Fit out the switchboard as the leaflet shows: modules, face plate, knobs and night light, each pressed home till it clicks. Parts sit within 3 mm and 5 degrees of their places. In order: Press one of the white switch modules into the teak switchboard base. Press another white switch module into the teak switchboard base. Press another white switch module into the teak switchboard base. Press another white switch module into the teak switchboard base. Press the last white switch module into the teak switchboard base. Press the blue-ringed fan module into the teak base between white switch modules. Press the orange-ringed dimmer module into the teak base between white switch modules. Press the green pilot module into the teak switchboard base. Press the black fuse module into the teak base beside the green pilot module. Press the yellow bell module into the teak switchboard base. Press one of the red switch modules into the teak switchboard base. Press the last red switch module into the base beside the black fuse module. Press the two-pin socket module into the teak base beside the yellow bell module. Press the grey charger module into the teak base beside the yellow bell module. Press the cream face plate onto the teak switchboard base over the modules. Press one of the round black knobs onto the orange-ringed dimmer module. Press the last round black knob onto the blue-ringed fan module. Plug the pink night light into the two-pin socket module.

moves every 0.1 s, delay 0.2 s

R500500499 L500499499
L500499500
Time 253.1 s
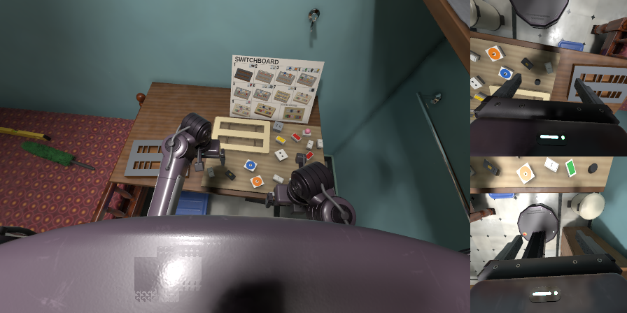C563 R546650284500600500600500497110e564611198 L479662326500600500400500503110e458620241

L502496502502500500500
L506492507504501501500
L510487512505502501500
L514482516507503502500
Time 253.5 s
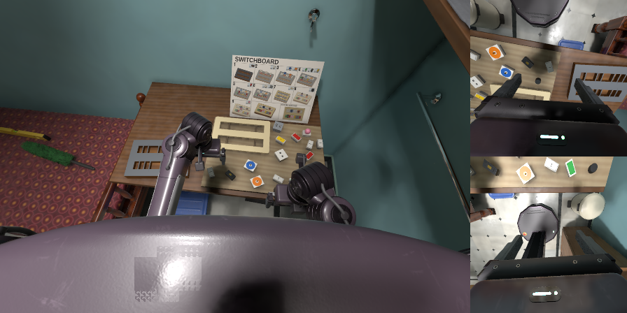C563 R546650284500600500600500497110e564611198 L481661328499600503400499504110e457620242

L518477520510504502500
L521473522512505502500
L525469522513506503500
L528467521514506503500
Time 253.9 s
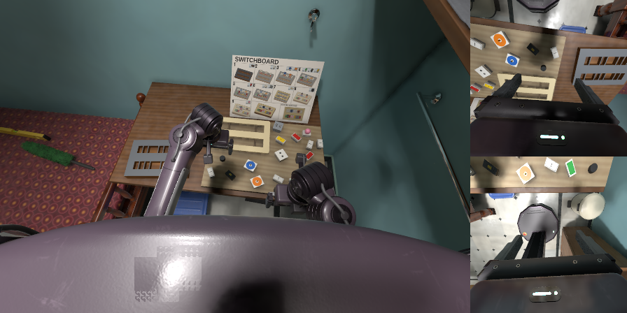C563 R546651284500600500600500497110e564611197 L490649338496598519401494510110e454620250

L530466519516506503500
L531466515517507503500e489490531
L531467512517508504500e489488532
L530469508517510504500
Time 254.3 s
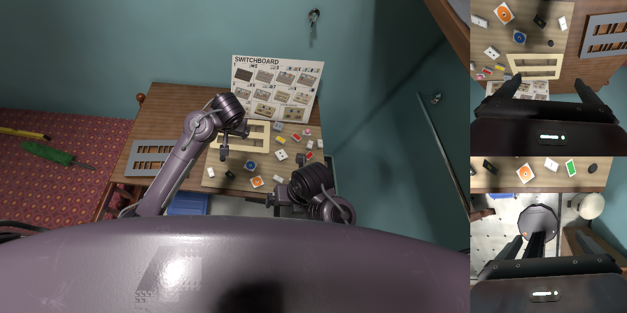C563 R546651284500600500600500497110e564611197 L502636346494591540402486517110e448616263

L528474505517512505500
L527479501517515505500
R499499499 L524486497516519506500
L519495493513522507500
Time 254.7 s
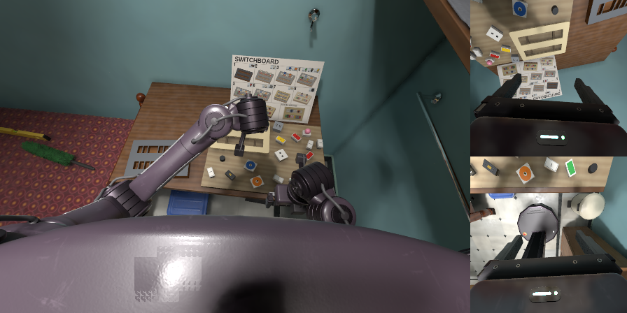C563 R546650284500600500600500497110e564611197 L515625349497577564408472529110e440608278

L514505491510523508500e478468529
L510515489504524506500e479464529
L505523488496523503500e479463524
L498527487489519501500e482466519
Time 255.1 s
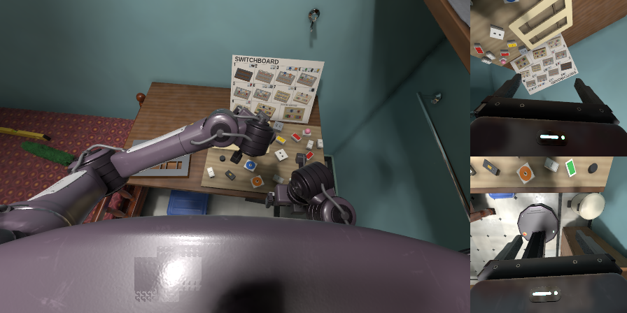C563 R545650284500600500600500497110e564611197 L522628345516568572429457556110e429594292

L489527485485514501500e485469515
L480526483483510503500e487471511
L473524482481506505500e488471510
L466521482480502506500e489471509
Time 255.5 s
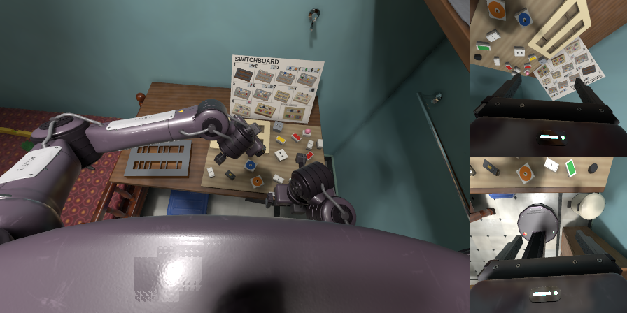C563 R546650284500600500600500497110e564611197 L517639339526580554442468575110e422579299

L461517482480499507500e489473507
L459512483481497507500e491474505
L459507484482495508500e493477504
L461503484484494508500e493481502
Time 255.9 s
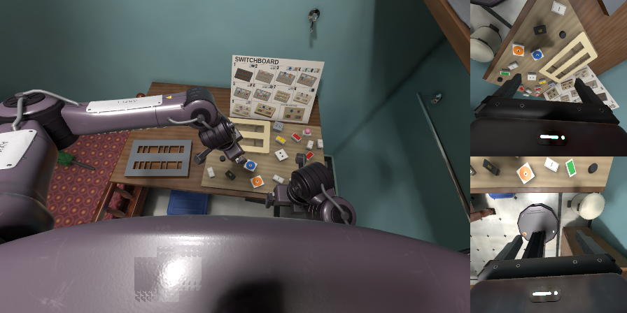C563 R546650284500600500600500497110e564611197 L501647332517594528444486582110e416567301

L465500485486493507500e494484501
L470499487488493506500e495485501
L476497489491494505500e498488501
L482497491493495504500e497491500
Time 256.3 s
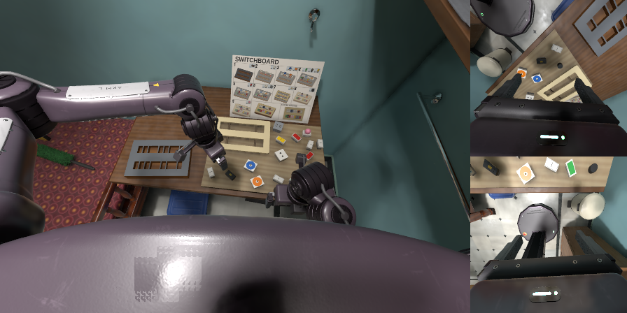C563 R546650284500600500600500497110e564611197 L483648325504600507436498577110e413559302

L487498493495496503500e499495500
L493498496497498502500e501497501
hold
hold
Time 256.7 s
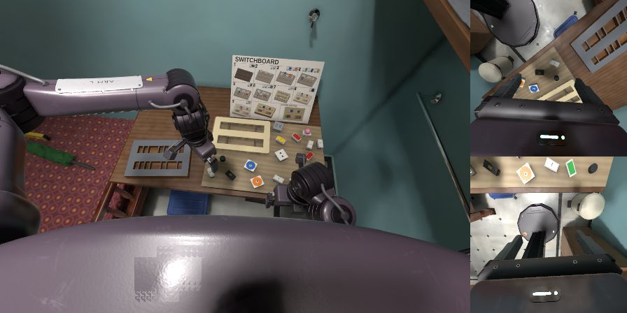C563 R546650284500600500600500497110e564611197 L478647323500600500432500573110e412556301

hold
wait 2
L500499498
hold
hold
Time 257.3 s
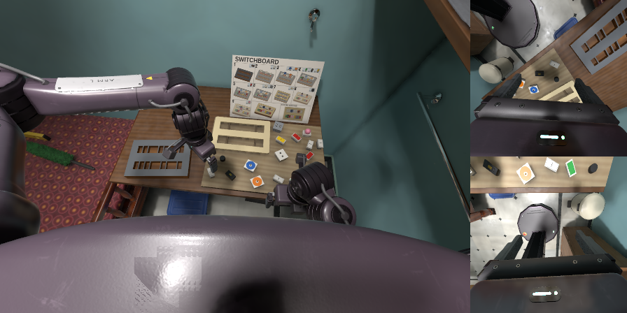C563 R546650284500600500600500497110e564611197 L478647323500600500432500574110e412556302

hold
R503504502503500501500
R507509507506500501500
R511515514510500502500 L501499498
R515521519514500503500
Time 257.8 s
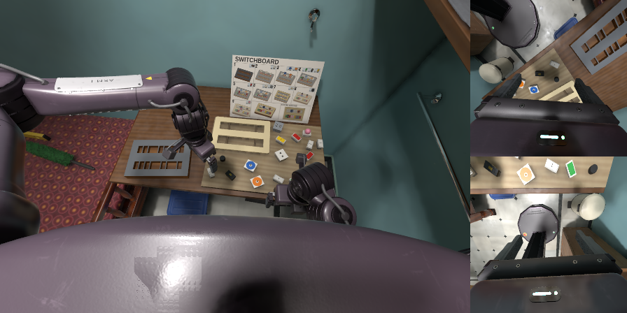C563 R546652285499600503600501497110e565610196 L478647323500600500432500574110e412556301

R516523521516500504500
R516523522517500504500
R516522523517500504500
R516522523516500504500
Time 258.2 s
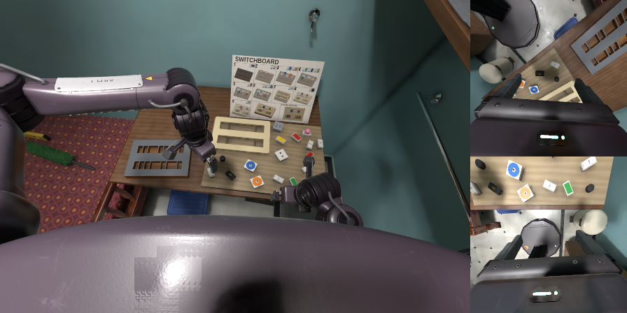C563 R552661294494597523600507498110e563607191 L478647323500600500432500574110e412556302

R516523522516500504500
R516522522517500504500
R517521522517500504500
R516519520515500503500
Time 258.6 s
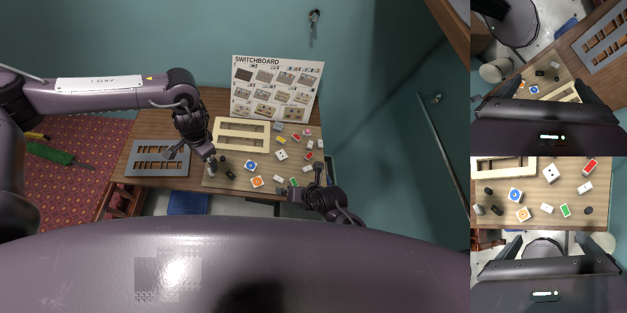C563 R560671304488588546599513501110e557608192 L478647323500600500432500574110e412556302

R511514515511501502500
R507508509508501502500
R504504503
hold
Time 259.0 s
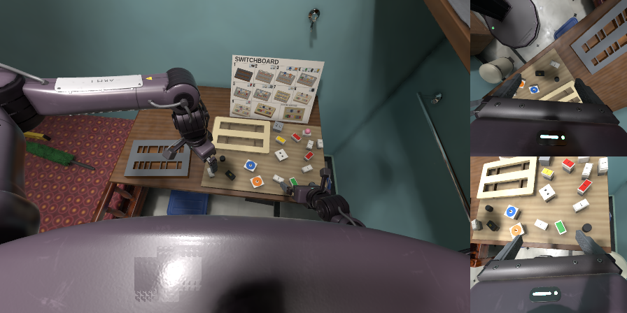C563 R565679313485576563598517503110e558610195 L478647323500600500432500574110e412556301

hold
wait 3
R499499499
hold
hold
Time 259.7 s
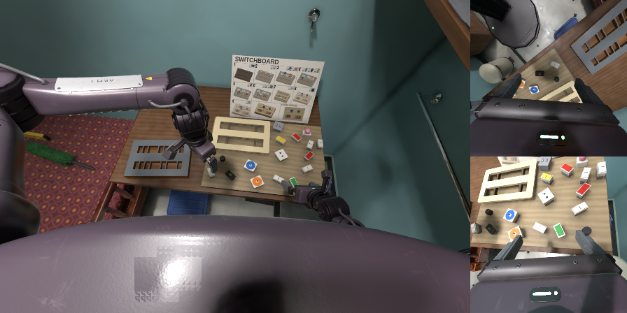C563 R566679313484576563598518503110e559610195 L478647323500600500432500574110e412556302

hold
L500500499
L500502499
R500499499e504505499 L500505499e501505501
Re504509498 L500507499e501508501
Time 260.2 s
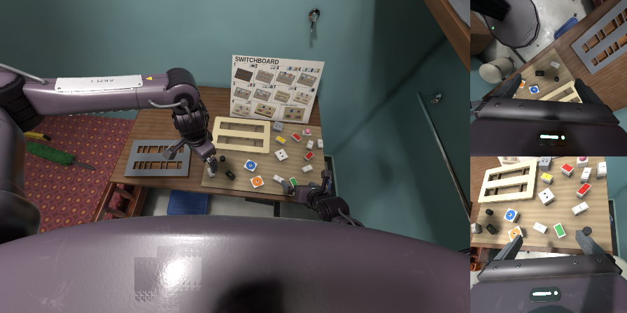C563 R565679313484576563598518503110e559610195 L478647323500600500432500574110e412556302

Re501511499 L500509499e501511500
Re500511499 L500511499e501513500
R500499499e500514499 L499514499e501515500
Re500516499 L500515499e501516500
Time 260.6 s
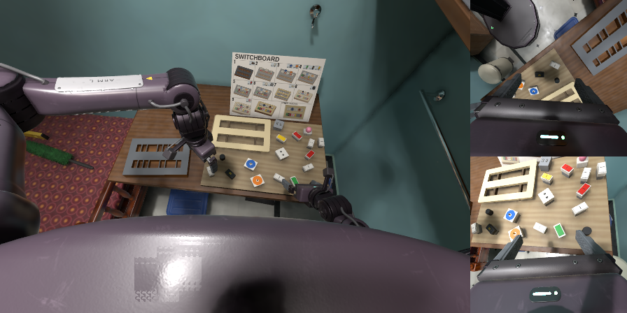C563 R565675313484576563598517503110e559609194 L478647323500600500432500574110e412556302

Re500518499 L500517499e501518500
Re501519499 L500518499e501520500
Re501520499 L500520499e501521500
Re501520500 L500520499e501521500
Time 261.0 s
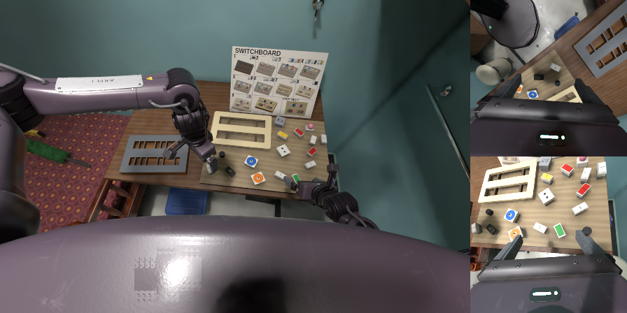C563 R565666313484576563598517503110e559608193 L478647323500600500432500574110e412556302

Re501520501 L500520499e501520500
Re501521501 L500520499e501520501
Re502522502 L500520499e501520501
Re503522503 L500519499e501520500
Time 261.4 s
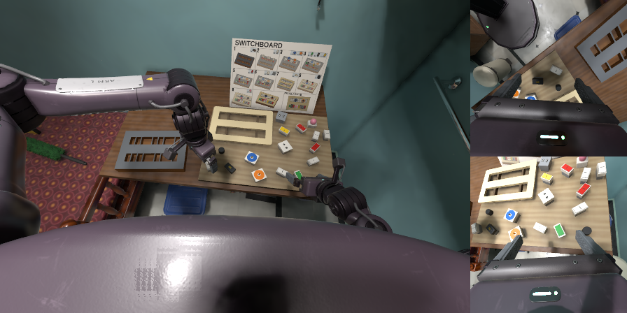C563 R565656313484576563598518503110e560607192 L478648323500600500432500574110e412555302

Re503522504 L500518499e500520500
Re503523505 L500517499e500519500
R500500499e503522506 L500515499e501517501
Re504519506 L500513499e501514501
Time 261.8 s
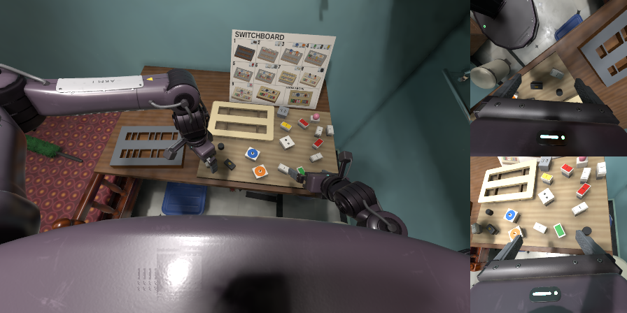C563 R566648313484576563598518503110e561607193 L478647323500600500432500574110e412555302

Re504515505 L500511499e501512500
Re503512505 L500509498e501510500
L500506499e500507500
R500501499 L500504499
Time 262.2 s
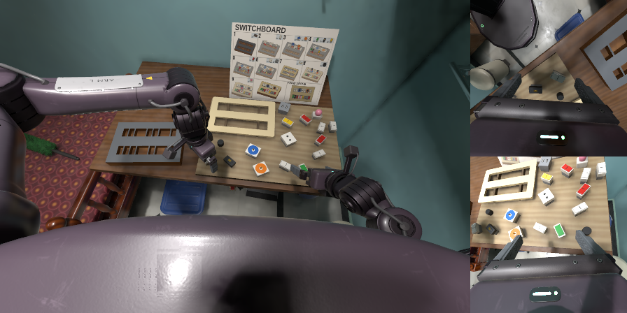C563 R566643313484576563598518503110e562609194 L478647323500600500432500574110e412556302

hold
R500500499
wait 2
B500500499
B501499493
B504498483
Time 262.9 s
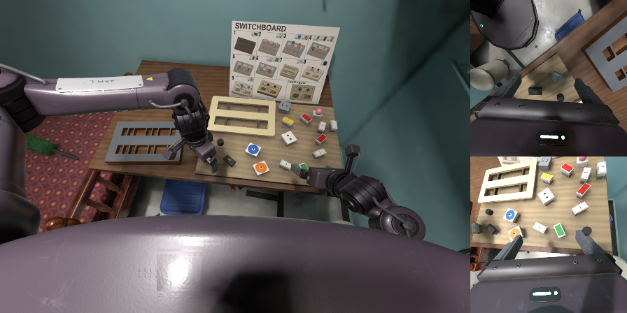C563 R566643313484576563598518503110e562610195 L478647323500600500432500574110e412556302

B506497472
B508496461
B511494451
B513493443
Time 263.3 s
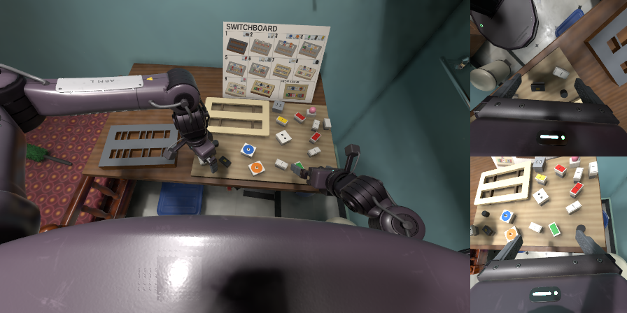C563 R566642313484576563598517503110e562610195 L478647323500600500432500574110e414556304

B513493436
B514492431
B515491427
B516491424
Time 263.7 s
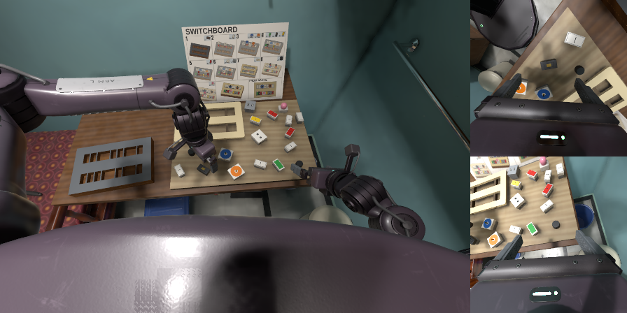C563 R566643313484576563598518503110e562610194 L478648323500600500432500574110e415556305

B516491423
B515491425
B515491429
B514492433
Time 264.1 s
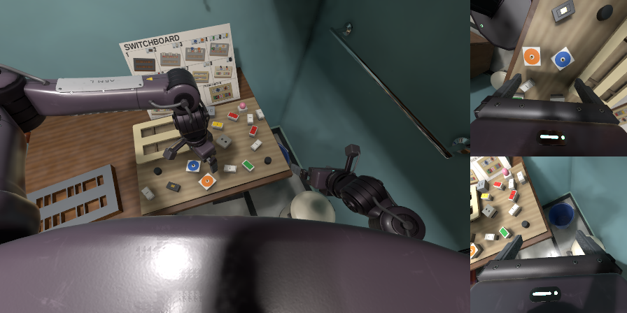C563 R566643313484576563598518503110e562610194 L478647322500600500432500574110e412556301

B513493439
B511494447
B509495456
B507496465
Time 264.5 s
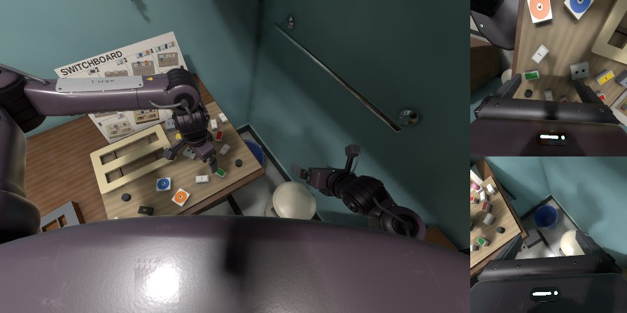C563 R565643313484576563598518503110e562609194 L478647323500600500432500574110e414556304

B505497476
B503498488
hold
hold
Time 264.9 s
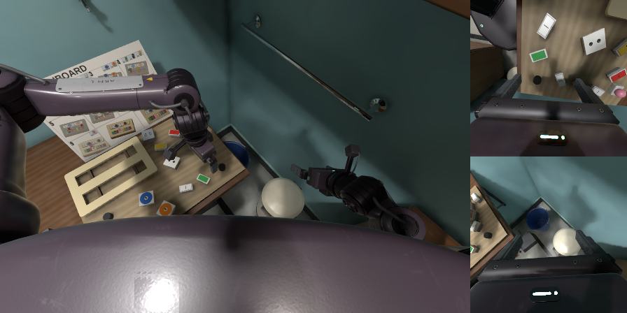C563 R565643313484576563598518503110e562609194 L478647322500600500432500574110e412556302

hold
hold
hold
L500501501500505500460e502495502
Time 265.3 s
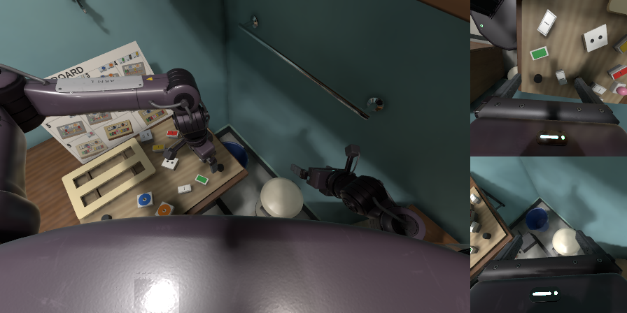C563 R566643313484576563598518503110e562610195 L478647323500600500432500574110e412556302

L499503503500511500460e504489504
L499503505500515500460
L499503506500517500460
L499504506500517500472
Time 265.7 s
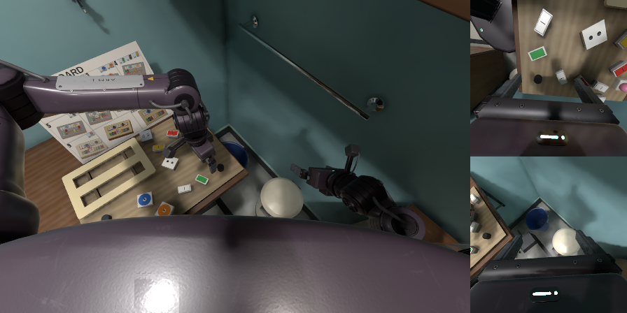C563 R565643313484576563598518503110e562610195 L478648324500600500441500581096e413553303

L499504505500517500500
L499504505500517500500
L499505506501517500500
L499505506501518500500e505496503
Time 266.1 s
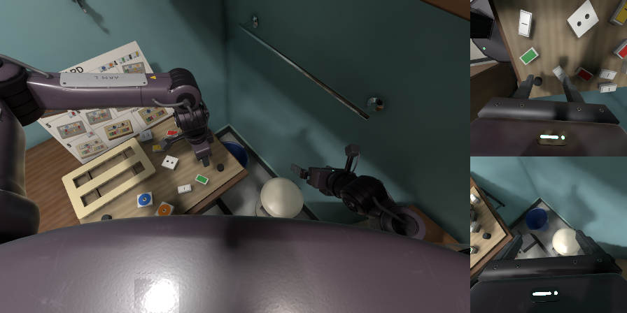C563 R566642313484576563598518503110e562610195 L477651327500600499468501595061e414553303

L499504506500517500500
L499504506500517500500
L499504505500517500500
L499504506500517500500
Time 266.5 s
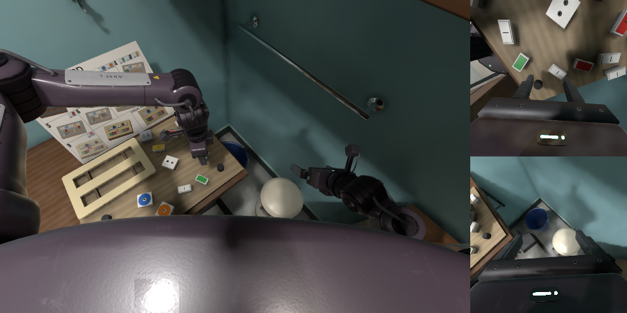C563 R566642313484576563598518503110e562610195 L477653330500600500491500600061e416552305

L498505505500517500500
L498506505501517500500
L499506505501517500500
L499507505500515500500
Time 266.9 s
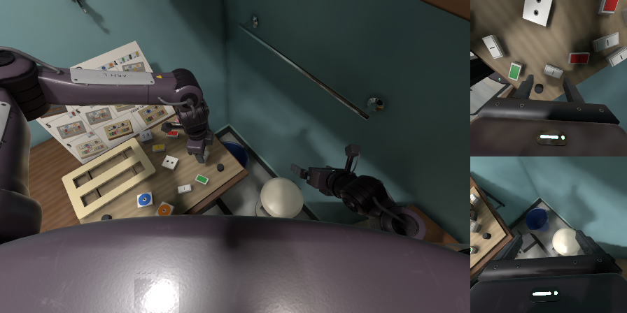C563 R566642313484576563598518503110e562610195 L476655333500600500518500598061e417552305

L499508503500511500500
L500508501500506500500
L500506500
L500504499
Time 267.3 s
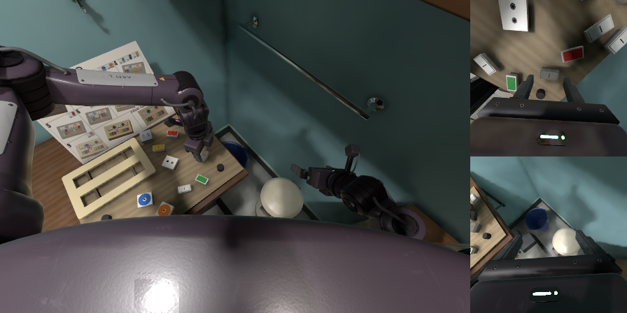C563 R566642313484576563598518503110e562610195 L476659335500600500537500593061e419553306

hold
hold
hold
L500505499
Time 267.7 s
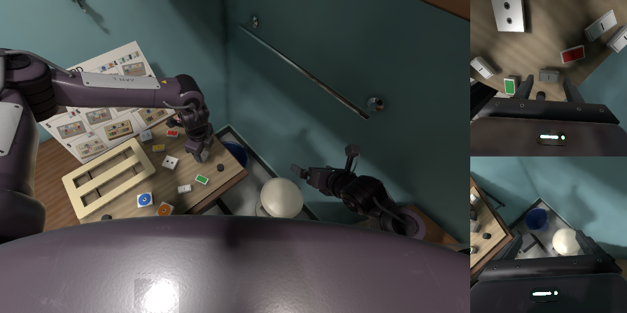C563 R566642313484576563598518503110e562610195 L476660335500600500538500593061e420553306

L500511499500501500500
L500513499
L500511499
L500507499
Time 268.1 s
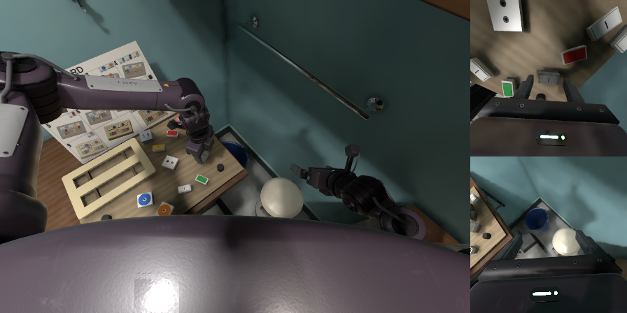C563 R566642313484576563598518503110e562610195 L476665335500600500538501592061e421556306

hold
hold
L500498499500500500471
hold
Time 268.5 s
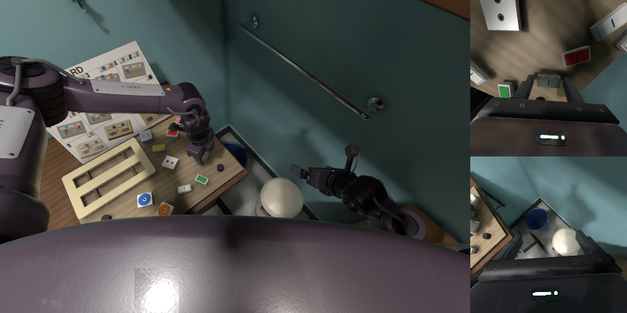C563 R566642313484576563598518503110e562610195 L476667335500600500538500592061e421557306

hold
hold
hold
hold
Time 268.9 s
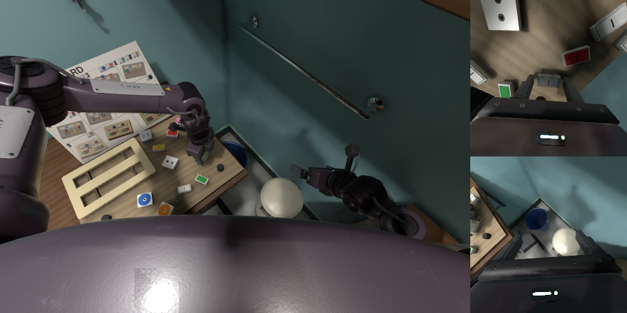C563 R566642313484576563598518503110e562610195 L476666335500600500538501592045e421557306

hold
hold
L500492499
L500484499
L497477497501499500500
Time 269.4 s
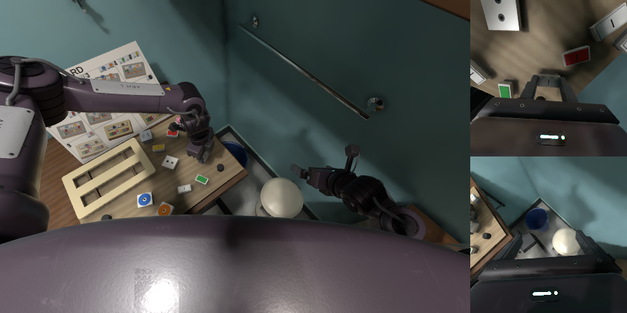C563 R566642313484576563598518503110e562610195 L476665335500600500538501592044e421556306

L490475493500497500500
L479477485500494499500
L468483477500491500500
L461490472500490500500
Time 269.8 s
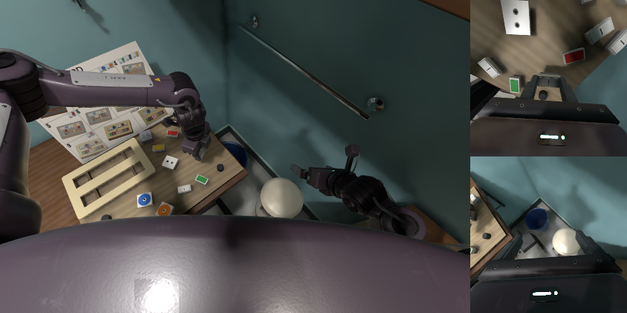C563 R565643313484576563598518503110e562610195 L469654330500600500532500595044e412551303

L459495470499489500500
L458498470499488500500
L459499470500488500500
L459500469500488500500e469497460
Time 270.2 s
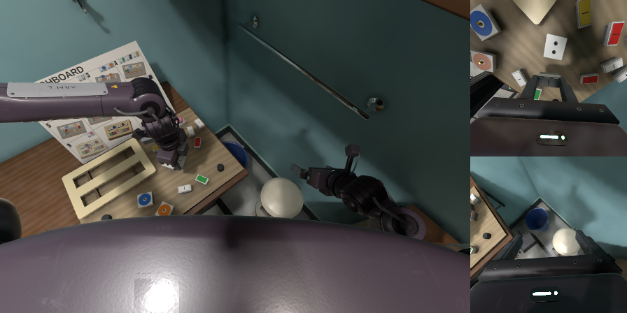C563 R566642313484576563598518503110e562610195 L451652318500600500515500599044e395549289

L459500469500489501500e470496457
L459500470500489501500e473498453
L459499470500488500500e477500447
L459499470500488500500e480499444
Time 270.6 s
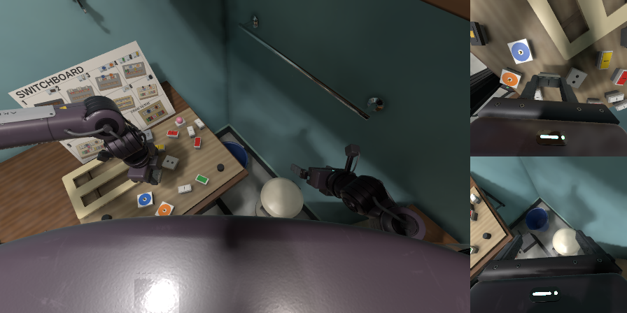C563 R566643313484576563598518503110e562610195 L435653306500600500499500600044e382548269

L458500469500488500500
L459500470499488500500
L459499469499488501500
L459499470500489501500
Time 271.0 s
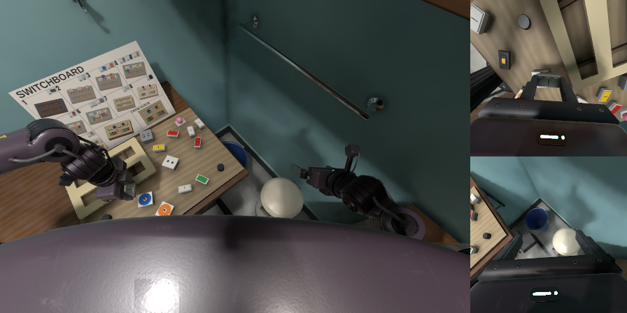C563 R566642313484576563598518503110e563610196 L417652293501600500481500598044e375548242

L459499470500489500500
L459499470500488500500e511499451
L459499470500488501500e512499455
L459500470500488501500e513498460
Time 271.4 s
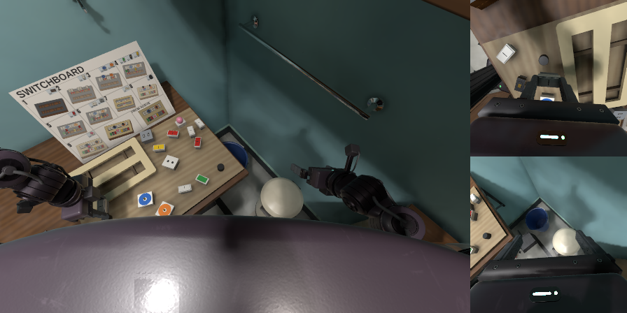C563 R566643314484576563598518503110e563610196 L396652278500600500461500592044e378548218

L459500469500488500500
L460499470500489500500
L460499471500489501500
L460500471500488501500e510498482
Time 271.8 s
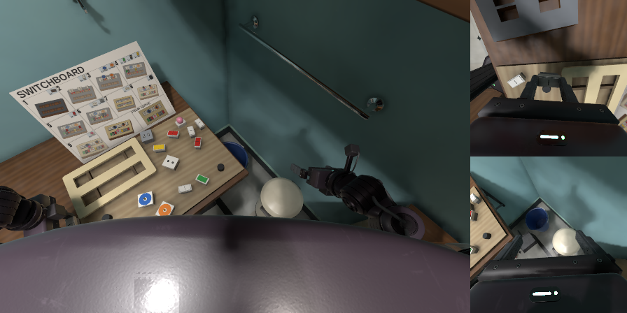C563 R566643314484576563598518503110e563610196 L377653265500600500445500584044e384546203

L461500472500489500500e508502486
L466501475500490500500
L473502480500492501500
L481503485500494501500
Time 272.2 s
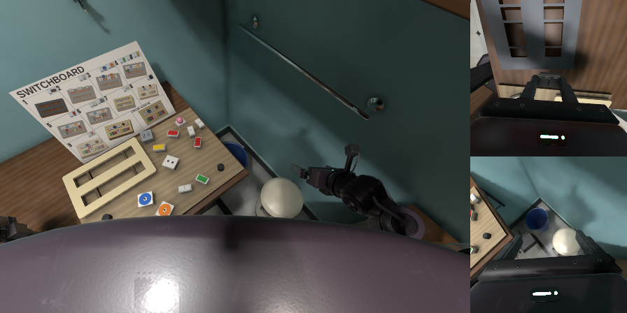C563 R566643314484576563598518503110e563610196 L361653254500600500432500574044e388545197

L487504490500496500500
L494506495
L499506499
L501503500
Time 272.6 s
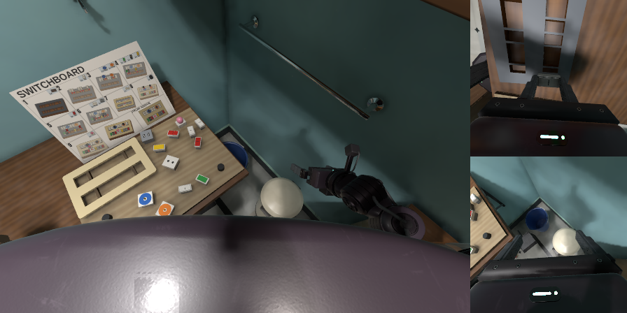C563 R566643314484576563598518503110e563610196 L356655250500600500429500570044e388545197

hold
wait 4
L502499500
hold
L501499500
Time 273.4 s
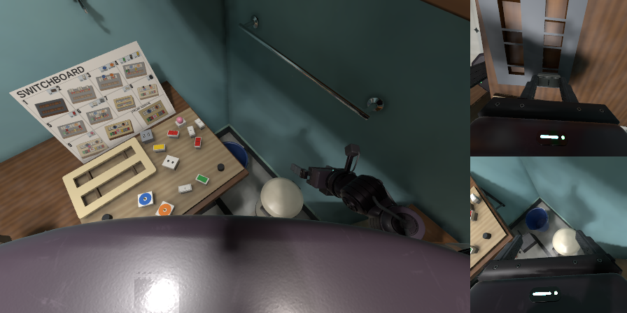C563 R566643314484576563598517503110e563610196 L356656250500600500429500570044e388545197

hold
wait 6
L500501501
L499502502
L500504501
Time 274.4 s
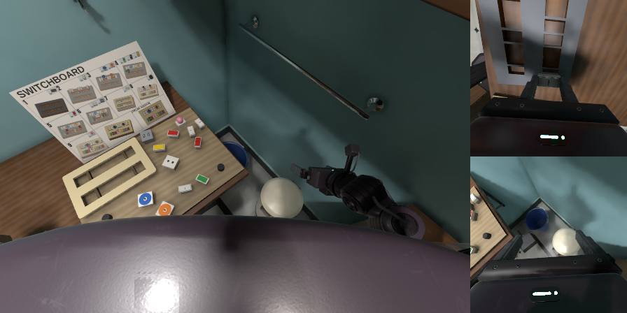C563 R566643314484576563598518503110e563610196 L356657251500600500429500571044e387546198

L501506500
L501506499
L501506500
L501505500
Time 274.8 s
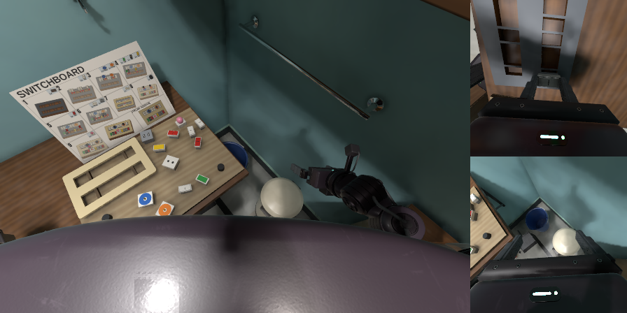C563 R566643314484576563598518503110e563610196 L356660251500600500429500570044e386546199

L501503500
L501503499
L501504499e501505499
L500506500
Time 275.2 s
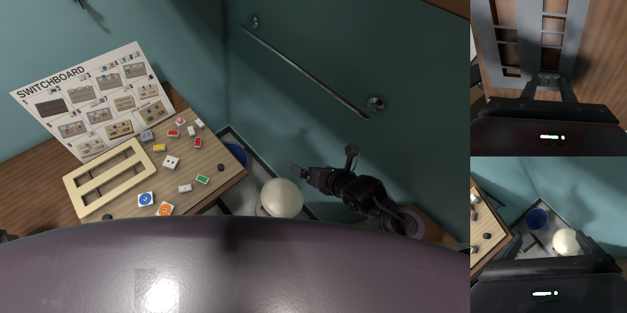C563 R566643314484576563598518503110e563610196 L356662251500600500429500571044e386547200

L501510500
L501513499
L501512499
L501510499
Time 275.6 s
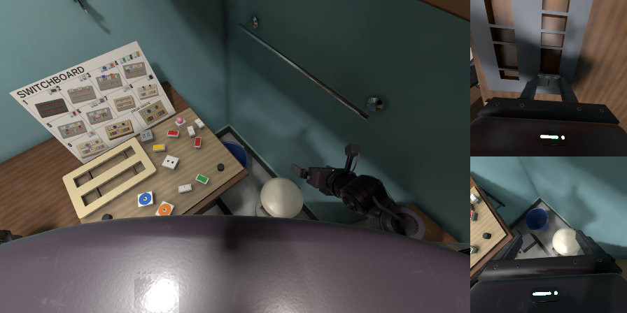C563 R566643314484576563598518503110e562610196 L355665251500600500429500570044e385549201

hold
hold
L501505499
L501502499
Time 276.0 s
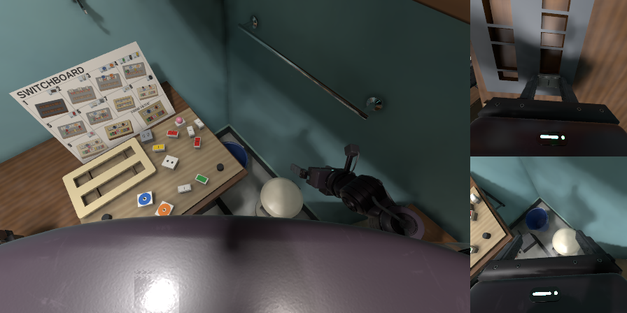C563 R565643314484576563598518503110e562610196 L355666251500600500429500570044e384549202

L501500500
L501498500
hold
hold
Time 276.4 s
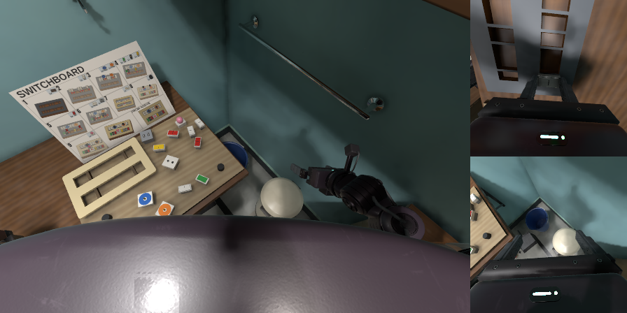C563 R566642314484576563598517503110e563610196 L356665251500600500429500570044e385549201

L501498500500500500512
hold
hold
hold
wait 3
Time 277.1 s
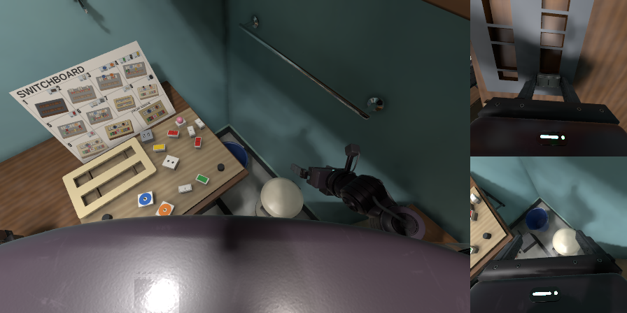C563 R566643314484576563598518503110e563610196 L356665251500600500429500571056e385549201

hold
L501493499500500500505
L503486499500499500500
L511483500500498500500
L521483500500496500500e508498487
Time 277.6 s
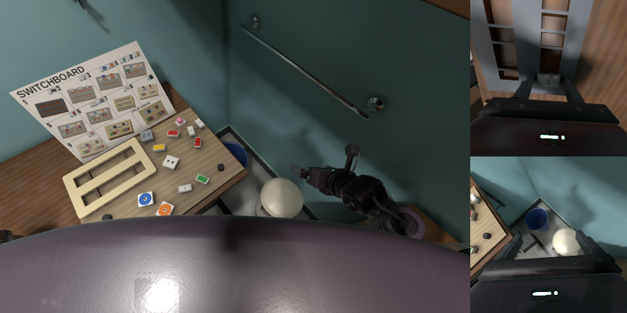C563 R566643314484576563598517503110e563610196 L356662251500600500429500570061e386547200

L535487502500493500500e510499484
L546492503500490500500e510500485
L551496503500489500500e510504488
L551498504500490500500e505499494
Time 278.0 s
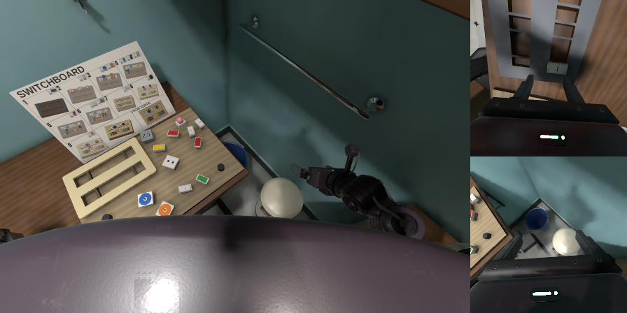C563 R566643314484576563598517503110e563610196 L370657252500600500422500562061e390547193

L550499503500490500500e499491501
L547500503500490500500e495489507
L541502503500491500500e492492511
L534502502500493499500
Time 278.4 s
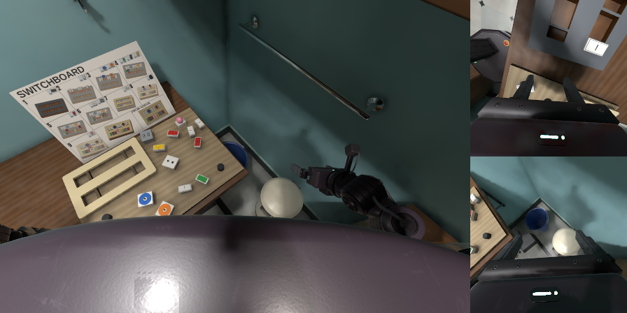C563 R566643314484576563598518503110e563610196 L389656253500600500414500551061e390544193

L525503501500496499500
L515504501500497500500
L507506500
L503507499
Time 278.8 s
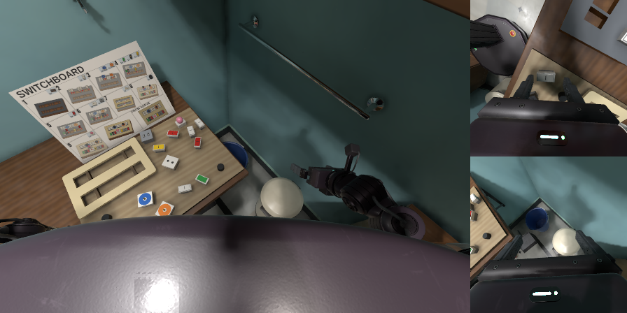C563 R566642314484576563598518503110e563610196 L402658254500600500409500542061e388544197

hold
hold
hold
hold
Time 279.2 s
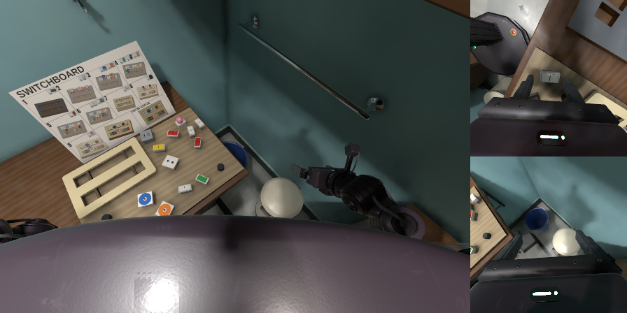C563 R566642314484576563598518503110e563610196 L403660254500600500409500541061e387544198

L500506501
L499512502
L499513502
L500511501
L501506500
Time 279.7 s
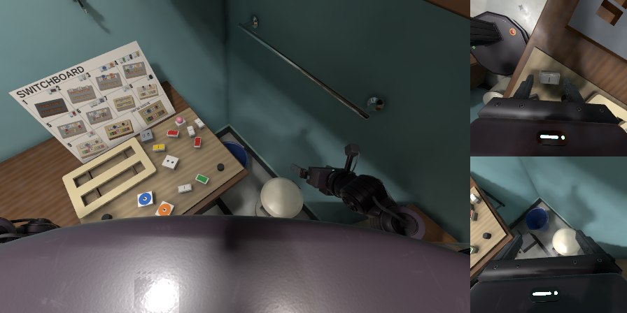C563 R566642314484576563598518503110e563610196 L403663255500600499409500541061e385546201

hold
hold
L501499499501500500471
hold
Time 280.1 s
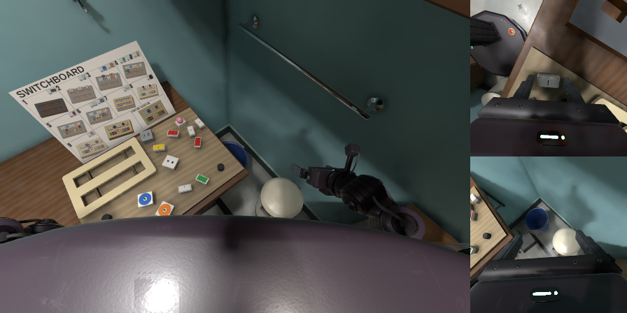C563 R566642314484576563598518503110e563610196 L403666255500600500409500541061e384546202

hold
hold
hold
hold
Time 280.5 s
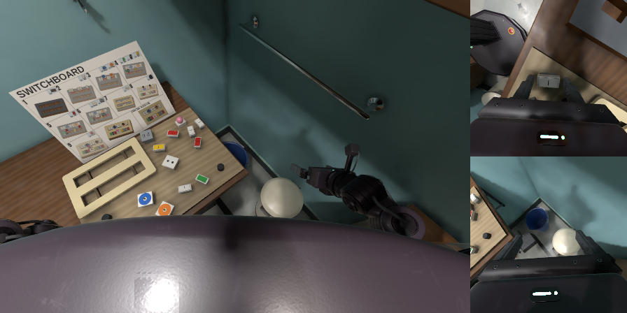C563 R566642314484576563598517503110e563610196 L403666255500600500409500542055e385546202

hold
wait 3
L501492499
L501485499
L498479498
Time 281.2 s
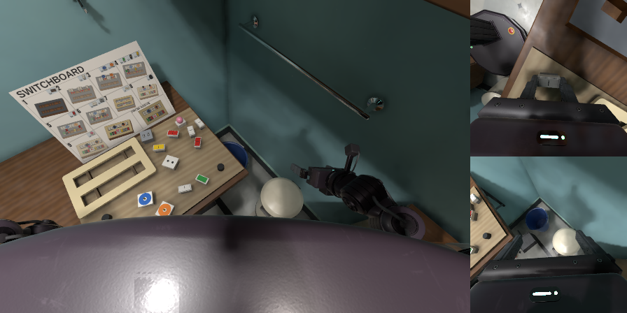C563 R566642314484576563598518503110e563610196 L403666255500600500409500541044e385546201

L493475497500501500500
L480477493499504500500
L467483490499506500500e512489484
L459490488500507500500
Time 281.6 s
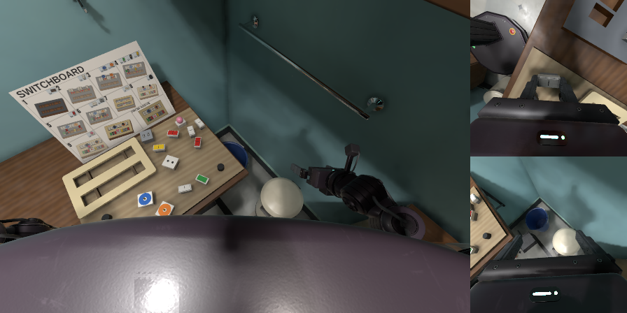C563 R566642314484576563598518503110e563610196 L400656254500600500410500543044e389540195

L455494486500507500500
L454497486500508500500e503493497
L454499486500508501500e500497501
L454499486500508501500e498498503
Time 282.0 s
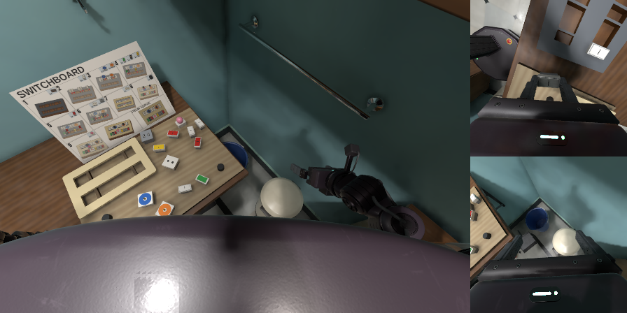C563 R566643314484576563598517503110e563610196 L381652249501600500415501552044e392537192

L454499486500508501500
L455500487500507501500
L458500488500507500500
L464501489500506500500
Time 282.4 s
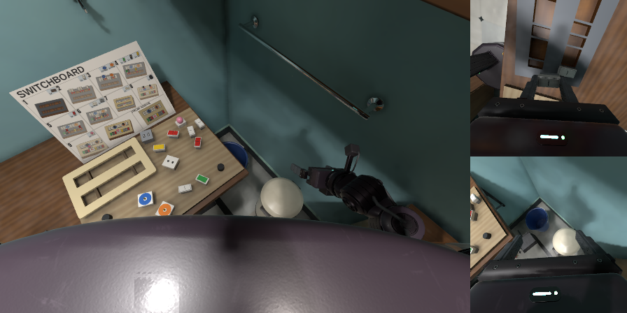C563 R566643314484576563598518503110e563610196 L358652242500600500423500564044e390536194

L471502491500505501500
L479503493500504501500e495504507
L487504495e496506505
L494506498500501500500
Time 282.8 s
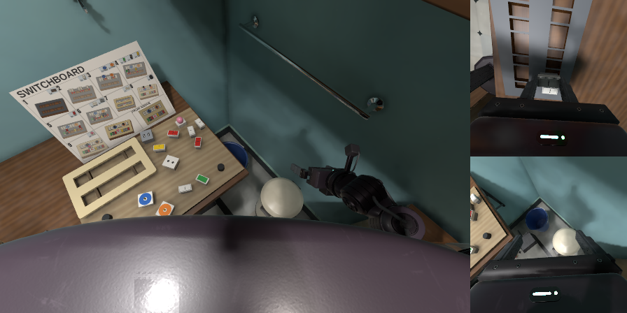C563 R566643314484576563598518503110e563610196 L345653238500600500428500569044e387536199

L499506499
hold
L501500500
hold
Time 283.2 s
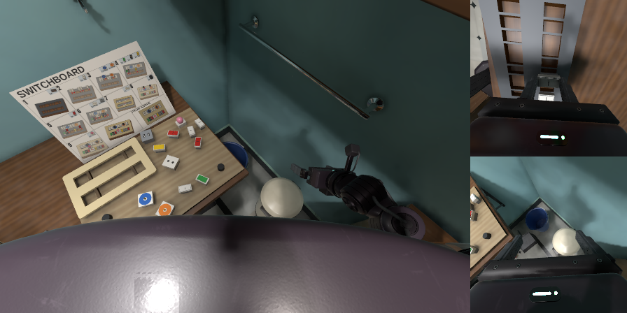C563 R566643314484576563598517503110e563610196 L343656237500600500429500570044e386538201

hold
L501504500
L500509499
L500509499
L501507499
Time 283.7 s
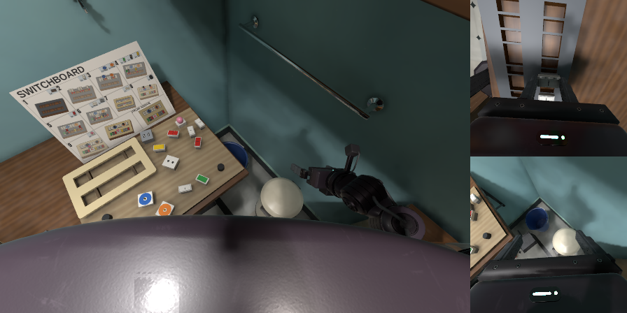C563 R566643314484576563598518503110e563610196 L342658237500600500429500570044e385539202

L501505500
L501503500
L501502499
L501503499
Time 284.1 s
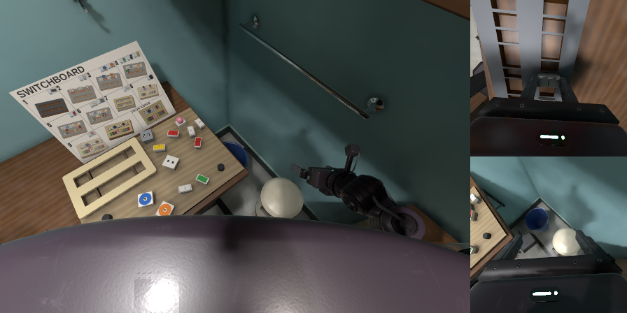C563 R566643314484576563598518503110e563610196 L342661237500600500429500570044e385540203

L501507500
L501510500
L501513499
L501513500
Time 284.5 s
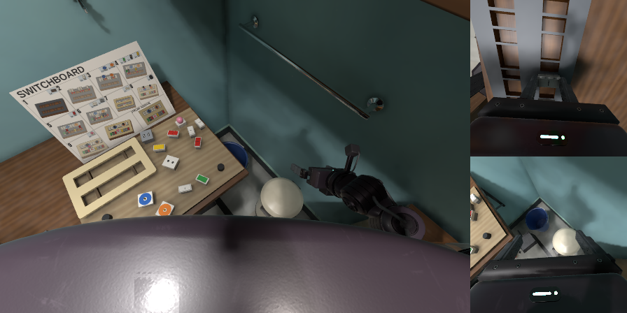C563 R566643314484576563598518503110e563610196 L342664237500600500429500570044e383541204

L501510500
hold
hold
L501506499
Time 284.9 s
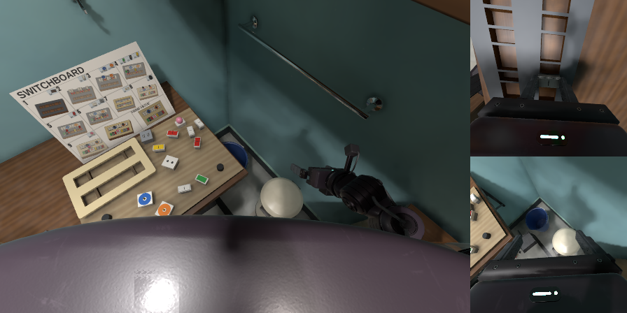C563 R565643314484576563598518503110e561610196 L341665237500600500429500570044e382542206

L501503499
L501500500
L501498500
hold
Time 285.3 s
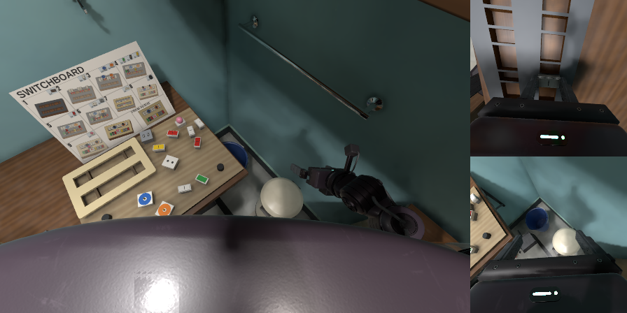C563 R566643314484576563598518503110e563610196 L342665237500600500429500570044e383542205

hold
hold
L501498500500500500512
hold
hold
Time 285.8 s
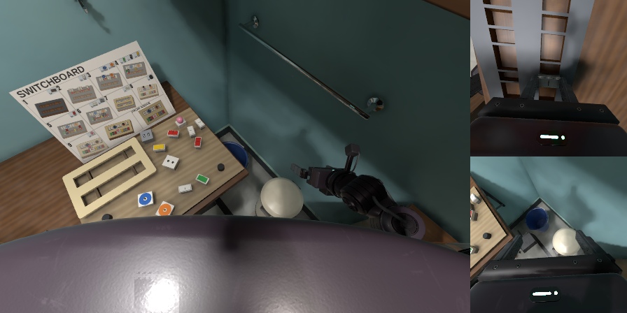C563 R566642314484576563598517503110e563610196 L342665237500600500429500570044e384541205

hold
hold
hold
L501493499500500500505
L502486500e504496493
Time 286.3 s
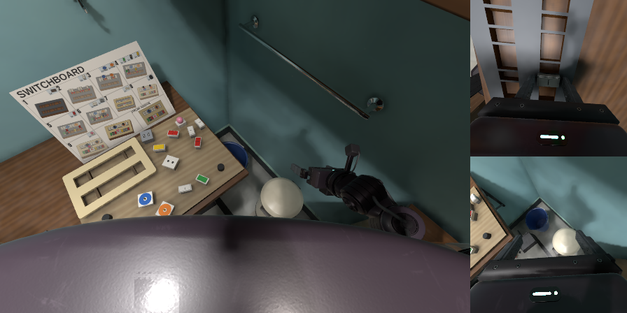C563 R566643314484576563598518503110e563610196 L342665237500600500429500570056e384541204

L510483504500504501500e506493490
L520484510500510500500e506490491
L529488515500515500500
L535492518500517500500
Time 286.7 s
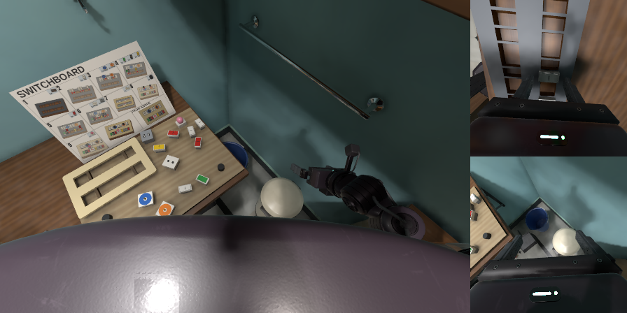C563 R566643314484576563598517503110e563610196 L345659239500600500432500574061e386538201

L537496520500518500500
L537498520500518500500
L536499519500518500500e498498504
L537500519500519499500e497501504
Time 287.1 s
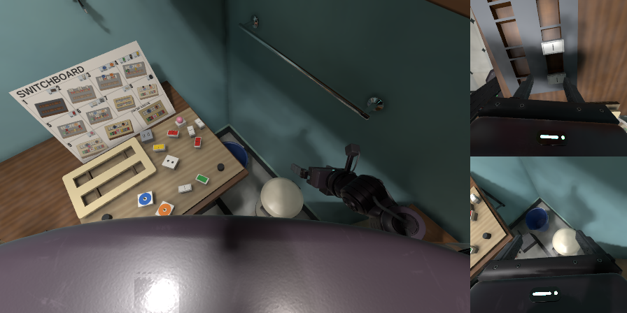C563 R566642314484576563598517503110e563610196 L360656247500600500454500589061e386534201

L538500519500519499500e495502508
L537499519500518500500e494501511
L537499519500518500500e493502513
L537499520500518500500e492505515
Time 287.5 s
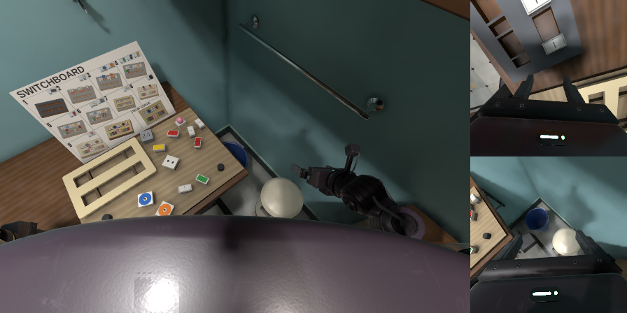C563 R566643314484576563598518503110e563610196 L378656257500600500485500599061e385535204

L537499520500518500500
L537500519500518500500
L537500519500519500500
L537499519500519500500
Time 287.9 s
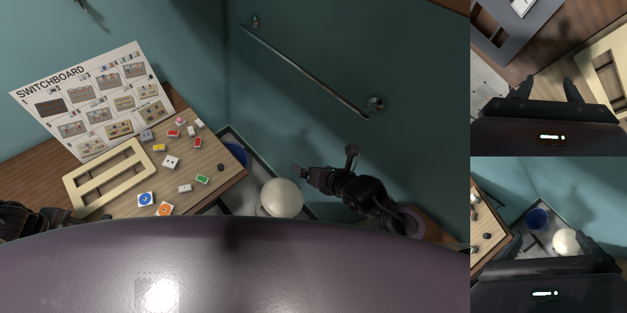C563 R566642314484576563598518503110e563610196 L392656265500600500510500600061e380537212

L537499519500518499500
L537499519500518499500
L537499519501518500500
L538500518501518500500
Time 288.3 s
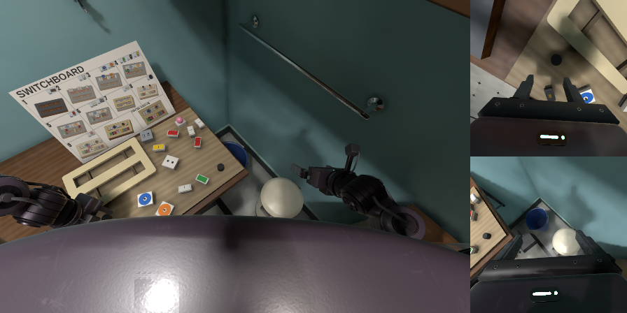C563 R566642314484576563598517503110e563610196 L410656275500600500541500591061e376542226

L537500519500518500500
L537499519500518500500
L537499519500518500500
L537499519500519500500e510512551
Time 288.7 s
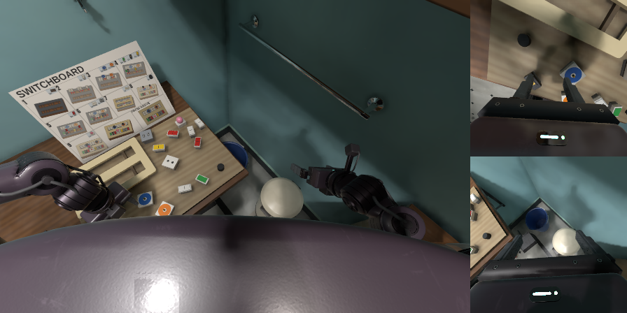C563 R566642314484576563598517503110e563610196 L425656282500600500562500578061e375549245

L537499519500519500500e514511551
L536499519500518500500
L537500517500518500500
L537500519501518500500
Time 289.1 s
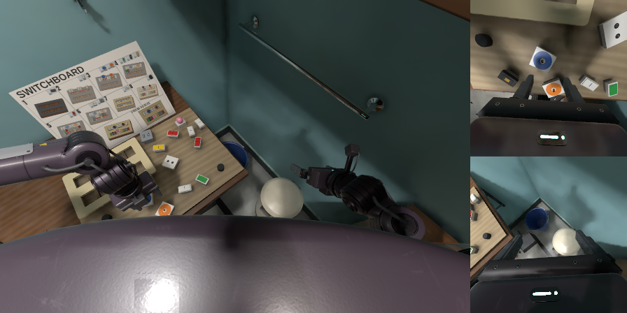C563 R566642313484576563598518503110e562610195 L443656292500600499584500554061e381555267

L534500517500517500500
L529501514500514500500
L522503511500511500500
L515504507500507500500
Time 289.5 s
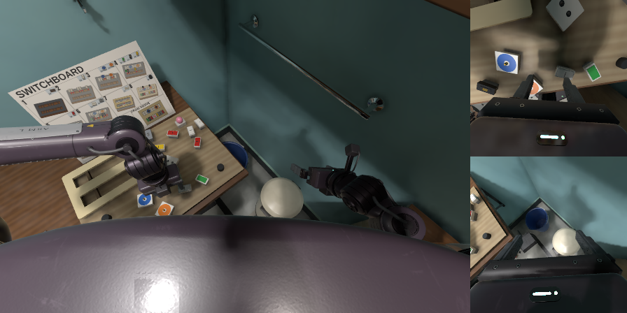C563 R566642313484576563598518503110e562610195 L457657300500600500595500531061e392559283

L507506503501503500500
L502507500
hold
L500501499
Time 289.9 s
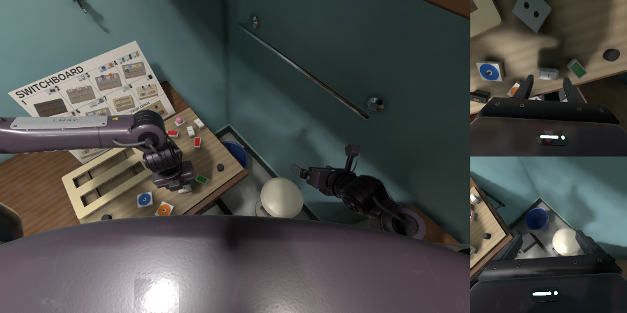C563 R566642313484576563598518503110e562610195 L461659302500600500597500525061e395561287

L500500499
hold
hold
hold
L500499499
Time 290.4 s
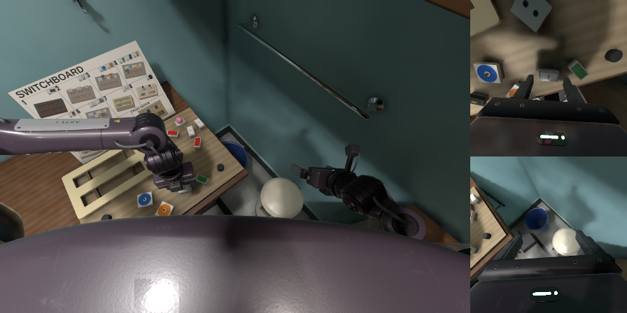C563 R566642313484576563598518503110e562610195 L461660302500600500597500525061e395561287

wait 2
L501506499
L501512500
L501513500
L500511499
L500506499
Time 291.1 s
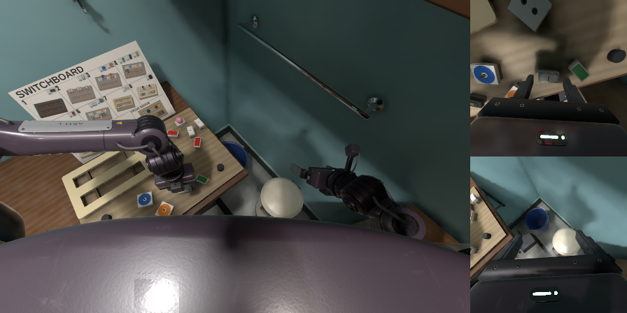C563 R566642313484576563598518503110e562610195 L461663302500600500597500525061e396563288

L500502499
hold
L501499499500501500471
hold
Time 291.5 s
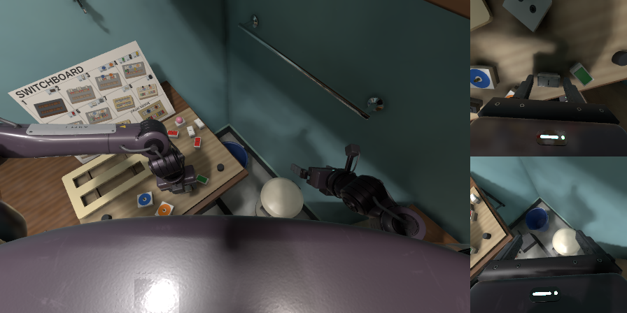C563 R566642313484576563598518503110e562610195 L461666302500600500597500525061e397564287

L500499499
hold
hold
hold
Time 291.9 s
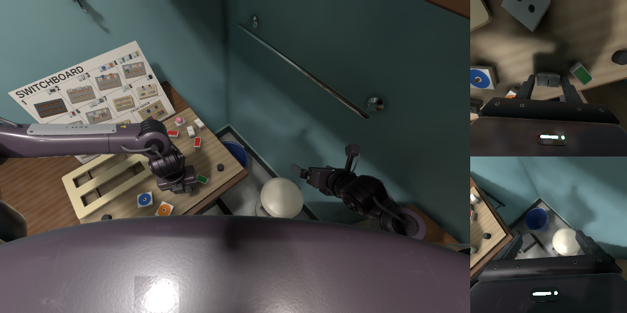C563 R566642313484576563598518503110e562610195 L461666302500600500597500524044e397564287

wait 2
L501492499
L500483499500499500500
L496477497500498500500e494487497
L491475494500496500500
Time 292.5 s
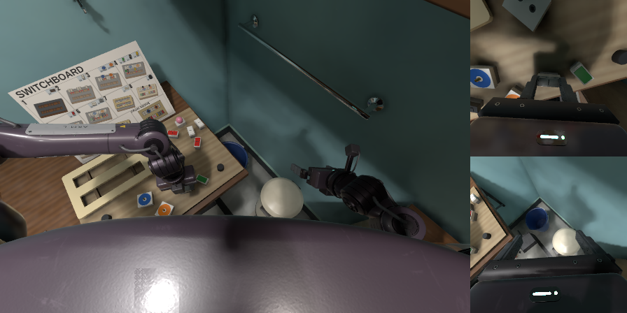C563 R566642313484576563598518503110e562610195 L461662302500600500597500525044e396563287

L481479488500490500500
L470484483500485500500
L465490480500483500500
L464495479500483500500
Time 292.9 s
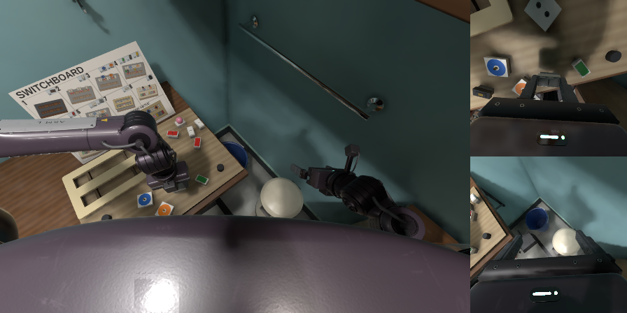C563 R565643313484576563598518503110e562610195 L455654298500600500594500535045e387557278

L464498479500483500500
L465499478499482500500
L465499478499482500500
L464499479500483501500
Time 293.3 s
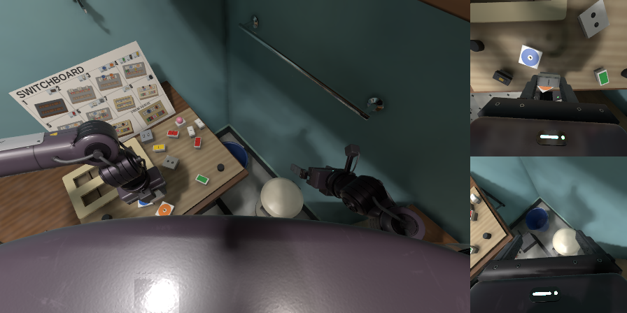C563 R566643313484576563598518503110e562610195 L437652288500600500578500562044e378552257

L464499479500483501500
L465500479500482500500
L465500479500482500500e503487450
L465499479500482500500
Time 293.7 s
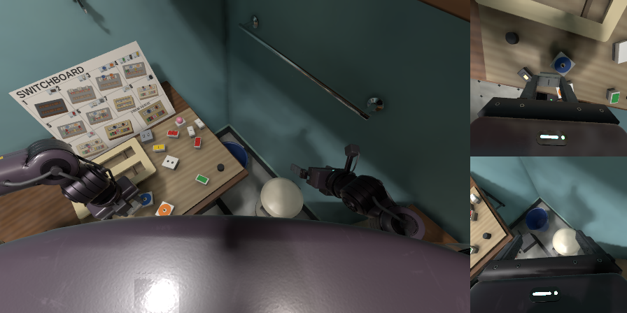C563 R566643314484576563598518503110e562610196 L421652279500600500559500581044e375545235

L465499479500483500500
L464499479500483501500
L464499479500482501500
L465499479500482500500e512491470
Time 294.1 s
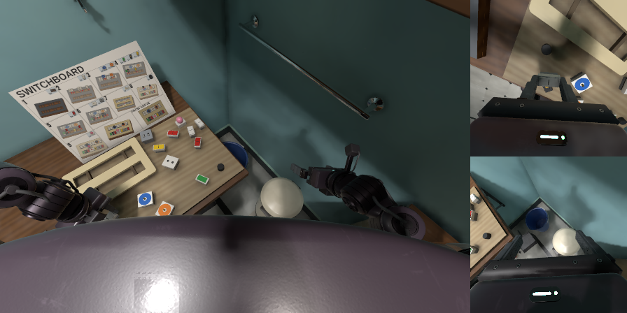C563 R566642314484576563598517503110e563610196 L405652270500600500535500594044e379539216

L465499479500482500500e512493473
L465499479501482500500e513493475
L464500479500483501500e511493479
L464499479500483501500e509496486
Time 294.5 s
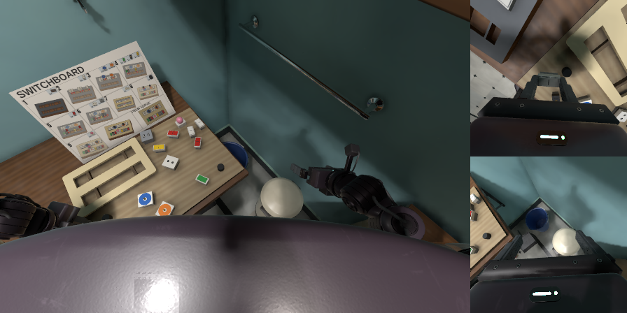C563 R566643314484576563598518503110e563610196 L391652263500600500511500599044e384536204

L465499479500482500500e508497487
L465499479500482500500e507499489
L465499480500483501500e505500492
L465499480500483501500e503501496
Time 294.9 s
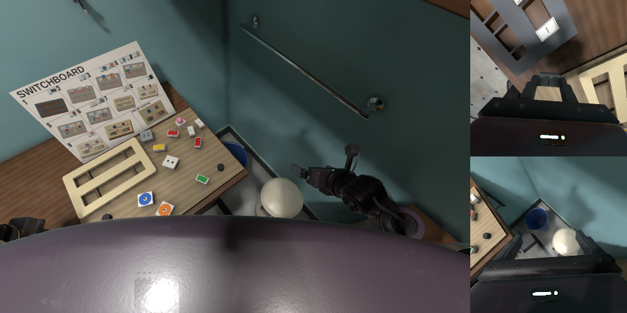C563 R566643314484576563598518503110e563610196 L372652252500600500480500598044e388535198

L465499480500482500500e502504496
L465499479500482500500
L465500479500483500500
L465500480500483501500
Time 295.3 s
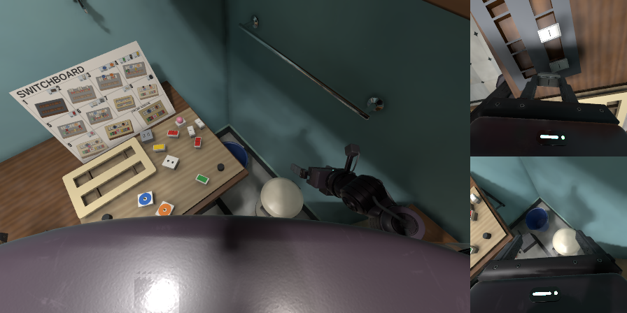C563 R566643314484576563598517503110e563610196 L358652244500600500457500590044e389536196

L468501482500484501500
L473502484500486500500
L480503488500490500500
L487504492500493501500
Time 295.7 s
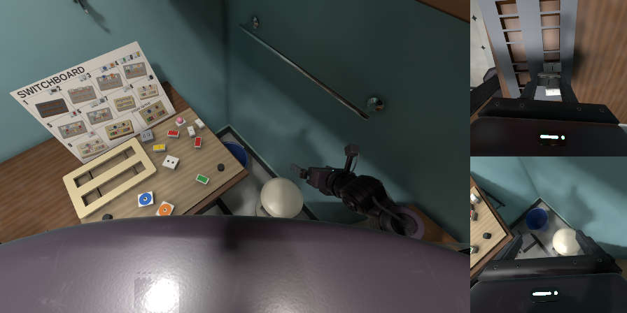C563 R566643314484576563598518503110e563610196 L343653236500600500436500577044e388538198

L494506496
L498506498500499500500
hold
L501500500
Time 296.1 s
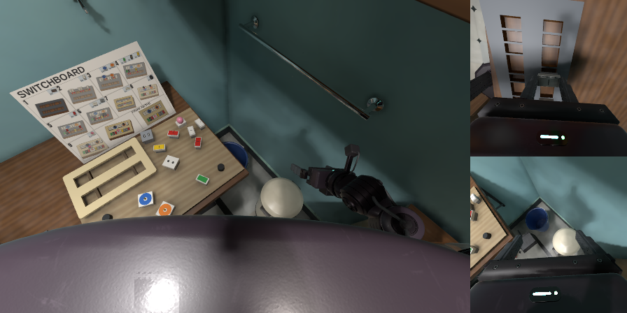C563 R566643314484576563598518503110e563610196 L338656233500600500429500570044e387540200

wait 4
L501499500
hold
hold
L502504501e499505501
L502509501e498509503
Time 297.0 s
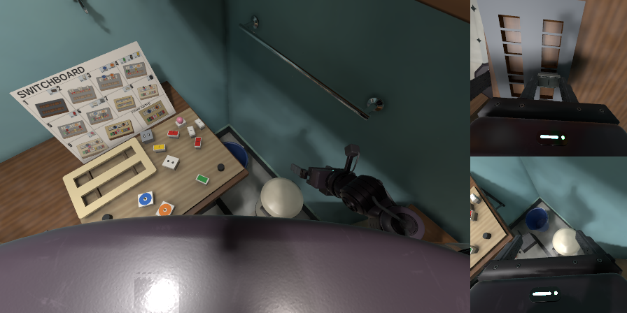C563 R566643314484576563598518503110e563610196 L338656233500600500429500570044e386540200

L501509500
L501506499
L501504499
L501503500
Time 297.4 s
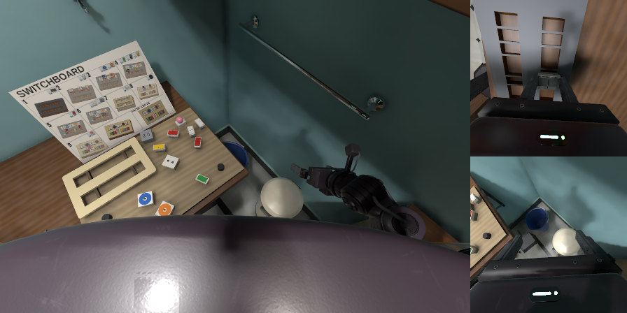C563 R566642314484576563598517503110e563610196 L338660233500600500429500571044e386542200

L501503500
L501504499
L501507499
L501510500
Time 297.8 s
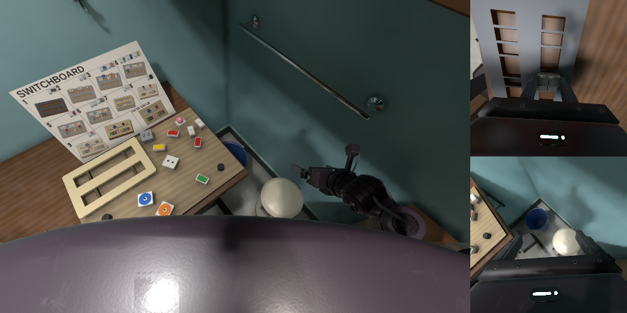C563 R566642314484576563598518503110e563610196 L338662233500600500429500570044e385543201

L501513500
L501513500
L501510500
hold
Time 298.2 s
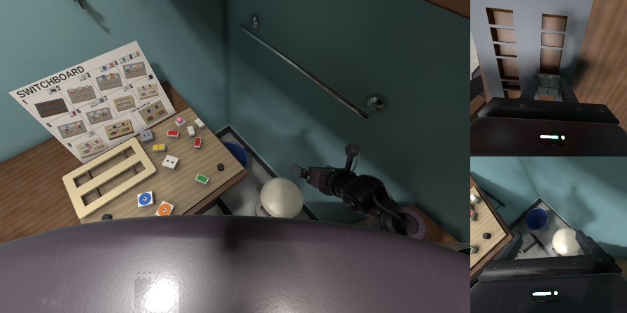C563 R565643314484576563598518503110e562610196 L337665233500600500429500570044e383545203

hold
L501506500
L501503500
L501500500
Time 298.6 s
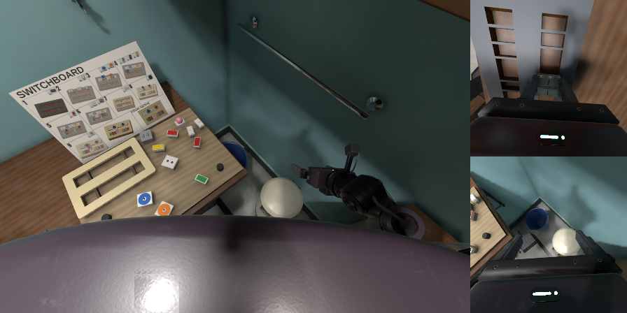C563 R565643314484576563598518503110e562610196 L337665233500600500429500570044e383545203

L501499500
L501498500
hold
hold
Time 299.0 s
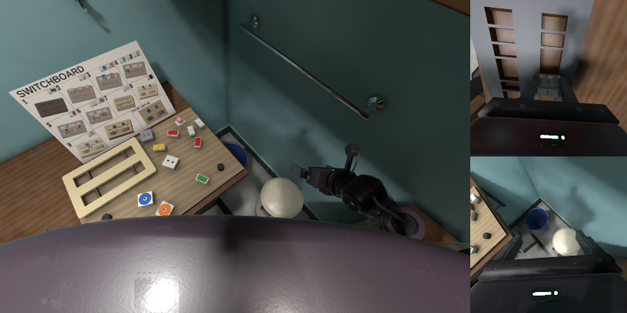C563 R566642314484576563598517503110e563610196 L338665233500600500429500570044e385544202

L501498500500500500512
hold
hold
hold
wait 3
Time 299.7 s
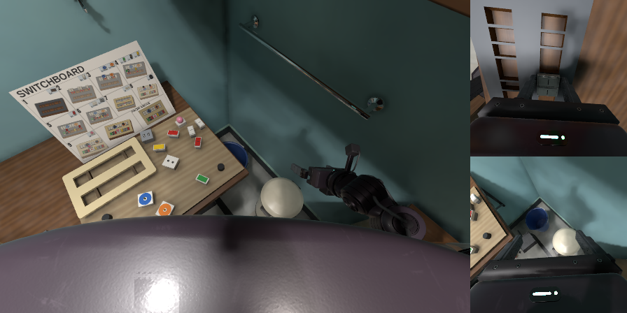C563 R566642314484576563598518503110e563610196 L338664233500600500429500571056e385544202

hold
L501493500500500500505
L502486501
L509483508
L517484517
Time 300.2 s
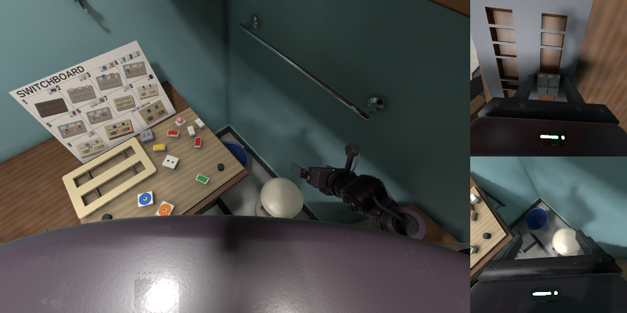C563 R566642314484576563598517503110e563610196 L339662233500600500429500570061e385542201

L526488527e503500495
L533493534500501500500
L536496538
L537498539500501500500
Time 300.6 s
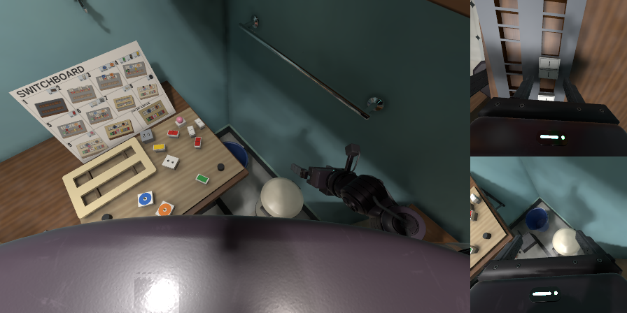C563 R566642314484576563598518503110e563610196 L347657243500600500429500571061e386541199

L537499539
L537499539500501500500e491508516
L537499539e490510520
L537500538500501499500e489508525
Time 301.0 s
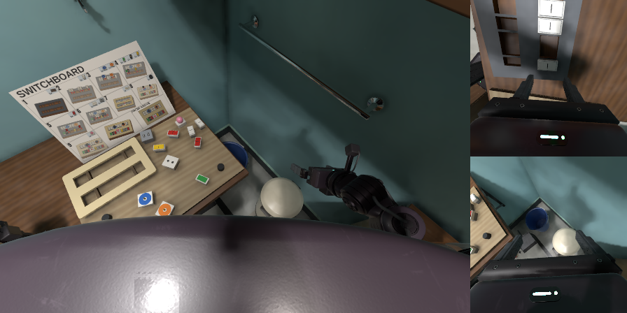C563 R566642314484576563598517503110e563610196 L363656260500600500430500572061e383543205

L537500537500502499500e488507529
L537499538
L537499538
L537499538500501500500
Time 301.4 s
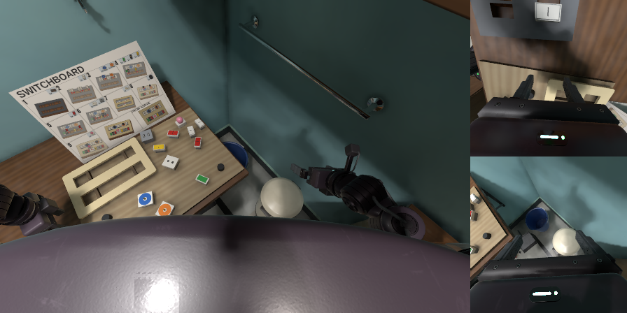C563 R566642314484576563598518503110e563610196 L379656277500600500432500573061e378546217

L537499538
L537499538500501500500
L536499537
L537499537501501500500
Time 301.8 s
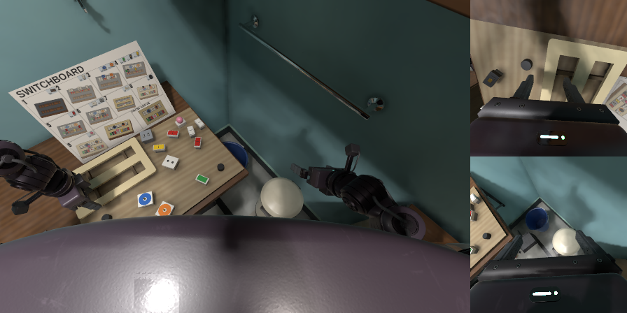C563 R566642314484576563598517503110e563610196 L395656295500600500433500574061e375548238

L537499537e509501552
L536499538500501500500e513499553
L536499538500502500500e517501551
L537499537e521501549
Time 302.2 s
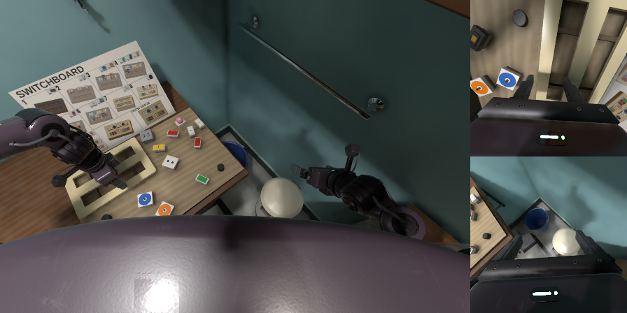C563 R566643313484576563598517503110e562610195 L411657312500600500433500575061e379549261

L537498537
L537498538501501500500
L537499537
L537499537500501500500
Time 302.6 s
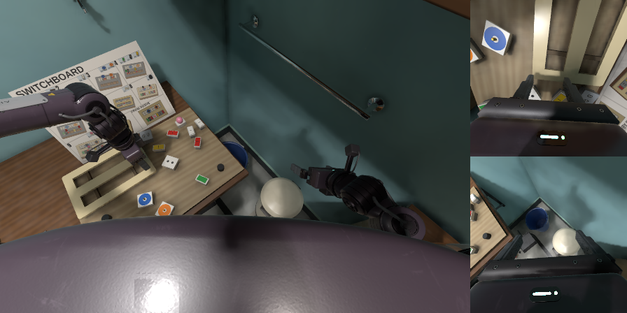C563 R566642313484576563598517503110e562610195 L429656331500600500435500576061e389549281

L536499538500501500500
L537499538501501500500
L537499537501501500500e542503530
L536499537500501500500e547503528
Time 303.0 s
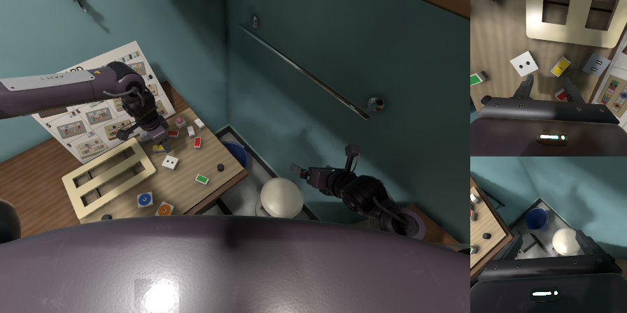C563 R566642313484576563598517503110e562610195 L445656348500600500436500577061e405552297

L535499537500501500500e550505524
L534500535501501500500
L529502530501501500500
L523505523
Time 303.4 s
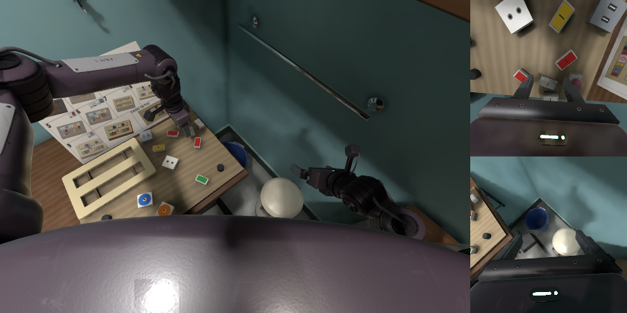C563 R566643313484576563598518503110e562609195 L459657363500600499437501578061e426554308

L515506516501501500500
L509507509
L503508504
L500508500
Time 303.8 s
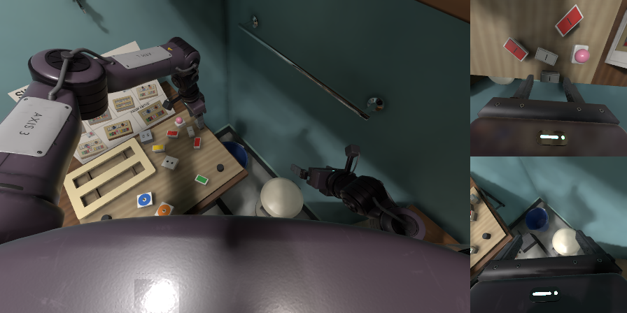C563 R565643313484576563598518503110e562609194 L468660373500600500438500579061e441558311

hold
hold
L499499499
hold
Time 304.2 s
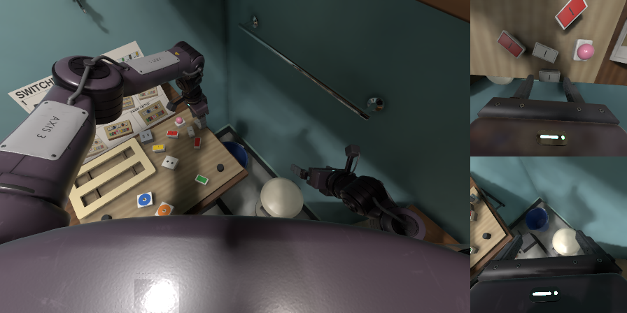C563 R565643313484576563598518503110e562609194 L468662373500600500438500579061e443560311

L499500498
L499503498500499500500
L499507499
L499508499
L500507498
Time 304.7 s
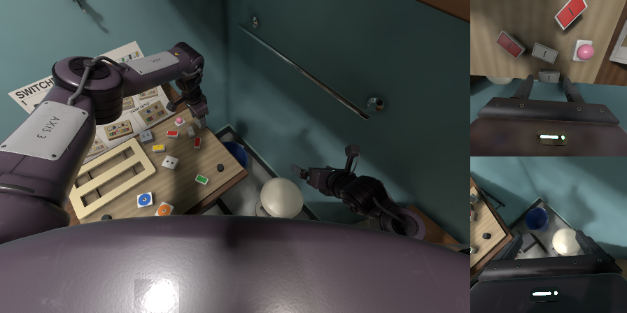C563 R566643313484576563598518503110e562609194 L468663374500600500437500578061e444562311

L500504498
hold
hold
L499499498500500500471
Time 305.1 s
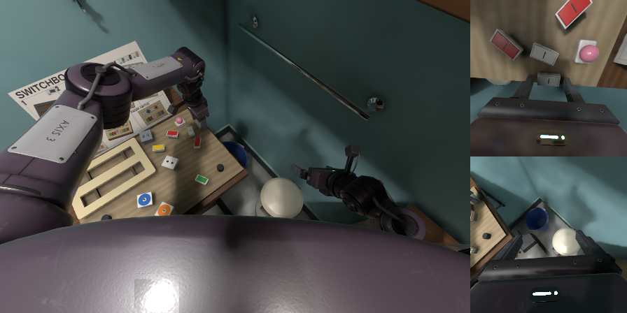C563 R565643313484576563598518503110e562609194 L468666374500600500438500578061e446563310

hold
hold
hold
hold
hold
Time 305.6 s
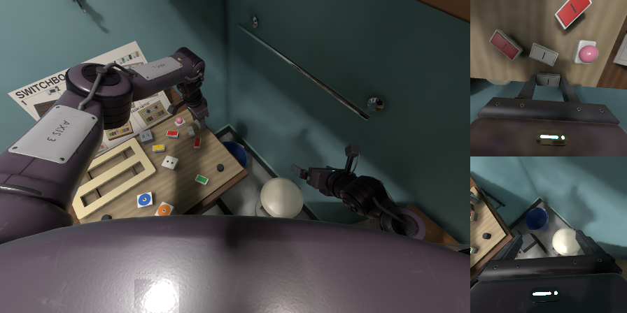C563 R565643313484576563598518503110e562609194 L468666374500600500437500578044e446563310

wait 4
L499499497
hold
hold
L499499498
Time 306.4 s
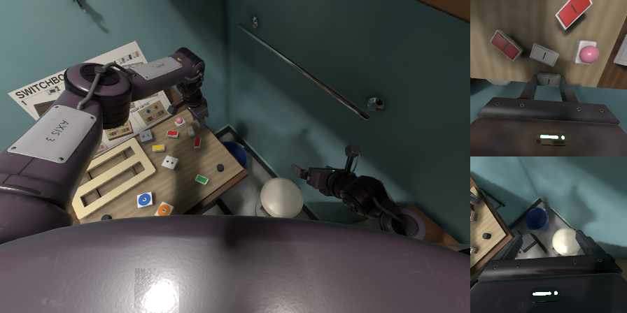C563 R565643313484576563598518503110e562609194 L468666373500600500438500578044e445563310

hold
L499498498
L499492498
L499484498
L497478496
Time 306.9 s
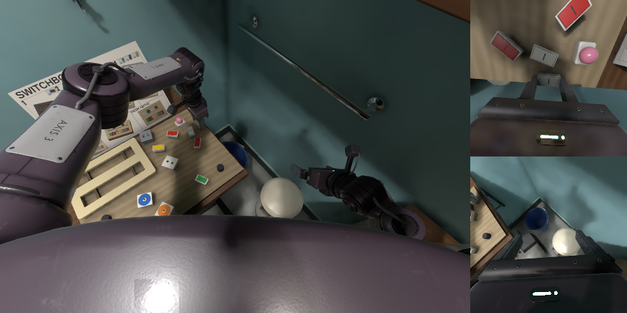C563 R565643313484576563598518503110e562609194 L468665373500600500437500578044e444562310

L493475491500499500500
L483477481
L473482470e450483489
L467489463e448485483
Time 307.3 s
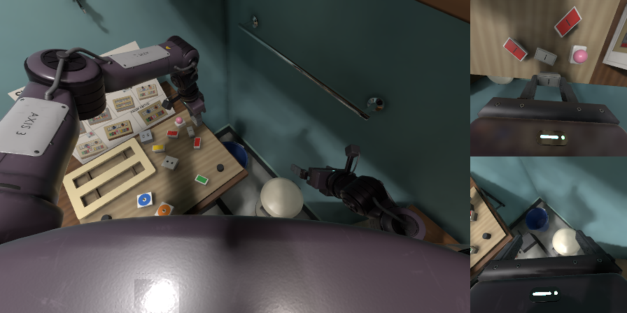C563 R565643313484576563598518503110e561609194 L462654367499600500437499578044e431555310

L465495461
L465498461499499500500
L465499461
L465499461500499500500
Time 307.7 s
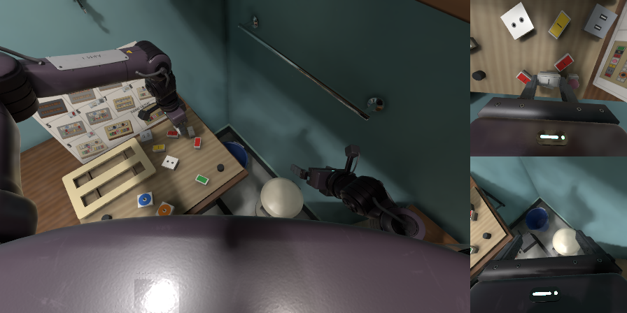C563 R566643313484576563598518503110e562609195 L447652351500600500436500577044e409550300

L465499461500499500500
L465500461
L465500461499499500500
L465499461e473495462
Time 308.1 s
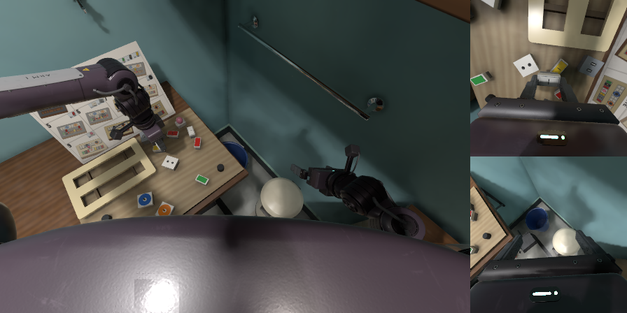C563 R566643313484576563598518503110e562610195 L431653334500600500435500576044e392549285

L465499461500499500500e475495458
L465499461e478498455
L465499461
L465500461500499500500
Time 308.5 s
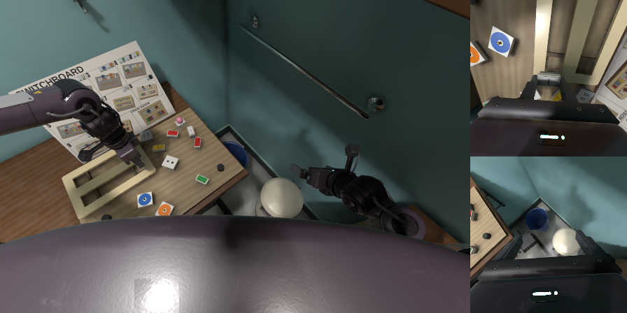C563 R566642313484576563598518503110e562610195 L417652319500600500434500575044e380548265

L465500461
L466499461
L466499461499499501500
L465499461
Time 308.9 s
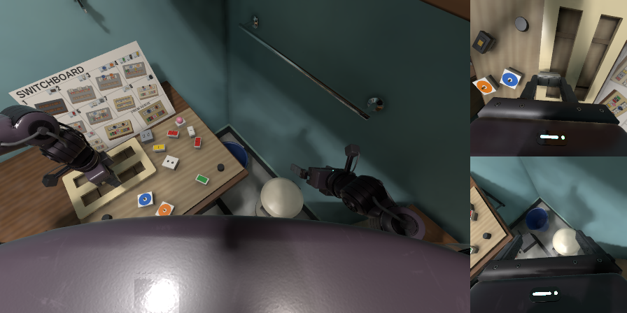C563 R566643313484576563598518503110e563610195 L400652300500600500433500575044e375548242

L465499461500499500500e505500451
L465499461e508501453
L466499462500499500500e509498458
L465500461e511496463
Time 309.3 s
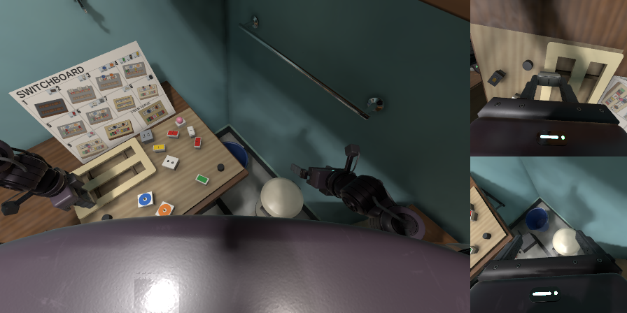C563 R566643314484576563598518503110e563610196 L386652285500600500433500574044e377548221

L465499461500499501500e512495466
L466499461e512495471
L465499461500499500500e512495474
L465499462500499500500
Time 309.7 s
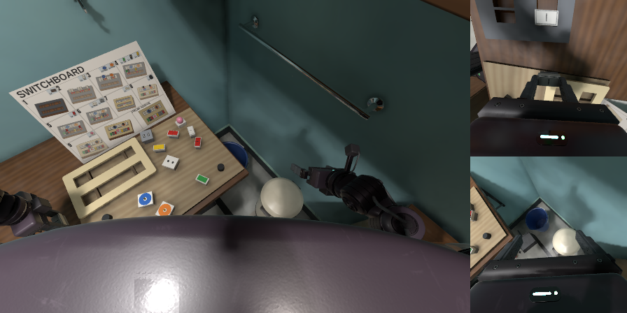C563 R566642314484576563598518503110e563610196 L368652266500600500432500573044e383546206

L465499462500499501500
L465499461
L466499462500499500500e506495490
L466499461e504498494
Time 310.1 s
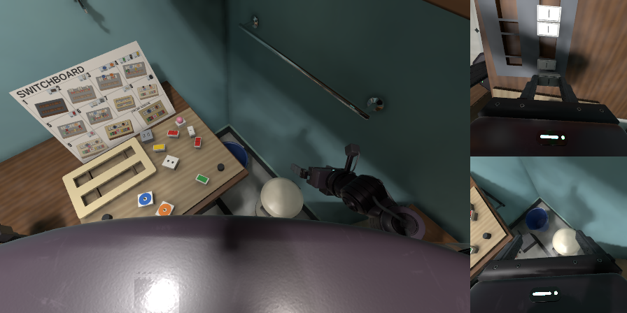C563 R566642314484576563598518503110e563610196 L352652249500600500431500572044e387542198

L465499462500499501500e502497497
L465500462e499498502
L467500462e497500505
L470500467500499500500e495503508
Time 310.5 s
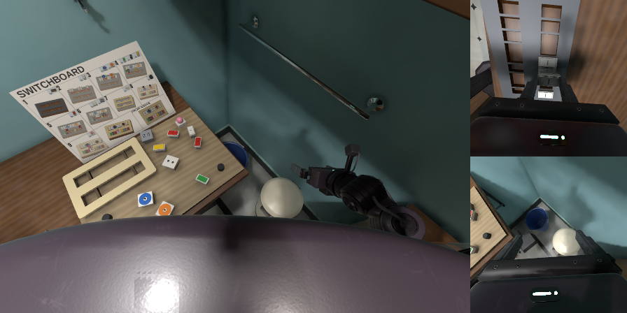C563 R566643314484576563598518503110e563610196 L336653232500600500430500571044e388541197

L475501472
L481503479
L487505485
L494506492
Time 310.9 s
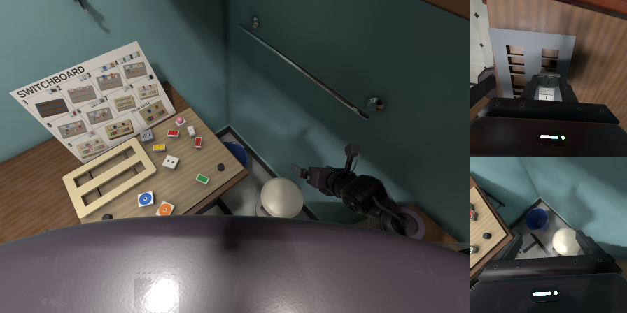C563 R566643314484576563598518503110e563610196 L327654221500600500429500571044e386543200

L499506498
L501503500
hold
L501499500
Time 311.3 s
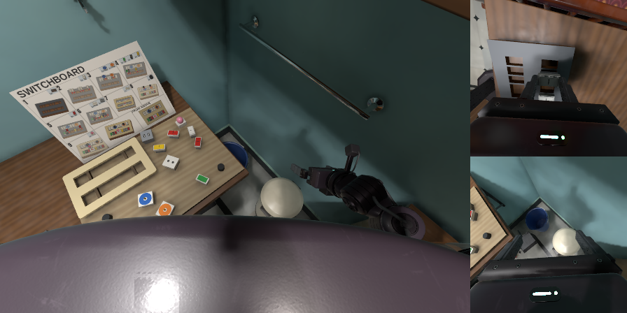C563 R566643314484576563598518503110e563610196 L325656219500600500429500571044e385544202

hold
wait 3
L503499501
hold
hold
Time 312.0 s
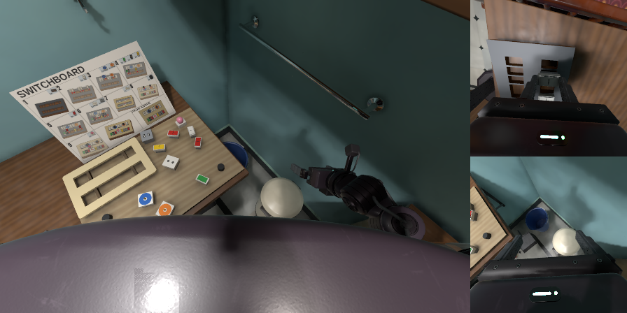C563 R566643314484576563598517503110e563610196 L325656219500600500429500571044e385544202

hold
L502504501
L502509502
L502509502
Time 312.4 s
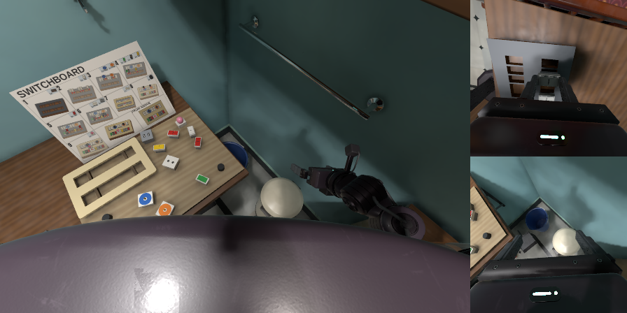C563 R566643314484576563598518503110e563610196 L325657220500600500429500571044e385545202

L501506500
L501504500
L501503500
L501503499
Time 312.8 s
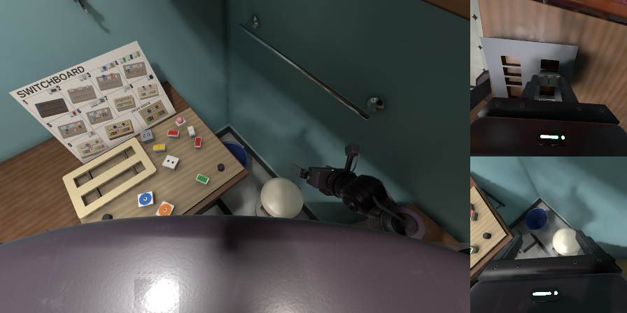C563 R566643314484576563598518503110e563610196 L325661220500600500429500571044e384547203

L501504499
L501507500
L501511500
L501513500
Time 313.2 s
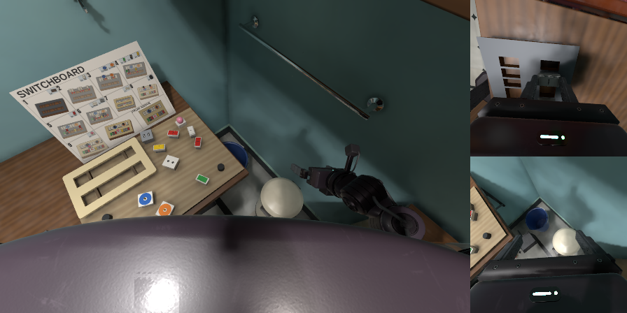C563 R566643314484576563598518503110e563610196 L325663220500600500429500571044e384548204

L501513500
L501510500
hold
hold
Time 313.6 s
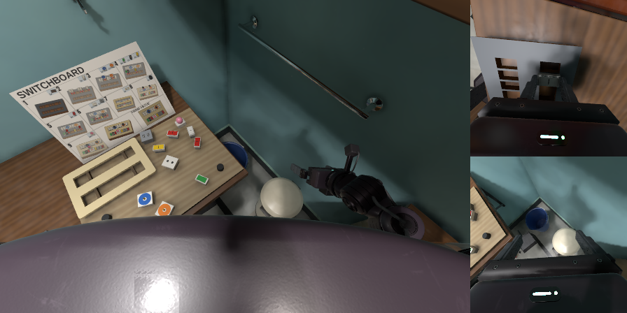C563 R565643314484576563598518503110e561610196 L324665220500600500429500570044e381550206

L501506500
L501503500
L501501500
L501499500
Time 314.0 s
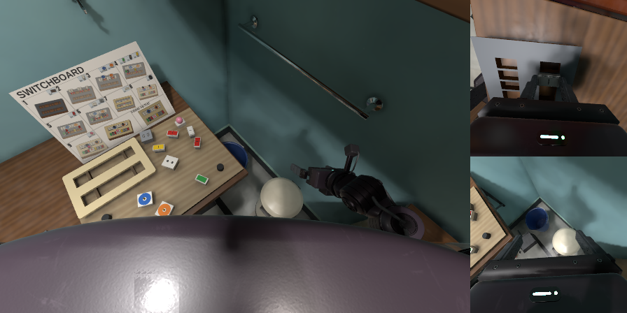C563 R566643314484576563598518503110e562610196 L325665220500600500429500571044e383550205

hold
hold
L501499500500500500512
hold
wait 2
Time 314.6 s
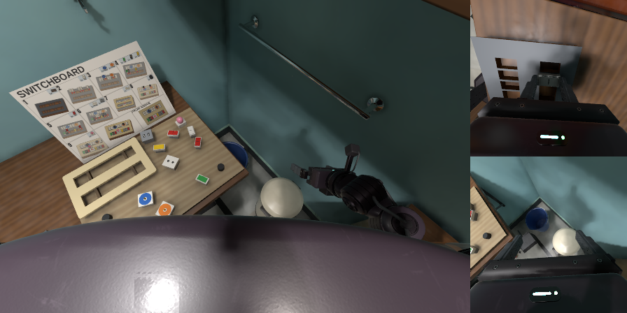C563 R566642314484576563598518503110e563610196 L325665220500600500429500571044e383549205

hold
hold
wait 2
L501491500500500500495
L503484501
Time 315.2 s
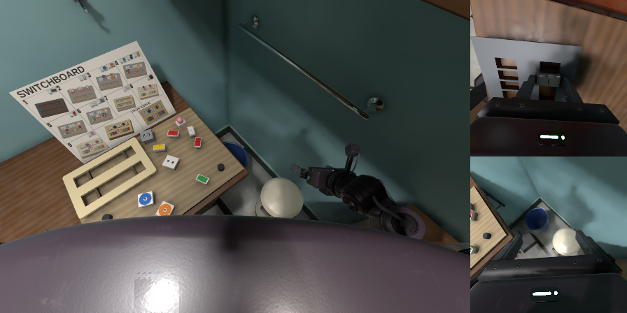C563 R566643314484576563598518503110e563610196 L325665220500600500429500571056e383549205

L510482508
L518483518500501500500e506492487
L528488528500503500500
L535493536500503500500
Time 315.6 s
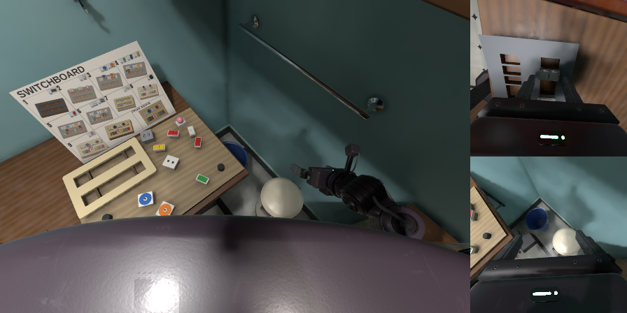C563 R566643314484576563598517503110e563610196 L328659223500600500429500571051e386545201

L538496539500503500500
L538498539500503500500
L538500539500504500500
L538500540500504499500e495506507
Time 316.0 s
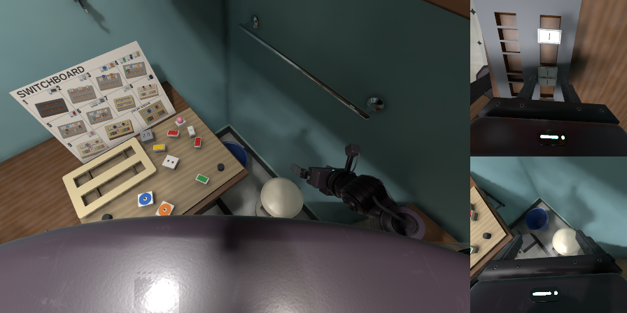C563 R566642314484576563598518503110e563610196 L345656241499600500433500574051e387543198

L538499539500503499500e495509509
L538499539500503500500
L538499539500503500500
L538499539501503500500
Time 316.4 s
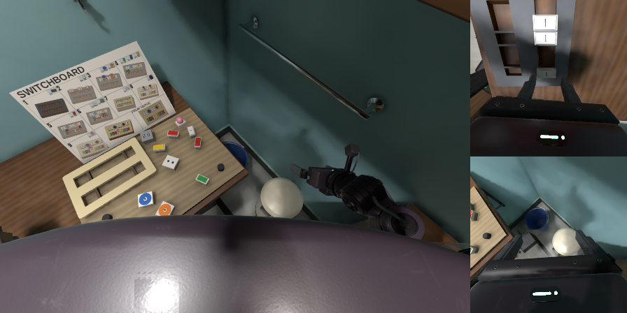C563 R566643314484576563598518503110e563610196 L360656256500600499437500577051e385545202

L538500539501504500500
L538500538500504499500e488507531
L538499538500503499500e489508536
L538499539500503500500e489504541
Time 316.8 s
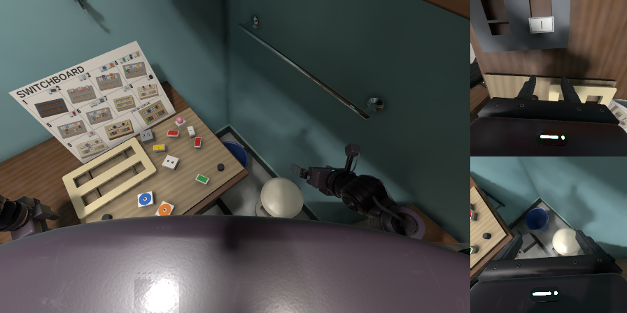C563 R566642314484576563598517503110e563610196 L378656276500600500442500581051e379548214

L538499539500503500500
L538499538500504500500
L538499538500504500500
L538499538500503500500
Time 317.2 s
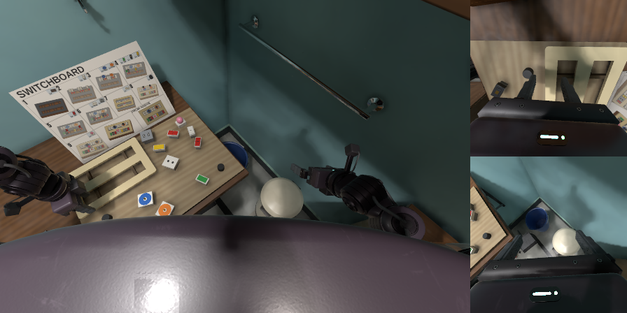C563 R566643314484576563598517503110e563610196 L395656294500600500446500584051e375548234

L538499539501503500500
L538499538501503500500
L538499538500503499500e516497555
L538498538500504499500
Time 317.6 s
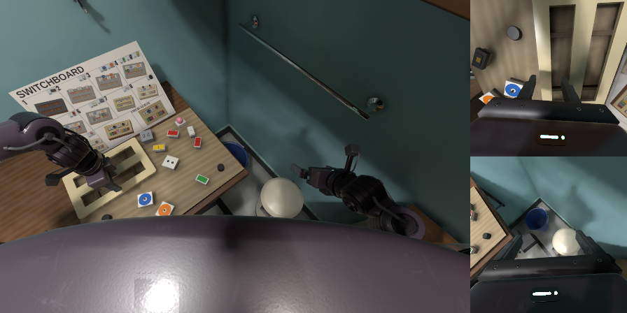C563 R566643313484576563598517503110e562610195 L409656309500600500449500586051e378548258

L537498539501504500500
L538499538500503500500
L538499538500503500500
L538499538501504500500
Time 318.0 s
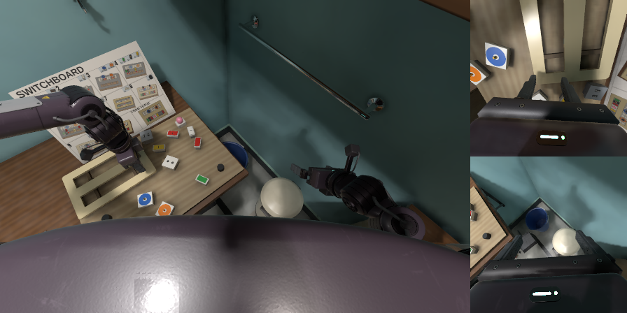C563 R566643313484576563598517503110e562610195 L425656327500600500454500589051e388548280

L538499538501504500500
L537499538500503500500e540503535
L537499537500503500500e543501532
L536500536501503500500
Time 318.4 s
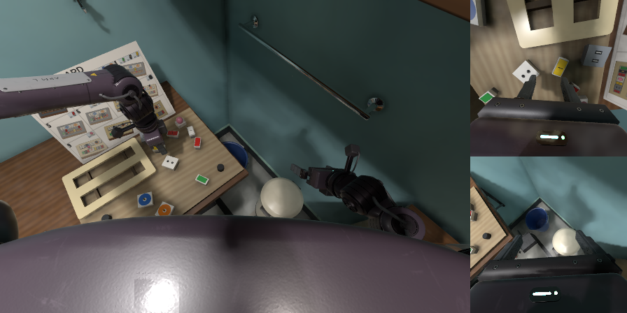C563 R566643313484576563598517503110e562610195 L442657344500600499459501591051e404550297

L531502531501503500500
L525504525
L517506517501501500500
L510508510501501500500
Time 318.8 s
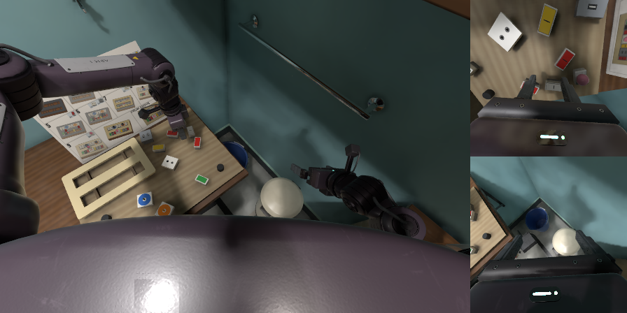C563 R565642313484576563598518503110e562610195 L456657359500600499463501593051e421552307

L503508504
L500507500
L500504499
L500501499
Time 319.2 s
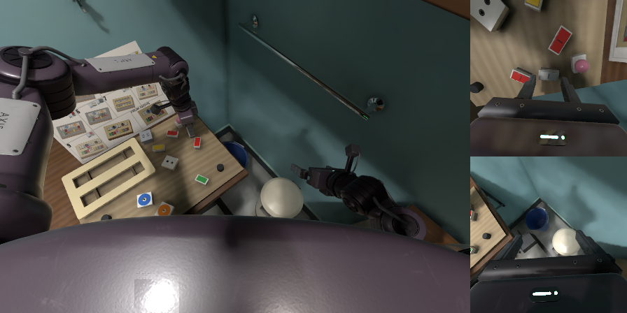C563 R565642313484576563598518503110e562610195 L460661363500600500464500593051e426555308

hold
hold
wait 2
L499499498
hold
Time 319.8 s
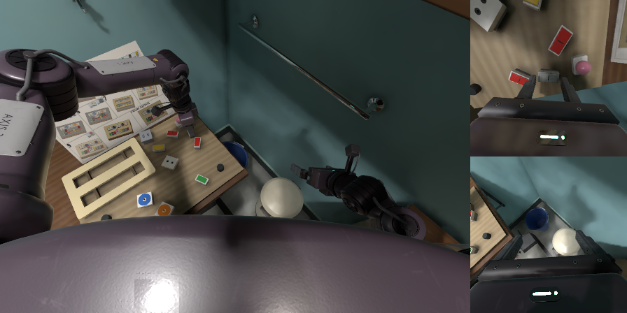C563 R566642313484576563598518503110e562610195 L460662364500600500464500593051e426555308

hold
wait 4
L499503499
L499507499
L500509498
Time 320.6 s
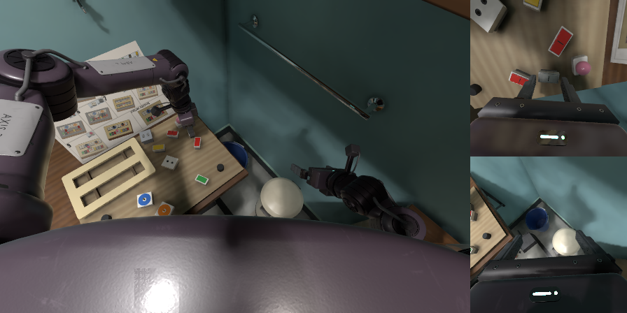C563 R566642313484576563598518503110e562610195 L460663363500600500464500593051e426556308

L500507499
L500504499
hold
hold
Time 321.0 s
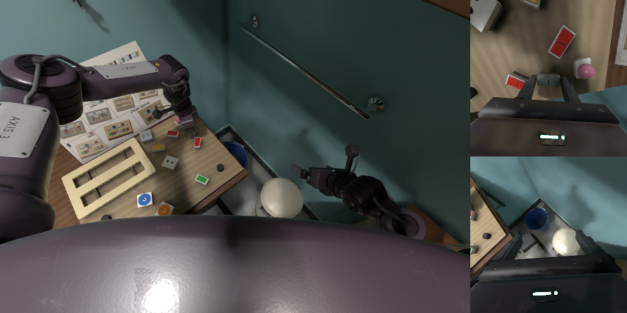C563 R566642313484576563598518503110e562610195 L460666363500600500464500593051e427558308

L499499499500500500481
hold
hold
hold
hold
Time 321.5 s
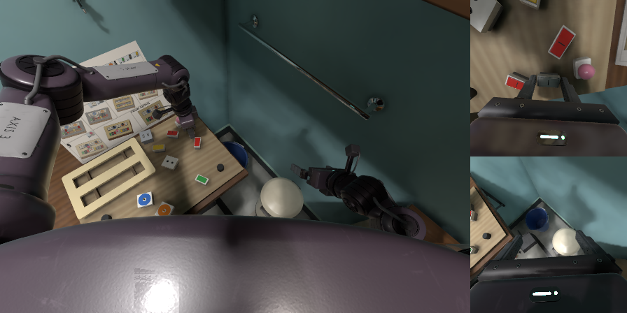C563 R566642313484576563598518503110e562610195 L460666363500600500464500593051e427558308

hold
hold
hold
L500490499
L500481498
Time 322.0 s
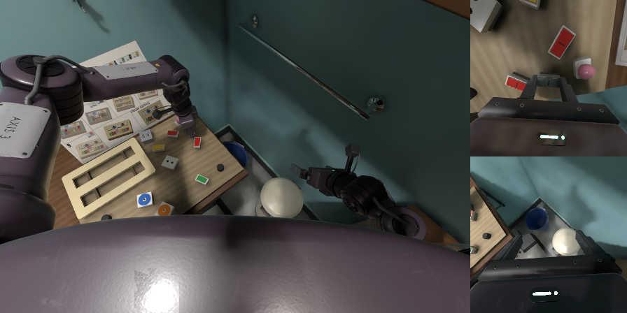C563 R566642313484576563598518503110e562610195 L460666363500600500464500593044e427558308

L497476495
L491475489500499500500
L480478478500498500500e470482489
L470484468499498500500
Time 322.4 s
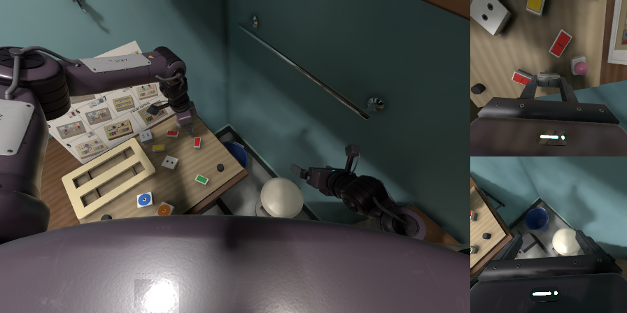C563 R565642313484576563598518503110e562610194 L457655360500600501463499593044e421552306

L465491462499497500500
L464496461500497500500
L464498460500497500500
L464499460499497500500
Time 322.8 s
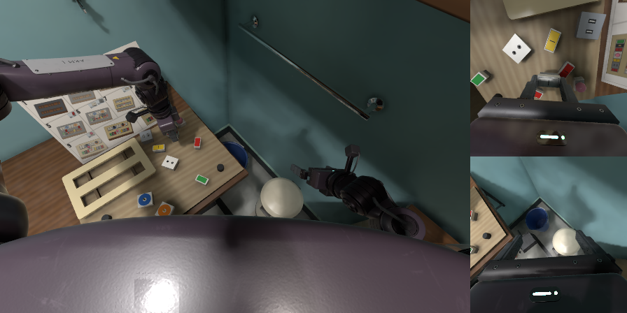C563 R566643313484576563598518503110e562609195 L444652346500600501459499591044e402547296

L464499461499497500500
L464499461500497500500
L464500460500497500500
L464500460500497500500
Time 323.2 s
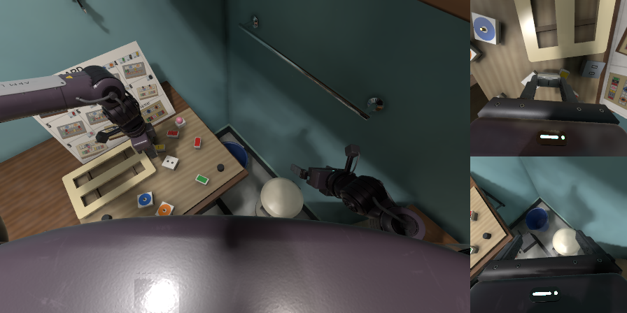C563 R566643313484576563598518503110e562610195 L427652329500600500455500589044e387547278

L464499461500497500500
L464499461500497500500
L465499460500497501500
L465499460499496501500
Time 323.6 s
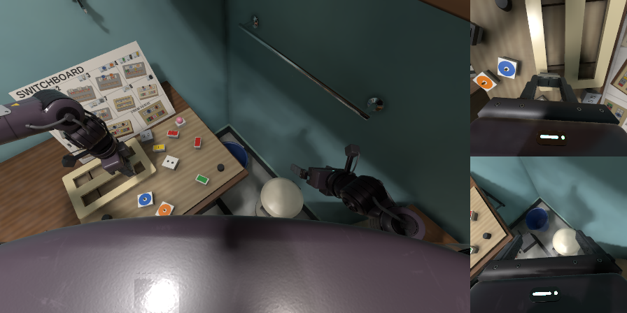C563 R566643313484576563598518503110e562610195 L411652312500600501451500587044e377548256

L464499461499497500500
L464500461500497500500e501504446
L464500460500497500500e505507446
L465499460500497500500
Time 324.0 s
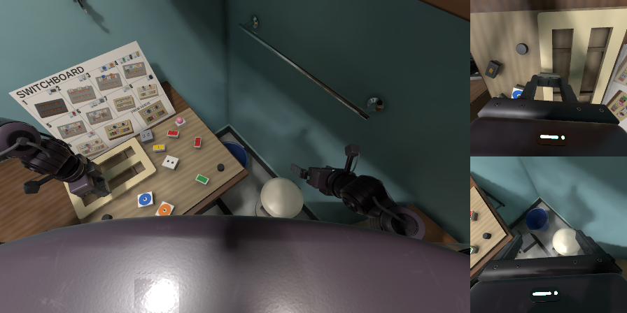C563 R566643313484576563598518503110e562610195 L395652294500600500446500584044e375549232

L465499460500497501500
L464499461500497501500
L464499461500496500500e513497467
L464499461500496500500e513497471
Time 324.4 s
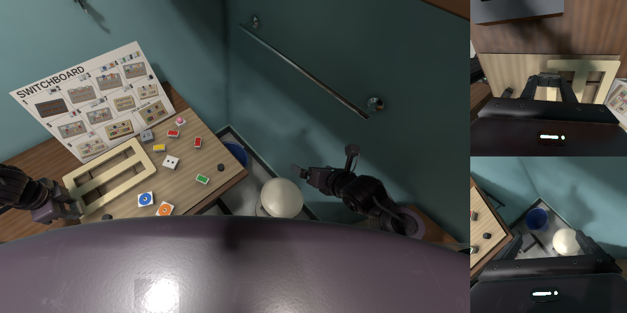C563 R566643314484576563598518503110e563610196 L379652277500600500443500582044e380549211

L464499461500497500500e513497474
L464499461500497501500e512496478
L464500460500497501500e511495482
L465499461500497500500e507496488
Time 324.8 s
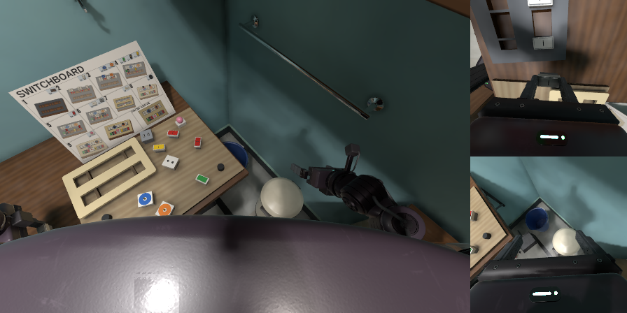C563 R566642314484576563598518503110e563610196 L360652258500600500438500578044e386547199

L464499461499497500500e507496493
L464499461499497501500
L464499461500497501500
L464499461500496500500
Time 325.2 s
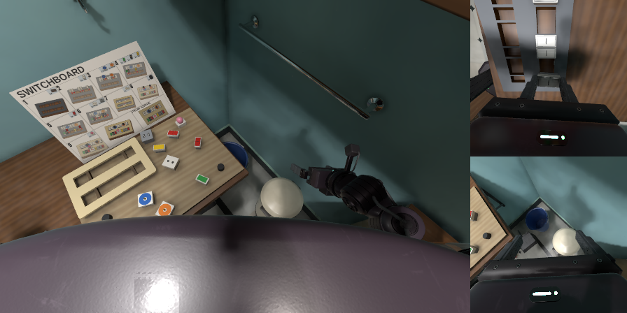C563 R566642314484576563598518503110e563610196 L346652242500600500435500576044e389546195

L465500461500496500500
L466500463500497501500
L469500467500498501500e493506509
L475501472500498501500
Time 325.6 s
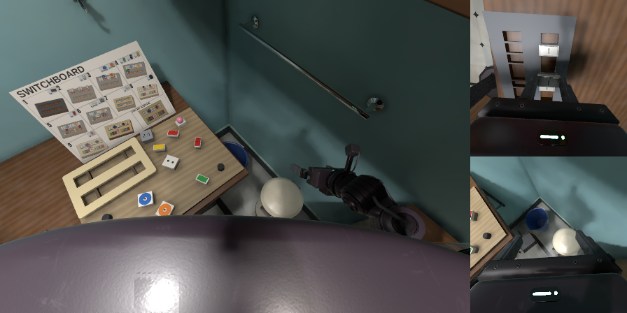C563 R566642314484576563598518503110e563610196 L328652223500600500431500572044e388545198

L482503479
L488505486499499500500
L494506493
L499506499
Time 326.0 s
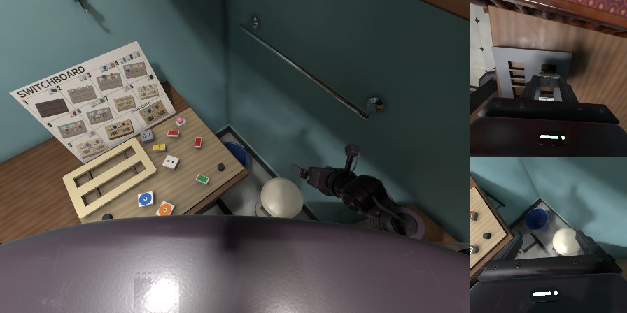C563 R566643314484576563598518503110e563610196 L320655215500600500429500571044e385548202

L501503500
hold
hold
hold
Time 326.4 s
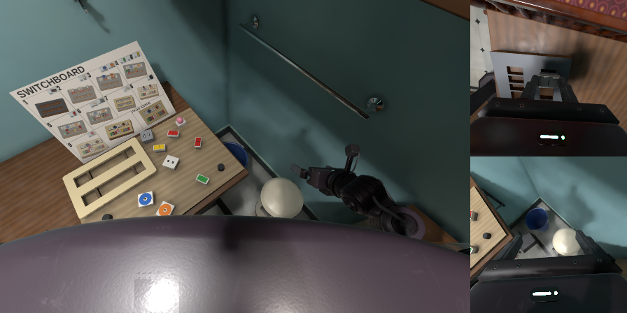C563 R566643314484576563598518503110e563610196 L320656215500600500429500571044e384549203

hold
L502499500
hold
L502499500
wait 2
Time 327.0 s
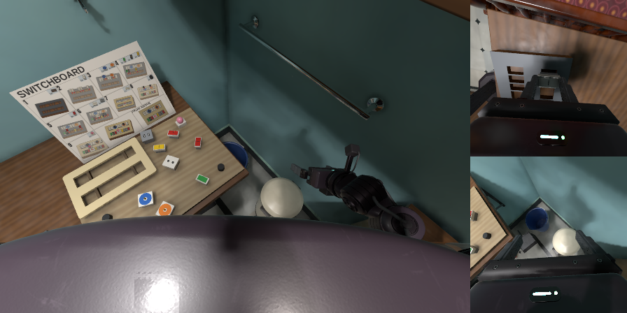C563 R566643314484576563598518503110e563610196 L321656215500600500429500571044e384549203

L501504500
L501509500
L501509501
L501506501
L501504499
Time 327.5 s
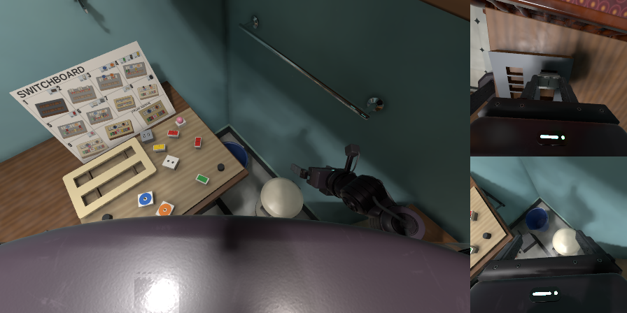C563 R566643314484576563598518503110e563610196 L321660215500600500429500571044e384551204

L501503499
L501503500
L501504500
L502507500
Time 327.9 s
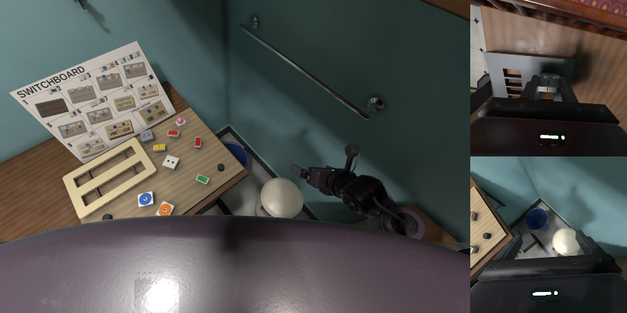C563 R566643314484576563598518503110e563610196 L321661215500600500429501571044e384552205

L501510500
L501513500
L501513500
L501510500
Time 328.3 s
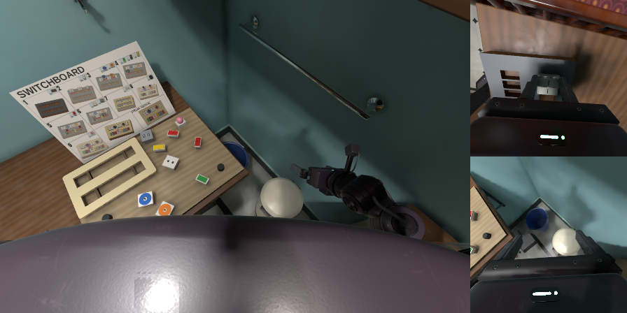C563 R566643314484576563598518503110e562610196 L320665215500600500429500571044e382554207

hold
hold
L501506500
L501503500
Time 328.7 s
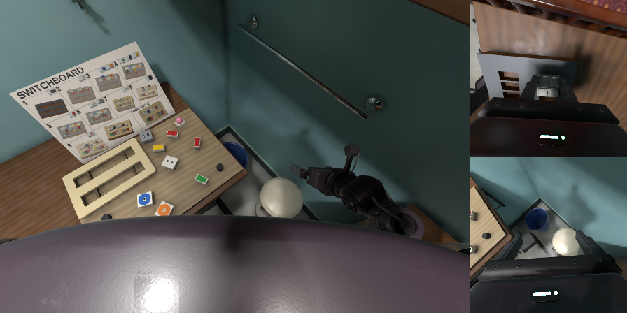C563 R565643314484576563598518503110e561610196 L319665215500600500429500571044e381555208

L501500500
L501498500
hold
hold
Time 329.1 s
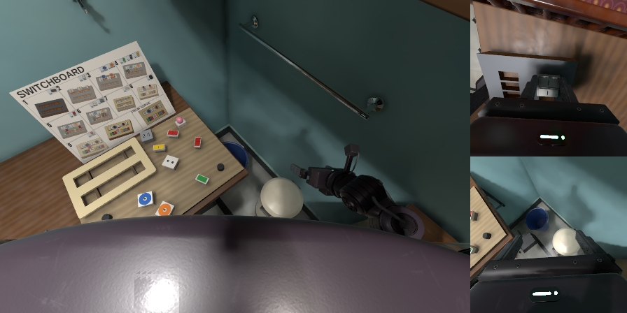C563 R566643314484576563598517503110e563610196 L320665215500600500429500571044e383554207

L501498500500500500512
hold
hold
hold
hold
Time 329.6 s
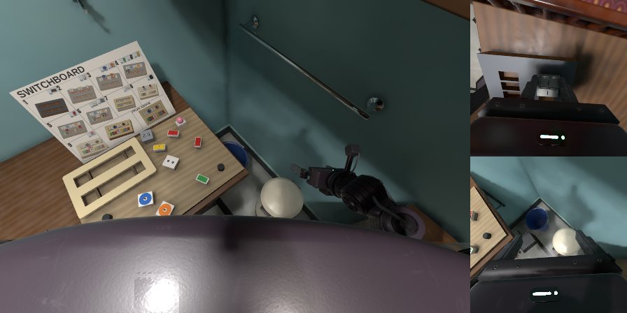C563 R566643314484576563598518503110e563610196 L321665215500600500429500571055e383554207

hold
L501492500500500501505
L503486501
L511483505500501500500
L520484512500502499500
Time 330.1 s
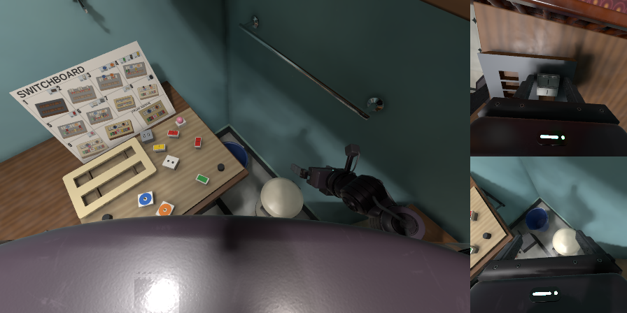C563 R566643314484576563598517503110e563610196 L321663215500600500429500571061e384552204

L531488521500504500500
L540492528500505500500e513493478
L543495530501506500500e512497480
L543498531501506500500e510499486
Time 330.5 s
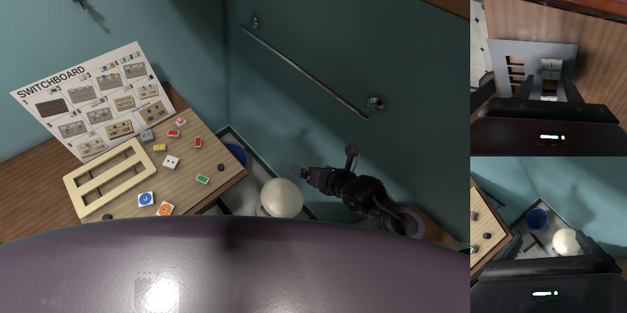C563 R566642314484576563598518503110e563610196 L333657224500600499433500575061e389546196

L544499531500506500500
L544500531500506499500
L544500530500505499500
L544500530500505500500e500504500
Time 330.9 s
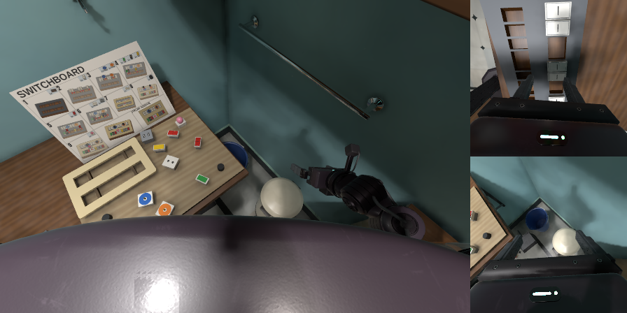C563 R566643314484576563598518503110e563610196 L352656238500600500441500581061e392545191

L544499530500506500500e498507503
L544499530500506499500
L543500531500506499500
L543500531500506500500e488506515
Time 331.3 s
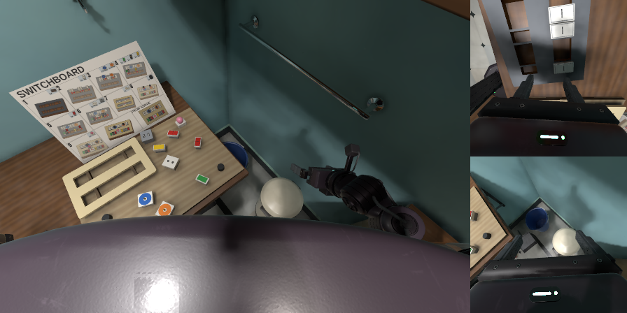C563 R566643314484576563598517503110e562610196 L369656250500600500447500585061e391547193

L544499530501506500500e489508520
L543499530501506500500e486507527
L544499530500506500500e482506534
L544499530500506500500e480500545
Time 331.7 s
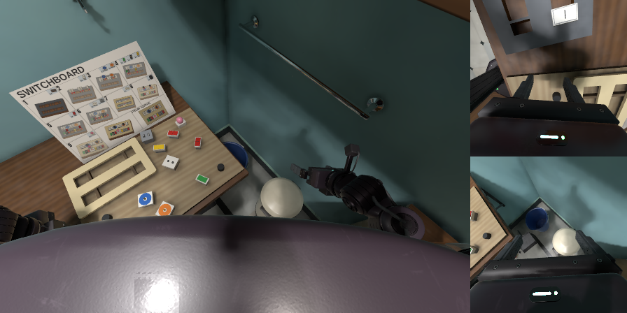C563 R566643314484576563598518503110e562610196 L390657265499600500456500590061e385550202

L542499530500505500500e480493556
L543500530500505499500e483493562
L544500530500506499500
L542500528500506500500
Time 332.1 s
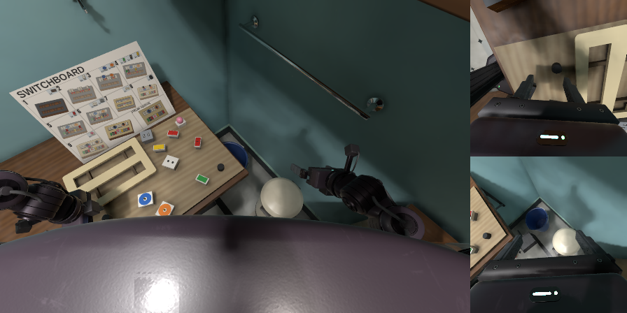C563 R566643314484576563598517503110e562610196 L407656278499600500463500593061e376548226

L536500524501505500500
L530501519500504499500
L522503513500503499500
L514504509
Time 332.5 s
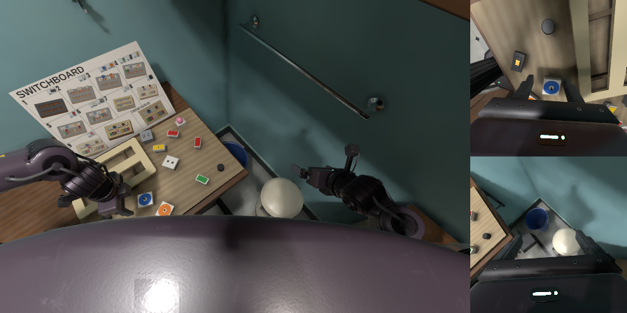C563 R566643313484576563598517503110e562610195 L425657290500600500471500596061e376549250

L507505504
L502506500
L500504499
hold
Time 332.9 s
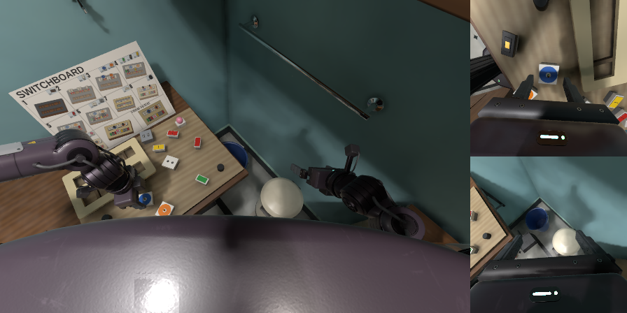C563 R566643313484576563598518503110e562610195 L429660293500600500472500596061e378550257

L501500499
hold
L501500499
L501505499
L501511499
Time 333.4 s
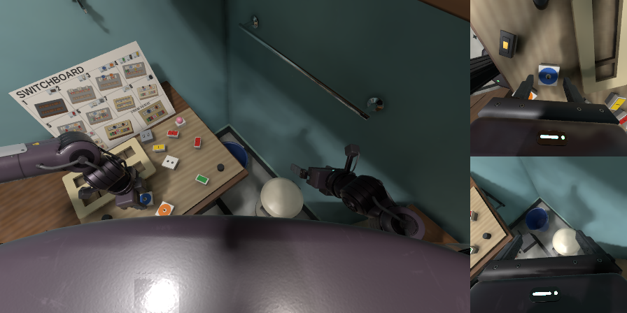C563 R566643313484576563598518503110e562610195 L429660293500600500472500596061e378550257

L501512499
L500510499
L500506499
hold
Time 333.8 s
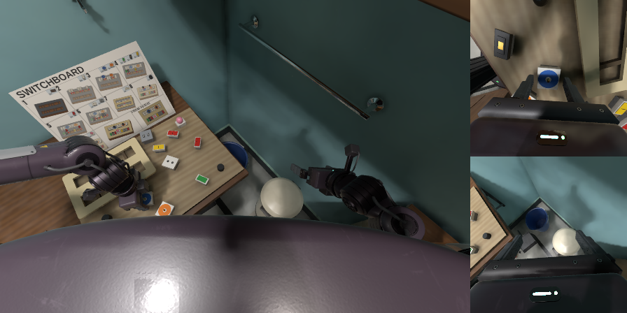C563 R566643313484576563598518503110e562610195 L429665293500600500472500596061e379551260

hold
L501499499500501501471
hold
L501499500500500500500
hold
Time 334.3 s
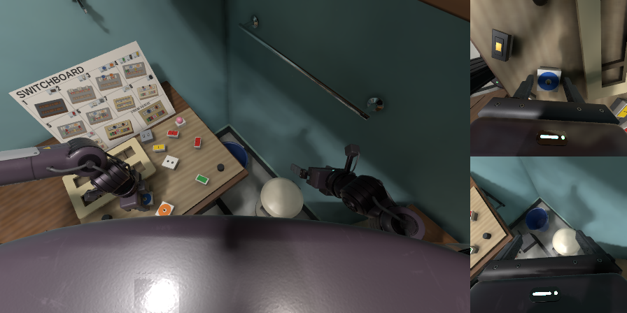C563 R566643313484576563598518503110e562610195 L429666293500600500473500596061e379551261

hold
hold
hold
hold
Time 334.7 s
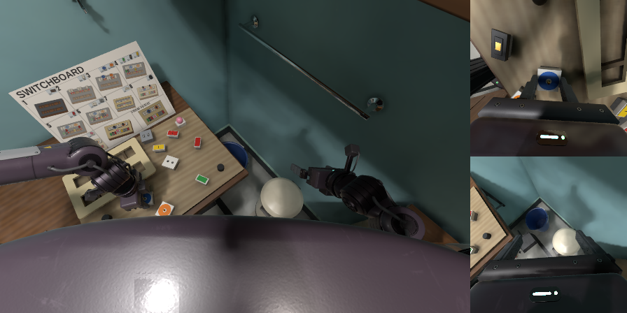C563 R566643313484576563598518503110e562610195 L429666293500600500473500596044e379551261

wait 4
L501499498
hold
hold
hold
L500491499
L500483499
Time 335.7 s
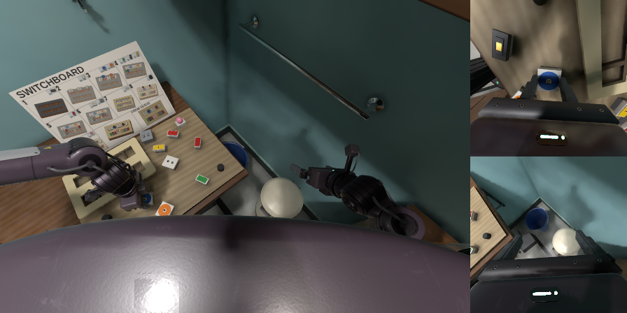C563 R566643313484576563598518503110e562610195 L429666292500600499473500596044e379551261

L497477497500499500500
L491474492500498500500
L479477484500497500500
L467484476500495500500
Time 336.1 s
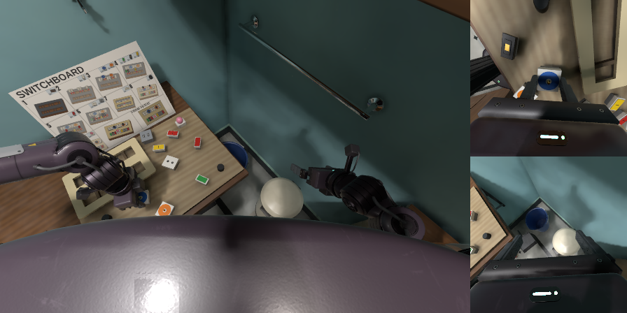C563 R566643313484576563598518503110e562610195 L427657291500600500471500596044e376549252

L460491471500494500500
L457495469500494500500
L457498469500493501500
L458499470500493501500
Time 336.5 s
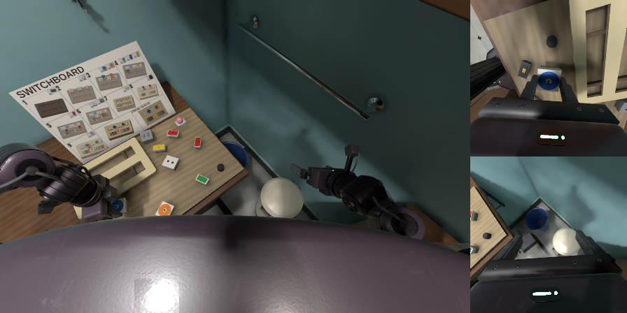C563 R566643314484576563598518503110e562610196 L408652278501600500462500593044e377547224

L458499471500494500500e515494456
L457499470500494500500e517495461
L458500470500493501500e517493467
L457500469500493501500e515493474
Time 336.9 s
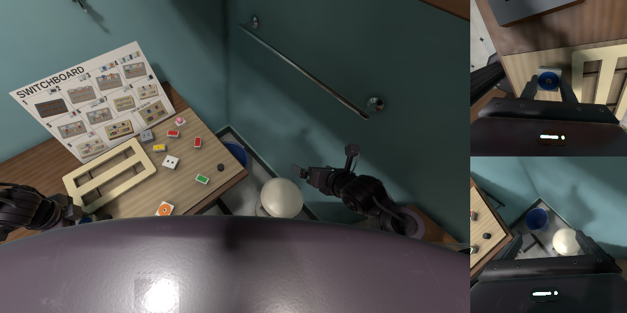C563 R566642314484576563598518503110e563610196 L388652265501600500453500588044e383543204

L458499470500494500500e512492481
L458499470500493500500e510493486
L457499470500493501500e507496491
L457499470500494501500e506498492
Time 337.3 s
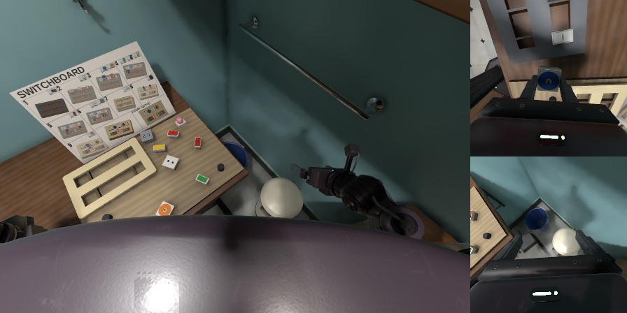C563 R566643314484576563598518503110e563610196 L369652252500600500444500583044e389540195

L458499471500494501500e503499496
L458499470500493500500
L458499470500493500500
L459500472500494501500
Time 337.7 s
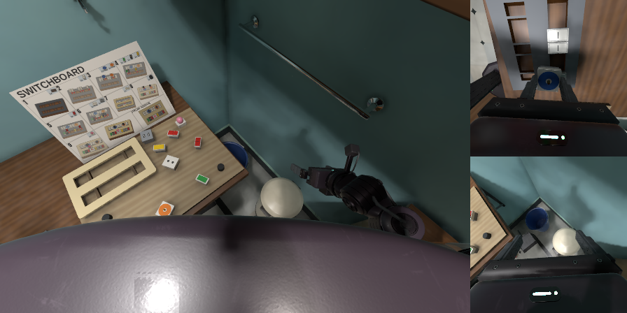C563 R566643314484576563598518503110e563610196 L352652240500600500437500578044e391540193

L464501475499495501500
L471502479499495500500
L478503485500496501500e495509507
L486504490500498501500e496508506
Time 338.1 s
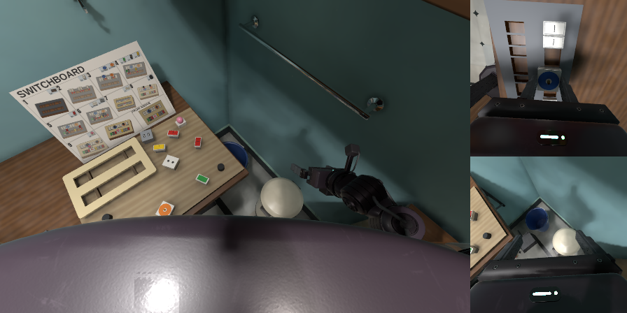C563 R566642314484576563598518503110e563610196 L336653229501600500431501572044e388540197

L494505495
L499506498
hold
L501500500
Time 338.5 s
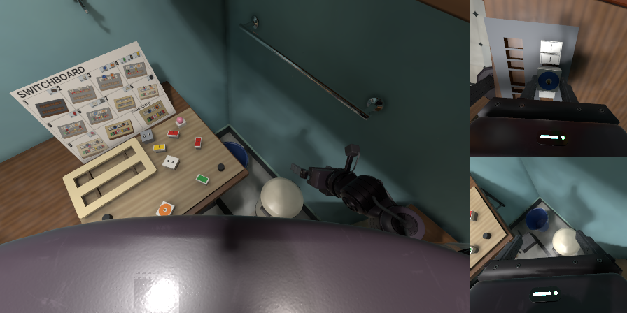C563 R566643314484576563598518503110e563610196 L332656226500600500429500571044e387543199

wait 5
L501499501
hold
hold
hold
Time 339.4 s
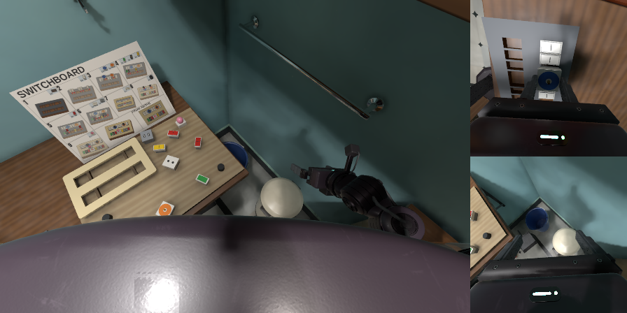C563 R566643314484576563598518503110e563610196 L331656226500600500429500571044e386543199

L502504500500499500500
L502508501
L502508501
L501507500
L501505499
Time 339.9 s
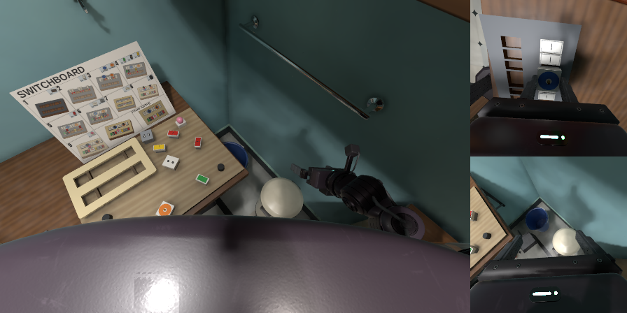C563 R566643314484576563598518503110e563610196 L332659227500600500429500570044e386545200

L501503499
L501503500
L501503500
L501506500
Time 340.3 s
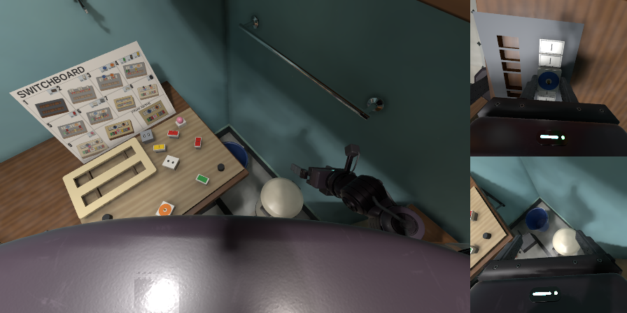C563 R566643314484576563598518503110e563610196 L332661226500600500429500570044e385546201

L501510500
L501512500
L501510500
L501509499
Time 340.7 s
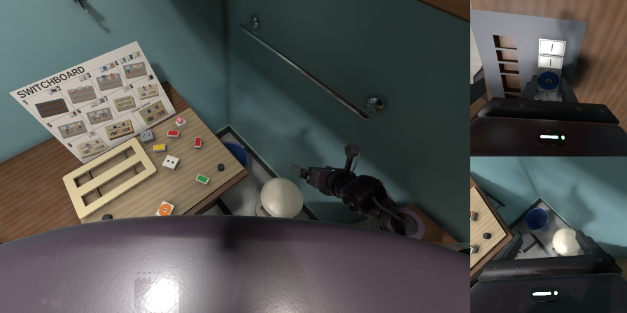C563 R566643314484576563598518503110e562610196 L332665227500600500429500570044e384548203

hold
hold
L501506499
L501502499
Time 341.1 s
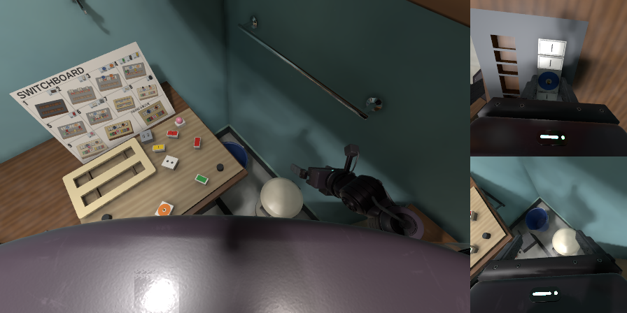C563 R565643314484576563598518503110e561610196 L331665227500600500429500570044e383548203

L501500499
L501498499
hold
hold
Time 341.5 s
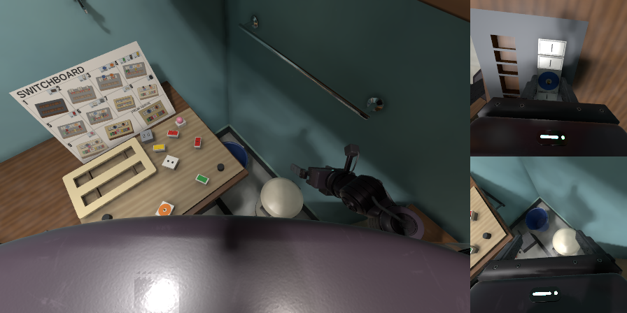C563 R566643314484576563598517503110e563610196 L332665227500600500429500570044e385547202

hold
L501498499500500500512
hold
hold
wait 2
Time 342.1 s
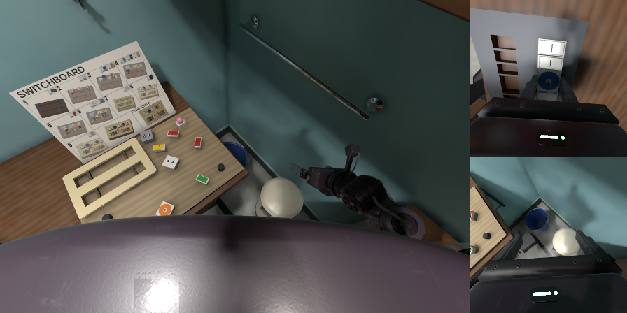C563 R566643314484576563598518503110e563610196 L332665226500600500429500570052e385547202

hold
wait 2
L501493501500500500505
L503486501
L511483503500499500500
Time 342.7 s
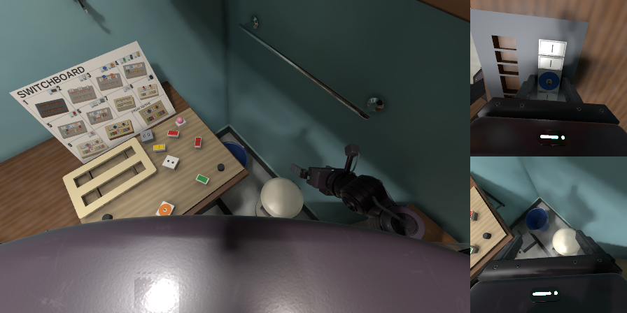C563 R566643314484576563598517503110e563610196 L332664227500600500429500570056e385547202

L520484508500498500500e509493484
L532488515500497500500e512497481
L541492520500496500500
L546495523500496500500
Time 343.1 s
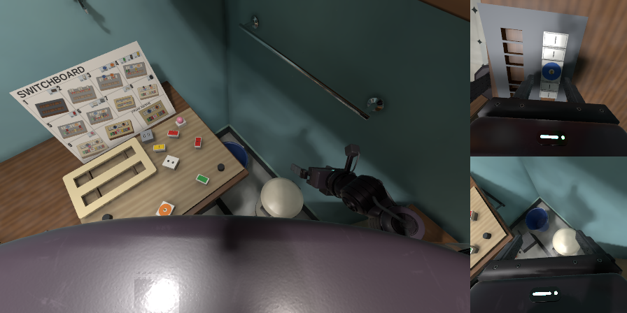C563 R566642314484576563598518503110e563610196 L338658229500600500427500569061e389543196

L547498523500496500500
L547500522500495500500e507505491
L547500522501495500500
L547499523501496499500
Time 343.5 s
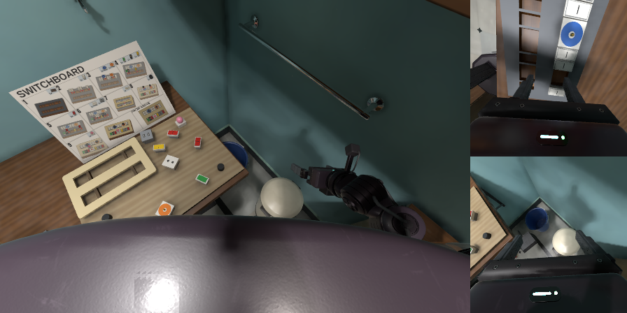C563 R566642314484576563598517503110e563610196 L360656241499600499422500563061e393543190

L546499523500496499500e495500506
L546500523500496500500e490497512
L547500522500495500500
L548500522500495499500
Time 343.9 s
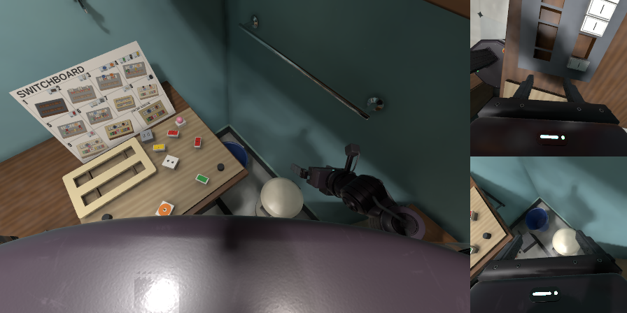C563 R566643314484576563598517503110e562610196 L381657251499600500418500558061e391544192

L547499522500496499500
L546499522500496500500e485512525
L547499522500496500500e483512534
L546499523500496500500e477503549
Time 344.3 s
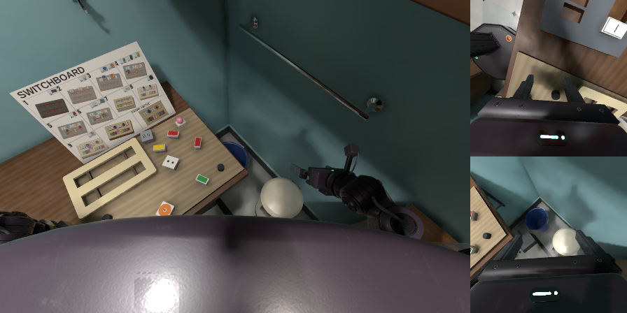C563 R566643314484576563598518503110e562610196 L401656261500600500414500552061e385547201

L546499523500495500500e477496567
L547500522500495500500e482498576
L548500522500496499500e490506576
L547499521500496499500
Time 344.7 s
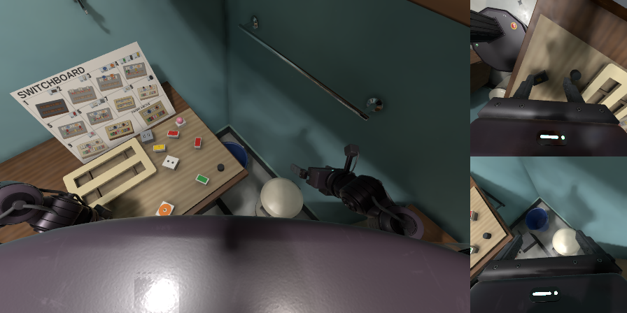C563 R566643314484576563598517503110e562610196 L419657270499600500411500546061e376548229

L545500519500496500500
L538501518501496500500
L531502514501496500500
L522503509
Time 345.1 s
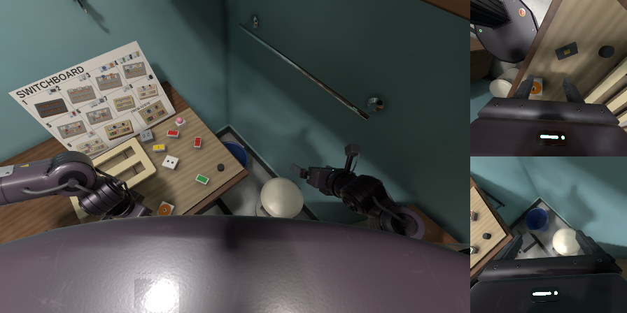C563 R566643313484576563598517503110e562610195 L439657279500600500409500541061e378552260

L514504506500499499500
L507505502
L502506500500500500500
L500505499
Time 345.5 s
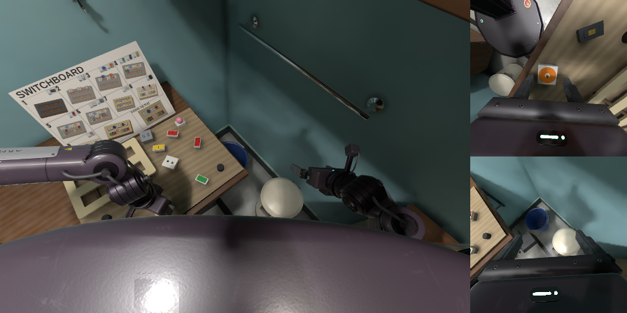C563 R566643313484576563598518503110e562610195 L447658283500600500407500538061e383554270

hold
hold
hold
hold
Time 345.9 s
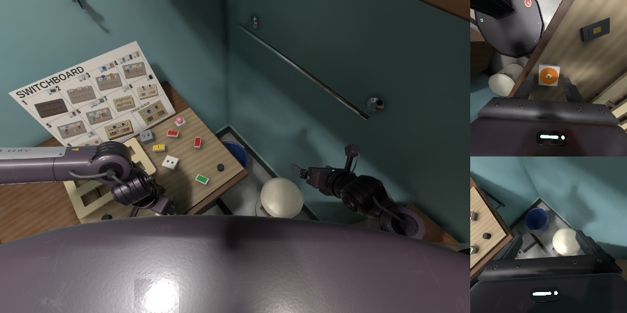C563 R566643313484576563598518503110e562610195 L447660283500600500408500538061e383555271

hold
L500499499
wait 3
L500506498
L500511498
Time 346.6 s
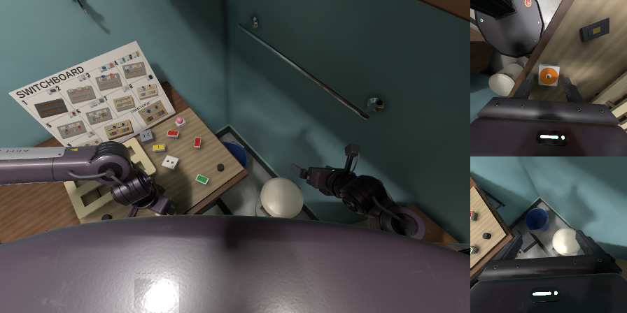C563 R566643313484576563598518503110e562610195 L447660284500600500408500538061e383555271

L500513498
L501511499
L501506499
hold
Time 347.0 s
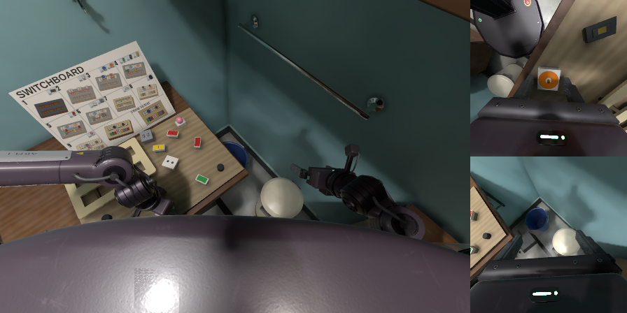C563 R566643313484576563598518503110e562610195 L447666283500600500408500538061e384557272

hold
L500499499500500500471
hold
hold
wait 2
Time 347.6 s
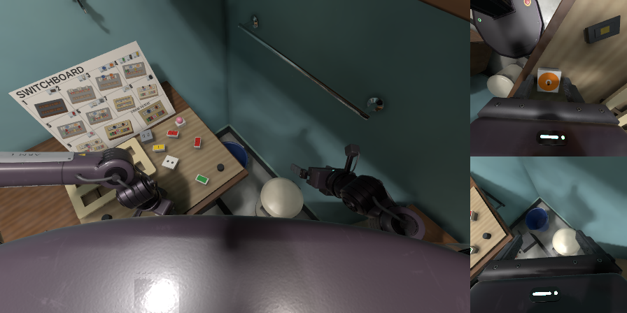C563 R566643313484576563598518503110e562610195 L447666283500600500407500538051e384557272

hold
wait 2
L501492499
L500483499
L496477498
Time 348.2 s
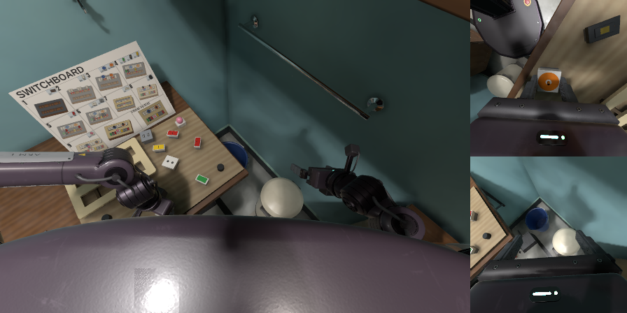C563 R566643313484576563598518503110e562610195 L447666283500600500407500538044e384556271

L489474494500501500500
L476477489500503500500
L463483484500504500500
L456491480500505500500
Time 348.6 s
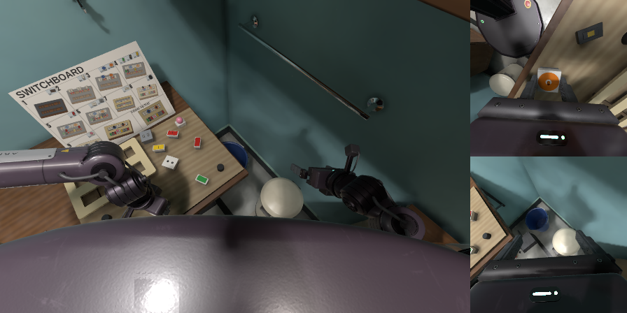C563 R566643313484576563598518503110e562610195 L443655282500600500408500539044e378551259

L453496480500506500500e495489422
L452498480500506501500e505493425
L452499480500505501500e512493433
L453500479500505500500
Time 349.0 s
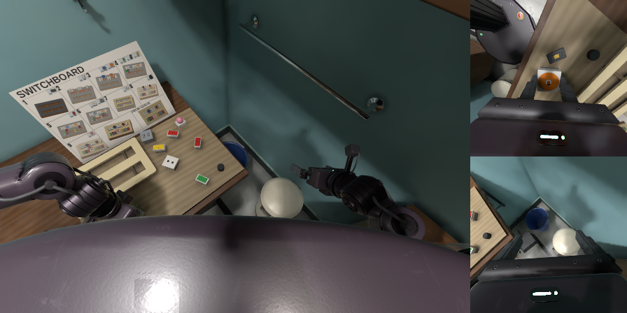C563 R566643314484576563598518503110e562610196 L421652273500600500412500548044e376547225

L452500480500506501500
L452499480500506501500
L452499480500506500500e515491471
L452499480500506501500e513494478
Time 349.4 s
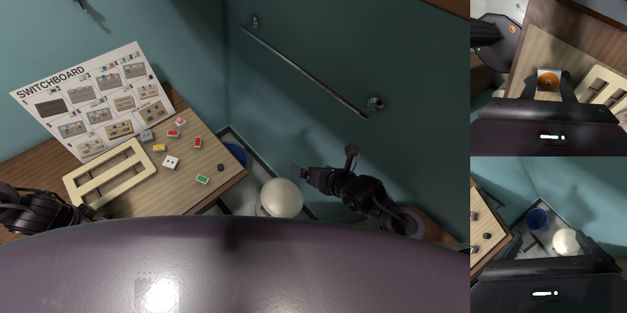C563 R566643314484576563598518503110e562610196 L402652265500600500416500554044e383541204

L452499480500505501500e510493485
L452499480500505501500e507493490
L453499481500506500500e504494494
L453500480500506500500
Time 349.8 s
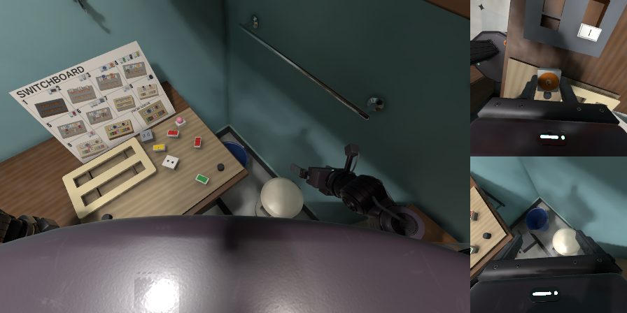C563 R566642314484576563598518503110e563610196 L380652256500600500421500561044e388538197

L455500481500505501500
L460501484500504501500
L467502486500504501500
L476503489500503501500e497502505
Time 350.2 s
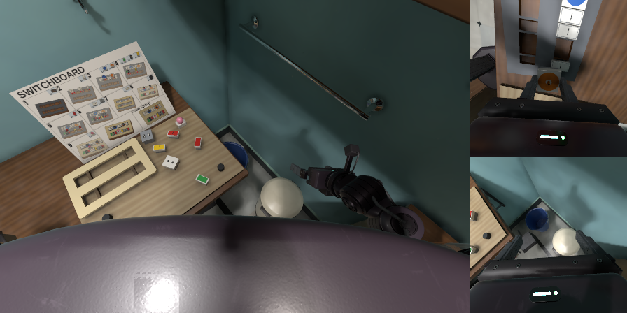C563 R566643314484576563598517503110e563610196 L359653248500600500426500567044e388537198

L485504493500502500500e497505504
L493505497
L498506499
hold
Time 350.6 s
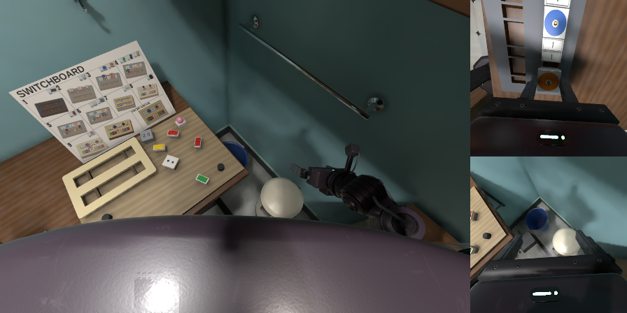C563 R566642314484576563598518503110e563610196 L349654244500600500429500570044e386538200

L501500500
hold
hold
L501504499
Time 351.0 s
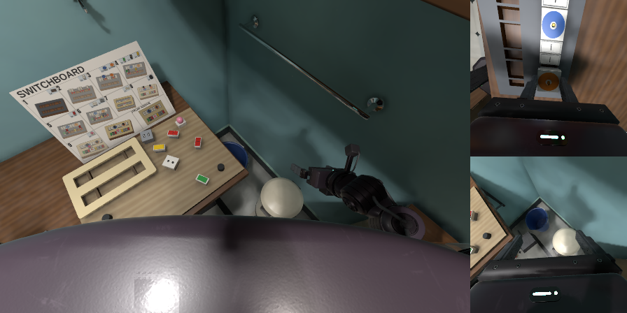C563 R566643314484576563598518503110e563610196 L349656244500600500429500570044e386538200

L501509499
L501509500
L501506500
L501504500
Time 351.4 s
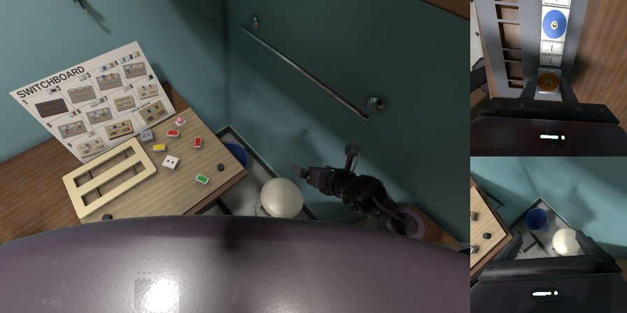C563 R566643314484576563598517503110e563610196 L349660244500600500429500570044e385539202

L501503500
L501503499
L500504499
L500507500
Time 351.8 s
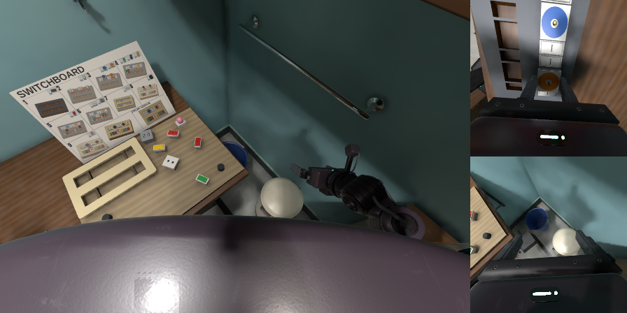C563 R566643314484576563598518503110e563610196 L349662244500600500429500570044e384540203

L501510499
L501511499
L501510499
L501509499
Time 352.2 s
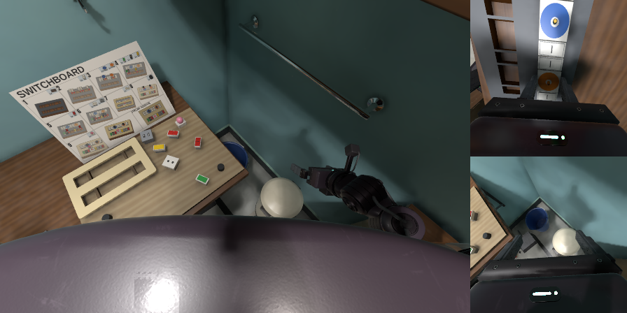C563 R566643314484576563598518503110e562610196 L349665244500600500429500570044e383542205

hold
hold
L501506499
L501503499
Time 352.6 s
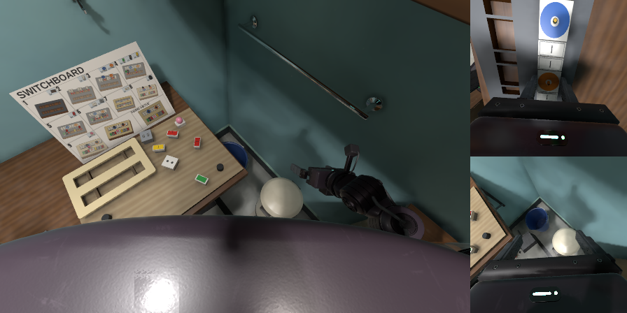C563 R565643314484576563598518503110e561610196 L348665244500600500429500570044e382542206

L501500499
L501498499
hold
hold
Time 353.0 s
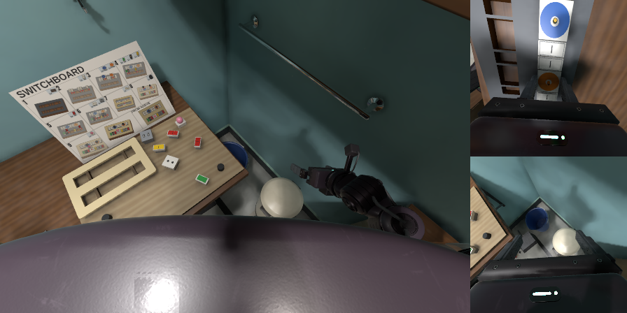C563 R566642314484576563598517503110e563610196 L349665244500600500429500570044e383541205

L501498499500500500512
hold
hold
hold
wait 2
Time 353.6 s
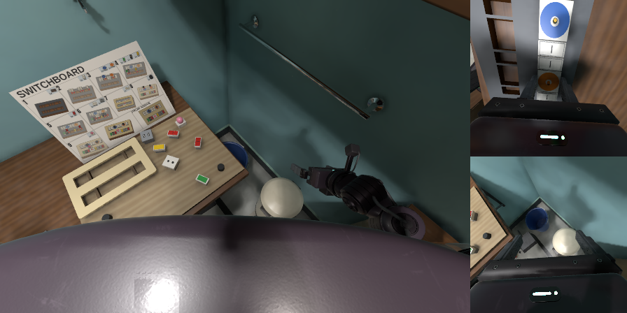C563 R566643314484576563598518503110e563610196 L349665244500600500429500570052e384541205

hold
hold
L501493499500500500505e503501494
L503486500e504497493
L511483505500499500500e505494491
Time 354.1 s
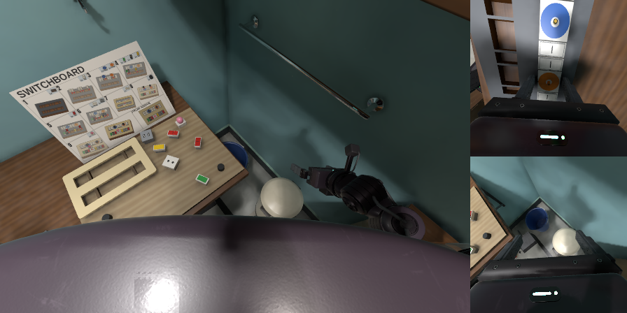C563 R566642314484576563598518503110e563610196 L349664244500600500429500570056e384541203

L521484510500498500500
L533488517500498500500
L542493522500497500500
L547496524500496500500
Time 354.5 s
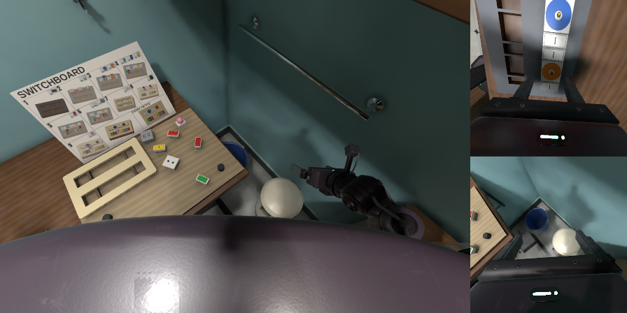C563 R566643314484576563598517503110e563610196 L355658247500600500428500569061e386539200

L548498524500496500500e498507503
L548499524500497500500e495508508
L547499525500497500500e492510513
L547500524500496499500
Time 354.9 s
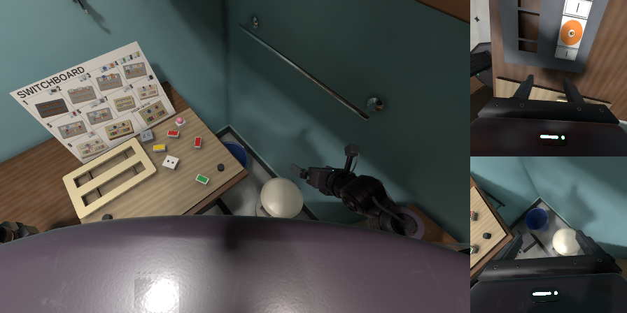C563 R566642314484576563598518503110e563610196 L378656259500600500424500564061e385540201

L547500524500496499500
L548500524500496500500
L548499525500497500500
L547499524500497500500
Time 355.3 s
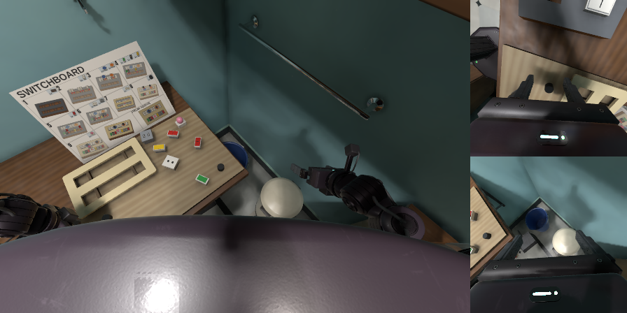C563 R566643314484576563598517503110e562610196 L396656269500600500420500560061e380545213

L547499524500496500500
L547499523500496500500
L547499523500496500500
L548499524501496499500
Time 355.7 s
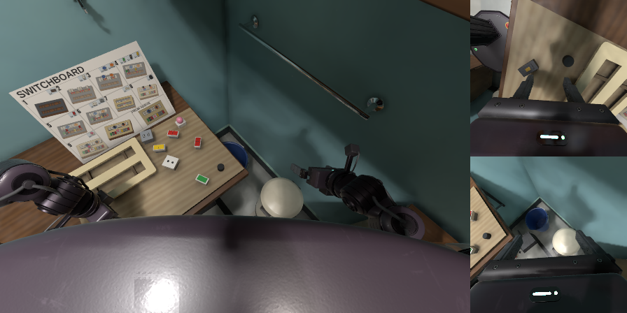C563 R566643314484576563598517503110e562610196 L417656280499600499417500556061e375548237

L548499523501496499500
L548499523500496500500
L548499524500496500500
L547500524500496500500
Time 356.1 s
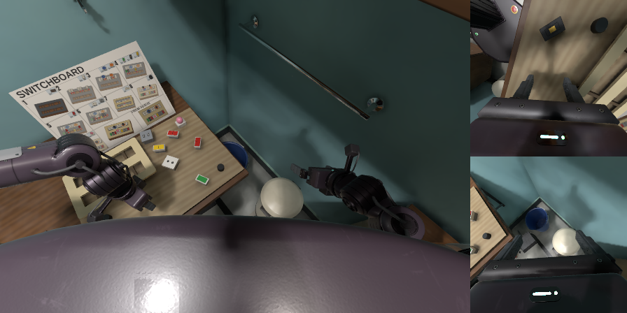C563 R566643313484576563598517503110e562610195 L438656291500600500414500551061e381552267

L547500523500497500500e535506552
L547500522500497500500e538506546
L544500522500496500500e538506538
L538502518500497499500e534507528
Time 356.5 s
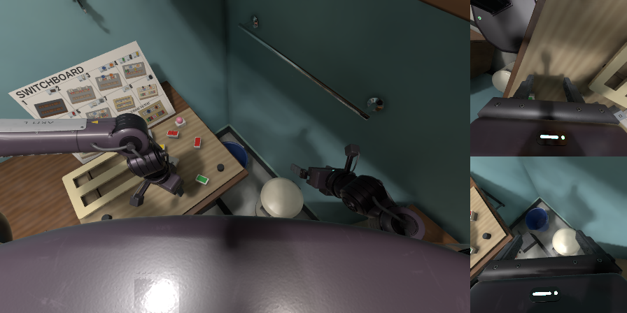C563 R566643313484576563598517503110e562610195 L461657303499600500411500545061e396555290

L530504515501498499500e528506520
L520507510
L512508506500499500500
L505508502
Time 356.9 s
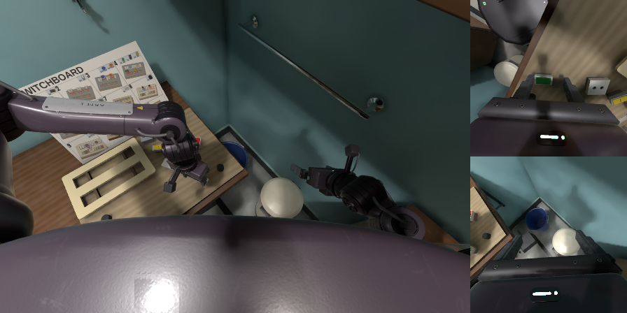C563 R565643313484576563598518503110e562610195 L474658310500600500409500542061e409558299

L501507500
L499505499
hold
hold
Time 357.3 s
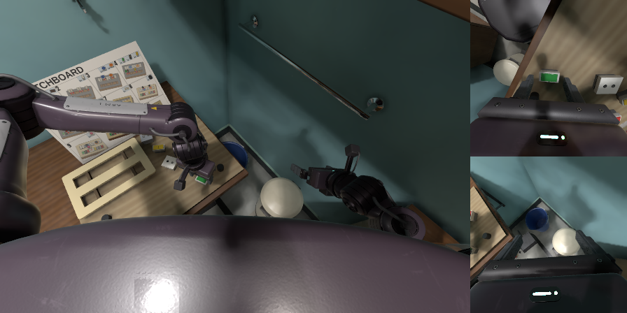C563 R566643313484576563598518503110e562610195 L476662311500600499409500542061e411560300

hold
L500503499
L500507499
L500509498
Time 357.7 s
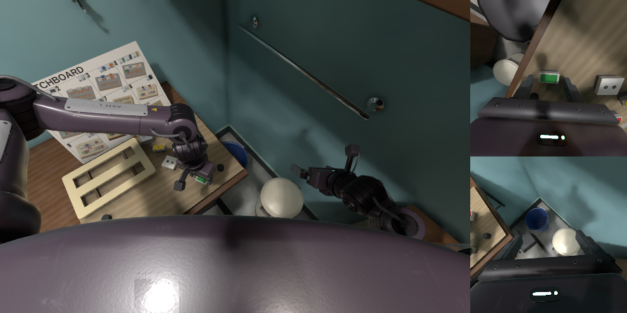C563 R566643313484576563598518503110e562610195 L476663311500600500409500542061e411560300

L500508498
L500504499
hold
hold
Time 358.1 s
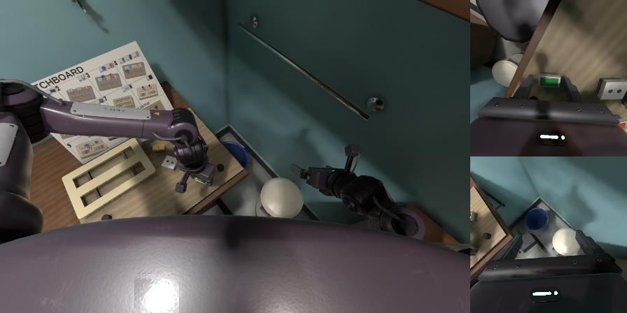C563 R566643313484576563598518503110e562610195 L476666311500600499409500542061e412562300

L500499499501500500471
hold
L499500499500500500500
hold
hold
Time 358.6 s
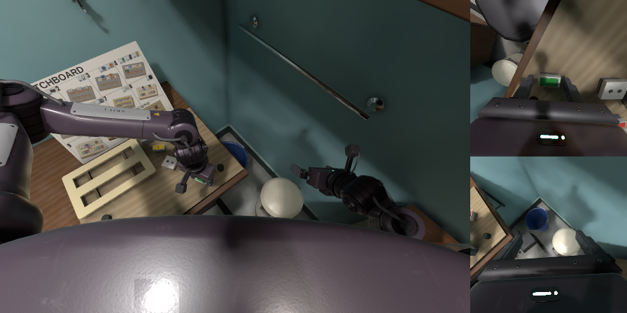C563 R566643313484576563598518503110e562610195 L476666311500600500409500542044e411562300

L500500500
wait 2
L500491499
L499482499
L496477496
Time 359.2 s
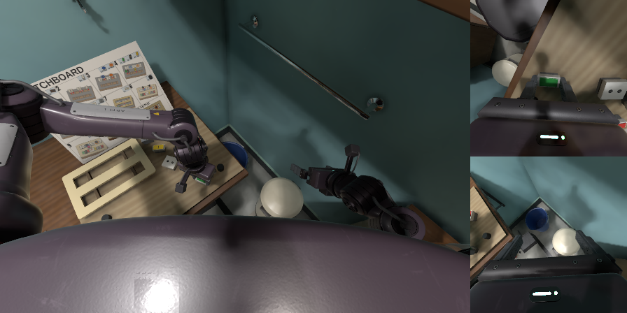C563 R566643313484576563598518503110e562610195 L476666311500600500409500542044e411561300

L490475491500501500500
L477478483500502500500e476483486
L465484475500502500500e467486475
L459490471500503500500e460491465
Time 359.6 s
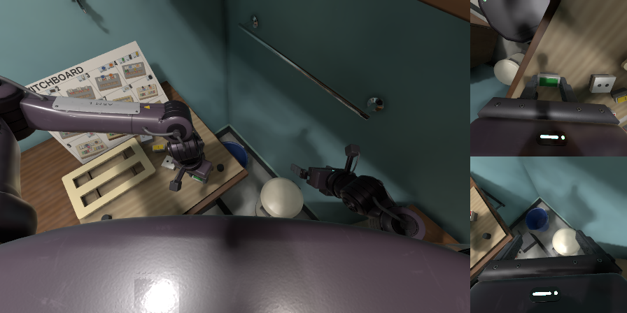C563 R565643313484576563598518503110e562610195 L470654307500600500410500543044e404555296

L456496469499503500500e462494458
L456499469499503500500e463495451
L457500469500503500500e466493445
L458500469500503501500
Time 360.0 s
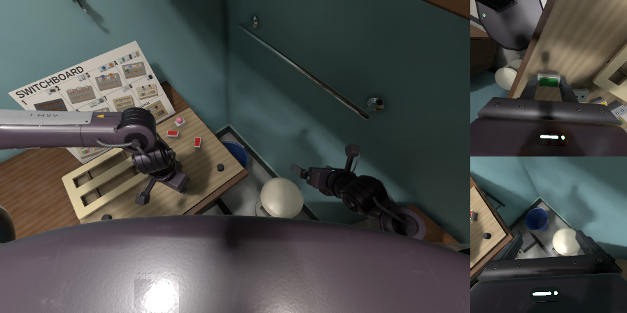C563 R566643313484576563598518503110e562610195 L454652296500600500411500546044e386552277

L458499469500503501500
L457499467500503500500
L458499467500503500500
L458500468500503501500
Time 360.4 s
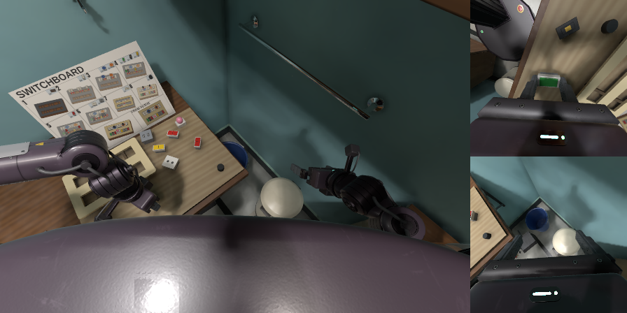C563 R566643313484576563598518503110e562610195 L433652280500600500414500551044e376549246

L458500468500503501500
L458499468500503500500e518486428
L458499467500503500500e523486436
L459499466500503501500
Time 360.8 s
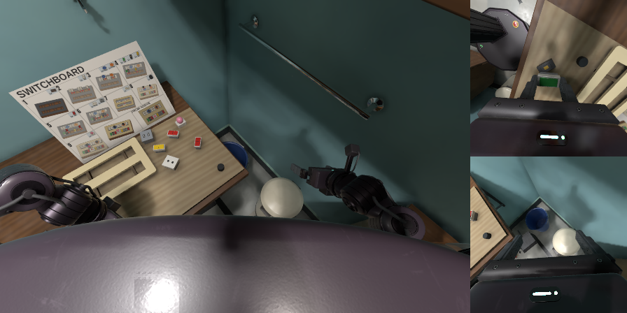C563 R566643314484576563598518503110e562610196 L414652266500600500416500555044e380543213

L459499466500503501500
L459500467500503501500
L459500467500503500500
L459499467500503500500e514477488
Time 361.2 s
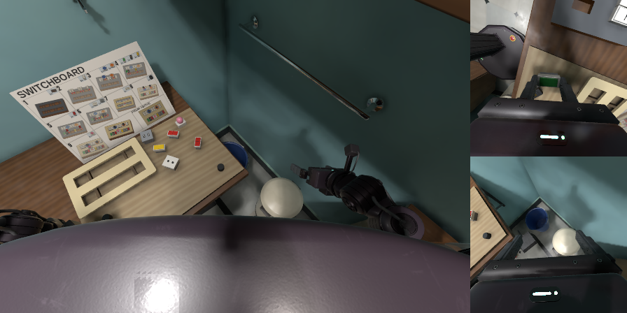C563 R566643314484576563598517503110e562610196 L397652254500600500419500558044e390536195

L460499466500503500500e508473499
L461499466500503501500e505476504
L460499466500503501500e502480507
L460499465500503500500e499485509
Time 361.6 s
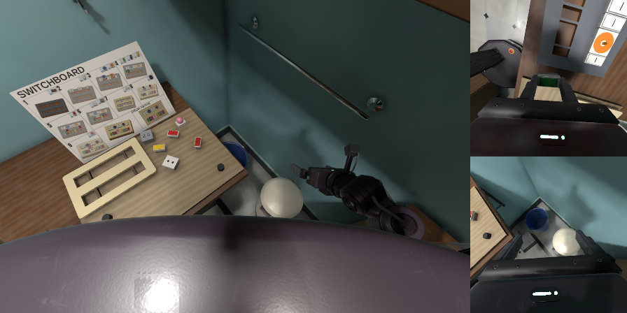C563 R566643314484576563598518503110e562610196 L377652237500600500422500562044e395525193

L461499465500503500500
L461499465500503501500
L461499465500503501500
L462500465500502500500
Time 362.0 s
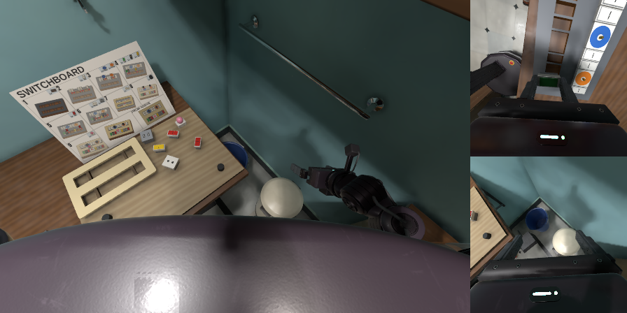C563 R566643314484576563598518503110e562610196 L361652223500600500425500566044e394521195

L463500466500502500500
L467501470500503501500
L473502475
L480503482500501501500e495515500
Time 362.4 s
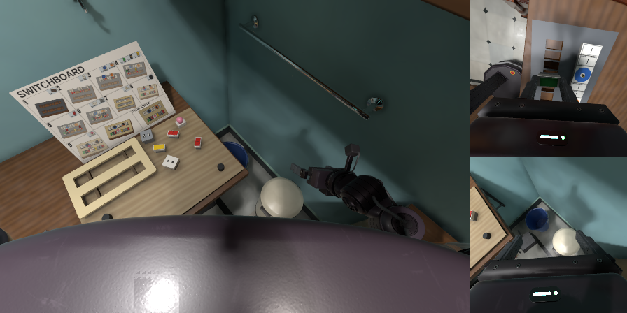C563 R566642314484576563598518503110e563610196 L342653206500600500428500569044e391524198

L487504487500501500500e496513500
L494505493e496510502
L499506498e496509502
L501504501
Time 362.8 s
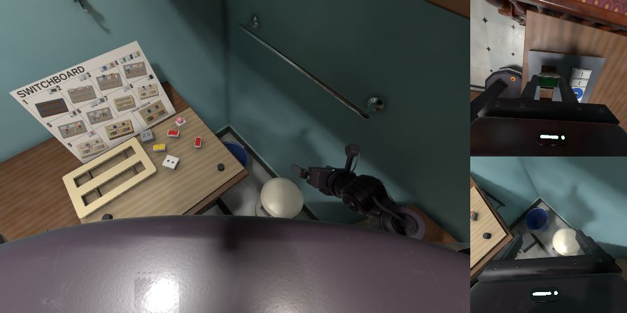C563 R566642314484576563598518503110e563610196 L336654200500600500429500570044e389529199

hold
hold
hold
hold
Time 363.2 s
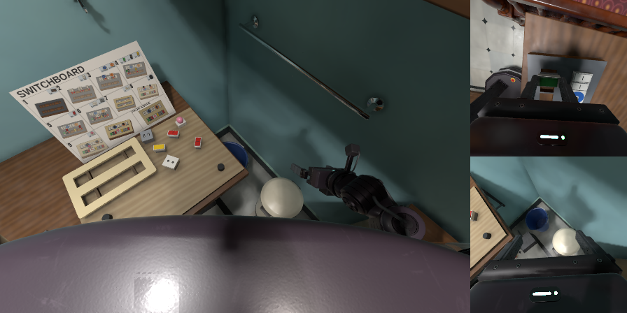C563 R566642314484576563598518503110e563610196 L335656200500600500429500570044e389530199

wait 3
L501504500
L501509500
L501509501
L501507501
L501505500
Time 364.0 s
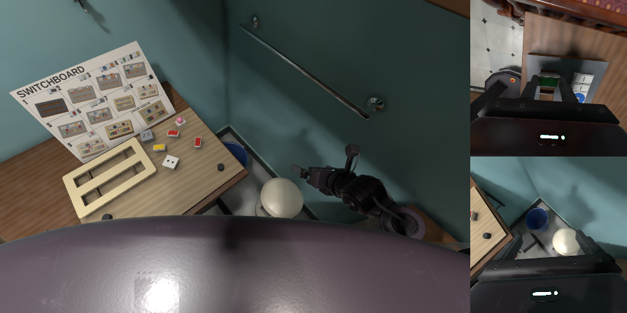C563 R566642314484576563598518503110e563610196 L335659200500600500429500570044e388533199

L502503500
L501502500
L501503500
L501507500
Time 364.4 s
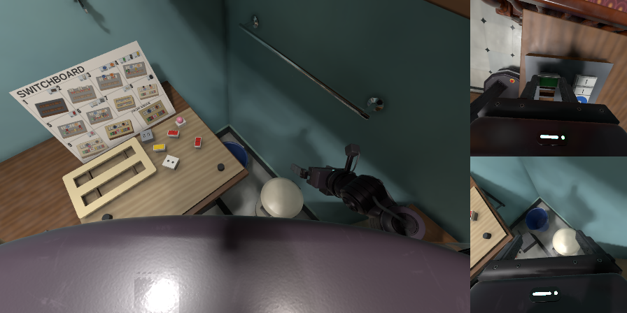C563 R566642314484576563598518503110e563610196 L336661201500600500429500570044e387534199

L501511500
L501513500
L501513500
L501510500
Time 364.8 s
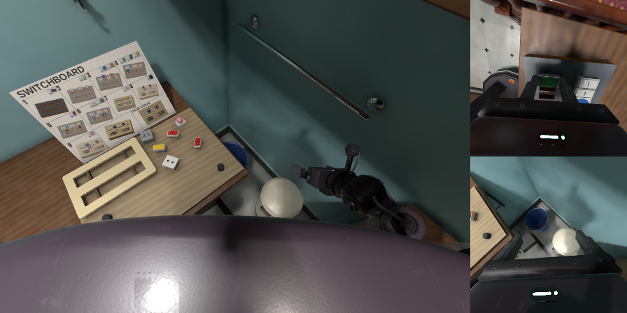C563 R566643314484576563598518503110e562610196 L335665200500600500429499570044e386537200

hold
hold
L501506500
L501503500
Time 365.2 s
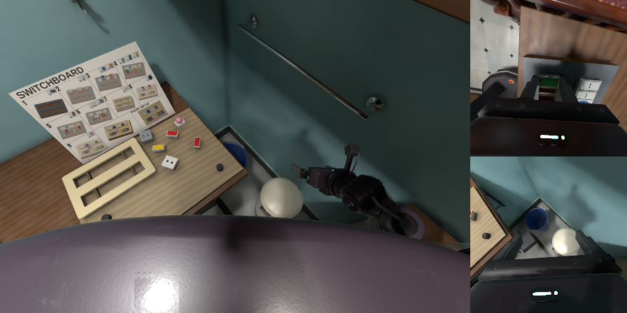C563 R565643314484576563598518503110e561610196 L334665200500600500429500570044e385538200

L501500500
L501498500
hold
hold
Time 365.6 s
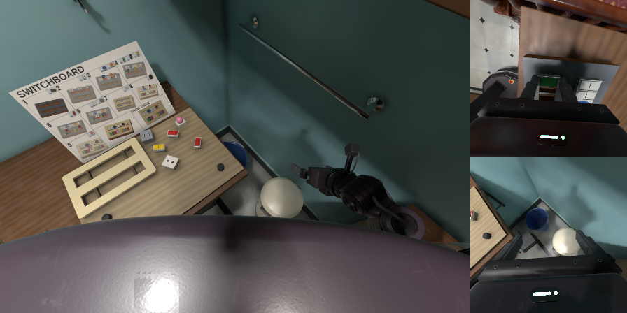C563 R566642314484576563598517503110e562610196 L335665201500600500429500570044e387537200

L501498500499501500512
hold
L501498500500500500500
hold
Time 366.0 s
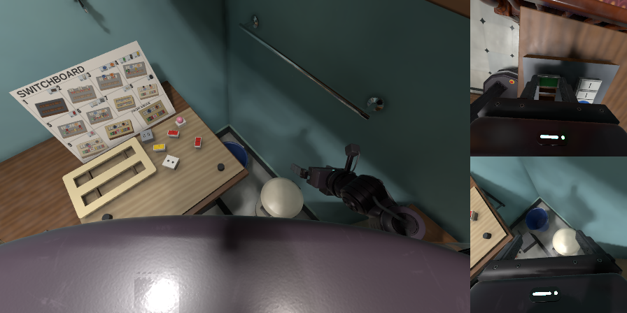C563 R566642314484576563598517503110e563610196 L336665201500600500429500571044e387537200

hold
hold
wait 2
L501493500500500500505
L503486501
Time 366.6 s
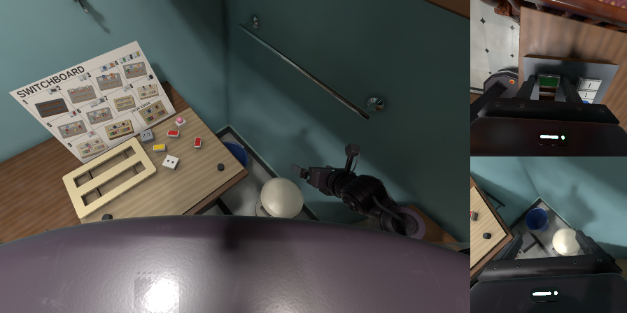C563 R566642314484576563598517503110e563610196 L336665200500600500429500571056e387537200

L510483507500497500500
L519484514500495500500
L530488523500492500500
L539492529500490500500
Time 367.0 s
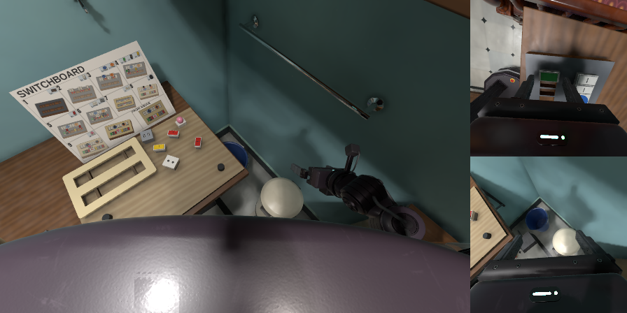C563 R566642314484576563598517503110e563610196 L338659203500600500427500568061e389530198

L542496532500489500500
L542498533500489500500
L542499533500489500500e502492501
L543500533500489500500e496489511
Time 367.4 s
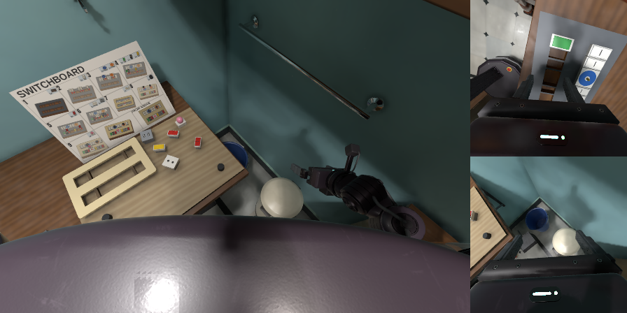C563 R566642314484576563598518503110e562610196 L355656216500600500417500556061e394525193

L543500533501489500500e495495510
L543500532501488499500e497502503
L543499533500488499500e495508503
L543499532500489500500e493511504
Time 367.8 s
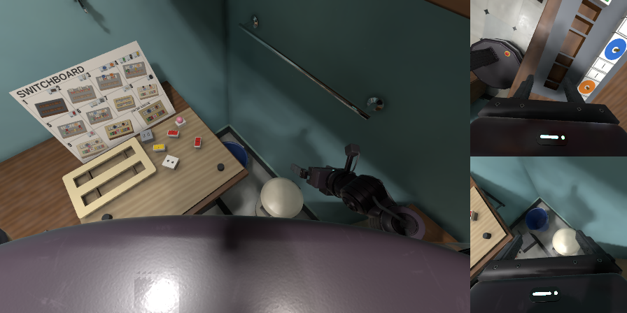C563 R566643314484576563598517503110e562610196 L376656232500600500408500539061e393523196

L543500532500489500500e490514507
L543500533500489500500
L542500533500489500500
L542500532500489500500
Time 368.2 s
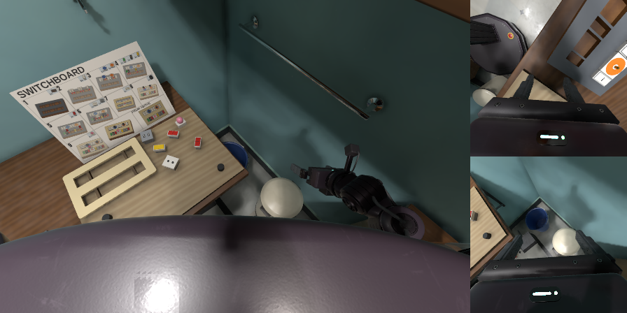C563 R566643314484576563598518503110e562610196 L392656245500600500403500524061e388529200

L542500531500489500500
L540501530500489500500e482524536
L534503526500491499500
L528504521500493499500
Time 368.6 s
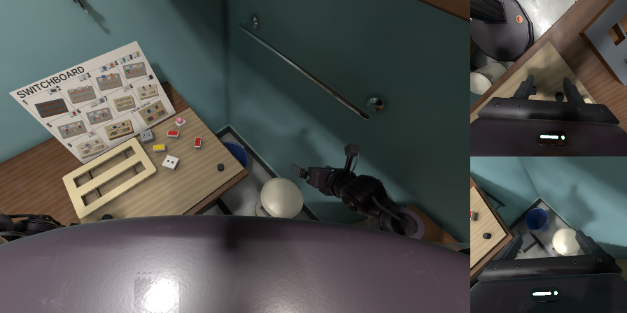C563 R566643314484576563598518503110e562610196 L413657261500600500400500506061e379539214

L519506513500495500500
L512508507500497500500
L506509503501498500500
L502508499
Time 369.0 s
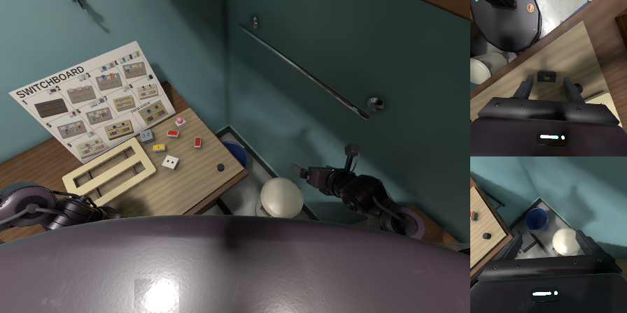C563 R566643314484576563598518503110e562610196 L421659267500600500400500498061e376545229

L500504499500500500500
hold
hold
hold
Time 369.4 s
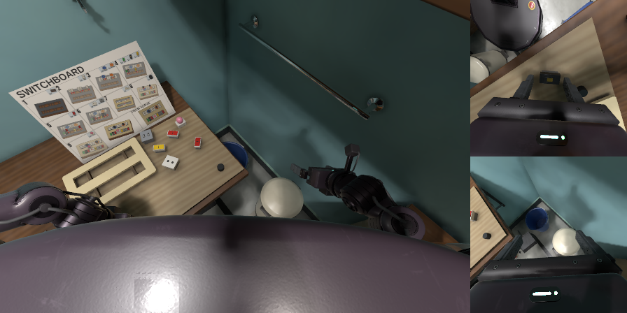C563 R566642314484576563598517503110e562610196 L421662268500600500400500497061e375545231

L500503500
L499507501
L499508501
L500508500
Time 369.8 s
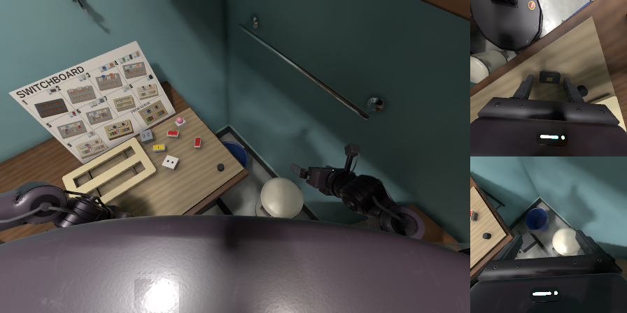C563 R566643314484576563598518503110e562610196 L421663268500600500400500497061e375546233

hold
hold
L501499499
L501500499500500500471
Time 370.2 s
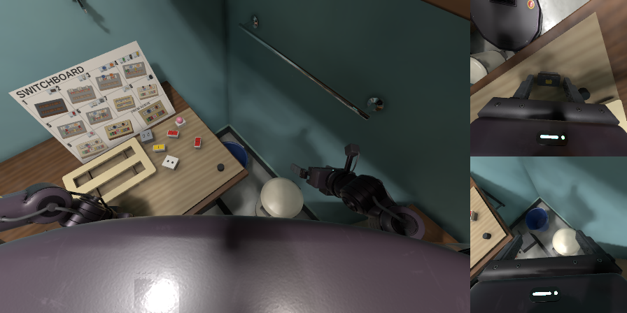C563 R566643314484576563598518503110e562610196 L421666269500600500400500497061e375547234

hold
hold
hold
hold
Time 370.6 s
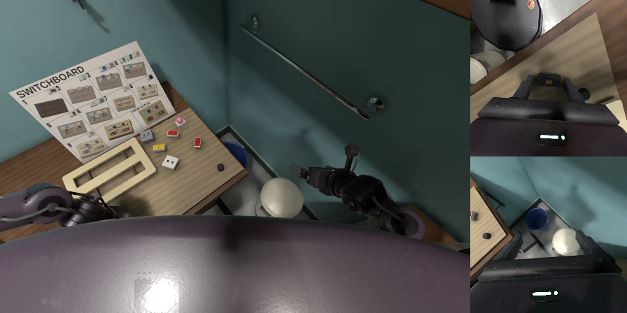C563 R566643314484576563598518503110e562610196 L421666269500600499400500497061e375547235

hold
hold
hold
hold
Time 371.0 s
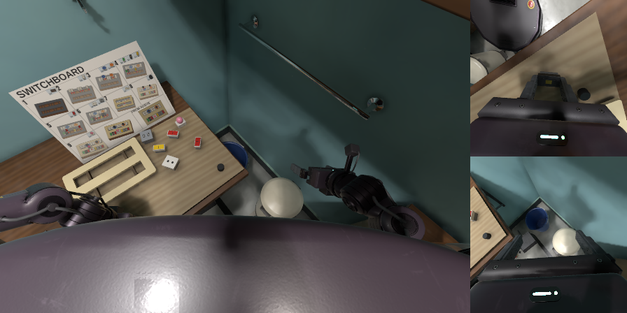C563 R566643314484576563598518503110e562610196 L421666269500600499400500497044e375547235

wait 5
L501491498
L500483498
L497477496500501500500
L492475492500503500500
L481478483500506500500
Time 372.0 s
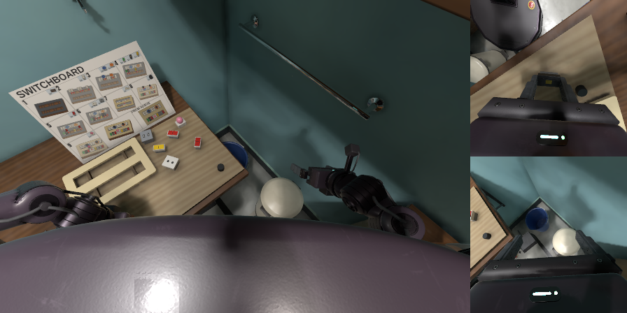C563 R566643314484576563598518503110e562610196 L420658268500600500400500498044e376544228

L470484475500509500500
L464490470500510500500
L461495468500511501500
L460498468500512501500e522479467
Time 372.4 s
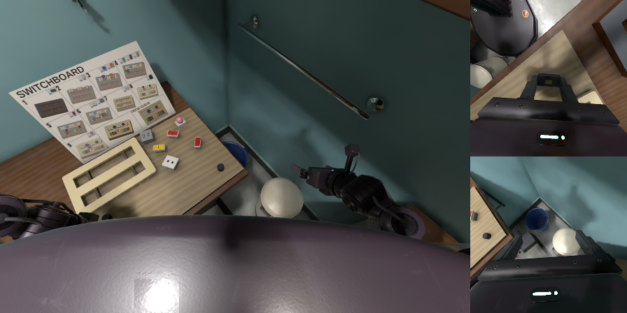C563 R566642314484576563598518503110e562610196 L406652257501600500401501512044e383535208

L460499468500512500500e521482473
L460500467500511500500e517483482
L461500467500511501500e514485487
L461499468500512501500e511488491
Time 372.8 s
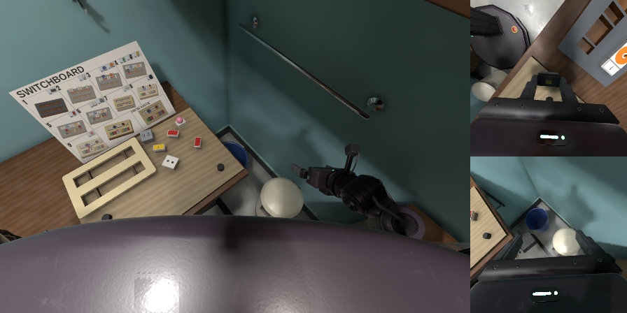C563 R566642314484576563598517503110e562610196 L390652244500600500404501527044e392526196

L460499468500512500500e505485501
L460499468500512500500e499483511
L461499469500512501500
L460499469500511501500
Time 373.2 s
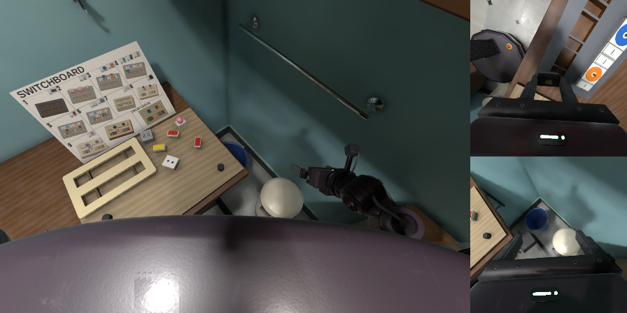C563 R566643314484576563598518503110e562610196 L370652228500600500412500547044e394519196

L460499468500511500500
L462499468500511500500
L463500469500511501500
L467501474500510501500
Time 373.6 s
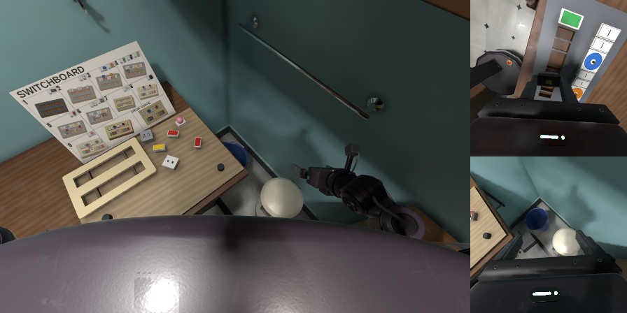C563 R566643314484576563598518503110e562610196 L354652216500600500420500559044e392519199

L474502479500508500500
L481503485500505500500
L488505490500503501500e497512498
L495506495500502501500e498512496
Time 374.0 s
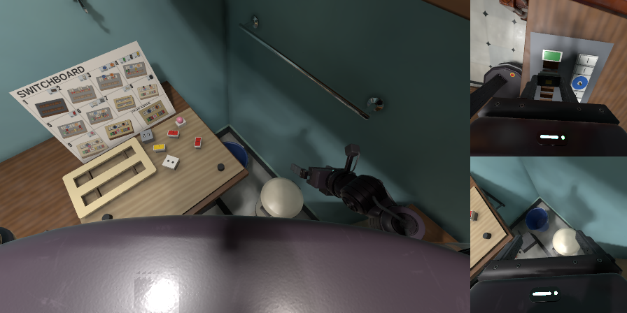C563 R566642314484576563598518503110e563610196 L341654206500600500428500569044e389523202

L499505498e498507499
L501503499e498504501
Le499502501
hold
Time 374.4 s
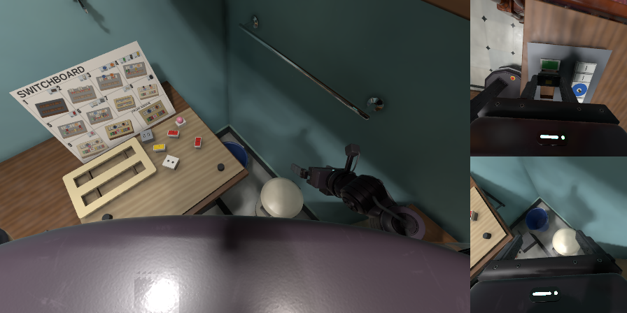C563 R566642314484576563598518503110e563610196 L340656205500600500429500570044e388526202

hold
hold
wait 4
L501504501
L502509502
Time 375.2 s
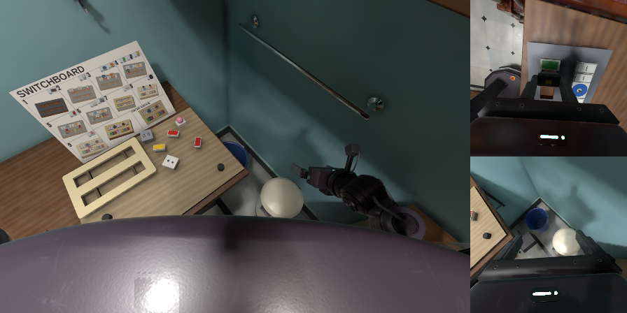C563 R566642314484576563598518503110e563610196 L340656205500600500429500570044e388526202

L502509502500501500500
L501506500
L500504499
L501504500
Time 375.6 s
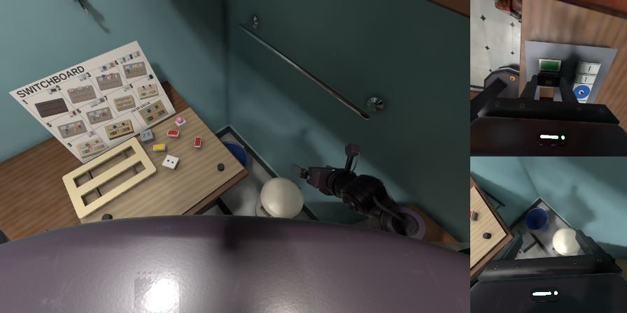C563 R566642314484576563598517503110e563610196 L340660205500600500429500571044e387529202

L501503500
L501504500
L501507500
L501510500
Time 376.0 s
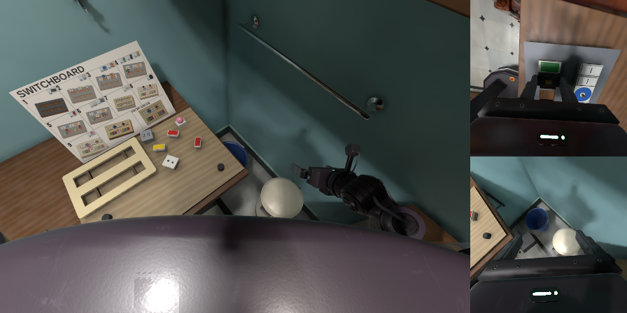C563 R566642314484576563598518503110e563610196 L340662205500600500429500571044e386530203

L501513500
L501513500
L501510500
hold
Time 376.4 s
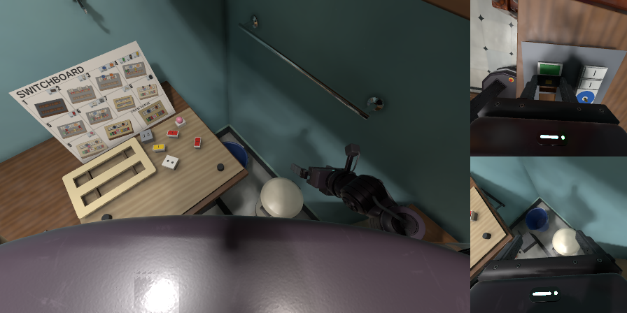C563 R565643314484576563598518503110e561610196 L339665205499600500429499571044e384533203

hold
L501506500
L501503500
L501500500
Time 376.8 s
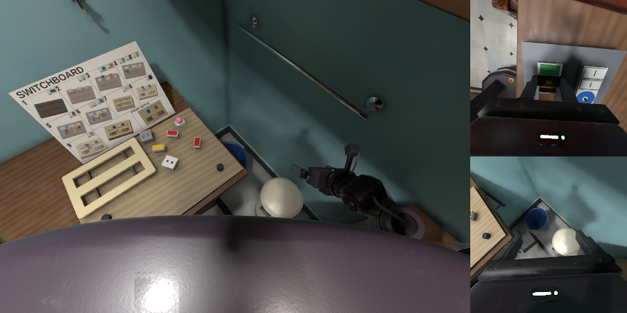C563 R565643314484576563598518503110e562610196 L339665205499600500429499571044e384533203

L501499500
L501498500
hold
hold
L501498500500500500512
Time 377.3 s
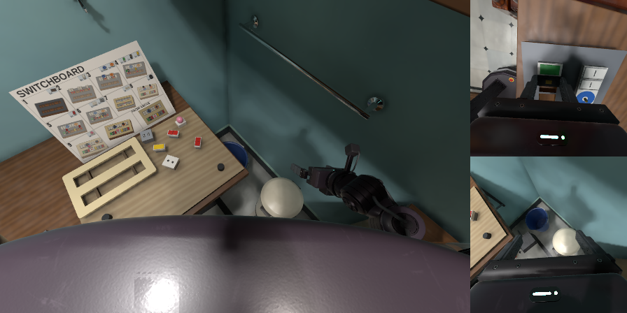C563 R566642314484576563598517503110e563610196 L340665205500600500429500571044e386532203

hold
hold
hold
hold
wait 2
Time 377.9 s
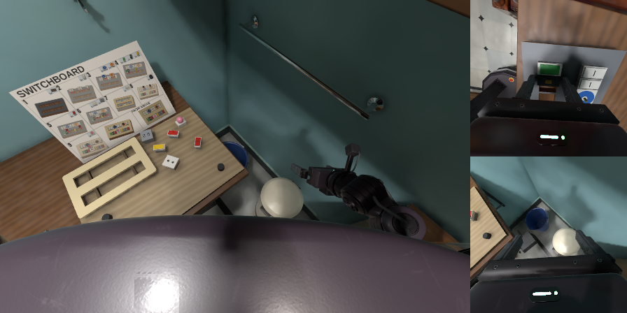C563 R566642314484576563598517503110e563610196 L340665205500600500429500571056e386532203

L501500500
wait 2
L501492500500500500505
L502485501
L507483509500498500500
L513484519500496500500
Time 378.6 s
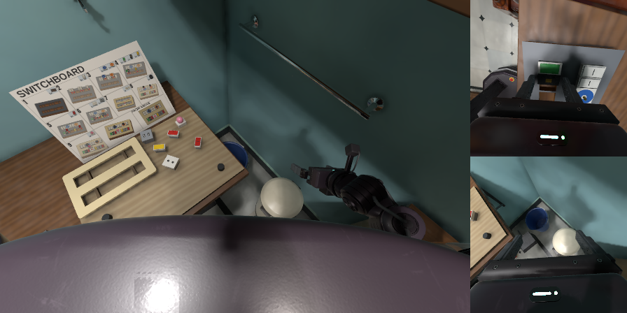C563 R566642314484576563598517503110e563610196 L341662205500600500429500571056e386530203

L521487530500494500500
L527492539500492500500e505492495
L529496543500492500500e502498497
L529498544500492500500e499502501
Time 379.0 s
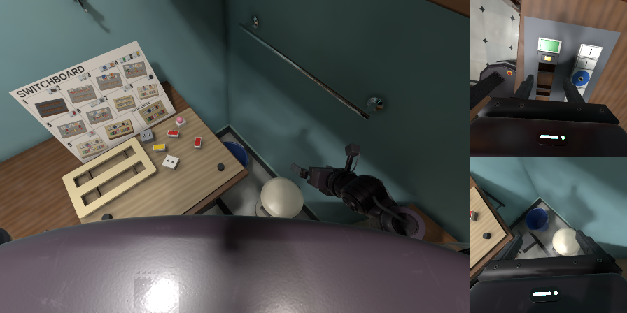C563 R566643314484576563598517503110e562610196 L349657218500600500423500564061e389524201

L530499544500492500500e497505503
L530500544500492500500e495507504
L530500544500492499500
L530500543500491499500
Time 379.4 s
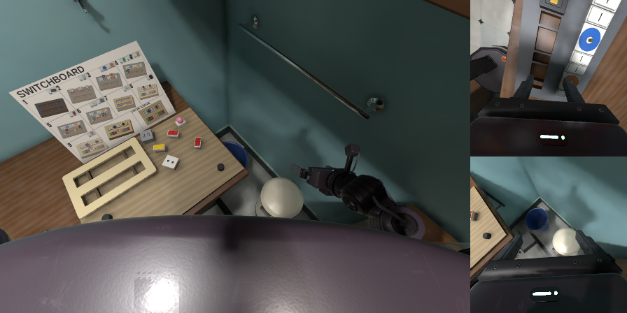C563 R566643314484576563598517503110e562610196 L363656240500600500415500553061e388526202

L530499543500491500500
L529499544500492500500
L529500544500492500500e487518521
L530500543500492500500e488519522
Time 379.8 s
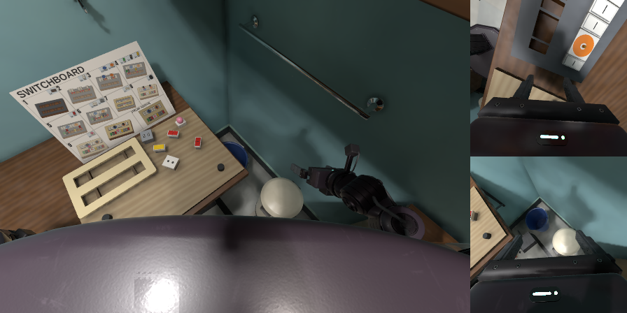C563 R566643314484576563598518503110e562610196 L374656257500600500409500542061e383531208

L530499543500492500500
L530499543500492500500
L530499544501492500500
L530499543500491500500
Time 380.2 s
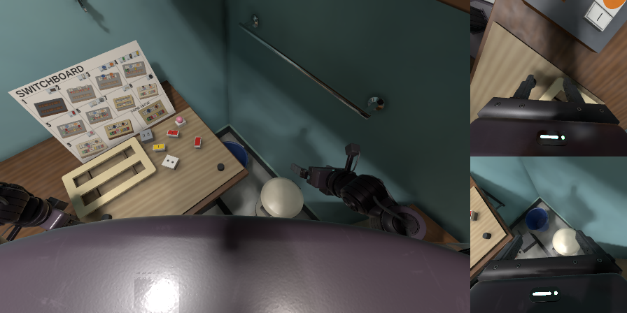C563 R566642314484576563598517503110e563610196 L389656279500600500404500529061e378539221

L529499542500491500500
L529499543500492500500
L530499543500492500500
L530499543500492500500
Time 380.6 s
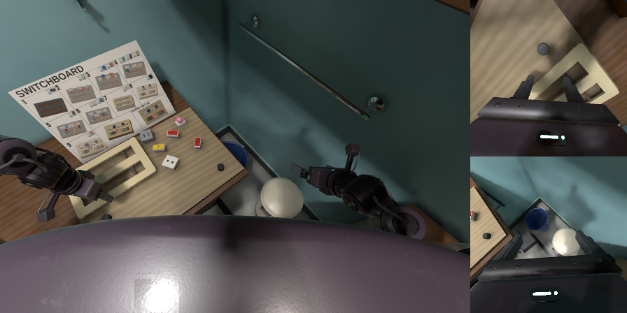C563 R566642314484576563598517503110e563610196 L400656296500600500402500518061e375546240

L529499542500492500500e509511548
L530499542501492500500
L530499543501491500500
L530500542500491500500
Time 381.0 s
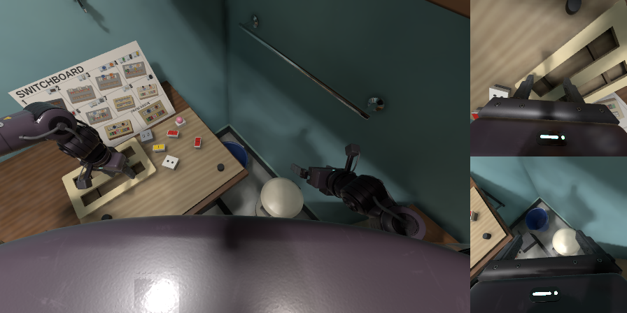C563 R566643313484576563598518503110e562610195 L414656318500600500400500504061e379552260

L529500542500492500500
L527501539500493500500
L524502533501494500500e523505533
L519504526501495500500
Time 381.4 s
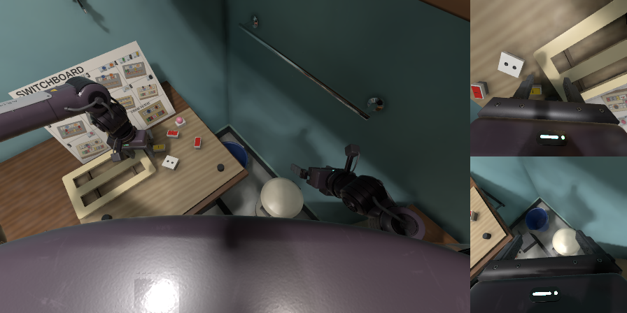C563 R566643313484576563598517503110e562610195 L425657335500600499400500492061e388558279

L513505518501496500500
L508507509
L503508504
L500508501
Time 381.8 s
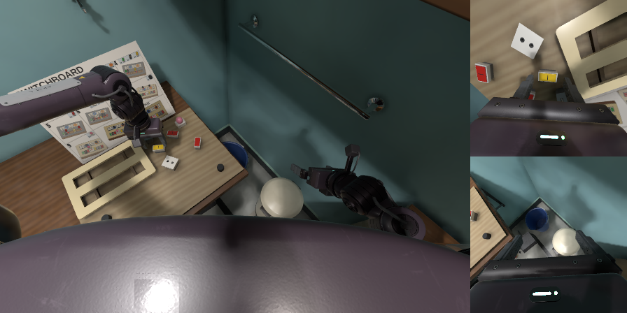C563 R566642313484576563598518503110e562610195 L431660344500600500401500486061e395559287

L500504499500500500500
hold
L501499499
hold
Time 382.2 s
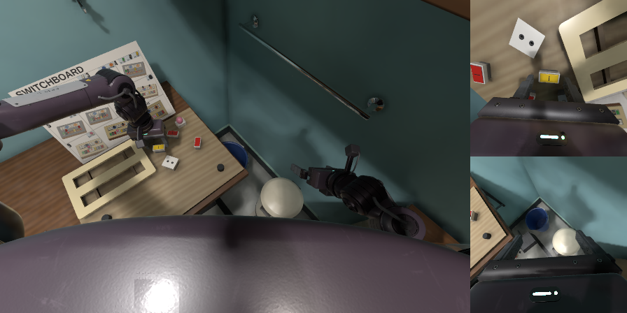C563 R566642313484576563598518503110e562610195 L431662344500600500401500486061e396560288

L501500499
L500503498
L500507498
L500508499
L501507499
L501504499
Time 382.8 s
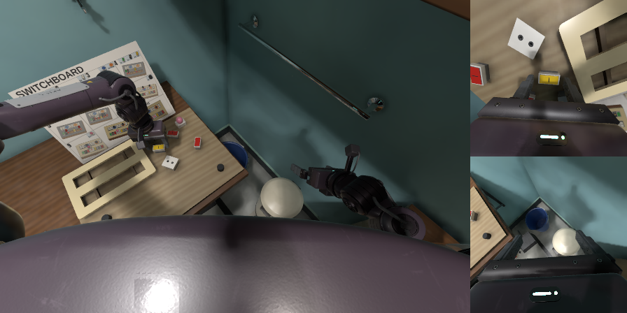C563 R566642313484576563598518503110e562610195 L431665344500600500401500486061e396562288

hold
hold
L501499499500500500471
hold
hold
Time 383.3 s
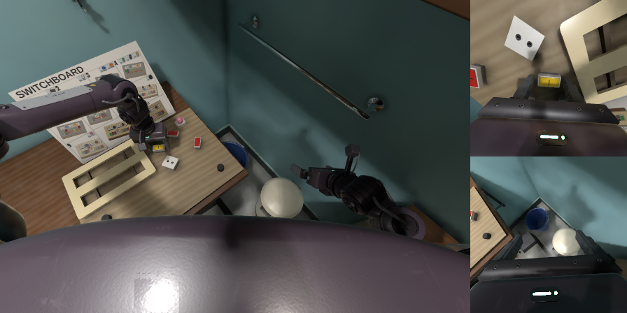C563 R566642313484576563598518503110e562610195 L431666344500600500401500486061e397562288

hold
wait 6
L500499498
hold
hold
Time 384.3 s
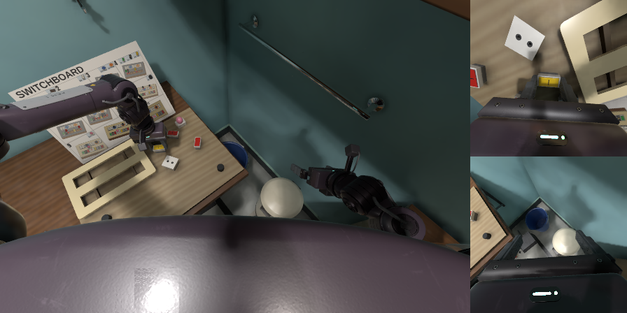C563 R566642313484576563598518503110e562610195 L431666344500600500401500486044e397562288

hold
L501491499
L500482498
L498476495
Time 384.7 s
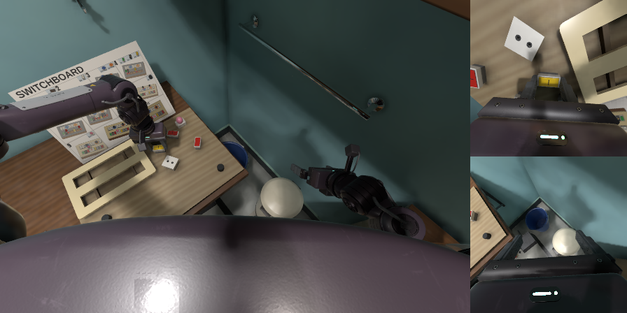C563 R566642313484576563598518503110e562610195 L431665343500600500401500486044e396562288

L494474489500502501500
L487477476500505500500
L479484464500508500500
L474490457500509500500
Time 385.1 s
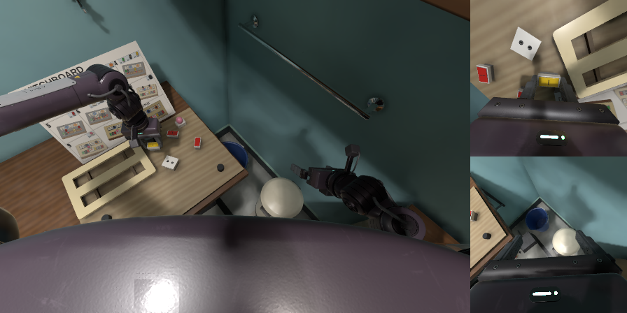C563 R566643313484576563598518503110e562610195 L426654336500600500400500492044e390557281

L473495454500509500500
L473498454499510500500
L474499455499510500500
L474500455500510500500
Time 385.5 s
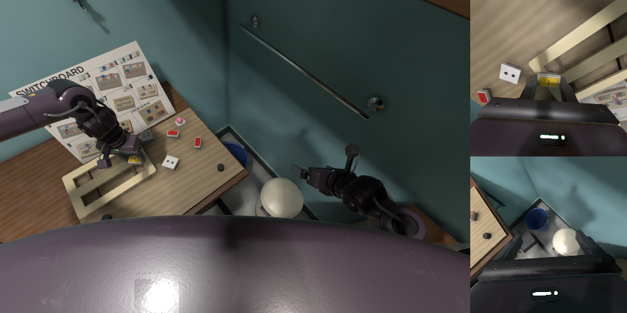C563 R566642313484576563598518503110e562610195 L416652319500600500400500505044e380553262

L473500454500510500500
L473499453500509500500
L474499454500509500500
L474499455500510500500e501486452
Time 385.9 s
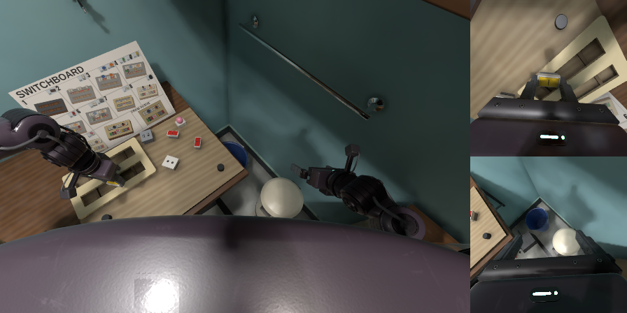C563 R566642313484576563598518503110e562610196 L402652296500600500402500522044e375547241

L473499455500510500500e506488451
L473499455500510500500
L473499453499510500500
L474499454500509500500
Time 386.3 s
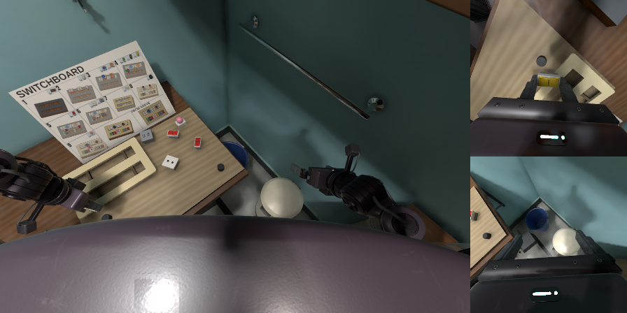C563 R566642314484576563598518503110e562610196 L392652279500600500406500535044e378540220

L474500455500509501500
L473499455500510501500e516483470
L473499454500510500500e517484472
L473499454500510500500e516484478
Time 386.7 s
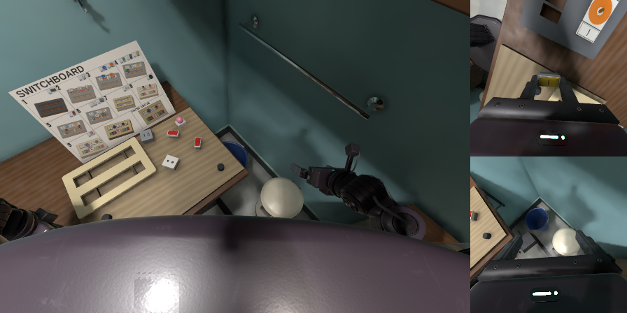C563 R566643314484576563598518503110e562610196 L378652256500600500413500550044e384532205

L473499454500510500500e515485482
L473499455500510500500
L474500456500509501500
L478501462500508501500
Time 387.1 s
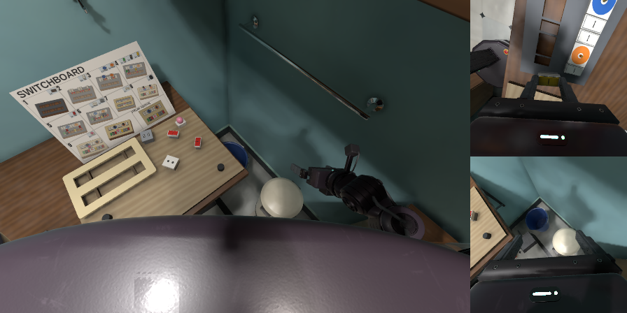C563 R566643314484576563598518503110e562610196 L367652239500600500421500561044e391525197

L482502468500507500500
L487504477500505500500
L491505484500503500500
L496506492
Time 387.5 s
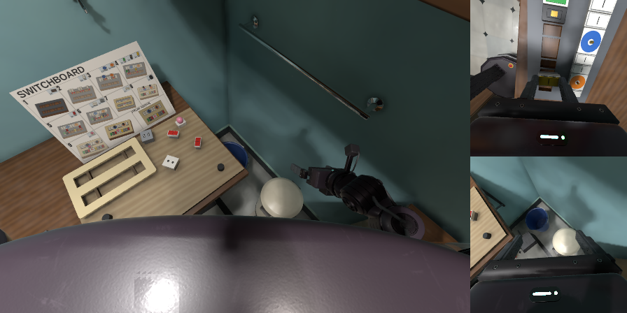C563 R566643314484576563598518503110e562610196 L358654224500600500428500570044e393523196

L500506498500501501500
hold
L501500500
hold
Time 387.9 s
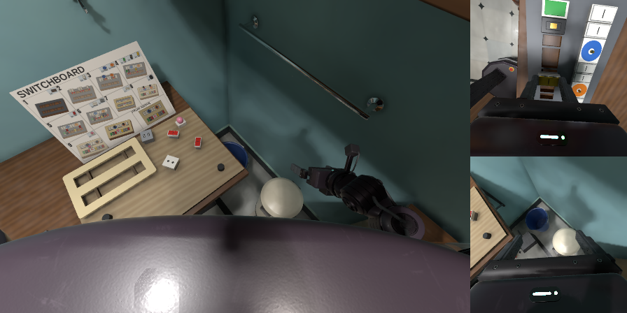C563 R566643314484576563598518503110e562610196 L357656222500600500429500571044e392524197

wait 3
L501499501
hold
hold
L501500500
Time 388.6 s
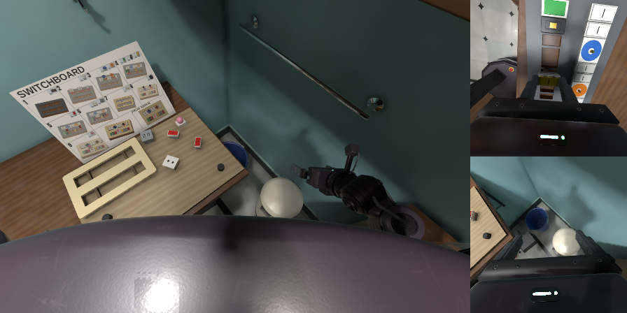C563 R566643314484576563598518503110e562610196 L357656223500600500429500570044e392524197

hold
hold
L502500501
L503502501500499500500e499505499
L502505501e498507500
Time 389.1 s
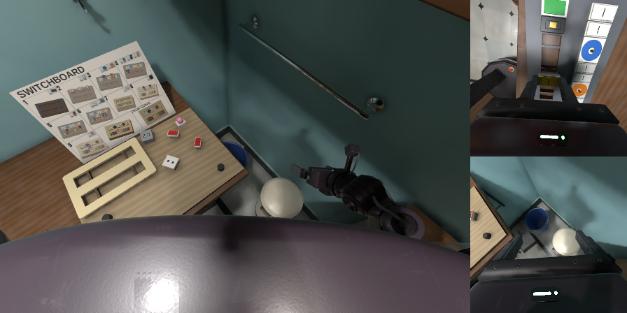C563 R566643314484576563598518503110e562610196 L357657223500600500429500570044e392524197

L501506500e497507502
L501506500e497506502
L501506500
L501505500
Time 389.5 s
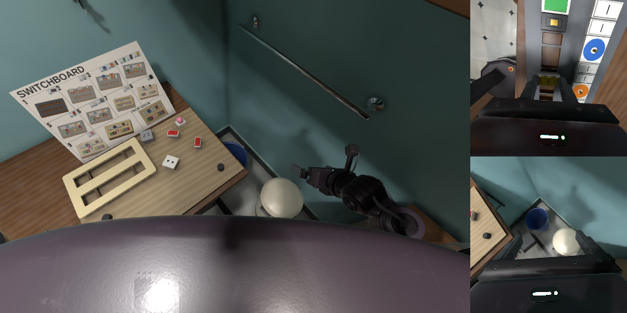C563 R566642314484576563598518503110e563610196 L358659223500600500428500570044e391527197

L500504500
L500504500
L500506500
L500511500
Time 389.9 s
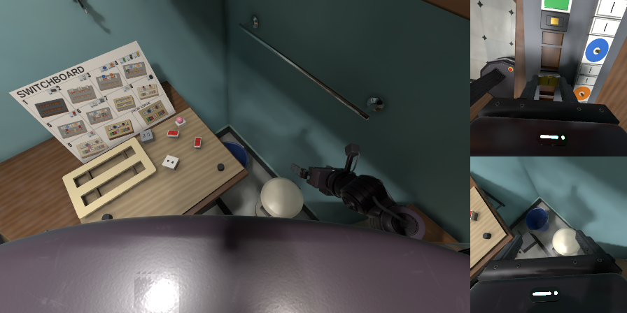C563 R566643314484576563598518503110e562610196 L357661223500600500428500570044e389528198

L500517500
L501522500
L501525501
L503524502
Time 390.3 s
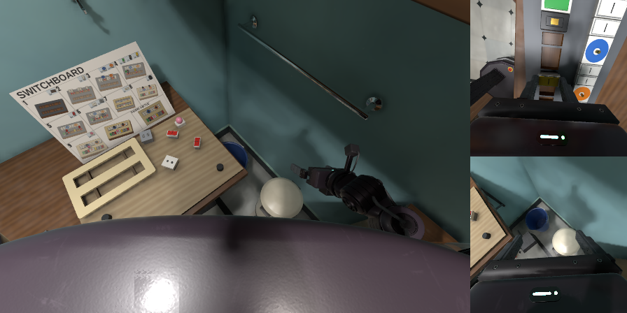C563 R565643314484576563598518503110e560610196 L356661223499600501428499570044e387529198

L504518503
L505514504500501499500
hold
L506511505
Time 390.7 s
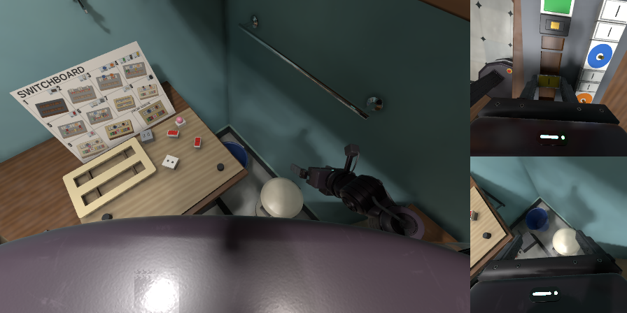C563 R565643314484576563598518503110e562610197 L356665222499600500428499570044e387531200

L506507505
L506503505
L506500505
L506498505
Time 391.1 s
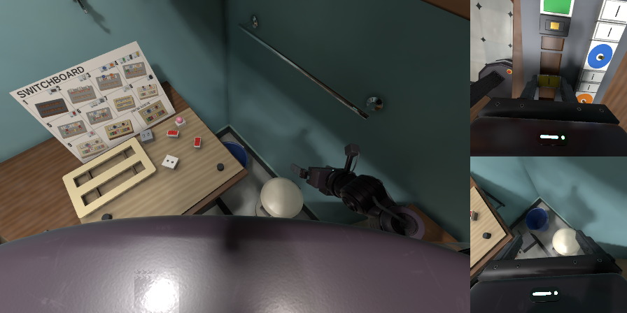C563 R566642314484576563598517503110e562610197 L356665222499600499428499570044e388530199

hold
hold
hold
hold
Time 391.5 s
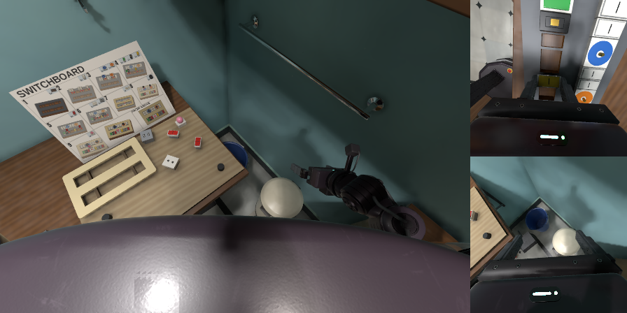C563 R566642314484576563598518503110e562610196 L357664223499600500428500570044e389529199

L502496502
L502490502
L501485499
L501483499
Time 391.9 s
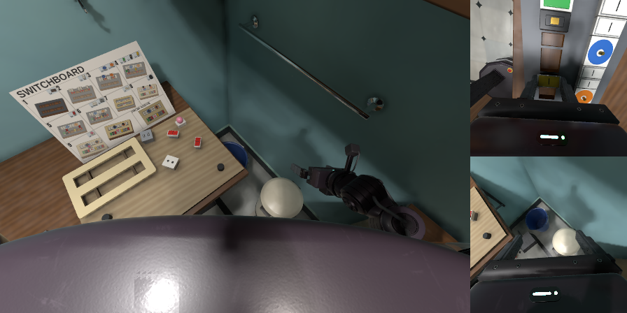C563 R566642314484576563598517503110e563610196 L358663223500600500429500570044e389528198

L501486499
L500491499e504497496
L500495500
hold
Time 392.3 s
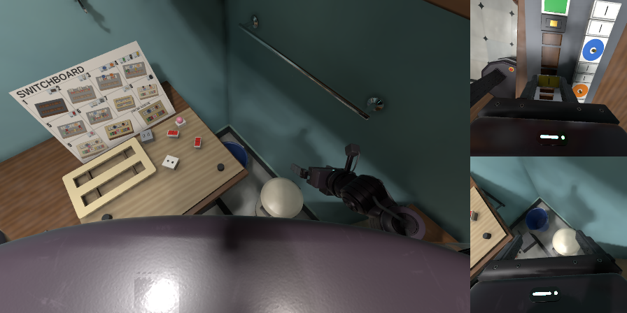C563 R566642314484576563598518503110e562610196 L357656223500600500429500570044e392524197

hold
hold
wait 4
L498497503499500501500
L493495508498500502500
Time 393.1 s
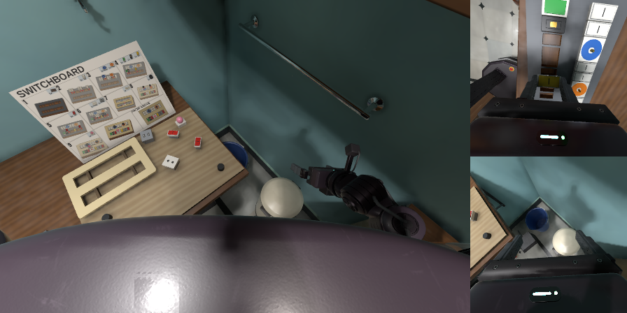C563 R566642314484576563598518503110e563610196 L358656223500600500429500570044e392524196

L484496517495500505500
L475497526492500507500
L470498531491500509500
L468499533491500510500
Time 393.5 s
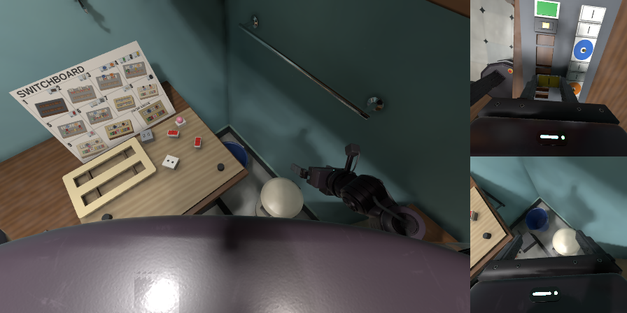C563 R566642314484576563598518503110e562610197 L352654229495600495429500570044e387526203

L468499533490500510500
L469500532490500509500
L470504532491500509500
L471510531491500509500
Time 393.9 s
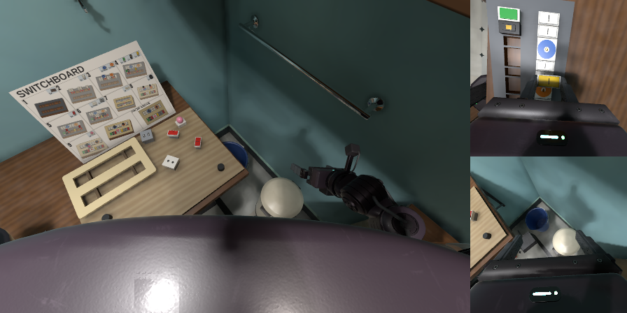C563 R566642314484576563598518503110e563610196 L336654245480595478429501570044e379533218

L475519527492500509500
L480526521494500507500
L488527512497500504500
L495524504499501502500
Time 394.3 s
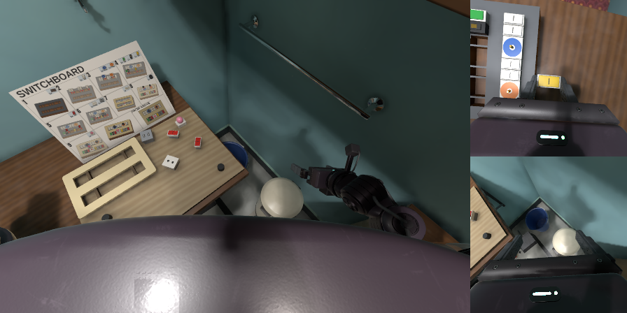C563 R566642314484576563598517503110e563610196 L325661256470590468428501570044e375546238

L498517500
L500511499500500501515
hold
hold
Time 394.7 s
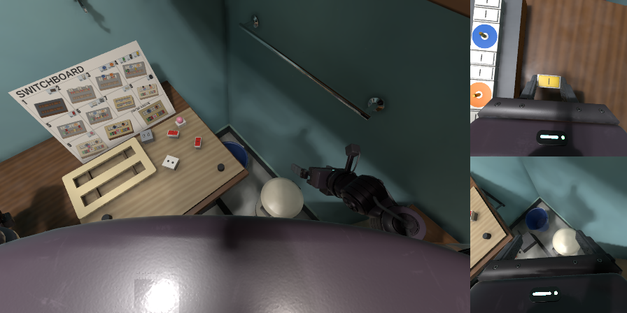C563 R566642313484576563598518503110e563610196 L322671258467588466429500570044e376552246

hold
hold
L501499499
hold
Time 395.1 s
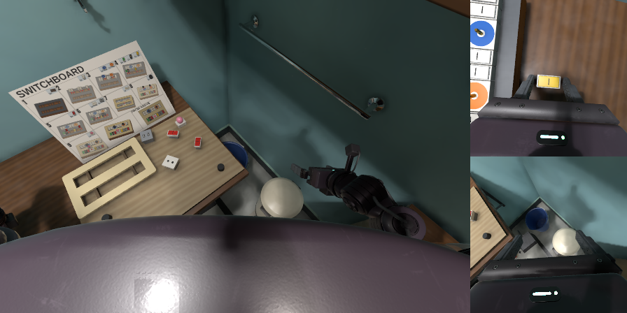C563 R566642314484576563598518503110e563610196 L323672258467588466429500570059e376552246

hold
hold
hold
L501499498
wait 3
L501492499
L501484499501500500500
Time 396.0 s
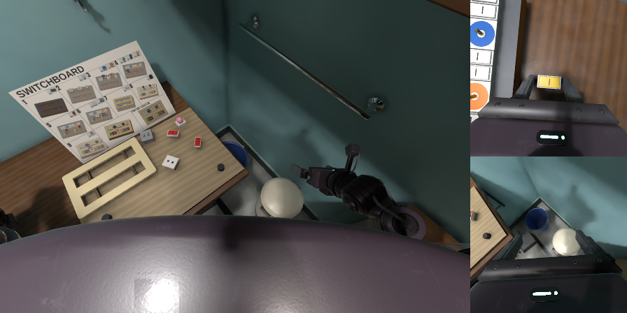C563 R566642314484576563598518503110e563610196 L323672258467588466429500570059e376552246

L501479499503500498500
L501478499504500495503
L501483500507500492500
L501491500510500490500
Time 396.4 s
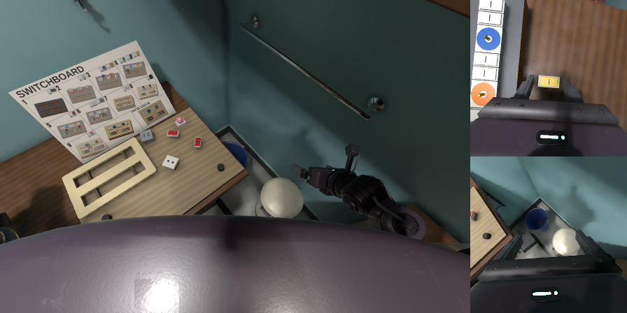C563 R566642313484576563598518503110e563610196 L323665258469590469429500570059e375546239

L501496500512500489500
L501498499512500488500
L501499499512500488500
L501500499512500489500
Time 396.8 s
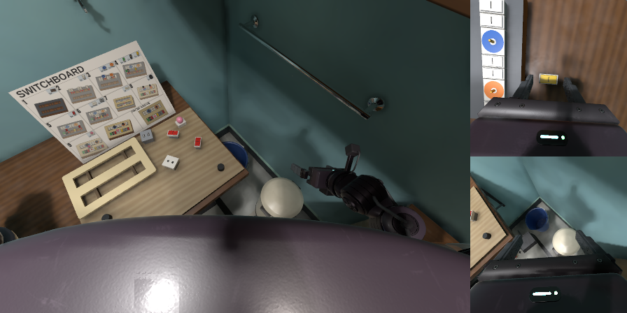C563 R566642314484576563598518503110e563610196 L323661258483597483429500570062e376542233

L501500500509500492500
L501501500506500494500
hold
L501499499501500499500
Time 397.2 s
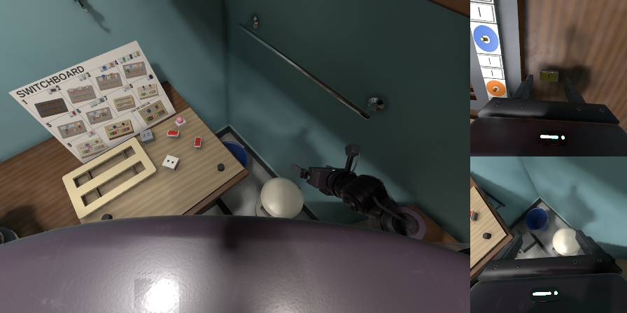C563 R566642314484576563598518503110e563610196 L323662259499600499429500570062e376542233

hold
hold
L501503499
L502508500
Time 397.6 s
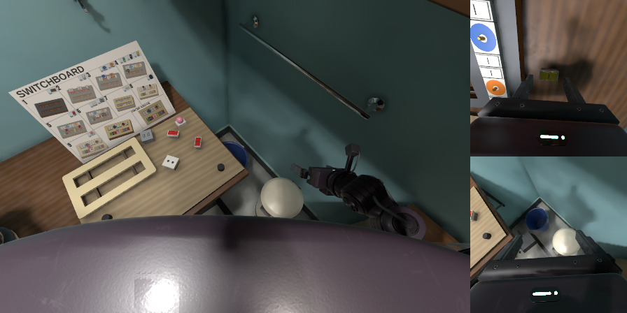C563 R566642314484576563598518503110e563610196 L323662258500600500429500570062e376542233

L502512501
L501514500
L501512499
L502508499
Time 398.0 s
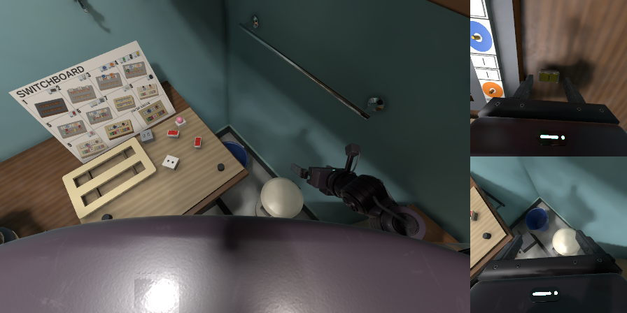C563 R566642314484576563598518503110e563610196 L323667259500600500429500570062e375545236

L501503499
hold
hold
L501499499500500500470
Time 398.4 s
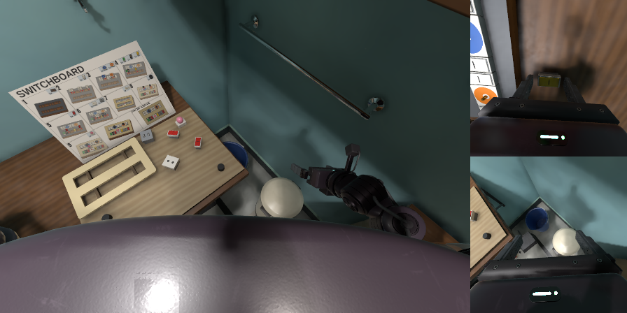C563 R566642314484576563598518503110e563610196 L323670259500600500429500570062e375546237

hold
hold
hold
hold
hold
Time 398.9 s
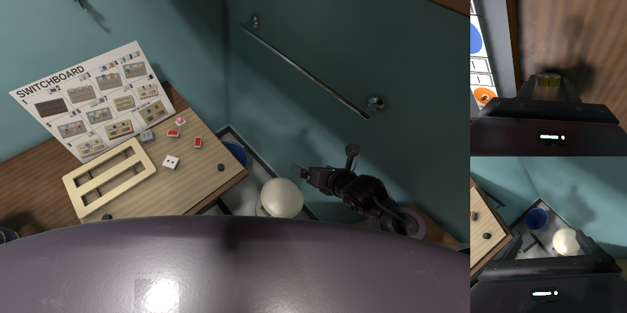C563 R566642314484576563598518503110e563610196 L323670259500600500429501570044e375546238

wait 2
L501490499
L501480499
L505471495e501486477
L511466489e504482467
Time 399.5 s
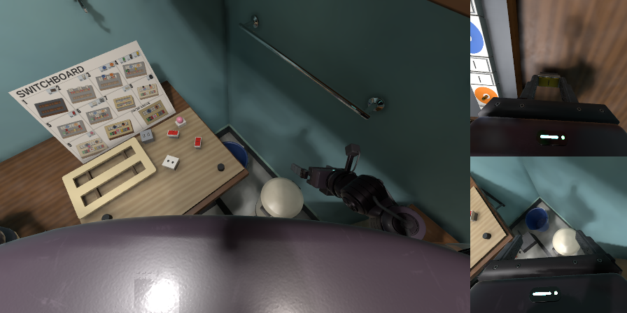C563 R566642314484576563598517503110e563610196 L323666258500600500429500570044e376544235

L520470479
L529477469
L535486463
L537494461
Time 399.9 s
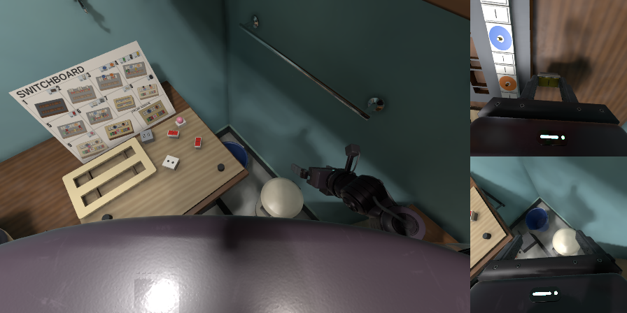C563 R566643314484576563598518503110e563610196 L331654250500600499429500570044e379534218

L537498460
L537500461
L533501465e518489473
L528502470e515492479
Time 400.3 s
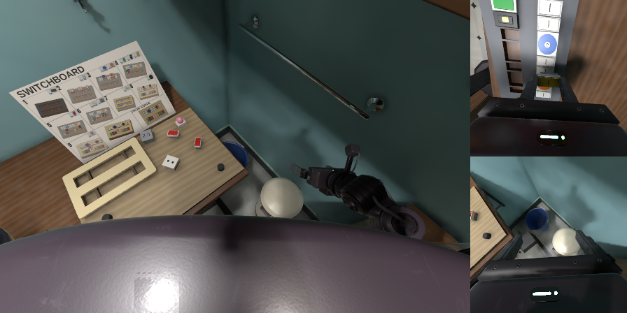C563 R566643314484576563598518503110e563610196 L345652235500600499429500570044e387525204

L521504478
L515505485
L508506493
L502506498
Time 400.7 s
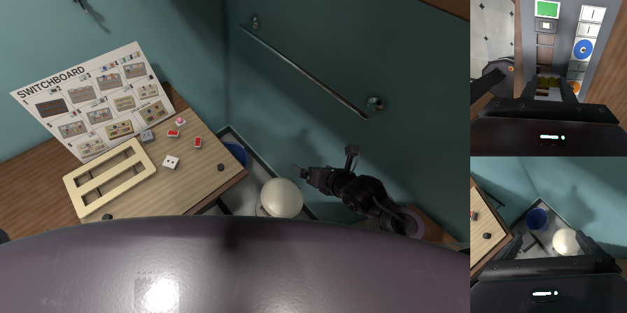C563 R566643314484576563598518503110e562610196 L357654223500600500429500570044e392523198

L500504500
L501501500
hold
hold
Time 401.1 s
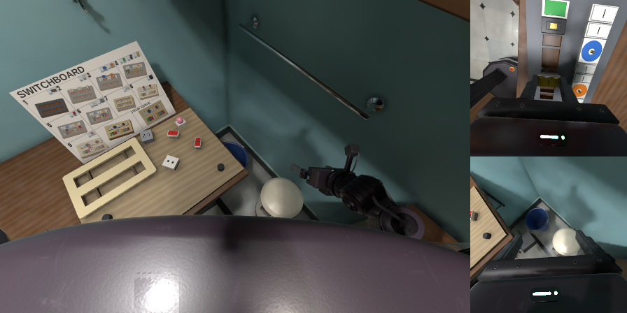C563 R566643314484576563598517503110e562610196 L357657222500600500429501570044e391524198

hold
hold
hold
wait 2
L501504500
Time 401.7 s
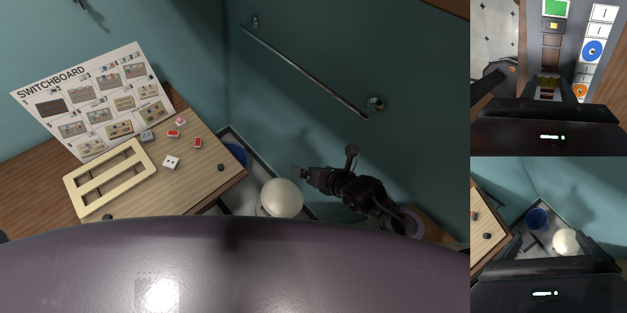C563 R566643314484576563598517503110e562610196 L357656222500600500429501570044e391524198

L501509501
L501509501
L501507500
L501505500
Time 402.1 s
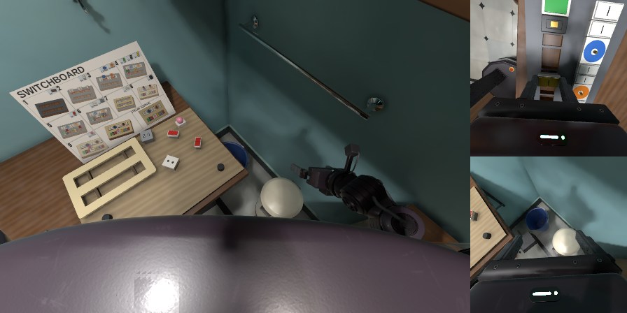C563 R566643314484576563598517503110e562610196 L358660223501600500429501570044e390526199

L501503500
L501502500
L501504500
L501507500
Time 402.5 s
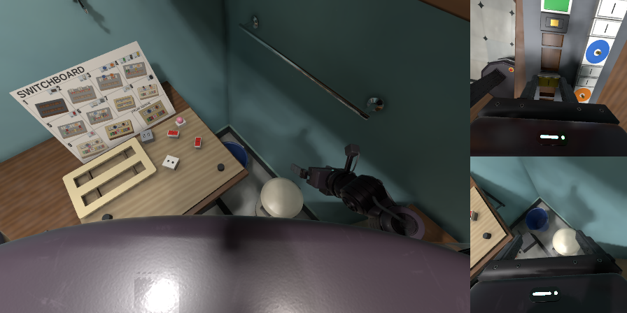C563 R566643314484576563598518503110e562610196 L358662223500600500429501570044e389527199

L501510500
L501514500
L501515500
L501512500
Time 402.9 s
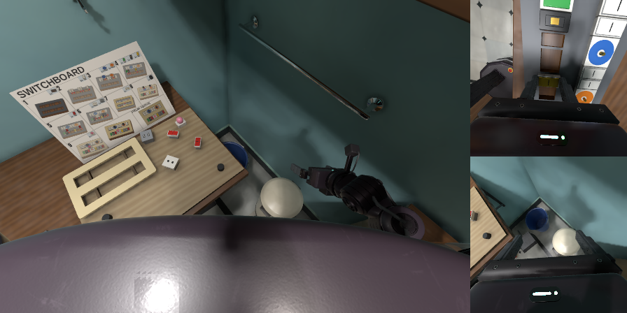C563 R566643314484576563598518503110e562610196 L357666223500600500429500570044e387530201

L501512500500500500500
hold
hold
L501507500
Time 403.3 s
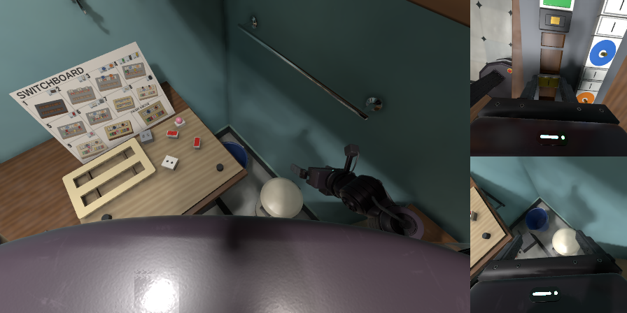C563 R565643314484576563598518503110e561610196 L356666223500600500429500570044e385531201

L501503500
L501500500
L501498500e502501496
hold
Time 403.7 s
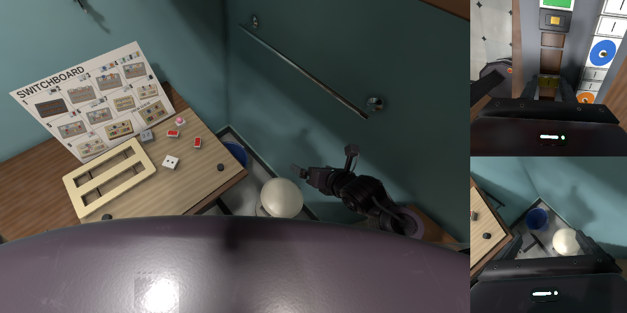C563 R566643314484576563598518503110e562610196 L357665223500600500429500570044e387530201

hold
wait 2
L501498499500500500512
hold
hold
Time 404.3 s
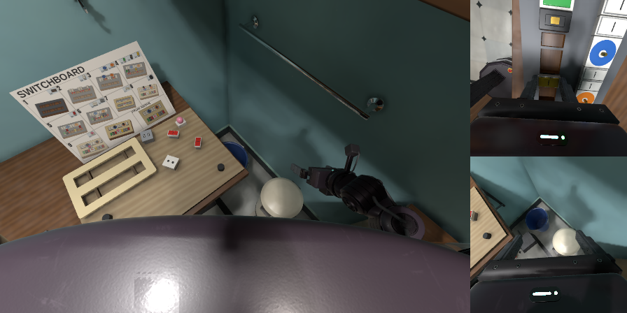C563 R566643314484576563598517503110e563610196 L358666223500600500429500570044e388530200

L501498500
hold
hold
hold
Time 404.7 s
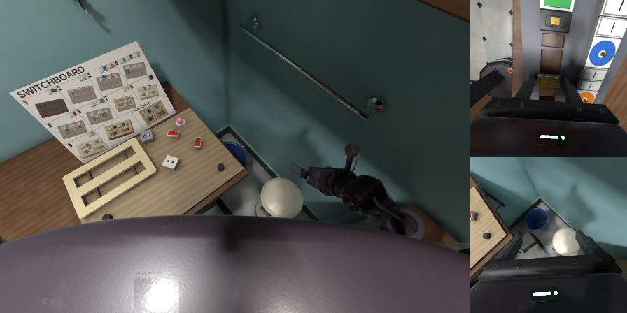C563 R566643314484576563598517503110e562610196 L358665223500600500429500570056e388530200

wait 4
L501500500
hold
hold
hold
L501492500500500500505
L502486501
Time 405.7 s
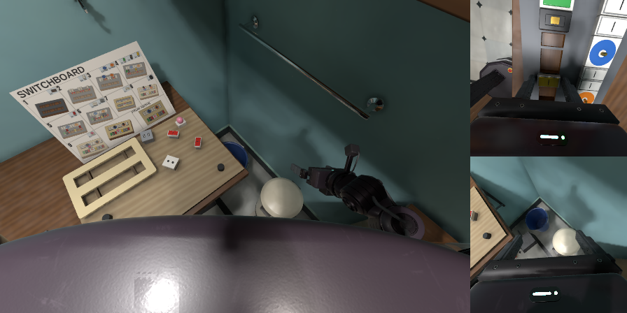C563 R566643314484576563598518503110e562610196 L358665223500600500429500570056e388530200

L506483508500498500500
L512484518500497500500
L519487530500496500500
L524492538500494500500
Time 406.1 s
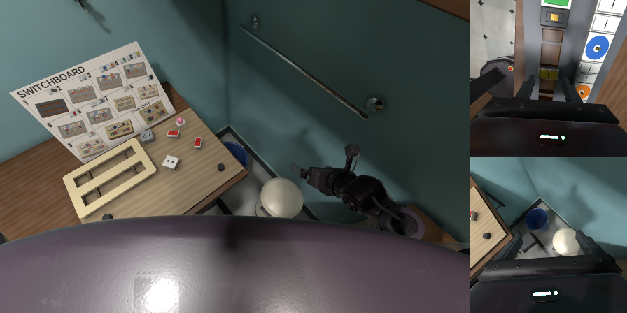C563 R566643314484576563598518503110e562610196 L361658229500600500427500568061e390526199

L527496543500494500500e494508506
L528498544500494500500e491512509
L528499544500493500500e488514514
L528500544500493500500e486515519
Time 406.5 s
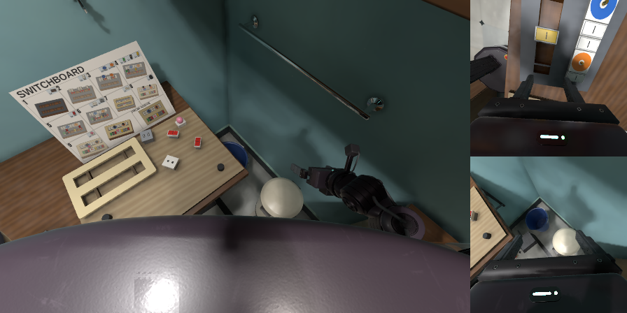C563 R566642314484576563598517503110e562610196 L371656245500600500421500562061e387528201

L528500543500494500500e486516521
L528499543500494500500
L528499544500494500500
L528500543500493500500
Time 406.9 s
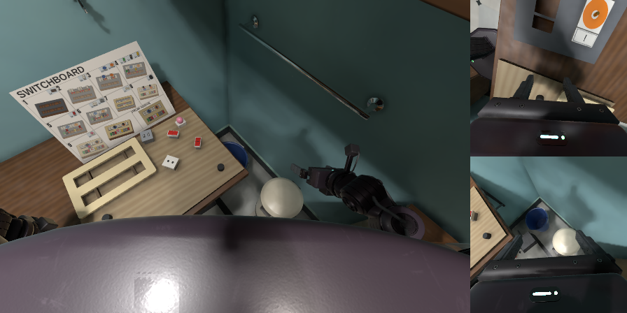C563 R566643314484576563598517503110e562610196 L385657267500600500415500552061e381536211

L528499543501493500500
L528499543501494500500
L528499542500494500500
L528499543500493500500
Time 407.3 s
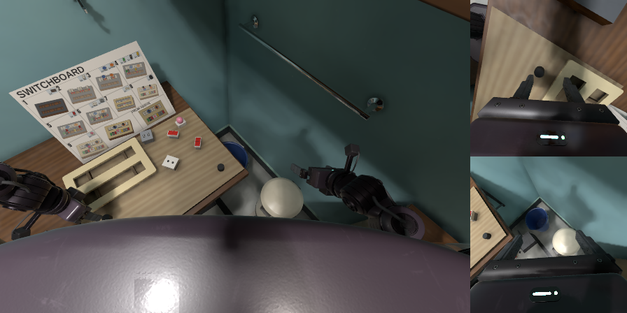C563 R566643314484576563598517503110e562610196 L395657284500600500410500544061e376543228

L528499543500493500500
L528499542500494500500
L528499542500494500500
L528499542500494500500
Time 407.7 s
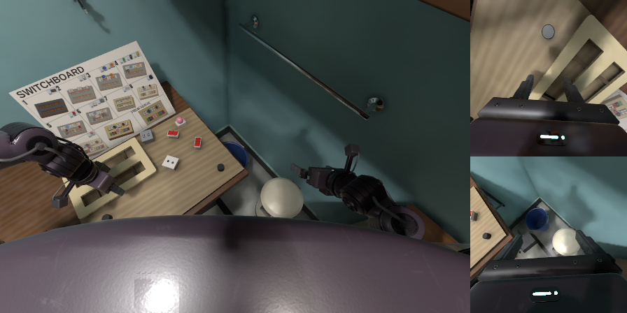C563 R566643313484576563598517503110e562610195 L409657306500600500406500534061e376549248

L527499542500494500500e515508547
L528499543501493500500e519506547
L528499543501493500500
L528499542500494500500
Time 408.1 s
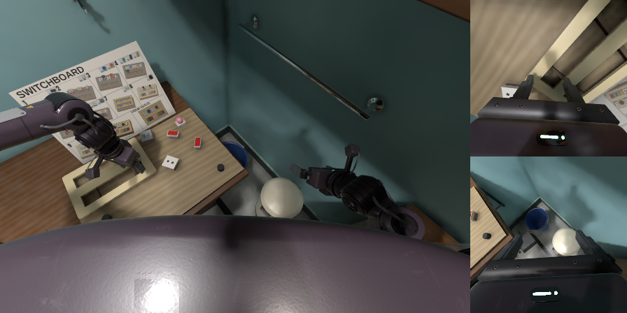C563 R566643313484576563598518503110e562610195 L419656323500600500403500525061e382554269

L527499542500494500500
L528499542501494500500
L527500541501494501500
L525501539500494501500
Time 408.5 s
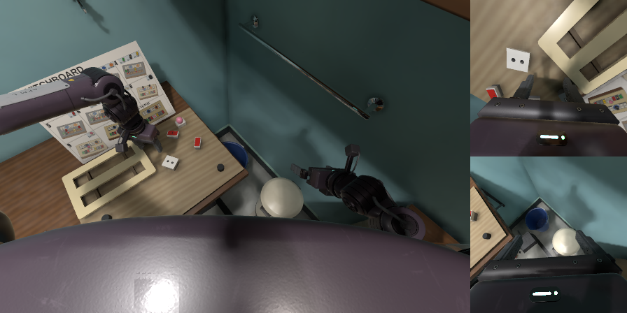C563 R566642313484576563598517503110e562610195 L433657345500600500401500515061e394557286

L522502533500495500500
L518504526501496500500
L511506516501497500500e521502514
L506507509
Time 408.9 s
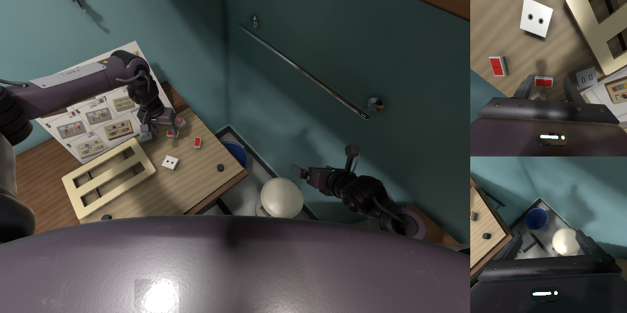C563 R566642313484576563598518503110e562610195 L441658357500600499400500508061e408560298

L503507504
L501508500
L500504499
hold
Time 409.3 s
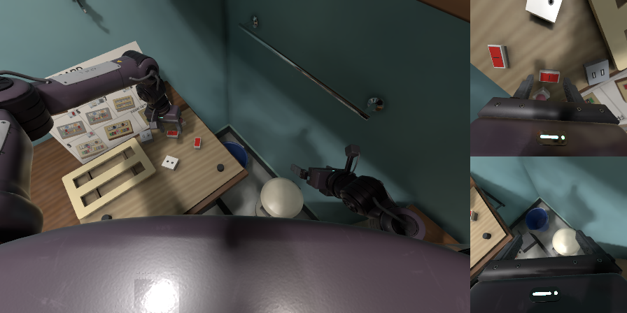C563 R566643313484576563598518503110e562610195 L442662360500600500400500507061e412562301

hold
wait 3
L499499498
hold
hold
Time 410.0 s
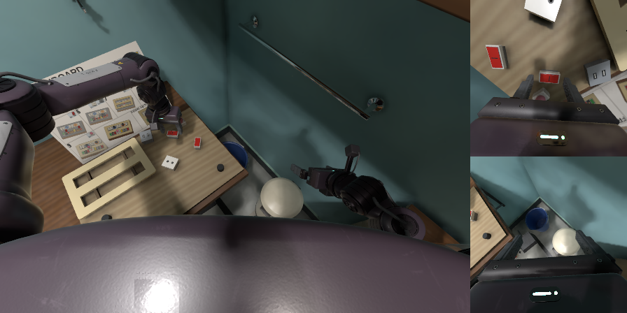C563 R566643313484576563598518503110e562610195 L442662360500600500400500507061e412562300

hold
L500503499
L499508498500501500500
L499509498
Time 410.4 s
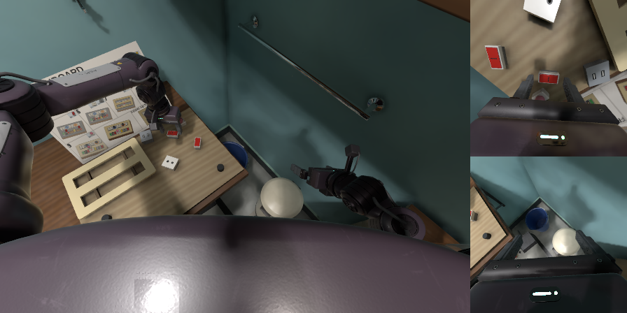C563 R566643313484576563598518503110e562610195 L442663360500600500400500507061e412562300

L500507499
L500503499
hold
L500499499500500500471
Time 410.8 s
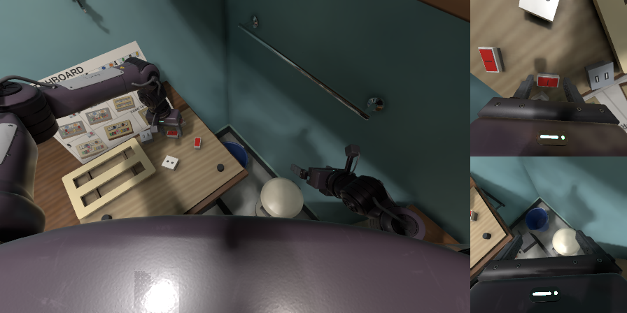C563 R566643313484576563598518503110e562610195 L442666360500600500400500508061e413564300

hold
hold
hold
hold
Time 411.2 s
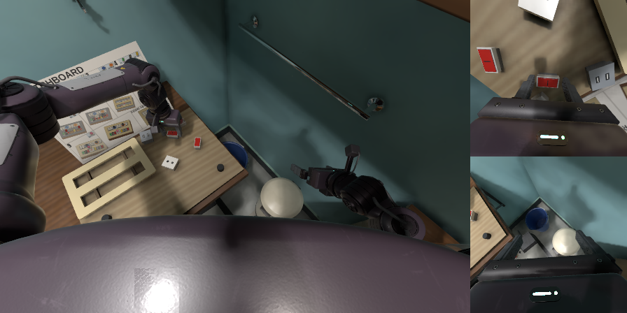C563 R566643313484576563598518503110e562610195 L442666360500600500400500508044e413564300

hold
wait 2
L501491499
L500482498
L497476494500501500500
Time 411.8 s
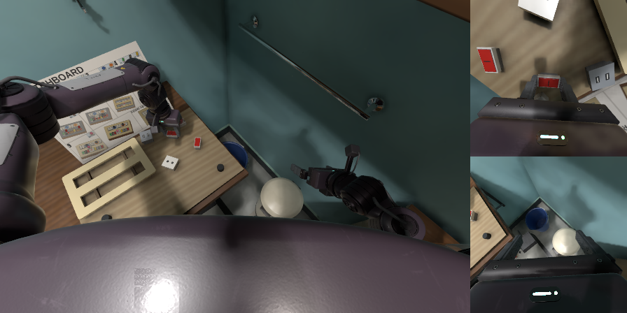C563 R566643313484576563598518503110e562610195 L442664360500600500400500508044e413563300

L494474488500502500500
L486477475500504500500
L479483463500506500500
L475490456500507500500e464491468
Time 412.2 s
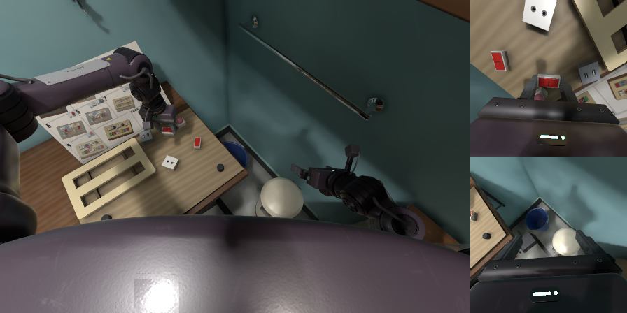C563 R565643313484576563598518503110e561609194 L437654352500600500401500512044e403558295

L474495453500507500500e467490466
L474499453500507500500
L475500453499508500500
L475500453499508500500
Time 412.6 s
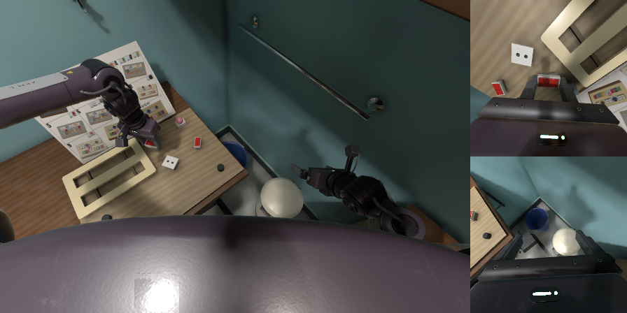C563 R566642313484576563598518503110e562610195 L426652332500600501403500523044e388554279

L474499453500507500500
L474499453500507500500
L474499453500507500500
L474499453499508500500
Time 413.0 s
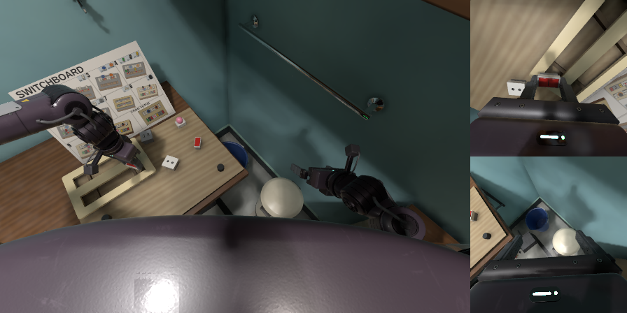C563 R566642313484576563598518503110e562610195 L414652311500600500406500534044e378551259

L474499454499508500500
L475500454500507500500
L475500453500507500500
L474499453500507500500e505488449
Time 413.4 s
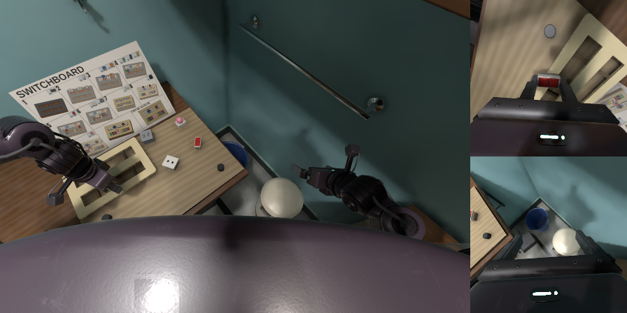C563 R566642313484576563598518503110e562610196 L402652291500600500411500545044e375546236

L474499453500507500500
L475499454500507500500
L475499453500508500500
L474499454500508501500
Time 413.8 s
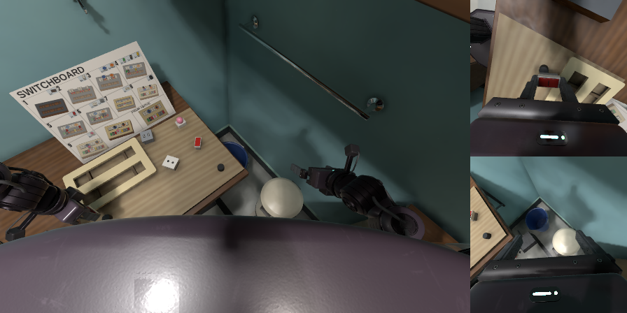C563 R566643314484576563598518503110e562610196 L390652271500600500416500555044e379539215

L474499453500507501500e519483467
L474500453500507500500e520484469
L475500455500507500500e518485477
L478501460500507500500e514487484
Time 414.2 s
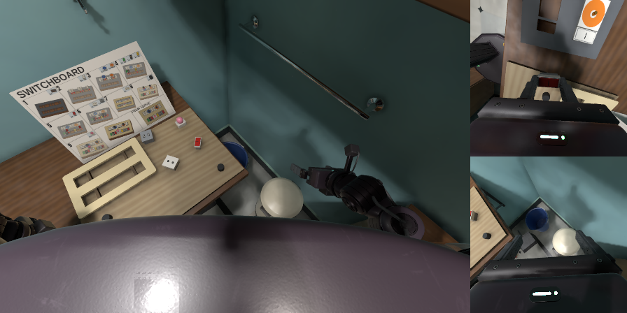C563 R566643314484576563598518503110e562610196 L380652253500600500422500563044e388531200

L482502467500506500500e510491489
L487503476500504501500
L492505484500502501500
L496506492
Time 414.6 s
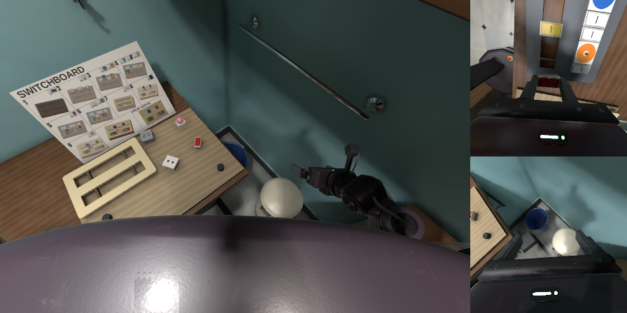C563 R566643314484576563598517503110e562610196 L372654238500600500428500570044e393527194

L499506498
L501503499
hold
L501499500
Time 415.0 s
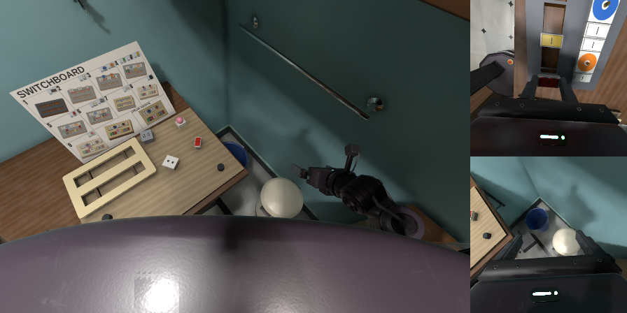C563 R566643314484576563598518503110e562610196 L371656236500600500429500570044e392527195

hold
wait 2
L501500501
hold
hold
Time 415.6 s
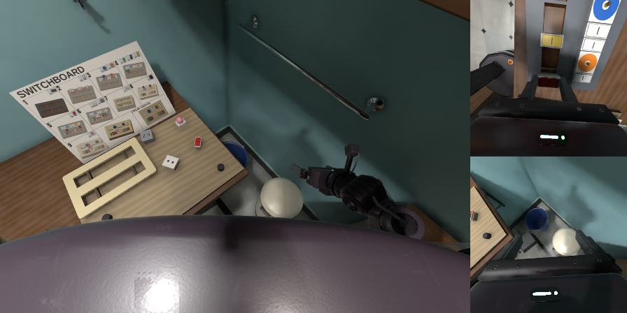C563 R566643314484576563598518503110e562610196 L370656236500600500429500570044e392528195

hold
L501504500
L501509499
L500509500
L500507500
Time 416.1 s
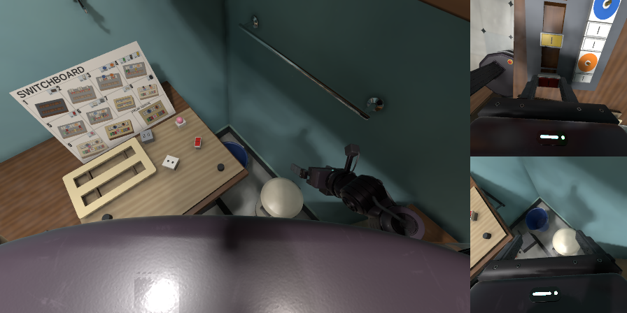C563 R566643314484576563598518503110e562610196 L370659236500600500429500570044e391529196

L501505500
L502503499
L501502499
L501504500
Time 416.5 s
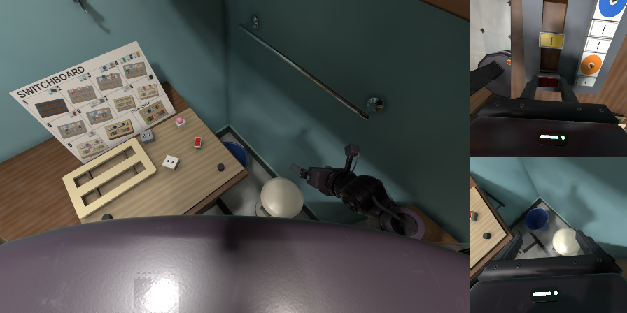C563 R566643314484576563598518503110e562610196 L370661236500600500429500570044e390530197

L501507500
L501510500
L501513500
L501513500
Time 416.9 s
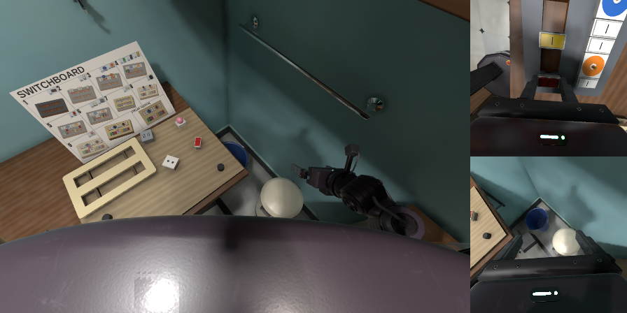C563 R566643314484576563598518503110e562610196 L370664236499600500429500570044e388532198

L501510500e497508503
L501509500500501499500e498508501
hold
hold
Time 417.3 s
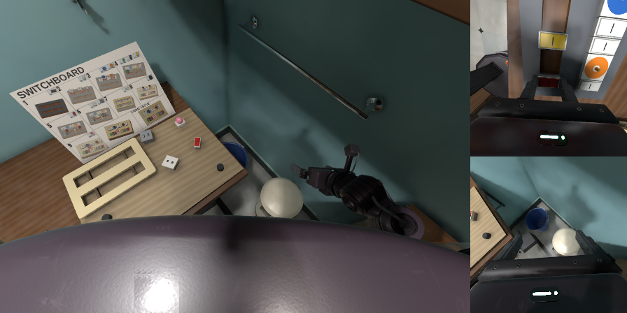C563 R565643314484576563598518503110e561610196 L369665236499600500429499570044e387533199

L501506500
L501503500
L501500500
L501499500
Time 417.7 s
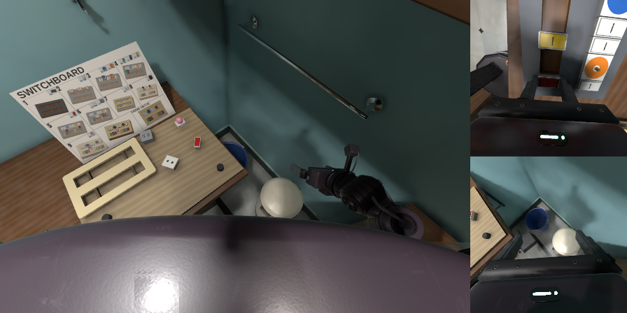C563 R566643314484576563598518503110e562610196 L370665236500600500429500570044e388533198

L501498500
hold
hold
L501498500500500500512
hold
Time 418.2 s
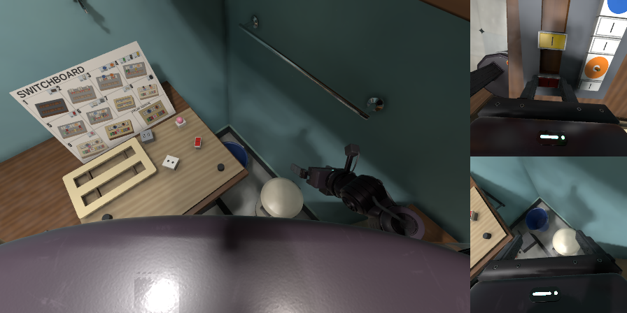C563 R566643314484576563598518503110e562610196 L370665236500600500429500571044e388533198

hold
hold
hold
hold
hold
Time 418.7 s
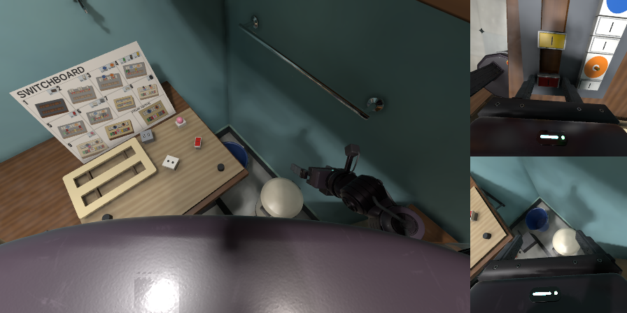C563 R566643314484576563598518503110e562610196 L370665236500600500429500571056e388533198

hold
L501493500500500500505
L502486501
L508484507500501500500
L515485515500503500500
L523488526500505500500
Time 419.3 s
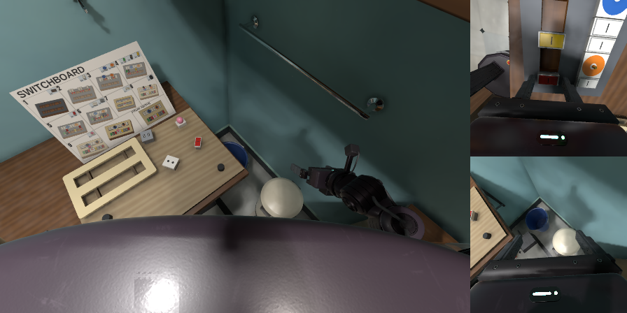C563 R566643314484576563598517503110e562610196 L371661237500600500429500571056e390530197

L530492535500507500500e492506511
L534496539500508500500e488511516
L535498539500508500500e485513521
L535499539500508500500e483515528
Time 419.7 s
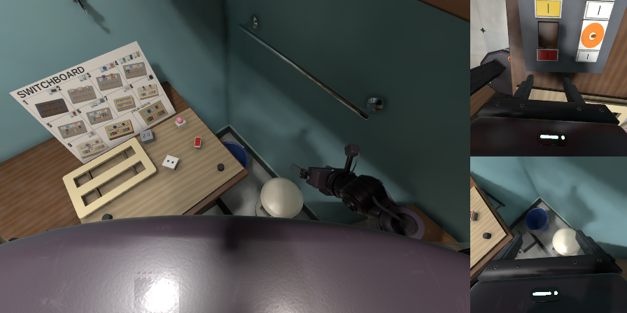C563 R566642314484576563598518503110e562610196 L382656249500600500436500577061e387531201

L534500539500508500500e482515535
L534500539500508500500e483518539
Re502500499 L535499538500508500500e486519541
L535499538500508500500
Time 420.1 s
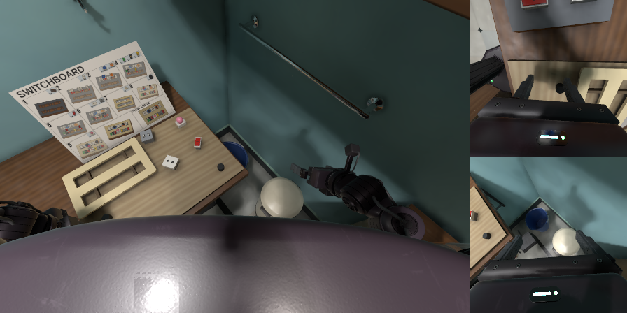C563 R566643314484576563598517503110e562610196 L398657269500600500447500585061e379539216

L535499538500508500500
L534499539500508500500
L534500538500508500500
L534499538500508500500
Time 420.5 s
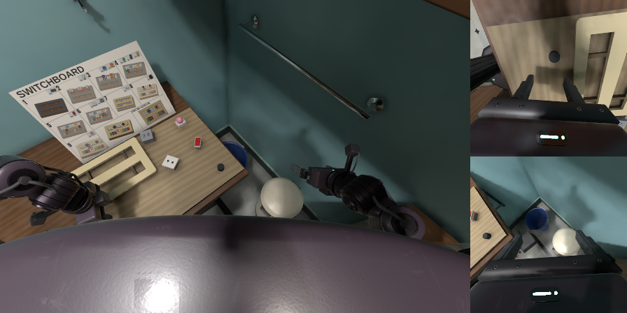C563 R566642314484576563598517503110e563610196 L414656286500600500458500591061e375547238

L534499537500508500500
L534499537501507500500
L535499538501507500500e518507551
L535499538500508500500e522507550
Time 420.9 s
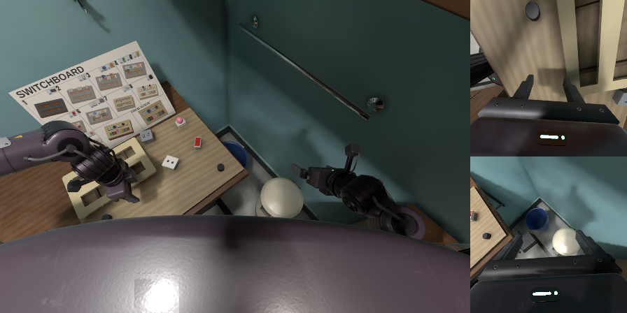C563 R566642313484576563598517503110e563610195 L428657304500600500469500595061e379553261

L534499539500508500500e525507546
L534499538500508500500
L534498538500508500500
L534499537501508500500
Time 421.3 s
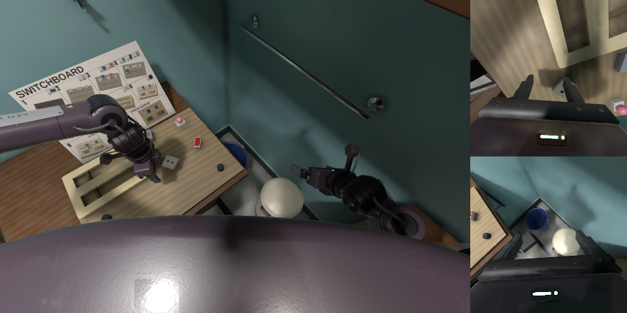C563 R566642313484576563598517503110e562610195 L441657319500600500479500598061e390556282

L534499537501508500500
L533500536500508500500
L531501535500507500500
L527503529501506500500e534501522
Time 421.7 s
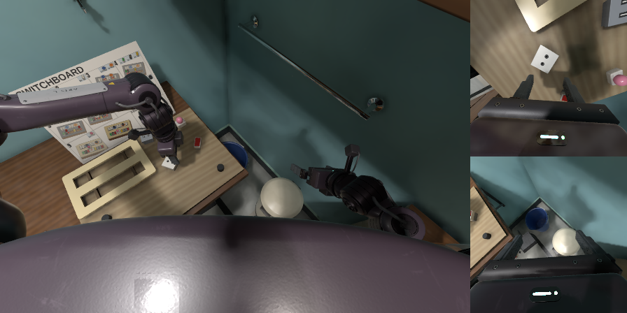C563 R566643313484576563598518503110e562610195 L456657336500600499492501600061e405558297

L521504523501505500500
L513506515501503500500
L508508508501502500500
L503508503
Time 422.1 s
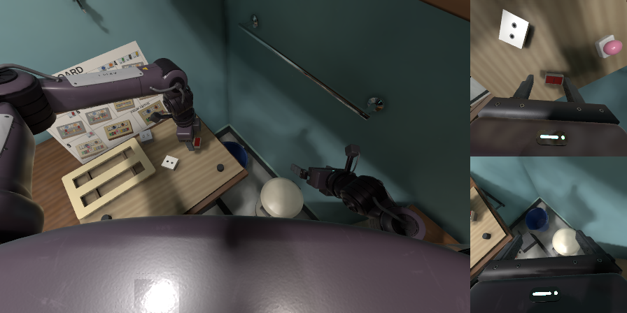C563 R565642313484576563598518503110e562609194 L467659349500600500501500600061e417559304

L500507500
hold
L500501499
hold
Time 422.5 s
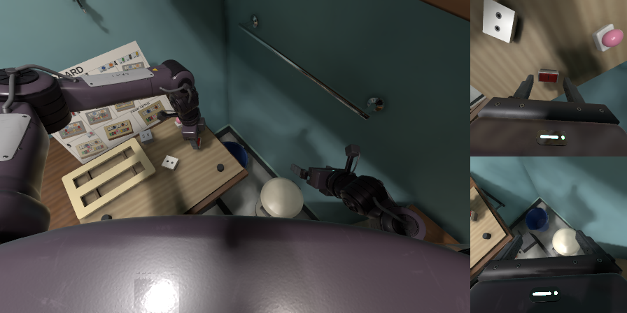C563 R566642313484576563598518503110e562609195 L468662350500600500502500600061e420561305

hold
hold
hold
L499499498
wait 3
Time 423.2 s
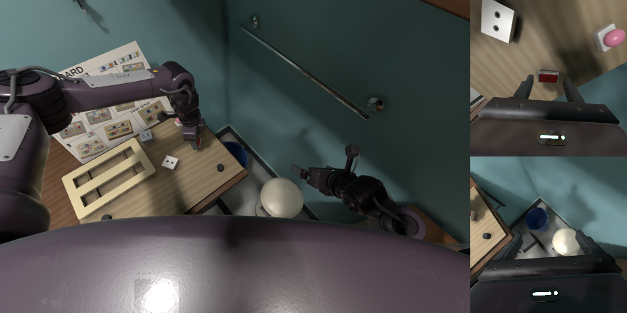C563 R566642313484576563598518503110e562610195 L468662350500600500502500600061e419561304

L500504499
L500508499
L500509498
L500507499
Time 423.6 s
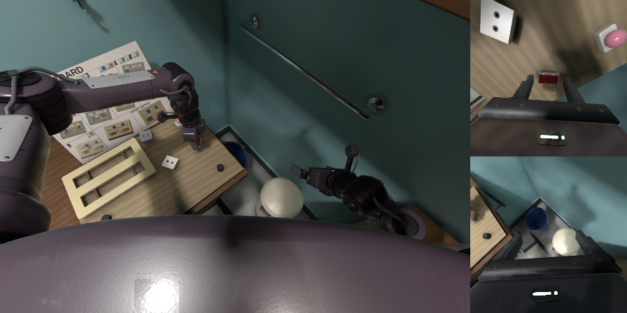C563 R566642313484576563598518503110e562610195 L468664350500600500502500600061e420562305

hold
L500500499
L500499499500500500471
hold
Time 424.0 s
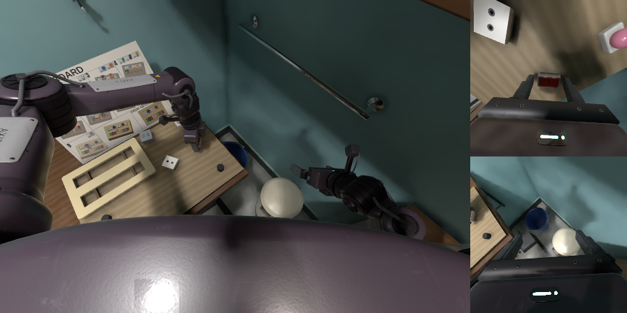C563 R566642313484576563598518503110e562610195 L468666350500600500502500600061e420563305

hold
hold
hold
hold
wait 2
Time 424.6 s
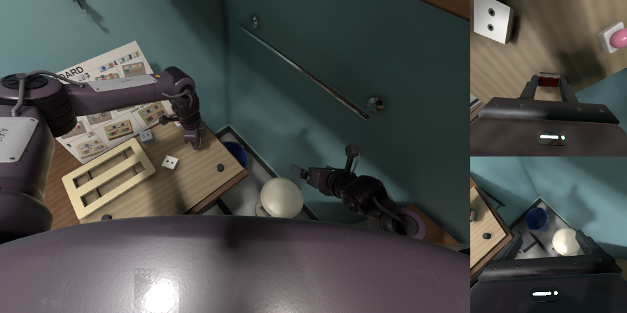C563 R566642313484576563598518503110e562610195 L468666350500600500502500600044e420563305

L500491499
L499483498
L496477495
L492474490500499500500
L482477479500496500500
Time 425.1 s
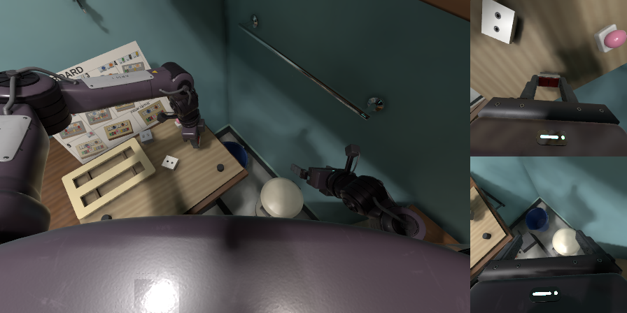C563 R565642313484576563598518503110e562609195 L467660349500600500502500600044e417560304

L473484469500495500500
L467490463499494499500e463493475
L465495461499494500500e463492471
L466499460500494500500
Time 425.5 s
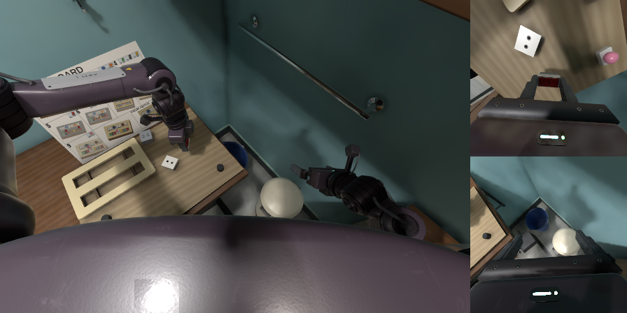C563 R566643313484576563598518503110e562610195 L455652335500600500493500600044e403556295

L466500459500493500500
L466499459499493500500
L466499460499494500500
L466500460500494500500
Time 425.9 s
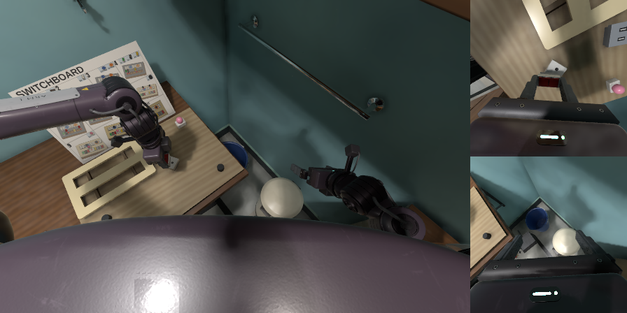C563 R566643313484576563598518503110e562610195 L441652319500600500484500599044e387554278

L466500460500494500500
L466499460500493500500
L466499460500493501500
L466500460499494500500
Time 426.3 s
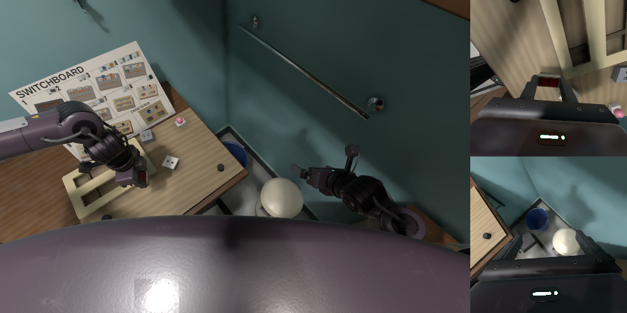C563 R566642313484576563598518503110e563610195 L424652300500600500473500596044e377551256

L466500460499494500500
L466499461500494500500
L466499460500493500500e505486443
L467499460500493500500e510488444
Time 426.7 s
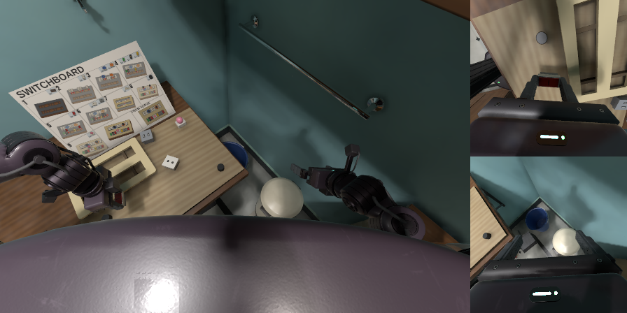C563 R566643313484576563598518503110e563610195 L408652282500600500464500593044e375544232

L467499460500494501500
L466499460500494501500
L466499461500493500500
L466499461500493500500
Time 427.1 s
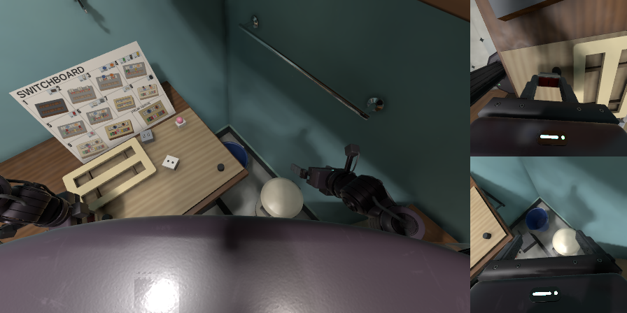C563 R566643314484576563598518503110e563610196 L393652265500600500455500589044e381538210

L466500460500494500500e519487470
L466500460500494500500e518490474
L466499460500493501500e517490478
L466499460500493501500e514491484
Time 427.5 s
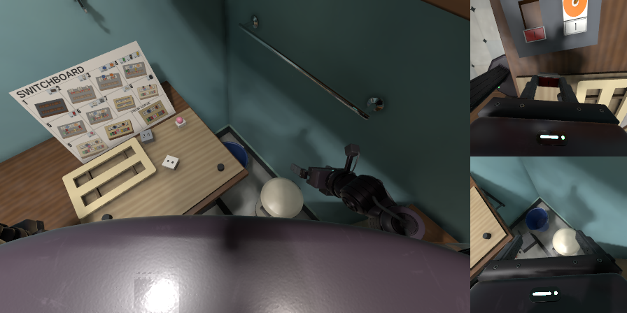C563 R566643314484576563598518503110e563610196 L380652250500600500447500585044e390532196

L466499461500494500500e511491489
L467499461500494500500e505486499
L466499461500493501500e503488501
L466500461500493501500
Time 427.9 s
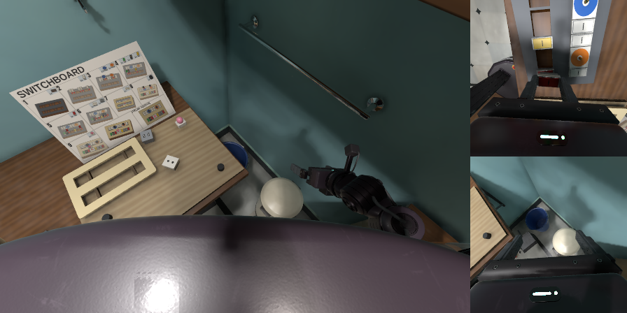C563 R566643314484576563598518503110e563610196 L364652232500600500439500579044e394527192

L468500462500494500500
L472500467500495500500
L476502473500496500500
L483504480500497501500
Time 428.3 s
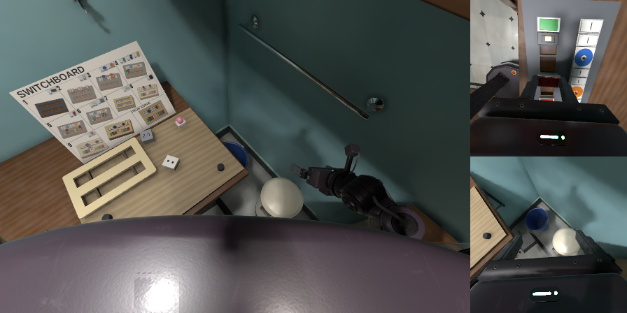C563 R566643314484576563598518503110e563610196 L348653214500600500431500573044e394527192

L489505487499497501500
L495505493
L499505498500500500500
L501503500
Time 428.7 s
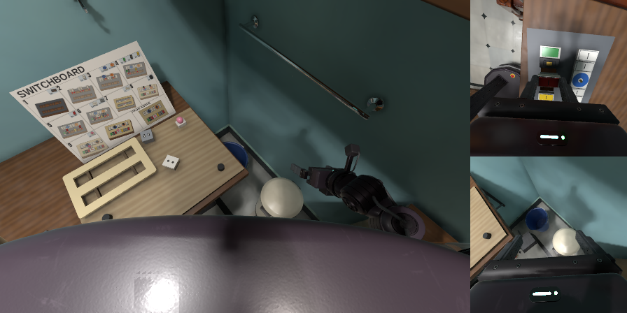C563 R566643314484576563598518503110e563610196 L344655209500600500429500570044e393529193

hold
hold
hold
hold
hold
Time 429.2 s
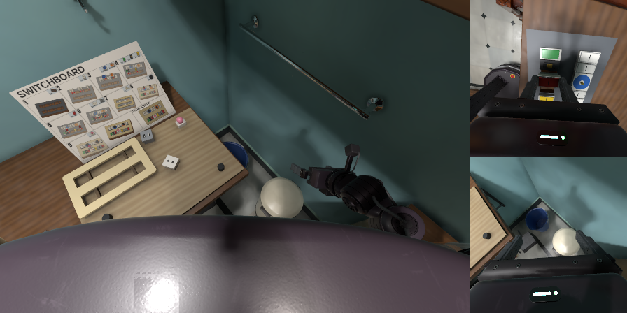C563 R566643314484576563598517503110e563610196 L344656209500600500429500570044e393530193

L501499501
L502499501
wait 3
L500504500
L501509500
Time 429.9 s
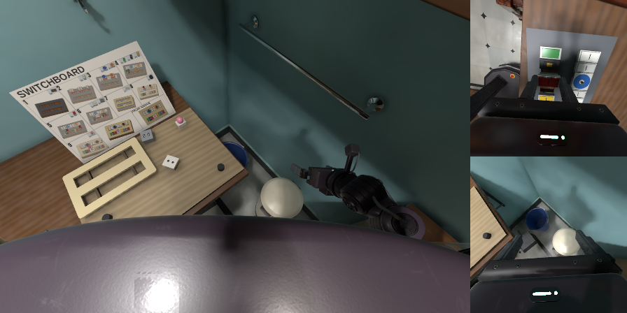C563 R566643314484576563598518503110e563610196 L344656209500600500429500570044e393530193

L501509501
L501507500
L501505500
L501503499
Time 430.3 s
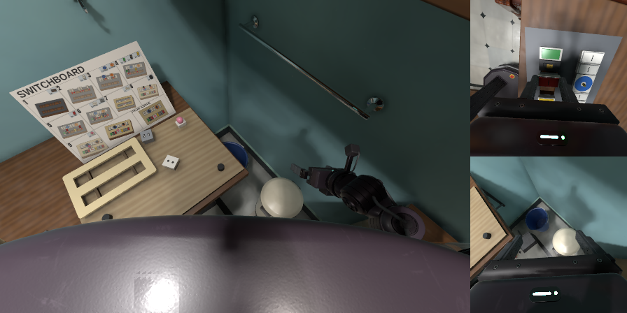C563 R566643314484576563598518503110e563610196 L344660210500600500429500570044e391533194

L501503499
L501504500
L501507501
L501510500
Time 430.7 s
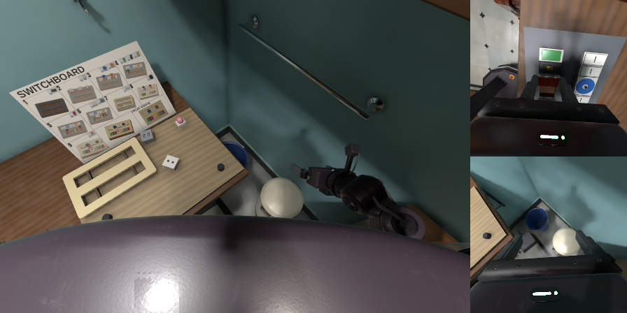C563 R566643314484576563598518503110e563610196 L344662209500600500429500570044e391534194

L501513500
L500513500
L500510500
hold
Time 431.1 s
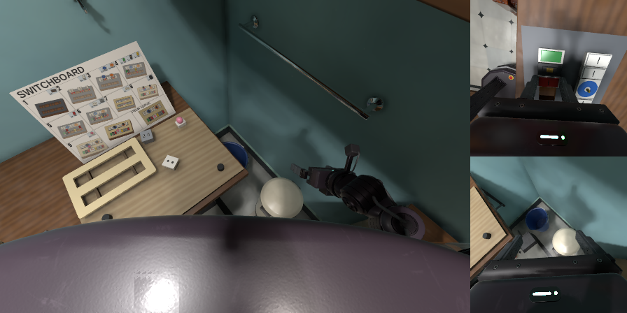C563 R565643314484576563598518503110e562610196 L343665209500600500429500570044e388537195

hold
L501506500
L501503500e501503498
L501500500e502501497
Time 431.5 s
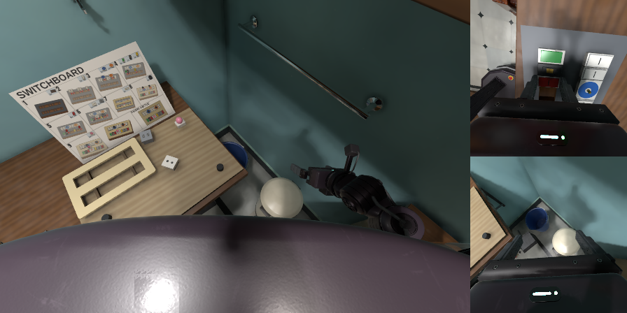C563 R565643314484576563598518503110e562610196 L343665209499600500429500570044e388537195

L501498500
hold
hold
L501498500500500500512
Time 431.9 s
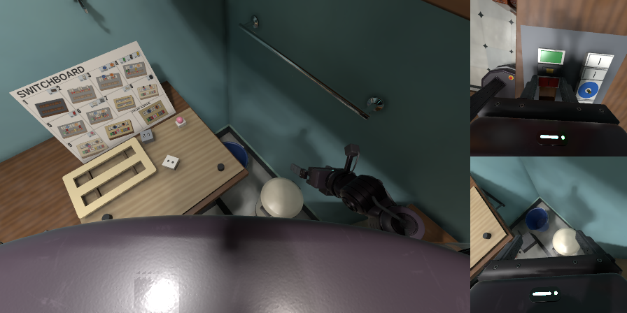C563 R566642314484576563598517503110e563610196 L344665209500600500429500570044e390537195

hold
hold
hold
hold
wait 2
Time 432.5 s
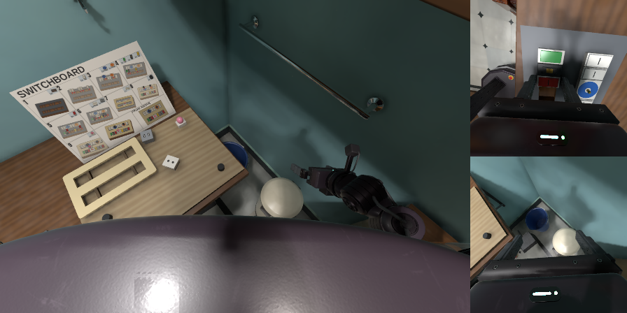C563 R566643314484576563598518503110e563610196 L344665209500600500429500570056e390536195

hold
L501493500500500500505
L502486502
L508483508500502500500
L515484517500505500500
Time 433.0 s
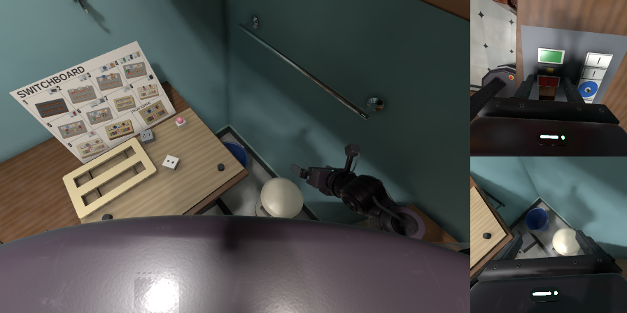C563 R566643314484576563598517503110e563610196 L345663209500600500429500570061e391534194

L525488528500508500500
L532492536500510500500
L534496540500510500500e499496503
L535498541500510500500e497501504
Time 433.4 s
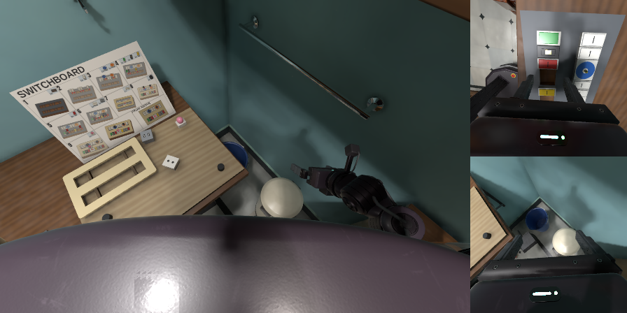C563 R566643314484576563598518503110e563610196 L354657221500600500438500578061e393528194

L535499540500511500500e494503507
L535500540500511500500e491504511
L535500540500511500500e489506514
L535500540500511499500e487508517
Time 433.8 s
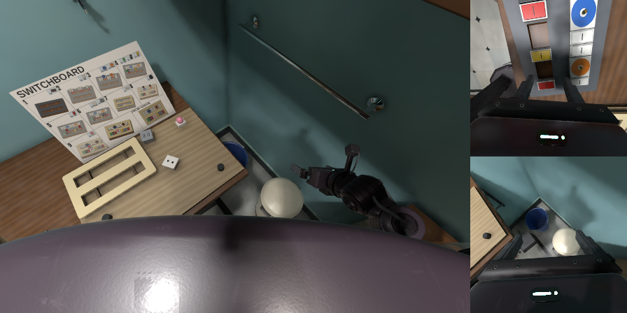C563 R566643314484576563598517503110e563610196 L367656237499600500449500586061e390529197

L535499540500511499500e486510519
L535499541500511500500
L535500540500511500500
L535500540500511500500
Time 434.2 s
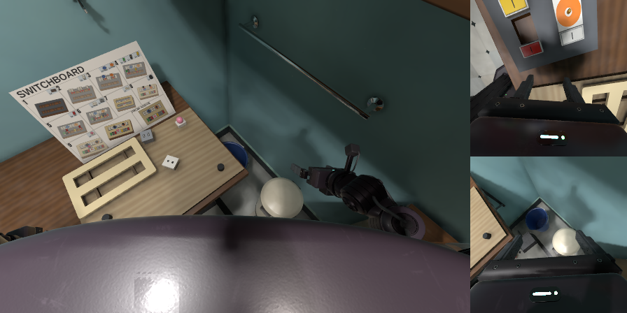C563 R566642314484576563598518503110e563610196 L385656257500600500467500594061e384533206

L535499540500511500500
L535499539500510500500
L536499539501510500500
L536499540501511500500
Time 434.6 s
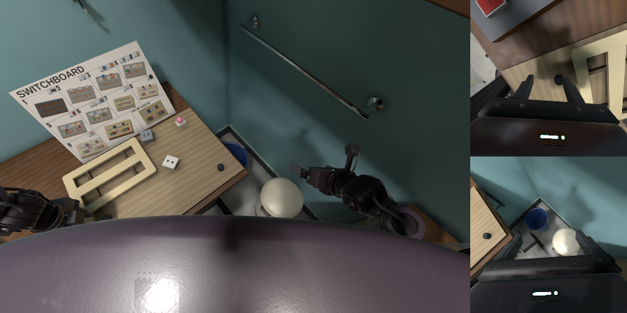C563 R566642314484576563598517503110e563610196 L398656273500600499481501598061e377540222

L535499540500511500500
L534499539500511500500
L535500539500511500500
L535499539500511500500e510514553
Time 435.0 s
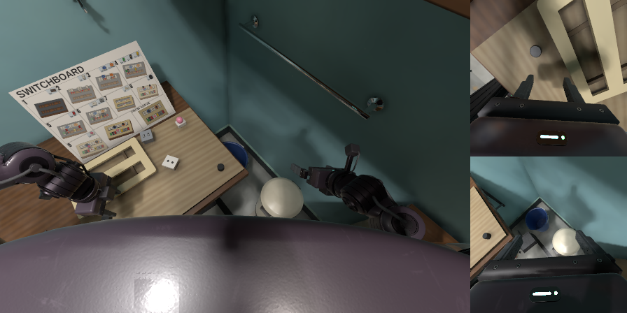C563 R566642314484576563598517503110e563610196 L415656293500600500500500600061e375548244

L535499539500511500500e515509554
L535499539500511500500e519510551
L534500538500510500500e522510547
L532501535500510500500
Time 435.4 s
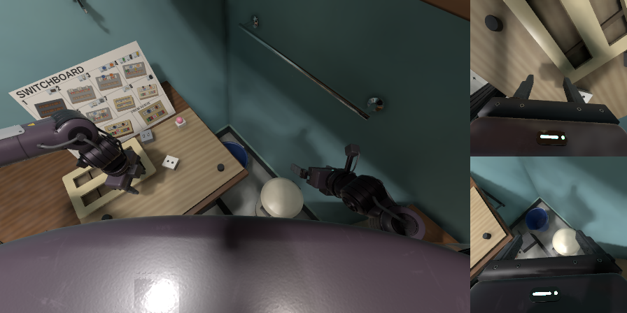C563 R566643313484576563598518503110e563610195 L430656311500600500517500599061e382554267

L528502531501509500500
L523505525501507500500
L515507516501504500500
L509508508500502500500
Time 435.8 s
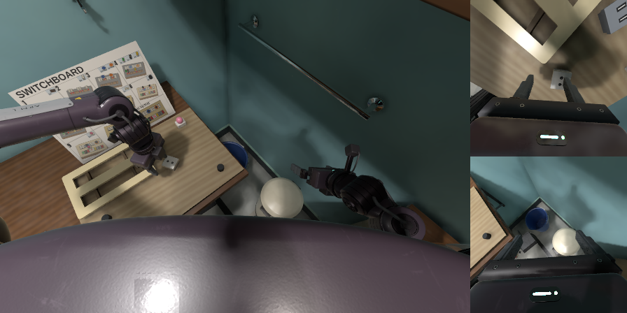C563 R566642313484576563598518503110e562610195 L441658324500600500529500596061e391557283

L504508503500501500500
L501508500
hold
L500501499
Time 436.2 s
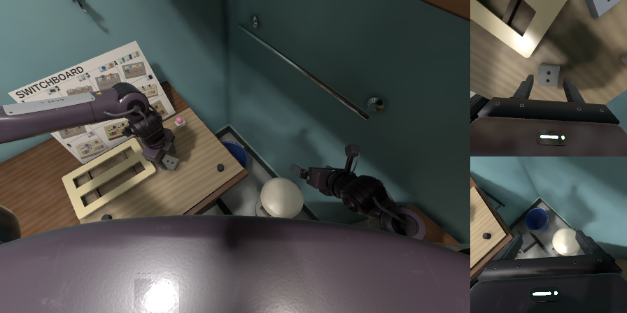C563 R566642313484576563598518503110e562610195 L445662328500600500532500595061e394559286

hold
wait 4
L500499498
hold
hold
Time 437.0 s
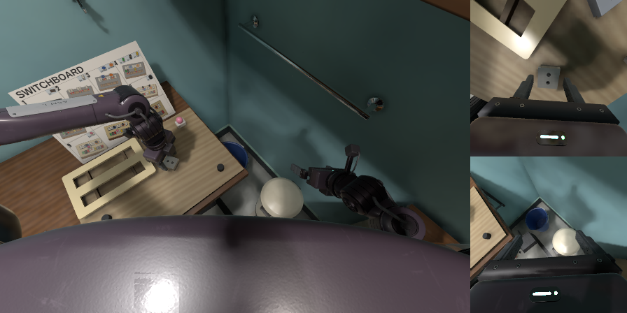C563 R566642313484576563598518503110e562610195 L445662328500600500532500595061e394560286

hold
L501503499
L501507499
L500508499
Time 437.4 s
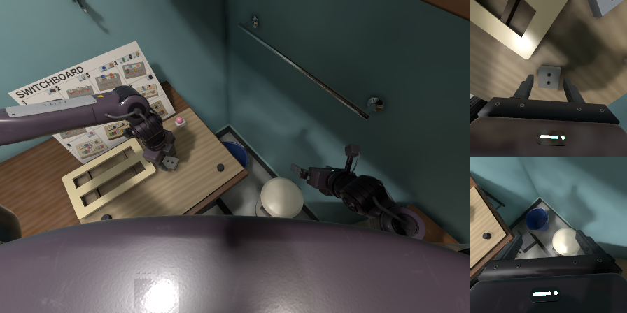C563 R566642313484576563598518503110e562610195 L445664328500600500532500595061e394560286

L500506499
L501503499
hold
hold
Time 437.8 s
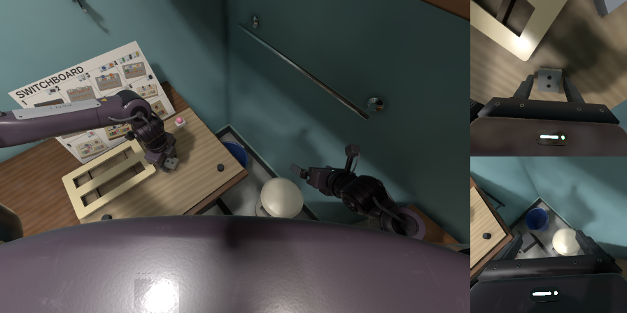C563 R566642313484576563598518503110e562610195 L445666328500600500532500595061e395561286

L500499500500500500471
hold
hold
hold
hold
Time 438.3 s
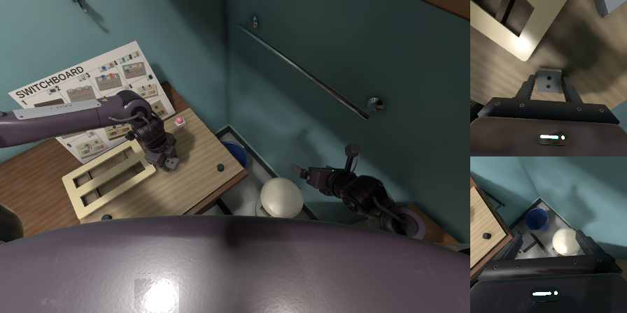C563 R566642313484576563598518503110e562610195 L444666328500600500532500595044e395561286

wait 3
L501491499
L500482498
L497475494500499500500
L491474488500497500500
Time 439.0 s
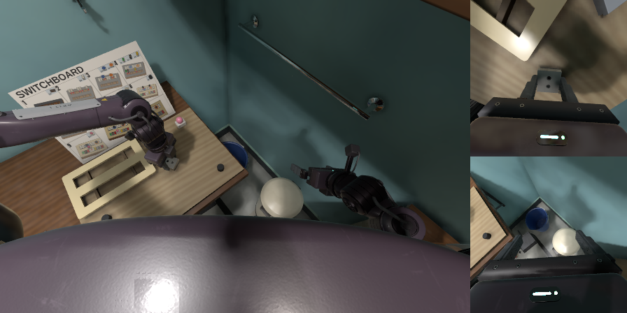C563 R566642313484576563598518503110e562610195 L445664328500600500532500595044e394560286

L482478477500494500500
L473484466500491500500
L467491460500489500500
L465496458500488500500
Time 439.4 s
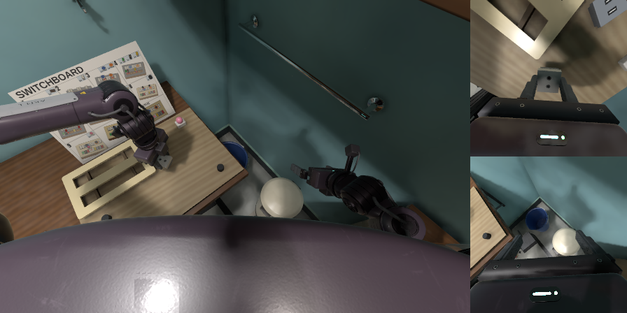C563 R566643313484576563598518503110e562610195 L438654320500600500525500597044e385555274

L466499458500488500500
L467499458499488500500
L466499458499488500500
L466499458500489500500
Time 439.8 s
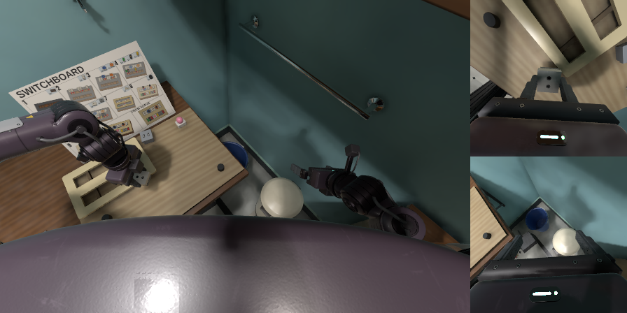C563 R566642313484576563598518503110e563610195 L421652300500600500505500600044e377550252

L466500457500489500500
L467499458500488500500e504484444
L467499458500488500500e509486445
L467499459500488500500e513486449
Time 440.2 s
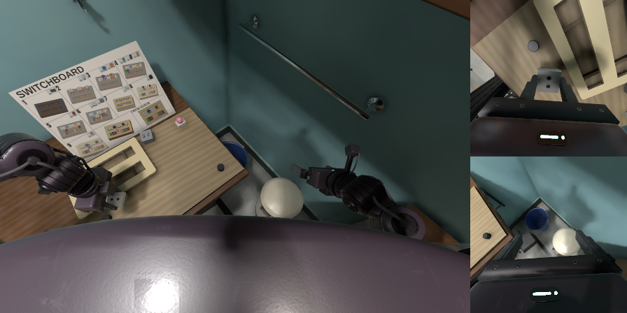C563 R566642313484576563598518503110e563610196 L406652282500600500487500599044e376542227

L466499458500488501500e516484455
L465499458500488501500
L466499458500489500500
L466499458500489500500
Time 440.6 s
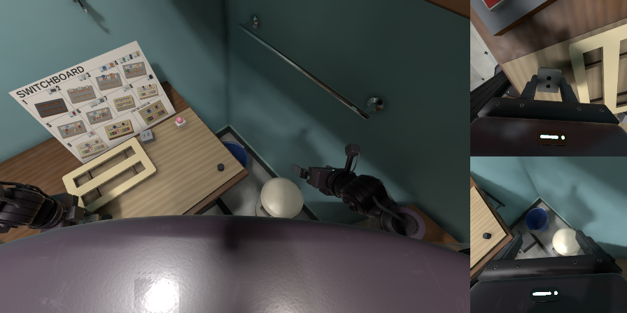C563 R566643314484576563598517503110e563610196 L390652264500600500468500595044e383536206

L466499458500488500500e518489475
L466500458500488500500e517492478
L466500459500488501500e515493482
L466499458499488501500e510489491
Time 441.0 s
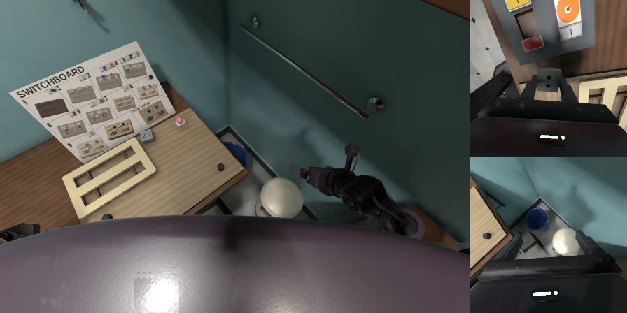C563 R566643314484576563598518503110e563610196 L377652247500600500454500589044e391530195

L467499458500488500500e505487499
L467500460500489500500
L471500465500490501500
L476501471500492501500
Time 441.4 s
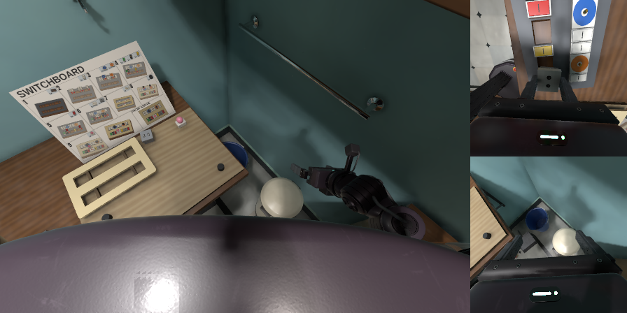C563 R566642314484576563598518503110e563610196 L362653229500600500438500579044e394526193

L483503477500494500500
L489505485500496500500
L494506493
L499506498
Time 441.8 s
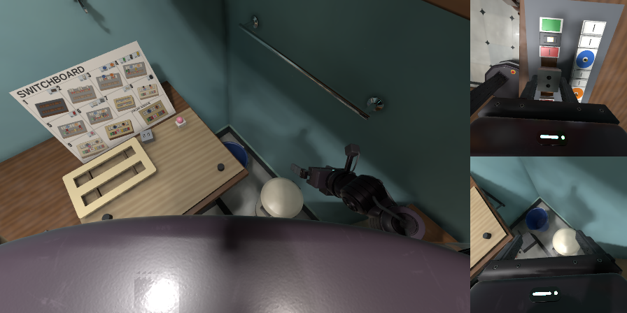C563 R566642314484576563598518503110e563610196 L352654217500600500430500571044e394527192

L501503500
hold
L501499500500499500500
hold
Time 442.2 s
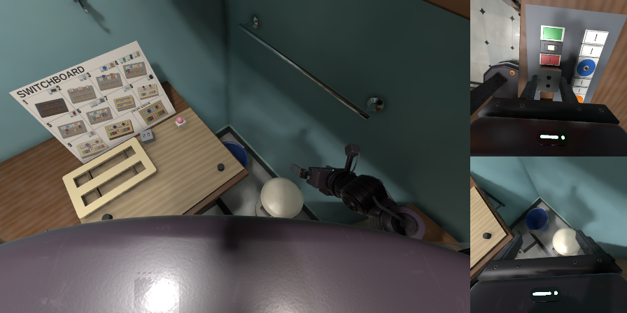C563 R566642314484576563598518503110e563610196 L351656216500600500429500571044e394529192

hold
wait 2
L501499501
L502500501
hold
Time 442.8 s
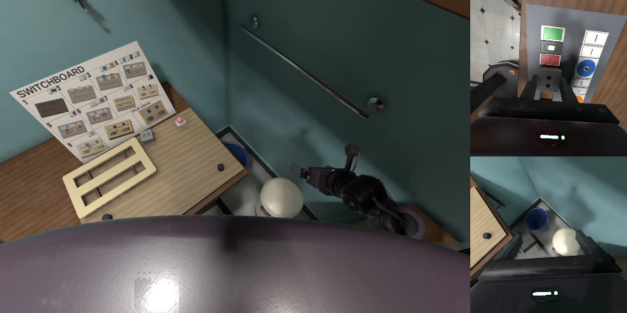C563 R566642314484576563598518503110e563610196 L351656216500600500429500570044e394529192

L501499500
hold
hold
L501503500
L501507500
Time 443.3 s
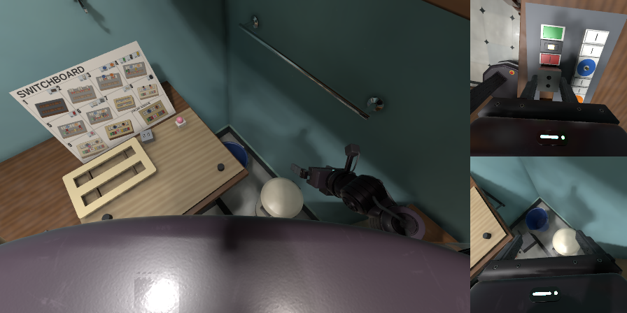C563 R566642314484576563598518503110e563610196 L351656216500600500429500570044e394529192

L501507500
L500506500
L501505499
L501503500
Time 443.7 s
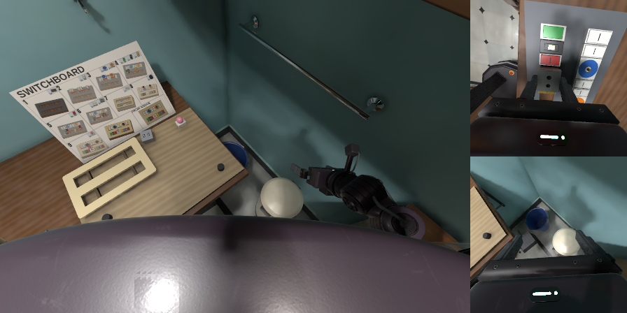C563 R566642314484576563598518503110e563610196 L351660216500600500429500570044e392531193

L501503500
L501504500
L501507500e499508499
L501510500
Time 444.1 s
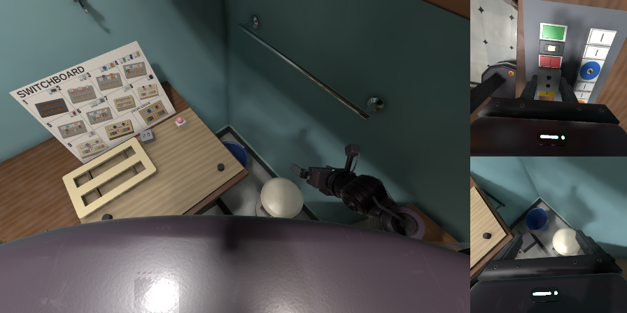C563 R566643314484576563598518503110e563610196 L351662216500600500429500570044e392532194

L501511500
L501510500
L501510500
hold
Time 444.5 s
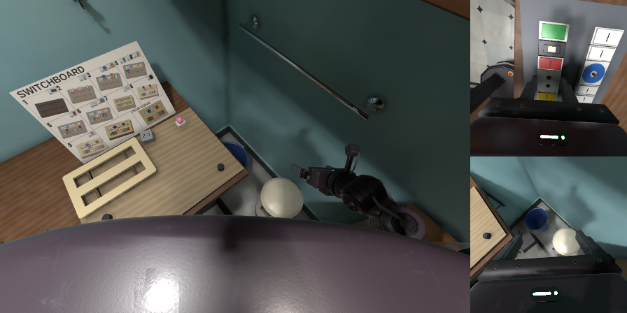C563 R566643314484576563598518503110e562610196 L350665216500600500429500570044e390535194

hold
hold
L501506500
L501503500
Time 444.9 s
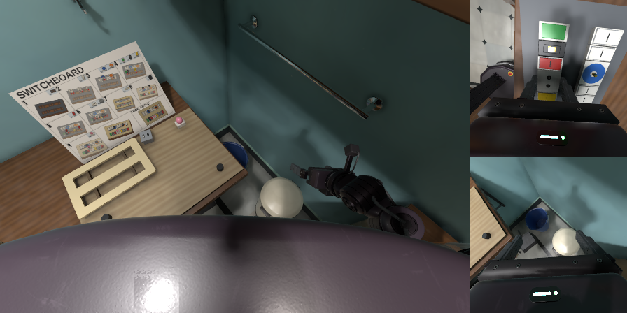C563 R565643314484576563598518503110e562610196 L350665216500600500429500570044e389536194

L501500500
L501499500
L501498500
hold
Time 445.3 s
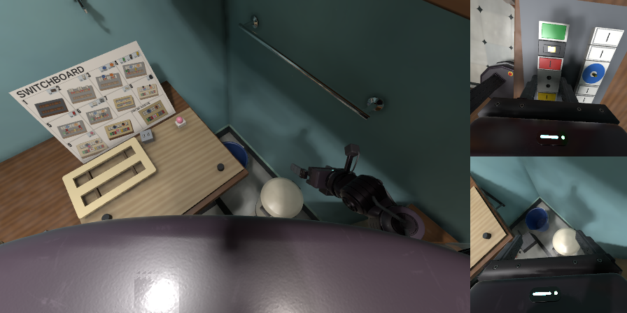C563 R566642314484576563598517503110e563610196 L351665216500600500429500570044e391535194

hold
L501498500500500500512
hold
hold
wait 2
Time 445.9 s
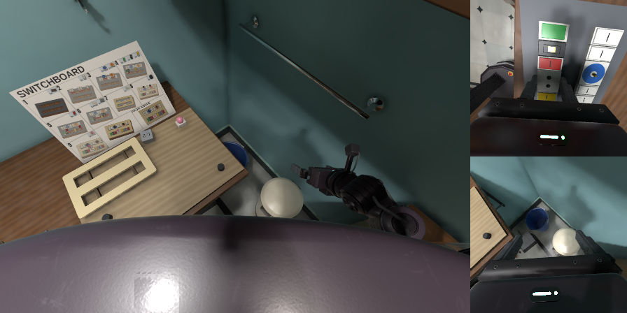C563 R566642314484576563598517503110e563610196 L351664216500600500429500570056e391535194

hold
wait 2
L501493500500500500509
L502486502
L506484509500501500500
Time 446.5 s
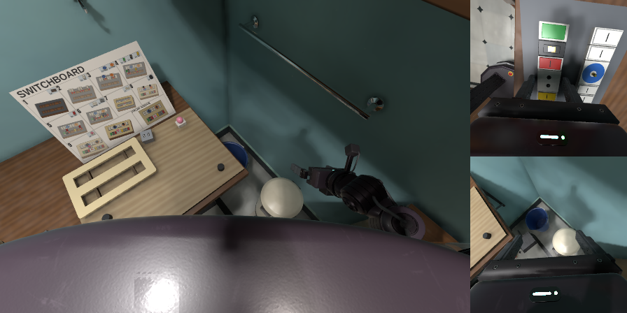C563 R566642314484576563598517503110e563610196 L351663216500600500429500570056e391534194

L511485520500502500500
L516489534500503500500
L520493543500503500500e494501508
L522497548500503500500e491506510
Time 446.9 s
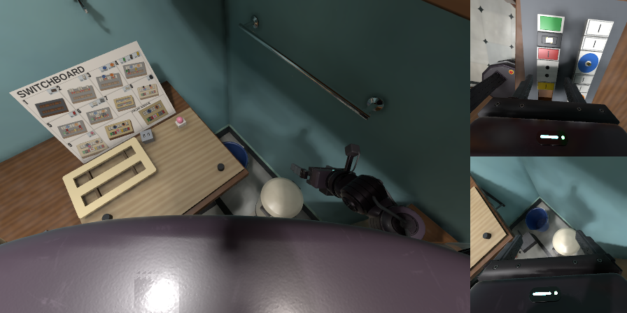C563 R566642314484576563598518503110e563610196 L354658223500600500430500572065e392530194

L523499549500504500500e488510514
L524499548500504500500e487510517
L524499548500504500500e486511520
L523500548500504500500
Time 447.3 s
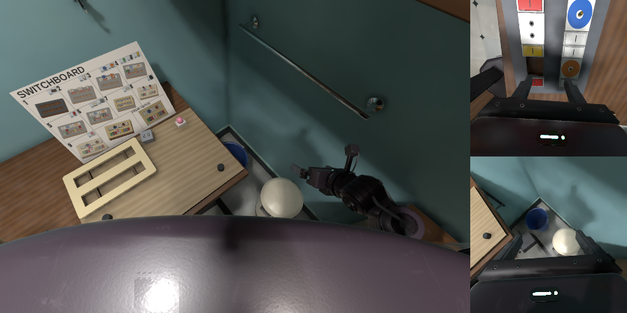C563 R566643314484576563598517503110e563610196 L363657244500600500434500575065e387533200

L523500548500504500500
L523499547500503500500
L523499547500503500500
L523499547500504500500
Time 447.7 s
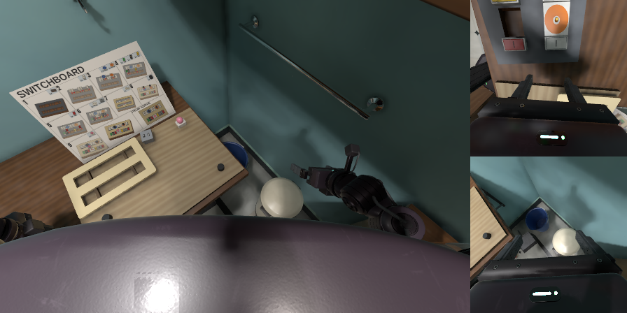C563 R566643314484576563598517503110e563610196 L373657265500600500439500579065e380538212

L523499547500504500500
L523499547500504500500
L523499547501504500500
L523499547501503500500
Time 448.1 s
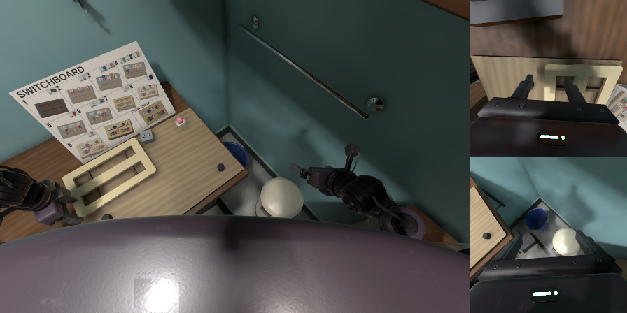C563 R566643314484576563598517503110e563610196 L384657289500600500444500583065e376544230

L523499547500503500500
L523499547500504500500
L523499547500504500500
L523499547500504500500e512507548
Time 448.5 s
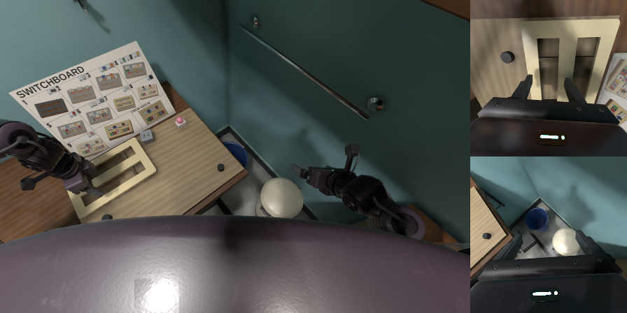C563 R566643313484576563598517503110e563610196 L393657308500600500448500585065e376550250

L523499547500504500500
L523498547501504501500
L523499545501504501500
L523500545500503500500
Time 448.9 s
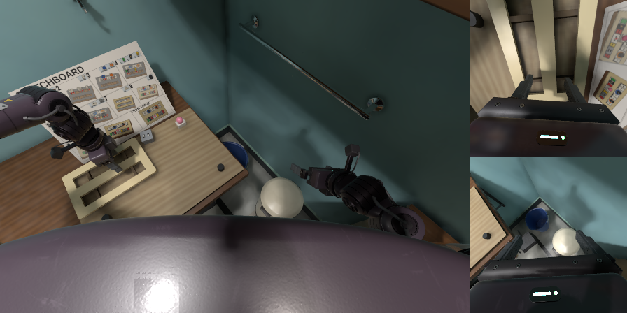C563 R566643313484576563598517503110e563610195 L403657329500600500453501588065e383553270

L522501544500503500500
L519503538501503500500e529504536
L515504530501502500500
L510505520501502500500
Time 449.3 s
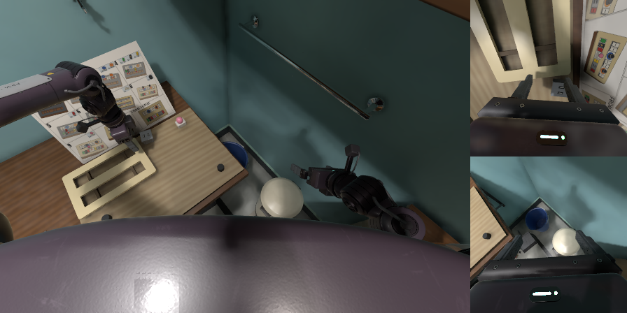C563 R566643313484576563598517503110e562610195 L413658351500600499458501591065e395556287

L506508510
L502509504
L501508500
hold
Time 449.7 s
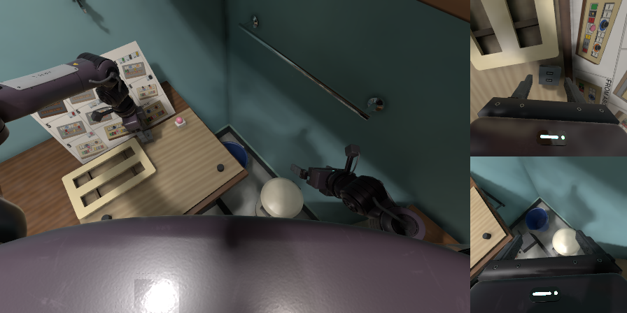C563 R566642313484576563598518503110e562609195 L416661358500600500460500592065e401558293

hold
hold
hold
hold
hold
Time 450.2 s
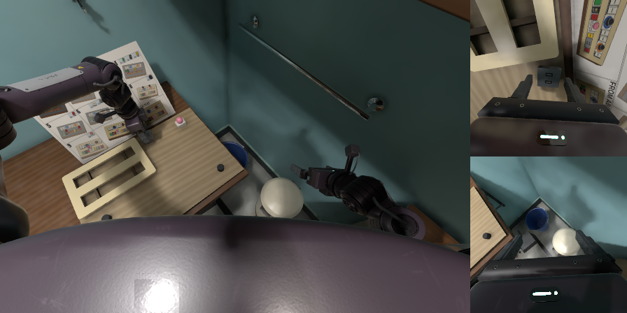C563 R566643313484576563598518503110e562609195 L416662357500600500460500592065e401559293

L500499498
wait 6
L501502499
L501506500500501501500
L500508500
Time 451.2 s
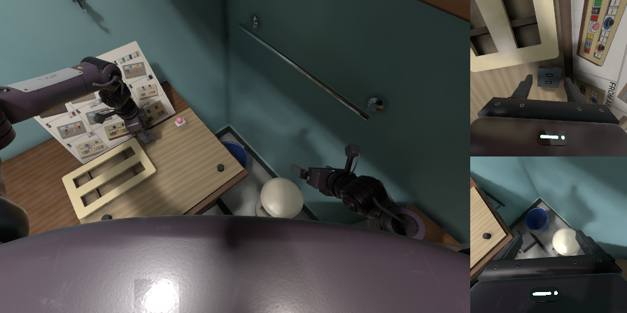C563 R566643313484576563598518503110e562610195 L416663357500600500460500592065e401559293

L501506499
L501503499
hold
hold
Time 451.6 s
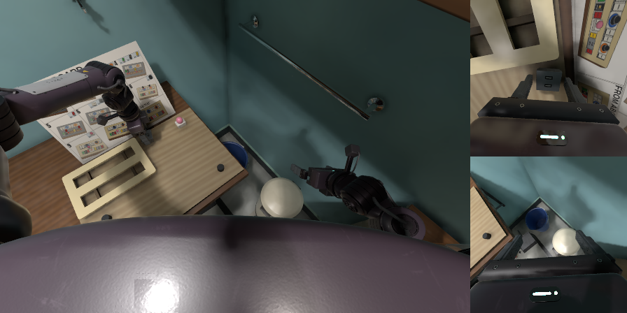C563 R566643313484576563598518503110e562609195 L416666358500600500461500592065e403560294

L501499498500500500471
hold
hold
hold
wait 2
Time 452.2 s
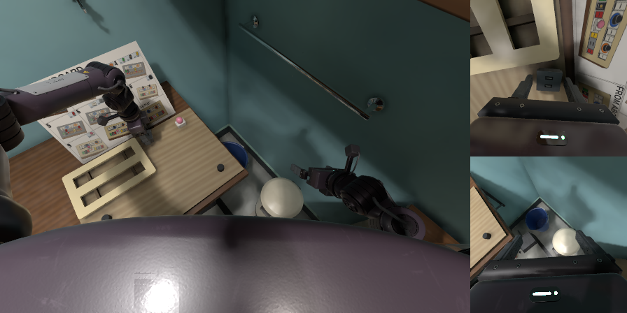C563 R566643313484576563598518503110e562609195 L416666357500600500461500592051e403560294

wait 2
L502495500
L503492500
L507494501
L510499501500499500500
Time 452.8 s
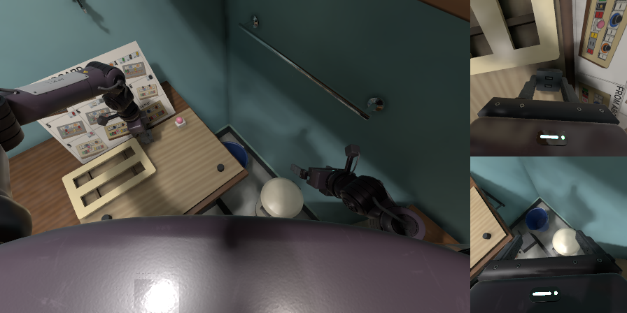C563 R566643313484576563598518503110e562609195 L416665358500600500461500592048e402560294

L508503501
L503504500500500500515
hold
hold
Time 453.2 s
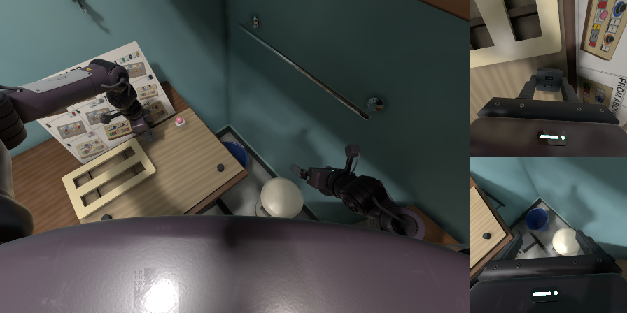C563 R566643313484576563598518503110e562609195 L419666358500600500460500592048e404561295

hold
hold
L501499499
hold
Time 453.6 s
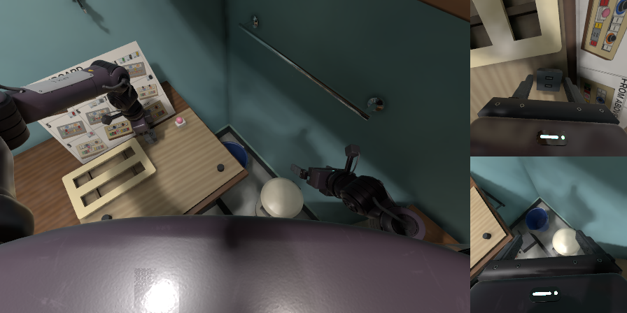C563 R566643313484576563598518503110e562609195 L419666358500600500460500592063e404561295

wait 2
L501492499500500500497
L501485499500499500500
L500482499500493500500
L500483499500487500500
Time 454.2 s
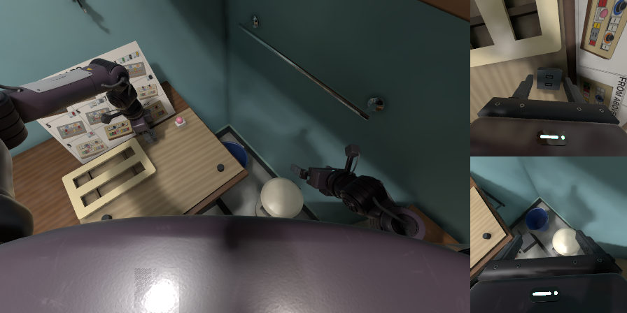C563 R566643313484576563598518503110e562609195 L419663358500600500460500592063e403559294

L501488499500484500500
L501492499500483500500
L501495499500483500500
L500496498500482500500
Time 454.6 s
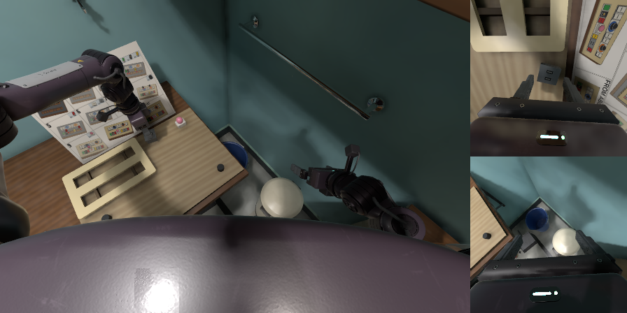C563 R566643313484576563598518503110e562609195 L419658359500600500440500580060e401558293

L501497498500482500500
L501497499500483500500
L501498499500483500500
L501498499500482500500
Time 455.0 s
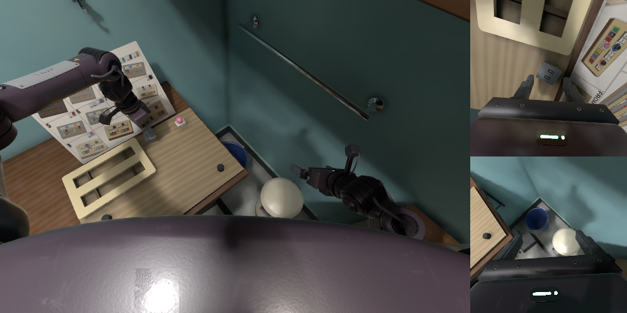C563 R566643313484576563598518503110e562609195 L419657358500600500418500558060e401559293

L500498499500482500500e502500502
L500499499500482500500
L501499499500483500500
L501499499500483500500
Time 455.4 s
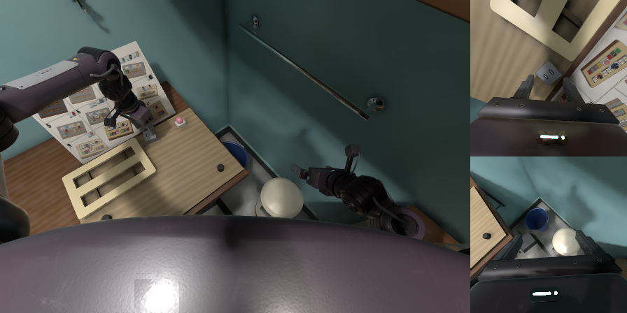C563 R566643313484576563598517503110e562609195 L419656358500600500407500536060e401560292

L501499499501482500500
L501500498500482501500
L501500499500483500500
L501500499500483500500
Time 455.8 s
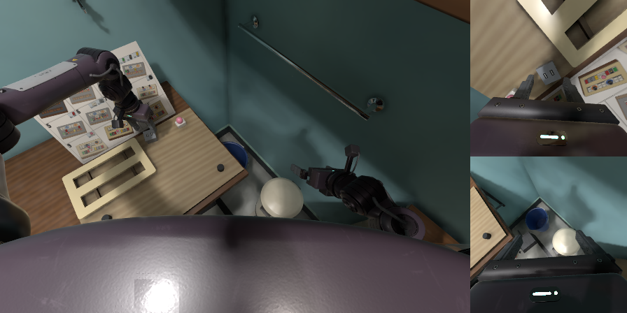C563 R566643313484576563598518503110e562609195 L419657358500600500400500506060e401561292

L500500499500482500500
L501501499500482500500
L501502499500483500500
L501503499500484500500
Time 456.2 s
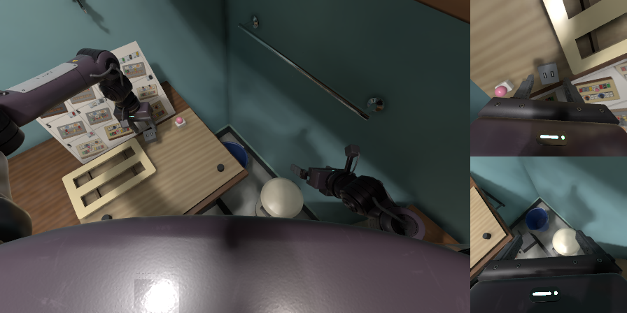C563 R566643313484576563598518503110e562609195 L419658358500600500402500478060e401563292

L501506499500486500500
L500508499500490500500
L500508499501495500500
L501507499
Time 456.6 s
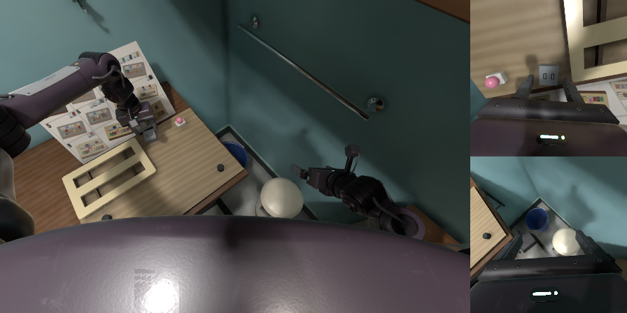C563 R566643313484576563598518503110e562609195 L419661359500600500408500461060e402565292

hold
L501500499500500500500
L501499499
hold
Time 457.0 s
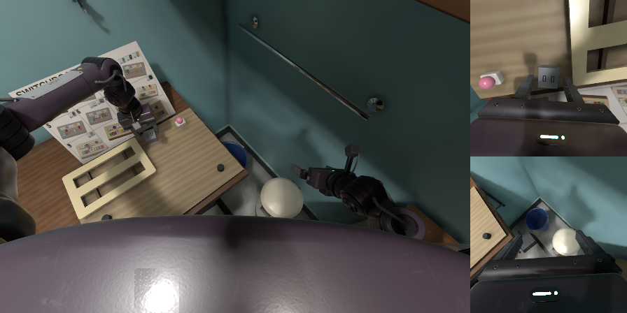C563 R566643313484576563598518503110e562609195 L419663358500600500408500460060e402566292

hold
L501503499
L501507499
L501508499
L501506499
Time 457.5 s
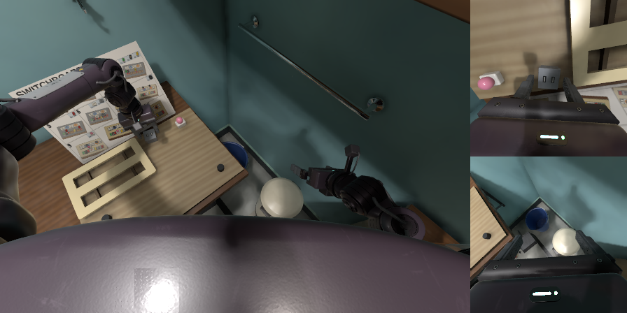C563 R566643313484576563598518503110e562609195 L419665358500600500408500460060e403567292

hold
hold
L500499498500500501472
hold
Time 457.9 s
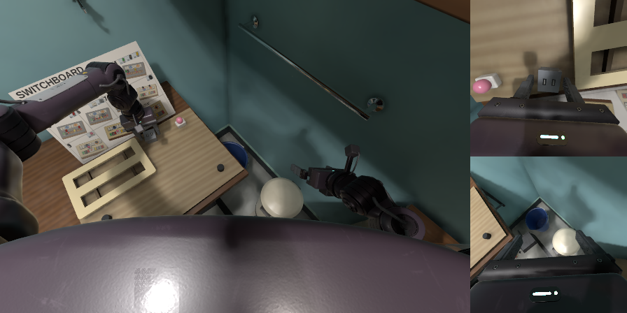C563 R566643313484576563598518503110e562609195 L419666358500600500408500460060e404568292

L501499499500500500500
hold
hold
hold
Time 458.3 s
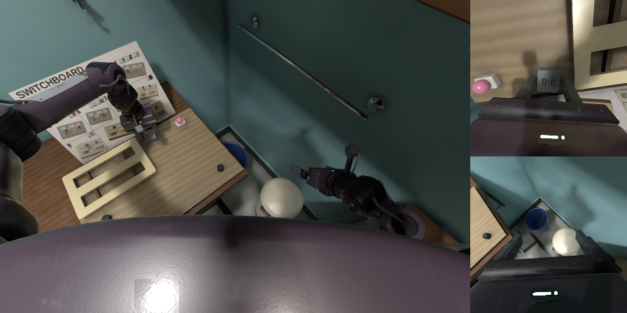C563 R566643313484576563598518503110e562609195 L419666358500600500408500460044e404568292

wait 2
L501491499e499493502
L501482498
L498475495500501500500
L495474488500503500500
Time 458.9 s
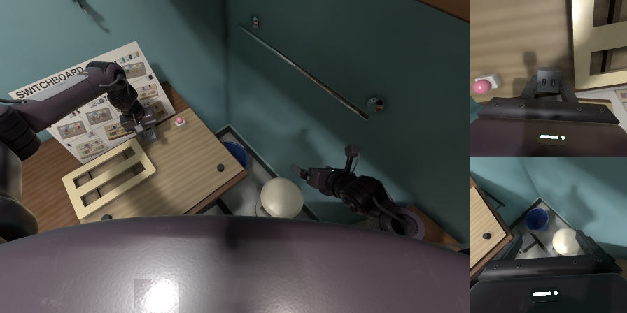C563 R566643313484576563598518503110e562609194 L419664358500600500408500460044e402565292

L490477475500506500500
L485483462500509500500
L481490454500512500500
L480495451500513500500
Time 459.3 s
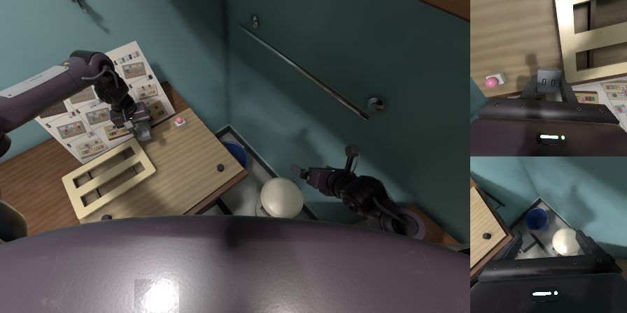C563 R566643313484576563598518503110e562609194 L416654350500600500406500467044e391560282

L480498451499512500500
L480499451499512500500
L481499451500513499500
L481499451500513499500
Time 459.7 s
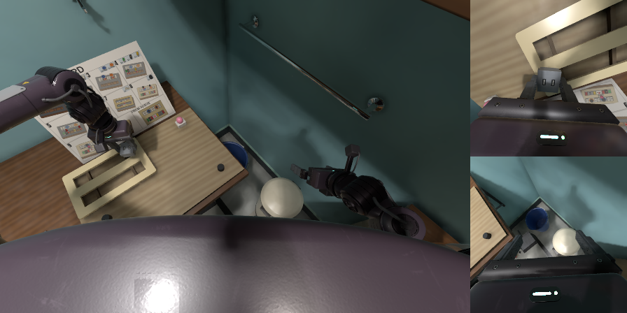C563 R566642313484576563598518503110e563610195 L407652330500600500401500485044e380556264

L480499451500513500500
L480499451500513500500
L480499451499512500500
L480499451499512500500
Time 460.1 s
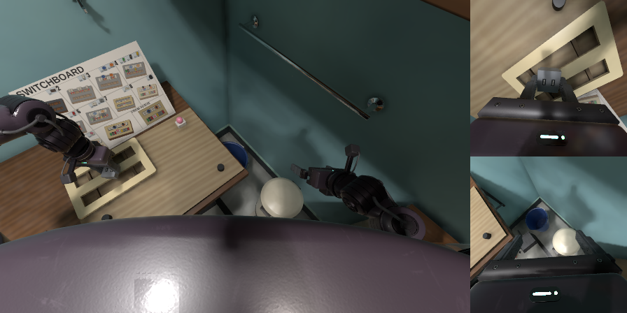C563 R566643313484576563598518503110e563610195 L397652305500600500400500508044e375547244

L480499451500513500500e503480459
L480499451500513500500e506480459
L481499451500512500500e509479462
Re499497500 L480499450500512500500e511477465
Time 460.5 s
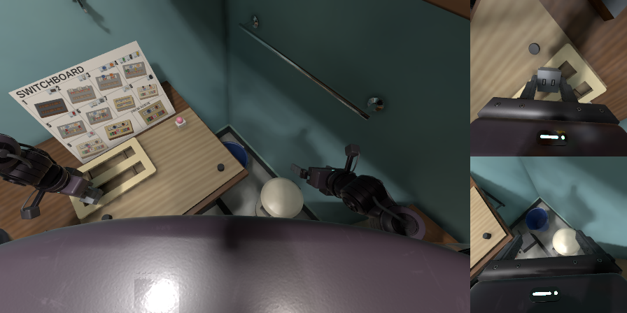C563 R566642313484576563598518503110e563610196 L389652286500600500403500525044e377537226

L480499451500513500500e513477468
L480499452500513500500e514478472
L480499451500513500500
L480499451500513500500
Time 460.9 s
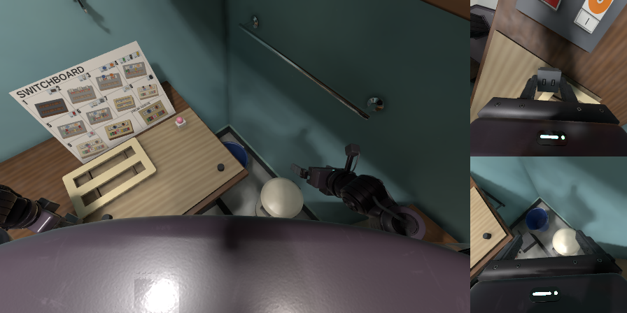C563 R566642314484576563598518503110e563610196 L378652262500600500411500546044e382528212

L480500452500512501500
L481500454500512501500
L483500459500511500500
L486501466500509500500e506494493
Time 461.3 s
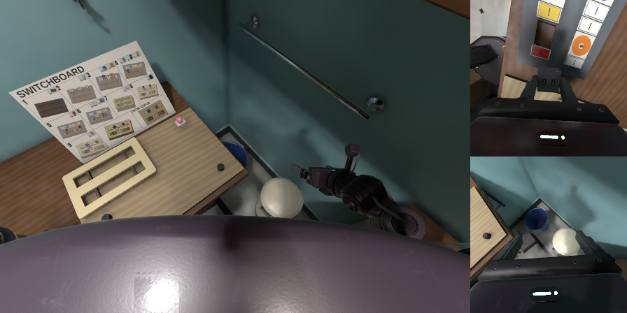C563 R566642314484576563598518503110e563610196 L370652244500600500420500560044e388520205

L490504475500506500500
L494505484500504500500
L498506491
L500506497
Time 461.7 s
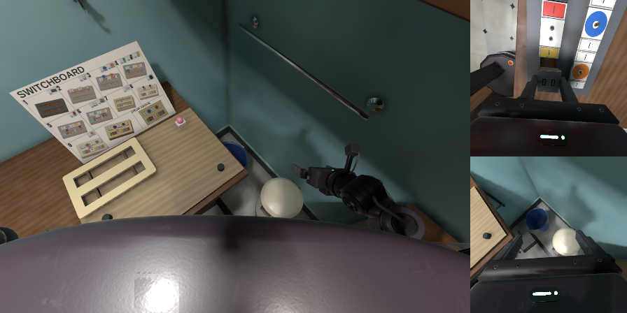C563 R566643314484576563598518503110e563610196 L365654230501600500428500569044e390519204

hold
hold
hold
hold
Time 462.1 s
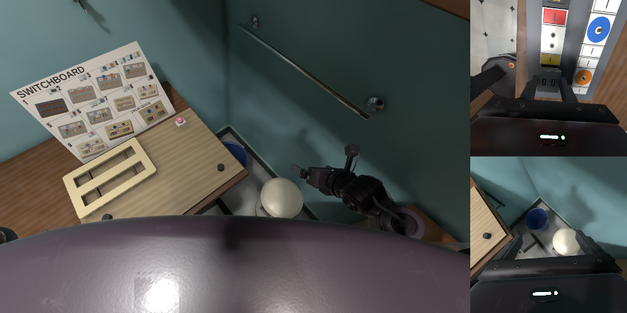C563 R566643314484576563598518503110e563610196 L364656229500600500429500570044e389520204

L501504499
L500509499
L500510500
L501507500
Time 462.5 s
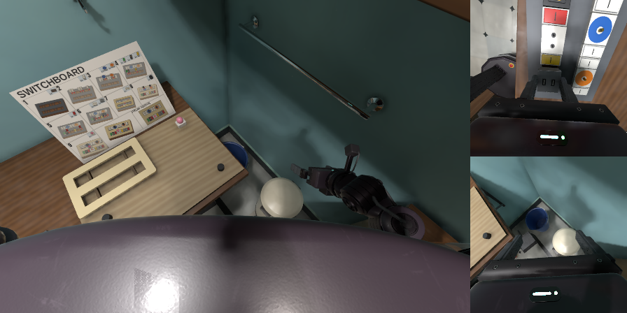C563 R566643314484576563598518503110e563610196 L364659229500600500429500570044e388521205

L502505500
L501503500
L501502500
L501503499
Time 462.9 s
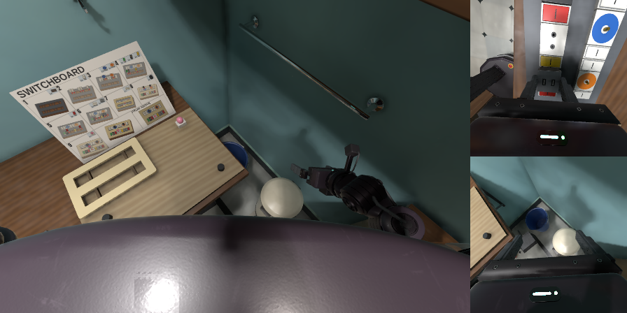C563 R566643314484576563598518503110e563610196 L364661229500600500429500570044e386523206

L500507499
L501511499
L501512500
L501510499
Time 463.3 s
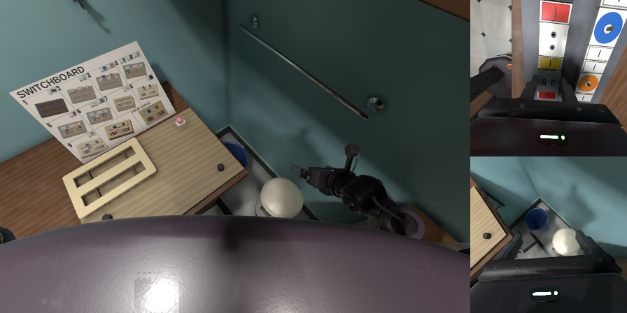C563 R566643314484576563598518503110e563610196 L364665229500600500429500570044e385525207

L501509499
hold
L501509499500501500500
hold
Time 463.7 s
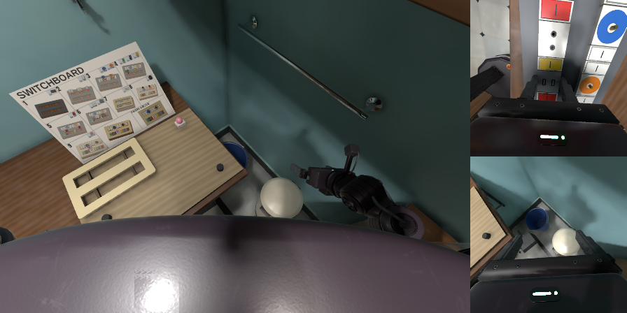C563 R565643314484576563598518503110e561610196 L363665229500600500429500570044e383527208

hold
L501505499
L501502499
L501500499
L501498499
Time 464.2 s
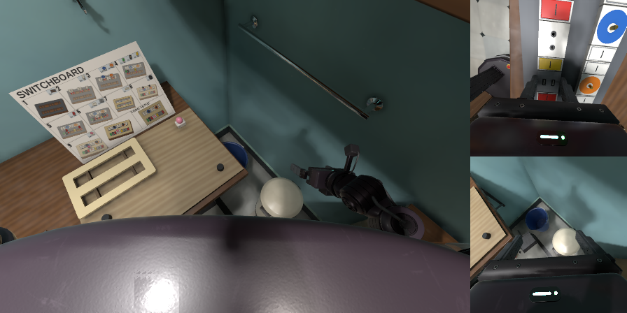C563 R566643314484576563598518503110e562610196 L364665229500600500429500570044e384526208

Le501500498
hold
hold
hold
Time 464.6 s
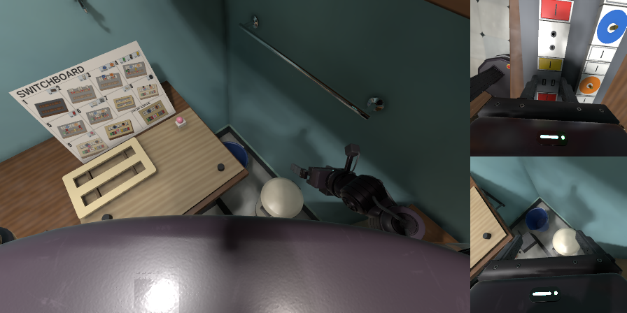C563 R566642314484576563598517503110e563610196 L364665229500600500429500570044e385526207

L501498499500500500512
hold
hold
hold
L501499500
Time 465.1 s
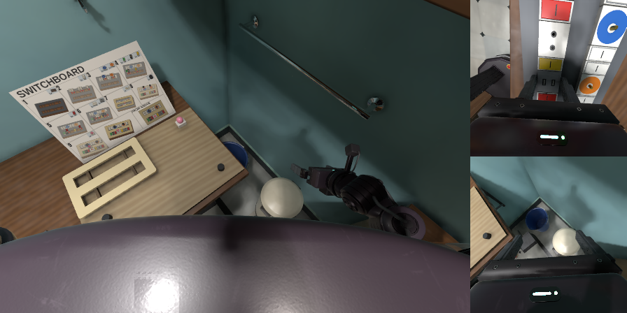C563 R566642314484576563598518503110e563610196 L364665229500600500429500570056e385526207

hold
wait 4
L501500501
hold
hold
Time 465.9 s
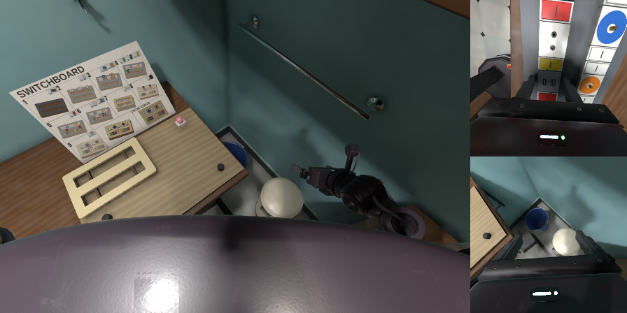C563 R566642314484576563598518503110e563610196 L364665229500600500429500570056e385526207

L501499499
hold
L501498499500500500497
L501493500
L502487502
L504484509500501500500
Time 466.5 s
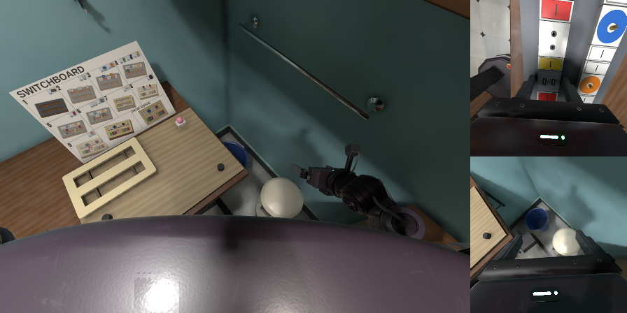C563 R566642314484576563598518503110e563610196 L364664229500600500429500570056e385525207

L507484518
L511488532500501500500
L514492543500502500500e494507507
L515496548
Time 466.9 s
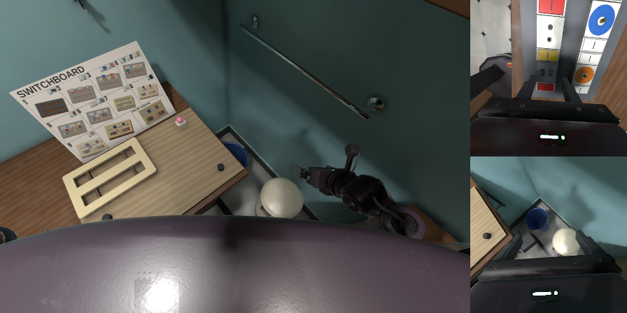C563 R566642314484576563598518503110e563610196 L367657238500600500430500571053e386522207

L515499549500502500500
L516500548500502500500
L517499548500502500500
L516499548500502500500
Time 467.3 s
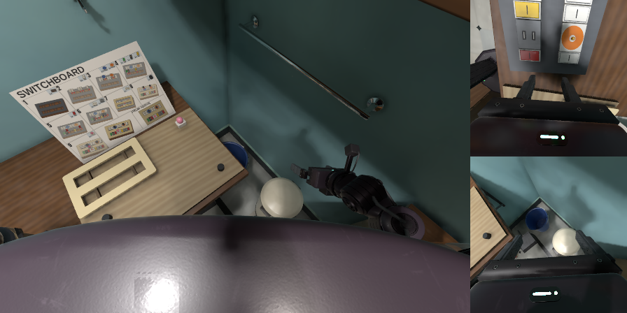C563 R566643314484576563598517503110e563610196 L372657256500600500432500573053e382528214

L516499548500502500500
L516499548
L516499547500502500500
L515499547
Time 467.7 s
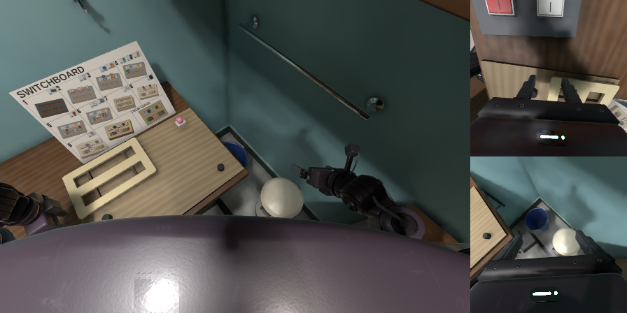C563 R566643314484576563598518503110e563610196 L380657281500600500434500575053e377536226

L515500547500502500500
L516500546
L515501543501502501500
L512503536
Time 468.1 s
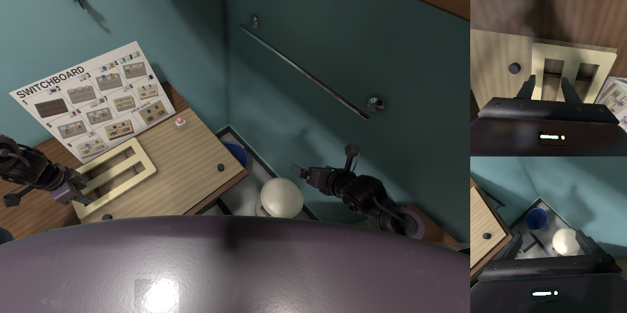C563 R566643314484576563598517503110e563610196 L386657299501600499436501577053e375546242

L510505528500501500500
L507506518500501500500
L504508510
L502509503
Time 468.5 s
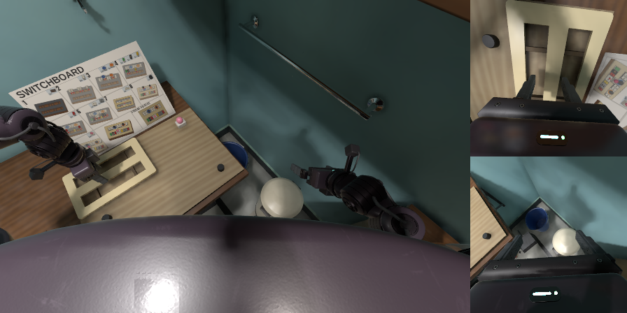C563 R566643313484576563598518503110e563610195 L390659315500600500437500578053e377553252

L501507500
L501503499
L501500499
hold
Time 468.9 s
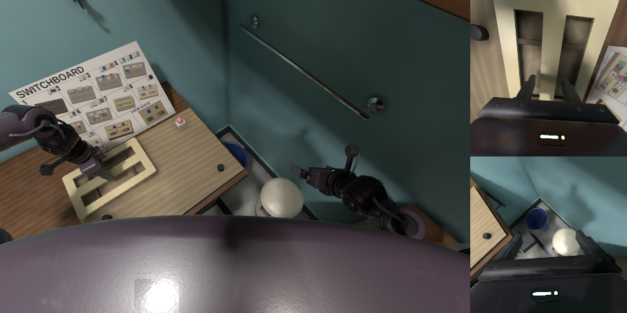C563 R566643313484576563598518503110e563610195 L391663316500600500438500578053e378555255

hold
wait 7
L500503498
L500507498
L501508498
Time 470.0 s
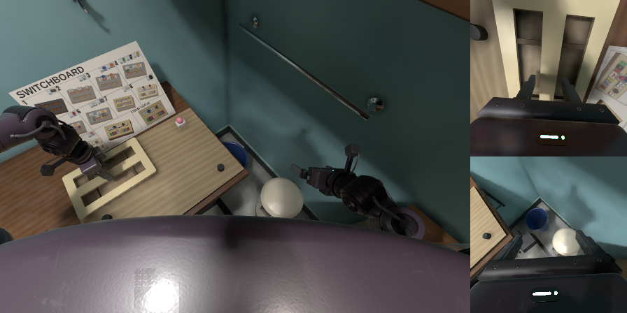C563 R566643313484576563598518503110e563610195 L391663316500600500438500578053e378555255

L501506499
L500503499
hold
hold
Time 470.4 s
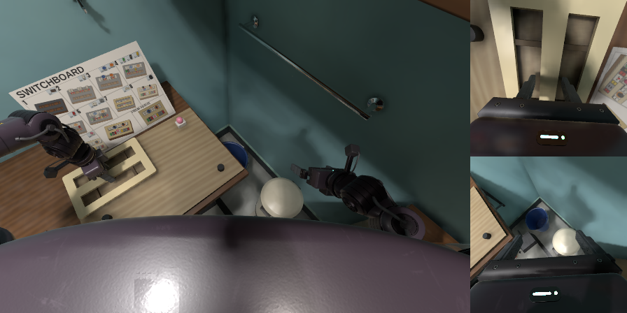C563 R566643313484576563598518503110e563610195 L391666316500600500438500578053e378556255

L501499499500500500471
hold
hold
hold
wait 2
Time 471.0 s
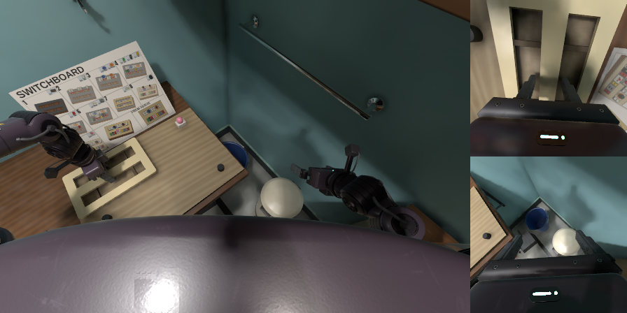C563 R566643313484576563598518503110e563610195 L390666316500600500438500578038e378556255

hold
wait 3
L501491499
L500484496
L494480486
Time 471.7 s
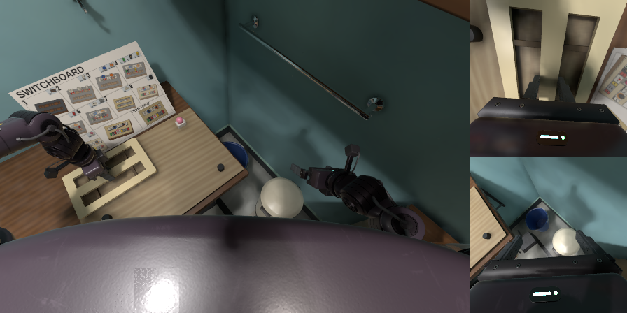C563 R566643313484576563598518503110e563610195 L391666316500600500438500578036e378555255

L489480475
L483484463500499500500
L479491456500498500500
Re501501501 L478495453500498500500e499480463
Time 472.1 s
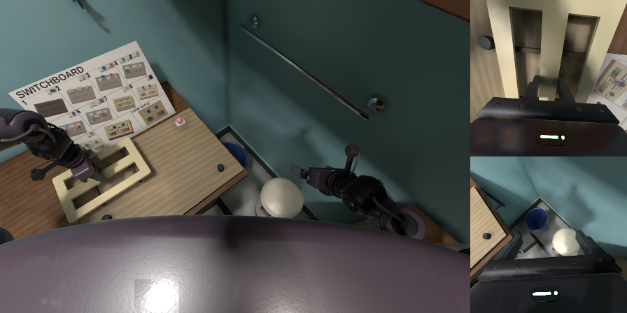C563 R566643313484576563598518503110e563610195 L386657306500600500437500578036e375548244

L478498453500498500500
L478499454500498499500
L477499452500498500500
L477498452
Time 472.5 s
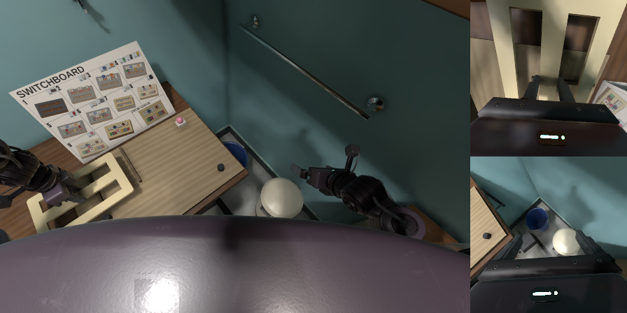C563 R566643314484576563598518503110e563610196 L375657285500600500435500576036e376539229

L478498452500498500500
L478499453e509485476
L477499453500498500500
L477499453500498500500
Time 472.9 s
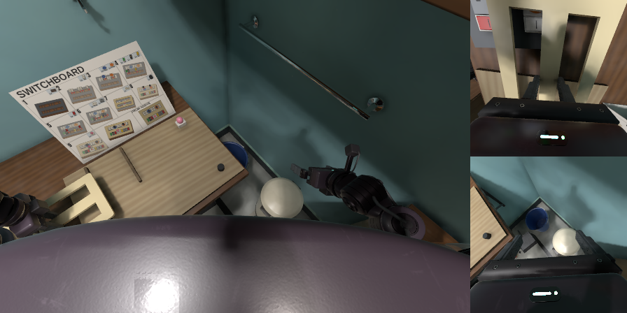C563 R566642314484576563598518503110e563610196 L365656265500600500433500574036e380530217

L477499452500498501500
L478498453500498501500
L478498454e506494489
L480499458500498500500e505498489
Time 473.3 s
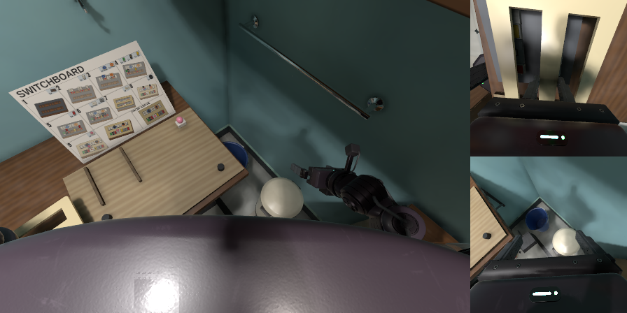C563 R566642314484576563598517503110e563610196 L355656244500600500431500572036e384525211

L483499465
L487499472
L492499480
L496501489499499501500
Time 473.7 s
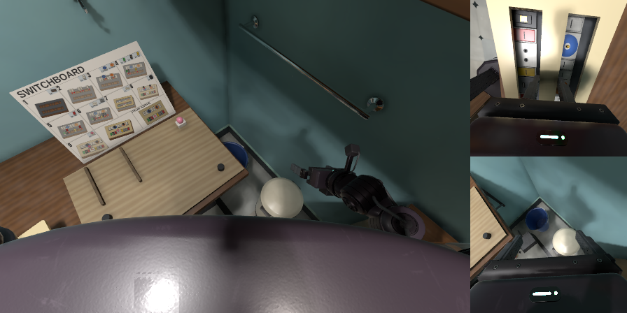C563 R566643314484576563598518503110e563610196 L347657228500600500429500571036e385524208

L499503496
L501503500500500500500
hold
hold
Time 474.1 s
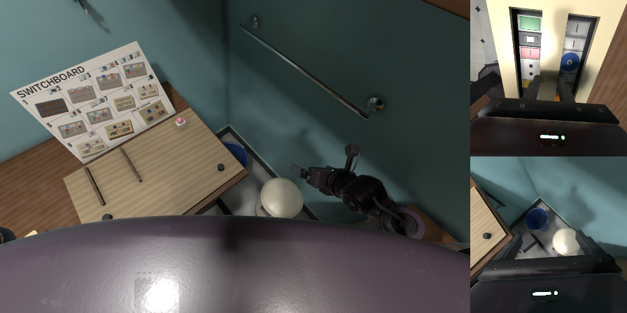C563 R566643314484576563598518503110e563610196 L345658225500600500429500570036e385525208

hold
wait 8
L501502500
L501505500
L501506500
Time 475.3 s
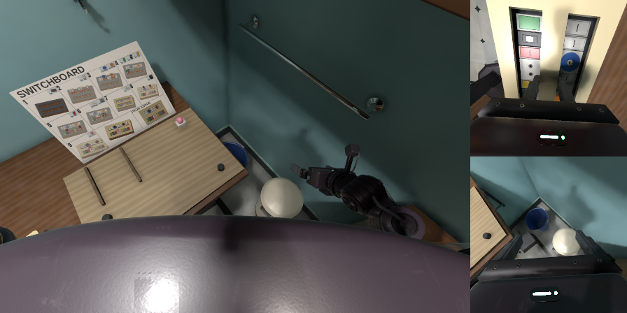C563 R566643314484576563598518503110e563610196 L346659225500600500429500570036e385525208

L501506499
L501506499
L501505500
hold
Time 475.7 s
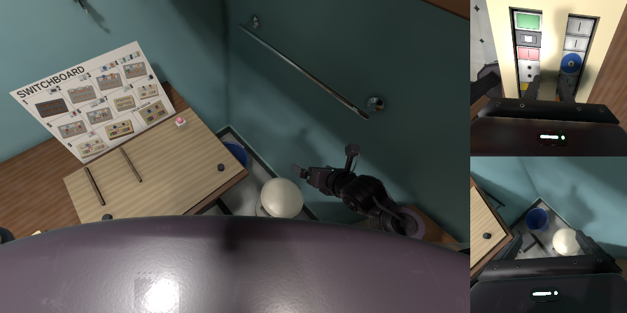C563 R566643314484576563598518503110e563610196 L346662225500600500429500570036e384528209

hold
L501499500500500500510
L501499500500500500506
hold
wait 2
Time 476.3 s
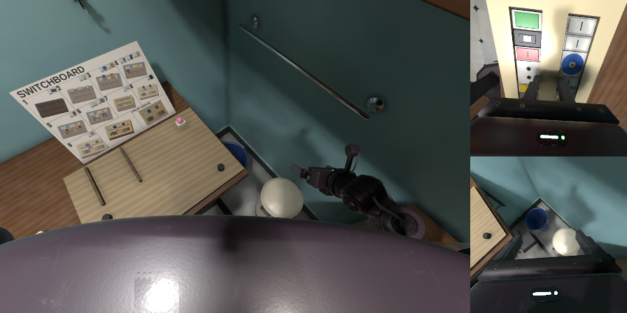C563 R566643314484576563598518503110e563610196 L346663225500600500429500570036e383528210

hold
hold
hold
L501498500
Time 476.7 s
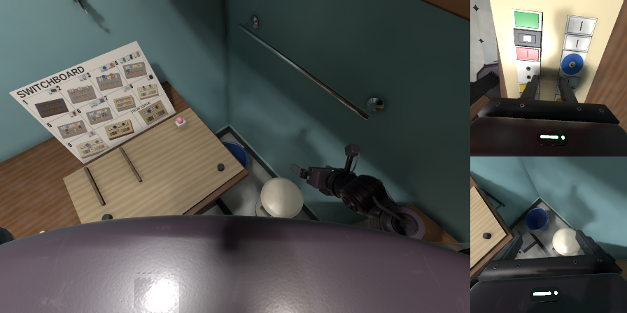C563 R566643314484576563598518503110e563610196 L346663225500600500429500570042e383528210

L501496500500500500471
hold
hold
hold
hold
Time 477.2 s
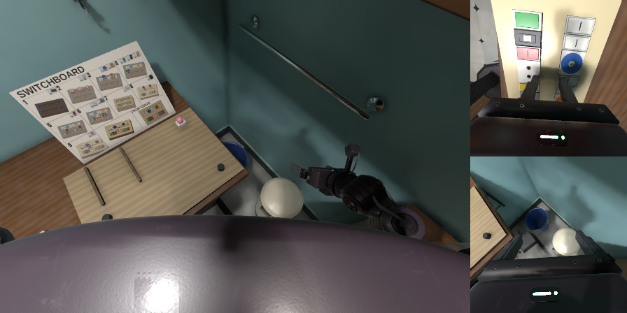C563 R566643314484576563598518503110e563610196 L346662225500600500429500570042e384528209

hold
L501500500
L501503500
L501506499
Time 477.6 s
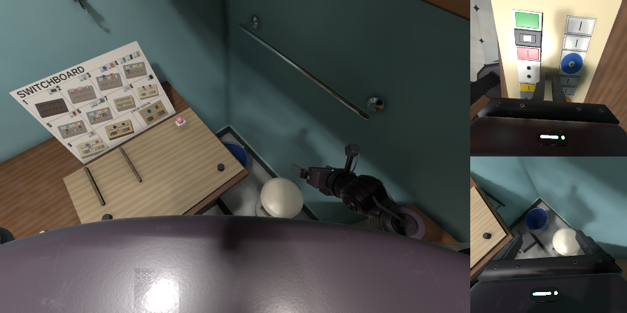C563 R566643314484576563598518503110e563610196 L346662225500600500429500570013e383528210

L501508500
L501509500
L501510500
L501513500
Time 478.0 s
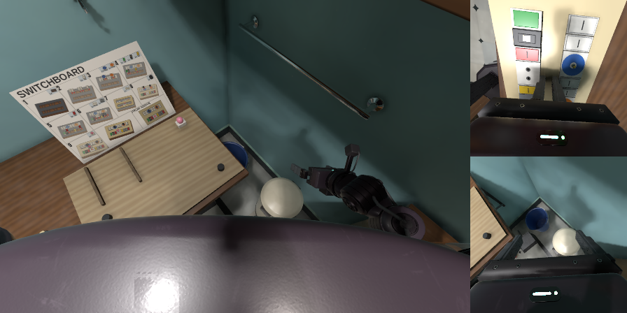C563 R566643314484576563598518503110e562610196 L345664225500600500429500570013e382530211

L501514500
hold
hold
L501500500
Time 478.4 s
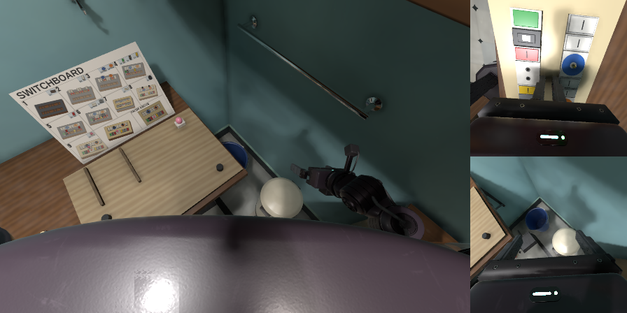C563 R565643314484576563598518503110e561610196 L344664225500600500429500570013e380530211

L502488501500500500529
L508481508
L518481515
L529486525e506492492
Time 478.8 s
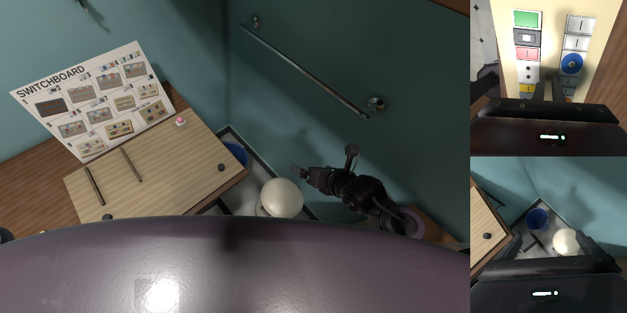C563 R566642314485576563598517503110e564610196 L348660227500600500429500570019e385526209

L536492533
L537497537
L537499537
L538499538
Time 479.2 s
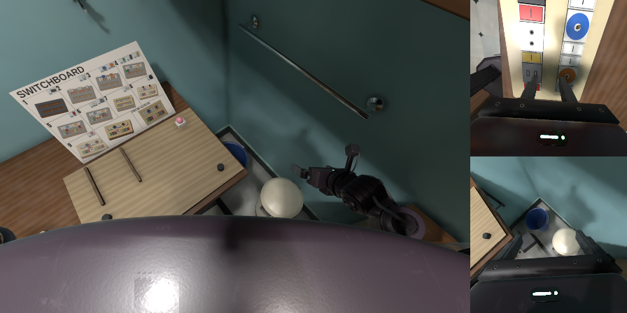C563 R566643314484576563598518503110e563610196 L361656240499600500429500570042e385524208

L539499537
L539500537
L539500537
L538500536
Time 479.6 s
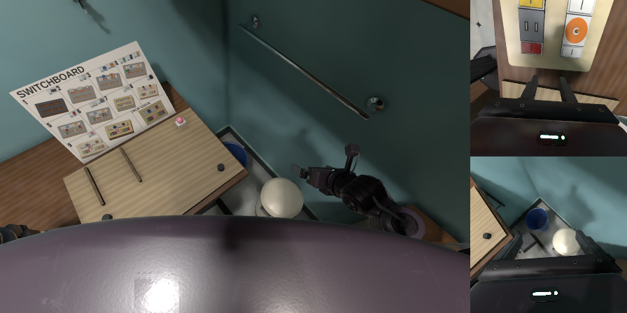C563 R566643314484576563598518503110e563610196 L380656259500600500429500570042e382527212

L536501534e490520520
L531504530
L525505524
L518507515
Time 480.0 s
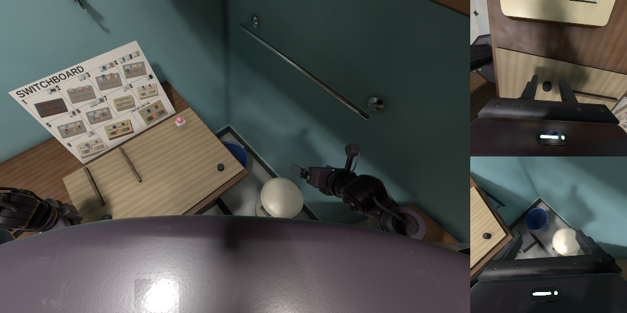C563 R566642314484576563598517503110e563610196 L393657272500600500429500570042e378535222

L511508508
L505509503
L502508500
L501504499
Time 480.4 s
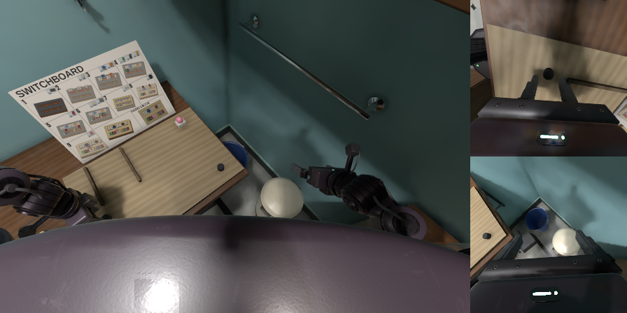C563 R566642314484576563598517503110e563610196 L398661277500600500429500570042e376539229

hold
hold
L500503499
L500508498
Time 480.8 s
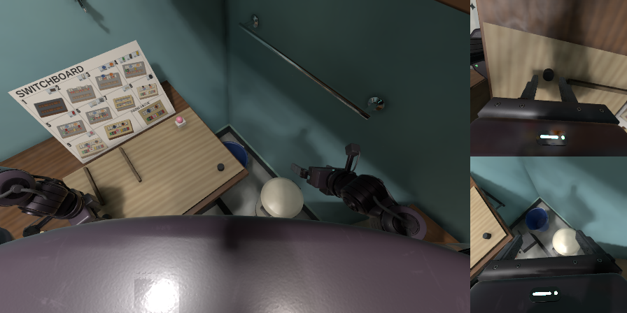C563 R566642314484576563598518503110e563610196 L398662277500600500429500570042e376540229

L500512498
L501513499
L501510499
L501507500
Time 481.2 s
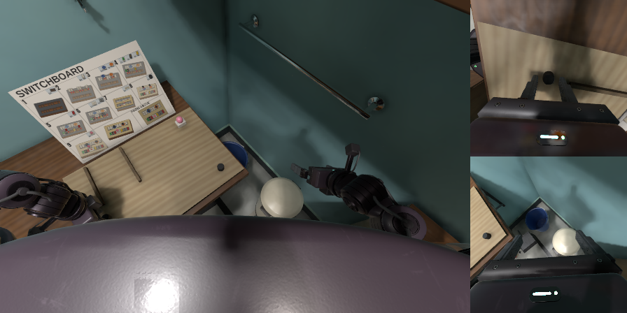C563 R566642314484576563598518503110e563610196 L398667277500600500429500570042e376542232

L501503499
hold
hold
L500499499500500500471
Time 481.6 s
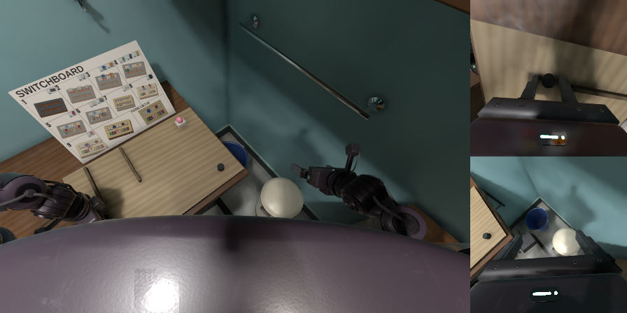C563 R566642314484576563598518503110e563610196 L398669277500600500429500570042e375542234

hold
hold
hold
hold
hold
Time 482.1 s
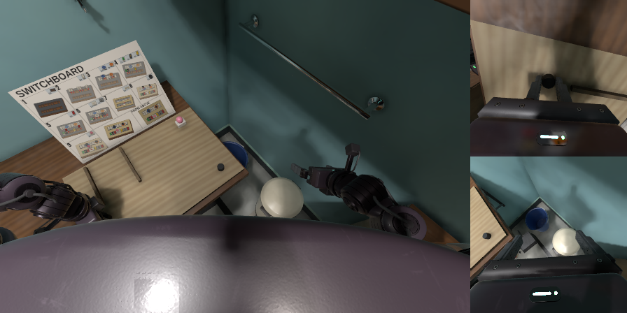C563 R566642314484576563598518503110e563610196 L398669277500600500429500570026e375542234

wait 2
L501492499
L501483499
L497475496
L491471492
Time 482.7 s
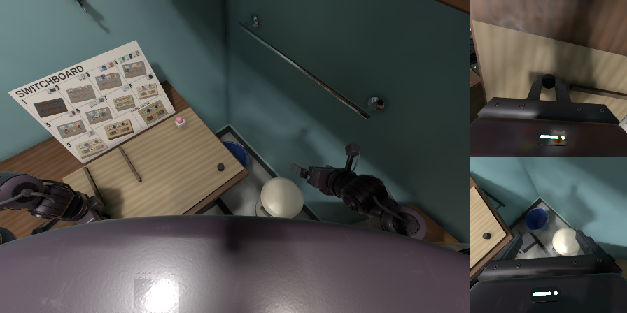C563 R566642314484576563598518503110e563610196 L398664277500600500429500570026e376541231

L480475485
L468481477e509481469
L461489472e510483471
L459495471e510486476
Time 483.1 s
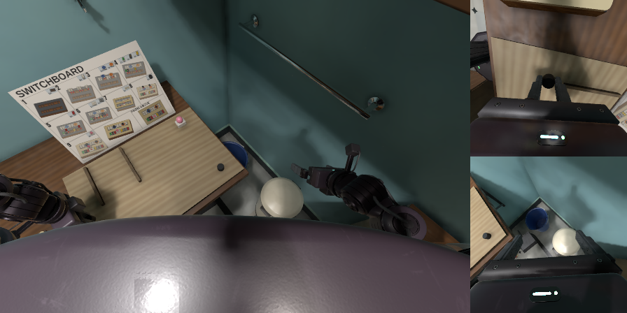C563 R566643314484576563598518503110e563610196 L389655271500600500429500570026e378533219

L457498470
L458498470
L458499471
L459500471
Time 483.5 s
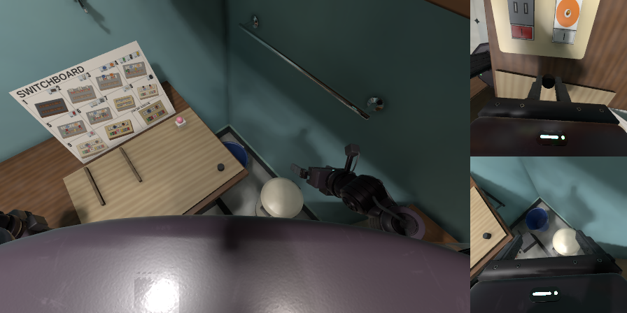C563 R566642314484576563598518503110e563610196 L367654256500600500429500570026e383527211

L464500474
L470501478
L478502484
L486503489
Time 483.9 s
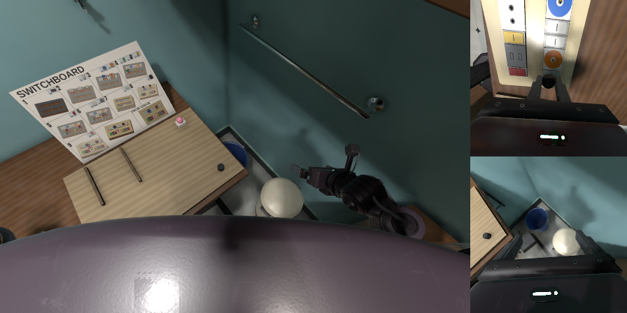C563 R566642314484576563598518503110e563610196 L352655246500600500429500570026e383526211

L493505494
L498506498
hold
hold
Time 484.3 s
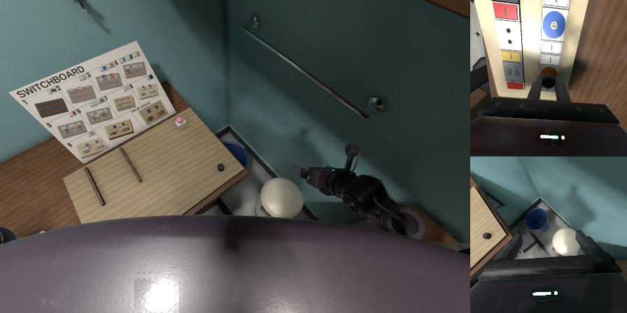C563 R566642314484576563598518503110e563610196 L349657244500600500429500570026e383527212

L501499499
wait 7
L501502499
L500505499
L500506500
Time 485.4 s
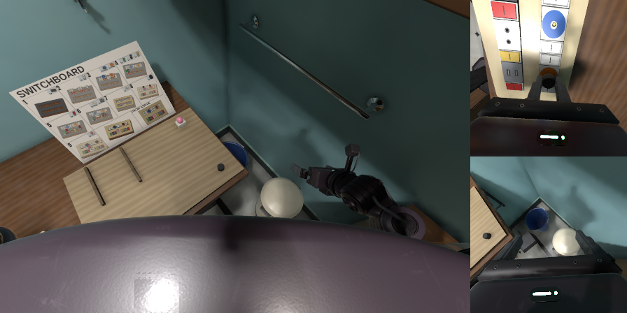C563 R566642314484576563598518503110e563610196 L349657244500600500429500570026e382527213

L501505500e498506501
L501503500e499505499
hold
L501499499
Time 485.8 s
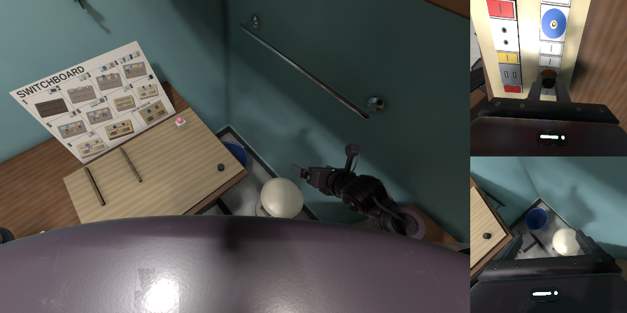C563 R566643314484576563598517503110e563610196 L349660244500600500429500570026e382530213

hold
hold
L501502500
L501506500
L501506499
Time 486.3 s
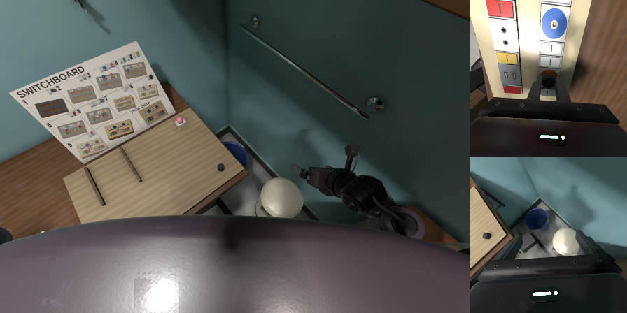C563 R566643314484576563598518503110e563610196 L349661244500600500429500570026e381530213

L501507499
hold
hold
hold
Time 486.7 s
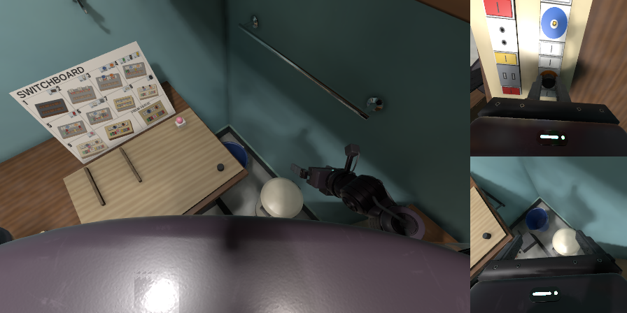C563 R565643314484576563598518503110e562610196 L348662244500600500429500570026e380531214

L501505499
L501502499
L501500499
L501498499
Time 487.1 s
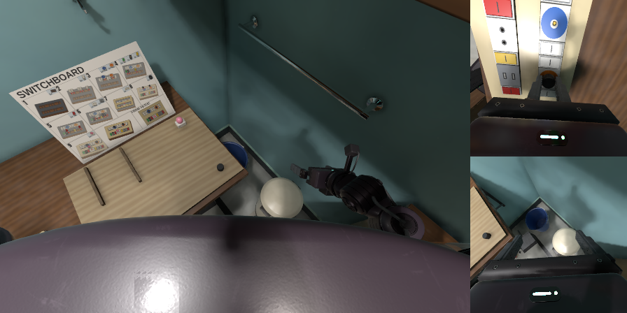C563 R565643314484576563598518503110e562610196 L348661244500600500429500570026e380530214

hold
hold
L501498499500500500512
hold
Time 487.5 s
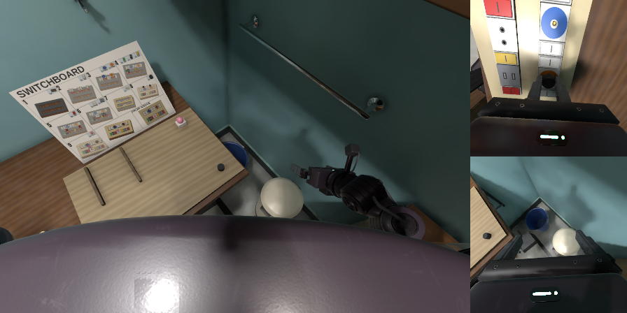C563 R566642314484576563598517503110e563610196 L349661244500600500429500570026e381530214

hold
hold
hold
hold
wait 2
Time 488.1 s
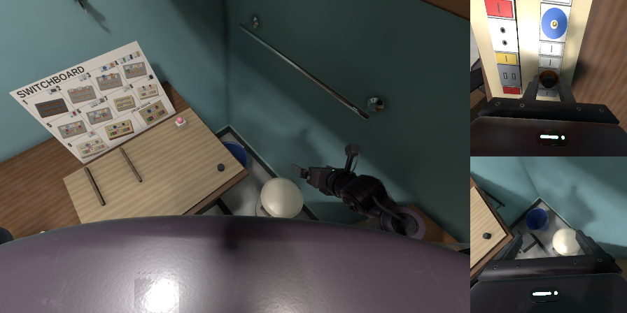C563 R566643314484576563598518503110e563610196 L349661244500600500429500570038e381530214

hold
L501493500500500500505
L502487500
L509487504
L519489509
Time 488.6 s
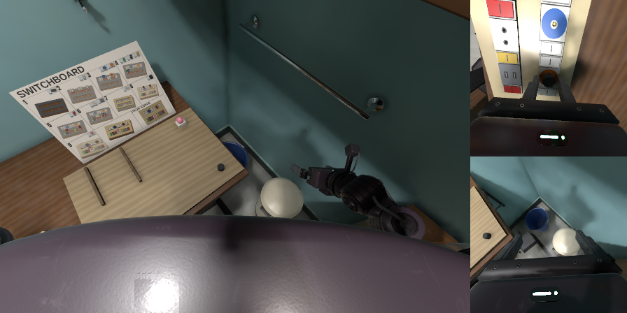C563 R566643314484576563598517503110e563610196 L349658244500600500429500570038e382528212

L531492517
L541495523
L545497525e500503498
L546499524
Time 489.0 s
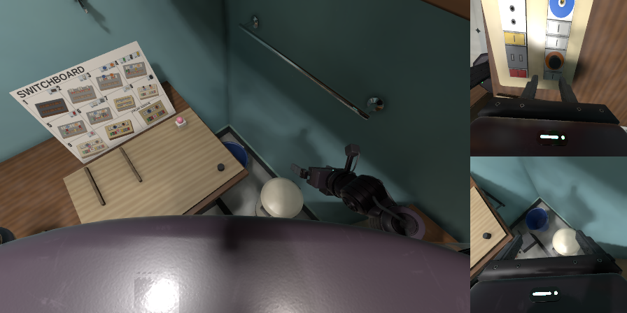C563 R566643314484576563598517503110e563610196 L362655251500600500429500570043e383526211

L546499525
L546500525
L546500526
L547499525
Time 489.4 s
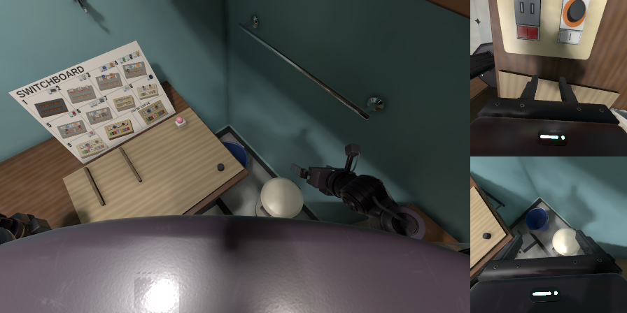C563 R566642314484576563598517503110e563610196 L382655262500600500429500570043e381529213

L547499525
L546500525
L546500525
L546499525
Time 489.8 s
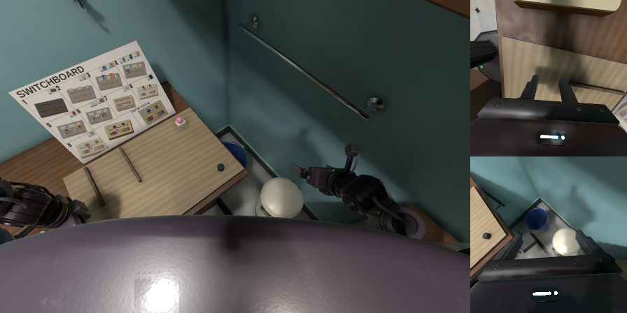C563 R566642314484576563598517503110e563610196 L402655274500600500429500570043e377536224

L546499525
L546499524
L547499524
L546500524e510526553
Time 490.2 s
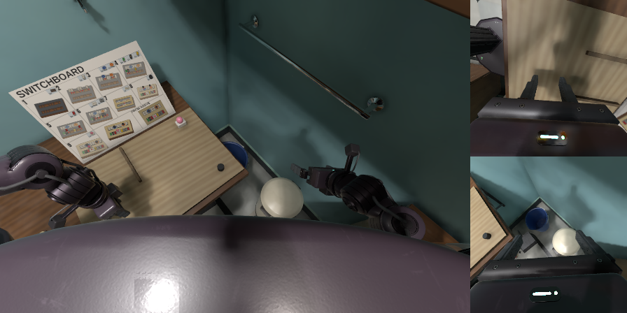C563 R566642314484576563598517503110e563610196 L422655285500600500429500570043e375547242

L546500525e515524554
L545499525e521521554
L546499523
L546499525
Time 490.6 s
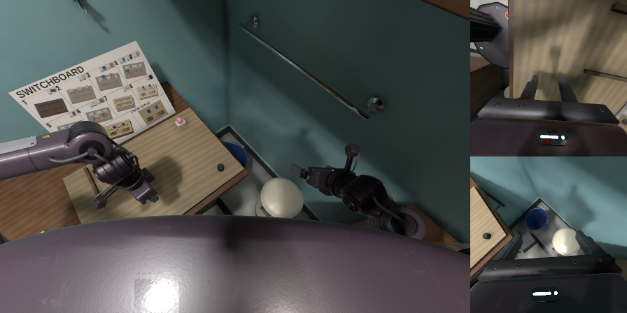C563 R566642313484576563598518503110e563610195 L442655297500600499429500570043e382558266

L547499524e534511548
L547499524e538498549
L546499524e542490547
L545499525e545491541
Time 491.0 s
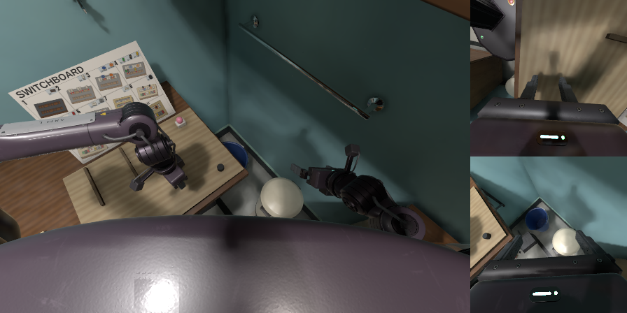C563 R566643313484576563598518503110e562610195 L465655309500600499429500570043e397563288

L544501524e544496533
L542502522e543496527
L536504519e539495521
L529507516
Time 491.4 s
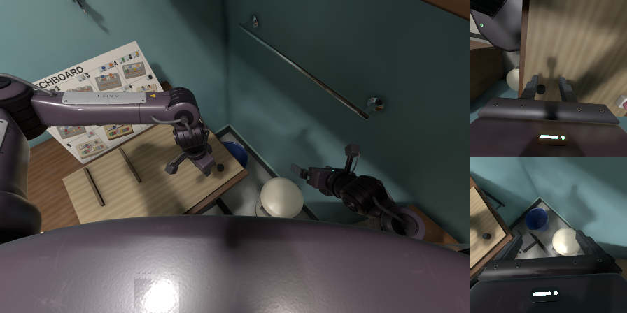C563 R566642313484576563598518503110e562610195 L482655319500600499429500570043e416559303

L519510510
L510511505
L504510502
L501508500
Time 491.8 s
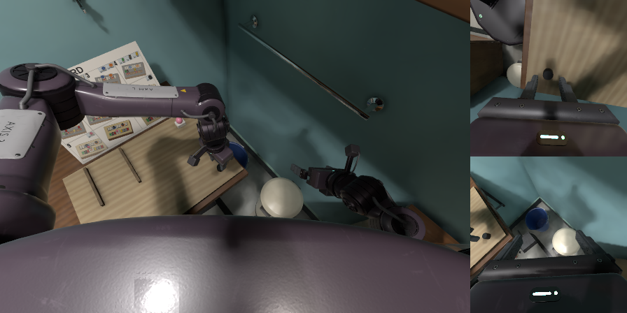C563 R565643313484576563598518503110e562610195 L491660324500600499429500570043e426561307

L499505499
hold
hold
hold
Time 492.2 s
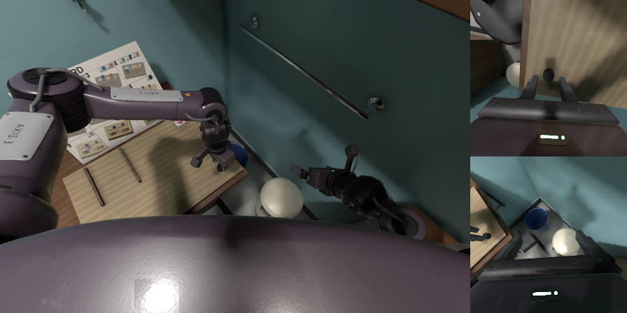C563 R565643313484576563598518503110e562610195 L491662324500600500429500570043e427563307

hold
hold
hold
L499500499
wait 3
L500503499
L500507499
L500511499
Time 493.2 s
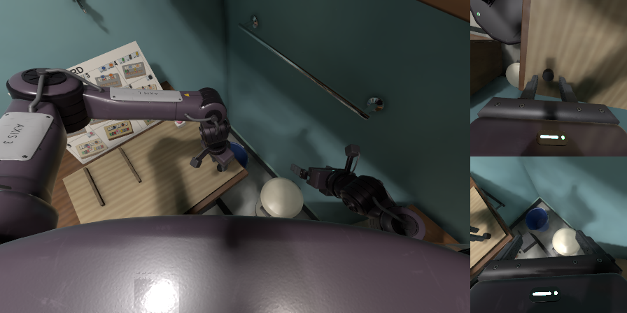C563 R565643313484576563598518503110e562610195 L491663324500600500429500570043e427563307

L500513499
L499511499
L499508499
L500504499
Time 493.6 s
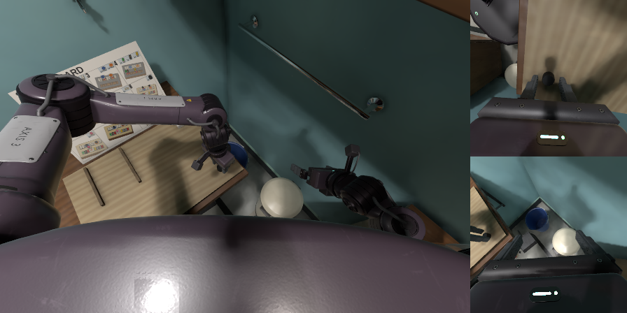C563 R565643313484576563598518503110e562610195 L491668324500600499429500570043e428566307

hold
hold
L500499499501500500471
hold
L499499499500500500500
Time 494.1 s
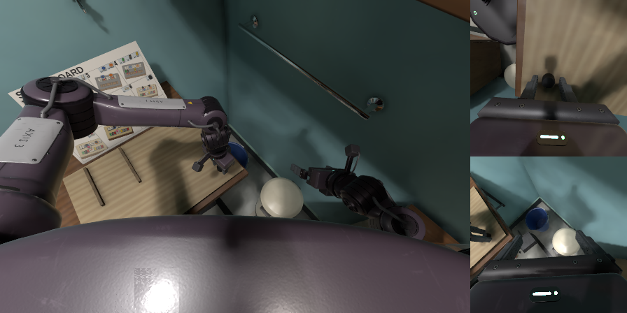C563 R565643313484576563598518503110e562610195 L492670324500600500429500570043e428566307

hold
hold
hold
hold
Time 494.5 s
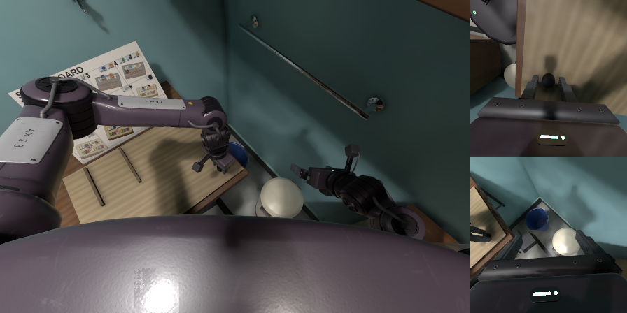C563 R565643313484576563598518503110e562610195 L491669324500600500429500570027e428566307

hold
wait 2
L500492499
L499483498
L495475496
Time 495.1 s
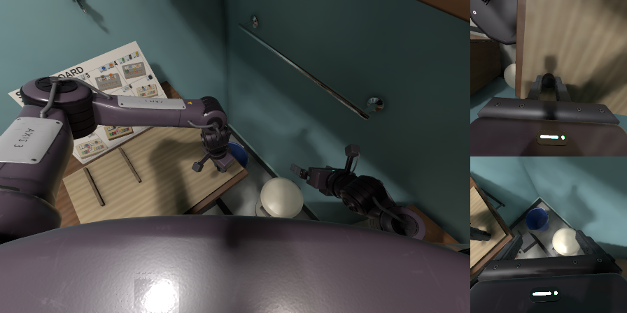C563 R565643313484576563598518503110e562610195 L491667324500600500429500570026e428566307

L489471493e486484499
L477475486e475483494
L465482479
L458489474
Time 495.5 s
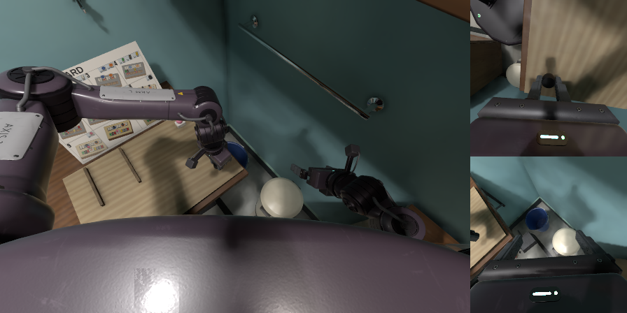C563 R565643313484576563598518503110e562610195 L486657321500600500429500570026e420559305

L456495472
L456498472
L456499472
L455500472e462492462
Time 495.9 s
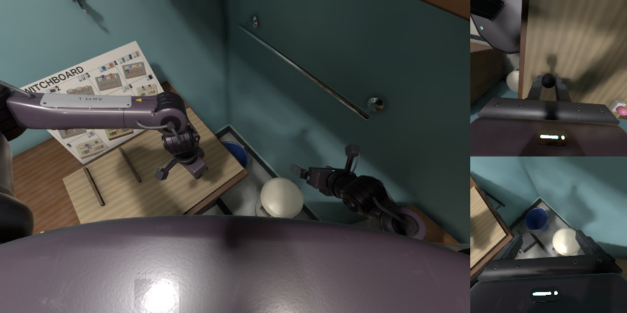C563 R566642313484576563598518503110e562610195 L467654309500600500429500570026e401556294

L456500472e464490458
L456500472
L455500471
L456500472
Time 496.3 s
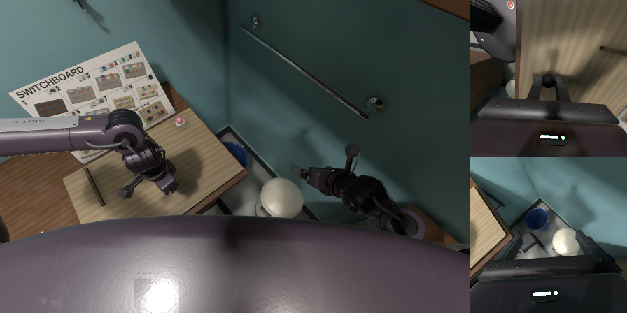C563 R566643313484576563598518503110e562610195 L447654297500600500429500570026e385553274

L456499472
L456499472
L456500472
L456500472
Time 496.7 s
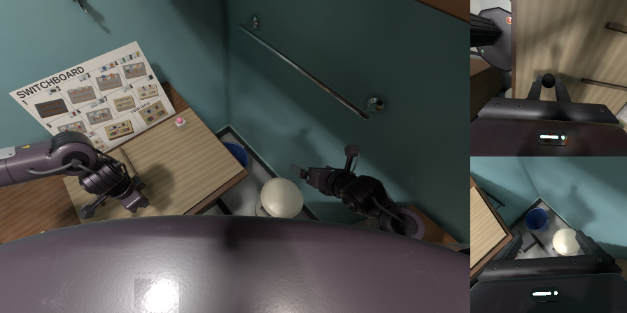C563 R566643313484576563598518503110e562610195 L427654285500600500429500570026e376549246

L456499472e506489438
L456499472e510490443
L457499472e513489452
L456499472e515487459
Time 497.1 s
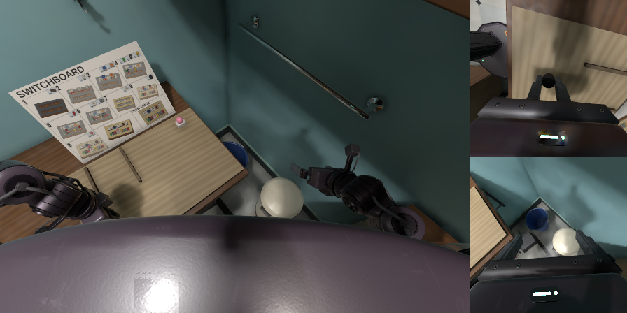C563 R566642314484576563598518503110e563610196 L407654273500600500429500570026e378543219

L456500472e515490466
L456499473e514491473
L456499472e512489480
L456499472500500501500e511491483
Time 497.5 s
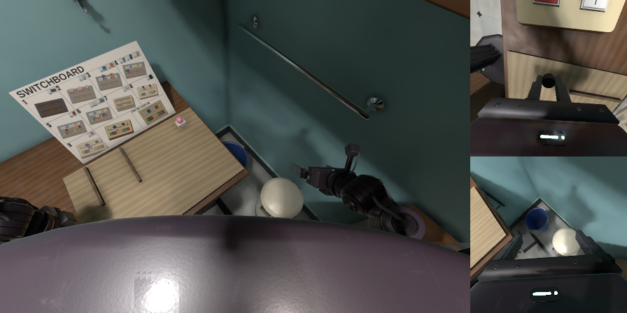C563 R566643314484576563598518503110e563610196 L385654260500600500429500570026e384539203

L457499472e509494487
L456499472e506495492
L456500472e503495497
L457500473e500498501
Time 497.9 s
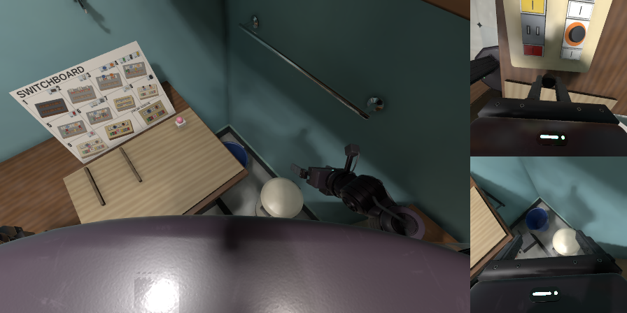C563 R566643314484576563598518503110e563610196 L368654249500600500429500570026e388535197

L457499473e498498504
L457499473e496501506
L458499474e494505508
L462500477
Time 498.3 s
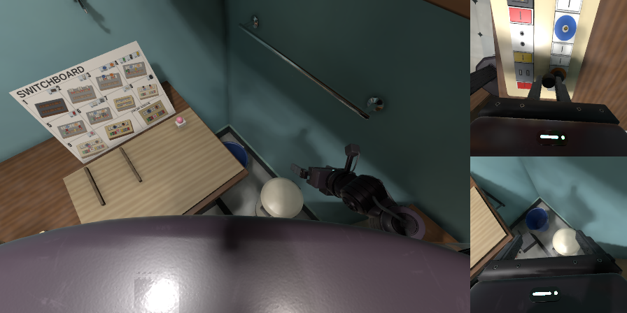C563 R566642314484576563598518503110e563610196 L348654236500600500429500570026e388534198

L469501480
L477502485
L484503490
L493504495
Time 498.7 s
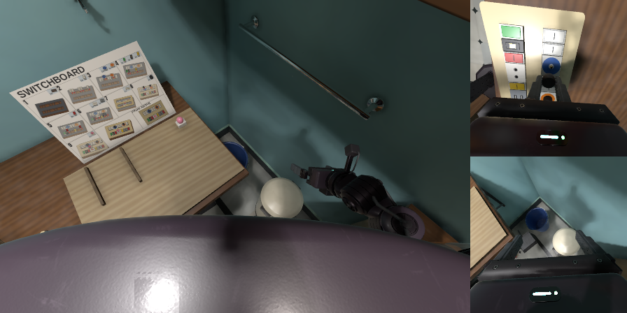C563 R566643314484576563598518503110e563610196 L334656228500600500429500570026e385536202

L499505498
L501503499
hold
hold
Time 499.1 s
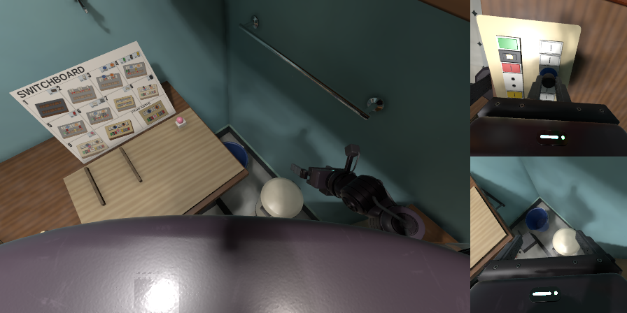C563 R566643314484576563598518503110e563610196 L331658226500600500429500570026e384538204

hold
hold
L501500501
L502500501
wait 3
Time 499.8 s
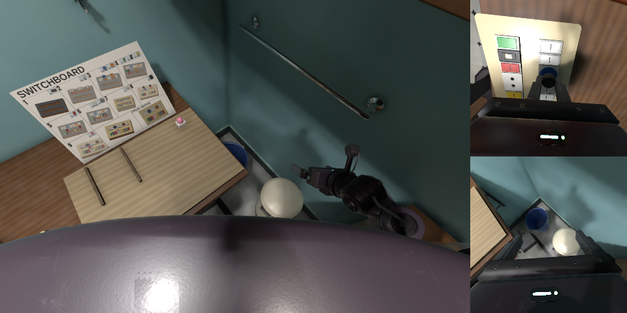C563 R566643314484576563598518503110e563610196 L332658226500600500429500570026e384538204

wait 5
L501502500
L501505499
L501505499
L501504499
L501502500
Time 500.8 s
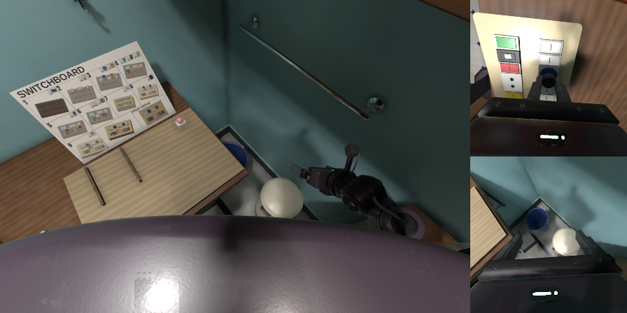C563 R566643314484576563598518503110e563610196 L332660226500600500429500570026e384539205

hold
hold
L501503500
L501506500
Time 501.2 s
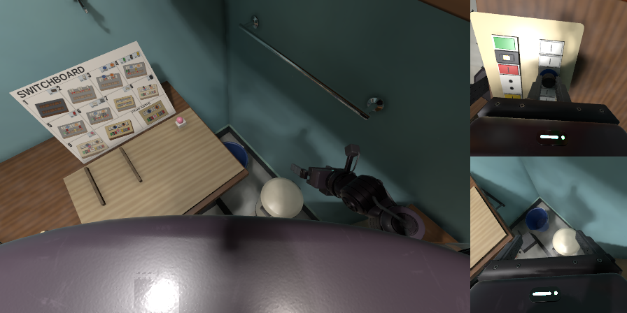C563 R566643314484576563598518503110e563610196 L332661226500600500429500570026e384539205

L501506500
L501506500
L501507500
hold
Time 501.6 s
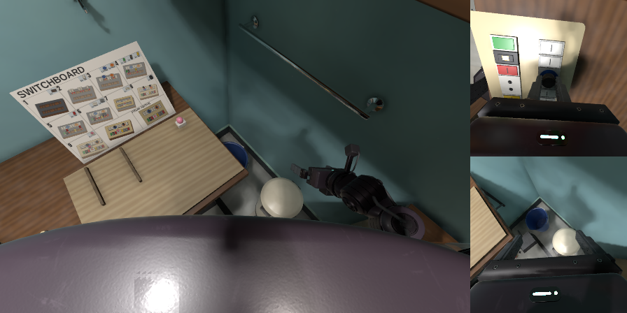C563 R566643314484576563598518503110e562610196 L331662226499600500429499570026e382540206

hold
L501505500
L501502500
L501500500
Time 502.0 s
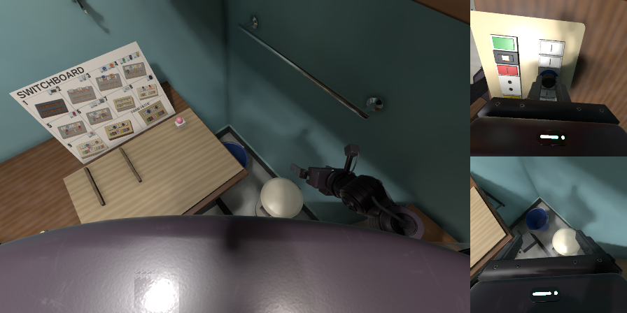C563 R566643314484576563598518503110e562610196 L331662226500600500429500570026e382540206

L501498500
hold
hold
hold
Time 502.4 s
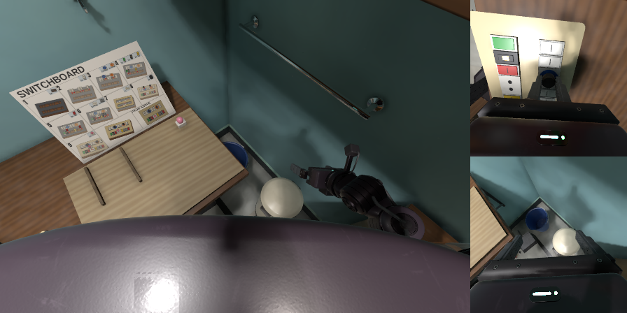C563 R566643314484576563598517503110e563610196 L332662226500600500429500570026e383540205

L501498500500500500512
hold
hold
hold
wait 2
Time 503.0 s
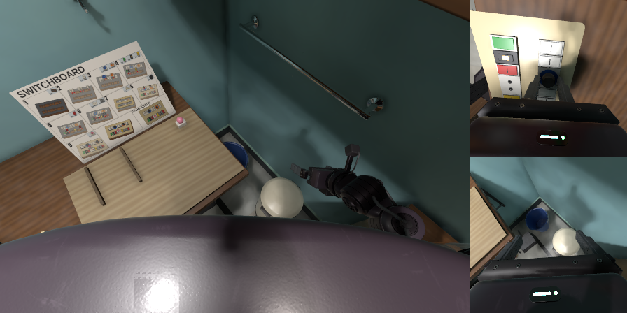C563 R566643314484576563598518503110e563610196 L332661226500600500429500570038e383540205

hold
hold
L501493500500500500508
L503487501
L508487507
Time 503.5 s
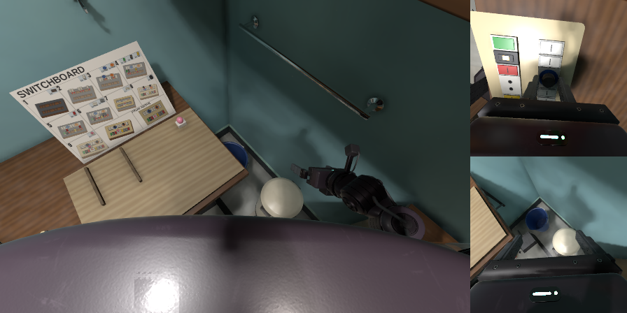C563 R566643314484576563598517503110e563610196 L332660227500600500429500570038e384539205

L513489515e504497493
L521492527500501500500
L529495536
L533497541500501500500
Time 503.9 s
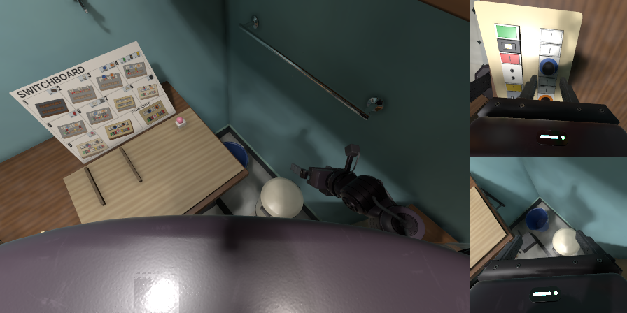C563 R566643314484576563598518503110e563610196 L337656234500600500429500571046e385537203

L533498541
L533499541500501500500
L532500541e493508512
L532500541500501499500e492511515
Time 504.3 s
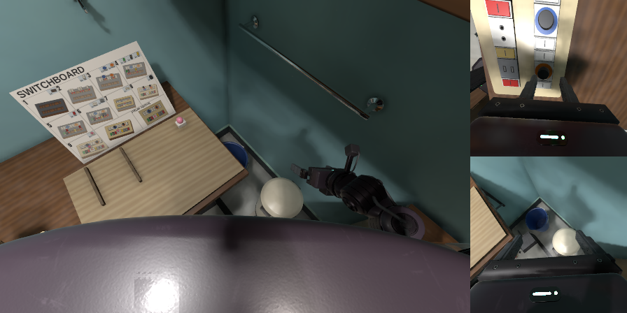C563 R566643314484576563598518503110e563610196 L351655252500600500430500572046e384537205

L532499541500502500500
L533499541
L533499540500501500500
L533499540
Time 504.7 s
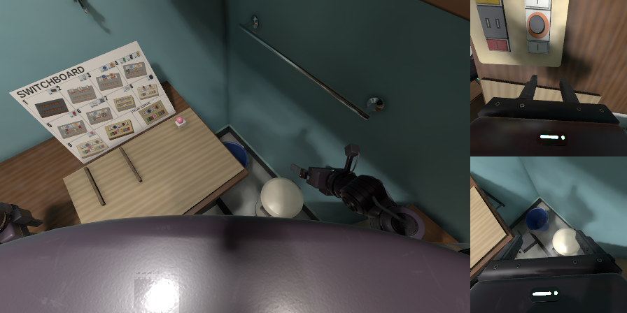C563 R566643314484576563598518503110e563610196 L366655270500600500432500573046e380541213

L533499540
L532499540501501500500
L533499540
L533499541500501500500
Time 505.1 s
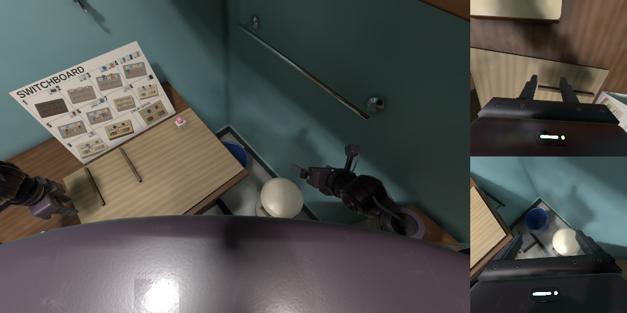C563 R566643314484576563598517503110e563610196 L380655288500600500432500574046e376544227

L532499540500502500500
L533499541
L533499540
L533499540500501500500
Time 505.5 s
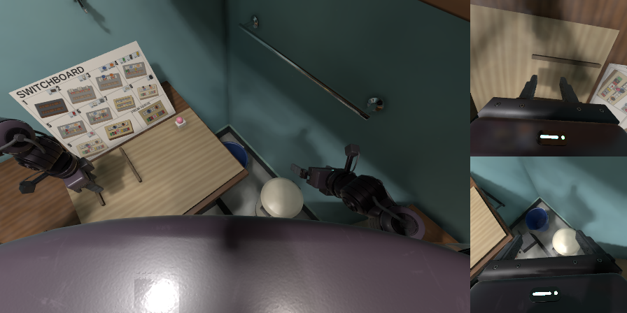C563 R566643313484576563598517503110e563610195 L396655309500600500434500575046e376548246

L532499539e512505546
L533499540500501500500e516504546
L532498541e519503544
L533499539500501500500
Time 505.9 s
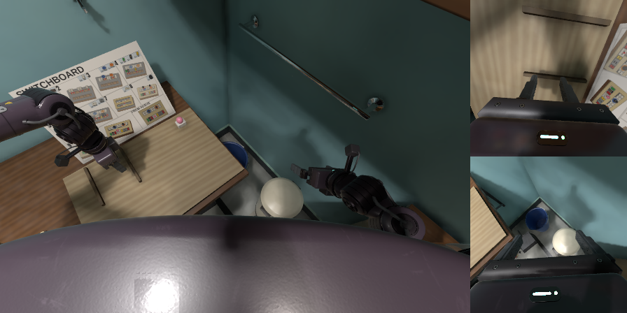C563 R566643313484576563598517503110e563610195 L410655328500600500435500576046e381551266

L533499540
L533499540501501500500
L532499540501502500500
L532499540
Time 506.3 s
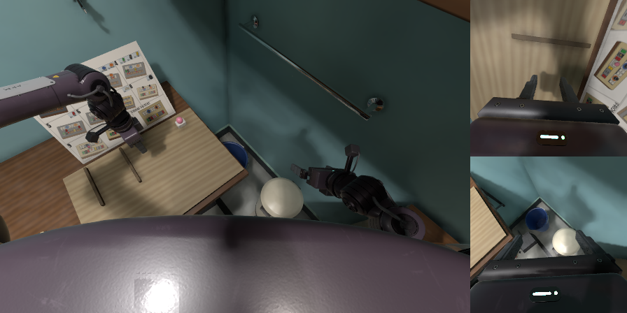C563 R566643313484576563598517503110e562610195 L424655346500600500436500577046e392554285

L533499539500501500500
L532499539
L531499538501501500500
L528499533501501500500
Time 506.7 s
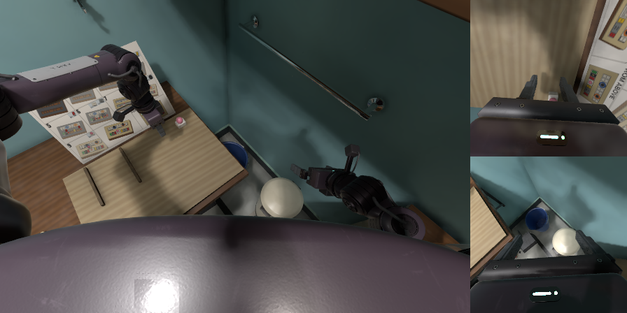C563 R566643313484576563598517503110e562609195 L438655364500600499437501578046e409556300

L522500527
L515501519
L510502512
L504505505
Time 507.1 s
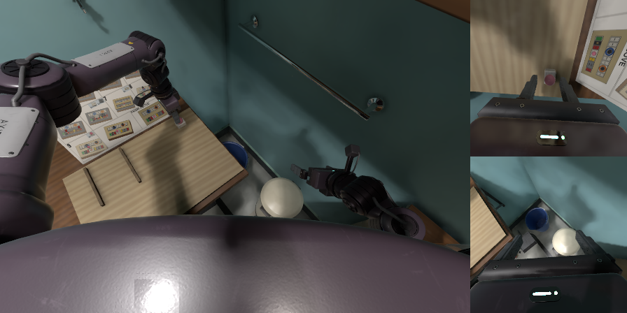C563 R565643313484576563598518503110e562609194 L446656374500600499438501578046e428559308

L501507500
hold
hold
hold
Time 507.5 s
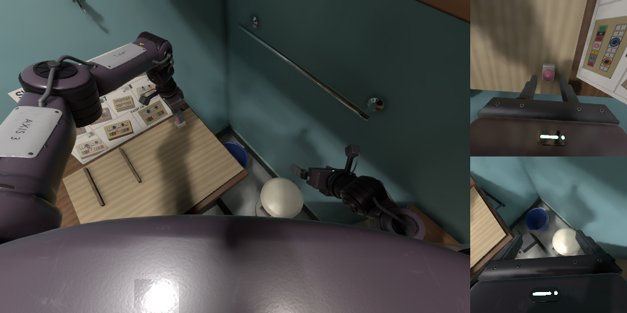C563 R566643313484576563598518503110e562609194 L447658376500600500438500578046e433561309

hold
hold
L499499497
hold
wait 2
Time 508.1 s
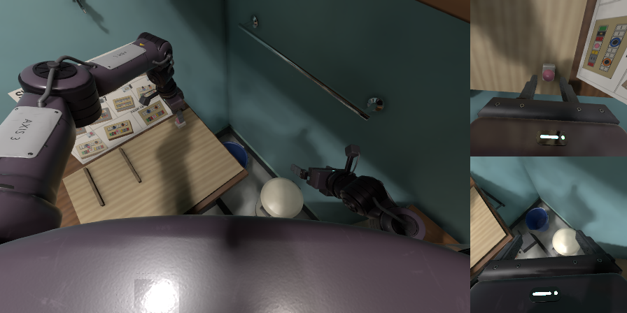C563 R566643313484576563598518503110e562609194 L447658376500600500438500578046e432561309

L500505498500501500500
L500513497
L500518497
L500519498
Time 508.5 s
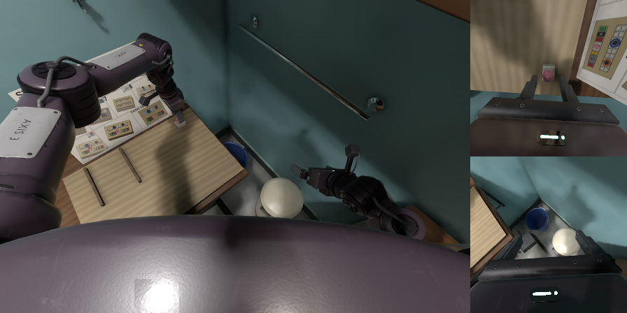C563 R566643313484576563598518503110e562609194 L447660376500600500439500579046e433562309

L499517498
L500513498
L500506498
hold
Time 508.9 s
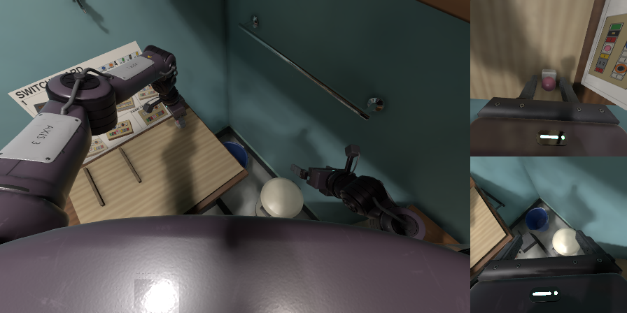C563 R566643313484576563598518503110e562609194 L447669376500600500439500579046e440568309

hold
L500498498500500500471
Le502497501
hold
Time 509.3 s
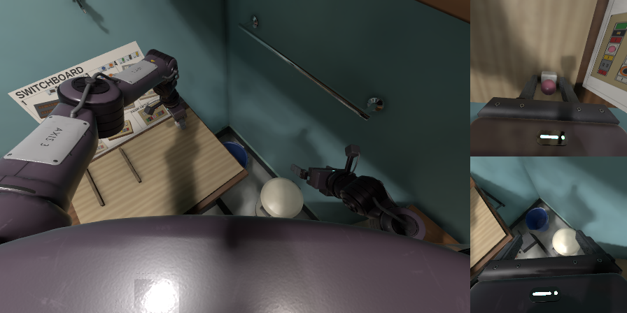C563 R566643313484576563598518503110e562609194 L447669376500600500439500579046e441568309

hold
hold
hold
hold
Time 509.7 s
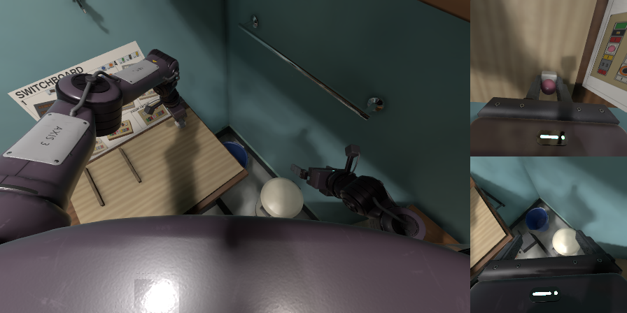C563 R566642313484576563598518503110e562609194 L447669376500600500439500579029e440567309

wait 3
L500499497
hold
hold
L500492497
L500484497
L498477496
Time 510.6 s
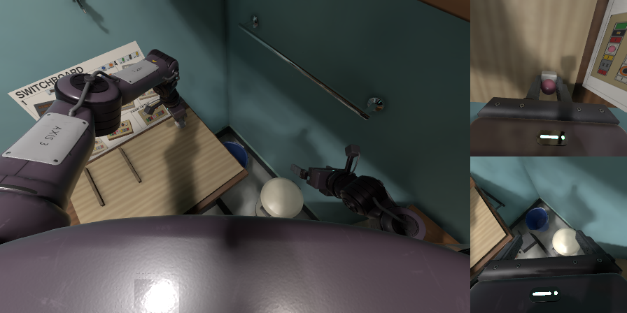C563 R566643313484576563598518503110e562609194 L447668375500600500439500579029e438566309

L497473493
L492470484
L485471473500499500500
L478479463
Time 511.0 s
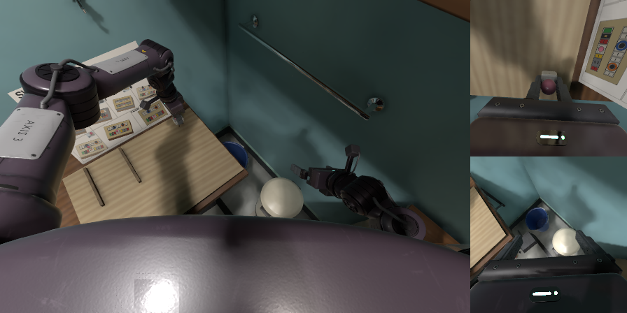C563 R566643313484576563598518503110e562609194 L446659374500600500439500579029e425558307

L474488456
L473494453499499499500
L473498453
L473500453500499500500
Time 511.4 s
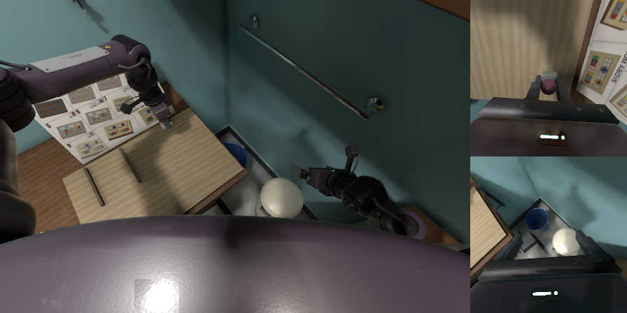C563 R566642313484576563598518503110e562609195 L434651355500600500437500578029e402554295

L473500453500499500500
L473499453499499500500
L473499453499499500500
L473499453500499500500
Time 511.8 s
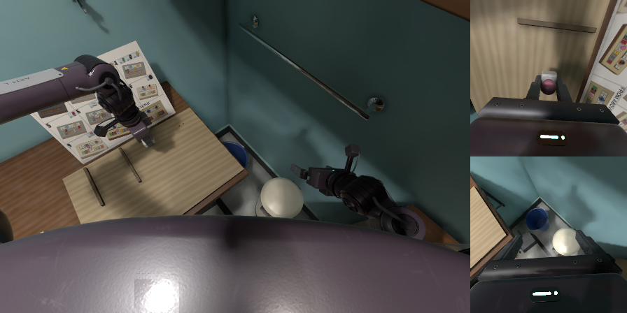C563 R566642313484576563598518503110e562610195 L423651337500600500436500577029e386552277

L473499453500499500500
L473499453499499500500
L473500453499498500500
L474500454
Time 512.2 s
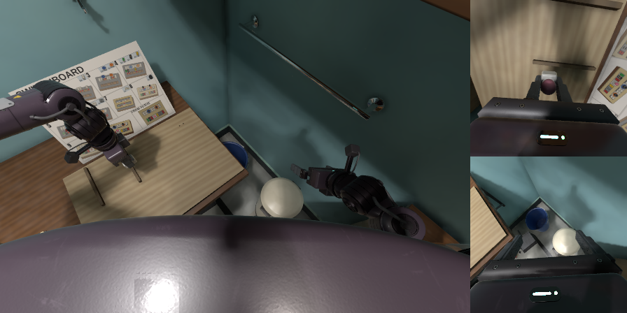C563 R566642313484576563598518503110e563610195 L411651316500600500435500576029e377550255

L474499453500499500500
Re500500501 L473499453e500491447
L473499453500499500500e504492448
L473499454e508491450
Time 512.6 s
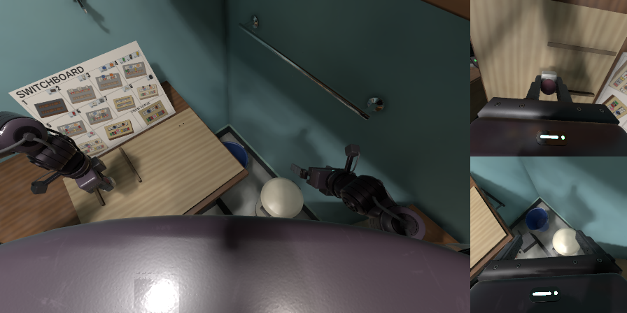C563 R566643313484576563598518503110e563610195 L397651293500600500434500575029e375546232

L473500453500499501500
L473499454500499501500
L473499454500499500500
L473499454500498500500e518488463
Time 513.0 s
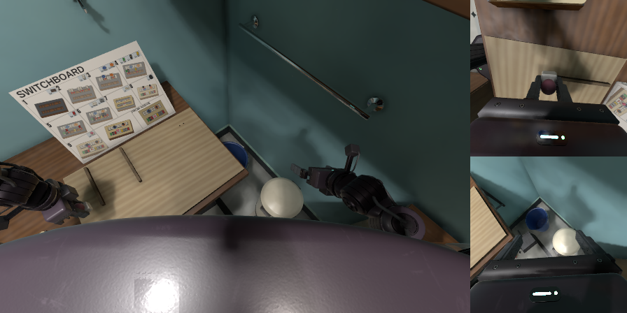C563 R566642314484576563598518503110e563610196 L387651275500600500433500574029e380540211

L473499453e519489467
L473499453e519489471
L473499453500499500500
L473499454
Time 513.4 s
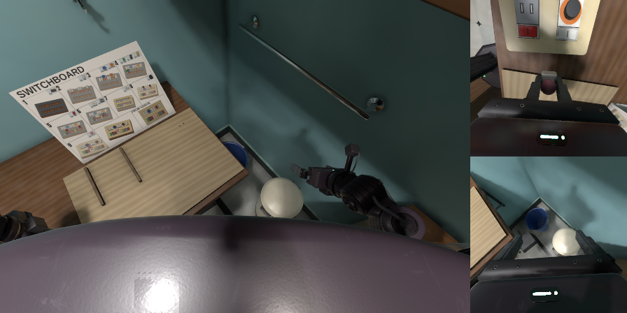C563 R566643314484576563598517503110e563610196 L374651255500600500431500573029e389535197

L473499454500499501500
L474500454500498501500e508484496
L474501456e503482503
L477502461e499486507
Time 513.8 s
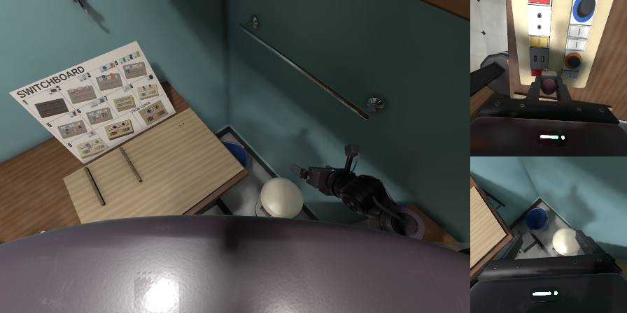C563 R566643314484576563598518503110e563610196 L361651232500600500430500571029e394529191

L481504468
L487506477500499500500
L492507485
L496508493
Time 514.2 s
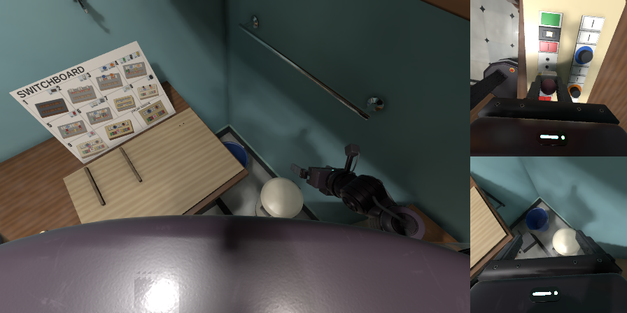C563 R566643314484576563598518503110e563610196 L352653217500600500429500570029e394526193

L500507498
L501504500
hold
hold
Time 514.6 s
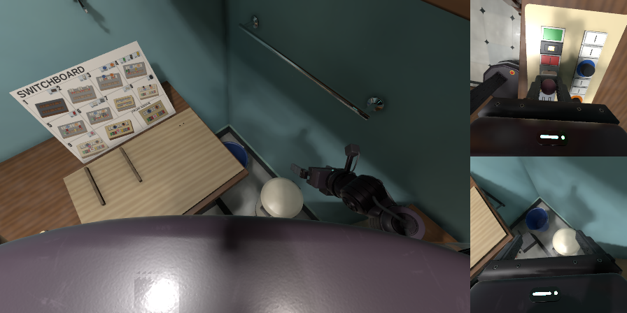C563 R566643314484576563598518503110e563610196 L351656215500600500429500570029e393528194

hold
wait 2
L502499502
hold
L501499501
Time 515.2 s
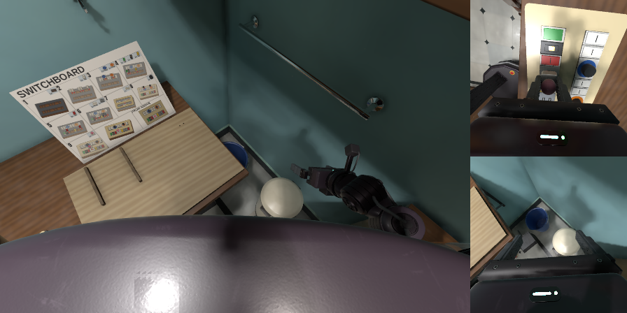C563 R566643314484576563598517503110e563610196 L351657216500600500429500570029e393528194

hold
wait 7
L501502500
L501505500
L501506500
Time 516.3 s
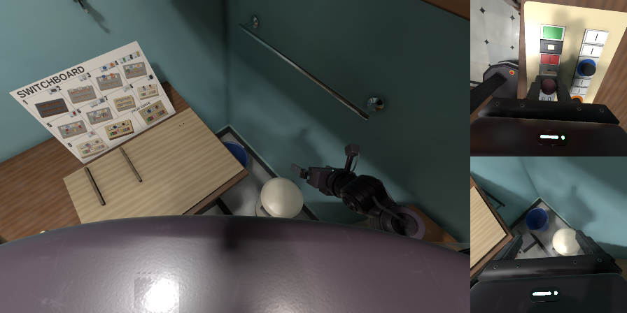C563 R566643314484576563598518503110e563610196 L351657216500600500429500570029e393528194

L501505500
L501503500
L501501500
hold
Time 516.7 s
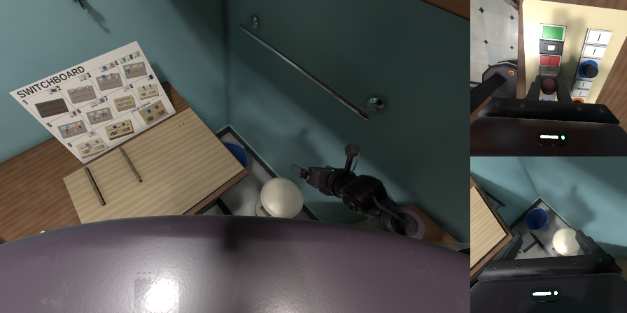C563 R566643314484576563598518503110e563610196 L351659216500600500429500570029e392530194

hold
L501505500
L501510500
L501510500
L501510500
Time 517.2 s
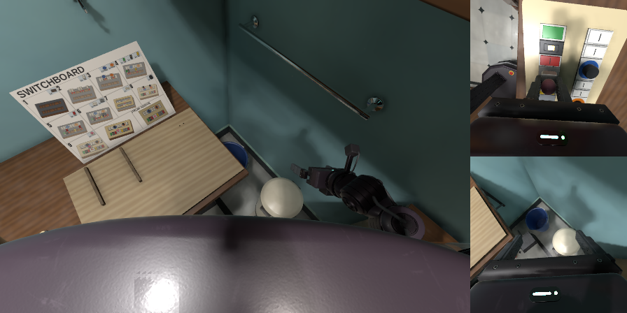C563 R566643314484576563598518503110e562610196 L350661216500600500429500570029e391531195

hold
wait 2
L501504500
L501502500
L501500500
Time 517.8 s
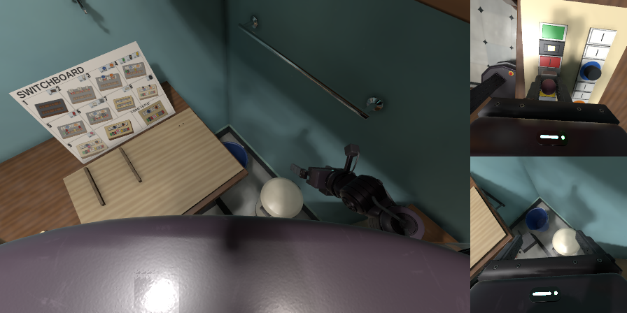C563 R565643314484576563598518503110e562610196 L350661216500600500429500570029e390531195

L501498500
hold
hold
L501498500500500500512
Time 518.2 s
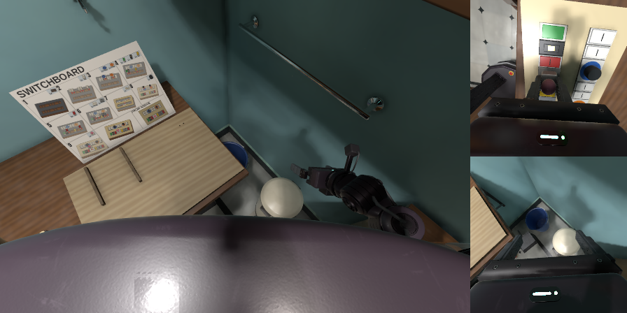C563 R566642314484576563598517503110e563610196 L351661216500600500429500570029e391531195

hold
hold
hold
hold
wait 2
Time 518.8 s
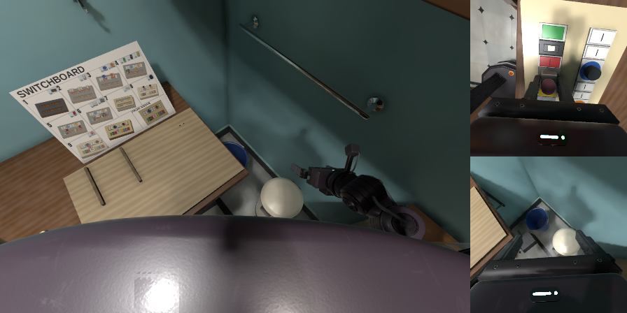C563 R566643314484576563598518503110e563610196 L351661216500600500429500570041e391531195

hold
L501492500
L501483500500500500540
L501472499500500500540
L502465500500500500540e513479493
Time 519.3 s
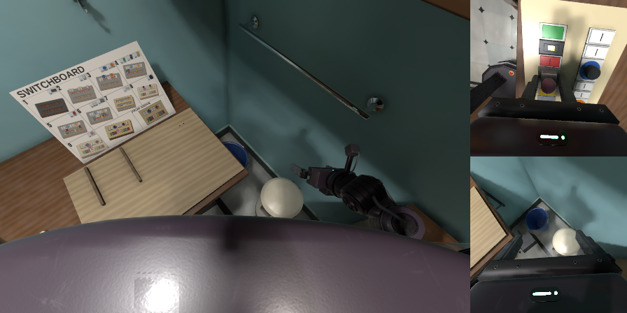C563 R566642314484576563598517503110e563610196 L351658216500600500429500570041e392528194

L501467499500500500540e513482493
L501473500500500500540
L500482500500500500540
L500489500500500500529
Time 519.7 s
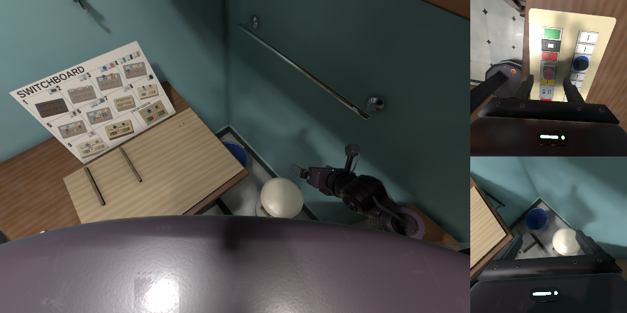C563 R566643314484576563598518503110e563610196 L351645216500600500429500570075e397520192

hold
L501498500
hold
hold
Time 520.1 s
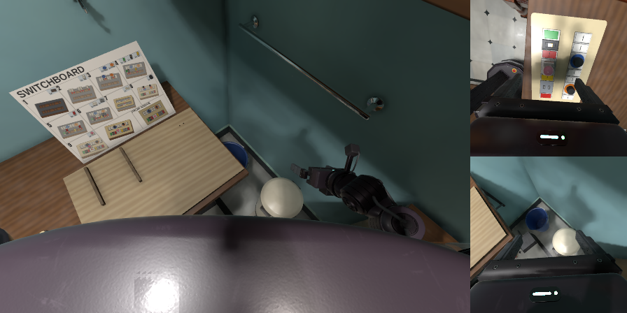C563 R566642314484576563598517503110e563610196 L351641216500600500429500570110e399518192

hold
hold
hold
hold
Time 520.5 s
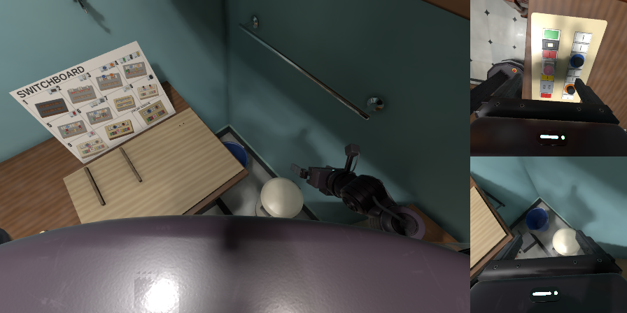C563 R566642314484576563598518503110e563610196 L351641216500600500429500570110e399518192

hold
hold
hold
hold
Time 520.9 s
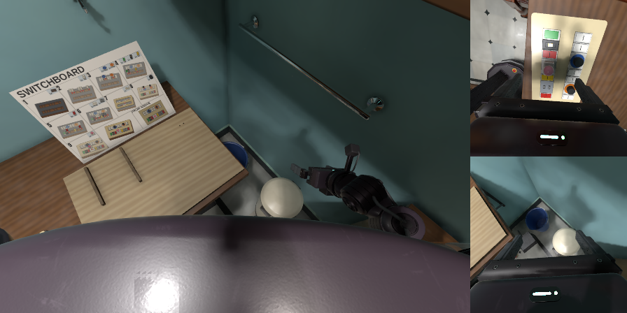C563 R566642314484576563598518503110e563610196 L351641216500600500429500570110e399518192

done
